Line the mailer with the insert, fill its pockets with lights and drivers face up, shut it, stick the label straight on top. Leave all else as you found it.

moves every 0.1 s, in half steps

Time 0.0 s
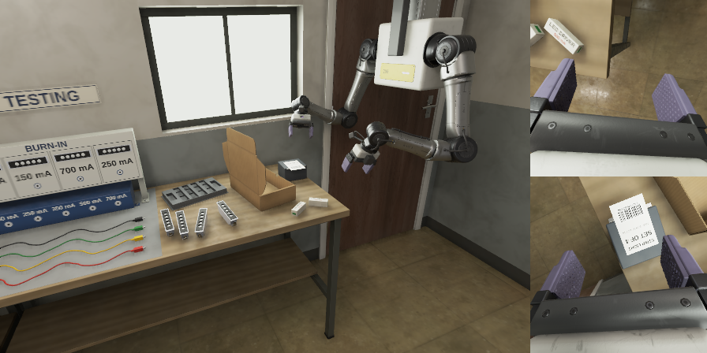C524 R542610621494577437401487493094e614603682 L589624540468590528593524529094e683602527

hold
R502488487
R506472471
R508454453
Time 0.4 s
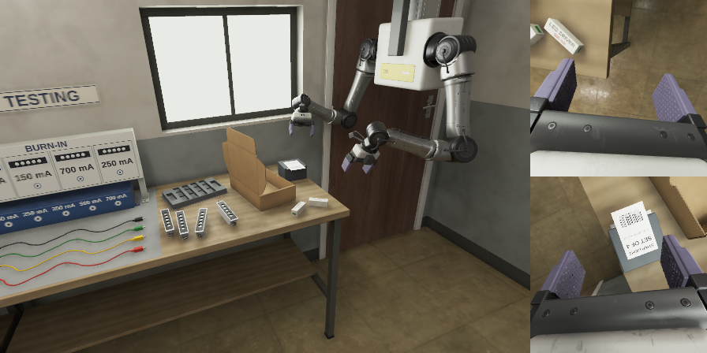C524 R543606617494577437401487493094e613603680 L589624540468590528593524529094e683602527

R511442443
R513434435
R514432433
R514434433
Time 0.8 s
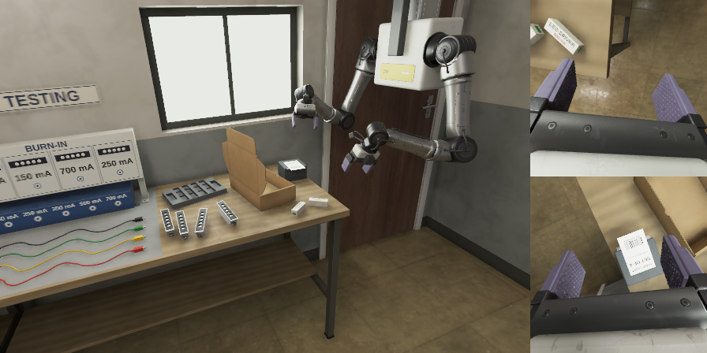C524 R546592603494577437401487493094e607602670 L589624540468590528593524529094e683602527

R513434435
R511442443
R509450451e469484464
R506468470e473488486
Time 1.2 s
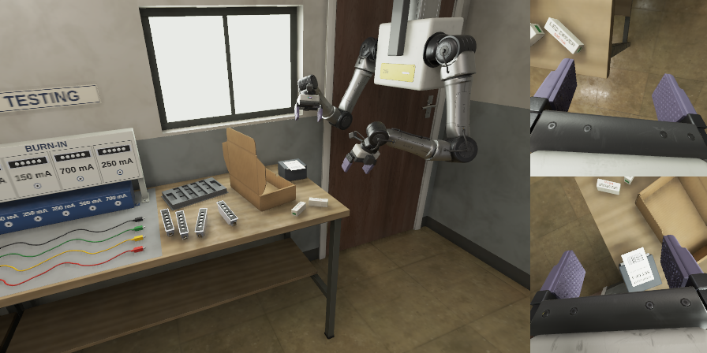C524 R548580592494577437401487493094e600599660 L589624540468590528593524529094e683602527

R504486488
hold
hold
hold
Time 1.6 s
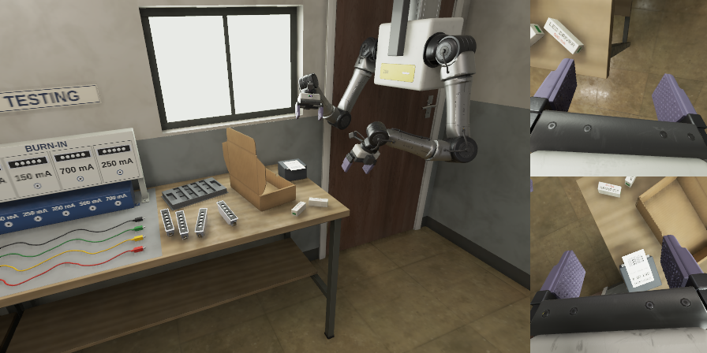C524 R548580591494577437401487493094e598598659 L589624540468590528593524529094e683602527

R498498499 L500496500
R500488500e500486500 L500488500e500486500
R500474500e501472503 L500474500e500472500
R500462500e501460503 L498462499e500460500
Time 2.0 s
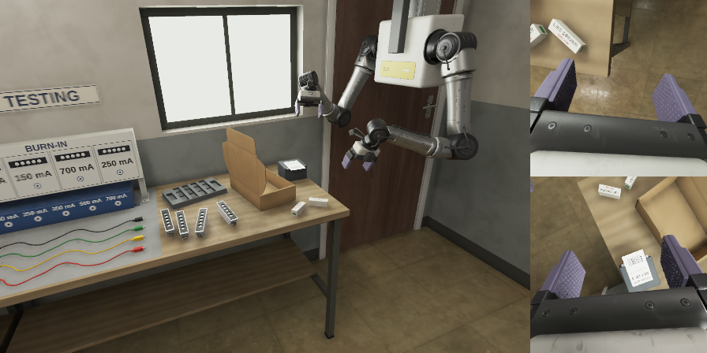C524 R548576591494577437401487493094e598595659 L589620540468590528593524529094e683599527

R500454500e498456499 L500454500e500458500
R500448500e496454496 L500448500e498456499
R498450499e496456496 L500448500e498458499
R500454500e498458499 L500454500e498458499
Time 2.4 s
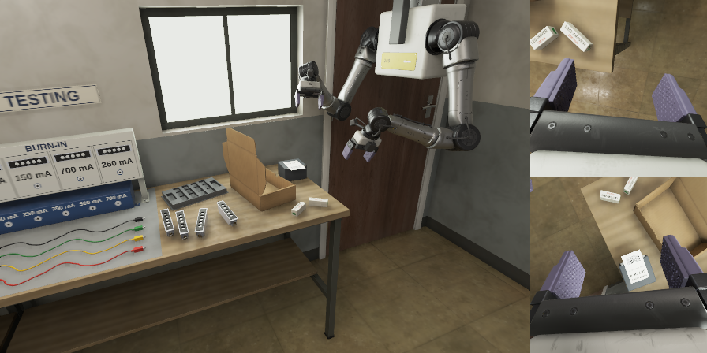C524 R548565591494577437401487493094e598586659 L589609540468590528593524529094e683590527

R500460500e502458501 L500460500e500458500
R500458500e500458500 L500458500e500456500
R500460500e502458501 L500460500e500458500
R500460500e502458501 L500460500e500458500
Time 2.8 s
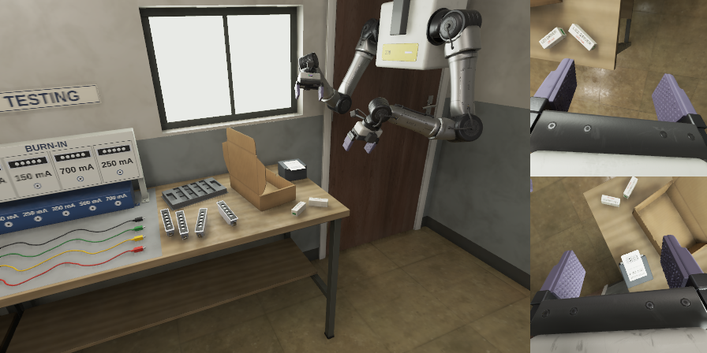C524 R548556591494577437401487493094e598576659 L589601540468590528593524529094e683581527

R500458500e500458500 L500458500e500458500
R500458500e500458500 L500456500e500458500
R500458500e500458500 L500458500e500458500
R500460500e502458501 L500460500e500458500
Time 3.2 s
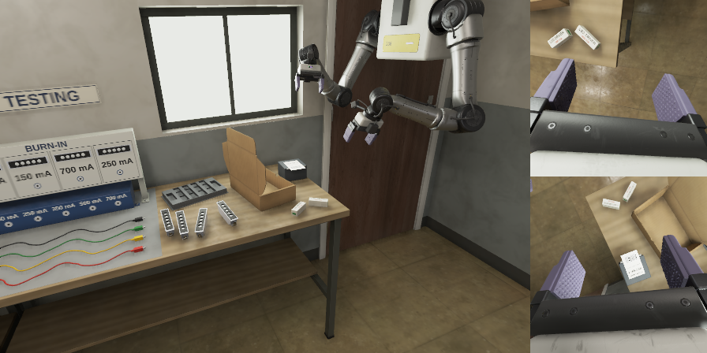C524 R548547591494577437401487493094e598568659 L589592540468590528593524529094e683572527

R500458500e500458500 L500460500e500458500
R500460500e502458501 L500460500e500458500
R500466500e504460504 L499466502e504458502
R500480500e506470505 L500480500e503468504
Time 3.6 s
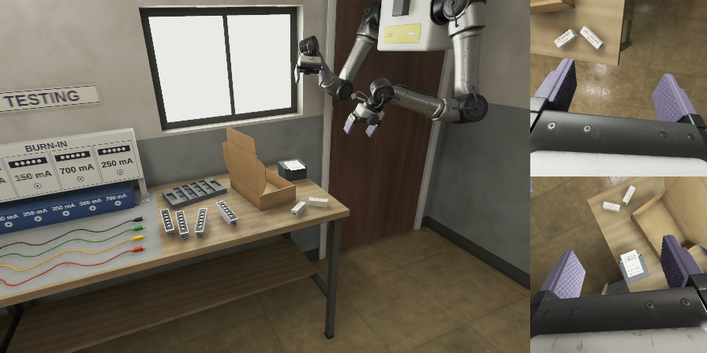C524 R548540591494577437401487493094e598559659 L589584540468590528593524529094e683563527

L500492500e501486503
hold
R500498500
L500498500
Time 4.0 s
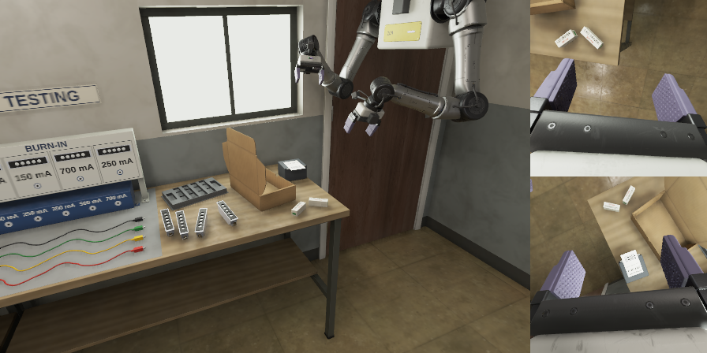C524 R548539591494577437401487493094e599557659 L589584540468590528593524529094e683561527

hold
hold
B502500501
B505500504
B509500507
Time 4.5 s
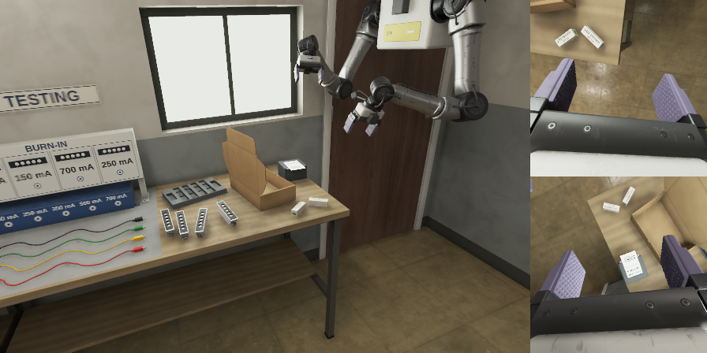C524 R547539590495577437401487492094e597557659 L588584539468590528593524530094e683561527

B513500509
B517500512
B520500515
B524499517
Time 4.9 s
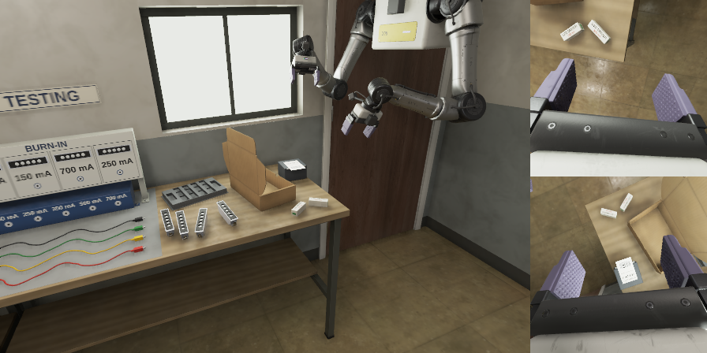C524 R542539584497577437401487489094e590557654 L585584534467590527592524533094e679561525

B528498519
B531498522
B535498524
B538497526
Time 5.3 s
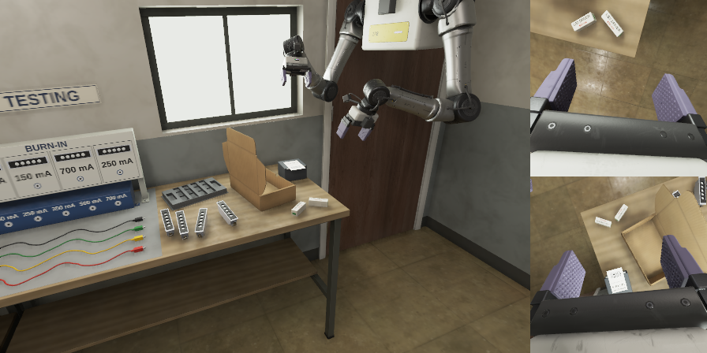C524 R531539570501577437402487482094e575557645 L577584523465590525589524539094e673561522

B542496529
B545495531
B549493533
B552491534
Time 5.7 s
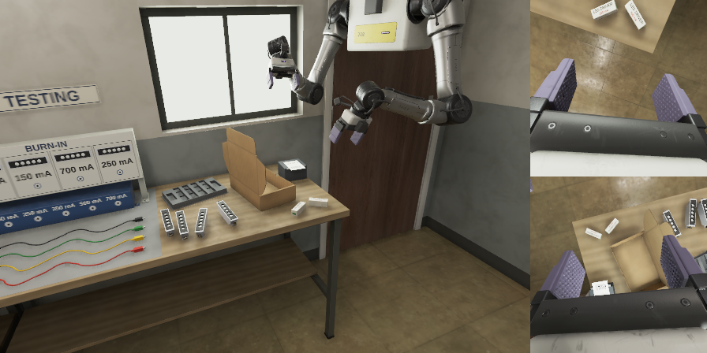C524 R516539552507577437405487473094e554557631 L566583510463590521585524547094e663561517

B555489536
B557487538
B560485539
B563482541
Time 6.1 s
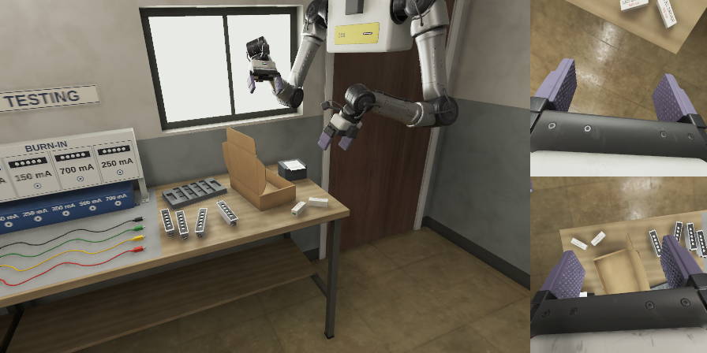C524 R498539530514577438408487462094e528557613 L553584495461590517579524557094e648561513

B564480542
B566477543
B567474544
B568472545
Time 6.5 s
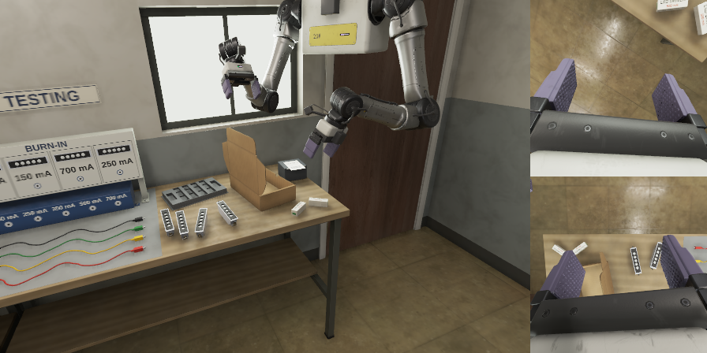C524 R479539507522577441414487451094e499557593 L538583478459590512571524566094e631561508

B568469546
B567465546
B567463546
B567461547
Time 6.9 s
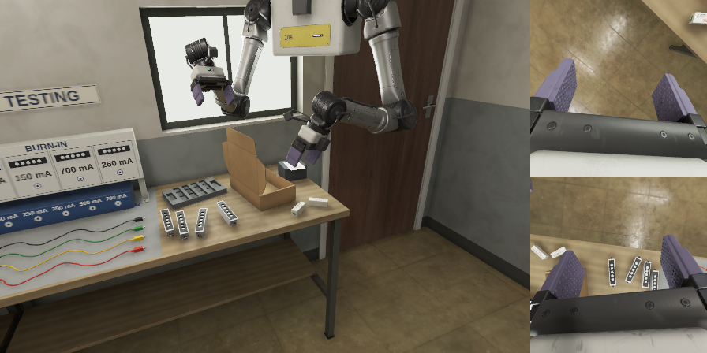C524 R460539482530577444421487440094e468557570 L522584462458590506561524575094e610561504

B565458547
B564456547
B562455547
B559453546
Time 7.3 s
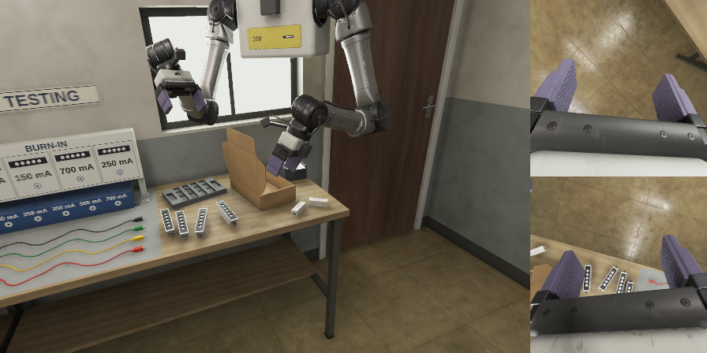C524 R444539462537577448429487430094e438557547 L508583449457590501551524582094e588561501

B556451545
B554450545
B551450544
B547450543
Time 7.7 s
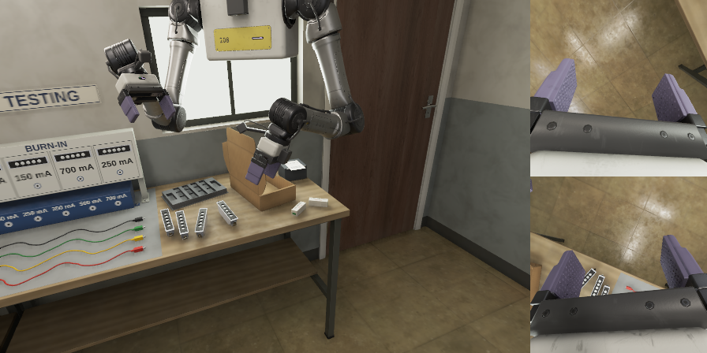C524 R427539439544577454441487421094e411557525 L492583437457590494539524589094e566561500

B544451542
B541451541
B538452539
B535453537
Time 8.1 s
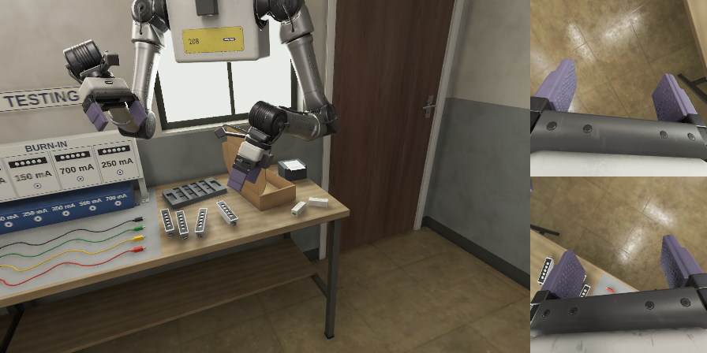C524 R415539424549577460450487414094e389557506 L480584429458590490528524593094e546561500

B531455536
B528456535
B525459533
B523461530
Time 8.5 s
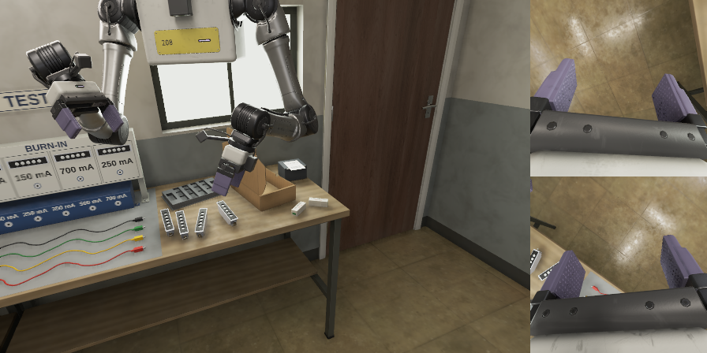C524 R406539412553577465459487410094e372557490 L471583424460590485518524595094e528561501

B520464528
B517467526
B515470524
B513472521
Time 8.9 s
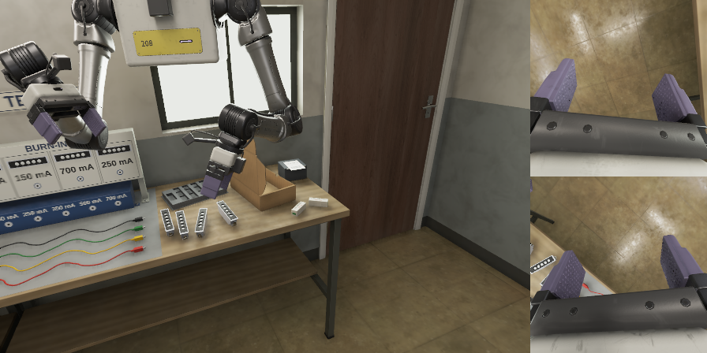C524 R401539405555577469466487407094e360557479 L465583421461590483512524596094e515561502

B511475519
R499500502 B509479517
B508482514
B506485511
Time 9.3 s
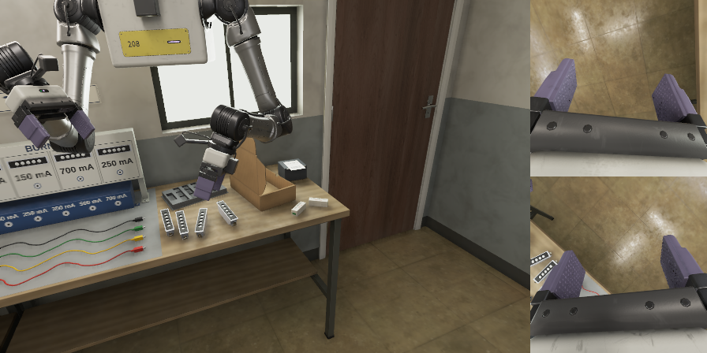C524 R398539400557577472471487405094e353557472 L460583419462590481506524597094e507561502

B504489509
B503493507
B502496504
hold
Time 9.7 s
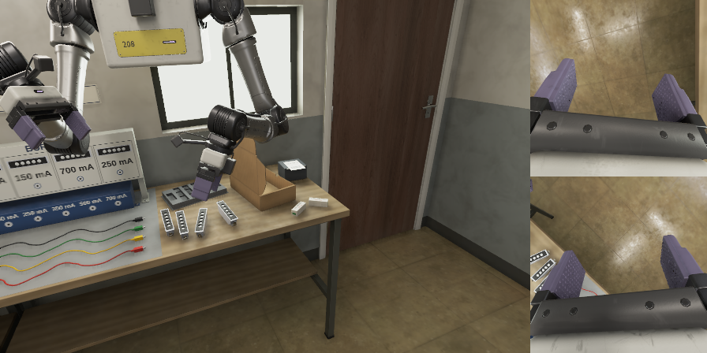C524 R397539398557577473472487405094e350557469 L459583419462590480505524597094e503561503

hold
hold
L500500500
hold
hold
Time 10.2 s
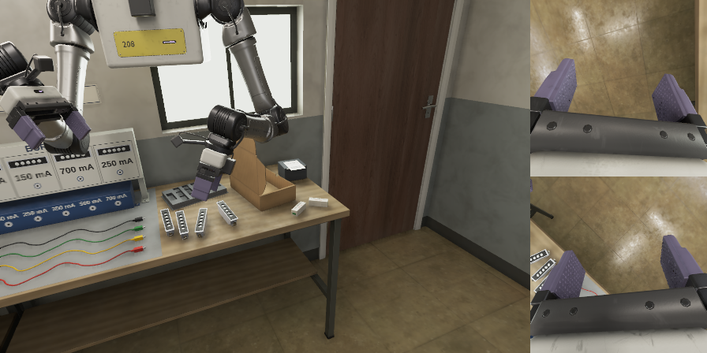C524 R397539398557577473472487405094e350557469 L459583419462590480505524597094e503561503

L493508519498502499460
L485516542499506497460
L476524569498510495460
L472530582496512494500
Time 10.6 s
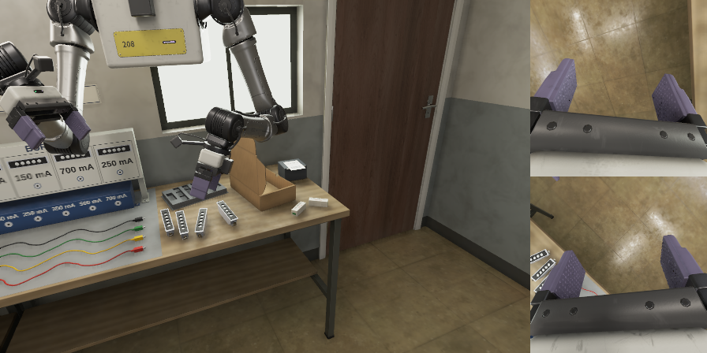C524 R397539398557577473472487405094e350557469 L456586427463591480509524597094e504562510

L468534594498514495500
L467534596498514495460
L466534597496514494460
L466534597498514495467
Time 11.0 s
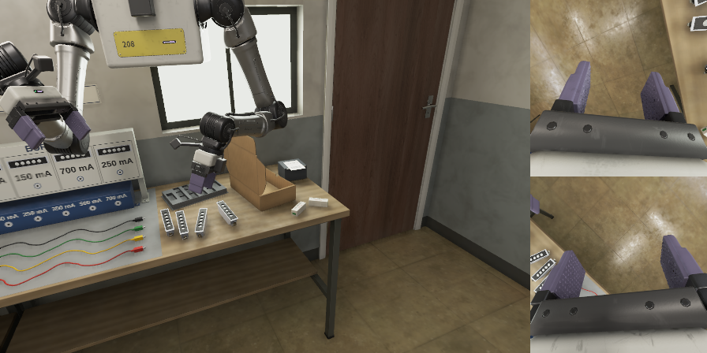C524 R397539398557577473472487405094e350557469 L449594447466592482520526594058e504560527

L465534599498516495500e507480571
L466532597498516495500e507478566
L468532598500514496500e500478565
L465532599501514494500e497478563
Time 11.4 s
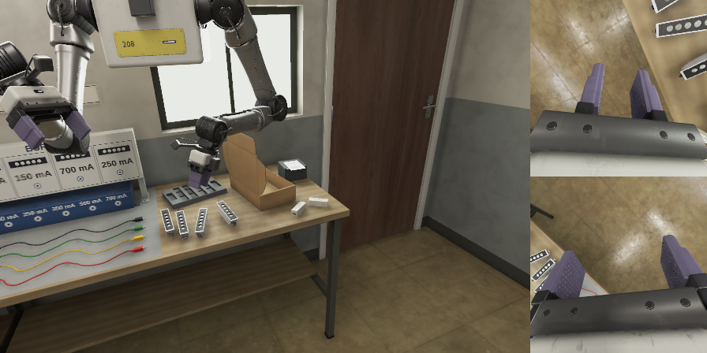C524 R397539398557577473472487405094e350557469 L442601468467593485531526591034e504556542

L465532599501516494500
L465532599501516494500
L465532599501516494500
L465532599503514495500
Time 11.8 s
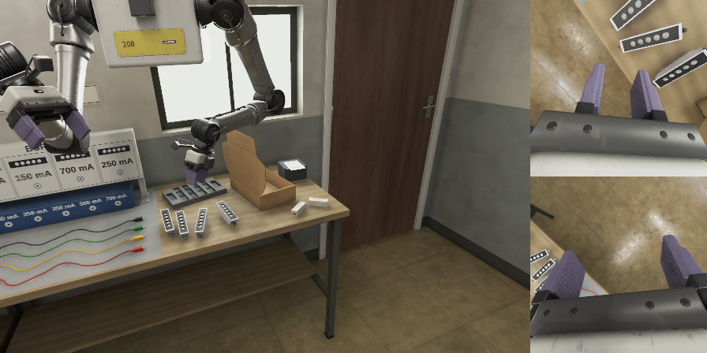C524 R397539398557577473472487405094e350557469 L435608489471595489543524587034e502551554

L466532597503514495500e492478543
L467532600504516496500
L467532600504516496500
L465532599504516496500
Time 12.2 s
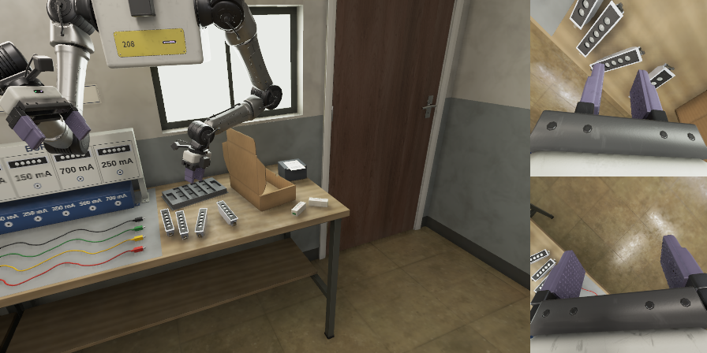C524 R397539398557577473472487405094e350557469 L429614508473596494552520583034e500546563

L465532599504516496500
L468530598506516496500e481486524
L467530600509516496500e480490521
L466532597507516495500e474492520
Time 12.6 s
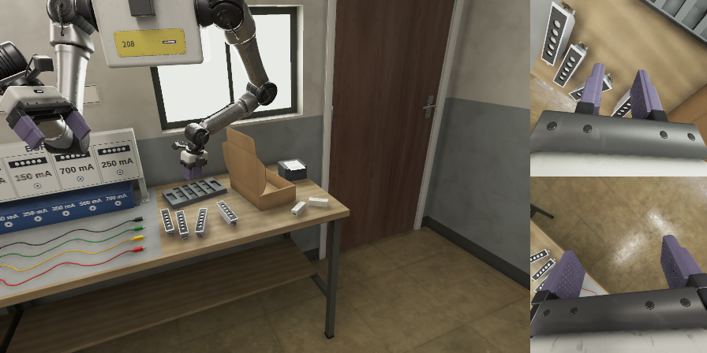C524 R397539398557577473472487405094e350557469 L421621531476597502563514576034e495543569

L464532601508516497500e469492520
L467532600508516497500e469492518
L468532598509518496500e466494514
L467532600511518496500e461498510
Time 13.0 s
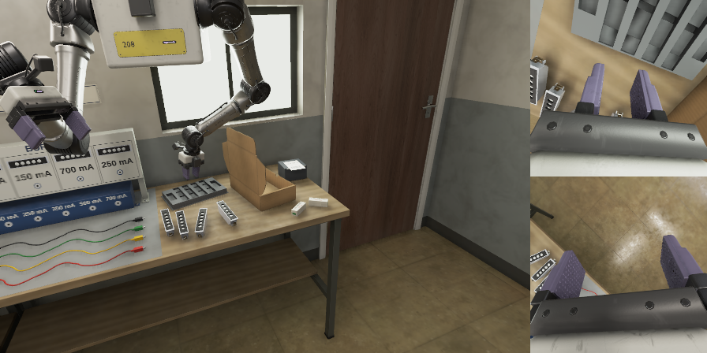C524 R397539398557577473472487405094e350557469 L414628550479597509571509569034e488541573

L466534597510516498500e459502506
L470540595510516498500e454506502
L471546584510516498500e450512493
L475552571510514498500e450518484
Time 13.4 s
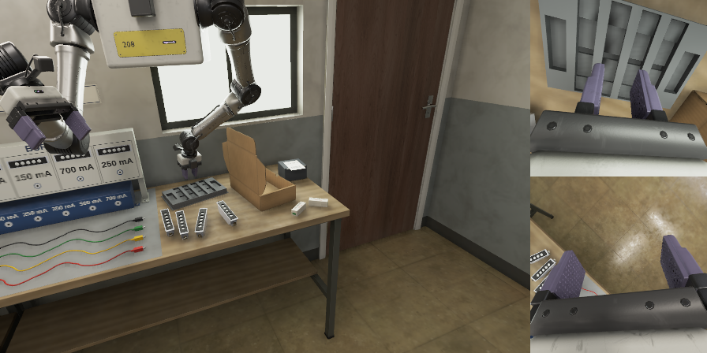C524 R397539398557577473472487405094e350557469 L407637573483597519581502559034e478542574

L485552542507508499500e460520477
L496544516504504500500
L502526501
hold
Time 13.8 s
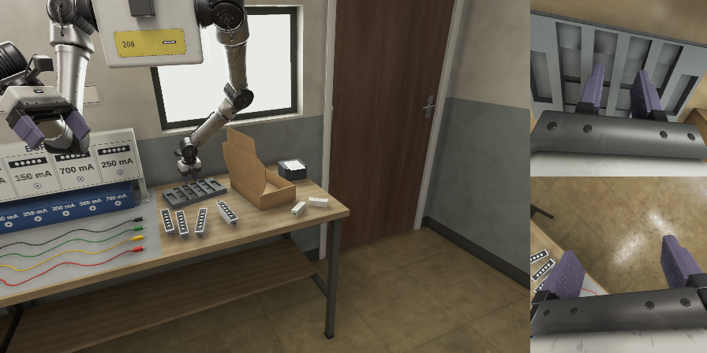C524 R397539398557577473472487405094e350557469 L405646579485596523583500556034e472546570

hold
hold
L503516499
L502532501500502500500
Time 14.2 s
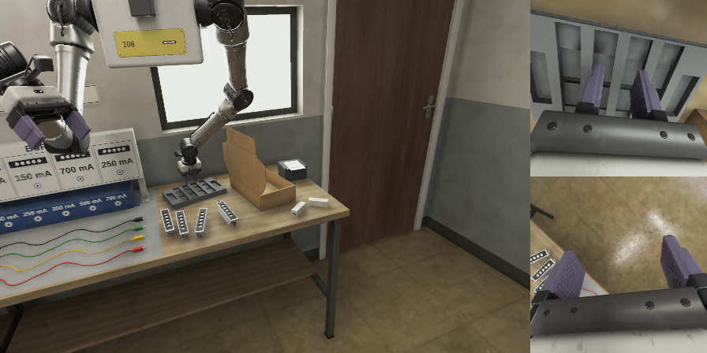C524 R397539398557577473472487405094e350557469 L405647579484596523583500556034e471546569

L503536499
L501532498
L502530501
L500526500
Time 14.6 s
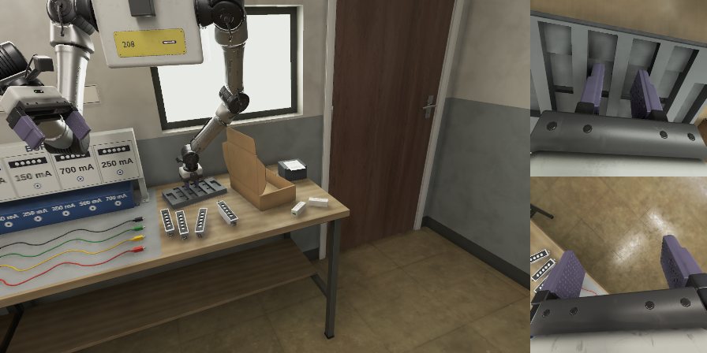C524 R397539398557577473472487405094e350557469 L405655579485596523584500555034e467549565

L500514500
L500504500
hold
L500500500500500500466
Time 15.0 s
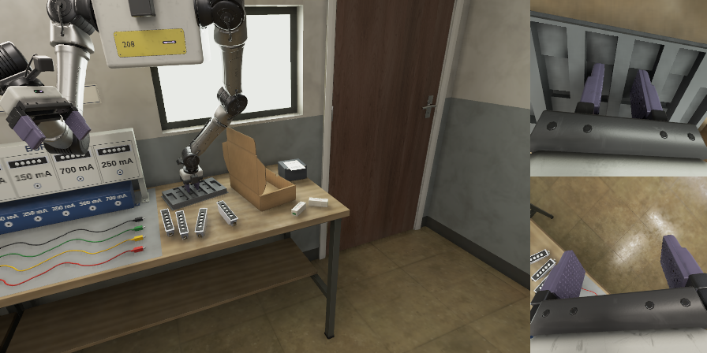C524 R397539398557577473472487405094e350557469 L405657579485596523584500555034e465550563

hold
hold
hold
hold
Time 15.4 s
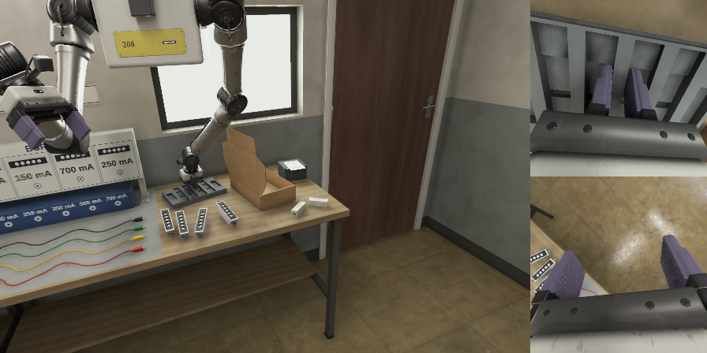C524 R397539398557577473472487405094e350557469 L405656579485596523583500555015e465550564

hold
hold
hold
L500478500
L498454499500502500500
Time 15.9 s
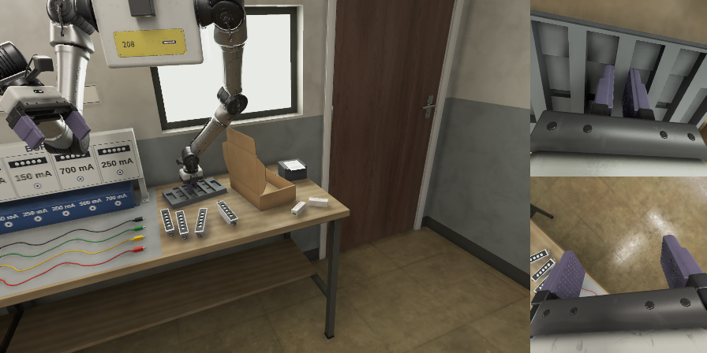C524 R397539398557577473472487405094e350557469 L405655578485596523583500555014e467549565

L490430502499508502500e539478533
L480414499498514504500e538476531
L473404495499518506500
L470398498501520507500
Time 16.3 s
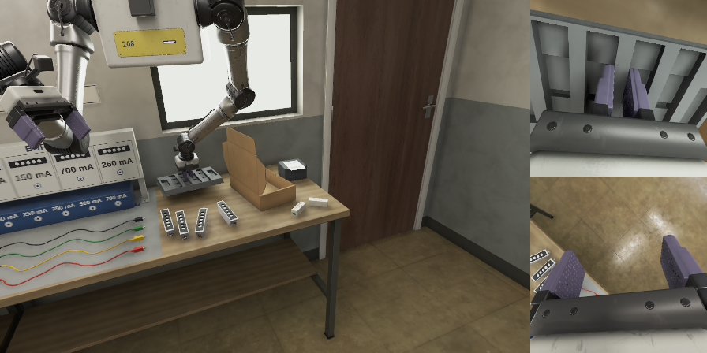C524 R397539398557577473472487405094e350557469 L402638578484596524588503547014e474544572

L470398498499522506500
L473396500499524506500e517478524
L480394503498526508500e520480519
L488394505498526508500e521478520
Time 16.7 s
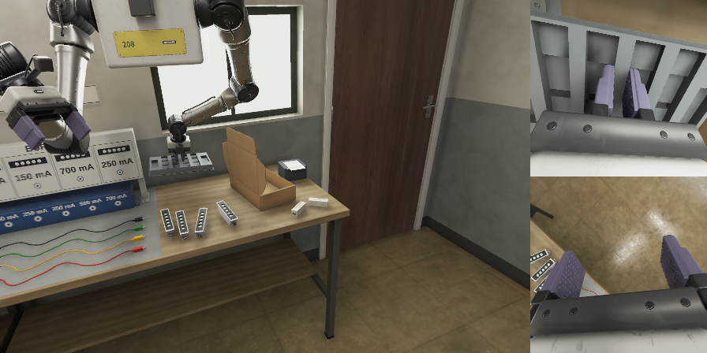C524 R397539398557577473472487405094e350557469 L397618578484595526594507534014e479539577

L495394509496526507500e522476522
L506396510496528507500e526476520
L520398514496528507500e534474517
L531402518496530507500
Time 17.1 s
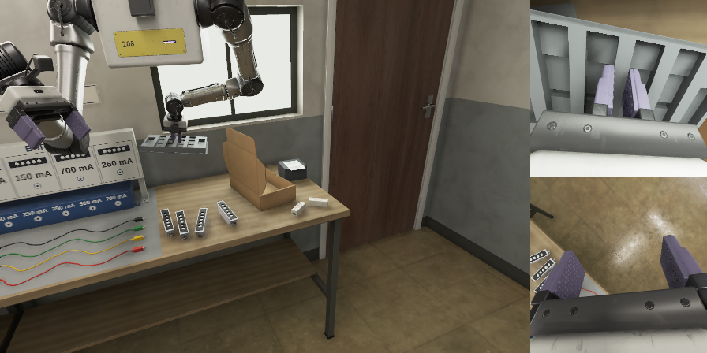C524 R397539398557577473472487405094e350557469 L398593580483595528598514512014e485534581

L545408521496530507500e553476511
L558416523496530507500e565494491
L572428525496530507500e575496480
L580438527495530506500e581484483
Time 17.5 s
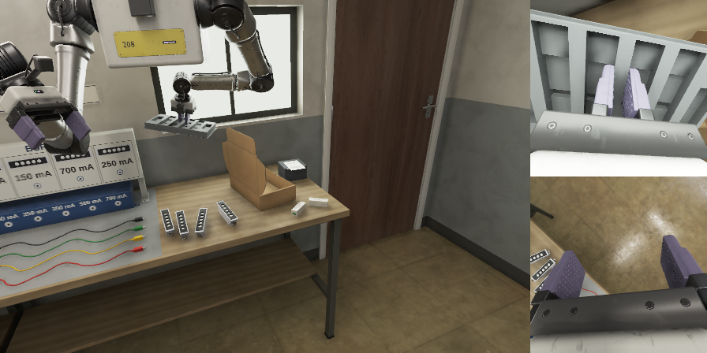C524 R397539398557577473472487405094e350557469 L410575585484594529598520489014e498531580

L588448529496530504500e584474484
L593458529496530504500e586470481
L598470527496530504500e591470472
L603478527496530504500e593468462
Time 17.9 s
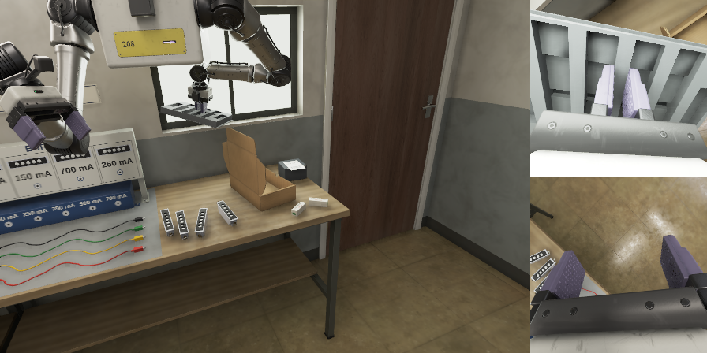C524 R397539398557577473472487405094e350557469 L429565591487595529592522468014e517525576

L605488524496530503500
L605496522495528502500
L605506519495528502500
L606514516495528502500
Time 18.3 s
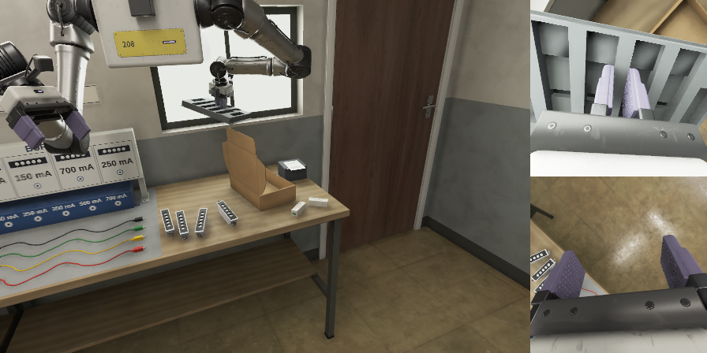C524 R397539398557577473472487405094e350557469 L452564596491596528582523448014e536517566

L605524510496526500500e568472436
L602532507496524498500
L599542503496524498500
L595550499496524498500
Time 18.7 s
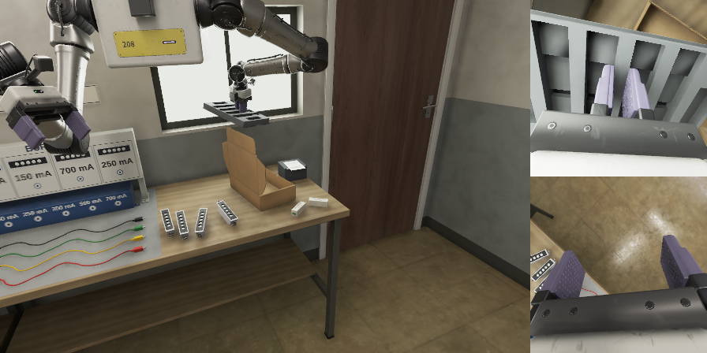C524 R397539398557577473472487405094e350557469 L473571598497596526571521433014e549511553

L589558492497522496500
L582566484496520496500
L572576478496518494500
L561582473496518494500
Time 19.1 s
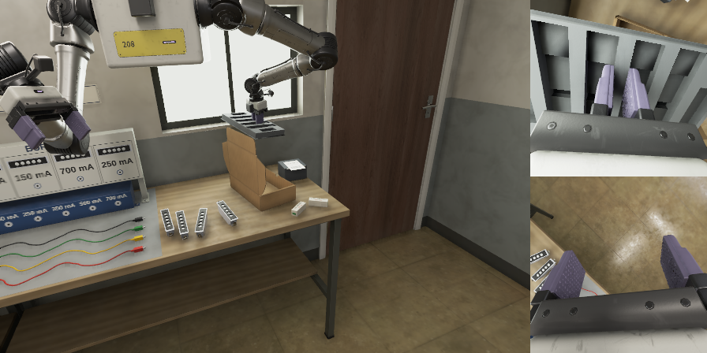C524 R397539398557577473472487405094e350557469 L491585595503597524561517422014e554509544

L548588464496516494500
L538590461496514491500
L524594456496510491500
L512594454496508491500
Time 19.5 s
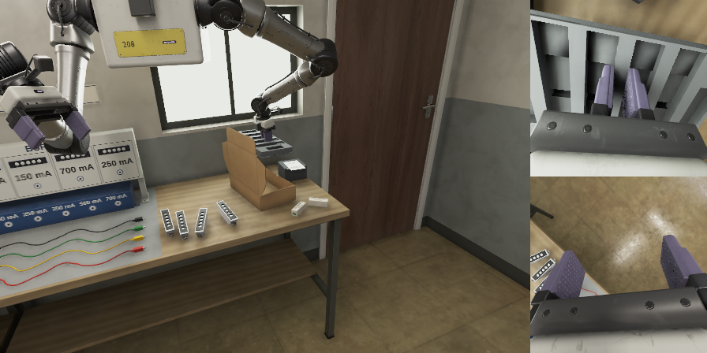C524 R397539398557577473472487405094e350557469 L499602588511597520553512416014e552515541

L501594449496506489500
L491590451496504489500
L485588454495502488500
L483580462494500490500
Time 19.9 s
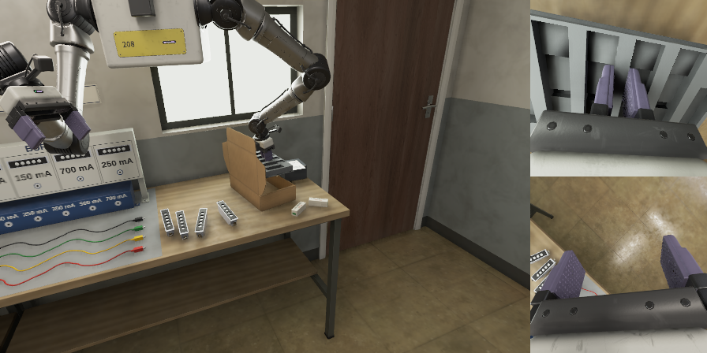C524 R397539398557577473472487405094e350557469 L499622578519597517551505414014e545527540

L486564475495498493500
L492546485498498495500e473534495
L498524495e485520495
Le495506497
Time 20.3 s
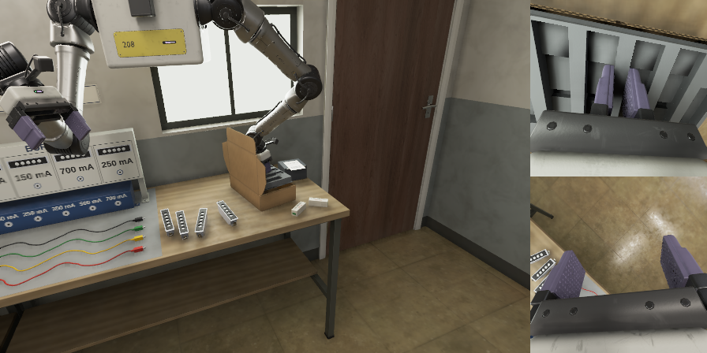C524 R397539398557577473472487405094e350557469 L497635572524596515552500414014e539534540

hold
hold
L496500503
L495500506497500501500
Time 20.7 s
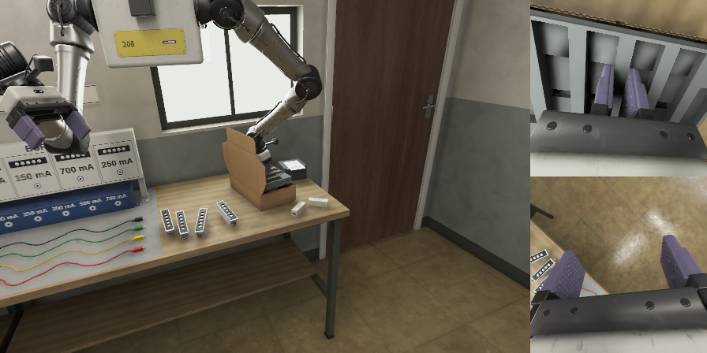C524 R397539398557577473472487405094e350557469 L496635573524596515552500414014e538534540

L496504507
L499510502
L499518497
L499526497
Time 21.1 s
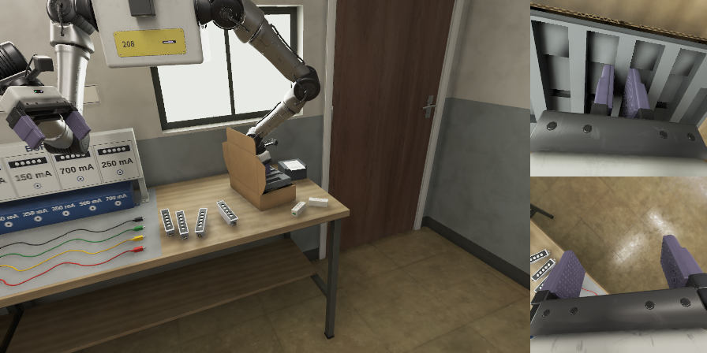C524 R397539398557577473472487405094e350557469 L496638573523596514552500414014e537535541

L500536500
L500544500
L500548500
L500550500
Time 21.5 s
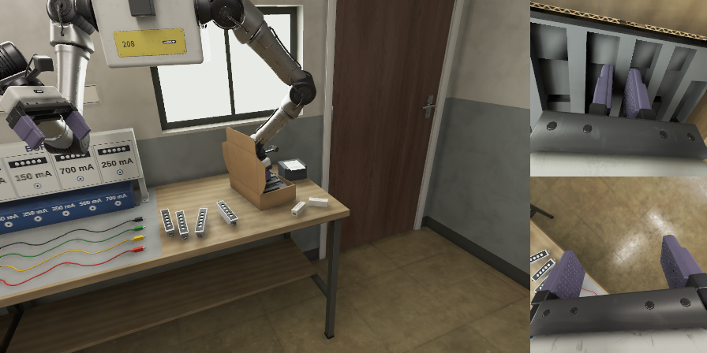C524 R397539398557577473472487405094e350557469 L496646573522596515552502414017e533539541

L500546500
L499502502500500500500
hold
hold
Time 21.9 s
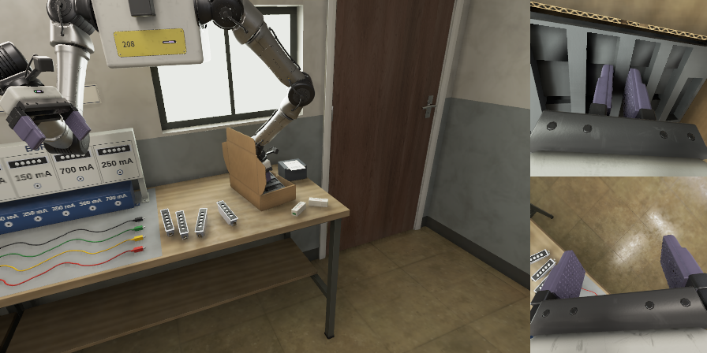C524 R397539398557577473472487405094e350557469 L496647574522596516552502414016e532540541

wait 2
L500498500
L504496497
L504498496
L504500496
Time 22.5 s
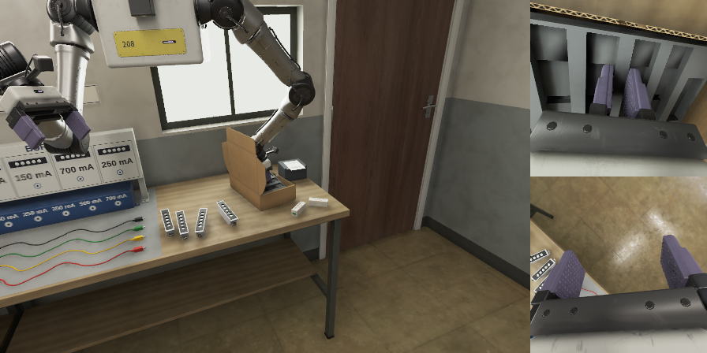C524 R397539398557577473472487405094e350557469 L496646573522596516552502414016e533539541

L504500497
hold
hold
hold
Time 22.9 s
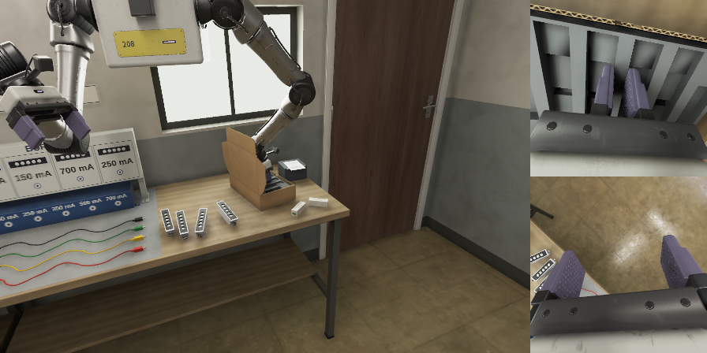C524 R397539398557577473472487405094e350557469 L497646573522596515552502414014e533539540

L500510500
L499520502497500501500
L497528501
L499530502
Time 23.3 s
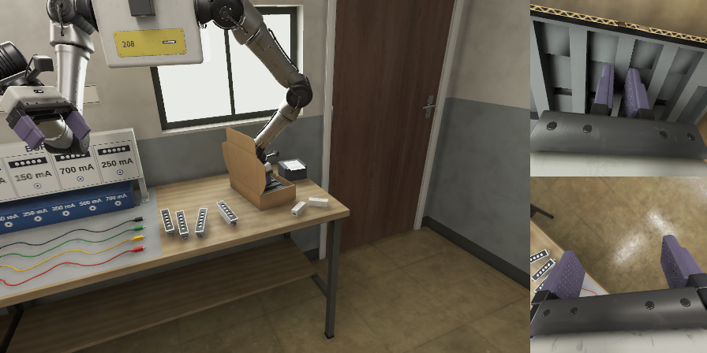C524 R397539398557577473472487405094e350557469 L497651573522597514552501414014e530541541

L500526500498498499500
L500518500
L499508502
L500502500
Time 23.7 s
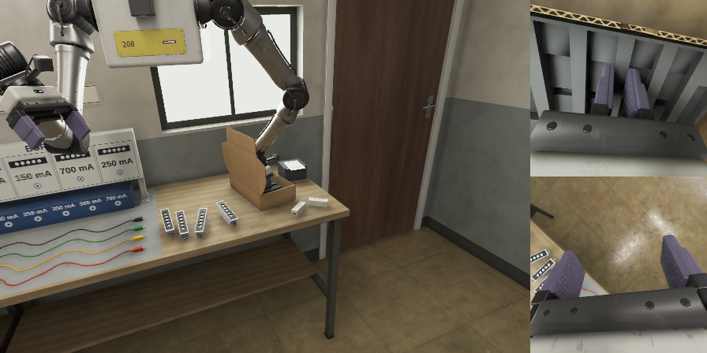C524 R397539398557577473472487405094e350557469 L496654573522597514552500415014e527543542

hold
hold
L500500500499500502513
hold
hold
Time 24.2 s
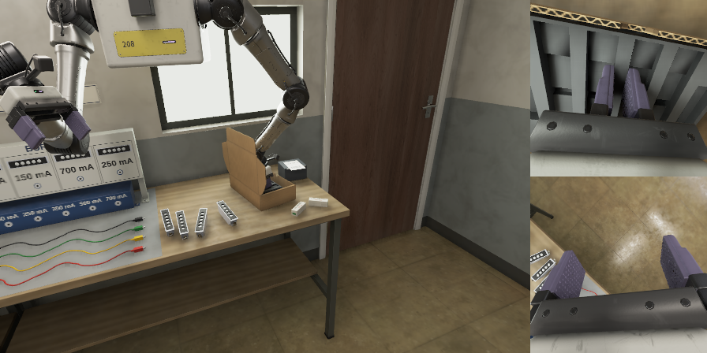C524 R397539398557577473472487405094e350557469 L497655573521597513552500415014e527543542

hold
hold
hold
hold
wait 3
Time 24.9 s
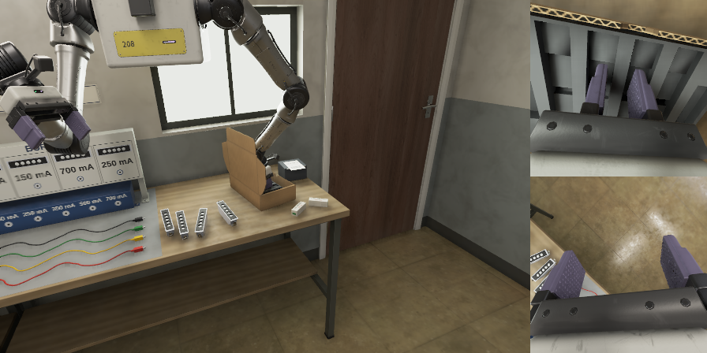C524 R397539398557577473472487405094e350557469 L496654573521597513552500415027e527543542

L500478500
L500452500500500500508
L504432500
L504424496501498498500
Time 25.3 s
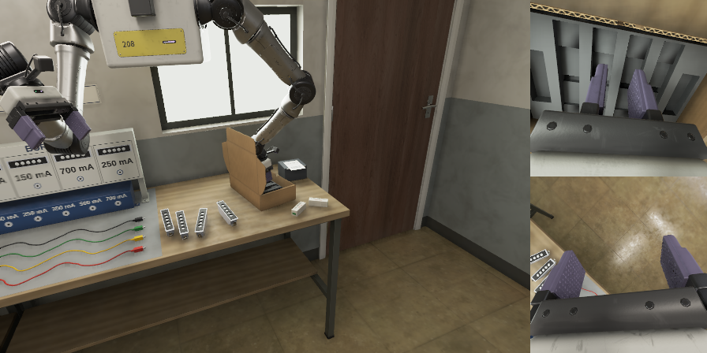C524 R397539398557577473472487405094e350557469 L497646573521597513552500415027e533538542

L518430478504492497500e551458479
L536446456504486496500e555458463
L552474432504482496500
L559496424504480496500
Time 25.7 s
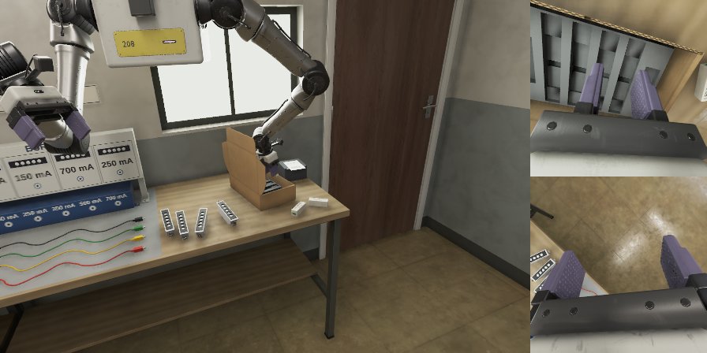C524 R397539398557577473472487405094e350557469 L503634565522596518560501420035e544530536

L562506417504480497500
L563506415501482498500
L563506415497482501500
L560506416496480503500
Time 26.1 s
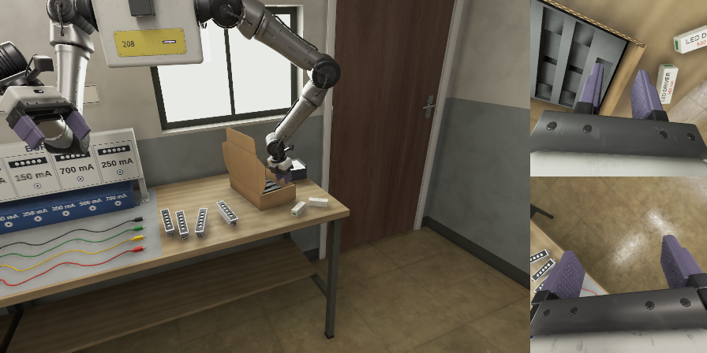C524 R397539398557577473472487405094e350557469 L518636545520596522572501430035e551524527

L560504416494480504500
L560506418492482503500
L551522430491482504500
L540538444491484504500
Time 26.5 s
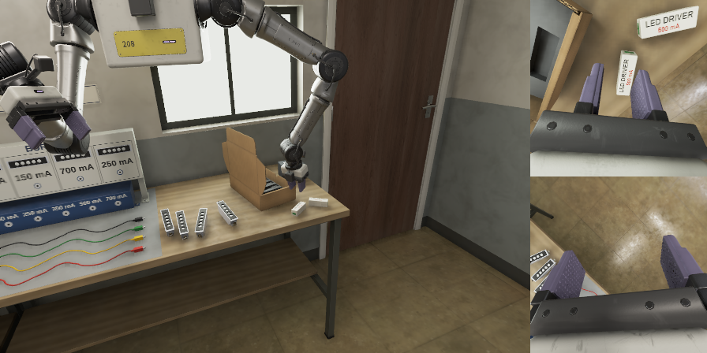C524 R397539398557577473472487405094e350557469 L530639529514597519581500441035e555519520

L521544468494490504500
L506540488496496503500
L501524498497498501500
L500508500
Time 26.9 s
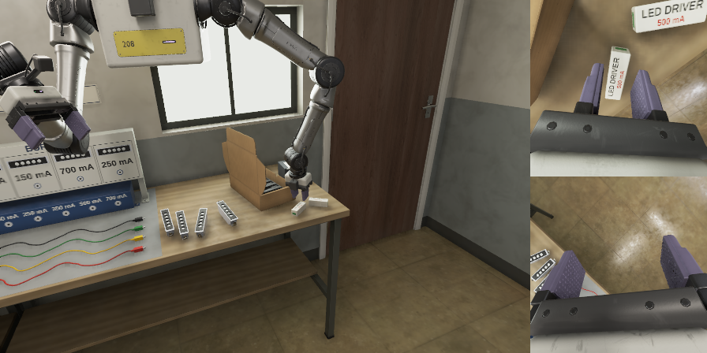C524 R397539398557577473472487405094e350557469 L531646526512598517583500444035e552523520

hold
hold
L500514500
L500530500502500501500
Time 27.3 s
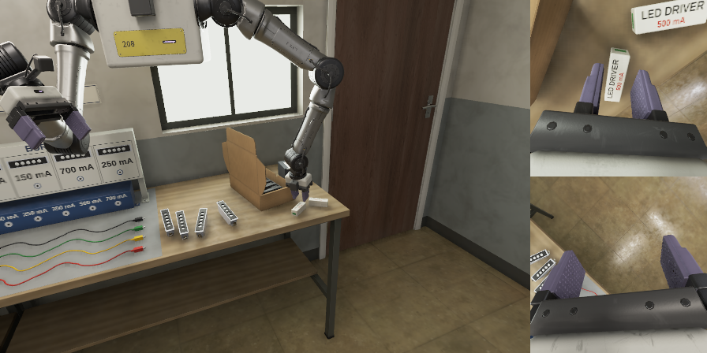C524 R397539398557577473472487405094e350557469 L531648526512598517583499444035e552524520

L498536499e481528488
L500530500
L501526498
L500524500
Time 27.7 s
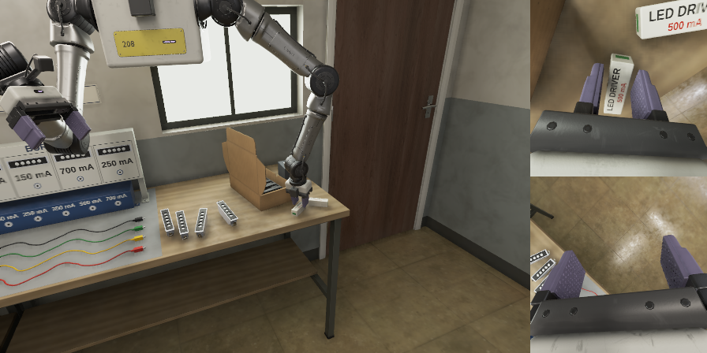C524 R397539398557577473472487405094e350557469 L531655526512598518583500444035e548530518

L501516498
hold
L500500500
L500500500500500500464
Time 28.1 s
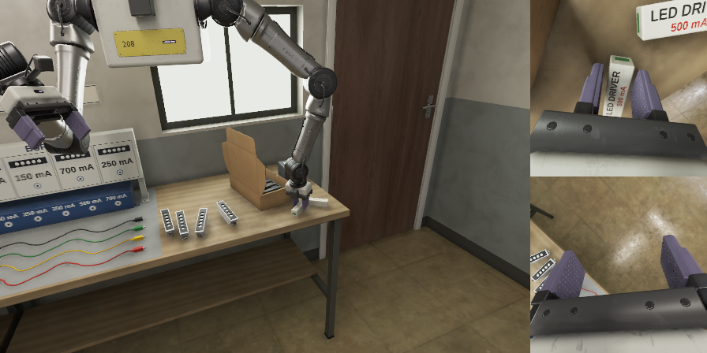C524 R397539398557577473472487405094e350557469 L531656526512598518583500444035e546531518

hold
hold
hold
hold
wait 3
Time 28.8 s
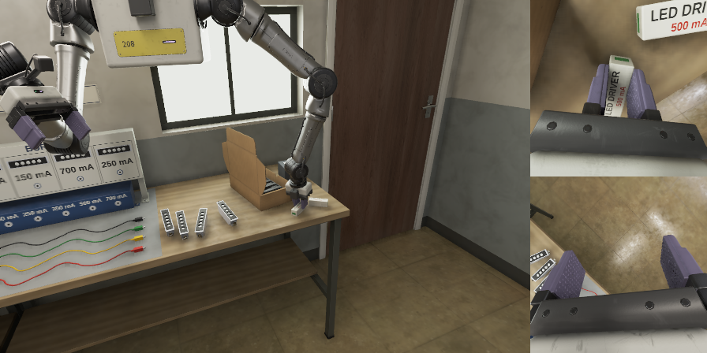C524 R397539398557577473472487405094e350557469 L531656526512598518583500444025e546531518

L499476502
L498452504
L492430516504506497500
L479420532506510496500
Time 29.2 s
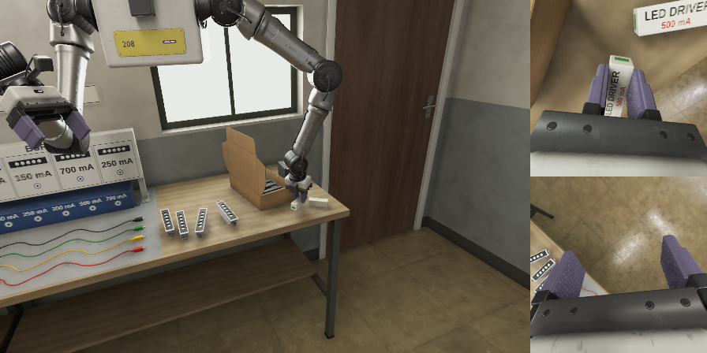C524 R397539398557577473472487405094e350557469 L531647527513597518582500443025e551525519

L464418549506512496500
L456424561507512495500
L448434572508514497500
L442442578507514499500
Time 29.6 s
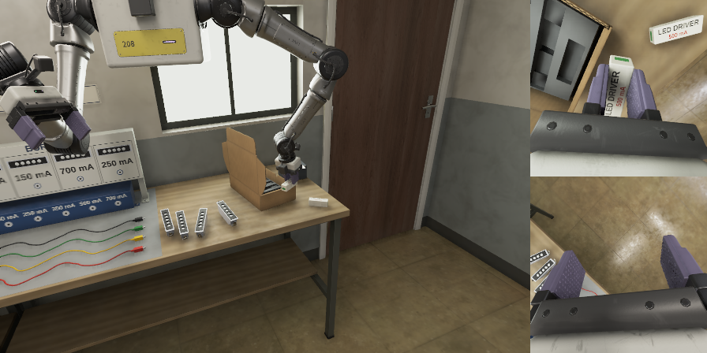C524 R397539398557577473472487405094e350557469 L522631539517596522576501435025e556516523

L440450582507512499500
L437458585506512501500
L434468585504512504500e482520531
L433474587504512506500
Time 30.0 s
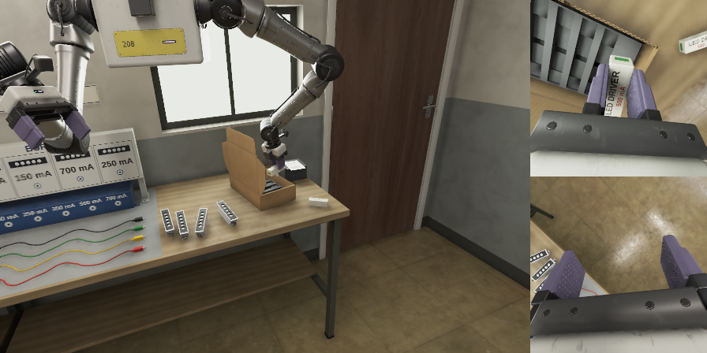C524 R397539398557577473472487405094e350557469 L510622554519595524571504429025e554518529

L434482585504512506500
L431490588503512508500
L431502588501512512500
L431510588500512513500
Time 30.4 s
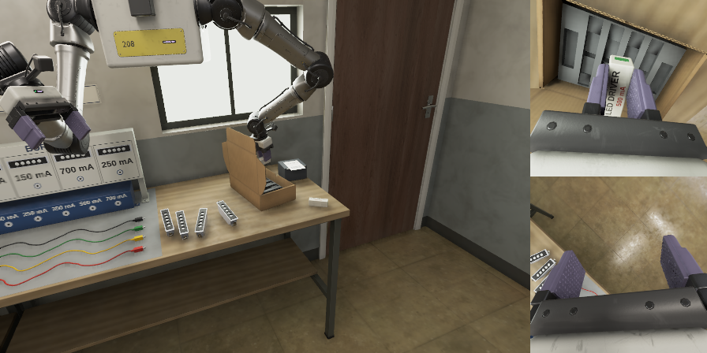C524 R397539398557577473472487405094e350557469 L496619573516596524564509423025e547524539

L434524585500512513500
L439542577499512515500
L450560560499510515500e442546526
L465572543500510513500
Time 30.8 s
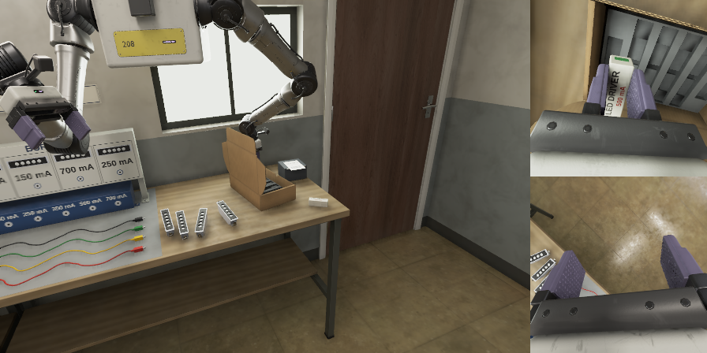C524 R397539398557577473472487405094e350557469 L483626590508597522555514418025e534533549

L483574520500506509500
L495570506
L501562498
L502550496500500500500
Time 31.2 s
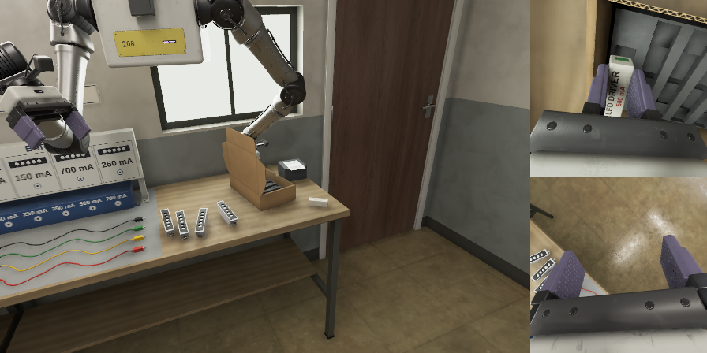C524 R397539398557577473472487405094e350557469 L479643594503598522552517416025e525541550

L501528498
L501510498
hold
hold
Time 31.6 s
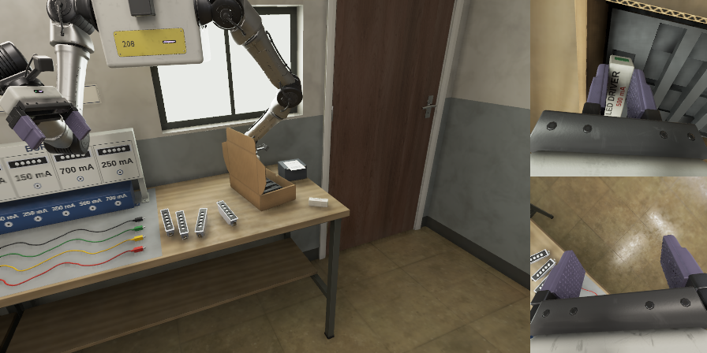C524 R397539398557577473472487405094e350557469 L479647594503598522552517416025e522542550

L501504498
L503510499
L505508498
L508504497
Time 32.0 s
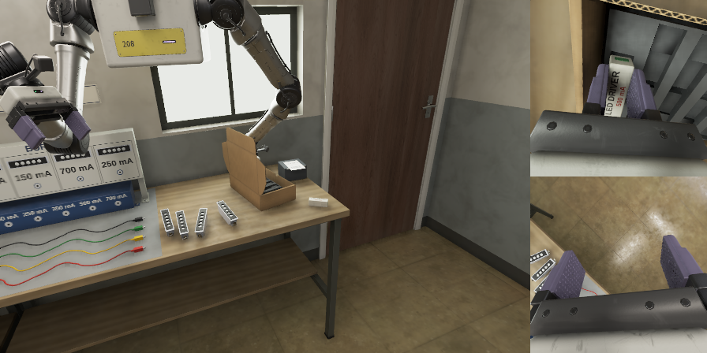C524 R397539398557577473472487405094e350557469 L480648594503598522552517416025e522543550

L510506498498502495500
L502512501492502489500
L493516505485502481500
L492516507482500478500
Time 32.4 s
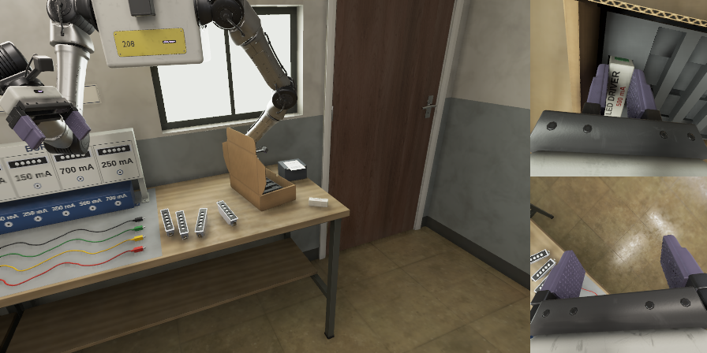C524 R397539398557577473472487405094e350557469 L480651594513598515552506415025e518544553

L493510505488500483500
hold
hold
hold
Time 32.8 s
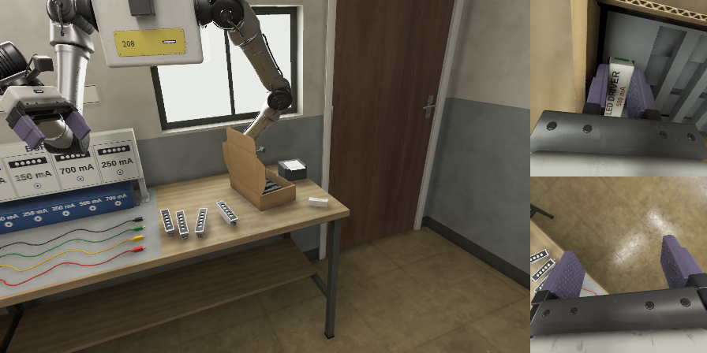C524 R397539398557577473472487405094e350557469 L479652595518598511552500415025e513545555

L500500500500500500510
L500500500500500500507
hold
hold
hold
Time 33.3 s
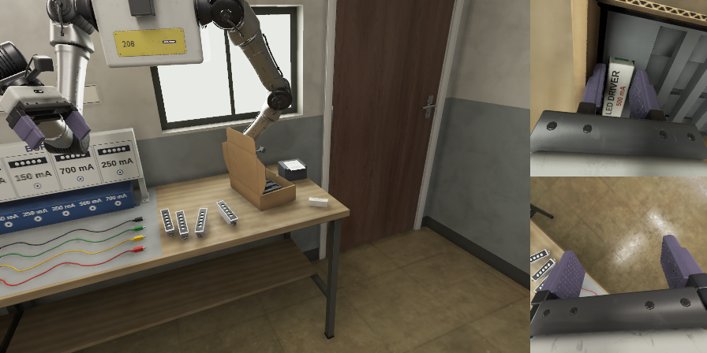C524 R397539398557577473472487405094e350557469 L479652595518598511552500415032e513545555

hold
hold
hold
L501478498e519494494
L501452498500500500510
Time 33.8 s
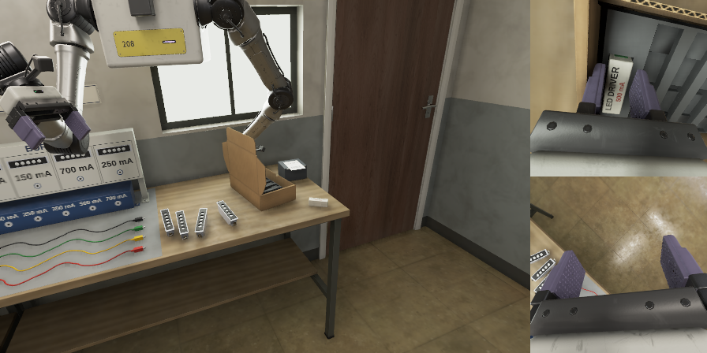C524 R397539398557577473472487405094e350557469 L479649595518598511552500415032e514545555

L505432498502502501500
L512424495504506500500
L536440473511514501500
L563464451515520501500
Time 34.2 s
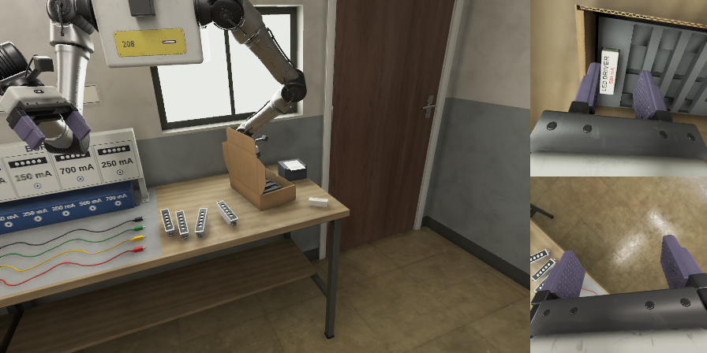C524 R397539399557577473472487405094e350557469 L482636593518597515548504412042e527538553

L580488435517522502500
L582498436516522504500e563478429
L582504436513522505500e556478430
L584504437512522504500
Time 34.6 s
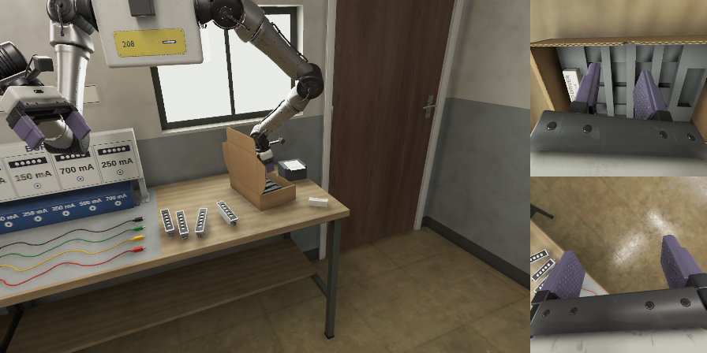C524 R397539398557577473472487405094e350557469 L502635577519595523531516406042e540533538

L584504437509522505500
L582504436506522505500
L581504433503522504500
L581504433500524504500
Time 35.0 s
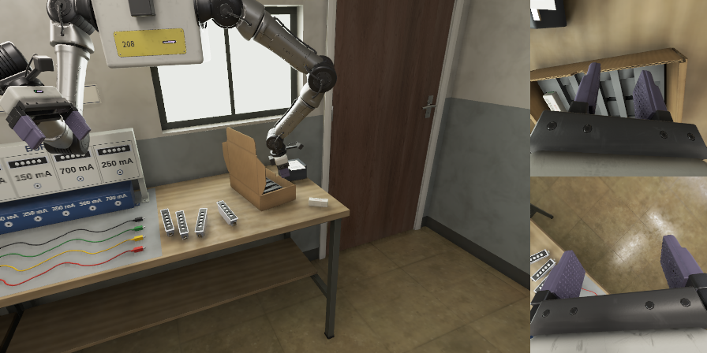C524 R397539398557577473472487405094e350557469 L519636564520595523514521403042e549526528

L581504433497524505500
L584502433493524505500
L582502432489524504500
L582502432487524503500
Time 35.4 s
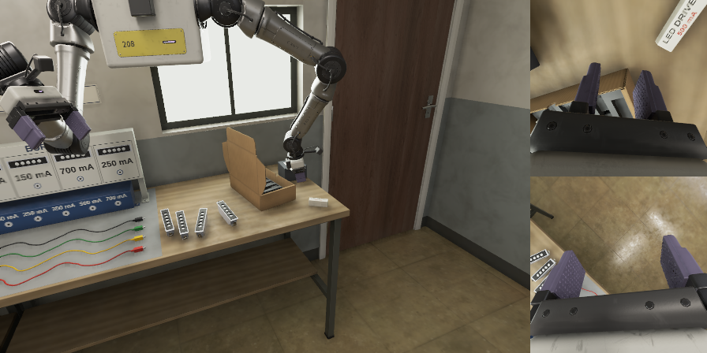C524 R397539398557577473472487405094e350557469 L537636549520597514496515401042e555519521

L580504431485524503500
L579508433483526503500
L571520440484524501500
L558534451484522501500
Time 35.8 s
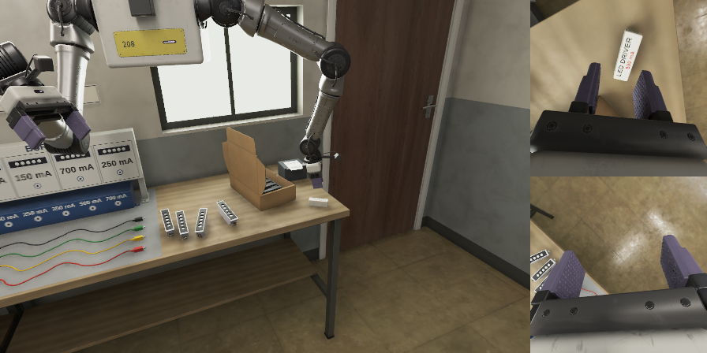C524 R397539398557577473472487405094e350557469 L553639535520598499478504402042e557515519

L533542470488514501500e483532503
L512538490494506499500
L500524496
L499508502
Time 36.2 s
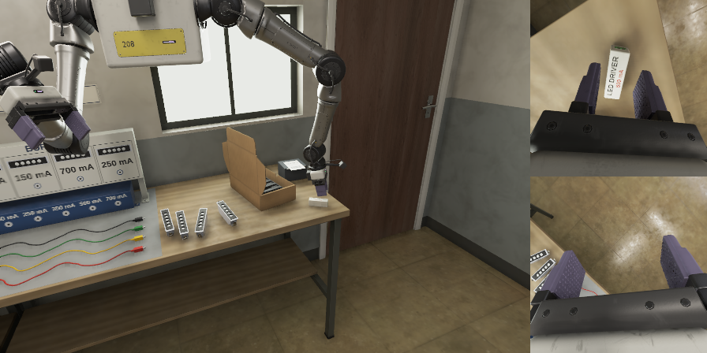C524 R397539398557577473472487405094e350557469 L555646533520598494474500404042e554521520

hold
hold
L498516499500502500500
L500530500
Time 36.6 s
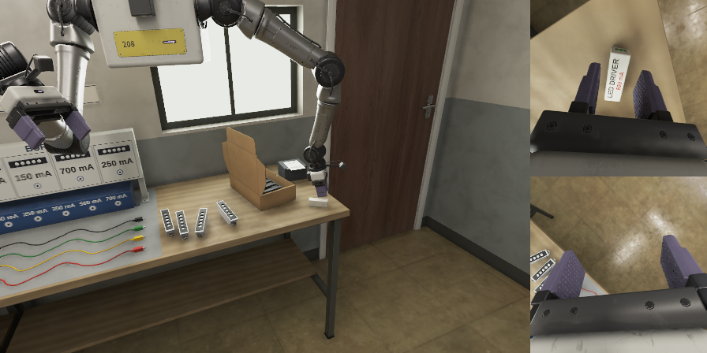C524 R397539398557577473472487405094e350557469 L556648533520598494473500404042e553522520

L500536500
L502530501502500501500
L500528500
L498524499
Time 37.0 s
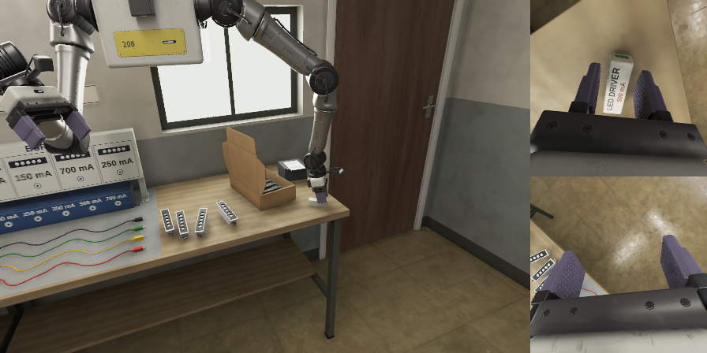C524 R397539398557577473472487405094e350557469 L556655533520598494473500404042e549528522

L500514500
L502504501
hold
L500500500500500500460
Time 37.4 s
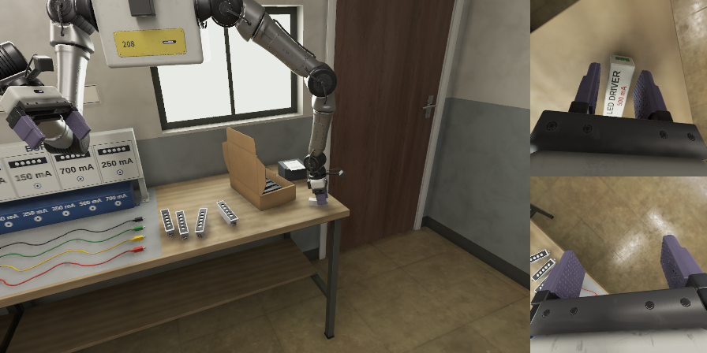C524 R397539398557577473472487405094e350557469 L556656533520598495473500404042e547530522

L498500499500500500460
L500500500500500500460
hold
L500500500500500500465
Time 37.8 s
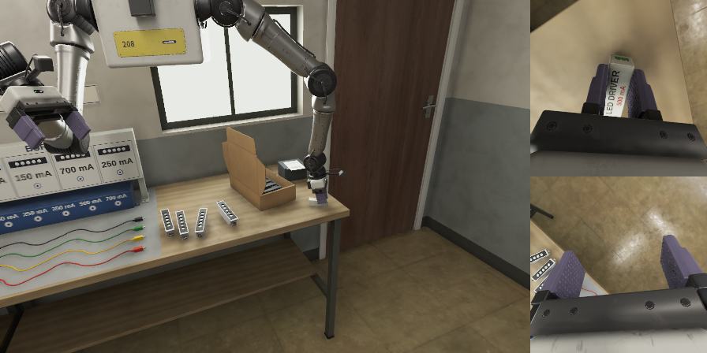C524 R397539398557577473472487405094e350557469 L556656533520598495473500404025e547530522

hold
hold
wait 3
L500480500
L497456501501496498500
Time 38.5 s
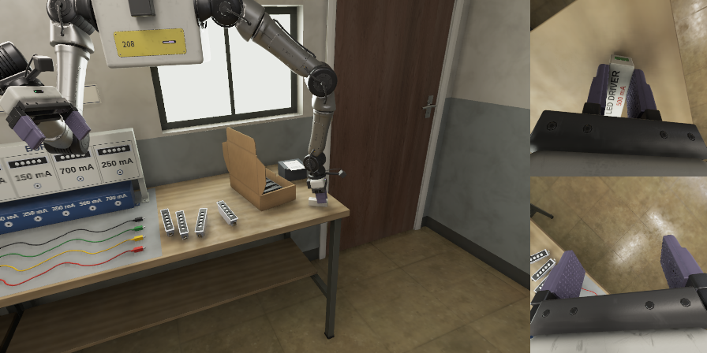C524 R397539398557577473472487405094e350557469 L555656533520598494473500404025e548528522

L491438504506486496500
L477432511511474492500
L457436519512468490500
L440442526512466490500
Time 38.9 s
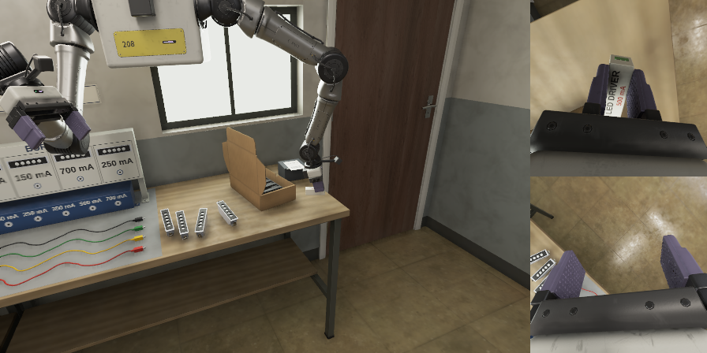C524 R397539398557577473472487405094e350557469 L551641535525597504489507401025e556517517

L426452527507464490500
L418458528502464492500e502496501
L413464530494464495500
L412470527488466496500
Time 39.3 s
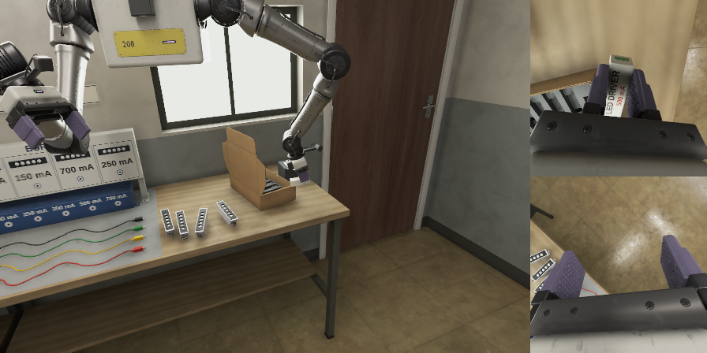C524 R397539398557577473472487405094e350557469 L534631541528595512515508401025e557516518

L413476525483466498500
L417484523479470501500
L421494523476472503500
L427506519474474507500
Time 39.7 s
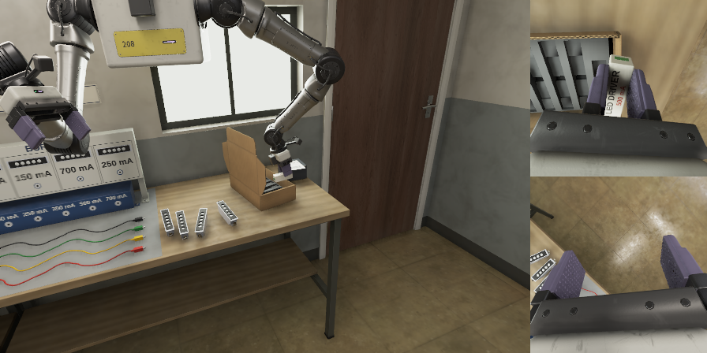C524 R397539398557577473472487405094e350557469 L516627546526596505537495407025e553520525

L444528514474476507500
L462550508476478508500
L482562504484486505500e463544515
L495562502e467540503
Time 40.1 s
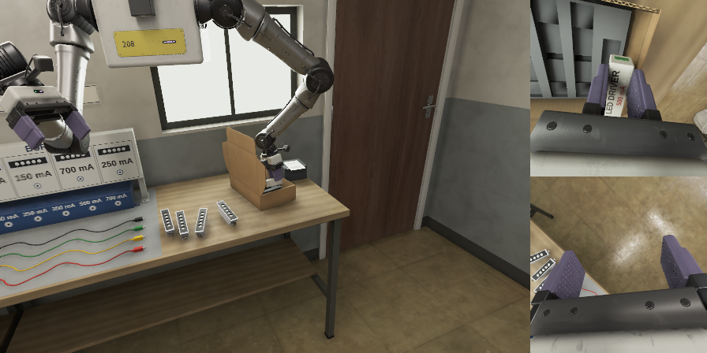C524 R397539398557577473472487405094e350557469 L508637549522597493551482416025e546529532

L500558496
L500548500
L500528500
hold
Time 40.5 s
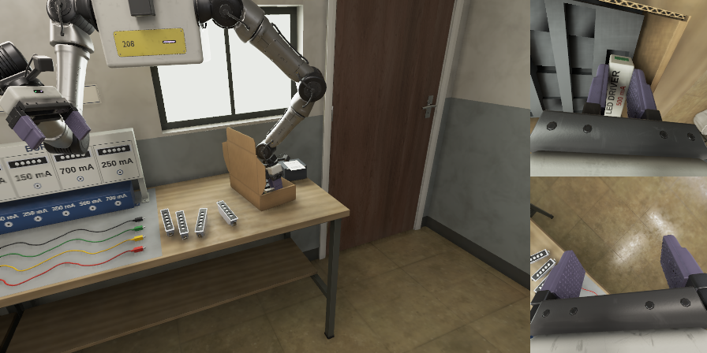C524 R397539398557577473472487405094e350557469 L507647548521597492552482416025e541535532

hold
hold
L500506500
L502510501502502501500
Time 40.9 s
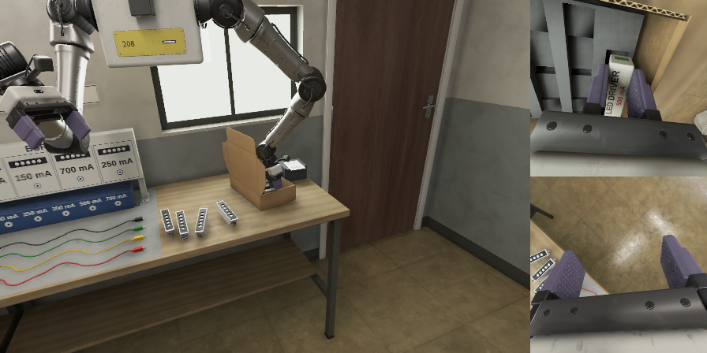C524 R397539398557577473472487405094e350557469 L508647548521597492551482416025e540535532

L500508504
L502504510
L501506507506500501500
L502512501513500502500
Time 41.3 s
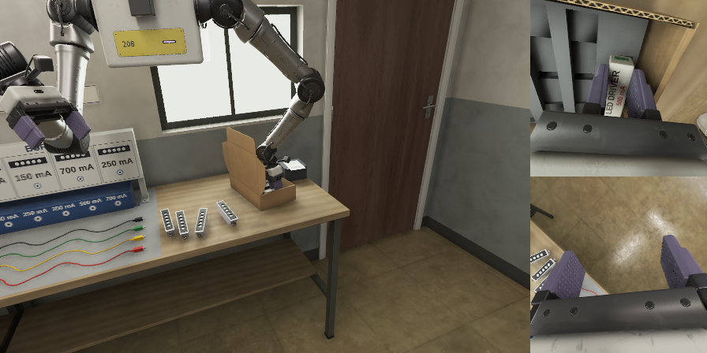C524 R397539398557577473472487405094e350557469 L508649549521598494551484415025e540536532

L502516492523498503500
L500516491529498506500
L500510491521500504500
hold
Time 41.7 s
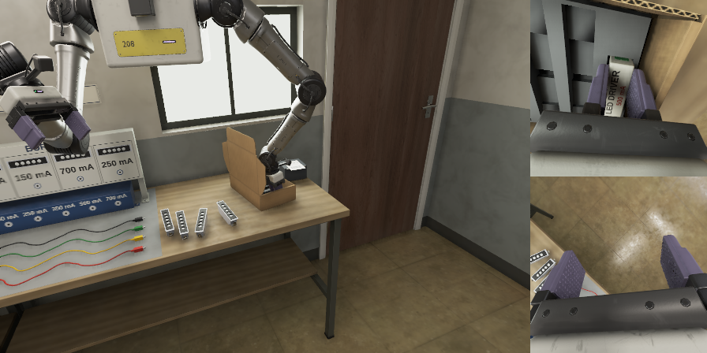C524 R397539398557577473472487405094e350557469 L508652548518598510552499414025e540537526

hold
hold
L501500498500500500510
L500500500500500500507
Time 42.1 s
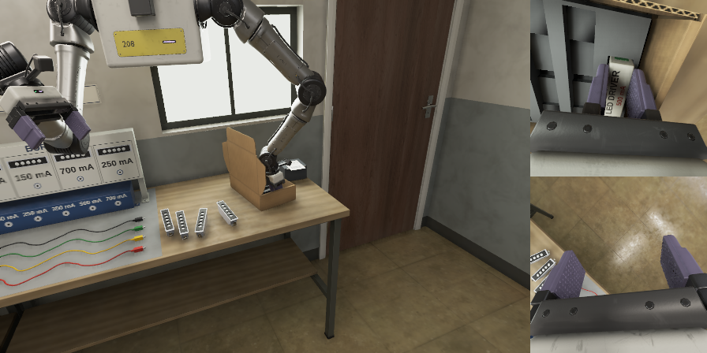C524 R397539398557577473472487405094e350557469 L508652548518598511551500414025e540537526

hold
hold
hold
hold
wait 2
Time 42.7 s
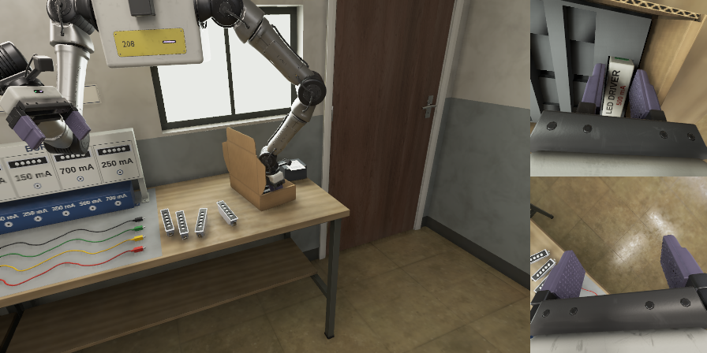C524 R397539398557577473472487405094e350557469 L508652548518598511551500414032e540537526

L500478500
L501452498500500500505
L505430494500504500500
L512424481498510499500
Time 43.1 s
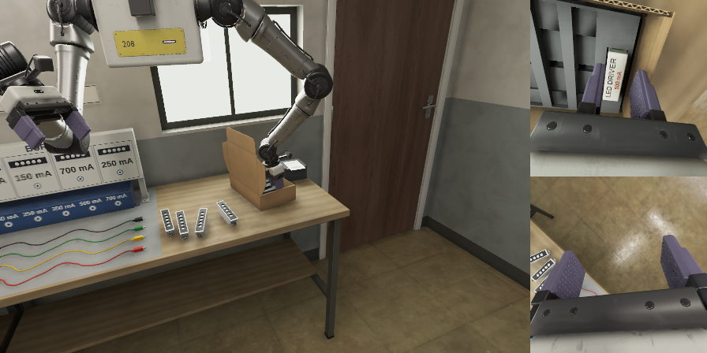C524 R397539398557577473472487405094e350557469 L508641547519598510550500413032e545532526

L529434456497520501500
L544452431497530501500e542448456
L554468411496534498500
L554478406497534496500
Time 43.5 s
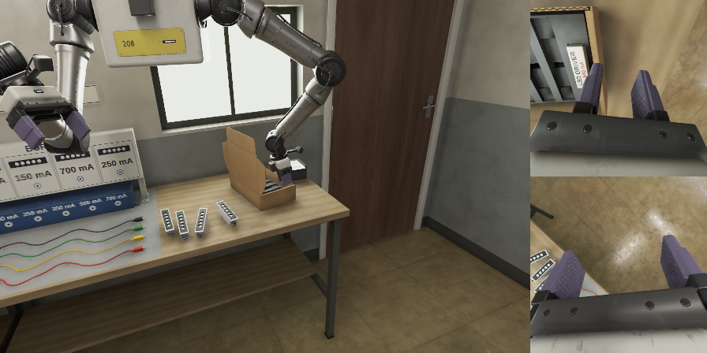C524 R397539398557577473472487405094e350557469 L518631532521598504530498405037e554521518

L548488405497532496500
L541496402498532499500
L519508397498532499500
L495516399499532497500
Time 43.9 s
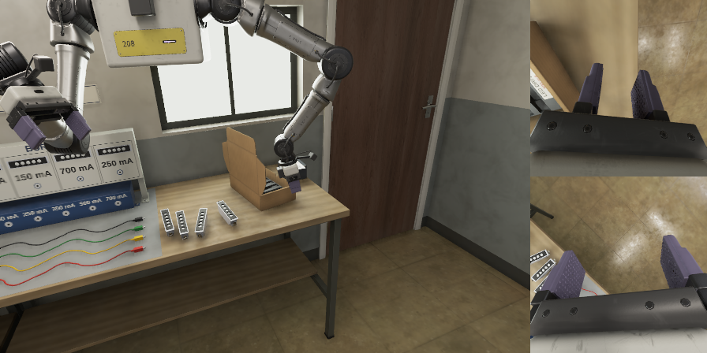C524 R397539398557577473472487405094e350557469 L524631511522597498507496400037e557516511

L460520410499532497500
L435522424499532497500
L416520440499530497500e462556460
L407518448500530496500
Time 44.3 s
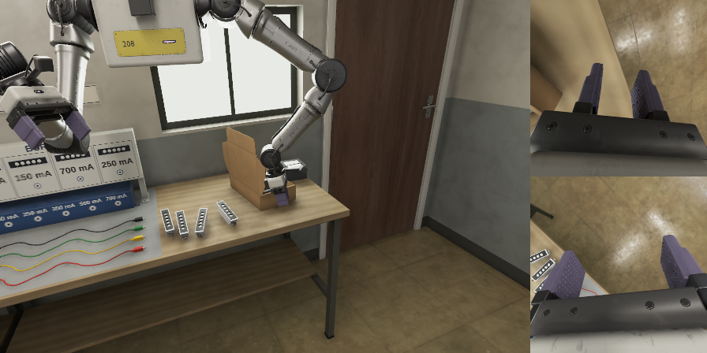C524 R397539398557577473472487405094e350557469 L510636495523597492484496401037e551525503

L402514459501530498500
L397512473503530499500
L397510481503530499500
L394508489501530498500
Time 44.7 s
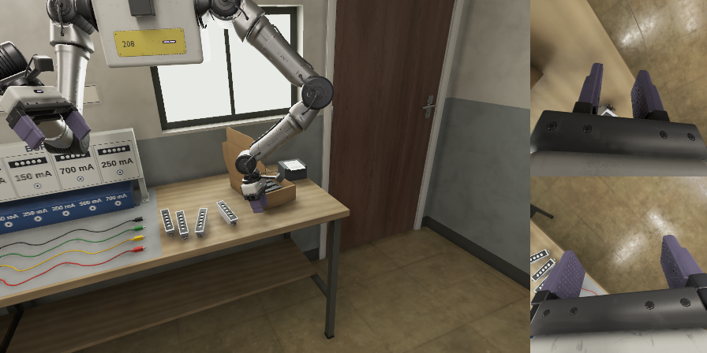C524 R397539398557577473472487405094e350557469 L488638490522597489462498408037e540537497

L392504497503528499500
L393502504504528500500e435548474
L394500505504528502500e433546473
L394500506504528502500e429544477
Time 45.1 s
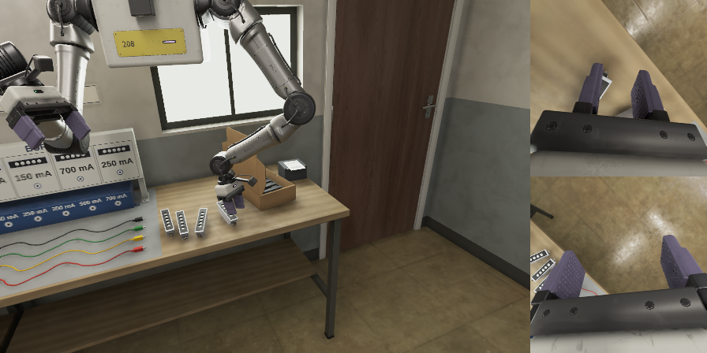C524 R397539398557577473472487405094e350557469 L465638490519597486443500418037e527548492

L393498508504528502500e425540480
L392494506504528502500
L393494504504528502500
L393494504505526503500
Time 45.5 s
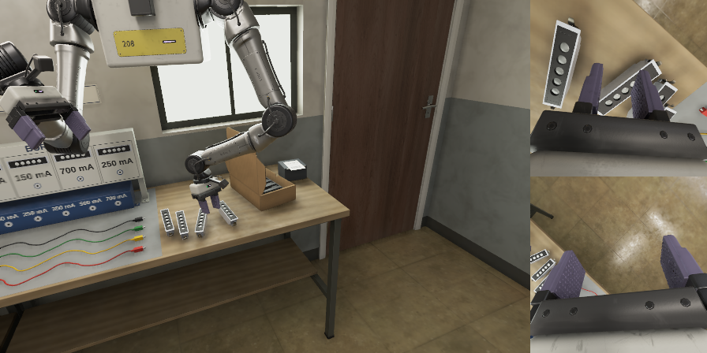C524 R397539398557577473472487405094e350557469 L442637492515598486427501431037e510556487

L392494501504526504500
L392496497504526504500
L392498497504526504500
L392502497504526504500
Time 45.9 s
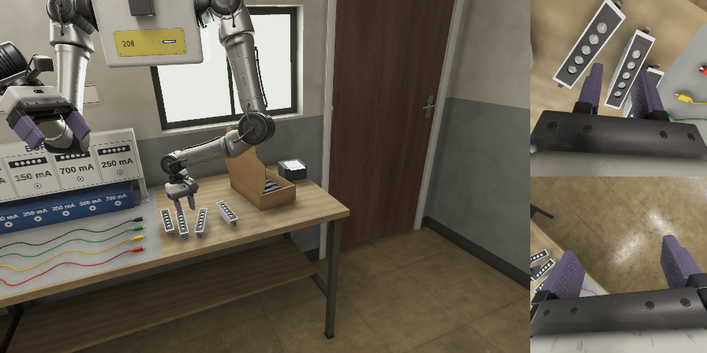C524 R397539398557577473472487405094e350557469 L419637491510599486416501447037e492560484

L399508496504526504500e411508482
L412516496504522504500e418504485
L444528496503514504500
L476534499501508503500
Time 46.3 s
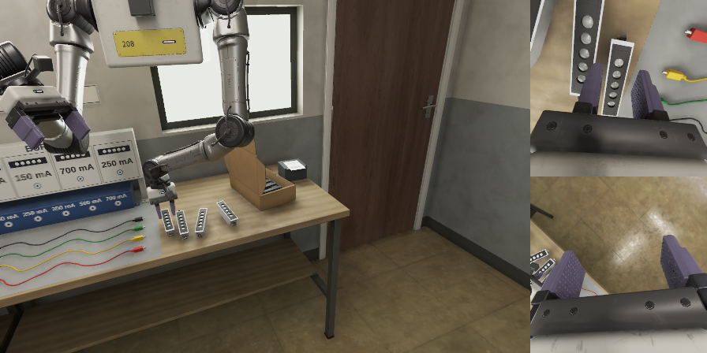C524 R397539398557577473472487405094e350557469 L404641490506599488409500459037e475562482

L496524500
hold
L500500500
hold
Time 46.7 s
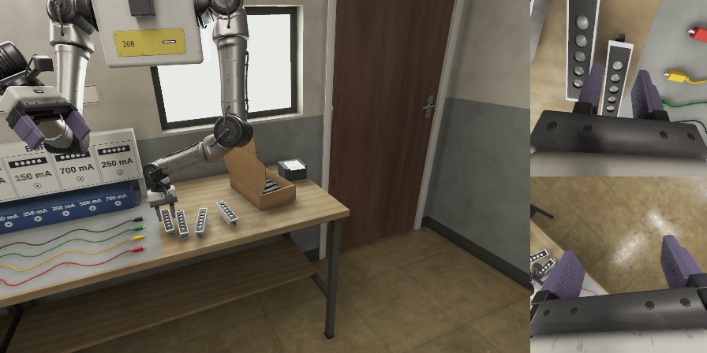C524 R397539398557577473472487405094e350557469 L403643490505599488409499459037e473562482

L502502501
L500516500
L499530502500498500500
L499532502
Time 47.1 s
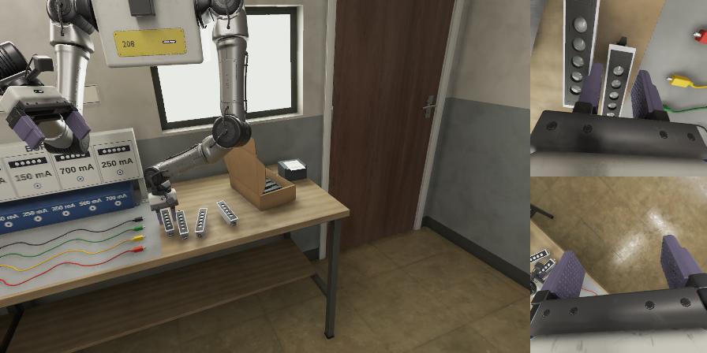C524 R397539398557577473472487405094e350557469 L403648491505599488409500459037e472562484

L499530502
L502528501
L502524501
L500514500
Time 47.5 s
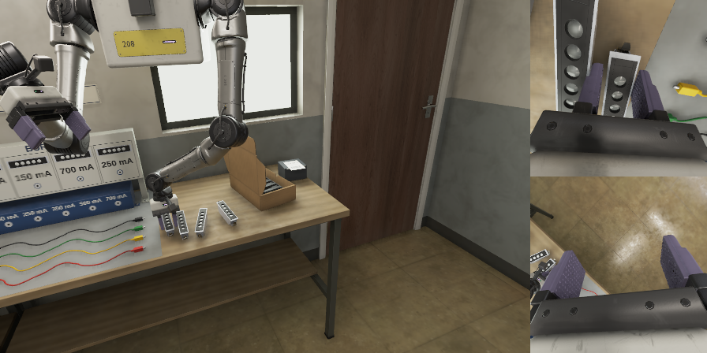C524 R397539398557577473472487405094e350557469 L404653491505599488409500459037e469563486

hold
hold
L500500500500500500463
hold
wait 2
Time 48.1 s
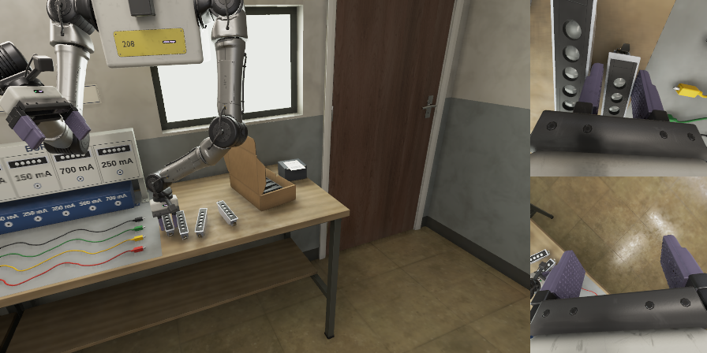C524 R397539398557577473472487405094e350557469 L403653491505599488409499459032e469563486

hold
hold
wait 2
L500478500
L500456496500496500500
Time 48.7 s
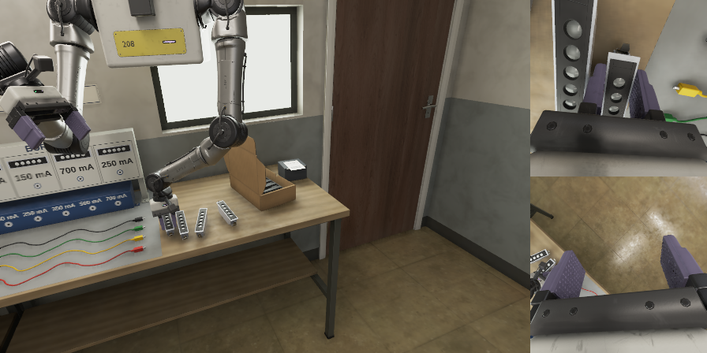C524 R397539398557577473472487405094e350557469 L403652491505599488409500459030e470563486

L501438476497484501500
L506434454493470501500
L518442433489464504500
L535458426489464504500
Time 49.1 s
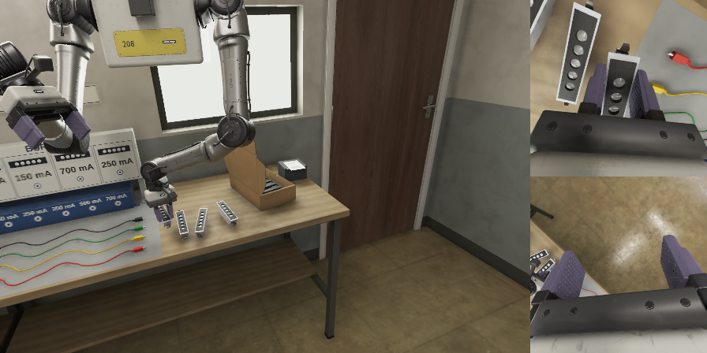C524 R397539398557577473472487405094e350557469 L405639482506599484418496443030e477562481

L557474428489464504500
L575486437491464504500
L592496455490464506500e582486497
L602500471488464505500
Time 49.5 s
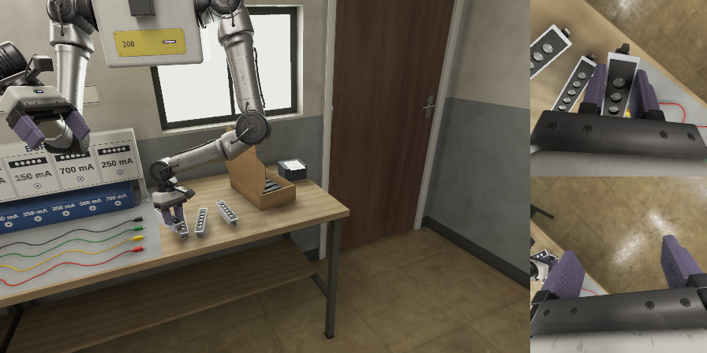C524 R397539398557577473472487405094e350557469 L420635469508597479436489424030e492559479

L606502486490466506500
L606502500490468506500
L608500508491468504500
L607498514493468505500
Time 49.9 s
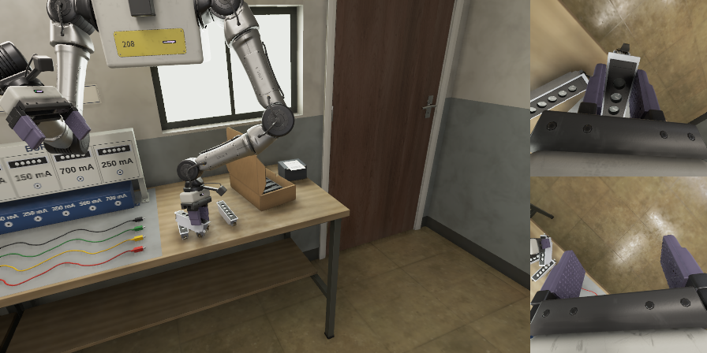C524 R397539398557577473472487405094e350557469 L443635468510596474458480412030e511555486

L606496520495470506500
L606494525495470506500
L604492528495472506500e579456538
L604490530495472506500e574450535
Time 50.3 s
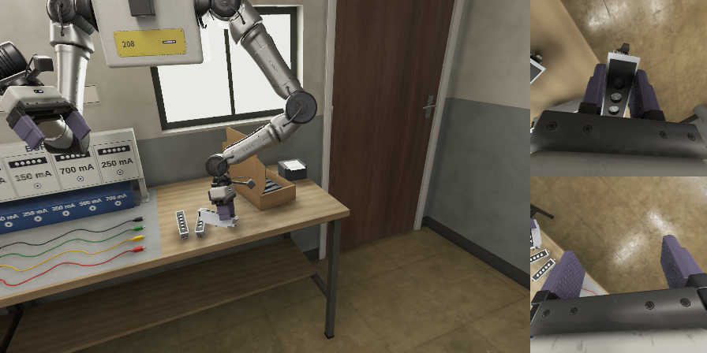C524 R397539398557577473472487405094e350557469 L465634472511595472479475405030e529547495

L604488535497474505500
L602486538497476505500
L599486544497476505500
L598484545500476504500
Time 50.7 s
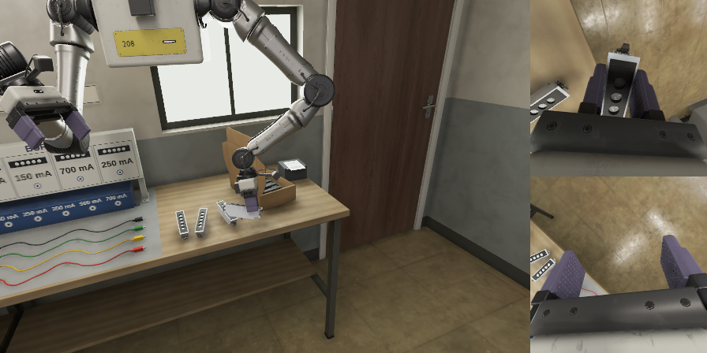C524 R397539398557577473472487405094e350557469 L487632480513595472499472404030e543535503

L597482547502478505500
L596482549503478504500
L593482556504478504500
L588480560505480503500
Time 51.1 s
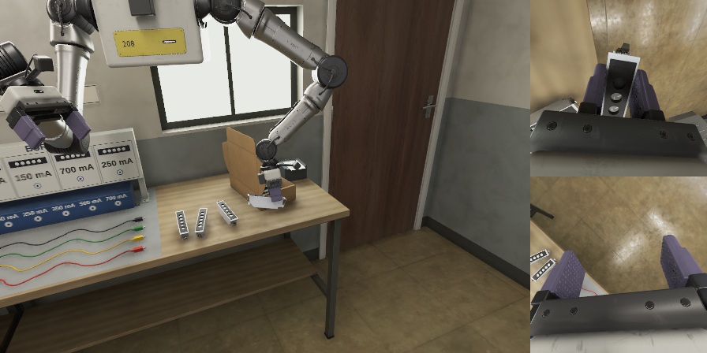C524 R397539398557577473472487405094e350557469 L507628491514596477516475405030e554521510

L585480566505482503500
L578480571507482504500
L571480581508484502500
L561482587511484501500
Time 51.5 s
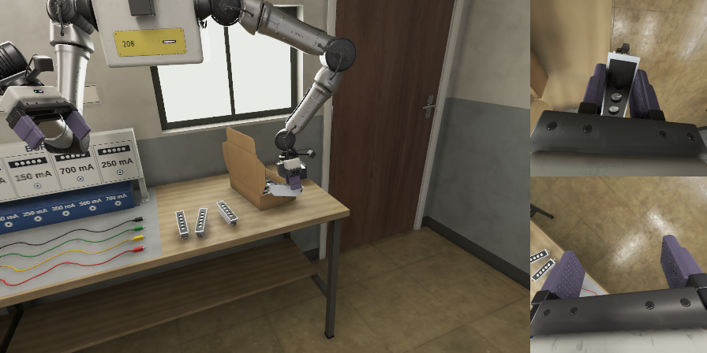C524 R397539398557577473472487405094e350557469 L524624506515597483528480406030e560509515

L542484598511484501500e512470513
L522486603511486501500
L496490606513488500500
L475496606516488499500
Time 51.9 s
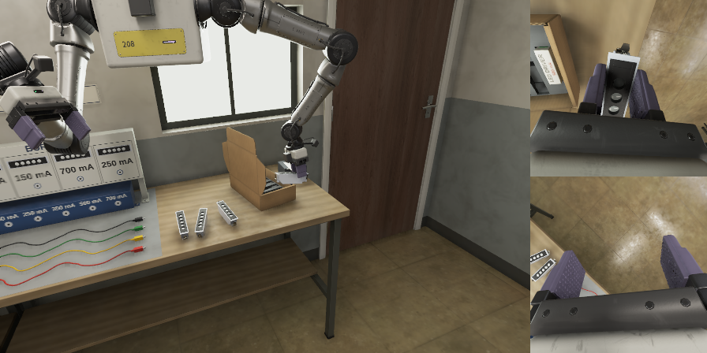C524 R397539398557577473472487405094e350557469 L530621528516599493538488408030e562505518

L455500603515488501500
L446502598515490501500
L440504593516490499500
L435508588517492497500
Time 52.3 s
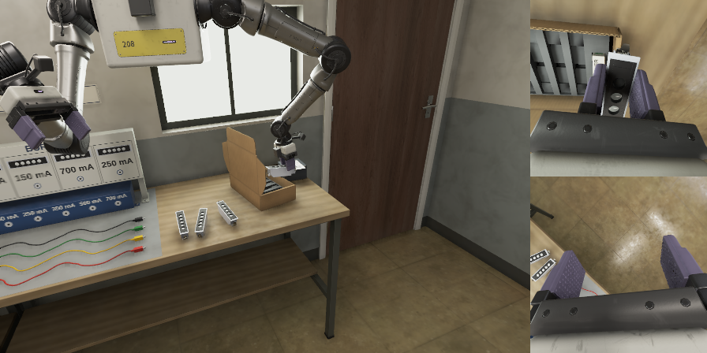C524 R397539398557577473472487405094e350557469 L519622549516598506546498411030e558512525

L431510588519492498500
L429512587518494500500e463554528
L429516583518496500500
L430524576519496498500
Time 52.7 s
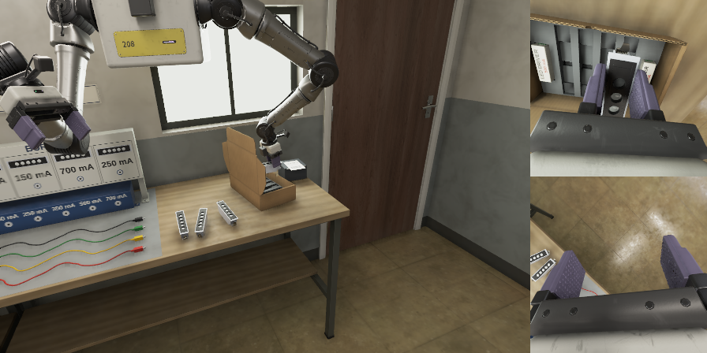C524 R397539398557577473472487405094e350557469 L504625567517597519549509414030e550524532

L444536561518496500500
L461548541513498500500
L482558518
L493564505
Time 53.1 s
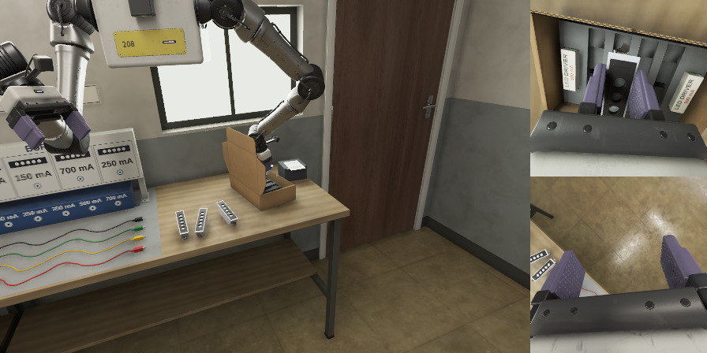C524 R397539398557577473472487405094e350557469 L495635577517594529551517416030e540534536

L500560500
L501548498
L501526498
L501508498
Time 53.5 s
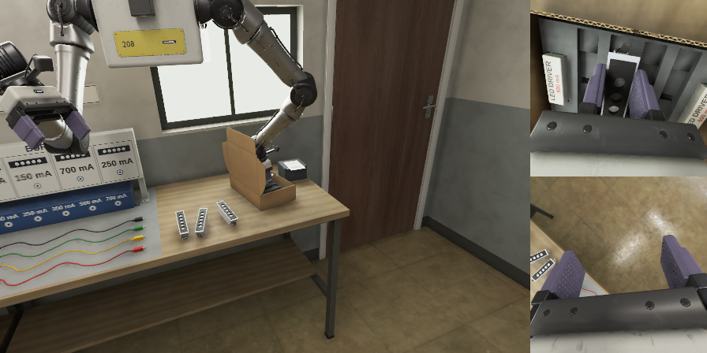C524 R397539398557577473472487405094e350557469 L495645577517594529551517416030e534540537

hold
hold
L498504504501500503500
L497508505
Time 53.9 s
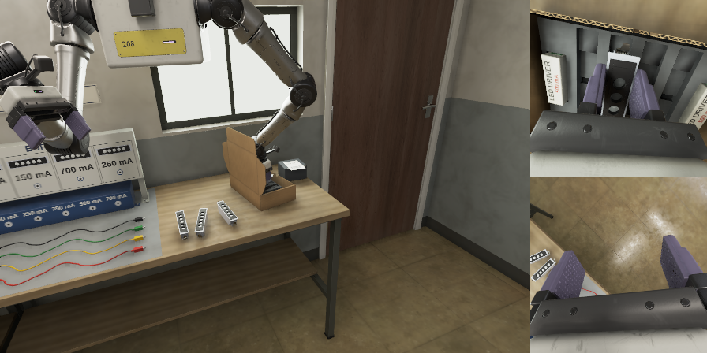C524 R397539398557577473472487405094e350557469 L495646577516594529551517416030e534540537

L499506502
L502502496
L503504495495498497500
L500510500489498495500
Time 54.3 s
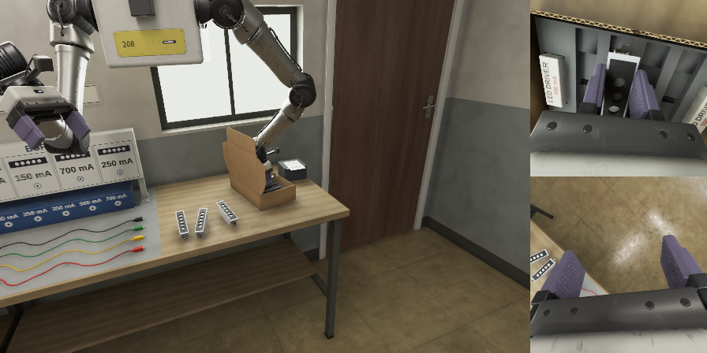C524 R397539398557577473472487405094e350557469 L495647577517595528551516416030e533540537

L495514509481500488500
L495514511476500486500e465516529
L495508506482500491500e475510519
hold
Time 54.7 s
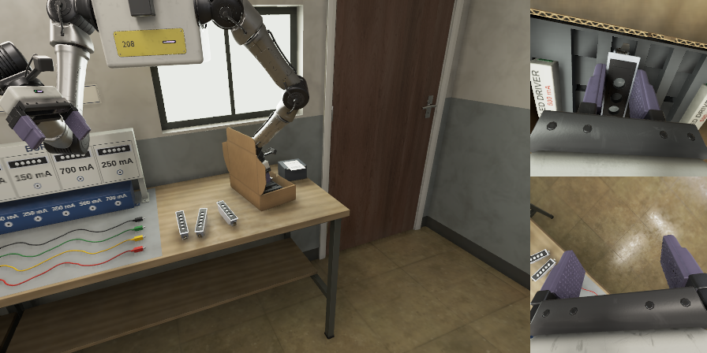C524 R397539398557577473472487405094e350557469 L494650578524596515552500415030e527543542

L500500500
hold
L499500502500500500510
L500500500500500500503
hold
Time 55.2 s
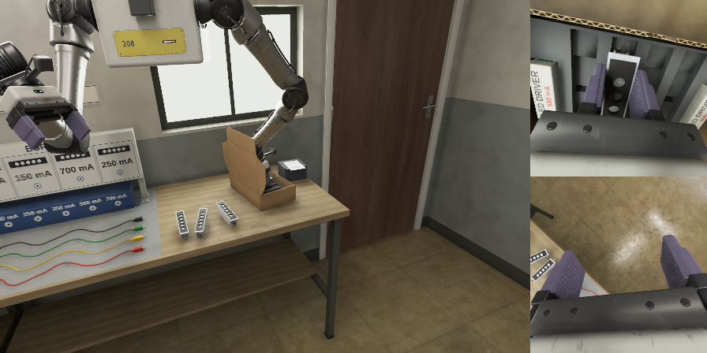C524 R397539398557577473472487405094e350557469 L494650579525596515552500415030e527543543

hold
hold
hold
hold
L500476500
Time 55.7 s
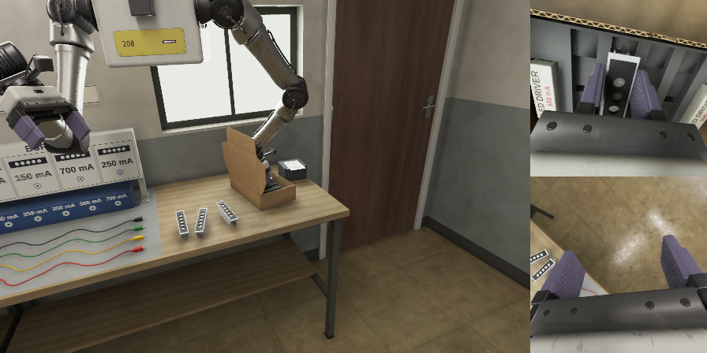C524 R397539398557577473472487405094e350557469 L494650578524596515552500415033e527543543

L502450496500502500510
L508430484497508501500
L512422463494514504500
L520426438491520504500
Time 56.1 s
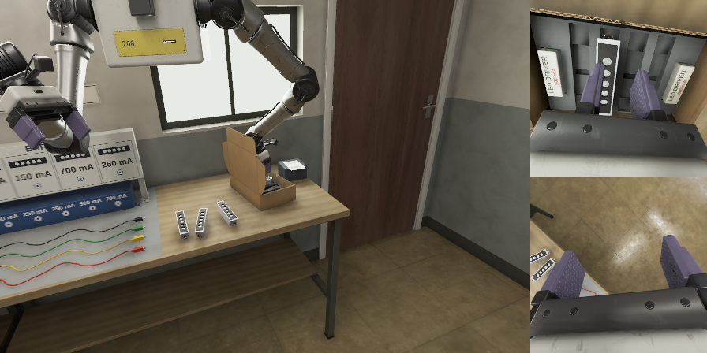C524 R397539398557577473472487405094e350557469 L496634573524597511546499411038e536535541

L526436417490524506500
L530446405488528505500e557456450
L530450401487528503500e551456448
L531454399489528504500
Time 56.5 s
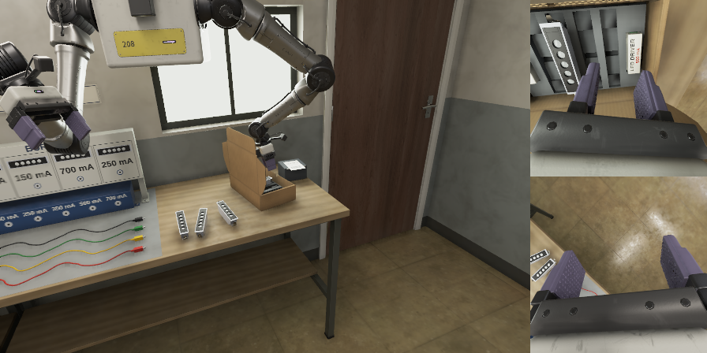C524 R397539398557577473472487405094e350557469 L501624556522598500531493405043e548526531

L532454397489528504500
L530458396490530502500
L527460397490530502500
L524464395490528502500
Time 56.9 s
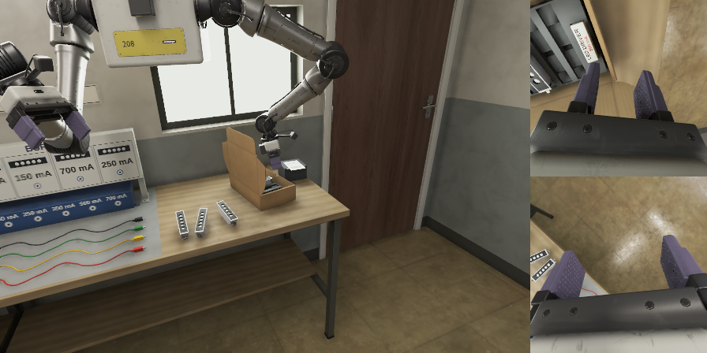C524 R397539398557577473472487405094e350557469 L508614531518598488507486401043e557515522

L522466395491528500500
L511472391492528498500
L497476391494528499500
L475482395495528497500
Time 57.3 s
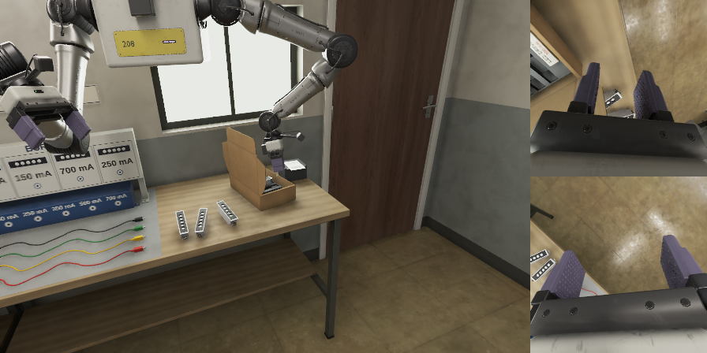C524 R397539398557577473472487405094e350557469 L509608508515597479487481403043e561507515

L455488403495528497500e492522467
L431492415496526498500
L417492424497526496500
L407492435500528496500
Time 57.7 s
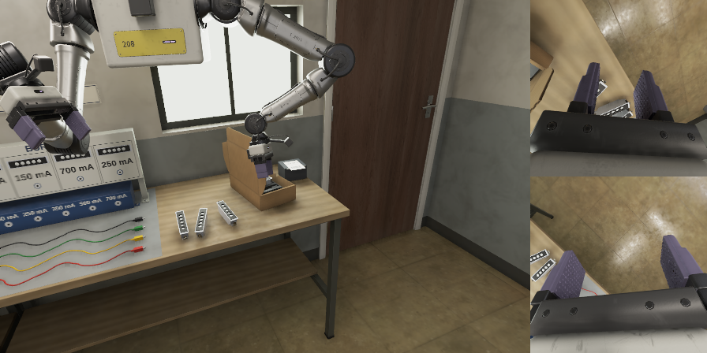C524 R397539398557577473472487405094e350557469 L494606491513596474467480408043e557515508

L403494444500528496500
L400494449502528496500
L397496455503528495500
L397498459503528495500e432574448
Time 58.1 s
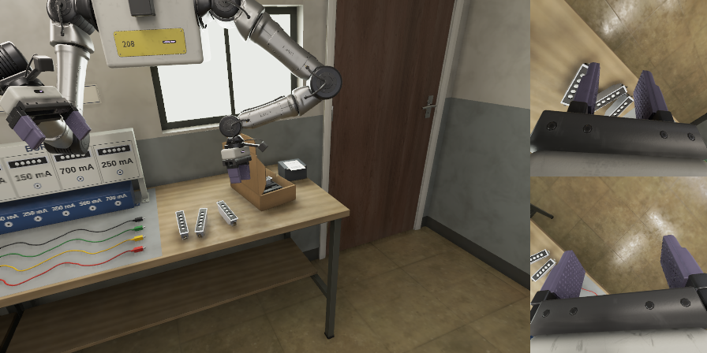C524 R397539398557577473472487405094e350557469 L473605480511596474448483416043e546531500

L394500466504528496500e425568444
L394508475506528496500e418566449
L392518488506528496500
L396536501506528496500
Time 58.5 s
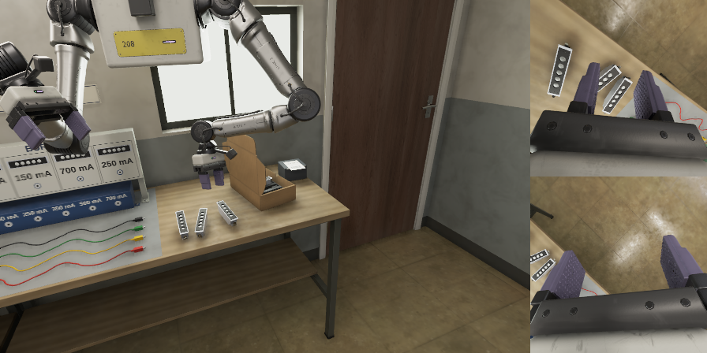C524 R397539398557577473472487405094e350557469 L453607476509596475433487427043e529545490

L404550512509530496500
L411562520511530496500
L417568523510528498500
L422576525510528498500
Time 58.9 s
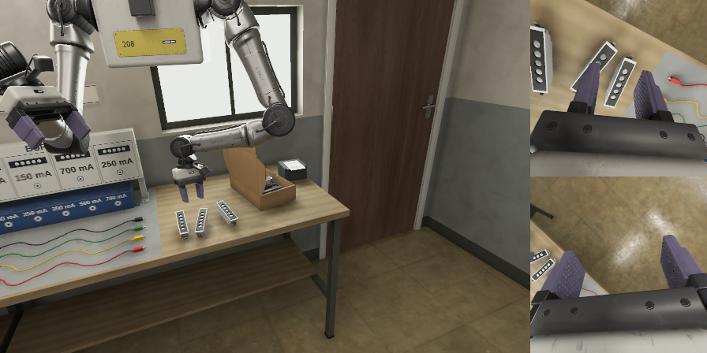C524 R397539398557577473472487405094e350557469 L431621480507598481417495445043e510555486

L429580525510530498500
L437582522510530498500
L448578518509526500500
L470566511507518499500
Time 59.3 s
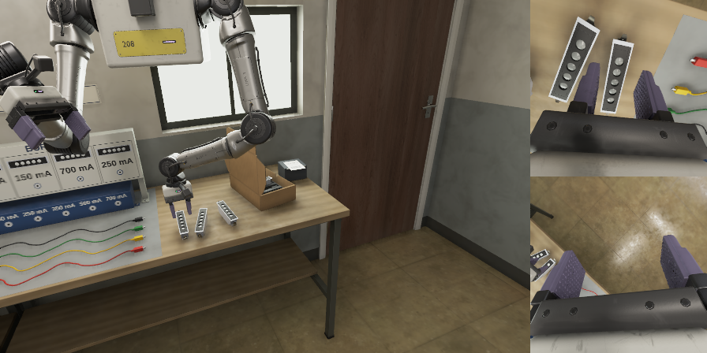C524 R397539398557577473472487405094e350557469 L420637484505599486408499461043e493561485

L488550505504510500500
L499526502
hold
hold
hold
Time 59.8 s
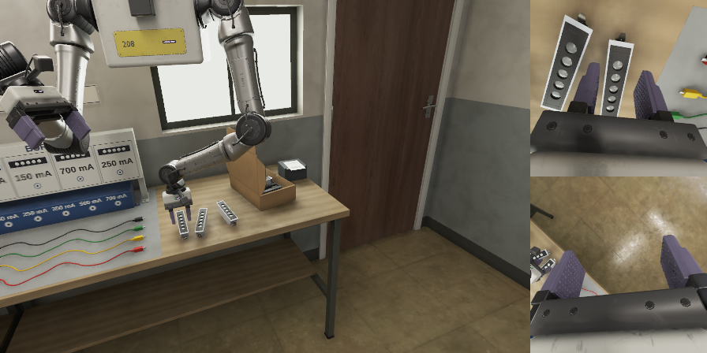C524 R397539398557577473472487405094e350557469 L418643485504599487406500465043e490562486

L500516500
L502530501
L501534503
L502530501
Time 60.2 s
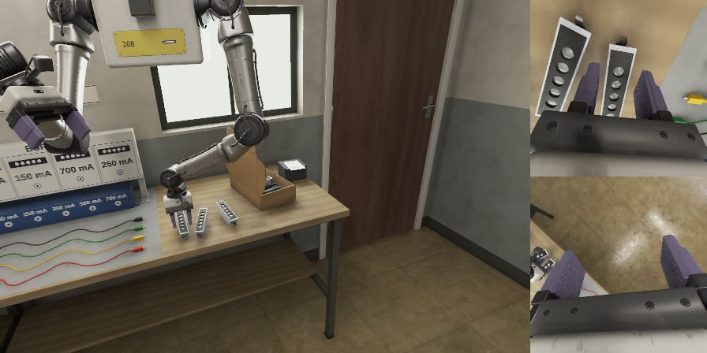C524 R397539398557577473472487405094e350557469 L419648485504599488406500465043e488562487

L500528500
L498524499
L500514500
hold
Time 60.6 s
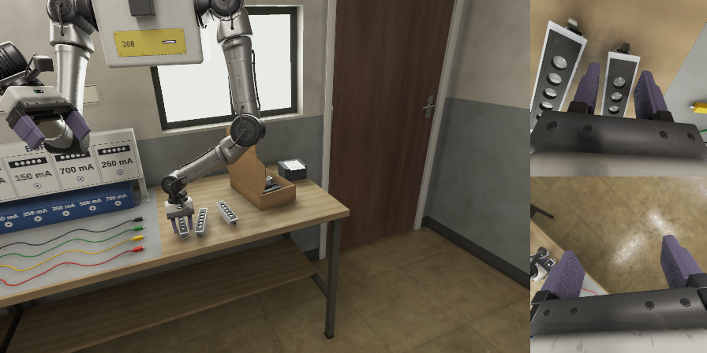C524 R397539398557577473472487405094e350557469 L418653485504599487406500465043e485563488

hold
L500500500500500500460
L498500499500500500460
L500500500500500500460
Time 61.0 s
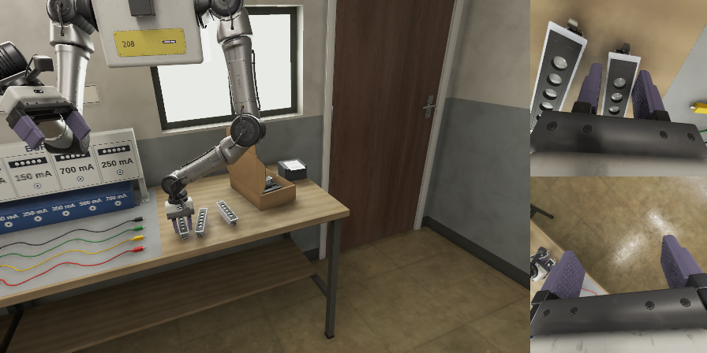C524 R397539398557577473472487405094e350557469 L418653485504599487406500465038e485563488

L500500500500500500461
hold
hold
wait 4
L500478500500498500500
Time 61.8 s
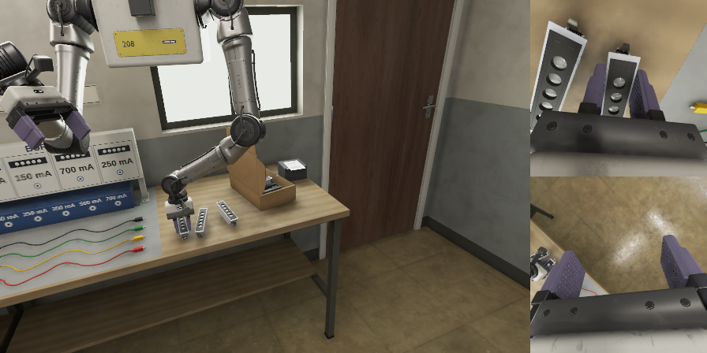C524 R397539398557577473472487405094e350557469 L419653485504599488407500464030e485563488

L501454498498494499500
L509436491496482500500e534492490
L519432485493470501500
L540440478493462501500
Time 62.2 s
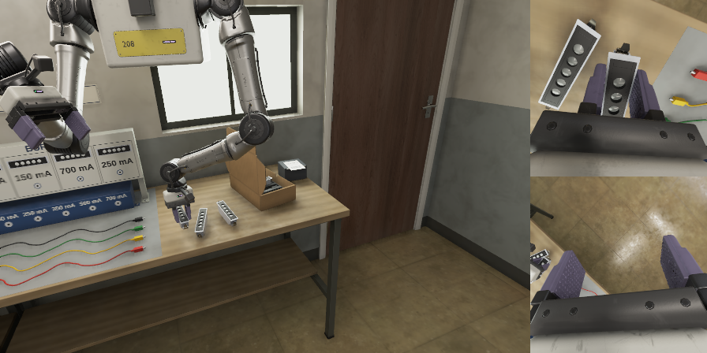C524 R397539398557577473472487405094e350557469 L421640483506599485413498450030e492561487

L558456478492462503500
L575470480490462502500
L583476486490462502500
L587480492490462502500
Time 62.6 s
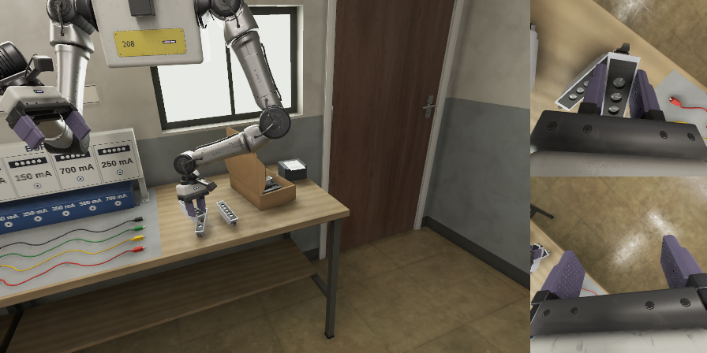C524 R397539398557577473472487405094e350557469 L437633479510598480431492428030e507558490

L589482496491462504500
L594482501491462504500
L597480504491464504500
L600478510491464504500
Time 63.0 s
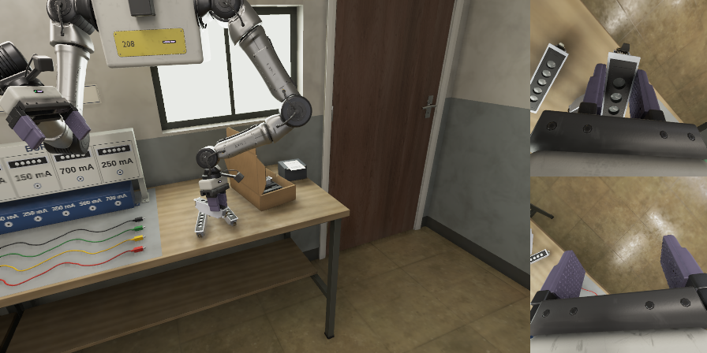C524 R397539398557577473472487405094e350557469 L457629479512596477454485413030e523551498

L601478513491462504500
L605478518492462503500e573444533
L605478522493464505500e572438530
L606476525493466505500
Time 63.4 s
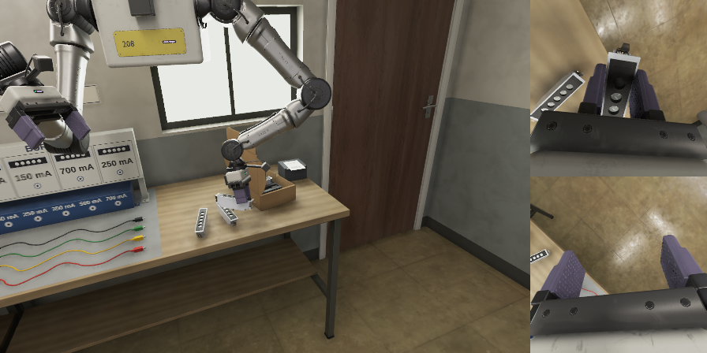C524 R397539398557577473472487405094e350557469 L480625483516595475480478405030e539539505

L608476530496466504500
L605476536498468504500
L604478539500470504500
L601478544500472504500
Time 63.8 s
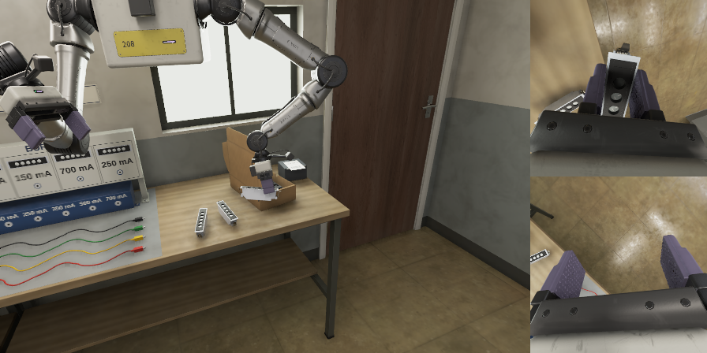C524 R397539398557577473472487405094e350557469 L502620491518596478503477403030e553523512

L599478548503472504500
L594478554503474504500
L589480563504476504500
L580484577507478504500
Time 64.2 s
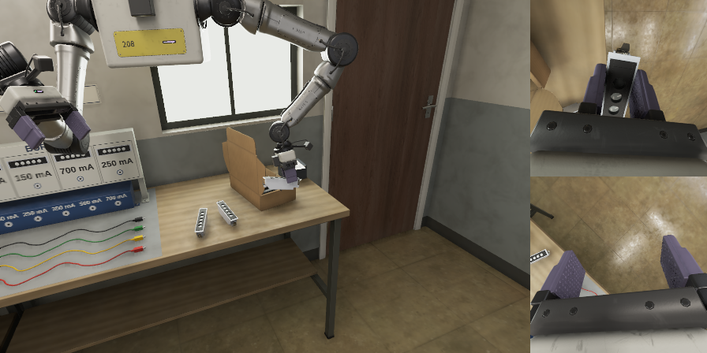C524 R397539398557577473472487405094e350557469 L522615504519597484522479405030e561507515

L568488586510478503500
L545494597511480501500
L523500606513480502500
L494508609513482502500
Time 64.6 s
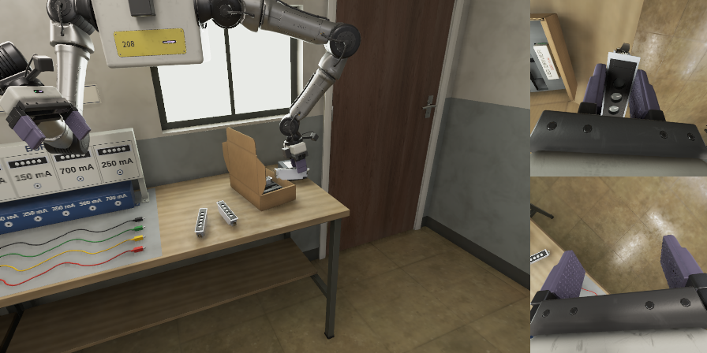C524 R397539398557577473472487405094e350557469 L530615525520598495537487408030e563500518

L470512608515484501500
L452516603517486502500e481544524
L444520597517488502500
L436524591518490500500
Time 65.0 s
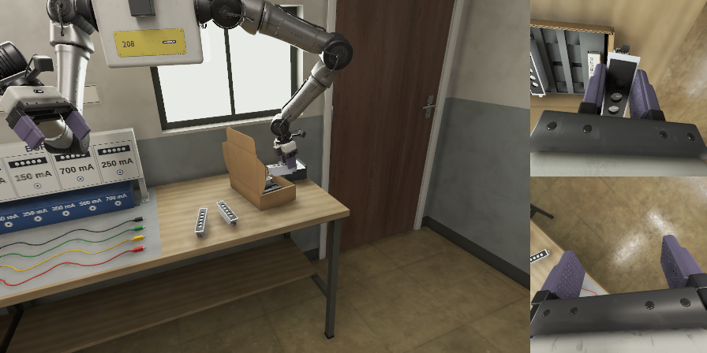C524 R397539398557577473472487405094e350557469 L520619546519598508546498411030e560508524

L430526590520490501500
L428528585521492502500
L432534577521494502500
L441546562520496501500
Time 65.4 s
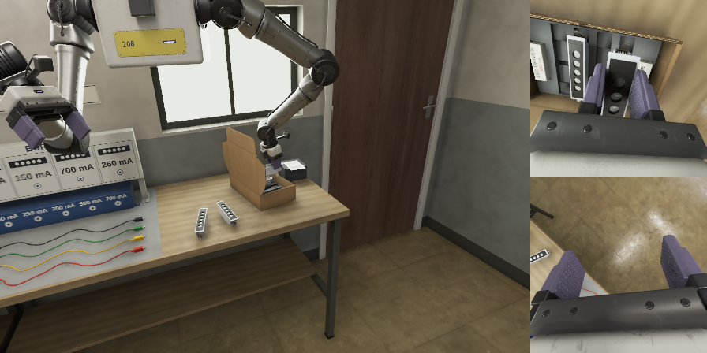C524 R397539398557577473472487405094e350557469 L505626564518596524550512414030e551521532

L458556544515498501500
L478562520508498502500
L495564506
L501560498
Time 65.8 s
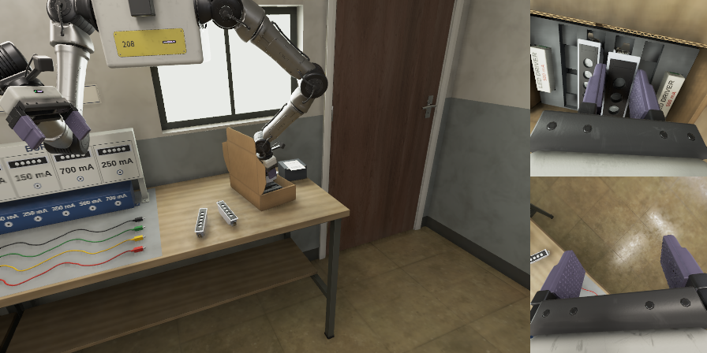C524 R397539398557577473472487405094e350557469 L501640568517594529551517416030e542532535

L499550497
L499530497
hold
hold
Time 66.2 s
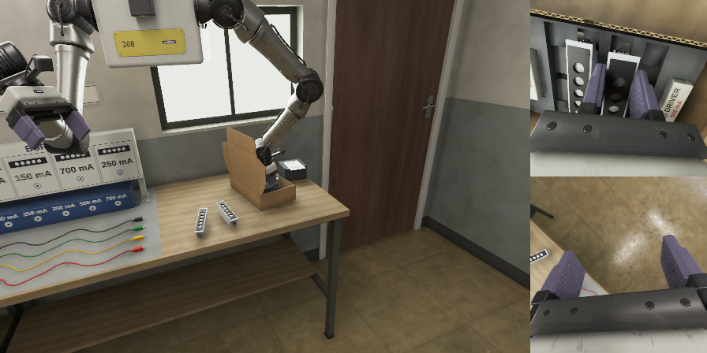C524 R397539398557577473472487405094e350557469 L501645568517594529551517416030e538536535

hold
L498502504
L498506504
L500506500
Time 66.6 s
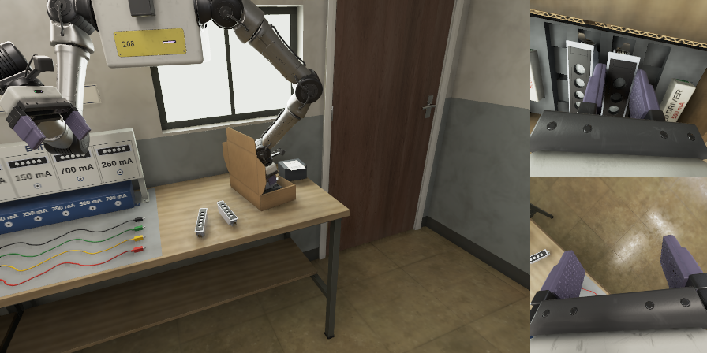C524 R397539398557577473472487405094e350557469 L501646568517594529551517416030e538537535

L504504496
L504506496495500497500
L500508500489500495500e489508508
L496514507480500490500
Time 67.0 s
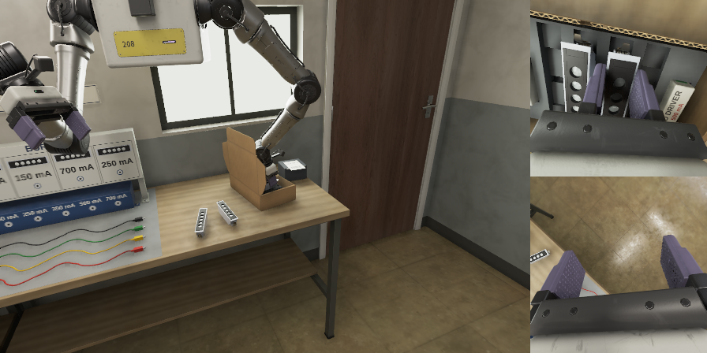C524 R397539398557577473472487405094e350557469 L501648568519595524552511415030e537537536

L494516508478500486500
L495510509485500490500
L496502503493500496500
hold
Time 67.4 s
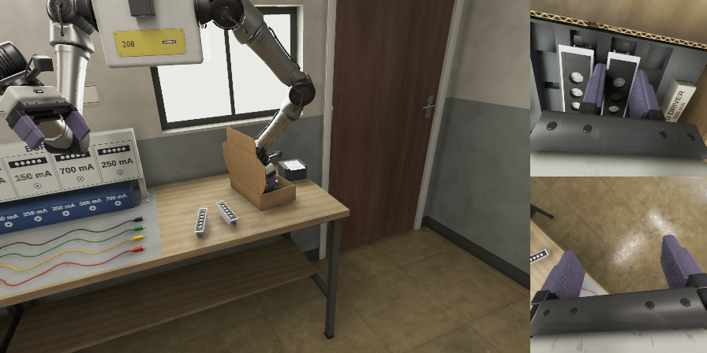C524 R397539398557577473472487405094e350557469 L501650569525596515552499415030e532539541

hold
L500500500500500500510
L500500500500500500503
hold
hold
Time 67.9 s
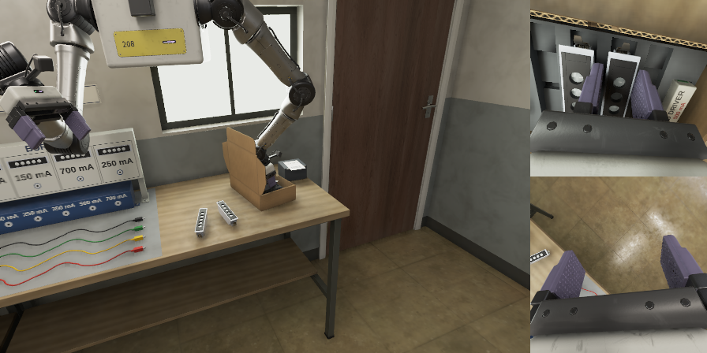C524 R397539398557577473472487405094e350557469 L501650569525596515552499415040e532539541

hold
hold
hold
hold
hold
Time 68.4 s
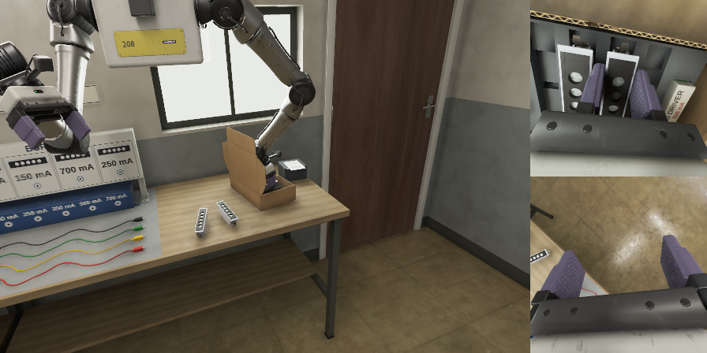C524 R397539398557577473472487405094e350557469 L500650569525596515552500415033e532539541

L500476500
L502450496500502500510
L509428487500508500500
L514420473499518502500
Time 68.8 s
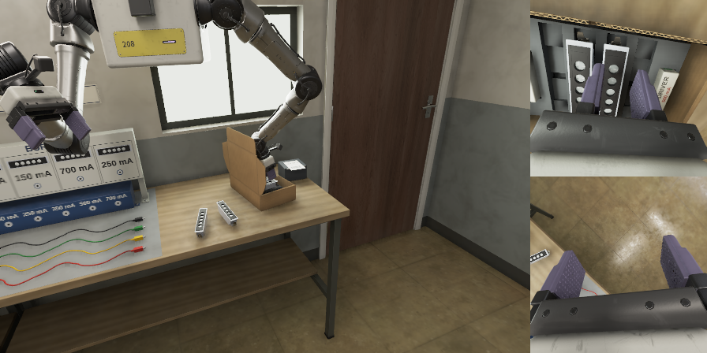C524 R397539398557577473472487405094e350557469 L501638567525596514549500413033e538534540

L524420452499528502500
L534426432499536502500
L540434417499538502500
L539438414499538502500
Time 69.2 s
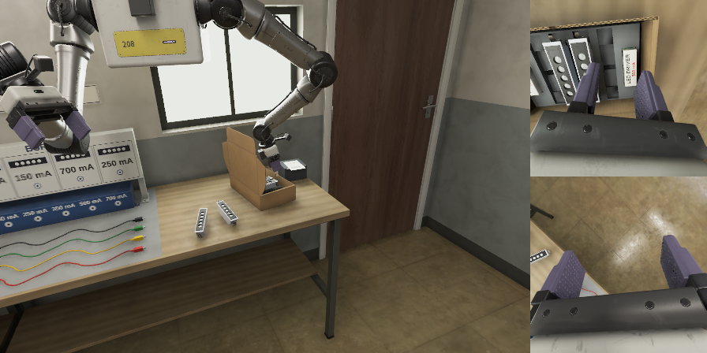C524 R397539398557577473472487405094e350557469 L508623553526596507525500403043e550523532

L541442411499540502500
L540446408499540502500
L538452403500540500500
L532458402502538501500
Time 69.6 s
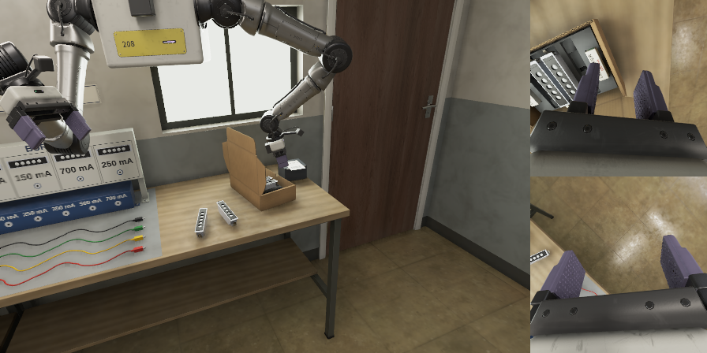C524 R397539398557577473472487405094e350557469 L516612533527596500496501400043e559510522

L523468397502538501500
L509480395502538501500
L479496400502538501500e499506466
L452508408502538501500e487536469
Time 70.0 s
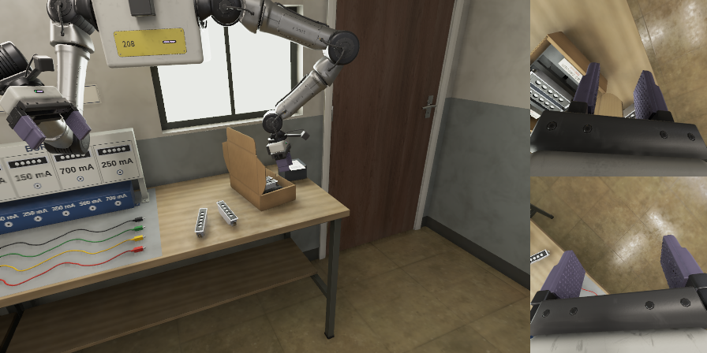C524 R397539398557577473472487405094e350557469 L515609512525597494469502405043e562505515

L430514422502540501500
L415516437502540501500
L406514448504538502500
L401512452504538502500
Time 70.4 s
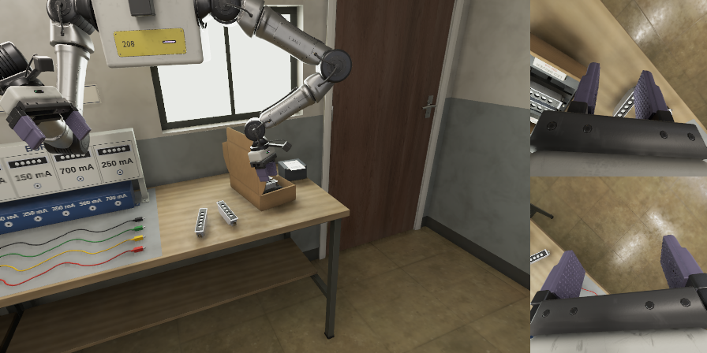C524 R397539398557577473472487405094e350557469 L497612499521597490443504418043e555519509

L399510460504538502500
L397512468505538503500
L396514474504538504500
L396518479503538504500e434568462
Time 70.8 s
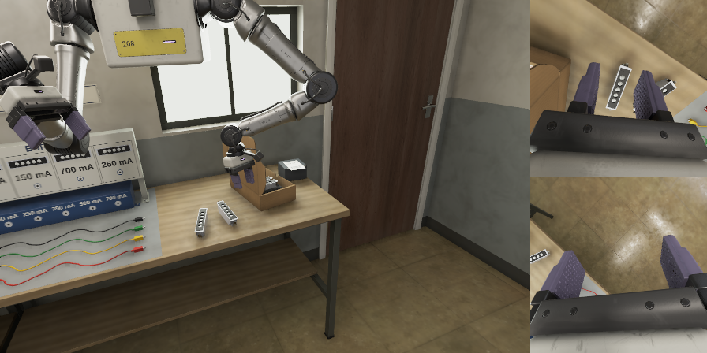C524 R397539398557577473472487405094e350557469 L475614492516598487422505438043e544534503

L399524487503538504500
L400532490504538504500
L403542491504536504500
L405548492504536504500
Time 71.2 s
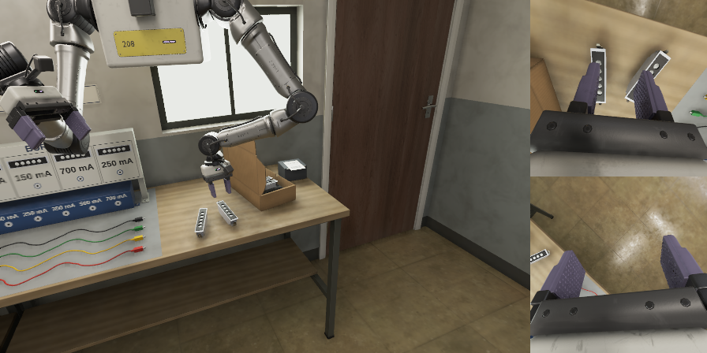C524 R397539398557577473472487405094e350557469 L454622490510599487408504461043e528547496

L411554491502538505500
L416558489502538505500
L427564490502536505500
L438566489502534505500
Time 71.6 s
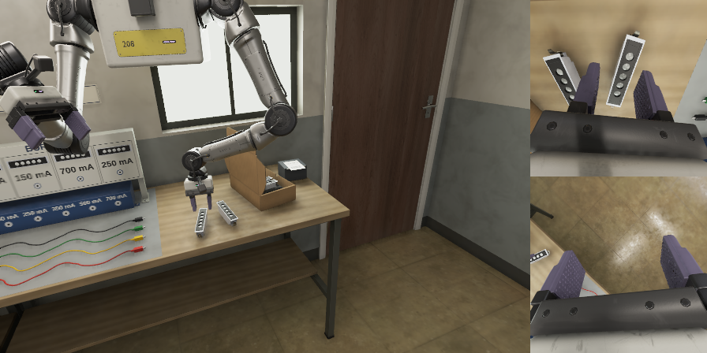C524 R397539398557577473472487405094e350557469 L437635488503599486401501488043e512556490

L462558494502524505500
L486546497501512503500
L499526502
hold
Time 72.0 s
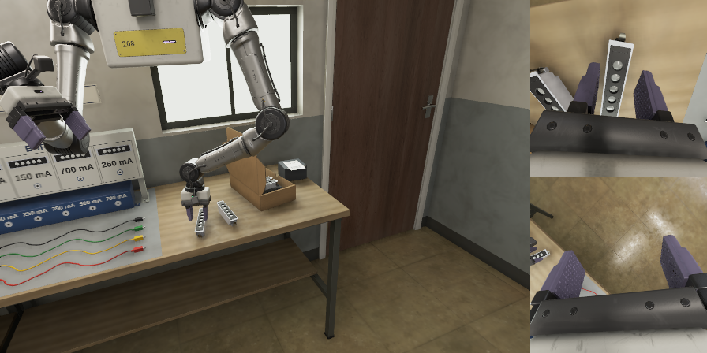C524 R397539398557577473472487405094e350557469 L433644487500599487400500497043e505558488

hold
hold
L501516498
L503530499
L500534500
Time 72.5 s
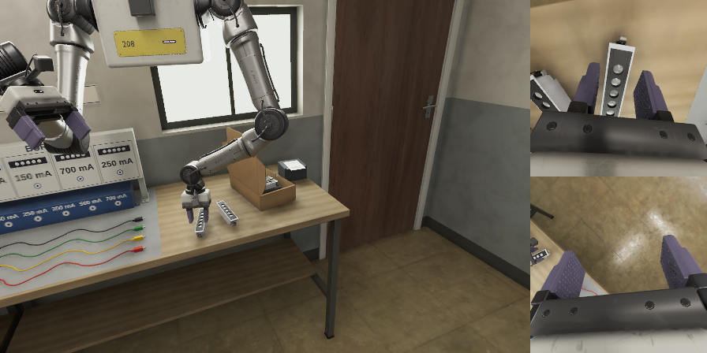C524 R397539398557577473472487405094e350557469 L434647487500599487400500496043e504559489

L502530501
L502528501
L500524500
L498514499
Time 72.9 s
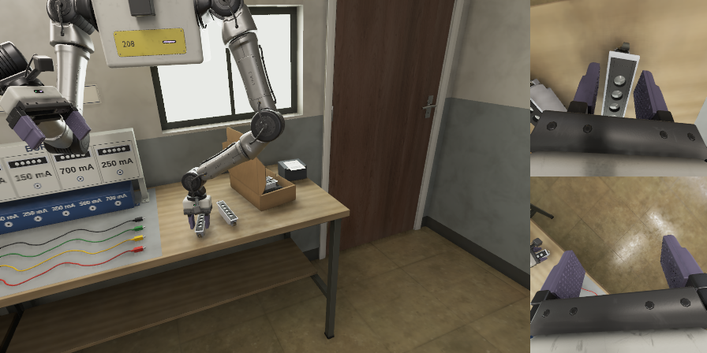C524 R397539398557577473472487405094e350557469 L434653487500599487400500496043e501560490

L500506500
hold
L502500501500500500460
L500500500500500500460
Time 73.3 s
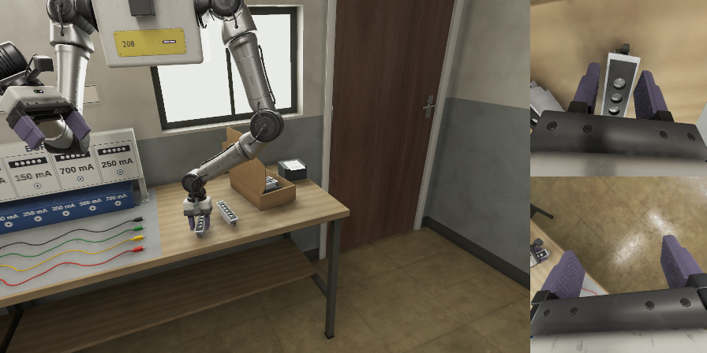C524 R397539398557577473472487405094e350557469 L434653487500599487400500496043e500560490

L500500500500500500460
hold
L500498500500500500460
hold
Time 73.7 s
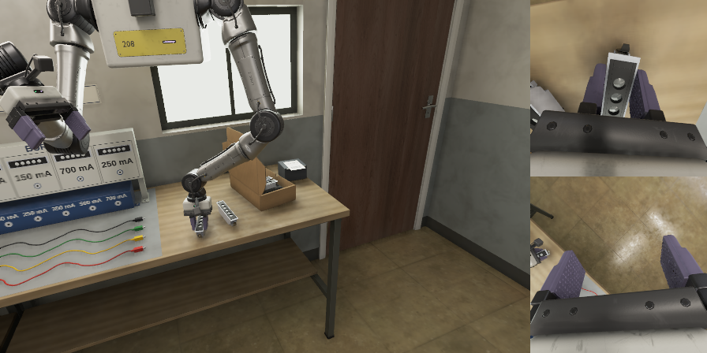C524 R397539398557577473472487405094e350557469 L434653487500599487400500496030e500560490

hold
L500500500
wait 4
L500478500
L506456501500496500500
L530444506501482498500
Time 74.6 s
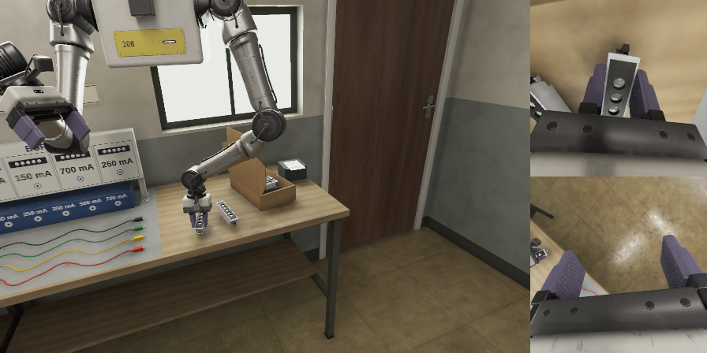C524 R397539398557577473472487405094e350557469 L434649487500599486400500495030e503559489

L556446513500470496500
L580456516500464496500
L590466512500462496500
L597474509498462495500
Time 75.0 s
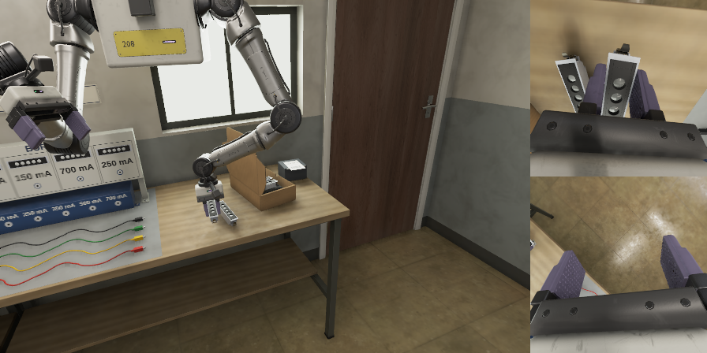C524 R397539398557577473472487405094e350557469 L449639490506599487404502471030e518554495

L598480505497464496500
L603486501497464496500e569456519
L606490494497462496500
L607494489496462494500
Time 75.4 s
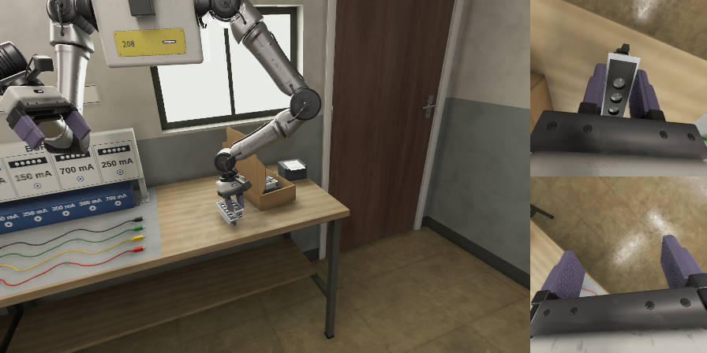C524 R397539398557577473472487405094e350557469 L471636490513598488416504446030e533545500

L607498489496462494500
L607500487496464496500
L608498490496464496500
L610496500496464496500
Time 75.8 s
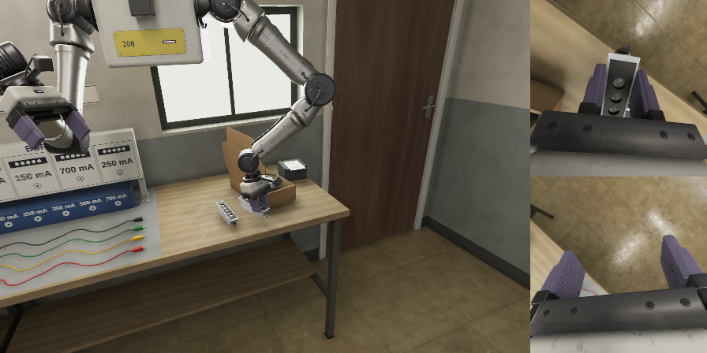C524 R397539398557577473472487405094e350557469 L494636487520597489434505425030e544535504

L609494511493466496500
L607492523493468496500
L601488536495468497500
L593486552495468497500
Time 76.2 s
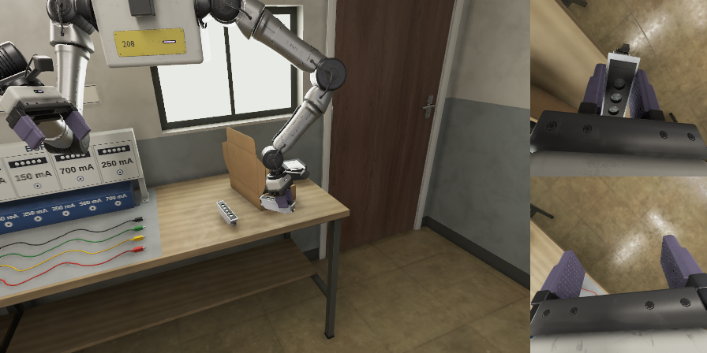C524 R397539398557577473472487405094e350557469 L517634492524596490455502411030e552524509

L585484566493468496500
L572482579493468496500
L556482589495470497500
L538482598495472497500
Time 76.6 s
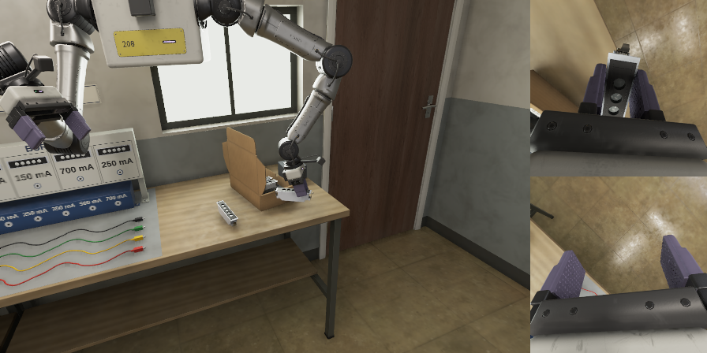C524 R397539398557577473472487405094e350557469 L532631508529595492477498403030e557515516

L522484603494472499500
L505486606494472499500e501492530
L491488605494472499500
L476488605494472499500
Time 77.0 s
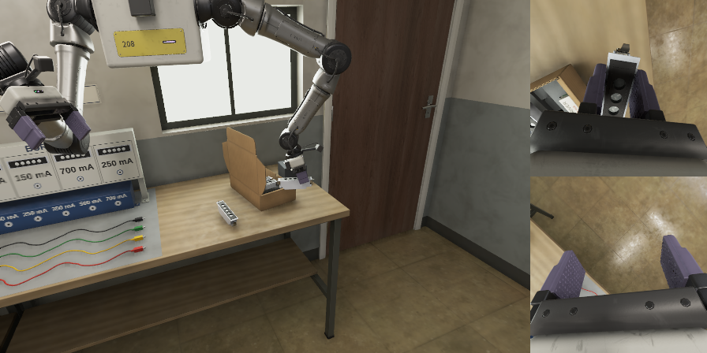C524 R397539398557577473472487405094e350557469 L534628530532595493498494400030e558512523

L467490604496474500500
L456492599496476500500
L449492595494476499500
L441492594494476499500
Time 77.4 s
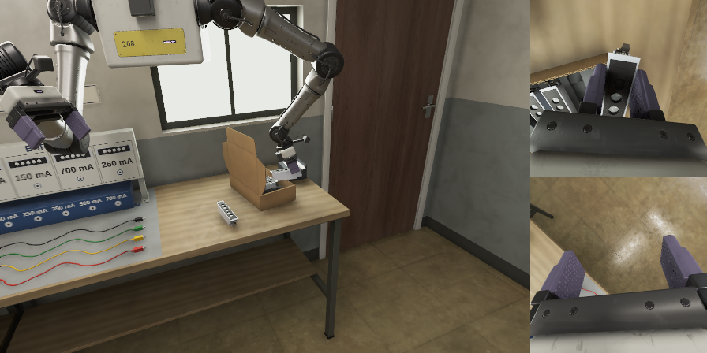C524 R397539398557577473472487405094e350557469 L526626551533594495516489402030e554516534

L439494590496476500500
L432496585496476500500
L427496582496478500500
L422498579496480500500
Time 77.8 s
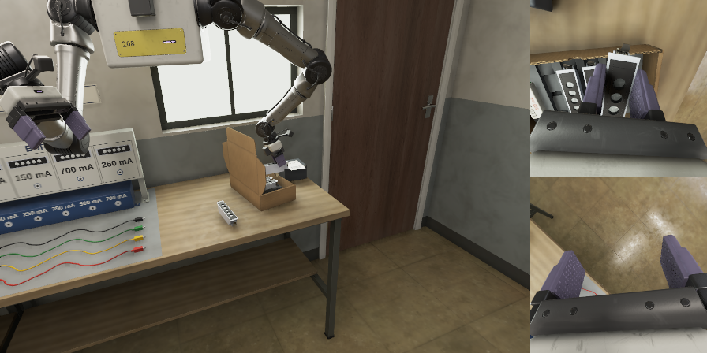C524 R397539398557577473472487405094e350557469 L512625569534594497533486407030e546522546

L422500575496480500500e447532552
L417504570497480501500
L418510564496480503500
L433528549497484501500
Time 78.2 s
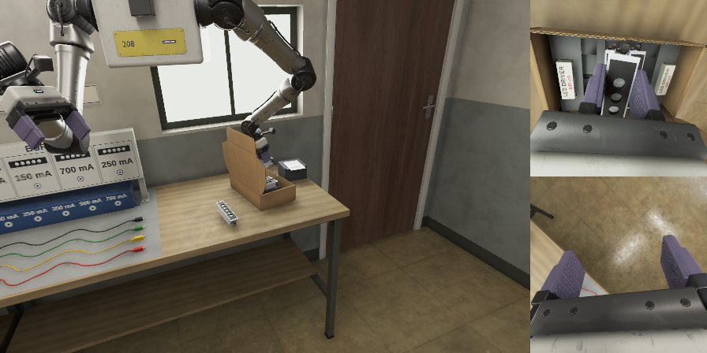C524 R397539398557577473472487405094e350557469 L494626585534594500547483413030e533528557

L455546531497488501500
L476560512
L493562505
L500558500
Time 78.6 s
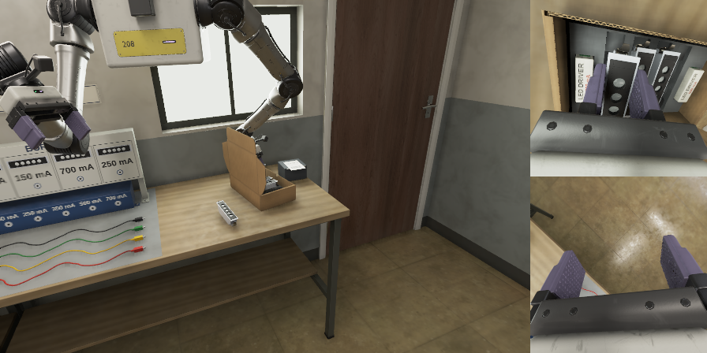C524 R397539398557577473472487405094e350557469 L488638589534594500551482416030e522536561

L501548498
L500528500
hold
hold
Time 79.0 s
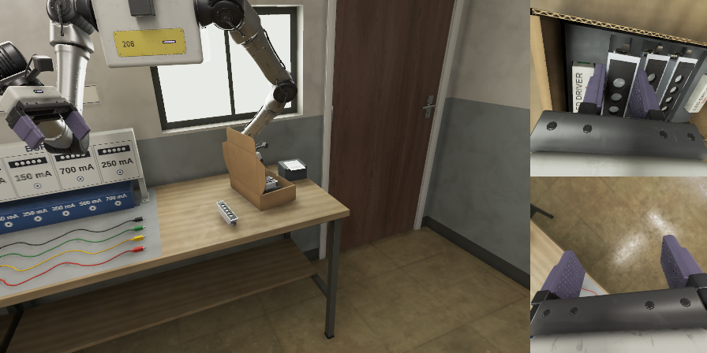C524 R397539398557577473472487405094e350557469 L488645589534594501551482416030e517539560

L500498500
hold
L501504498
L503508499
L499506502
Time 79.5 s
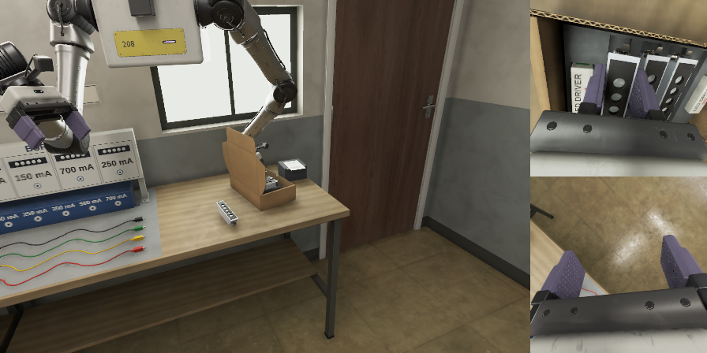C524 R397539398557577473472487405094e350557469 L489646589534594501551482416030e517540560

L497504505502500501500
L498504504505500503500
L501508498510500507500
L503514495519500512500
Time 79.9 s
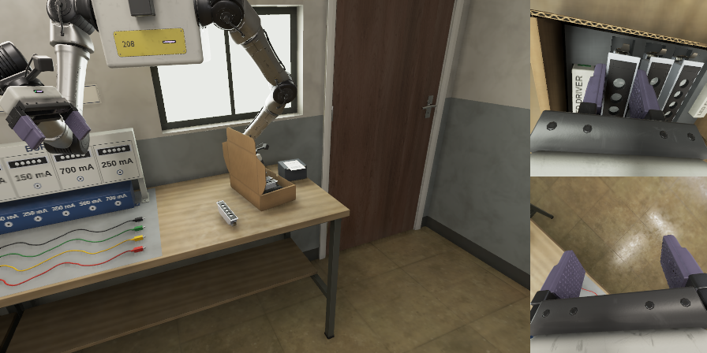C524 R397539398557577473472487405094e350557469 L488647589532595504552487415030e517540559

L504516493524500514500
L504510493517500511500
hold
hold
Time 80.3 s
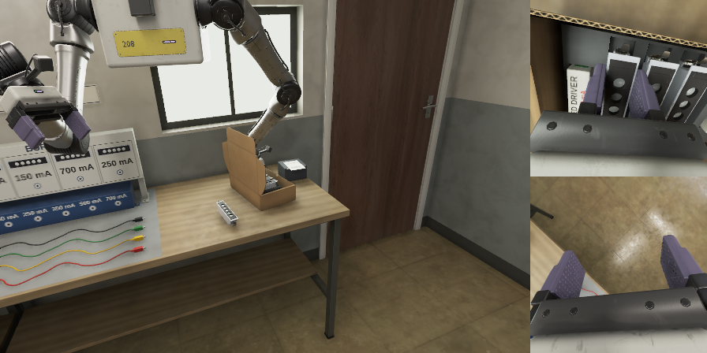C524 R397539398557577473472487405094e350557469 L489650588525596515552500415030e520541555

hold
L500500500500500500510
L500500500500500500503
hold
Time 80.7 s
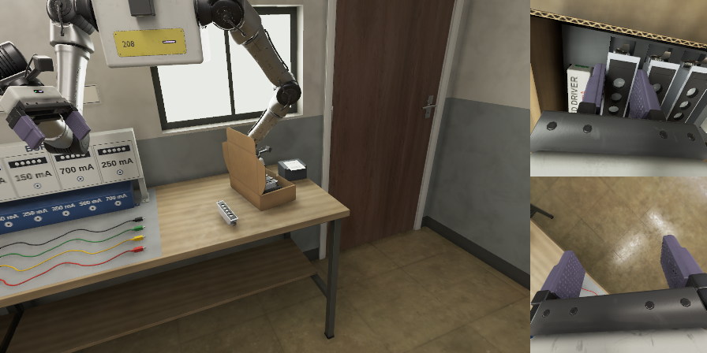C524 R397539398557577473472487405094e350557469 L489650588525596515552500415032e520541555

hold
hold
L500500500
hold
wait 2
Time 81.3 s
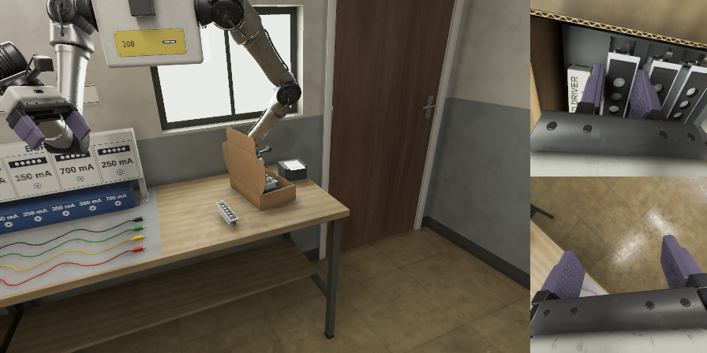C524 R397539398557577473472487405094e350557469 L489650588525596515552500415033e520541555

L500478500e516492495
L501454498500502500510
L513436487500508500500
L522434471500514500500
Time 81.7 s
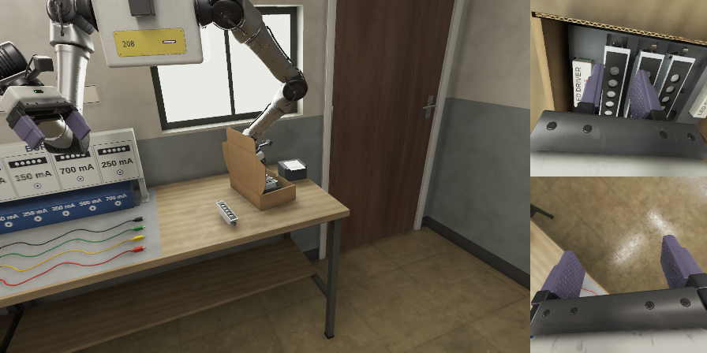C524 R397539398557577473472487405094e350557469 L490640586525596515549500413033e527537554

L540452444497522501500
L553472422497530501500
L560486409499534502500
L560492409500532500500
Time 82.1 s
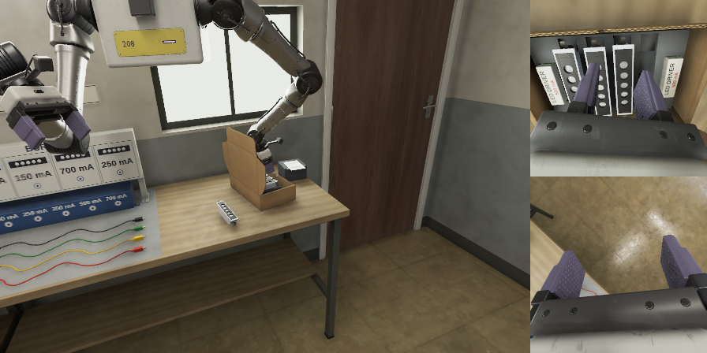C524 R397539398557577473472487405094e350557469 L501634570527596508529500404043e539530546

L558494408500532500500
L556496407500532500500e542478440
L557498406499532502500e537478440
L554500406500530500500e534476446
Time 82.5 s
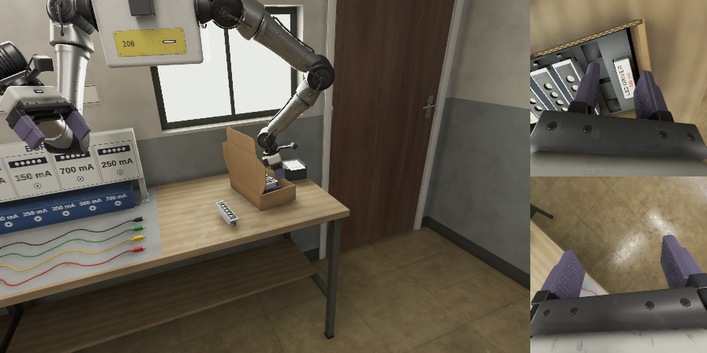C524 R397539398557577473472487405094e350557469 L513633550527596502506500400043e548525534

L550500406500530500500
L544500404502530501500
L539500401502530501500
L532502397502530501500
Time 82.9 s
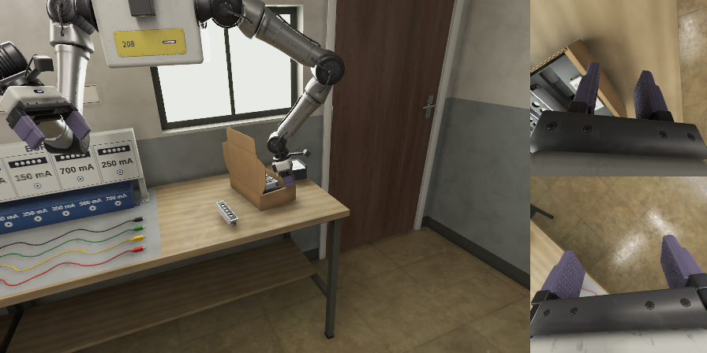C524 R397539398557577473472487405094e350557469 L522633529527596497484501401043e553520523

L517502396502528501500
L502502395501528503500
L479502400501528503500
L459502405504528502500
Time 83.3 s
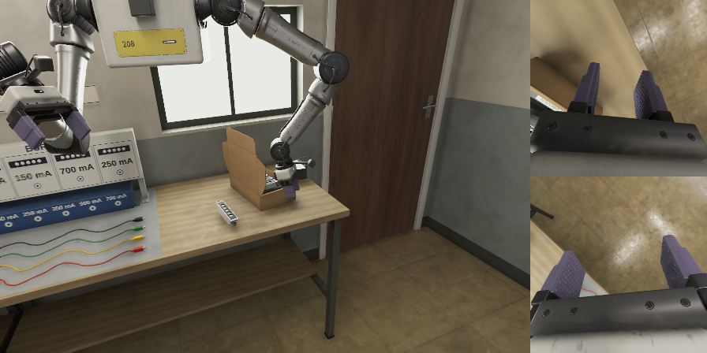C524 R397539398557577473472487405094e350557469 L521633507524597493464502407043e555520515

L438504415504528502500
L426502424503528504500e476534459
L414502440503528504500e471540460
L405502452503526504500
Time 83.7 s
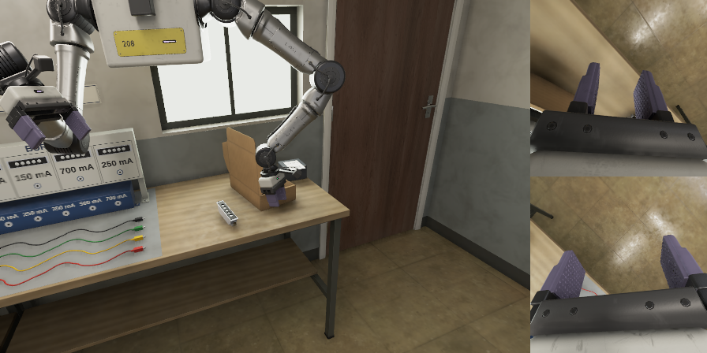C524 R397539398557577473472487405094e350557469 L504634492521597491445504417043e550527506

L397502473502526505500
L395502487502526505500
L395502507502526505500
L398502524504526506500
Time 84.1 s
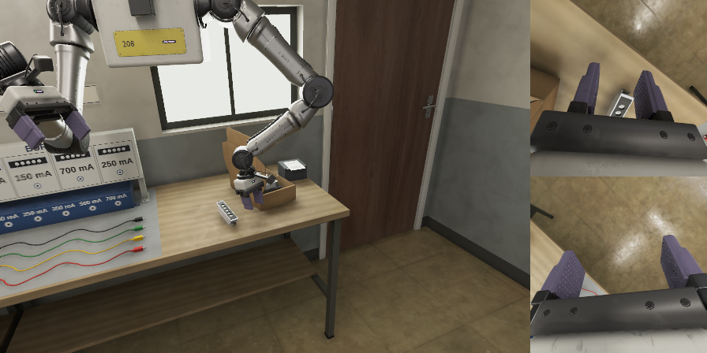C524 R397539398557577473472487405094e350557469 L482634491515598489430502429043e541537503

L403502545504526506500
L408506552502526505500
L417518552502524505500
L434532543502522505500
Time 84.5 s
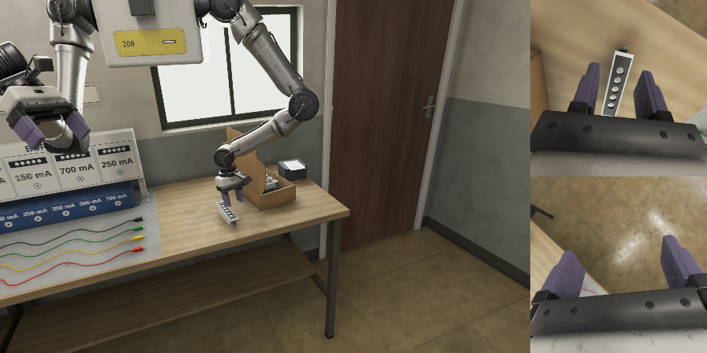C524 R397539398557577473472487405094e350557469 L465636500509599488419501441043e531547504

L462540526500514504500
L486538511501506503500
L499524502
hold
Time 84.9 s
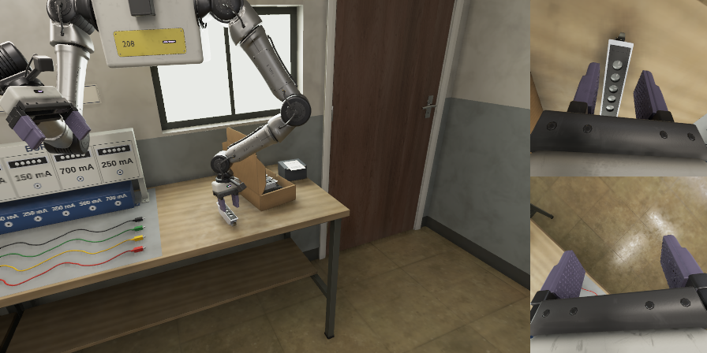C524 R397539398557577473472487405094e350557469 L460643504507599488415500447043e525551505

hold
hold
L503516499
L503530499e486508493
L502534501
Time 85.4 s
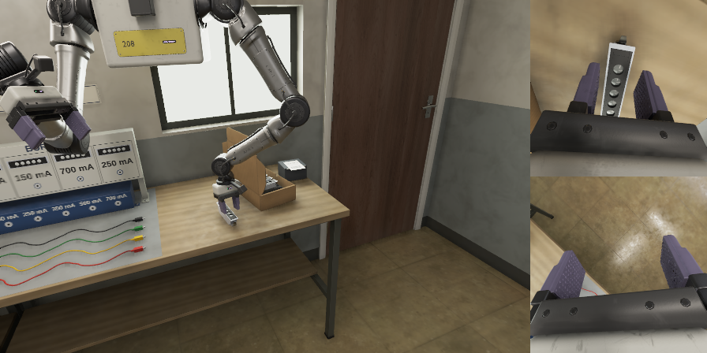C524 R397539398557577473472487405094e350557469 L461647504507599489415500447043e523552505

L500532500
L501528503
L499524502
L500514500
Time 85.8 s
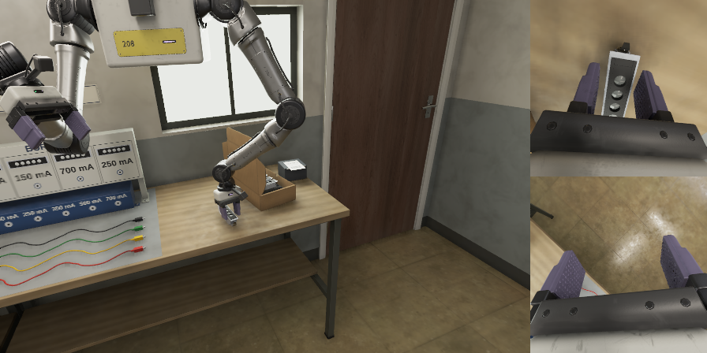C524 R397539398557577473472487405094e350557469 L461653504507599489415500447043e520554505

hold
hold
L501500498500502500460
L501500498500502500460
L500500500500500500460
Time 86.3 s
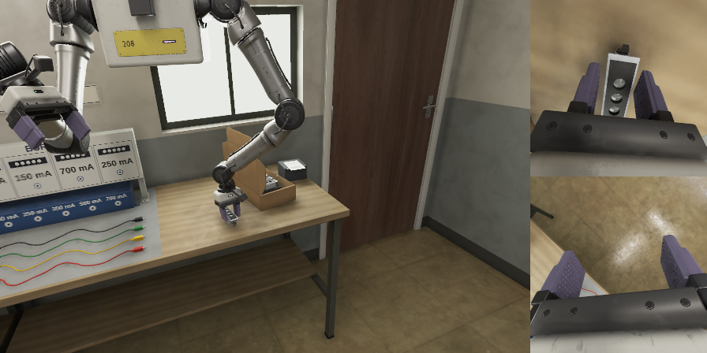C524 R397539398557577473472487405094e350557469 L461653504507599488415500447043e520554505

hold
L500500500500500500461
hold
hold
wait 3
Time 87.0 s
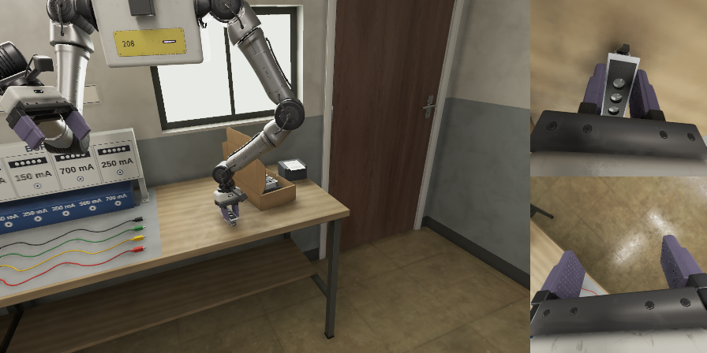C524 R397539398557577473472487405094e350557469 L461653504507599489415500447030e520554505

L500478500500498500500
L505456498500496500500
L522438491499484497500
L545432482498472495500
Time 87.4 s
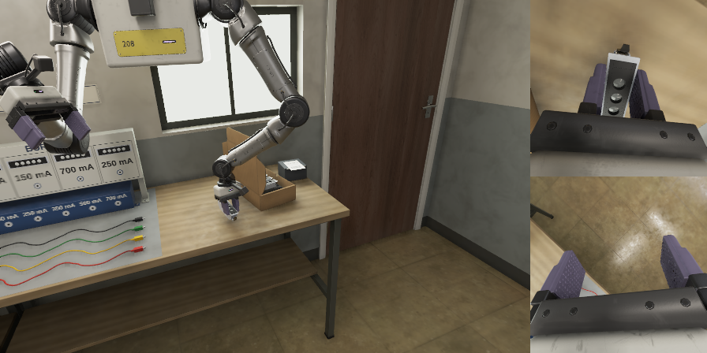C524 R397539398557577473472487405094e350557469 L463645503508599489418500443030e525551505

L565436473498466495500
L582448467497464496500
L594462465496462496500
L599474468496462494500
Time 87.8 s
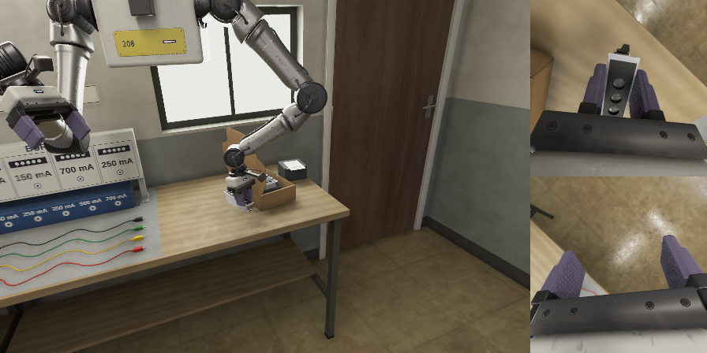C524 R397539398557577473472487405094e350557469 L479634497514598489436501423030e538540506

L603484474498464495500
L606490482497466496500
L607494496497466496500
L606494511497464496500
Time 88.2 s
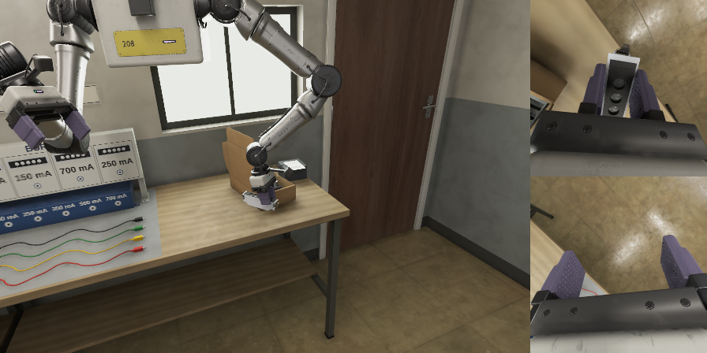C524 R397539398557577473472487405094e350557469 L501632493520598492458501409030e549529508

L603496527499466497500
L599494544501466498500e535446515
L590494557501466498500e530450515
L579492569501468498500
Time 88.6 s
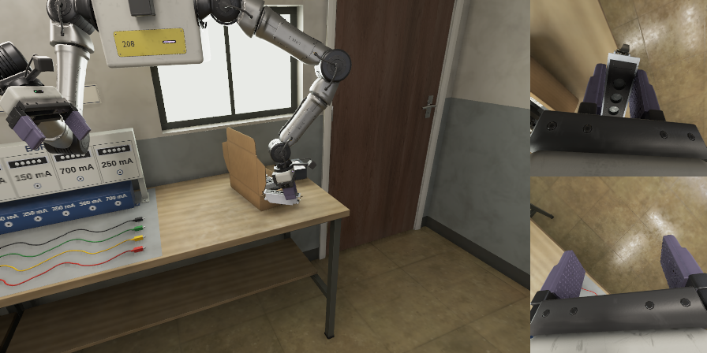C524 R397539398557577473472487405094e350557469 L522631501523597497483501402030e556518512

L565492584503468499500
L550490595504468500500
L524490602504468500500
L500490606506468501500
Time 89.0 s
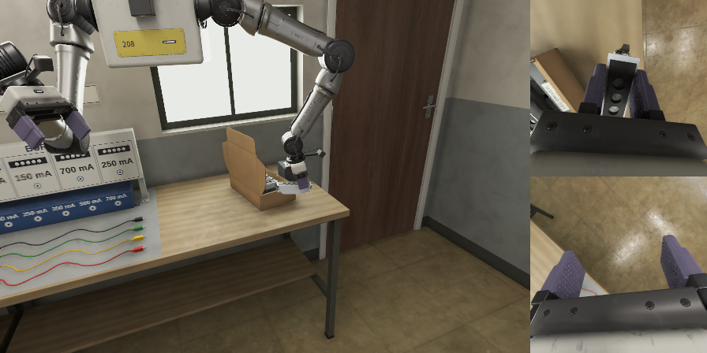C524 R397539398557577473472487405094e350557469 L533629520523597505507504400030e559511518

L475490606506468501500
L458490600507470499500
L440490591509470500500
L431492584511470501500
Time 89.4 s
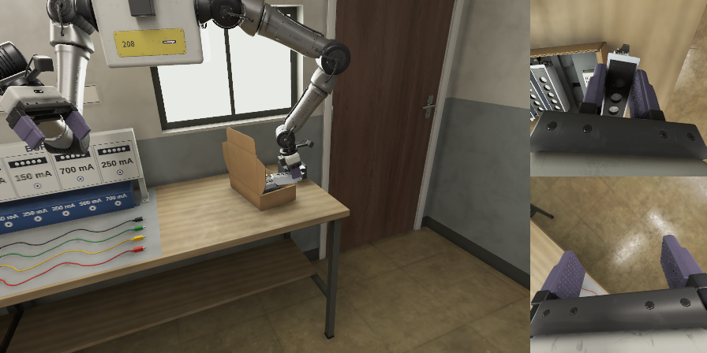C524 R397539398557577473472487405094e350557469 L525627542521597515529509405030e557513525

L423494577512472499500
L419502571512472499500
L435524552509476500500
L458544530507484499500
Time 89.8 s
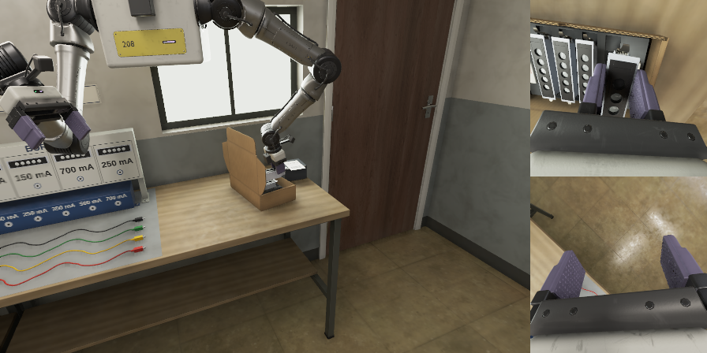C524 R397539398557577473472487405094e350557469 L509629556518595527548515413030e551521532

L480558512504492500500
L492562503e467544499
L500558500
L501548498
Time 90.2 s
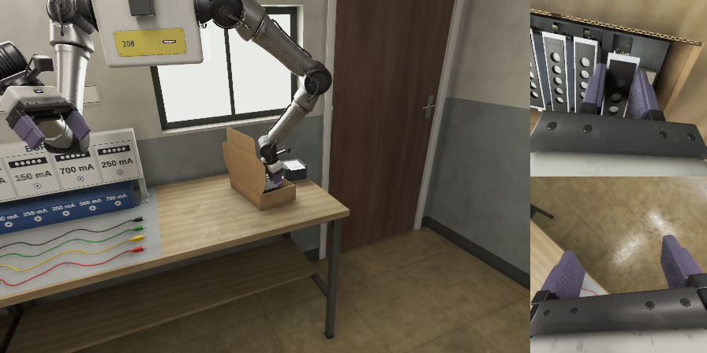C524 R397539398557577473472487405094e350557469 L507641558517594529551517416030e544530533

L500528500
hold
hold
hold
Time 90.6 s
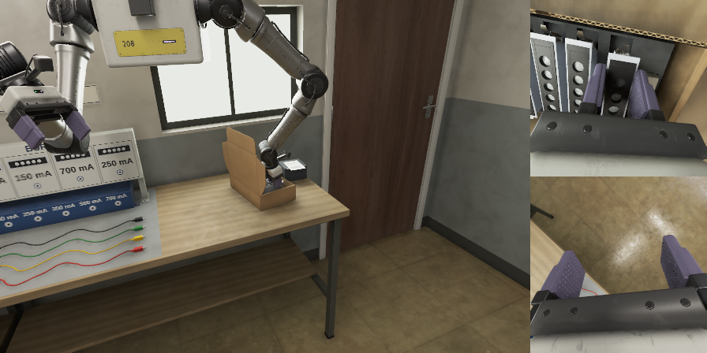C524 R397539398557577473472487405094e350557469 L507645558517594529551517416030e542533533

L501504503
L499508506
L501506503
L503502495
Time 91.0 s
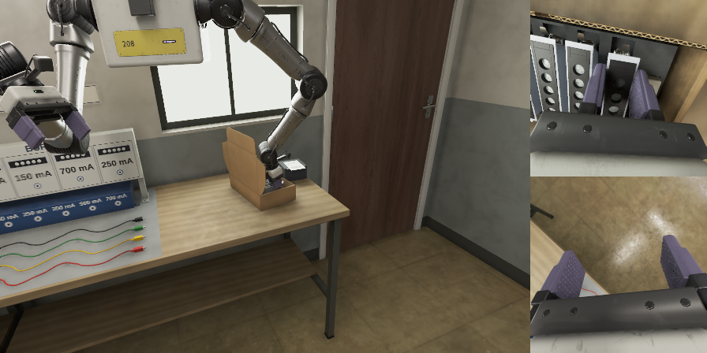C524 R397539398557577473472487405094e350557469 L507646559517594529551517416030e541533534

L503504495495498497500
L500510500488498494500
L497514505480500490500
L494516508478500486500
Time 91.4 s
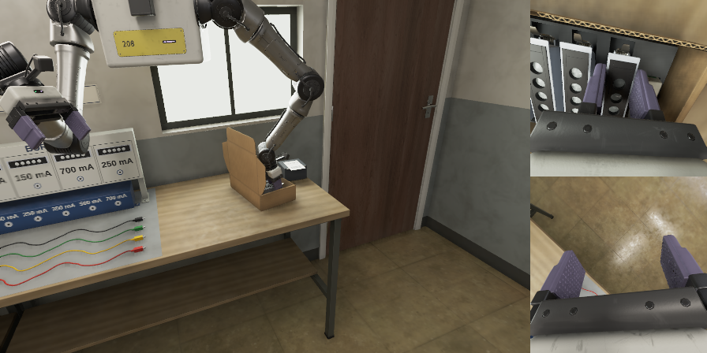C524 R397539398557577473472487405094e350557469 L507649559522596520552506415030e539535537

L496510507485500490500
hold
hold
L500500500500500500510
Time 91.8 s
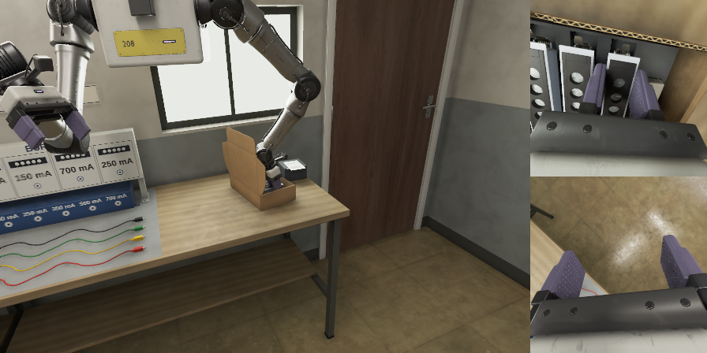C524 R397539398557577473472487405094e350557469 L507650560525596515552500415030e536536540

L498500499500500500503
hold
hold
hold
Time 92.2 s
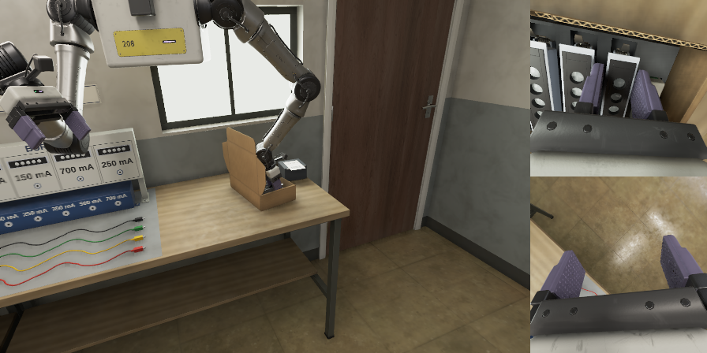C524 R397539398557577473472487405094e350557469 L506650560525596515552500415033e536536540

hold
hold
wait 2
L500482500
L500464500500500500491
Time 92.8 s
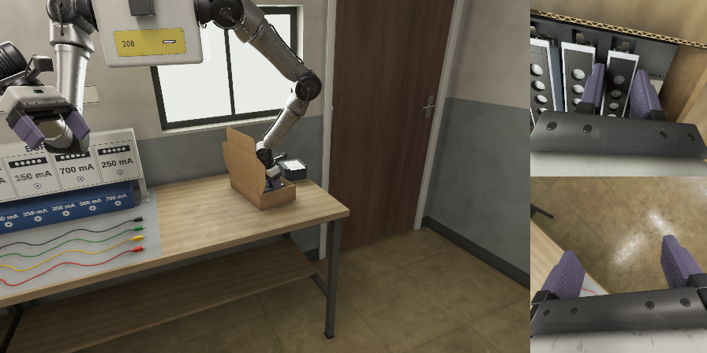C524 R397539398557577473472487405094e350557469 L506647560525596515552500415033e537535540

L501446503502500501500
L501436503504500504500
L499432502504500504500
L500436500
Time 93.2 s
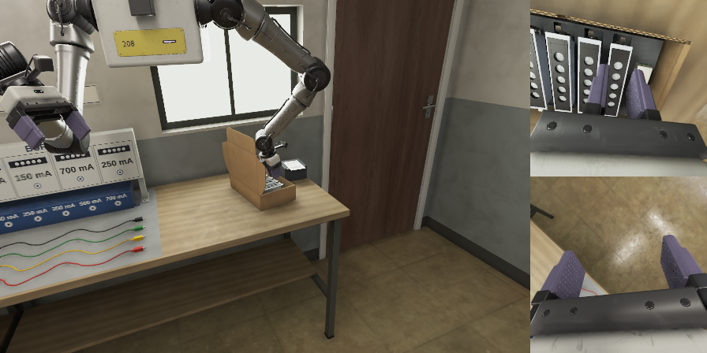C524 R397539398557577473472487405094e350557469 L506634560523596518552503415024e545527539

L500448500498500499500
L503464499494500495500
L500482500
L499494502
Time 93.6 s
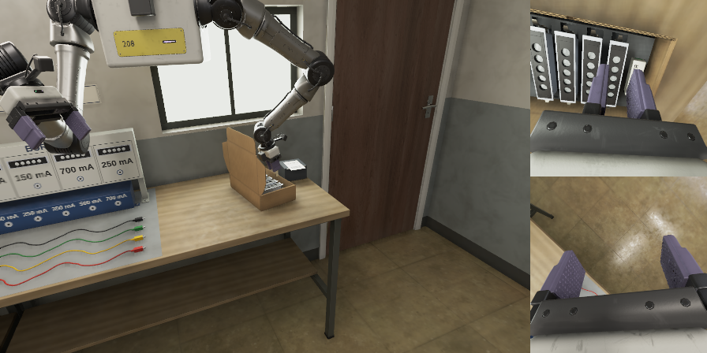C524 R397539398557577473472487405094e350557469 L506627560525596515552500415024e548522540

hold
hold
L500500500
B498504500
B496511499
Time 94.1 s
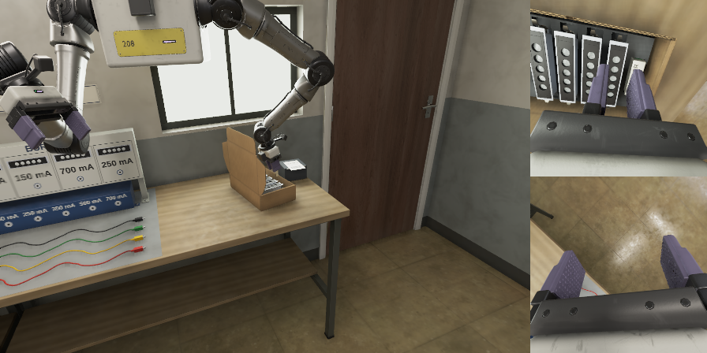C524 R397539398557577473472487405094e350557470 L506627560525596515552500415024e548522540

B493520499
B489529499
B486536499
B484543498
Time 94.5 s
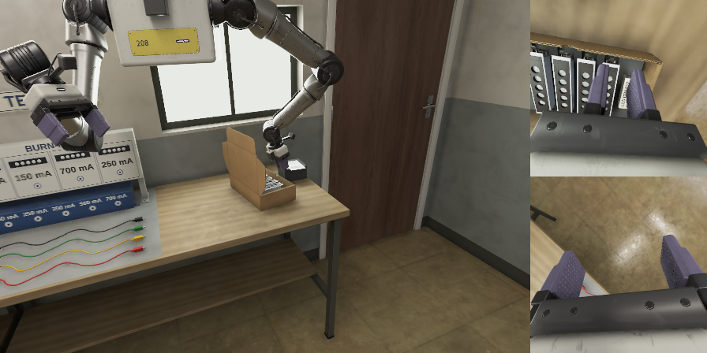C524 R408539403557577473472487405094e361557474 L518627564525596515552500415024e560522544

B482549498
B480555498
B478559498
B476563497
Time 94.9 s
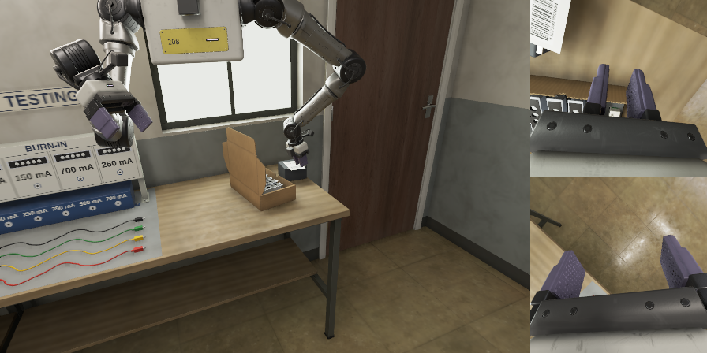C524 R430539411557577472471487405094e384557483 L541627572525596515551500414024e582522551

B475565497
B475567497
B475567497
B474566497
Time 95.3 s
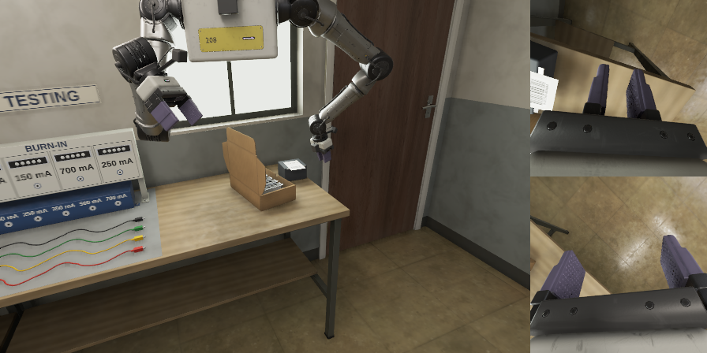C524 R457539422557577472471487405094e412557494 L570627581525596515551500414024e611522561

B475564498
B476562498
B477558498
B479553498
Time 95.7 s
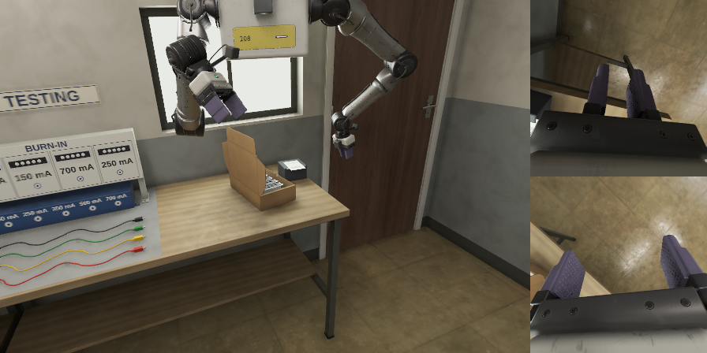C524 R483539433557577471470487406094e438557505 L597627591525596514550500413024e638522570

B482547498
B484541498
B486534498
B489527499
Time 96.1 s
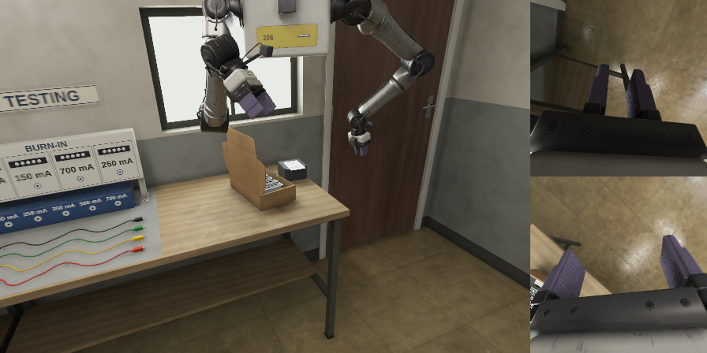C524 R501539440557577471469487406094e456557512 L615627598525596514549500413024e656522576

B493519499
B496510500
hold
hold
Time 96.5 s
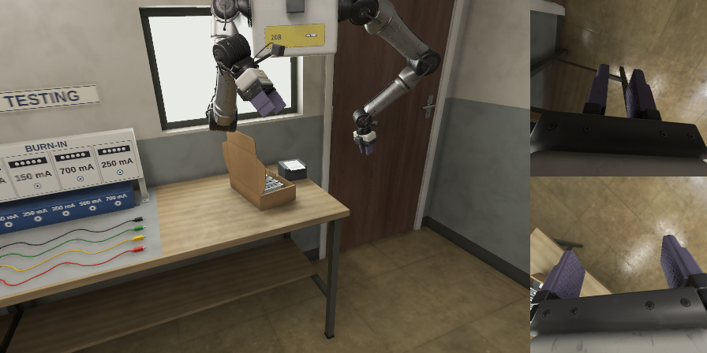C524 R506539442556577471469487406094e461557514 L620627600525596514549500413024e661522578

hold
hold
hold
hold
hold
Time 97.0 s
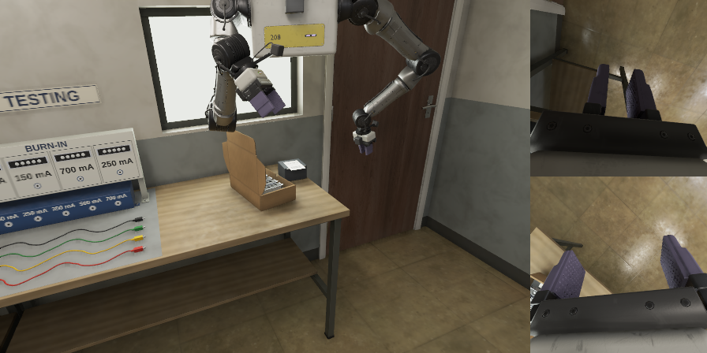C524 R506539442557577471469487406094e461557514 L620627599525596514549500413024e661522578

R498504499499500502500
R495512502498500504500
R487524503497502510500
R480538503495502515500e469504518
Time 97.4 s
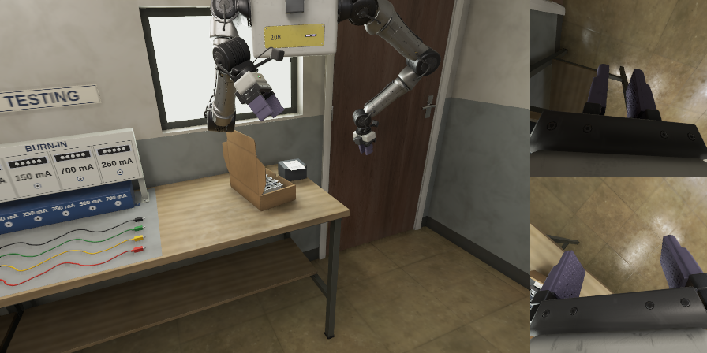C524 R504542442554579470469485406094e460557515 L620627599525596514549500413024e661522578

R473550504493500523500e456504525
R464562509490500529500e448504532
R457574514488498532500e442504540
R447584520487494538500e432502546
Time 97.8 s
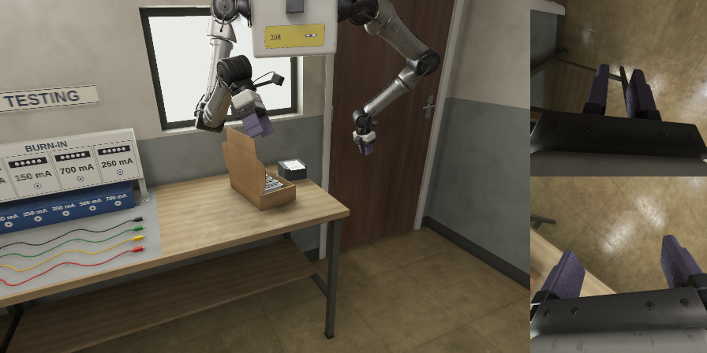C524 R496557444535586463475471408094e449558522 L620627599525596514549500413024e661522578

R439590527487490543500e425496551
R434592538485486546500e419490558
R428596549485478551500e414482564
R423594559484472553500e410474567
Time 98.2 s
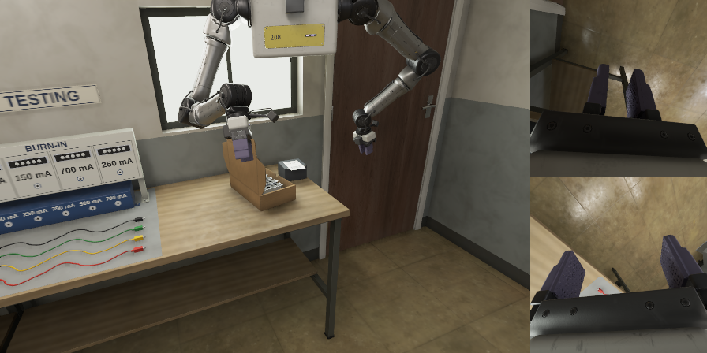C524 R481577453508590456501456410094e432556534 L620627599525596514549500413024e661522578

R421592572485464555500e407464567
R421588585488458554500e406456567
R420582596491450554500e407444565
R422574609496444552500e410434562
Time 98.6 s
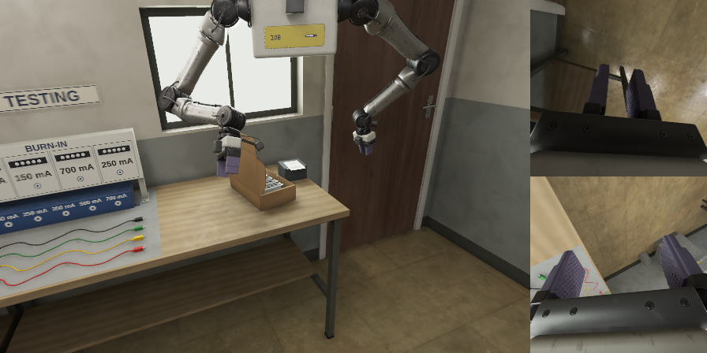C524 R466593469490585449541457420094e412547548 L620627599525596514549500413024e661522578

R425566621500438549500e415426558
R429556630502434544500e420418551
R434546639507432539500e426412543
R437536645511430535500e434408534
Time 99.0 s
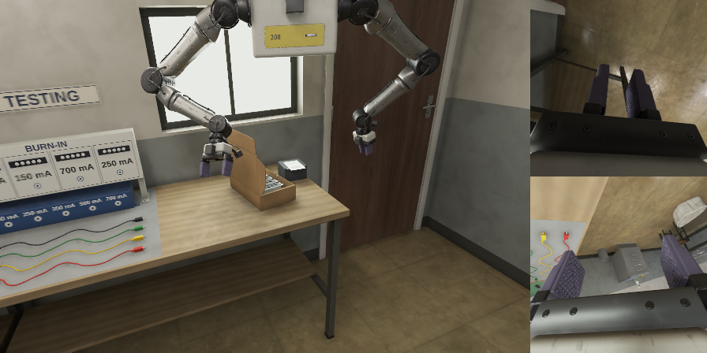C524 R450606500489582444588482456094e395530560 L620627599525596514549500413024e661522578

R439526651514430530500e440408526
R441512652517432524500e448408518
R445500649521436520500e456410511
R450492643521440515500e462414503
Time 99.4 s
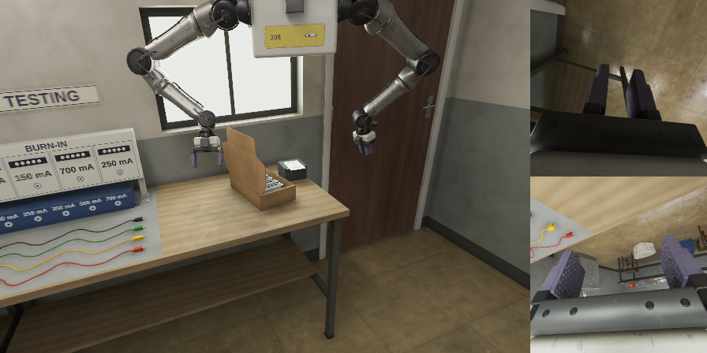C524 R438608532500588453600501503094e384510564 L620627599525596514549500413024e661522578

R454484636521446511500
R457478624523452507500
R461476608521458506500
R465474590518464505500
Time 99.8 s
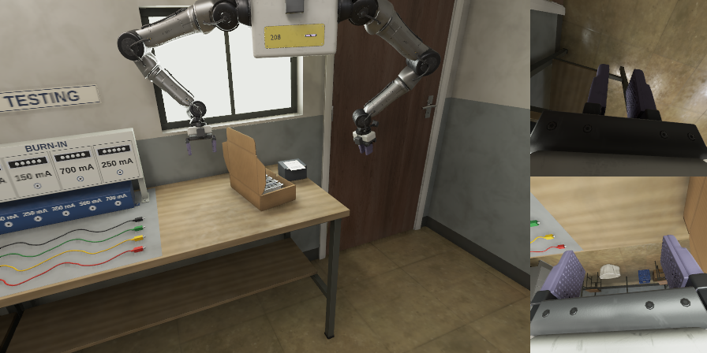C524 R429603557509594468593504538094e378495563 L620627599525596514549500413024e661522578

R472476573515472501500
R481480555512480499500
R486488536508486502500
R494494517
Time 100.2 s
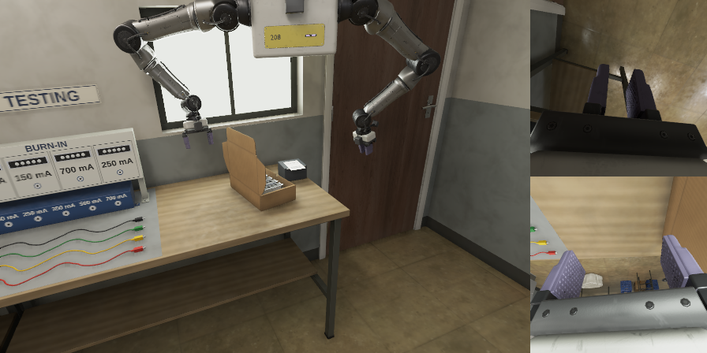C524 R425600568512597477586501551094e377488562 L620627599525596514549500413024e661522578

hold
hold
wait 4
R498500499
hold
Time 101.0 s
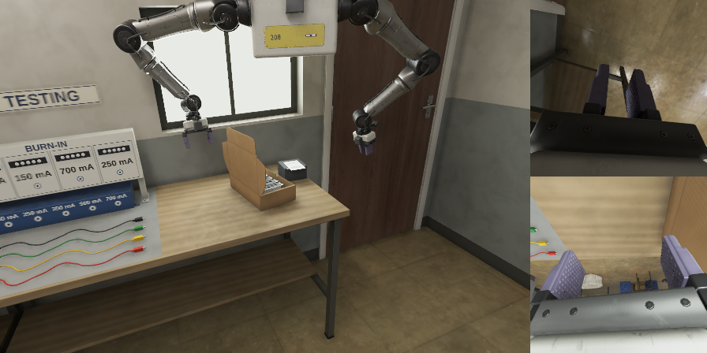C524 R425600568512597477586501550094e376487562 L620627599525596514549500413024e661522578

hold
hold
R509490518507500504460 L482494486499504506500
R519480539514500512460 L464488470497510514500
R530478560519500516460 L445486454495516522500
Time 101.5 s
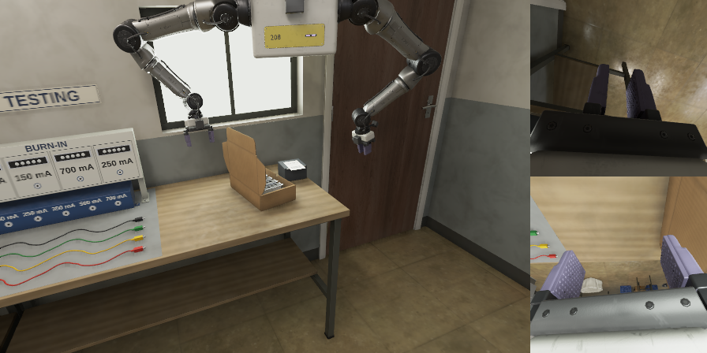C524 R426598570510598480586501551094e376487562 L618626597523597513548501412024e662522577

R541482579519500516500 L434484444495520527500
R547492589512502508500 L426484438495524527500
R550506591502500501460 L426484433493524528500
R548520583490500493460e524556550 L422486433491524527500
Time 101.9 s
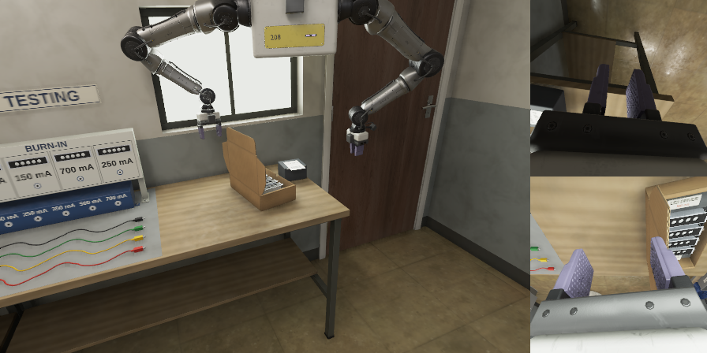C524 R436596589502599490586504551067e379495570 L601623584503600507531505405024e662524572

R546528573483500485460e527554549 L423488432489526526500
R535528551483500485468 L420488428490528524500
R525522535487500487500 L421488426489528521500
R513514518491500491500 L421488426490528520500
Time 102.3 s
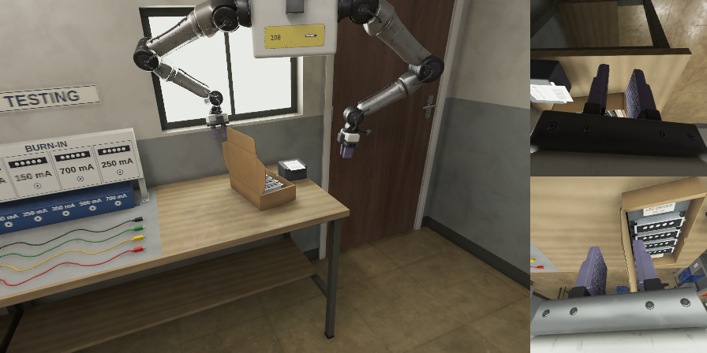C524 R443601600510597480586501550035e384505579 L587620571489599501513503401024e659529566

L418490427488528519500
L418490427488528514500
L420490428489530512500e465544446
L420490428491530509500
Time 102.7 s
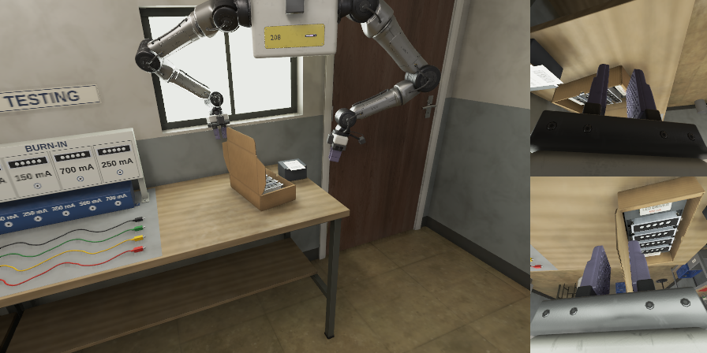C524 R444602602513596477586500550026e385505580 L567618553475597497489494401024e653538557

L421490426490530506500
L419490430491530504500
L421490431493530501500
L421492431493532496500
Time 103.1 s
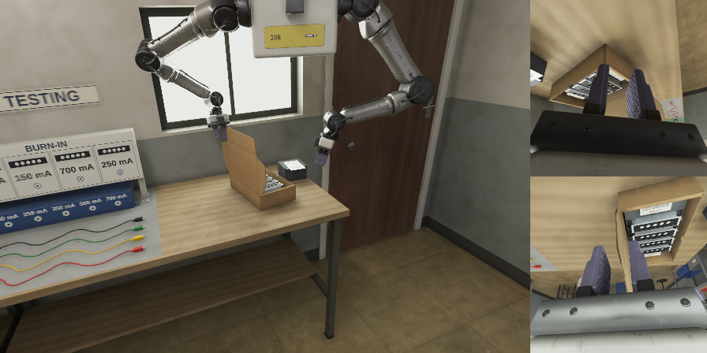C524 R444602602513596477586500550026e385505580 L550616538472596496467487406024e642548544

L420492432494532495500
L419492434496532494500
L419490434497532492500
L417490438496534489500
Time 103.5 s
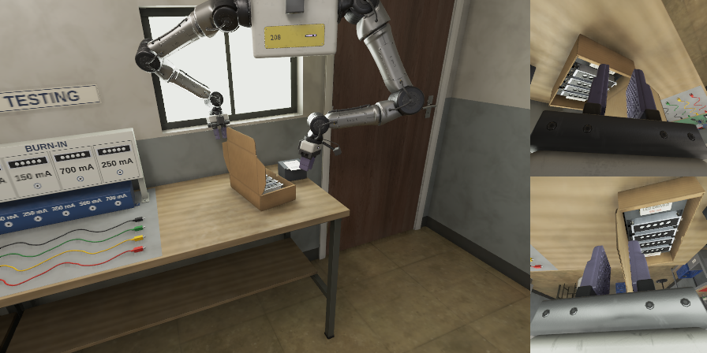C524 R444602602513596477586500550026e385505580 L533614524476597499445486417024e625555528

L415490441498534490500
L415492446499534488500
L415490450500534487500
L415490459503534486500
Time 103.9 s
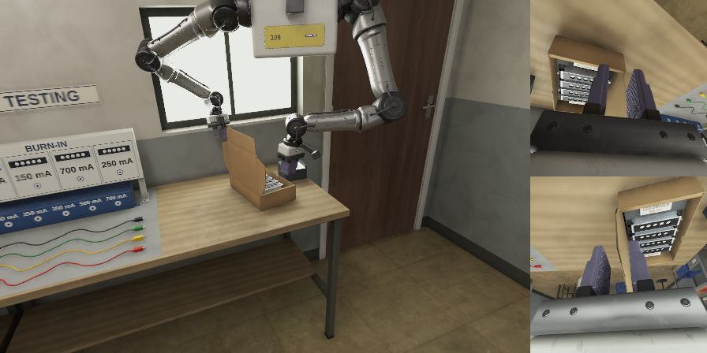C524 R444602602513596477586500550026e385505580 L515612512485599504425491434024e603556512

L421490466505532487500
L437492479503524490500
L454494488503516495500
L478498495502510496500
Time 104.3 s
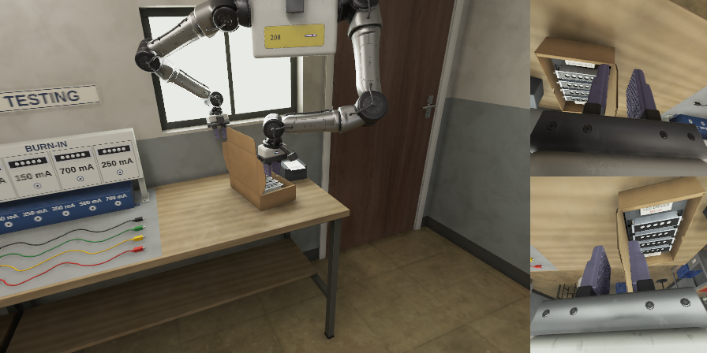C524 R444602602513596477586500550026e385505580 L501610507493599508414498449024e586554505

hold
hold
hold
R503512495 L494502512500498500500
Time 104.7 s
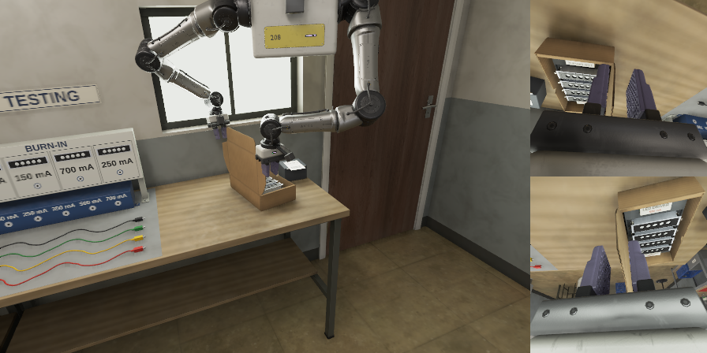C524 R444602602513596477586500550026e385505580 L500610507494599509413499451024e584553504

R505526491500498500500 L487506525
R505536489 L482508536
R505538489 L480506535
R505534489 L482504531
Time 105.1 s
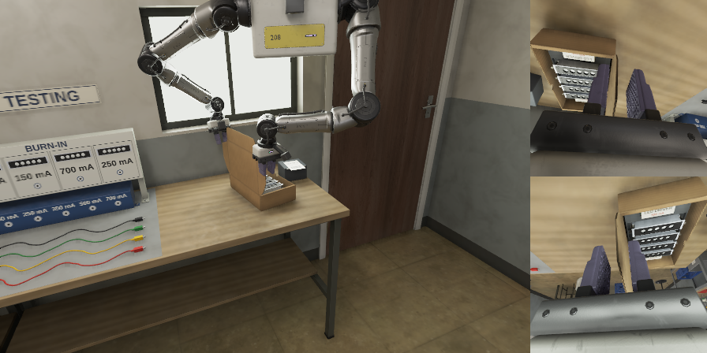C524 R445609600513596477586500551026e387509580 L497611513494599509413499450024e581555507

R506528492 L485504526
R504518496 L492502516
hold
L500500500
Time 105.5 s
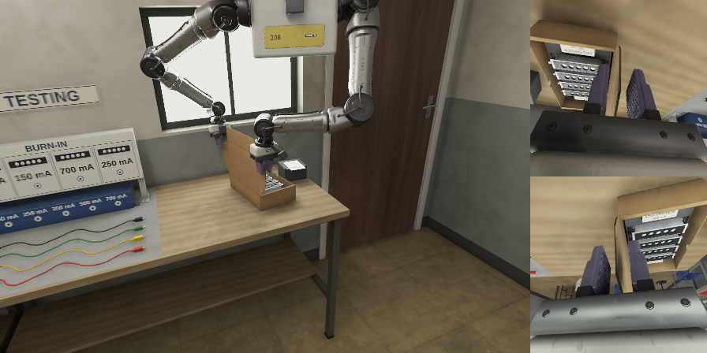C524 R446613599513596477586500551026e388512581 L495612517495599509413499450024e579556509

R498500499500500500475 L500500500500500500475
hold
L500500500
hold
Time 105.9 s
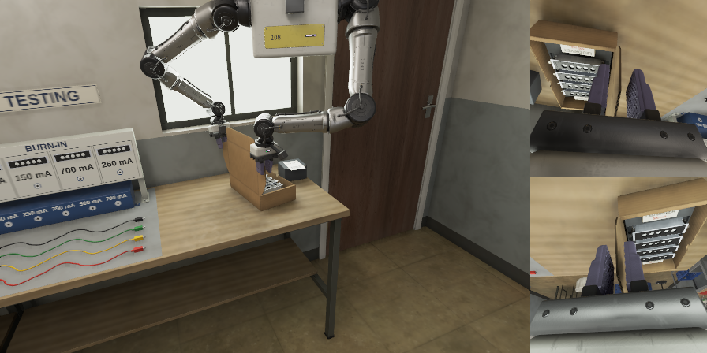C524 R446613599513596477586500551012e388512581 L495612517495599508413499450019e579556509

hold
hold
hold
hold
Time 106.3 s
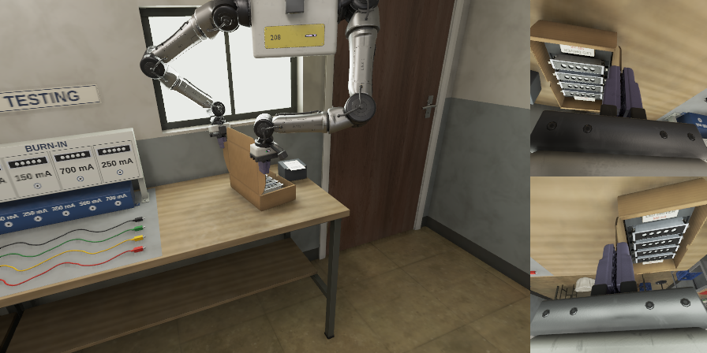C524 R446613599513596477586500551002e388512581 L495612517494599508413499450002e579556509

hold
hold
R507498504500514500500 L504500504500486500500
R512498506500528500500 L512500508500472500500
R519500507500536500500 L514500512500464500500
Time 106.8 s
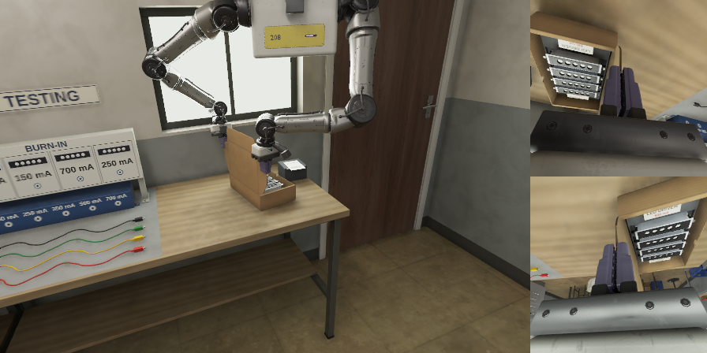C524 R448613600510596475592501540002e389513583 L496612518493599508421499439002e580557511

R519500507501538498500 L512500513500462500500
R520500505501540498500 L512500513500460500500
R519500503500538500500 L511500514500460500500
R521500504500538500500e517516515 L510500516500460500500
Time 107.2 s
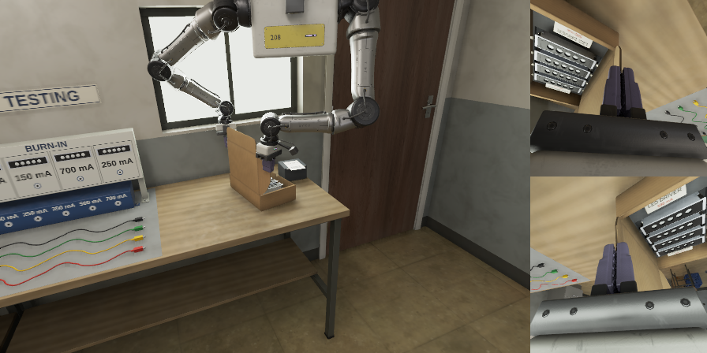C524 R451613601503596473599501512002e392515588 L499612520491599505441499419002e585560518

R521500502500538500500 L510500516499460502500
R521500502500538500500 L509500518499460502500
R522500500499538502500 L509500518501462503500
R521500497499538502500 L508500520500462504500
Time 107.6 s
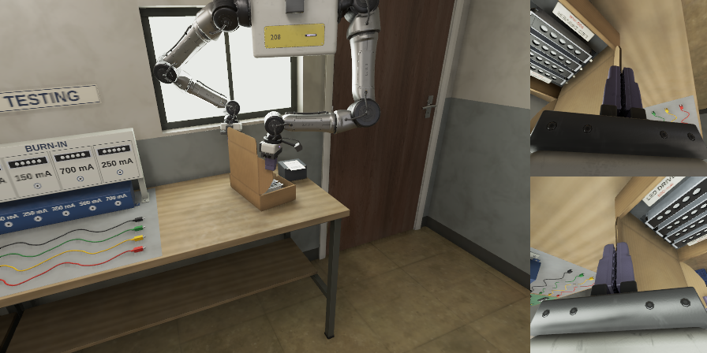C524 R456613601494596473599502483002e397519592 L501612524488599502466498406002e588562526

R521500497497538501500 L507502522500460504500
R521502497496538503500 L507502522499460506500
R522502496496538503500 L505502521499462506500
R522502496496536504500 L504502522499462506500
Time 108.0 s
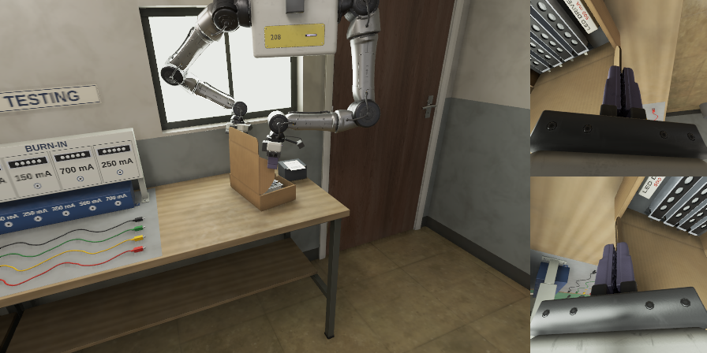C524 R460614600484595473590503457002e402522598 L503613528485599497494497400002e591565536

R522504496494536504500e529520522 L504504522498462508500
R523504494493538505500 L504504522499462511500
R523504494493538505500 L504504522499464511500
R522506493491536504500 L503506521499464511500e515502546
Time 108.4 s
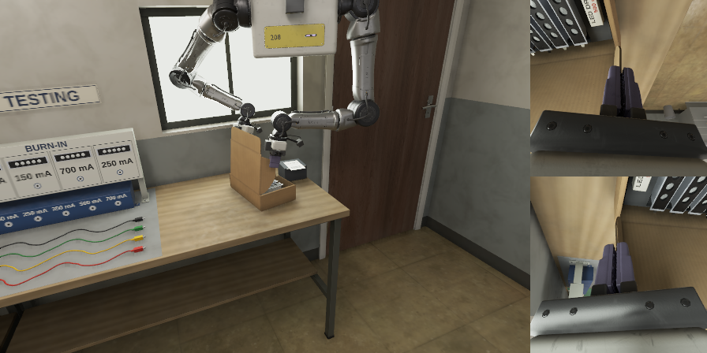C524 R465615599473593474574503433002e409526603 L504614533480598492522496403002e594566546

R522508493490534506500 L502508523498464513500e515500546
R522508493487534507500 L502508523499464515500
R522510493487534509500 L502510523499464515500
R522512496485528512500 L505512521497470519500
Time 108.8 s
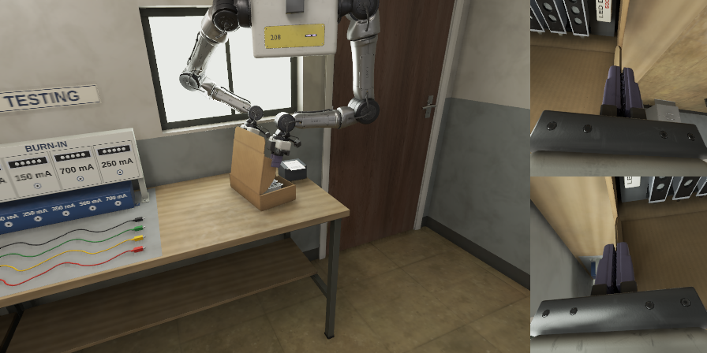C524 R470617598461589475555501417002e419530609 L505616537473595484548499412002e598565557

R524518501483522516500 L510516521494478521500
R525526508481512524500 L518524518488488528500
R525532513481504529500 L523530516485496530500
R525534513480500530500e587542506 L528534516482500531500
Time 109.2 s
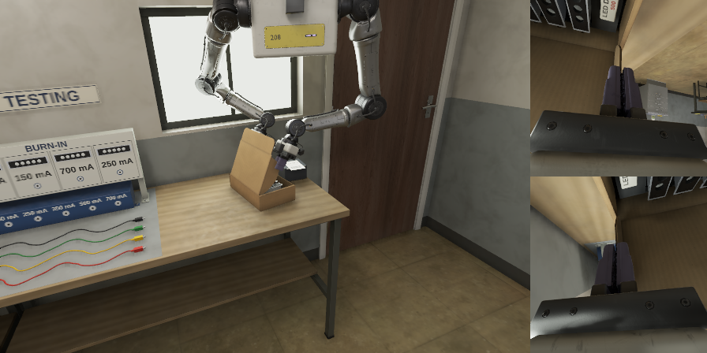C524 R475622599443575466549498413003e435536614 L509621541454584472554502416002e608563565

R523536512483500529500e587540497 L526534515481500529500
R520536510484500528500 L522534514484498528500
R516530508486500522500 L519530512486500522500
R509520505492500512500e549512500 L512518508492500512500
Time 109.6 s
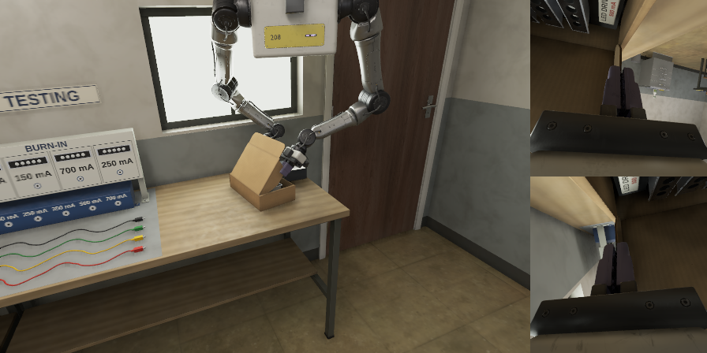C524 R479628601429557458550497413002e453544613 L513627543438569462554502416002e614559574

R504508502 L504508504499500502500
R502502501501500498500 L501502503
hold
L501502503501500498518
hold
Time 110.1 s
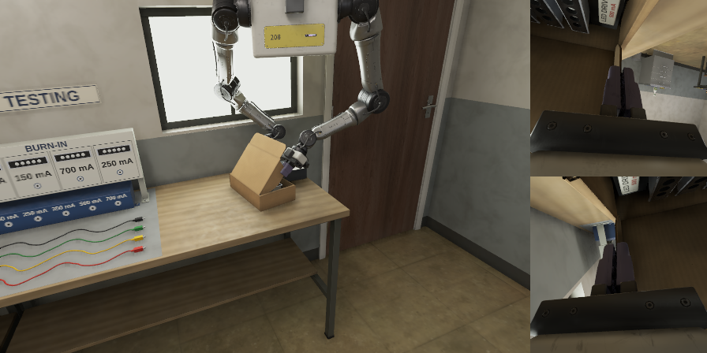C524 R479629602429556458549497413002e455544613 L513627543438569462554502416002e614559575

hold
hold
hold
hold
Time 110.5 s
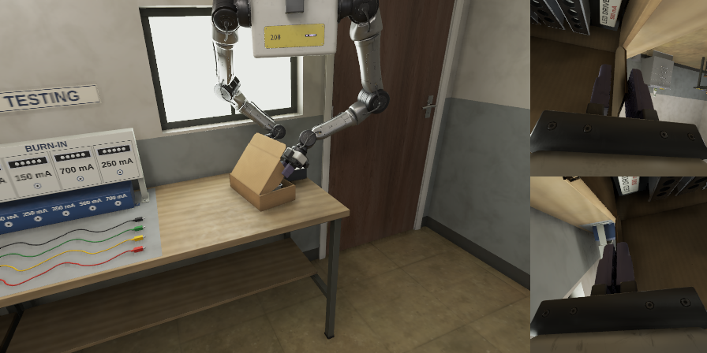C524 R479629602429556458549498413002e456544613 L513628544438569462554502416020e614559575

L504496500
L516482508
L530466520501500498480e540486505
L539450538
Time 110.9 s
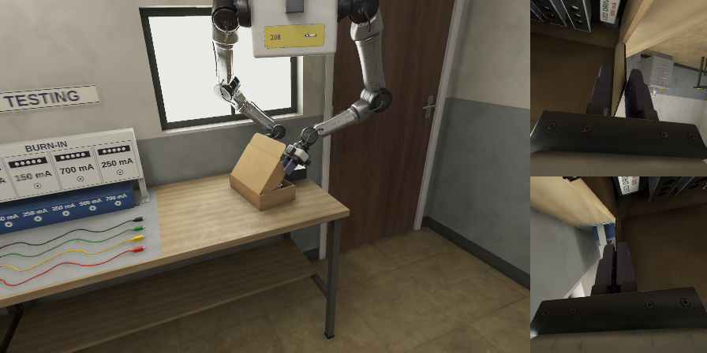C524 R479629602429556458549498413002e455544613 L516624546439570462554502416020e618557576

L540438554500500500500
L532436574
L520438584
L505440588502500496500e514464561
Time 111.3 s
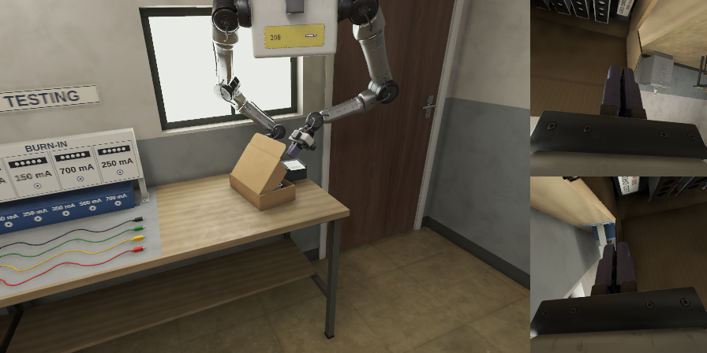C524 R479629602429556458549498413002e455544613 L523611560439570463554502416000e627549587

L488440581505500491500e497476550
L456444561510502480500
L429450542514502471500
L423458528515504470500
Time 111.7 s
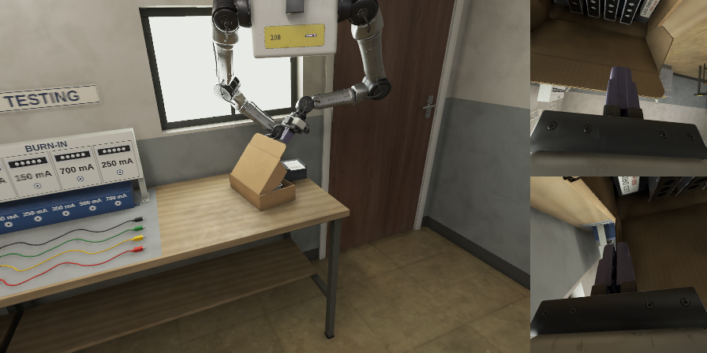C524 R479629602429556458549498413002e455544613 L515599574448579468553501415000e620548596

L432466524515504474500
L452488511511502483500
L469510504505502491500
L492524503499500497500
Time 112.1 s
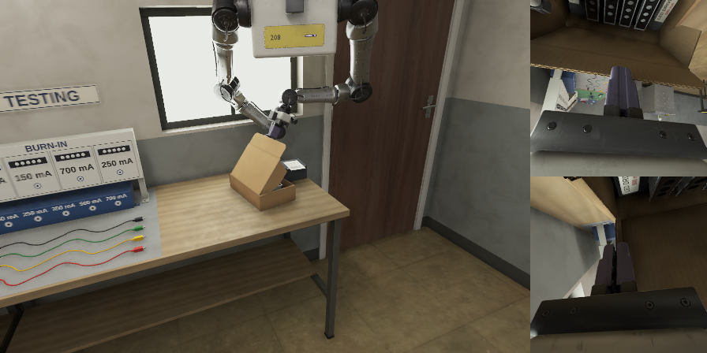C524 R479629602429556458550498413002e455544613 L504596577459588476551500414000e604550601

L508526506497500505500
L518528509496500507500
L516532508495500509500
L512534506493500510500
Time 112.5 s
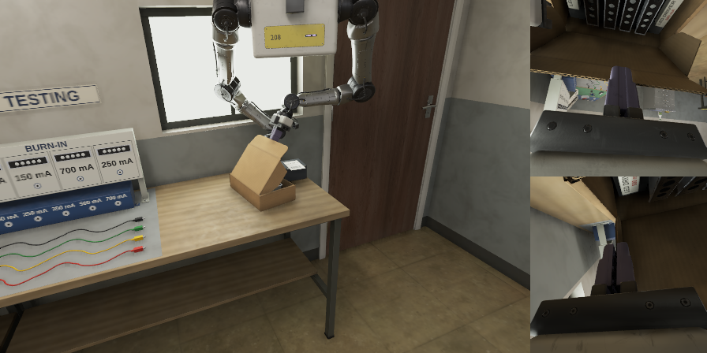C524 R479629602429556458549498413002e456544613 L507601579455585473552500414000e608550600

L509536505493500510500e522504484
L504526502496500507500e512504486
hold
hold
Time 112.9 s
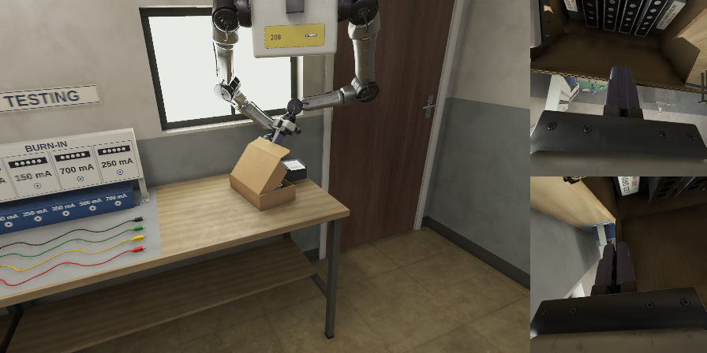C524 R479629602429556458549498413002e456544613 L508605580451582470552500414000e611550598

hold
R500500500501500498518
hold
hold
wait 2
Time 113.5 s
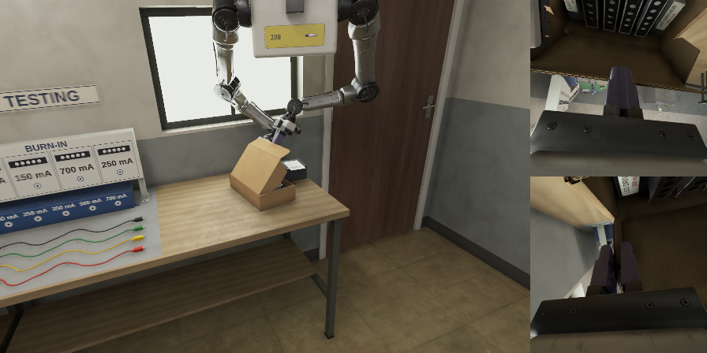C524 R479629602429557458549498413014e455544613 L508605580451582471552500414000e611550598

hold
hold
hold
R508496506
R528490516
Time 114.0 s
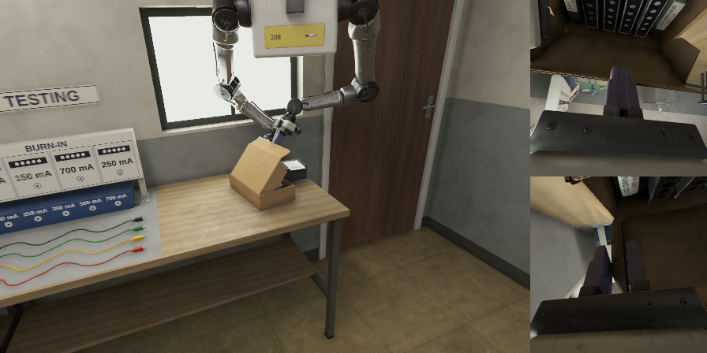C524 R480629602429557458549497413020e456544614 L508605580451582471552500414000e611550598

R545482530504500497480e534488522
R553476538509500491500
R537466541517500484500
R509456536524498479500
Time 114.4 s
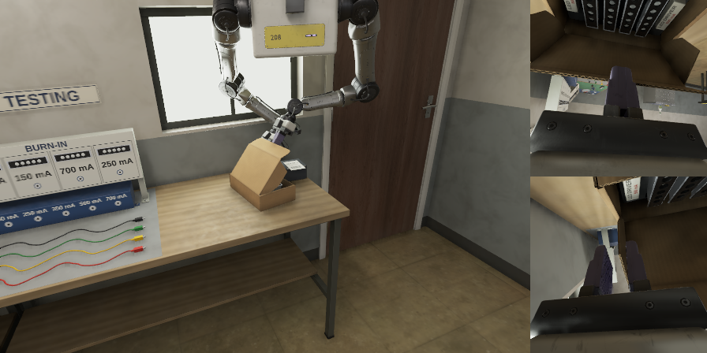C524 R490624610433564462549500413019e459540619 L509605580451582471552500414000e611550598

R480450530530496477500
R466450523531496475500
R456452511529494474500 L496504496
R448456501527494473500
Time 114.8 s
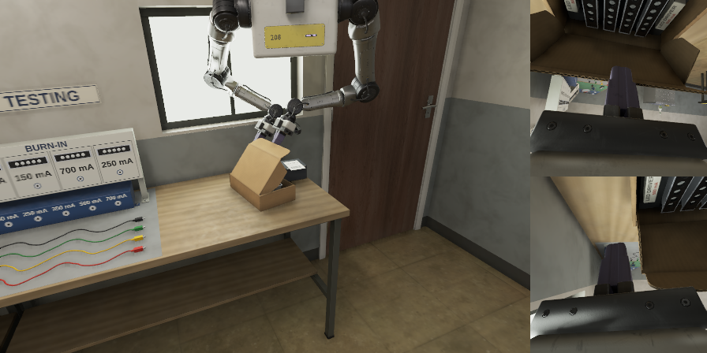C524 R484613615448582477553510416000e440529623 L508605580451582471552500414000e611550598

R442466486527494473500
R441474470526492475500e392468456
R444486456524490474500
R453500442523488472500
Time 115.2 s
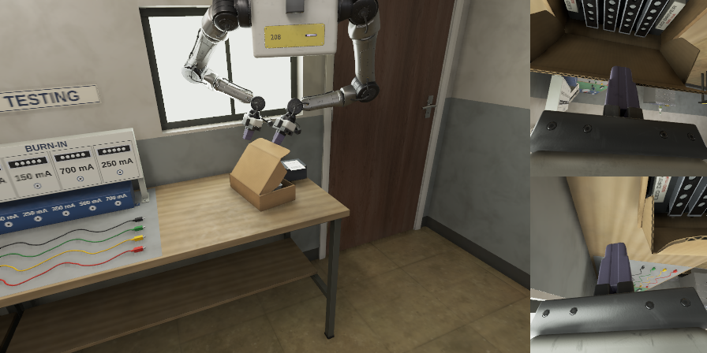C524 R472607609466594492560515421000e418522615 L508605580451582471552500414000e611550598

R461514431522486471500
R472526423520484470500
R476536418515484470500
R475542416512482468500e449510411
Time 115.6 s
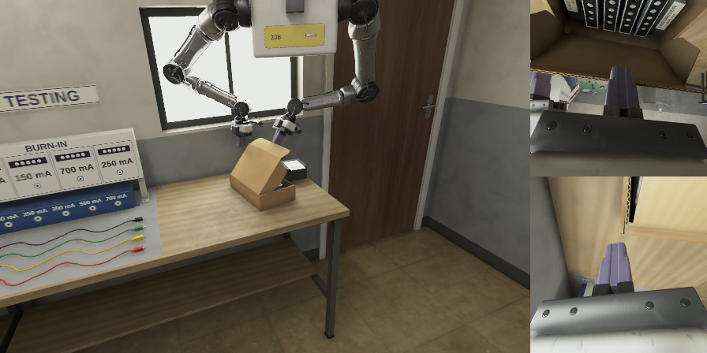C524 R466612594488599503571511431000e403521600 L508605580451582471552500414000e611550598

R471544416509480469500
R464546412505478469500
R464548412498476470500
R467550411492476471500
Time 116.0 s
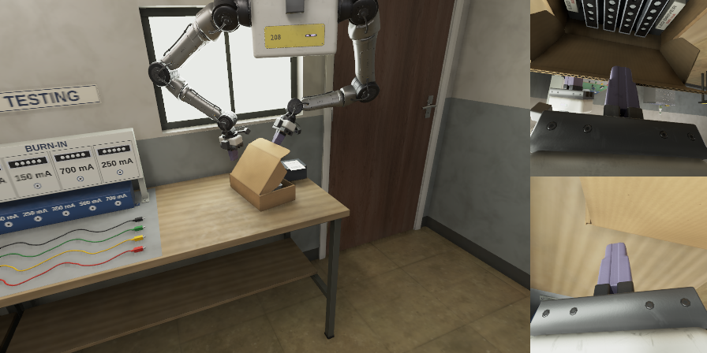C524 R459622576510599506583495444000e394522582 L508605580451582471552500414000e611550598

R478556415489476472500
R491560417486474475500
R508564423481474475500
R521568432478476478500
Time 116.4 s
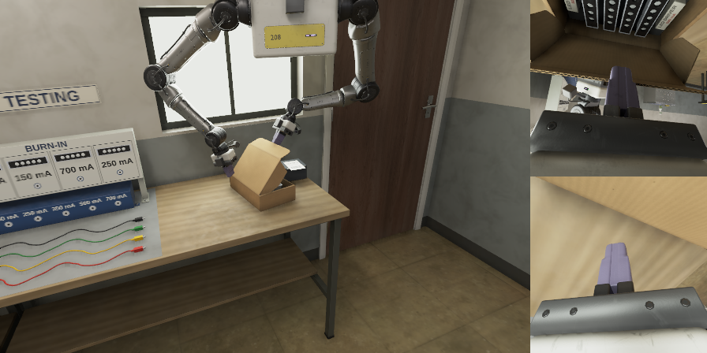C524 R458634558529596500588474462000e394527571 L508605580451582471552500414000e611550598

R529562452480480481500
R534550477484484487500
R530540498490488493500
R525530508495494497500
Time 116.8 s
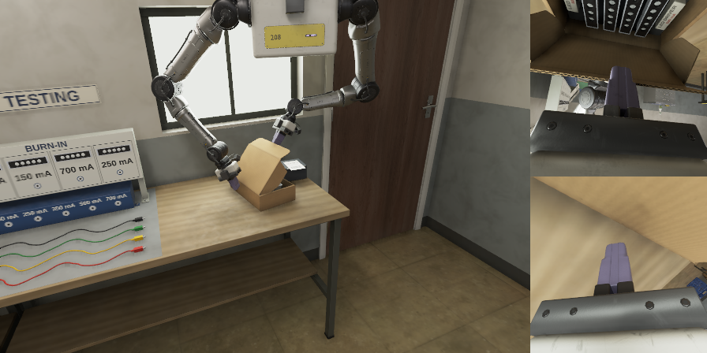C524 R465646552539592493589460477000e401536567 L508605580451582471552500414000e611550598

R514518507
R506508505
hold
hold
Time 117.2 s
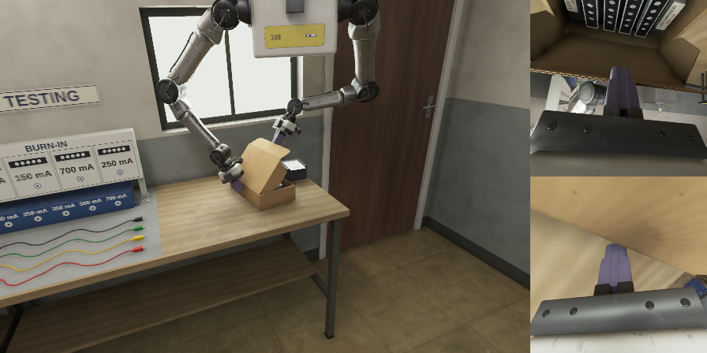C524 R467649553539592493589460478000e404539569 L508605580451582471552500414000e611550598

R498498499
L496504496498500504500
L494502495495500509500
L492504494492500512500
L493512492491500513500
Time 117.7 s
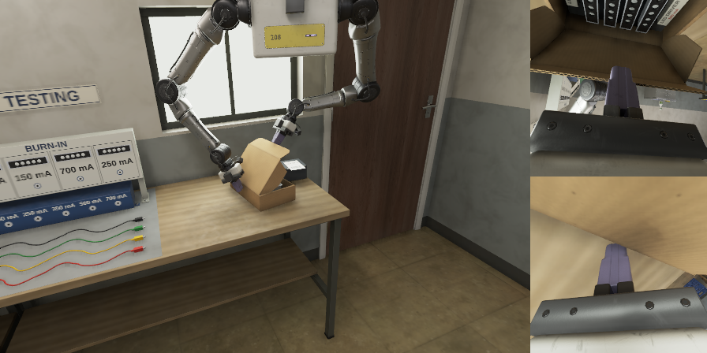C524 R467648553539592493589460477000e404538569 L508605580447579468552500414000e612550598

L494524495494500512500
L497534496495500511500
R496486498 L499540497
R495460497e474474498 L499546497
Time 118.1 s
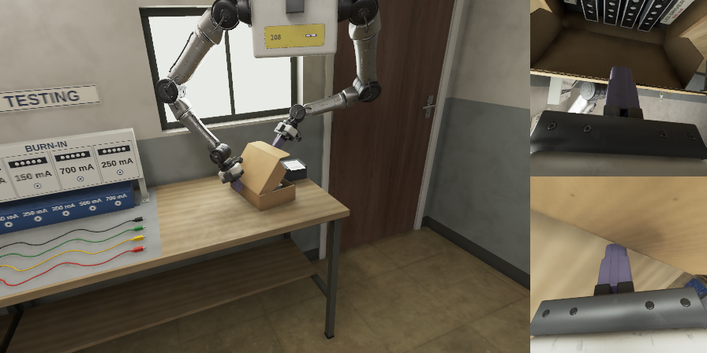C524 R467647553539592493589460477000e403538569 L508610580442574465551500414000e612550597

R498442504e468466506 L497548496501500498500
R507440517e476468521 L495548493502500496500
R528444532e488476532 L495544493503500495500
R548444538 L495540493503500495500
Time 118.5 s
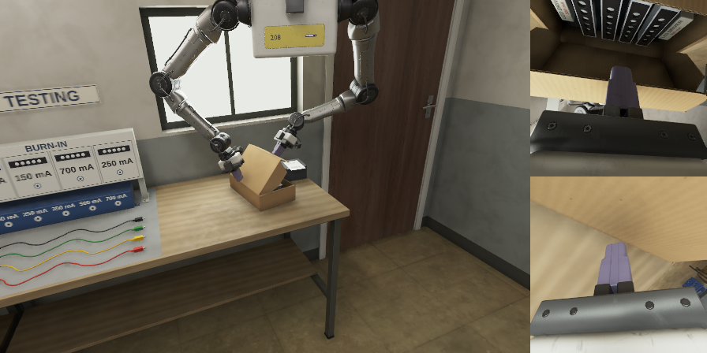C524 R469635557539592493589460478000e398531572 L508620579444575466551500414000e609552596

R560444537 L493534492
R564450537 L493530492501500498500
R555466533 L493528492
R542486524 L493524492
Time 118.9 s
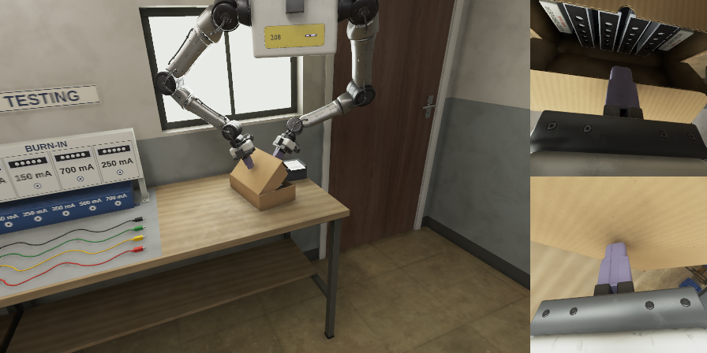C524 R481625564539592493589460477000e401531581 L506626579445576467551500414000e605554594

R526504515 L497530496501500498500
R524518514 L506540501503500495500
R524528514 L513548505505500491500
R520528513 L512548506505500491500e482510486
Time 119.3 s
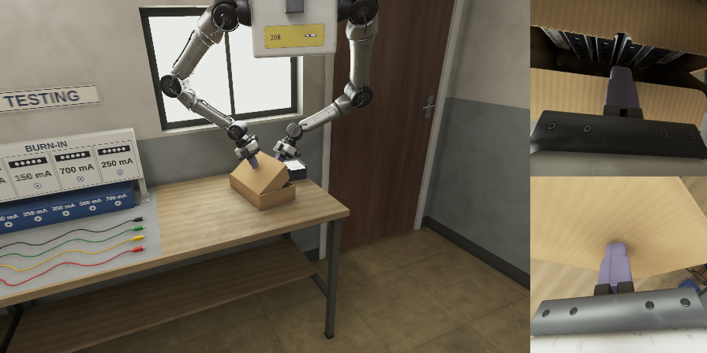C524 R486628567539592492589461478000e406535584 L508633579447579468551500414000e602555593

R516526508 L507544504506498492500
R512524506 L506538501507500490500
R511522505 L504532500508500488500
R509518505 L504528500506500488500
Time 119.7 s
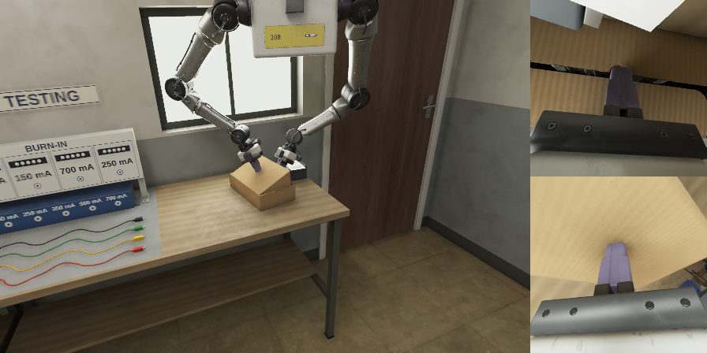C524 R488633568539592492589461478000e409538585 L510641580454584472551500414000e599556591

R507516504 L509518505505500491500
R505516503 L518506509
R505520503 L530490515
R507526504 L538474522
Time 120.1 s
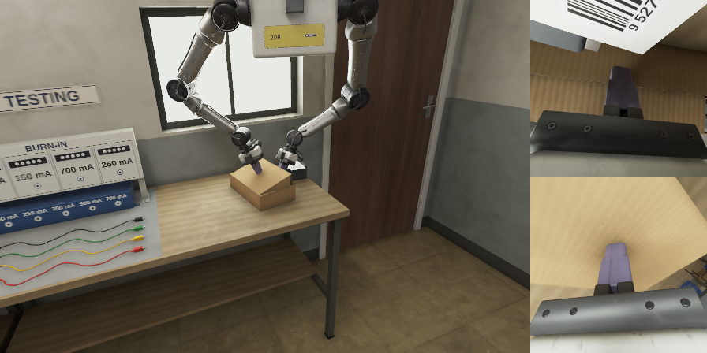C524 R489635569539592493589460477000e411539585 L513643582457586474551500414000e600556592

R507532504e516518495 L542460524
R505530503e514516494 L536448523
R504526502 L528448516
R502520501 L519456512
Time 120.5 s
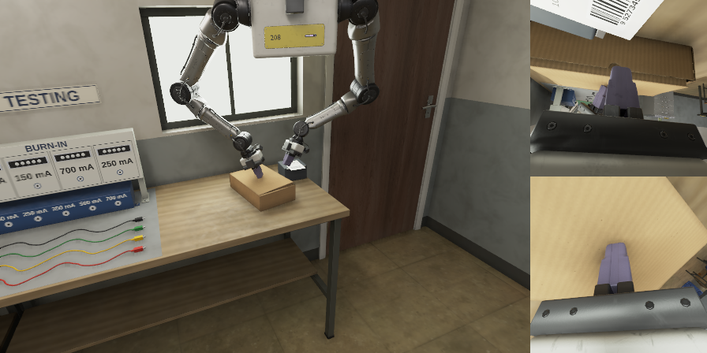C524 R490641569539592493589460478000e414542585 L521633587457587474551500414000e611551596

R502516501 L509470505
hold
R500508500 L502498501
hold
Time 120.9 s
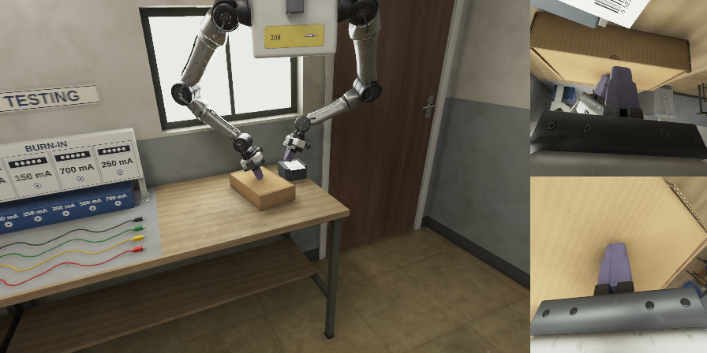C524 R490642569539592492589460478000e415543585 L522629588457586474551500414000e613550597

hold
R500486500 L509504496511504496520
R494464504502500501500 L516510490524510492500
R470450514507500504500 L520512488530512490500e523522438
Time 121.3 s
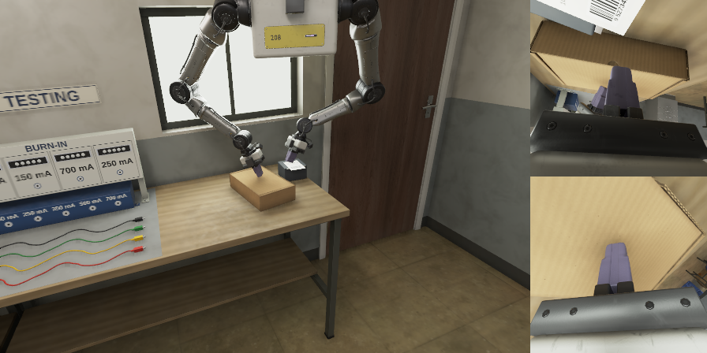C524 R489637570539592493589461477000e413541585 L524630586459590485548507412000e615551594

R444446526513498509500 L519512489531514491500e521524432
R428444535517498511500 L522512493534514495500
R425444538519498512500 L522512496534514495500
R424446540518496514500 L523514498534514495500
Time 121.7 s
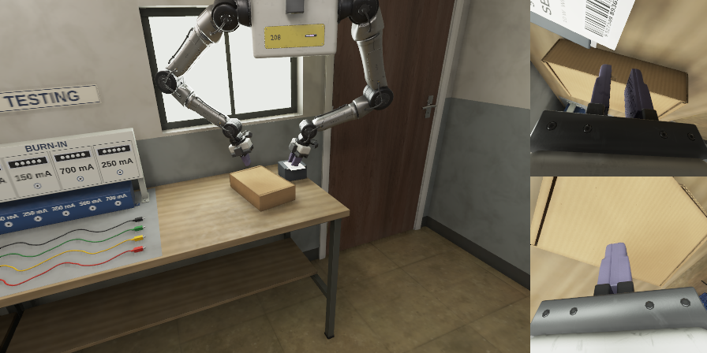C524 R474625578531595505592472474000e400530583 L529633585464592511540526412020e620555580

R426448536518496514500e447440476 L521512499535514498500
R437456531515498510500e456448476 L521512502534514499500
R452468523512498508500e469460482 L521512506534514499500
R474482516e485478490 L519514512536514500500
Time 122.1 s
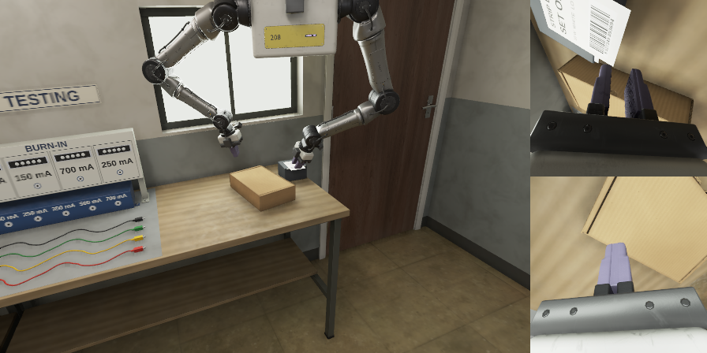C524 R462617584523596515595481474000e391518579 L533635586467587537531547418020e621558567

L517512511535512502500
L516512508535512502500
R500502500 L515512510535512502500
L508514506536510505500
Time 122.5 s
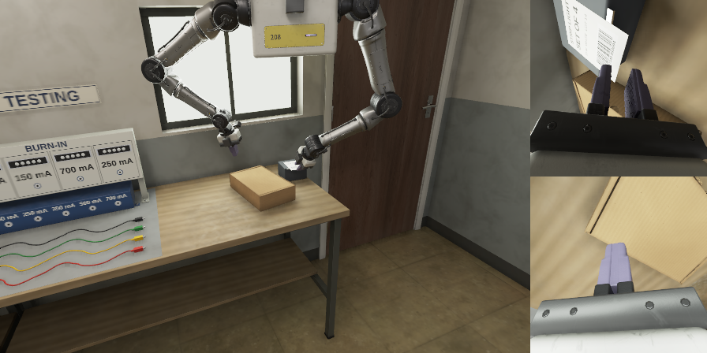C524 R462616584523596515595481474000e390517578 L536638588470574561523567430020e620560556

L503514504536510505500
L500512500535510506500
L499510497535508506500
L496510494535508506500
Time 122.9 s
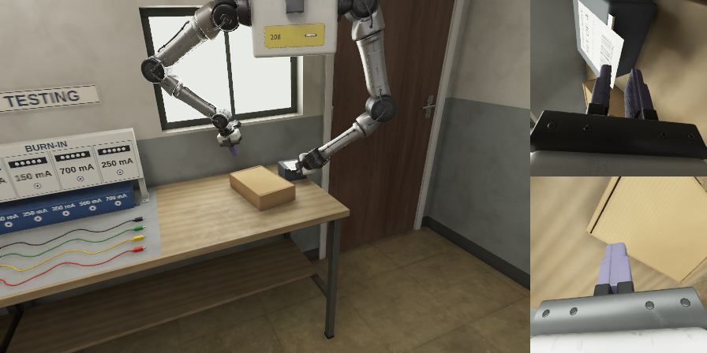C524 R462616584523596515595481474000e390517578 L537641588471554579516584448020e613562550

L493508492535508506500
L491506491532506507500
L495502493526506506500
L497500496514504503500
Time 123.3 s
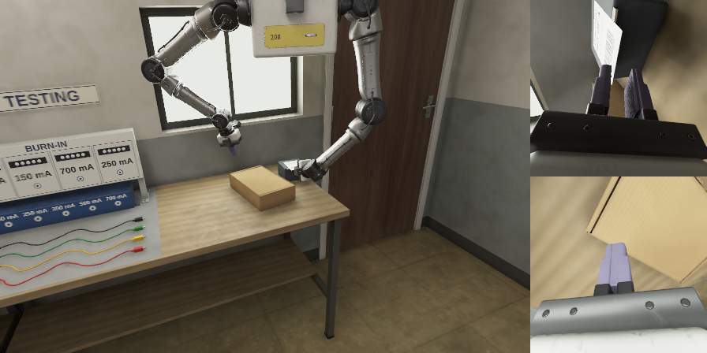C524 R462616584523596515595481474000e390517578 L535642587473535590510594467020e603564547

L499500497
hold
L502502501500500500500
hold
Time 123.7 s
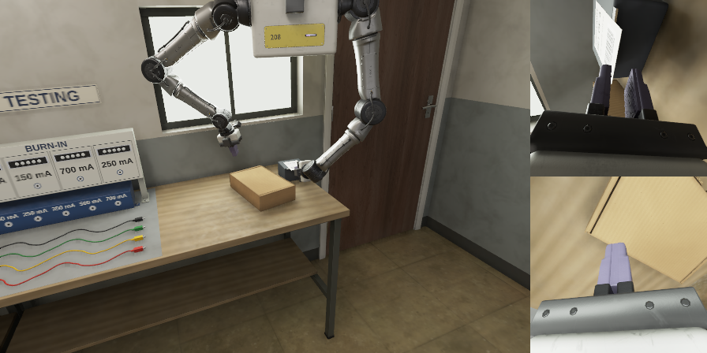C524 R462616584523596515595481474000e390517578 L535642586473534590509594467020e601565547

hold
L495500513
L490498529
L488498537
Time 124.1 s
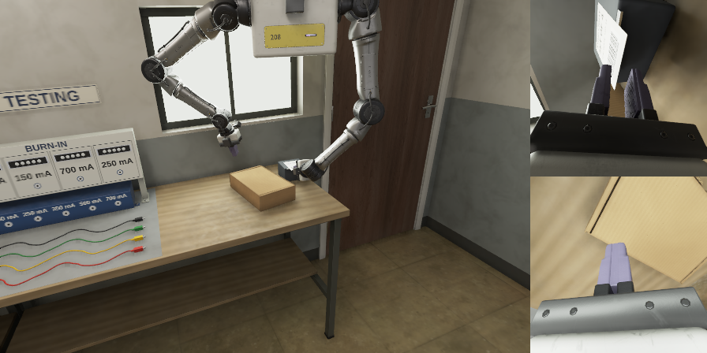C524 R462616584523596515595481474000e390517578 L534642590473534590509594467020e601565549

L490498533
L493496523
L495490518
hold
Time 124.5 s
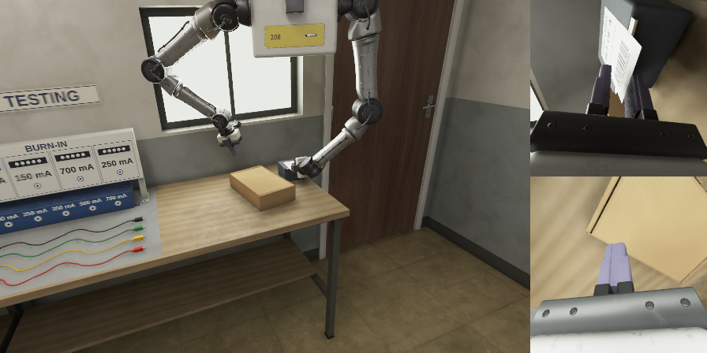C524 R462616584523596515595481474000e390517578 L532640595473534590509594467020e600565552

hold
hold
L500500500502500501480
hold
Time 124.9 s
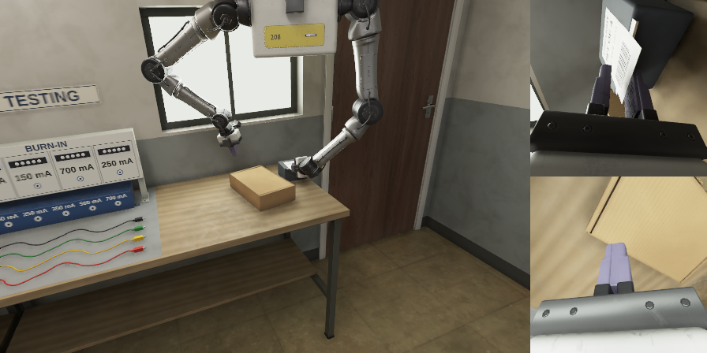C524 R462616584523596515595481474000e390517578 L532640595473533590509594468020e601565552

hold
hold
hold
hold
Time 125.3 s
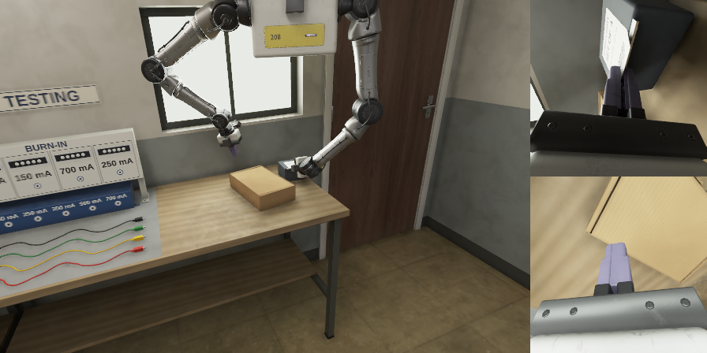C524 R462616584523596515595481474000e390517578 L532640595473533590509594468000e600565552

hold
hold
hold
hold
L500492496e510500489
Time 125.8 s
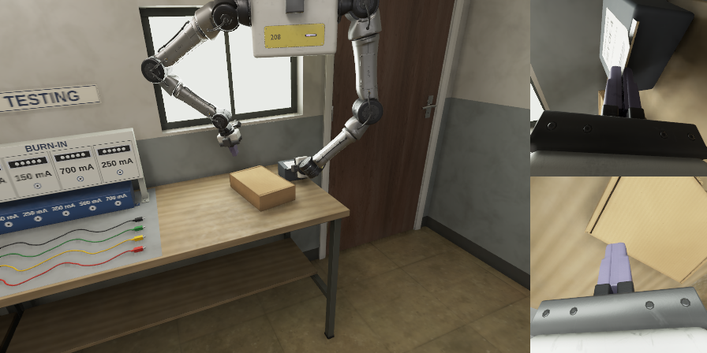C524 R462616584523596515595481474000e390517578 L532640595473533590509594468000e600565552

L501482494
L504474488
L504468488
L504464488
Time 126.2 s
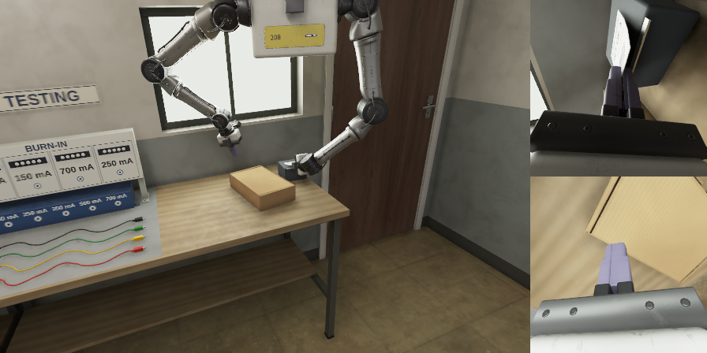C524 R462616584523596515595481474000e390517578 L533636593473534590509594468000e605564550

L503460486498500499500
L504458484497496496500
L503458486495492493500
L499466488489484486500
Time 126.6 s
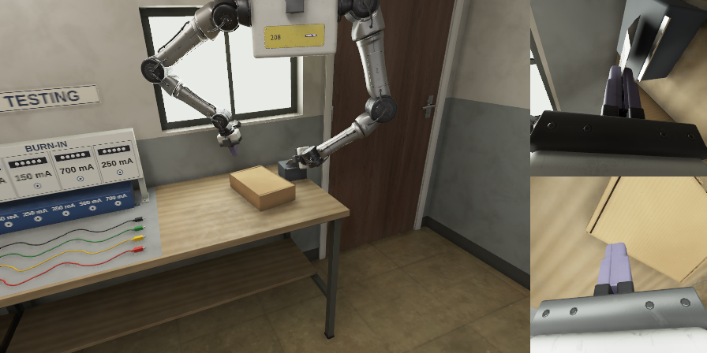C524 R462616584524596515595481474000e390517578 L534627590472537589513593466000e613562547

L494472490485476481500
L490474493485472481500
L487476495485472481500
L479478496484470483500
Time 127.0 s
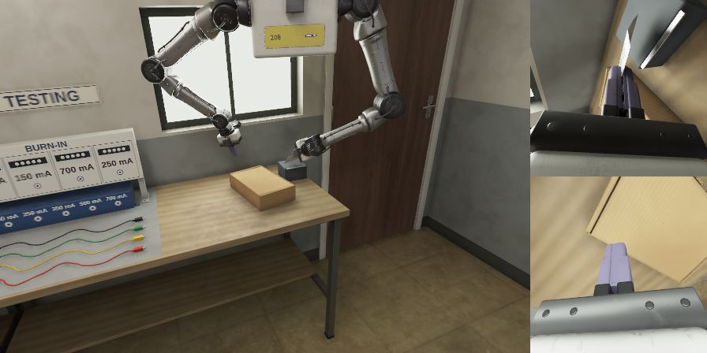C524 R462616584524596515595481474000e390518578 L532621588463551578533585460000e621559550

L475480496486468484500
L475482496487468487500
L474484494486466488500
L471484492487466491500
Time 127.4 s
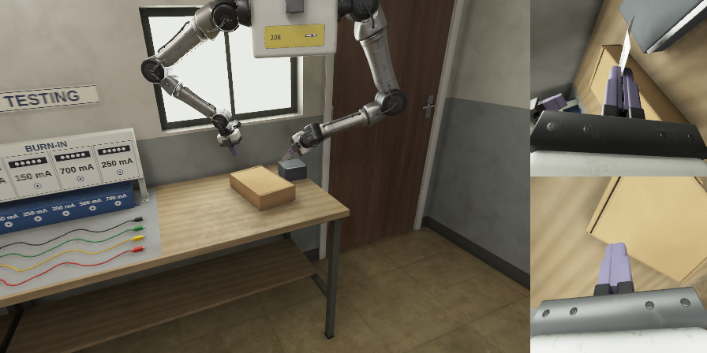C524 R462616584523596515595481474000e390518578 L527617587453562563549578460000e625558558

L470484489488464492500
L470486485489464495500
L471488483488464496500
L470490480489464499500
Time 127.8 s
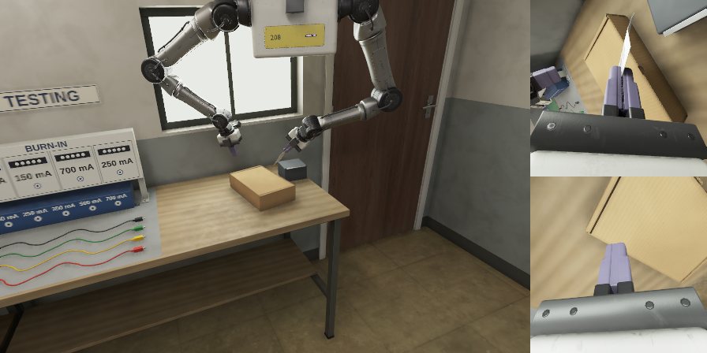C524 R462616584523596515595481474000e390518578 L520614584441570541563571470000e625556571

L470490480491462500500
L471492478490462502500
L472494477491464504500
L470498476492464507500
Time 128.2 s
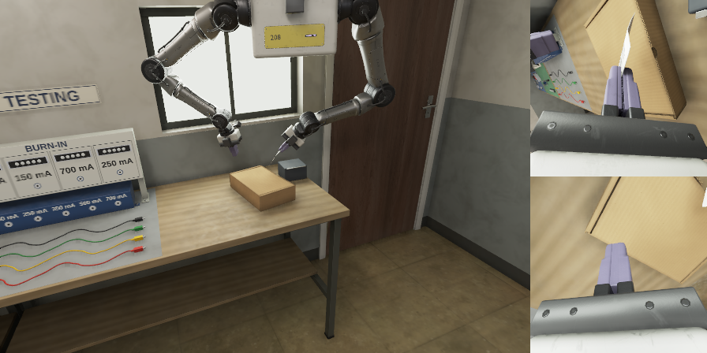C524 R462616584523596515595481474000e390518578 L514612579432571520569571484000e621553584

L470504476493464510500
L470508480492464512500
L472512479493464514500
L472518484494466517500
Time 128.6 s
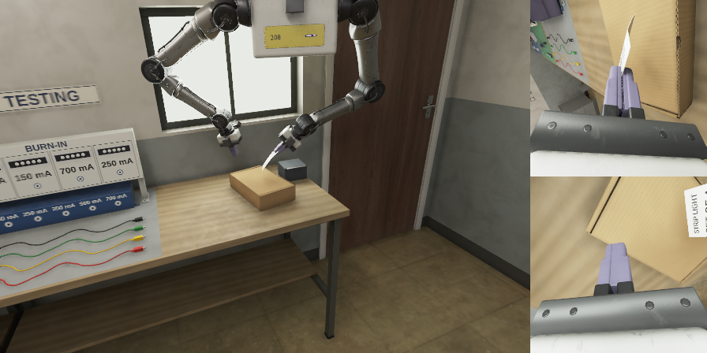C524 R462616584523596515595481474000e390518578 L508613575425566500566575496000e614550596

L476522486493468519500
L479524489494468521500
L480524490495470522500
L482526491494470524500
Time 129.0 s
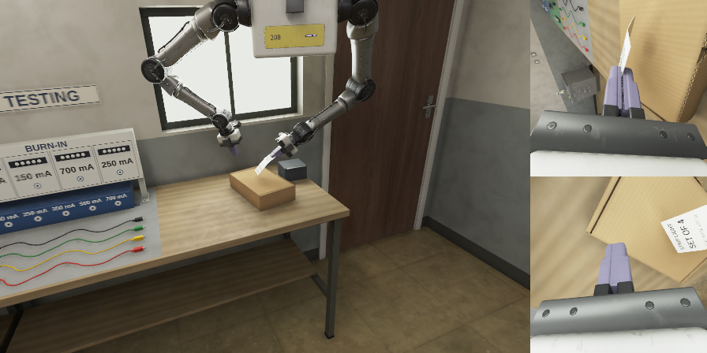C524 R462616584523596515595481474000e390518578 L503619572418552476552585508000e606549601

L484526492494472524500
L485526495494474526500
L487526495493476528500
L488524496494480526500
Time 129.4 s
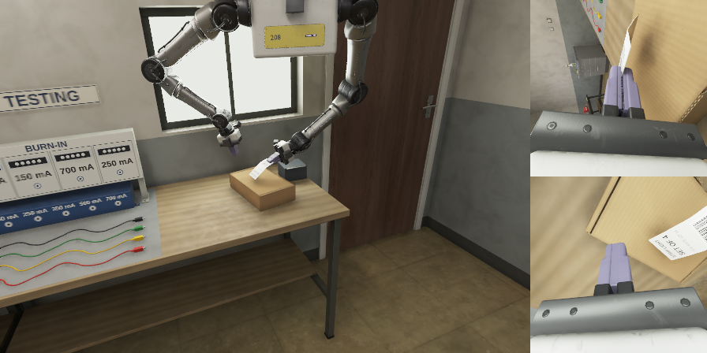C524 R462616584523596515595481474000e390518578 L499624571416534458532594512000e597553599

L490520497495484522500
L494512499497490514500
hold
hold
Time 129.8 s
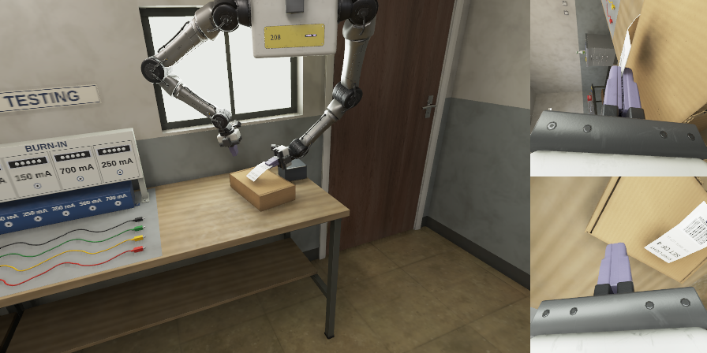C524 R462616584523596515595481474000e390518578 L498627570417524450521597512000e591555595

hold
L502514501501500498500
L504528500
L504532500502500496500
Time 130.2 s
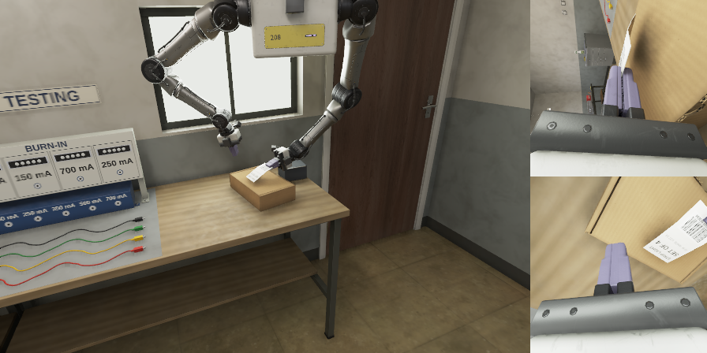C524 R462616584523596515595481474000e390518578 L498630571417525450521597513000e590556594

L504528500503500495500
L504526502504500496500
L505524503504500496500
L505524503504500493500
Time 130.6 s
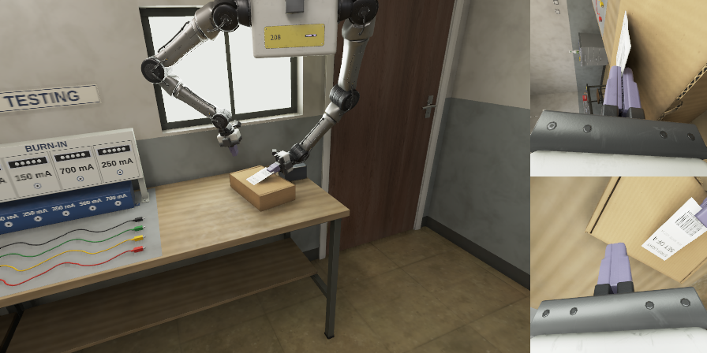C524 R462616584523596515595481474000e390518578 L499636571418529451525596515000e587557592

L503520504503500495512
L502512501502500496500
hold
hold
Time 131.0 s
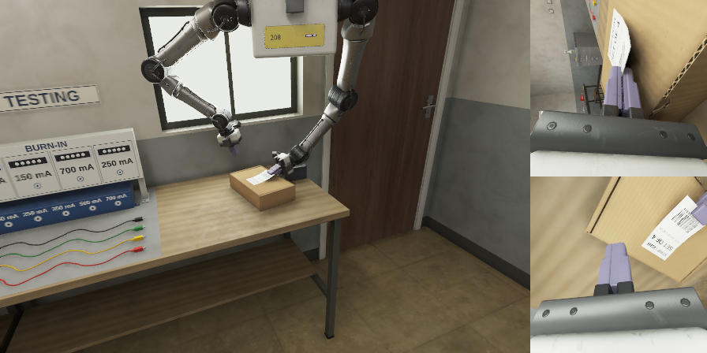C524 R462616584523596515595481474000e390518578 L500638571419532451527595516001e585557591

hold
hold
hold
hold
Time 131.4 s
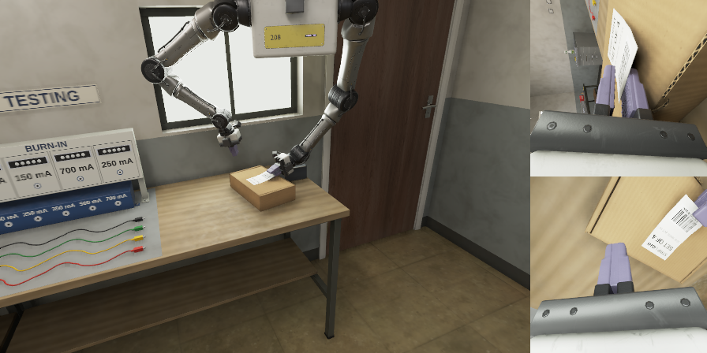C524 R462616584523596515595481474000e390518578 L500638571419532451527595516012e585557591

hold
R514514489 L503494504
R531530478 L512488508
R548544468 L529486514
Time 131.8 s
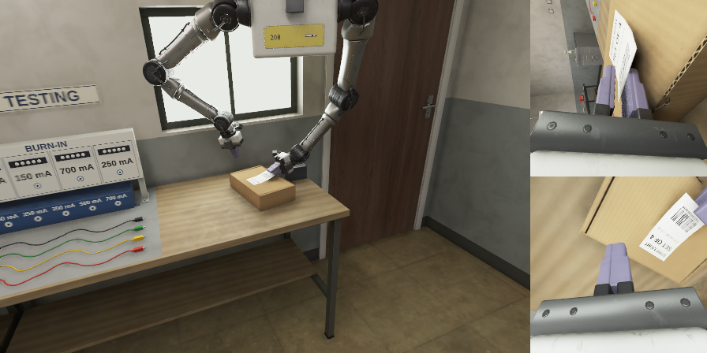C524 R465620582523596515595481474000e393521578 L501637572419532451527595516012e587557593

R553552462 L540486518500500500538
R557556459 L544474511
R559556458 L549456496
R556552461 L551440483
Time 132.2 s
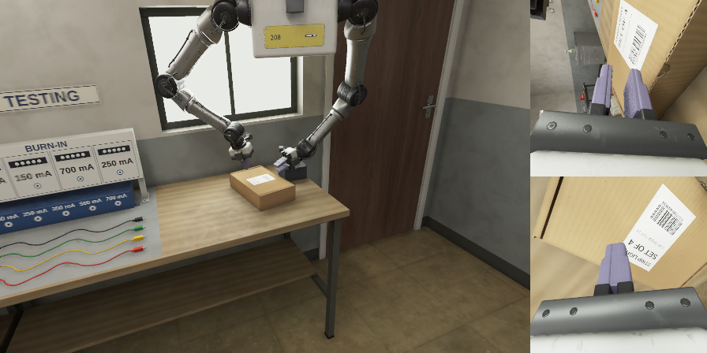C524 R476631573523596515595481474000e403535577 L510631574419532452528595516022e599553598

R549546465 L553432475
R533538474 L550428472
R522530482 L548432473
R511522492 L539444477
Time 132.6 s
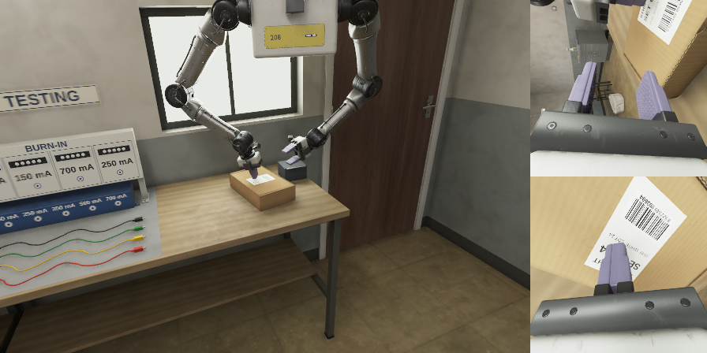C524 R485640568523596516595481474000e412544574 L521617568419532452528595517050e616545602

R504518497 L530458481
R497510501 L516476490
R499504502
R510496507
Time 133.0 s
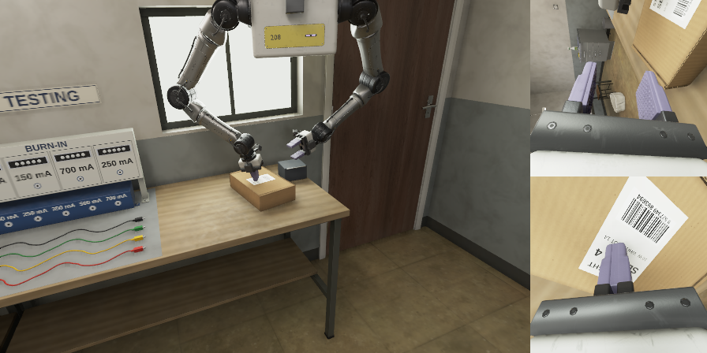C524 R485642567524596515595481474000e413545574 L525611566419532452528595517050e622542603

R523488516 L499500497
R537490523e517510511
R537498523
R524508514
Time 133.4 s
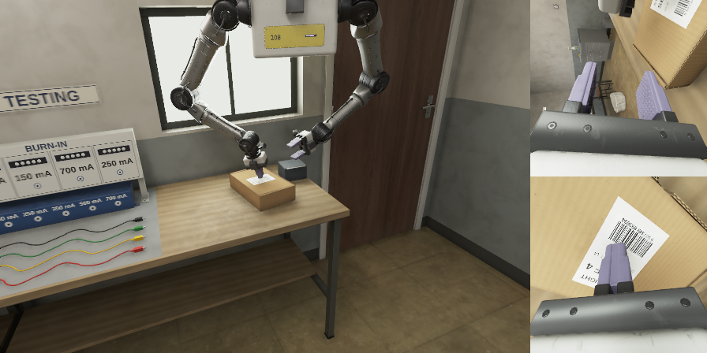C524 R491640571523596515595481474000e416547576 L525611566419532452527595516050e622542603

R510514507
R500512500
R503504499
R511496505 L500500500
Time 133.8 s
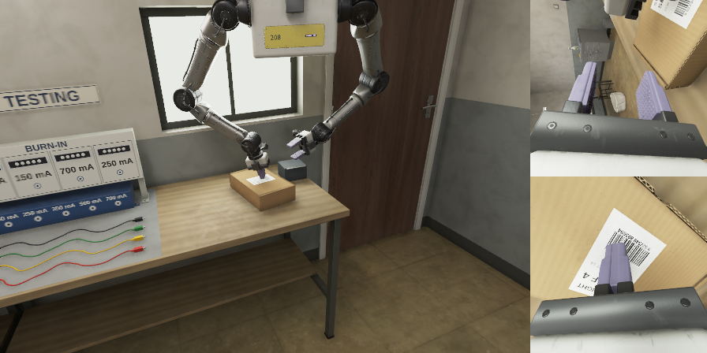C524 R493642572523596515595481474000e418548577 L525611566419532451527595516050e622542603

R525488513
R538490522
R538496522
R524508514
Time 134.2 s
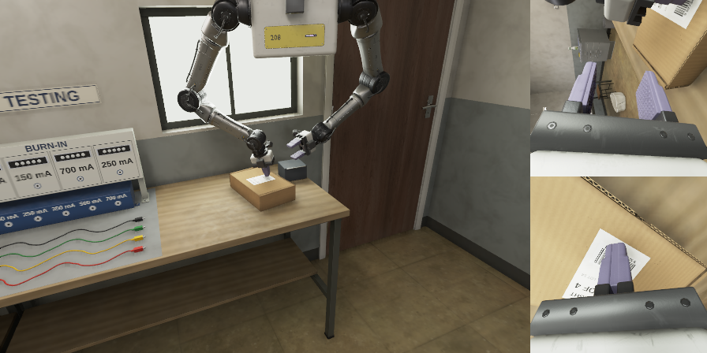C524 R499640575523596515595481474000e422549580 L525611566419532451527595516050e622542603

R510516507
R500514500
hold
hold
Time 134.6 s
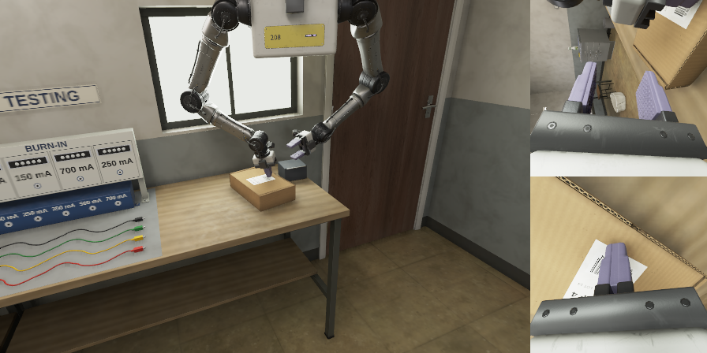C524 R500642576523596515595481474000e424550581 L525611566419532451527595516050e622542603

R498482499
R497458496500500500540
R492432494500500500540e465478498
R485416490500500500540
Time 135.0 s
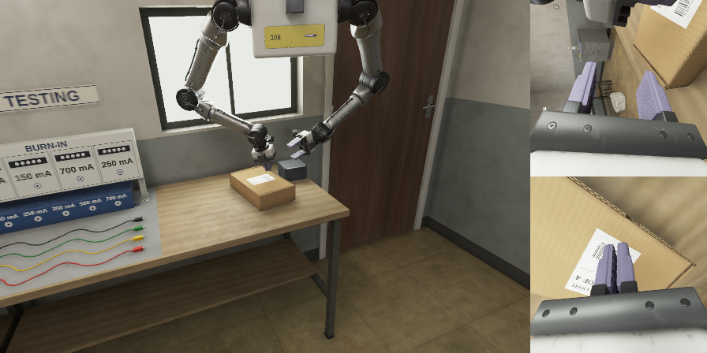C524 R499631575523596515595481474007e420548581 L525611566419532452527595516050e622542603

R480406487500500500540
R480404487502500501538
R481418488
R488438489
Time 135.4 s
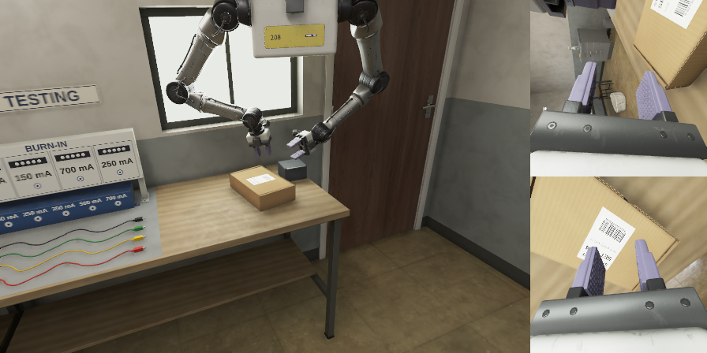C524 R495613573523596516595482474043e410541581 L525611566419532452527595516050e622542603

R493466496
R498488499
hold
hold
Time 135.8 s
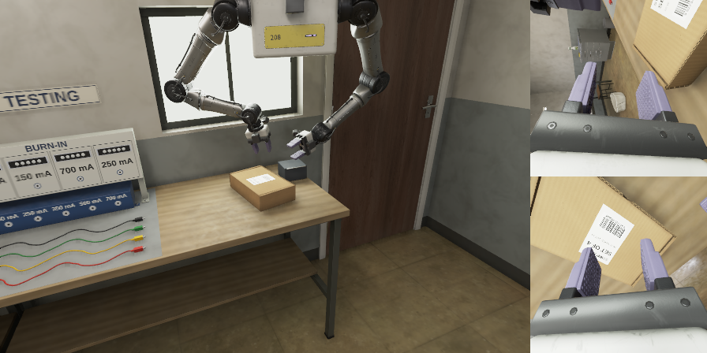C524 R495610572523596516595482474050e409539582 L525611566419532451527595516050e622542603

hold
hold
hold
hold
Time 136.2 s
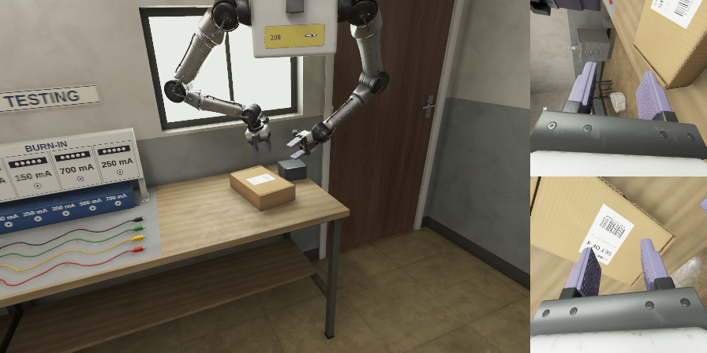C524 R495610572523596516595482474050e409539581 L525611566419532451527595516050e622542603

hold
hold
hold
hold
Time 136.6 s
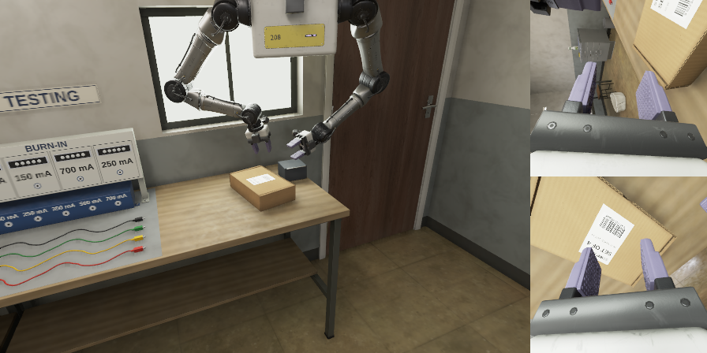C524 R495610572523596516595482474050e409539581 L525611566419532451527595516050e622542603

done
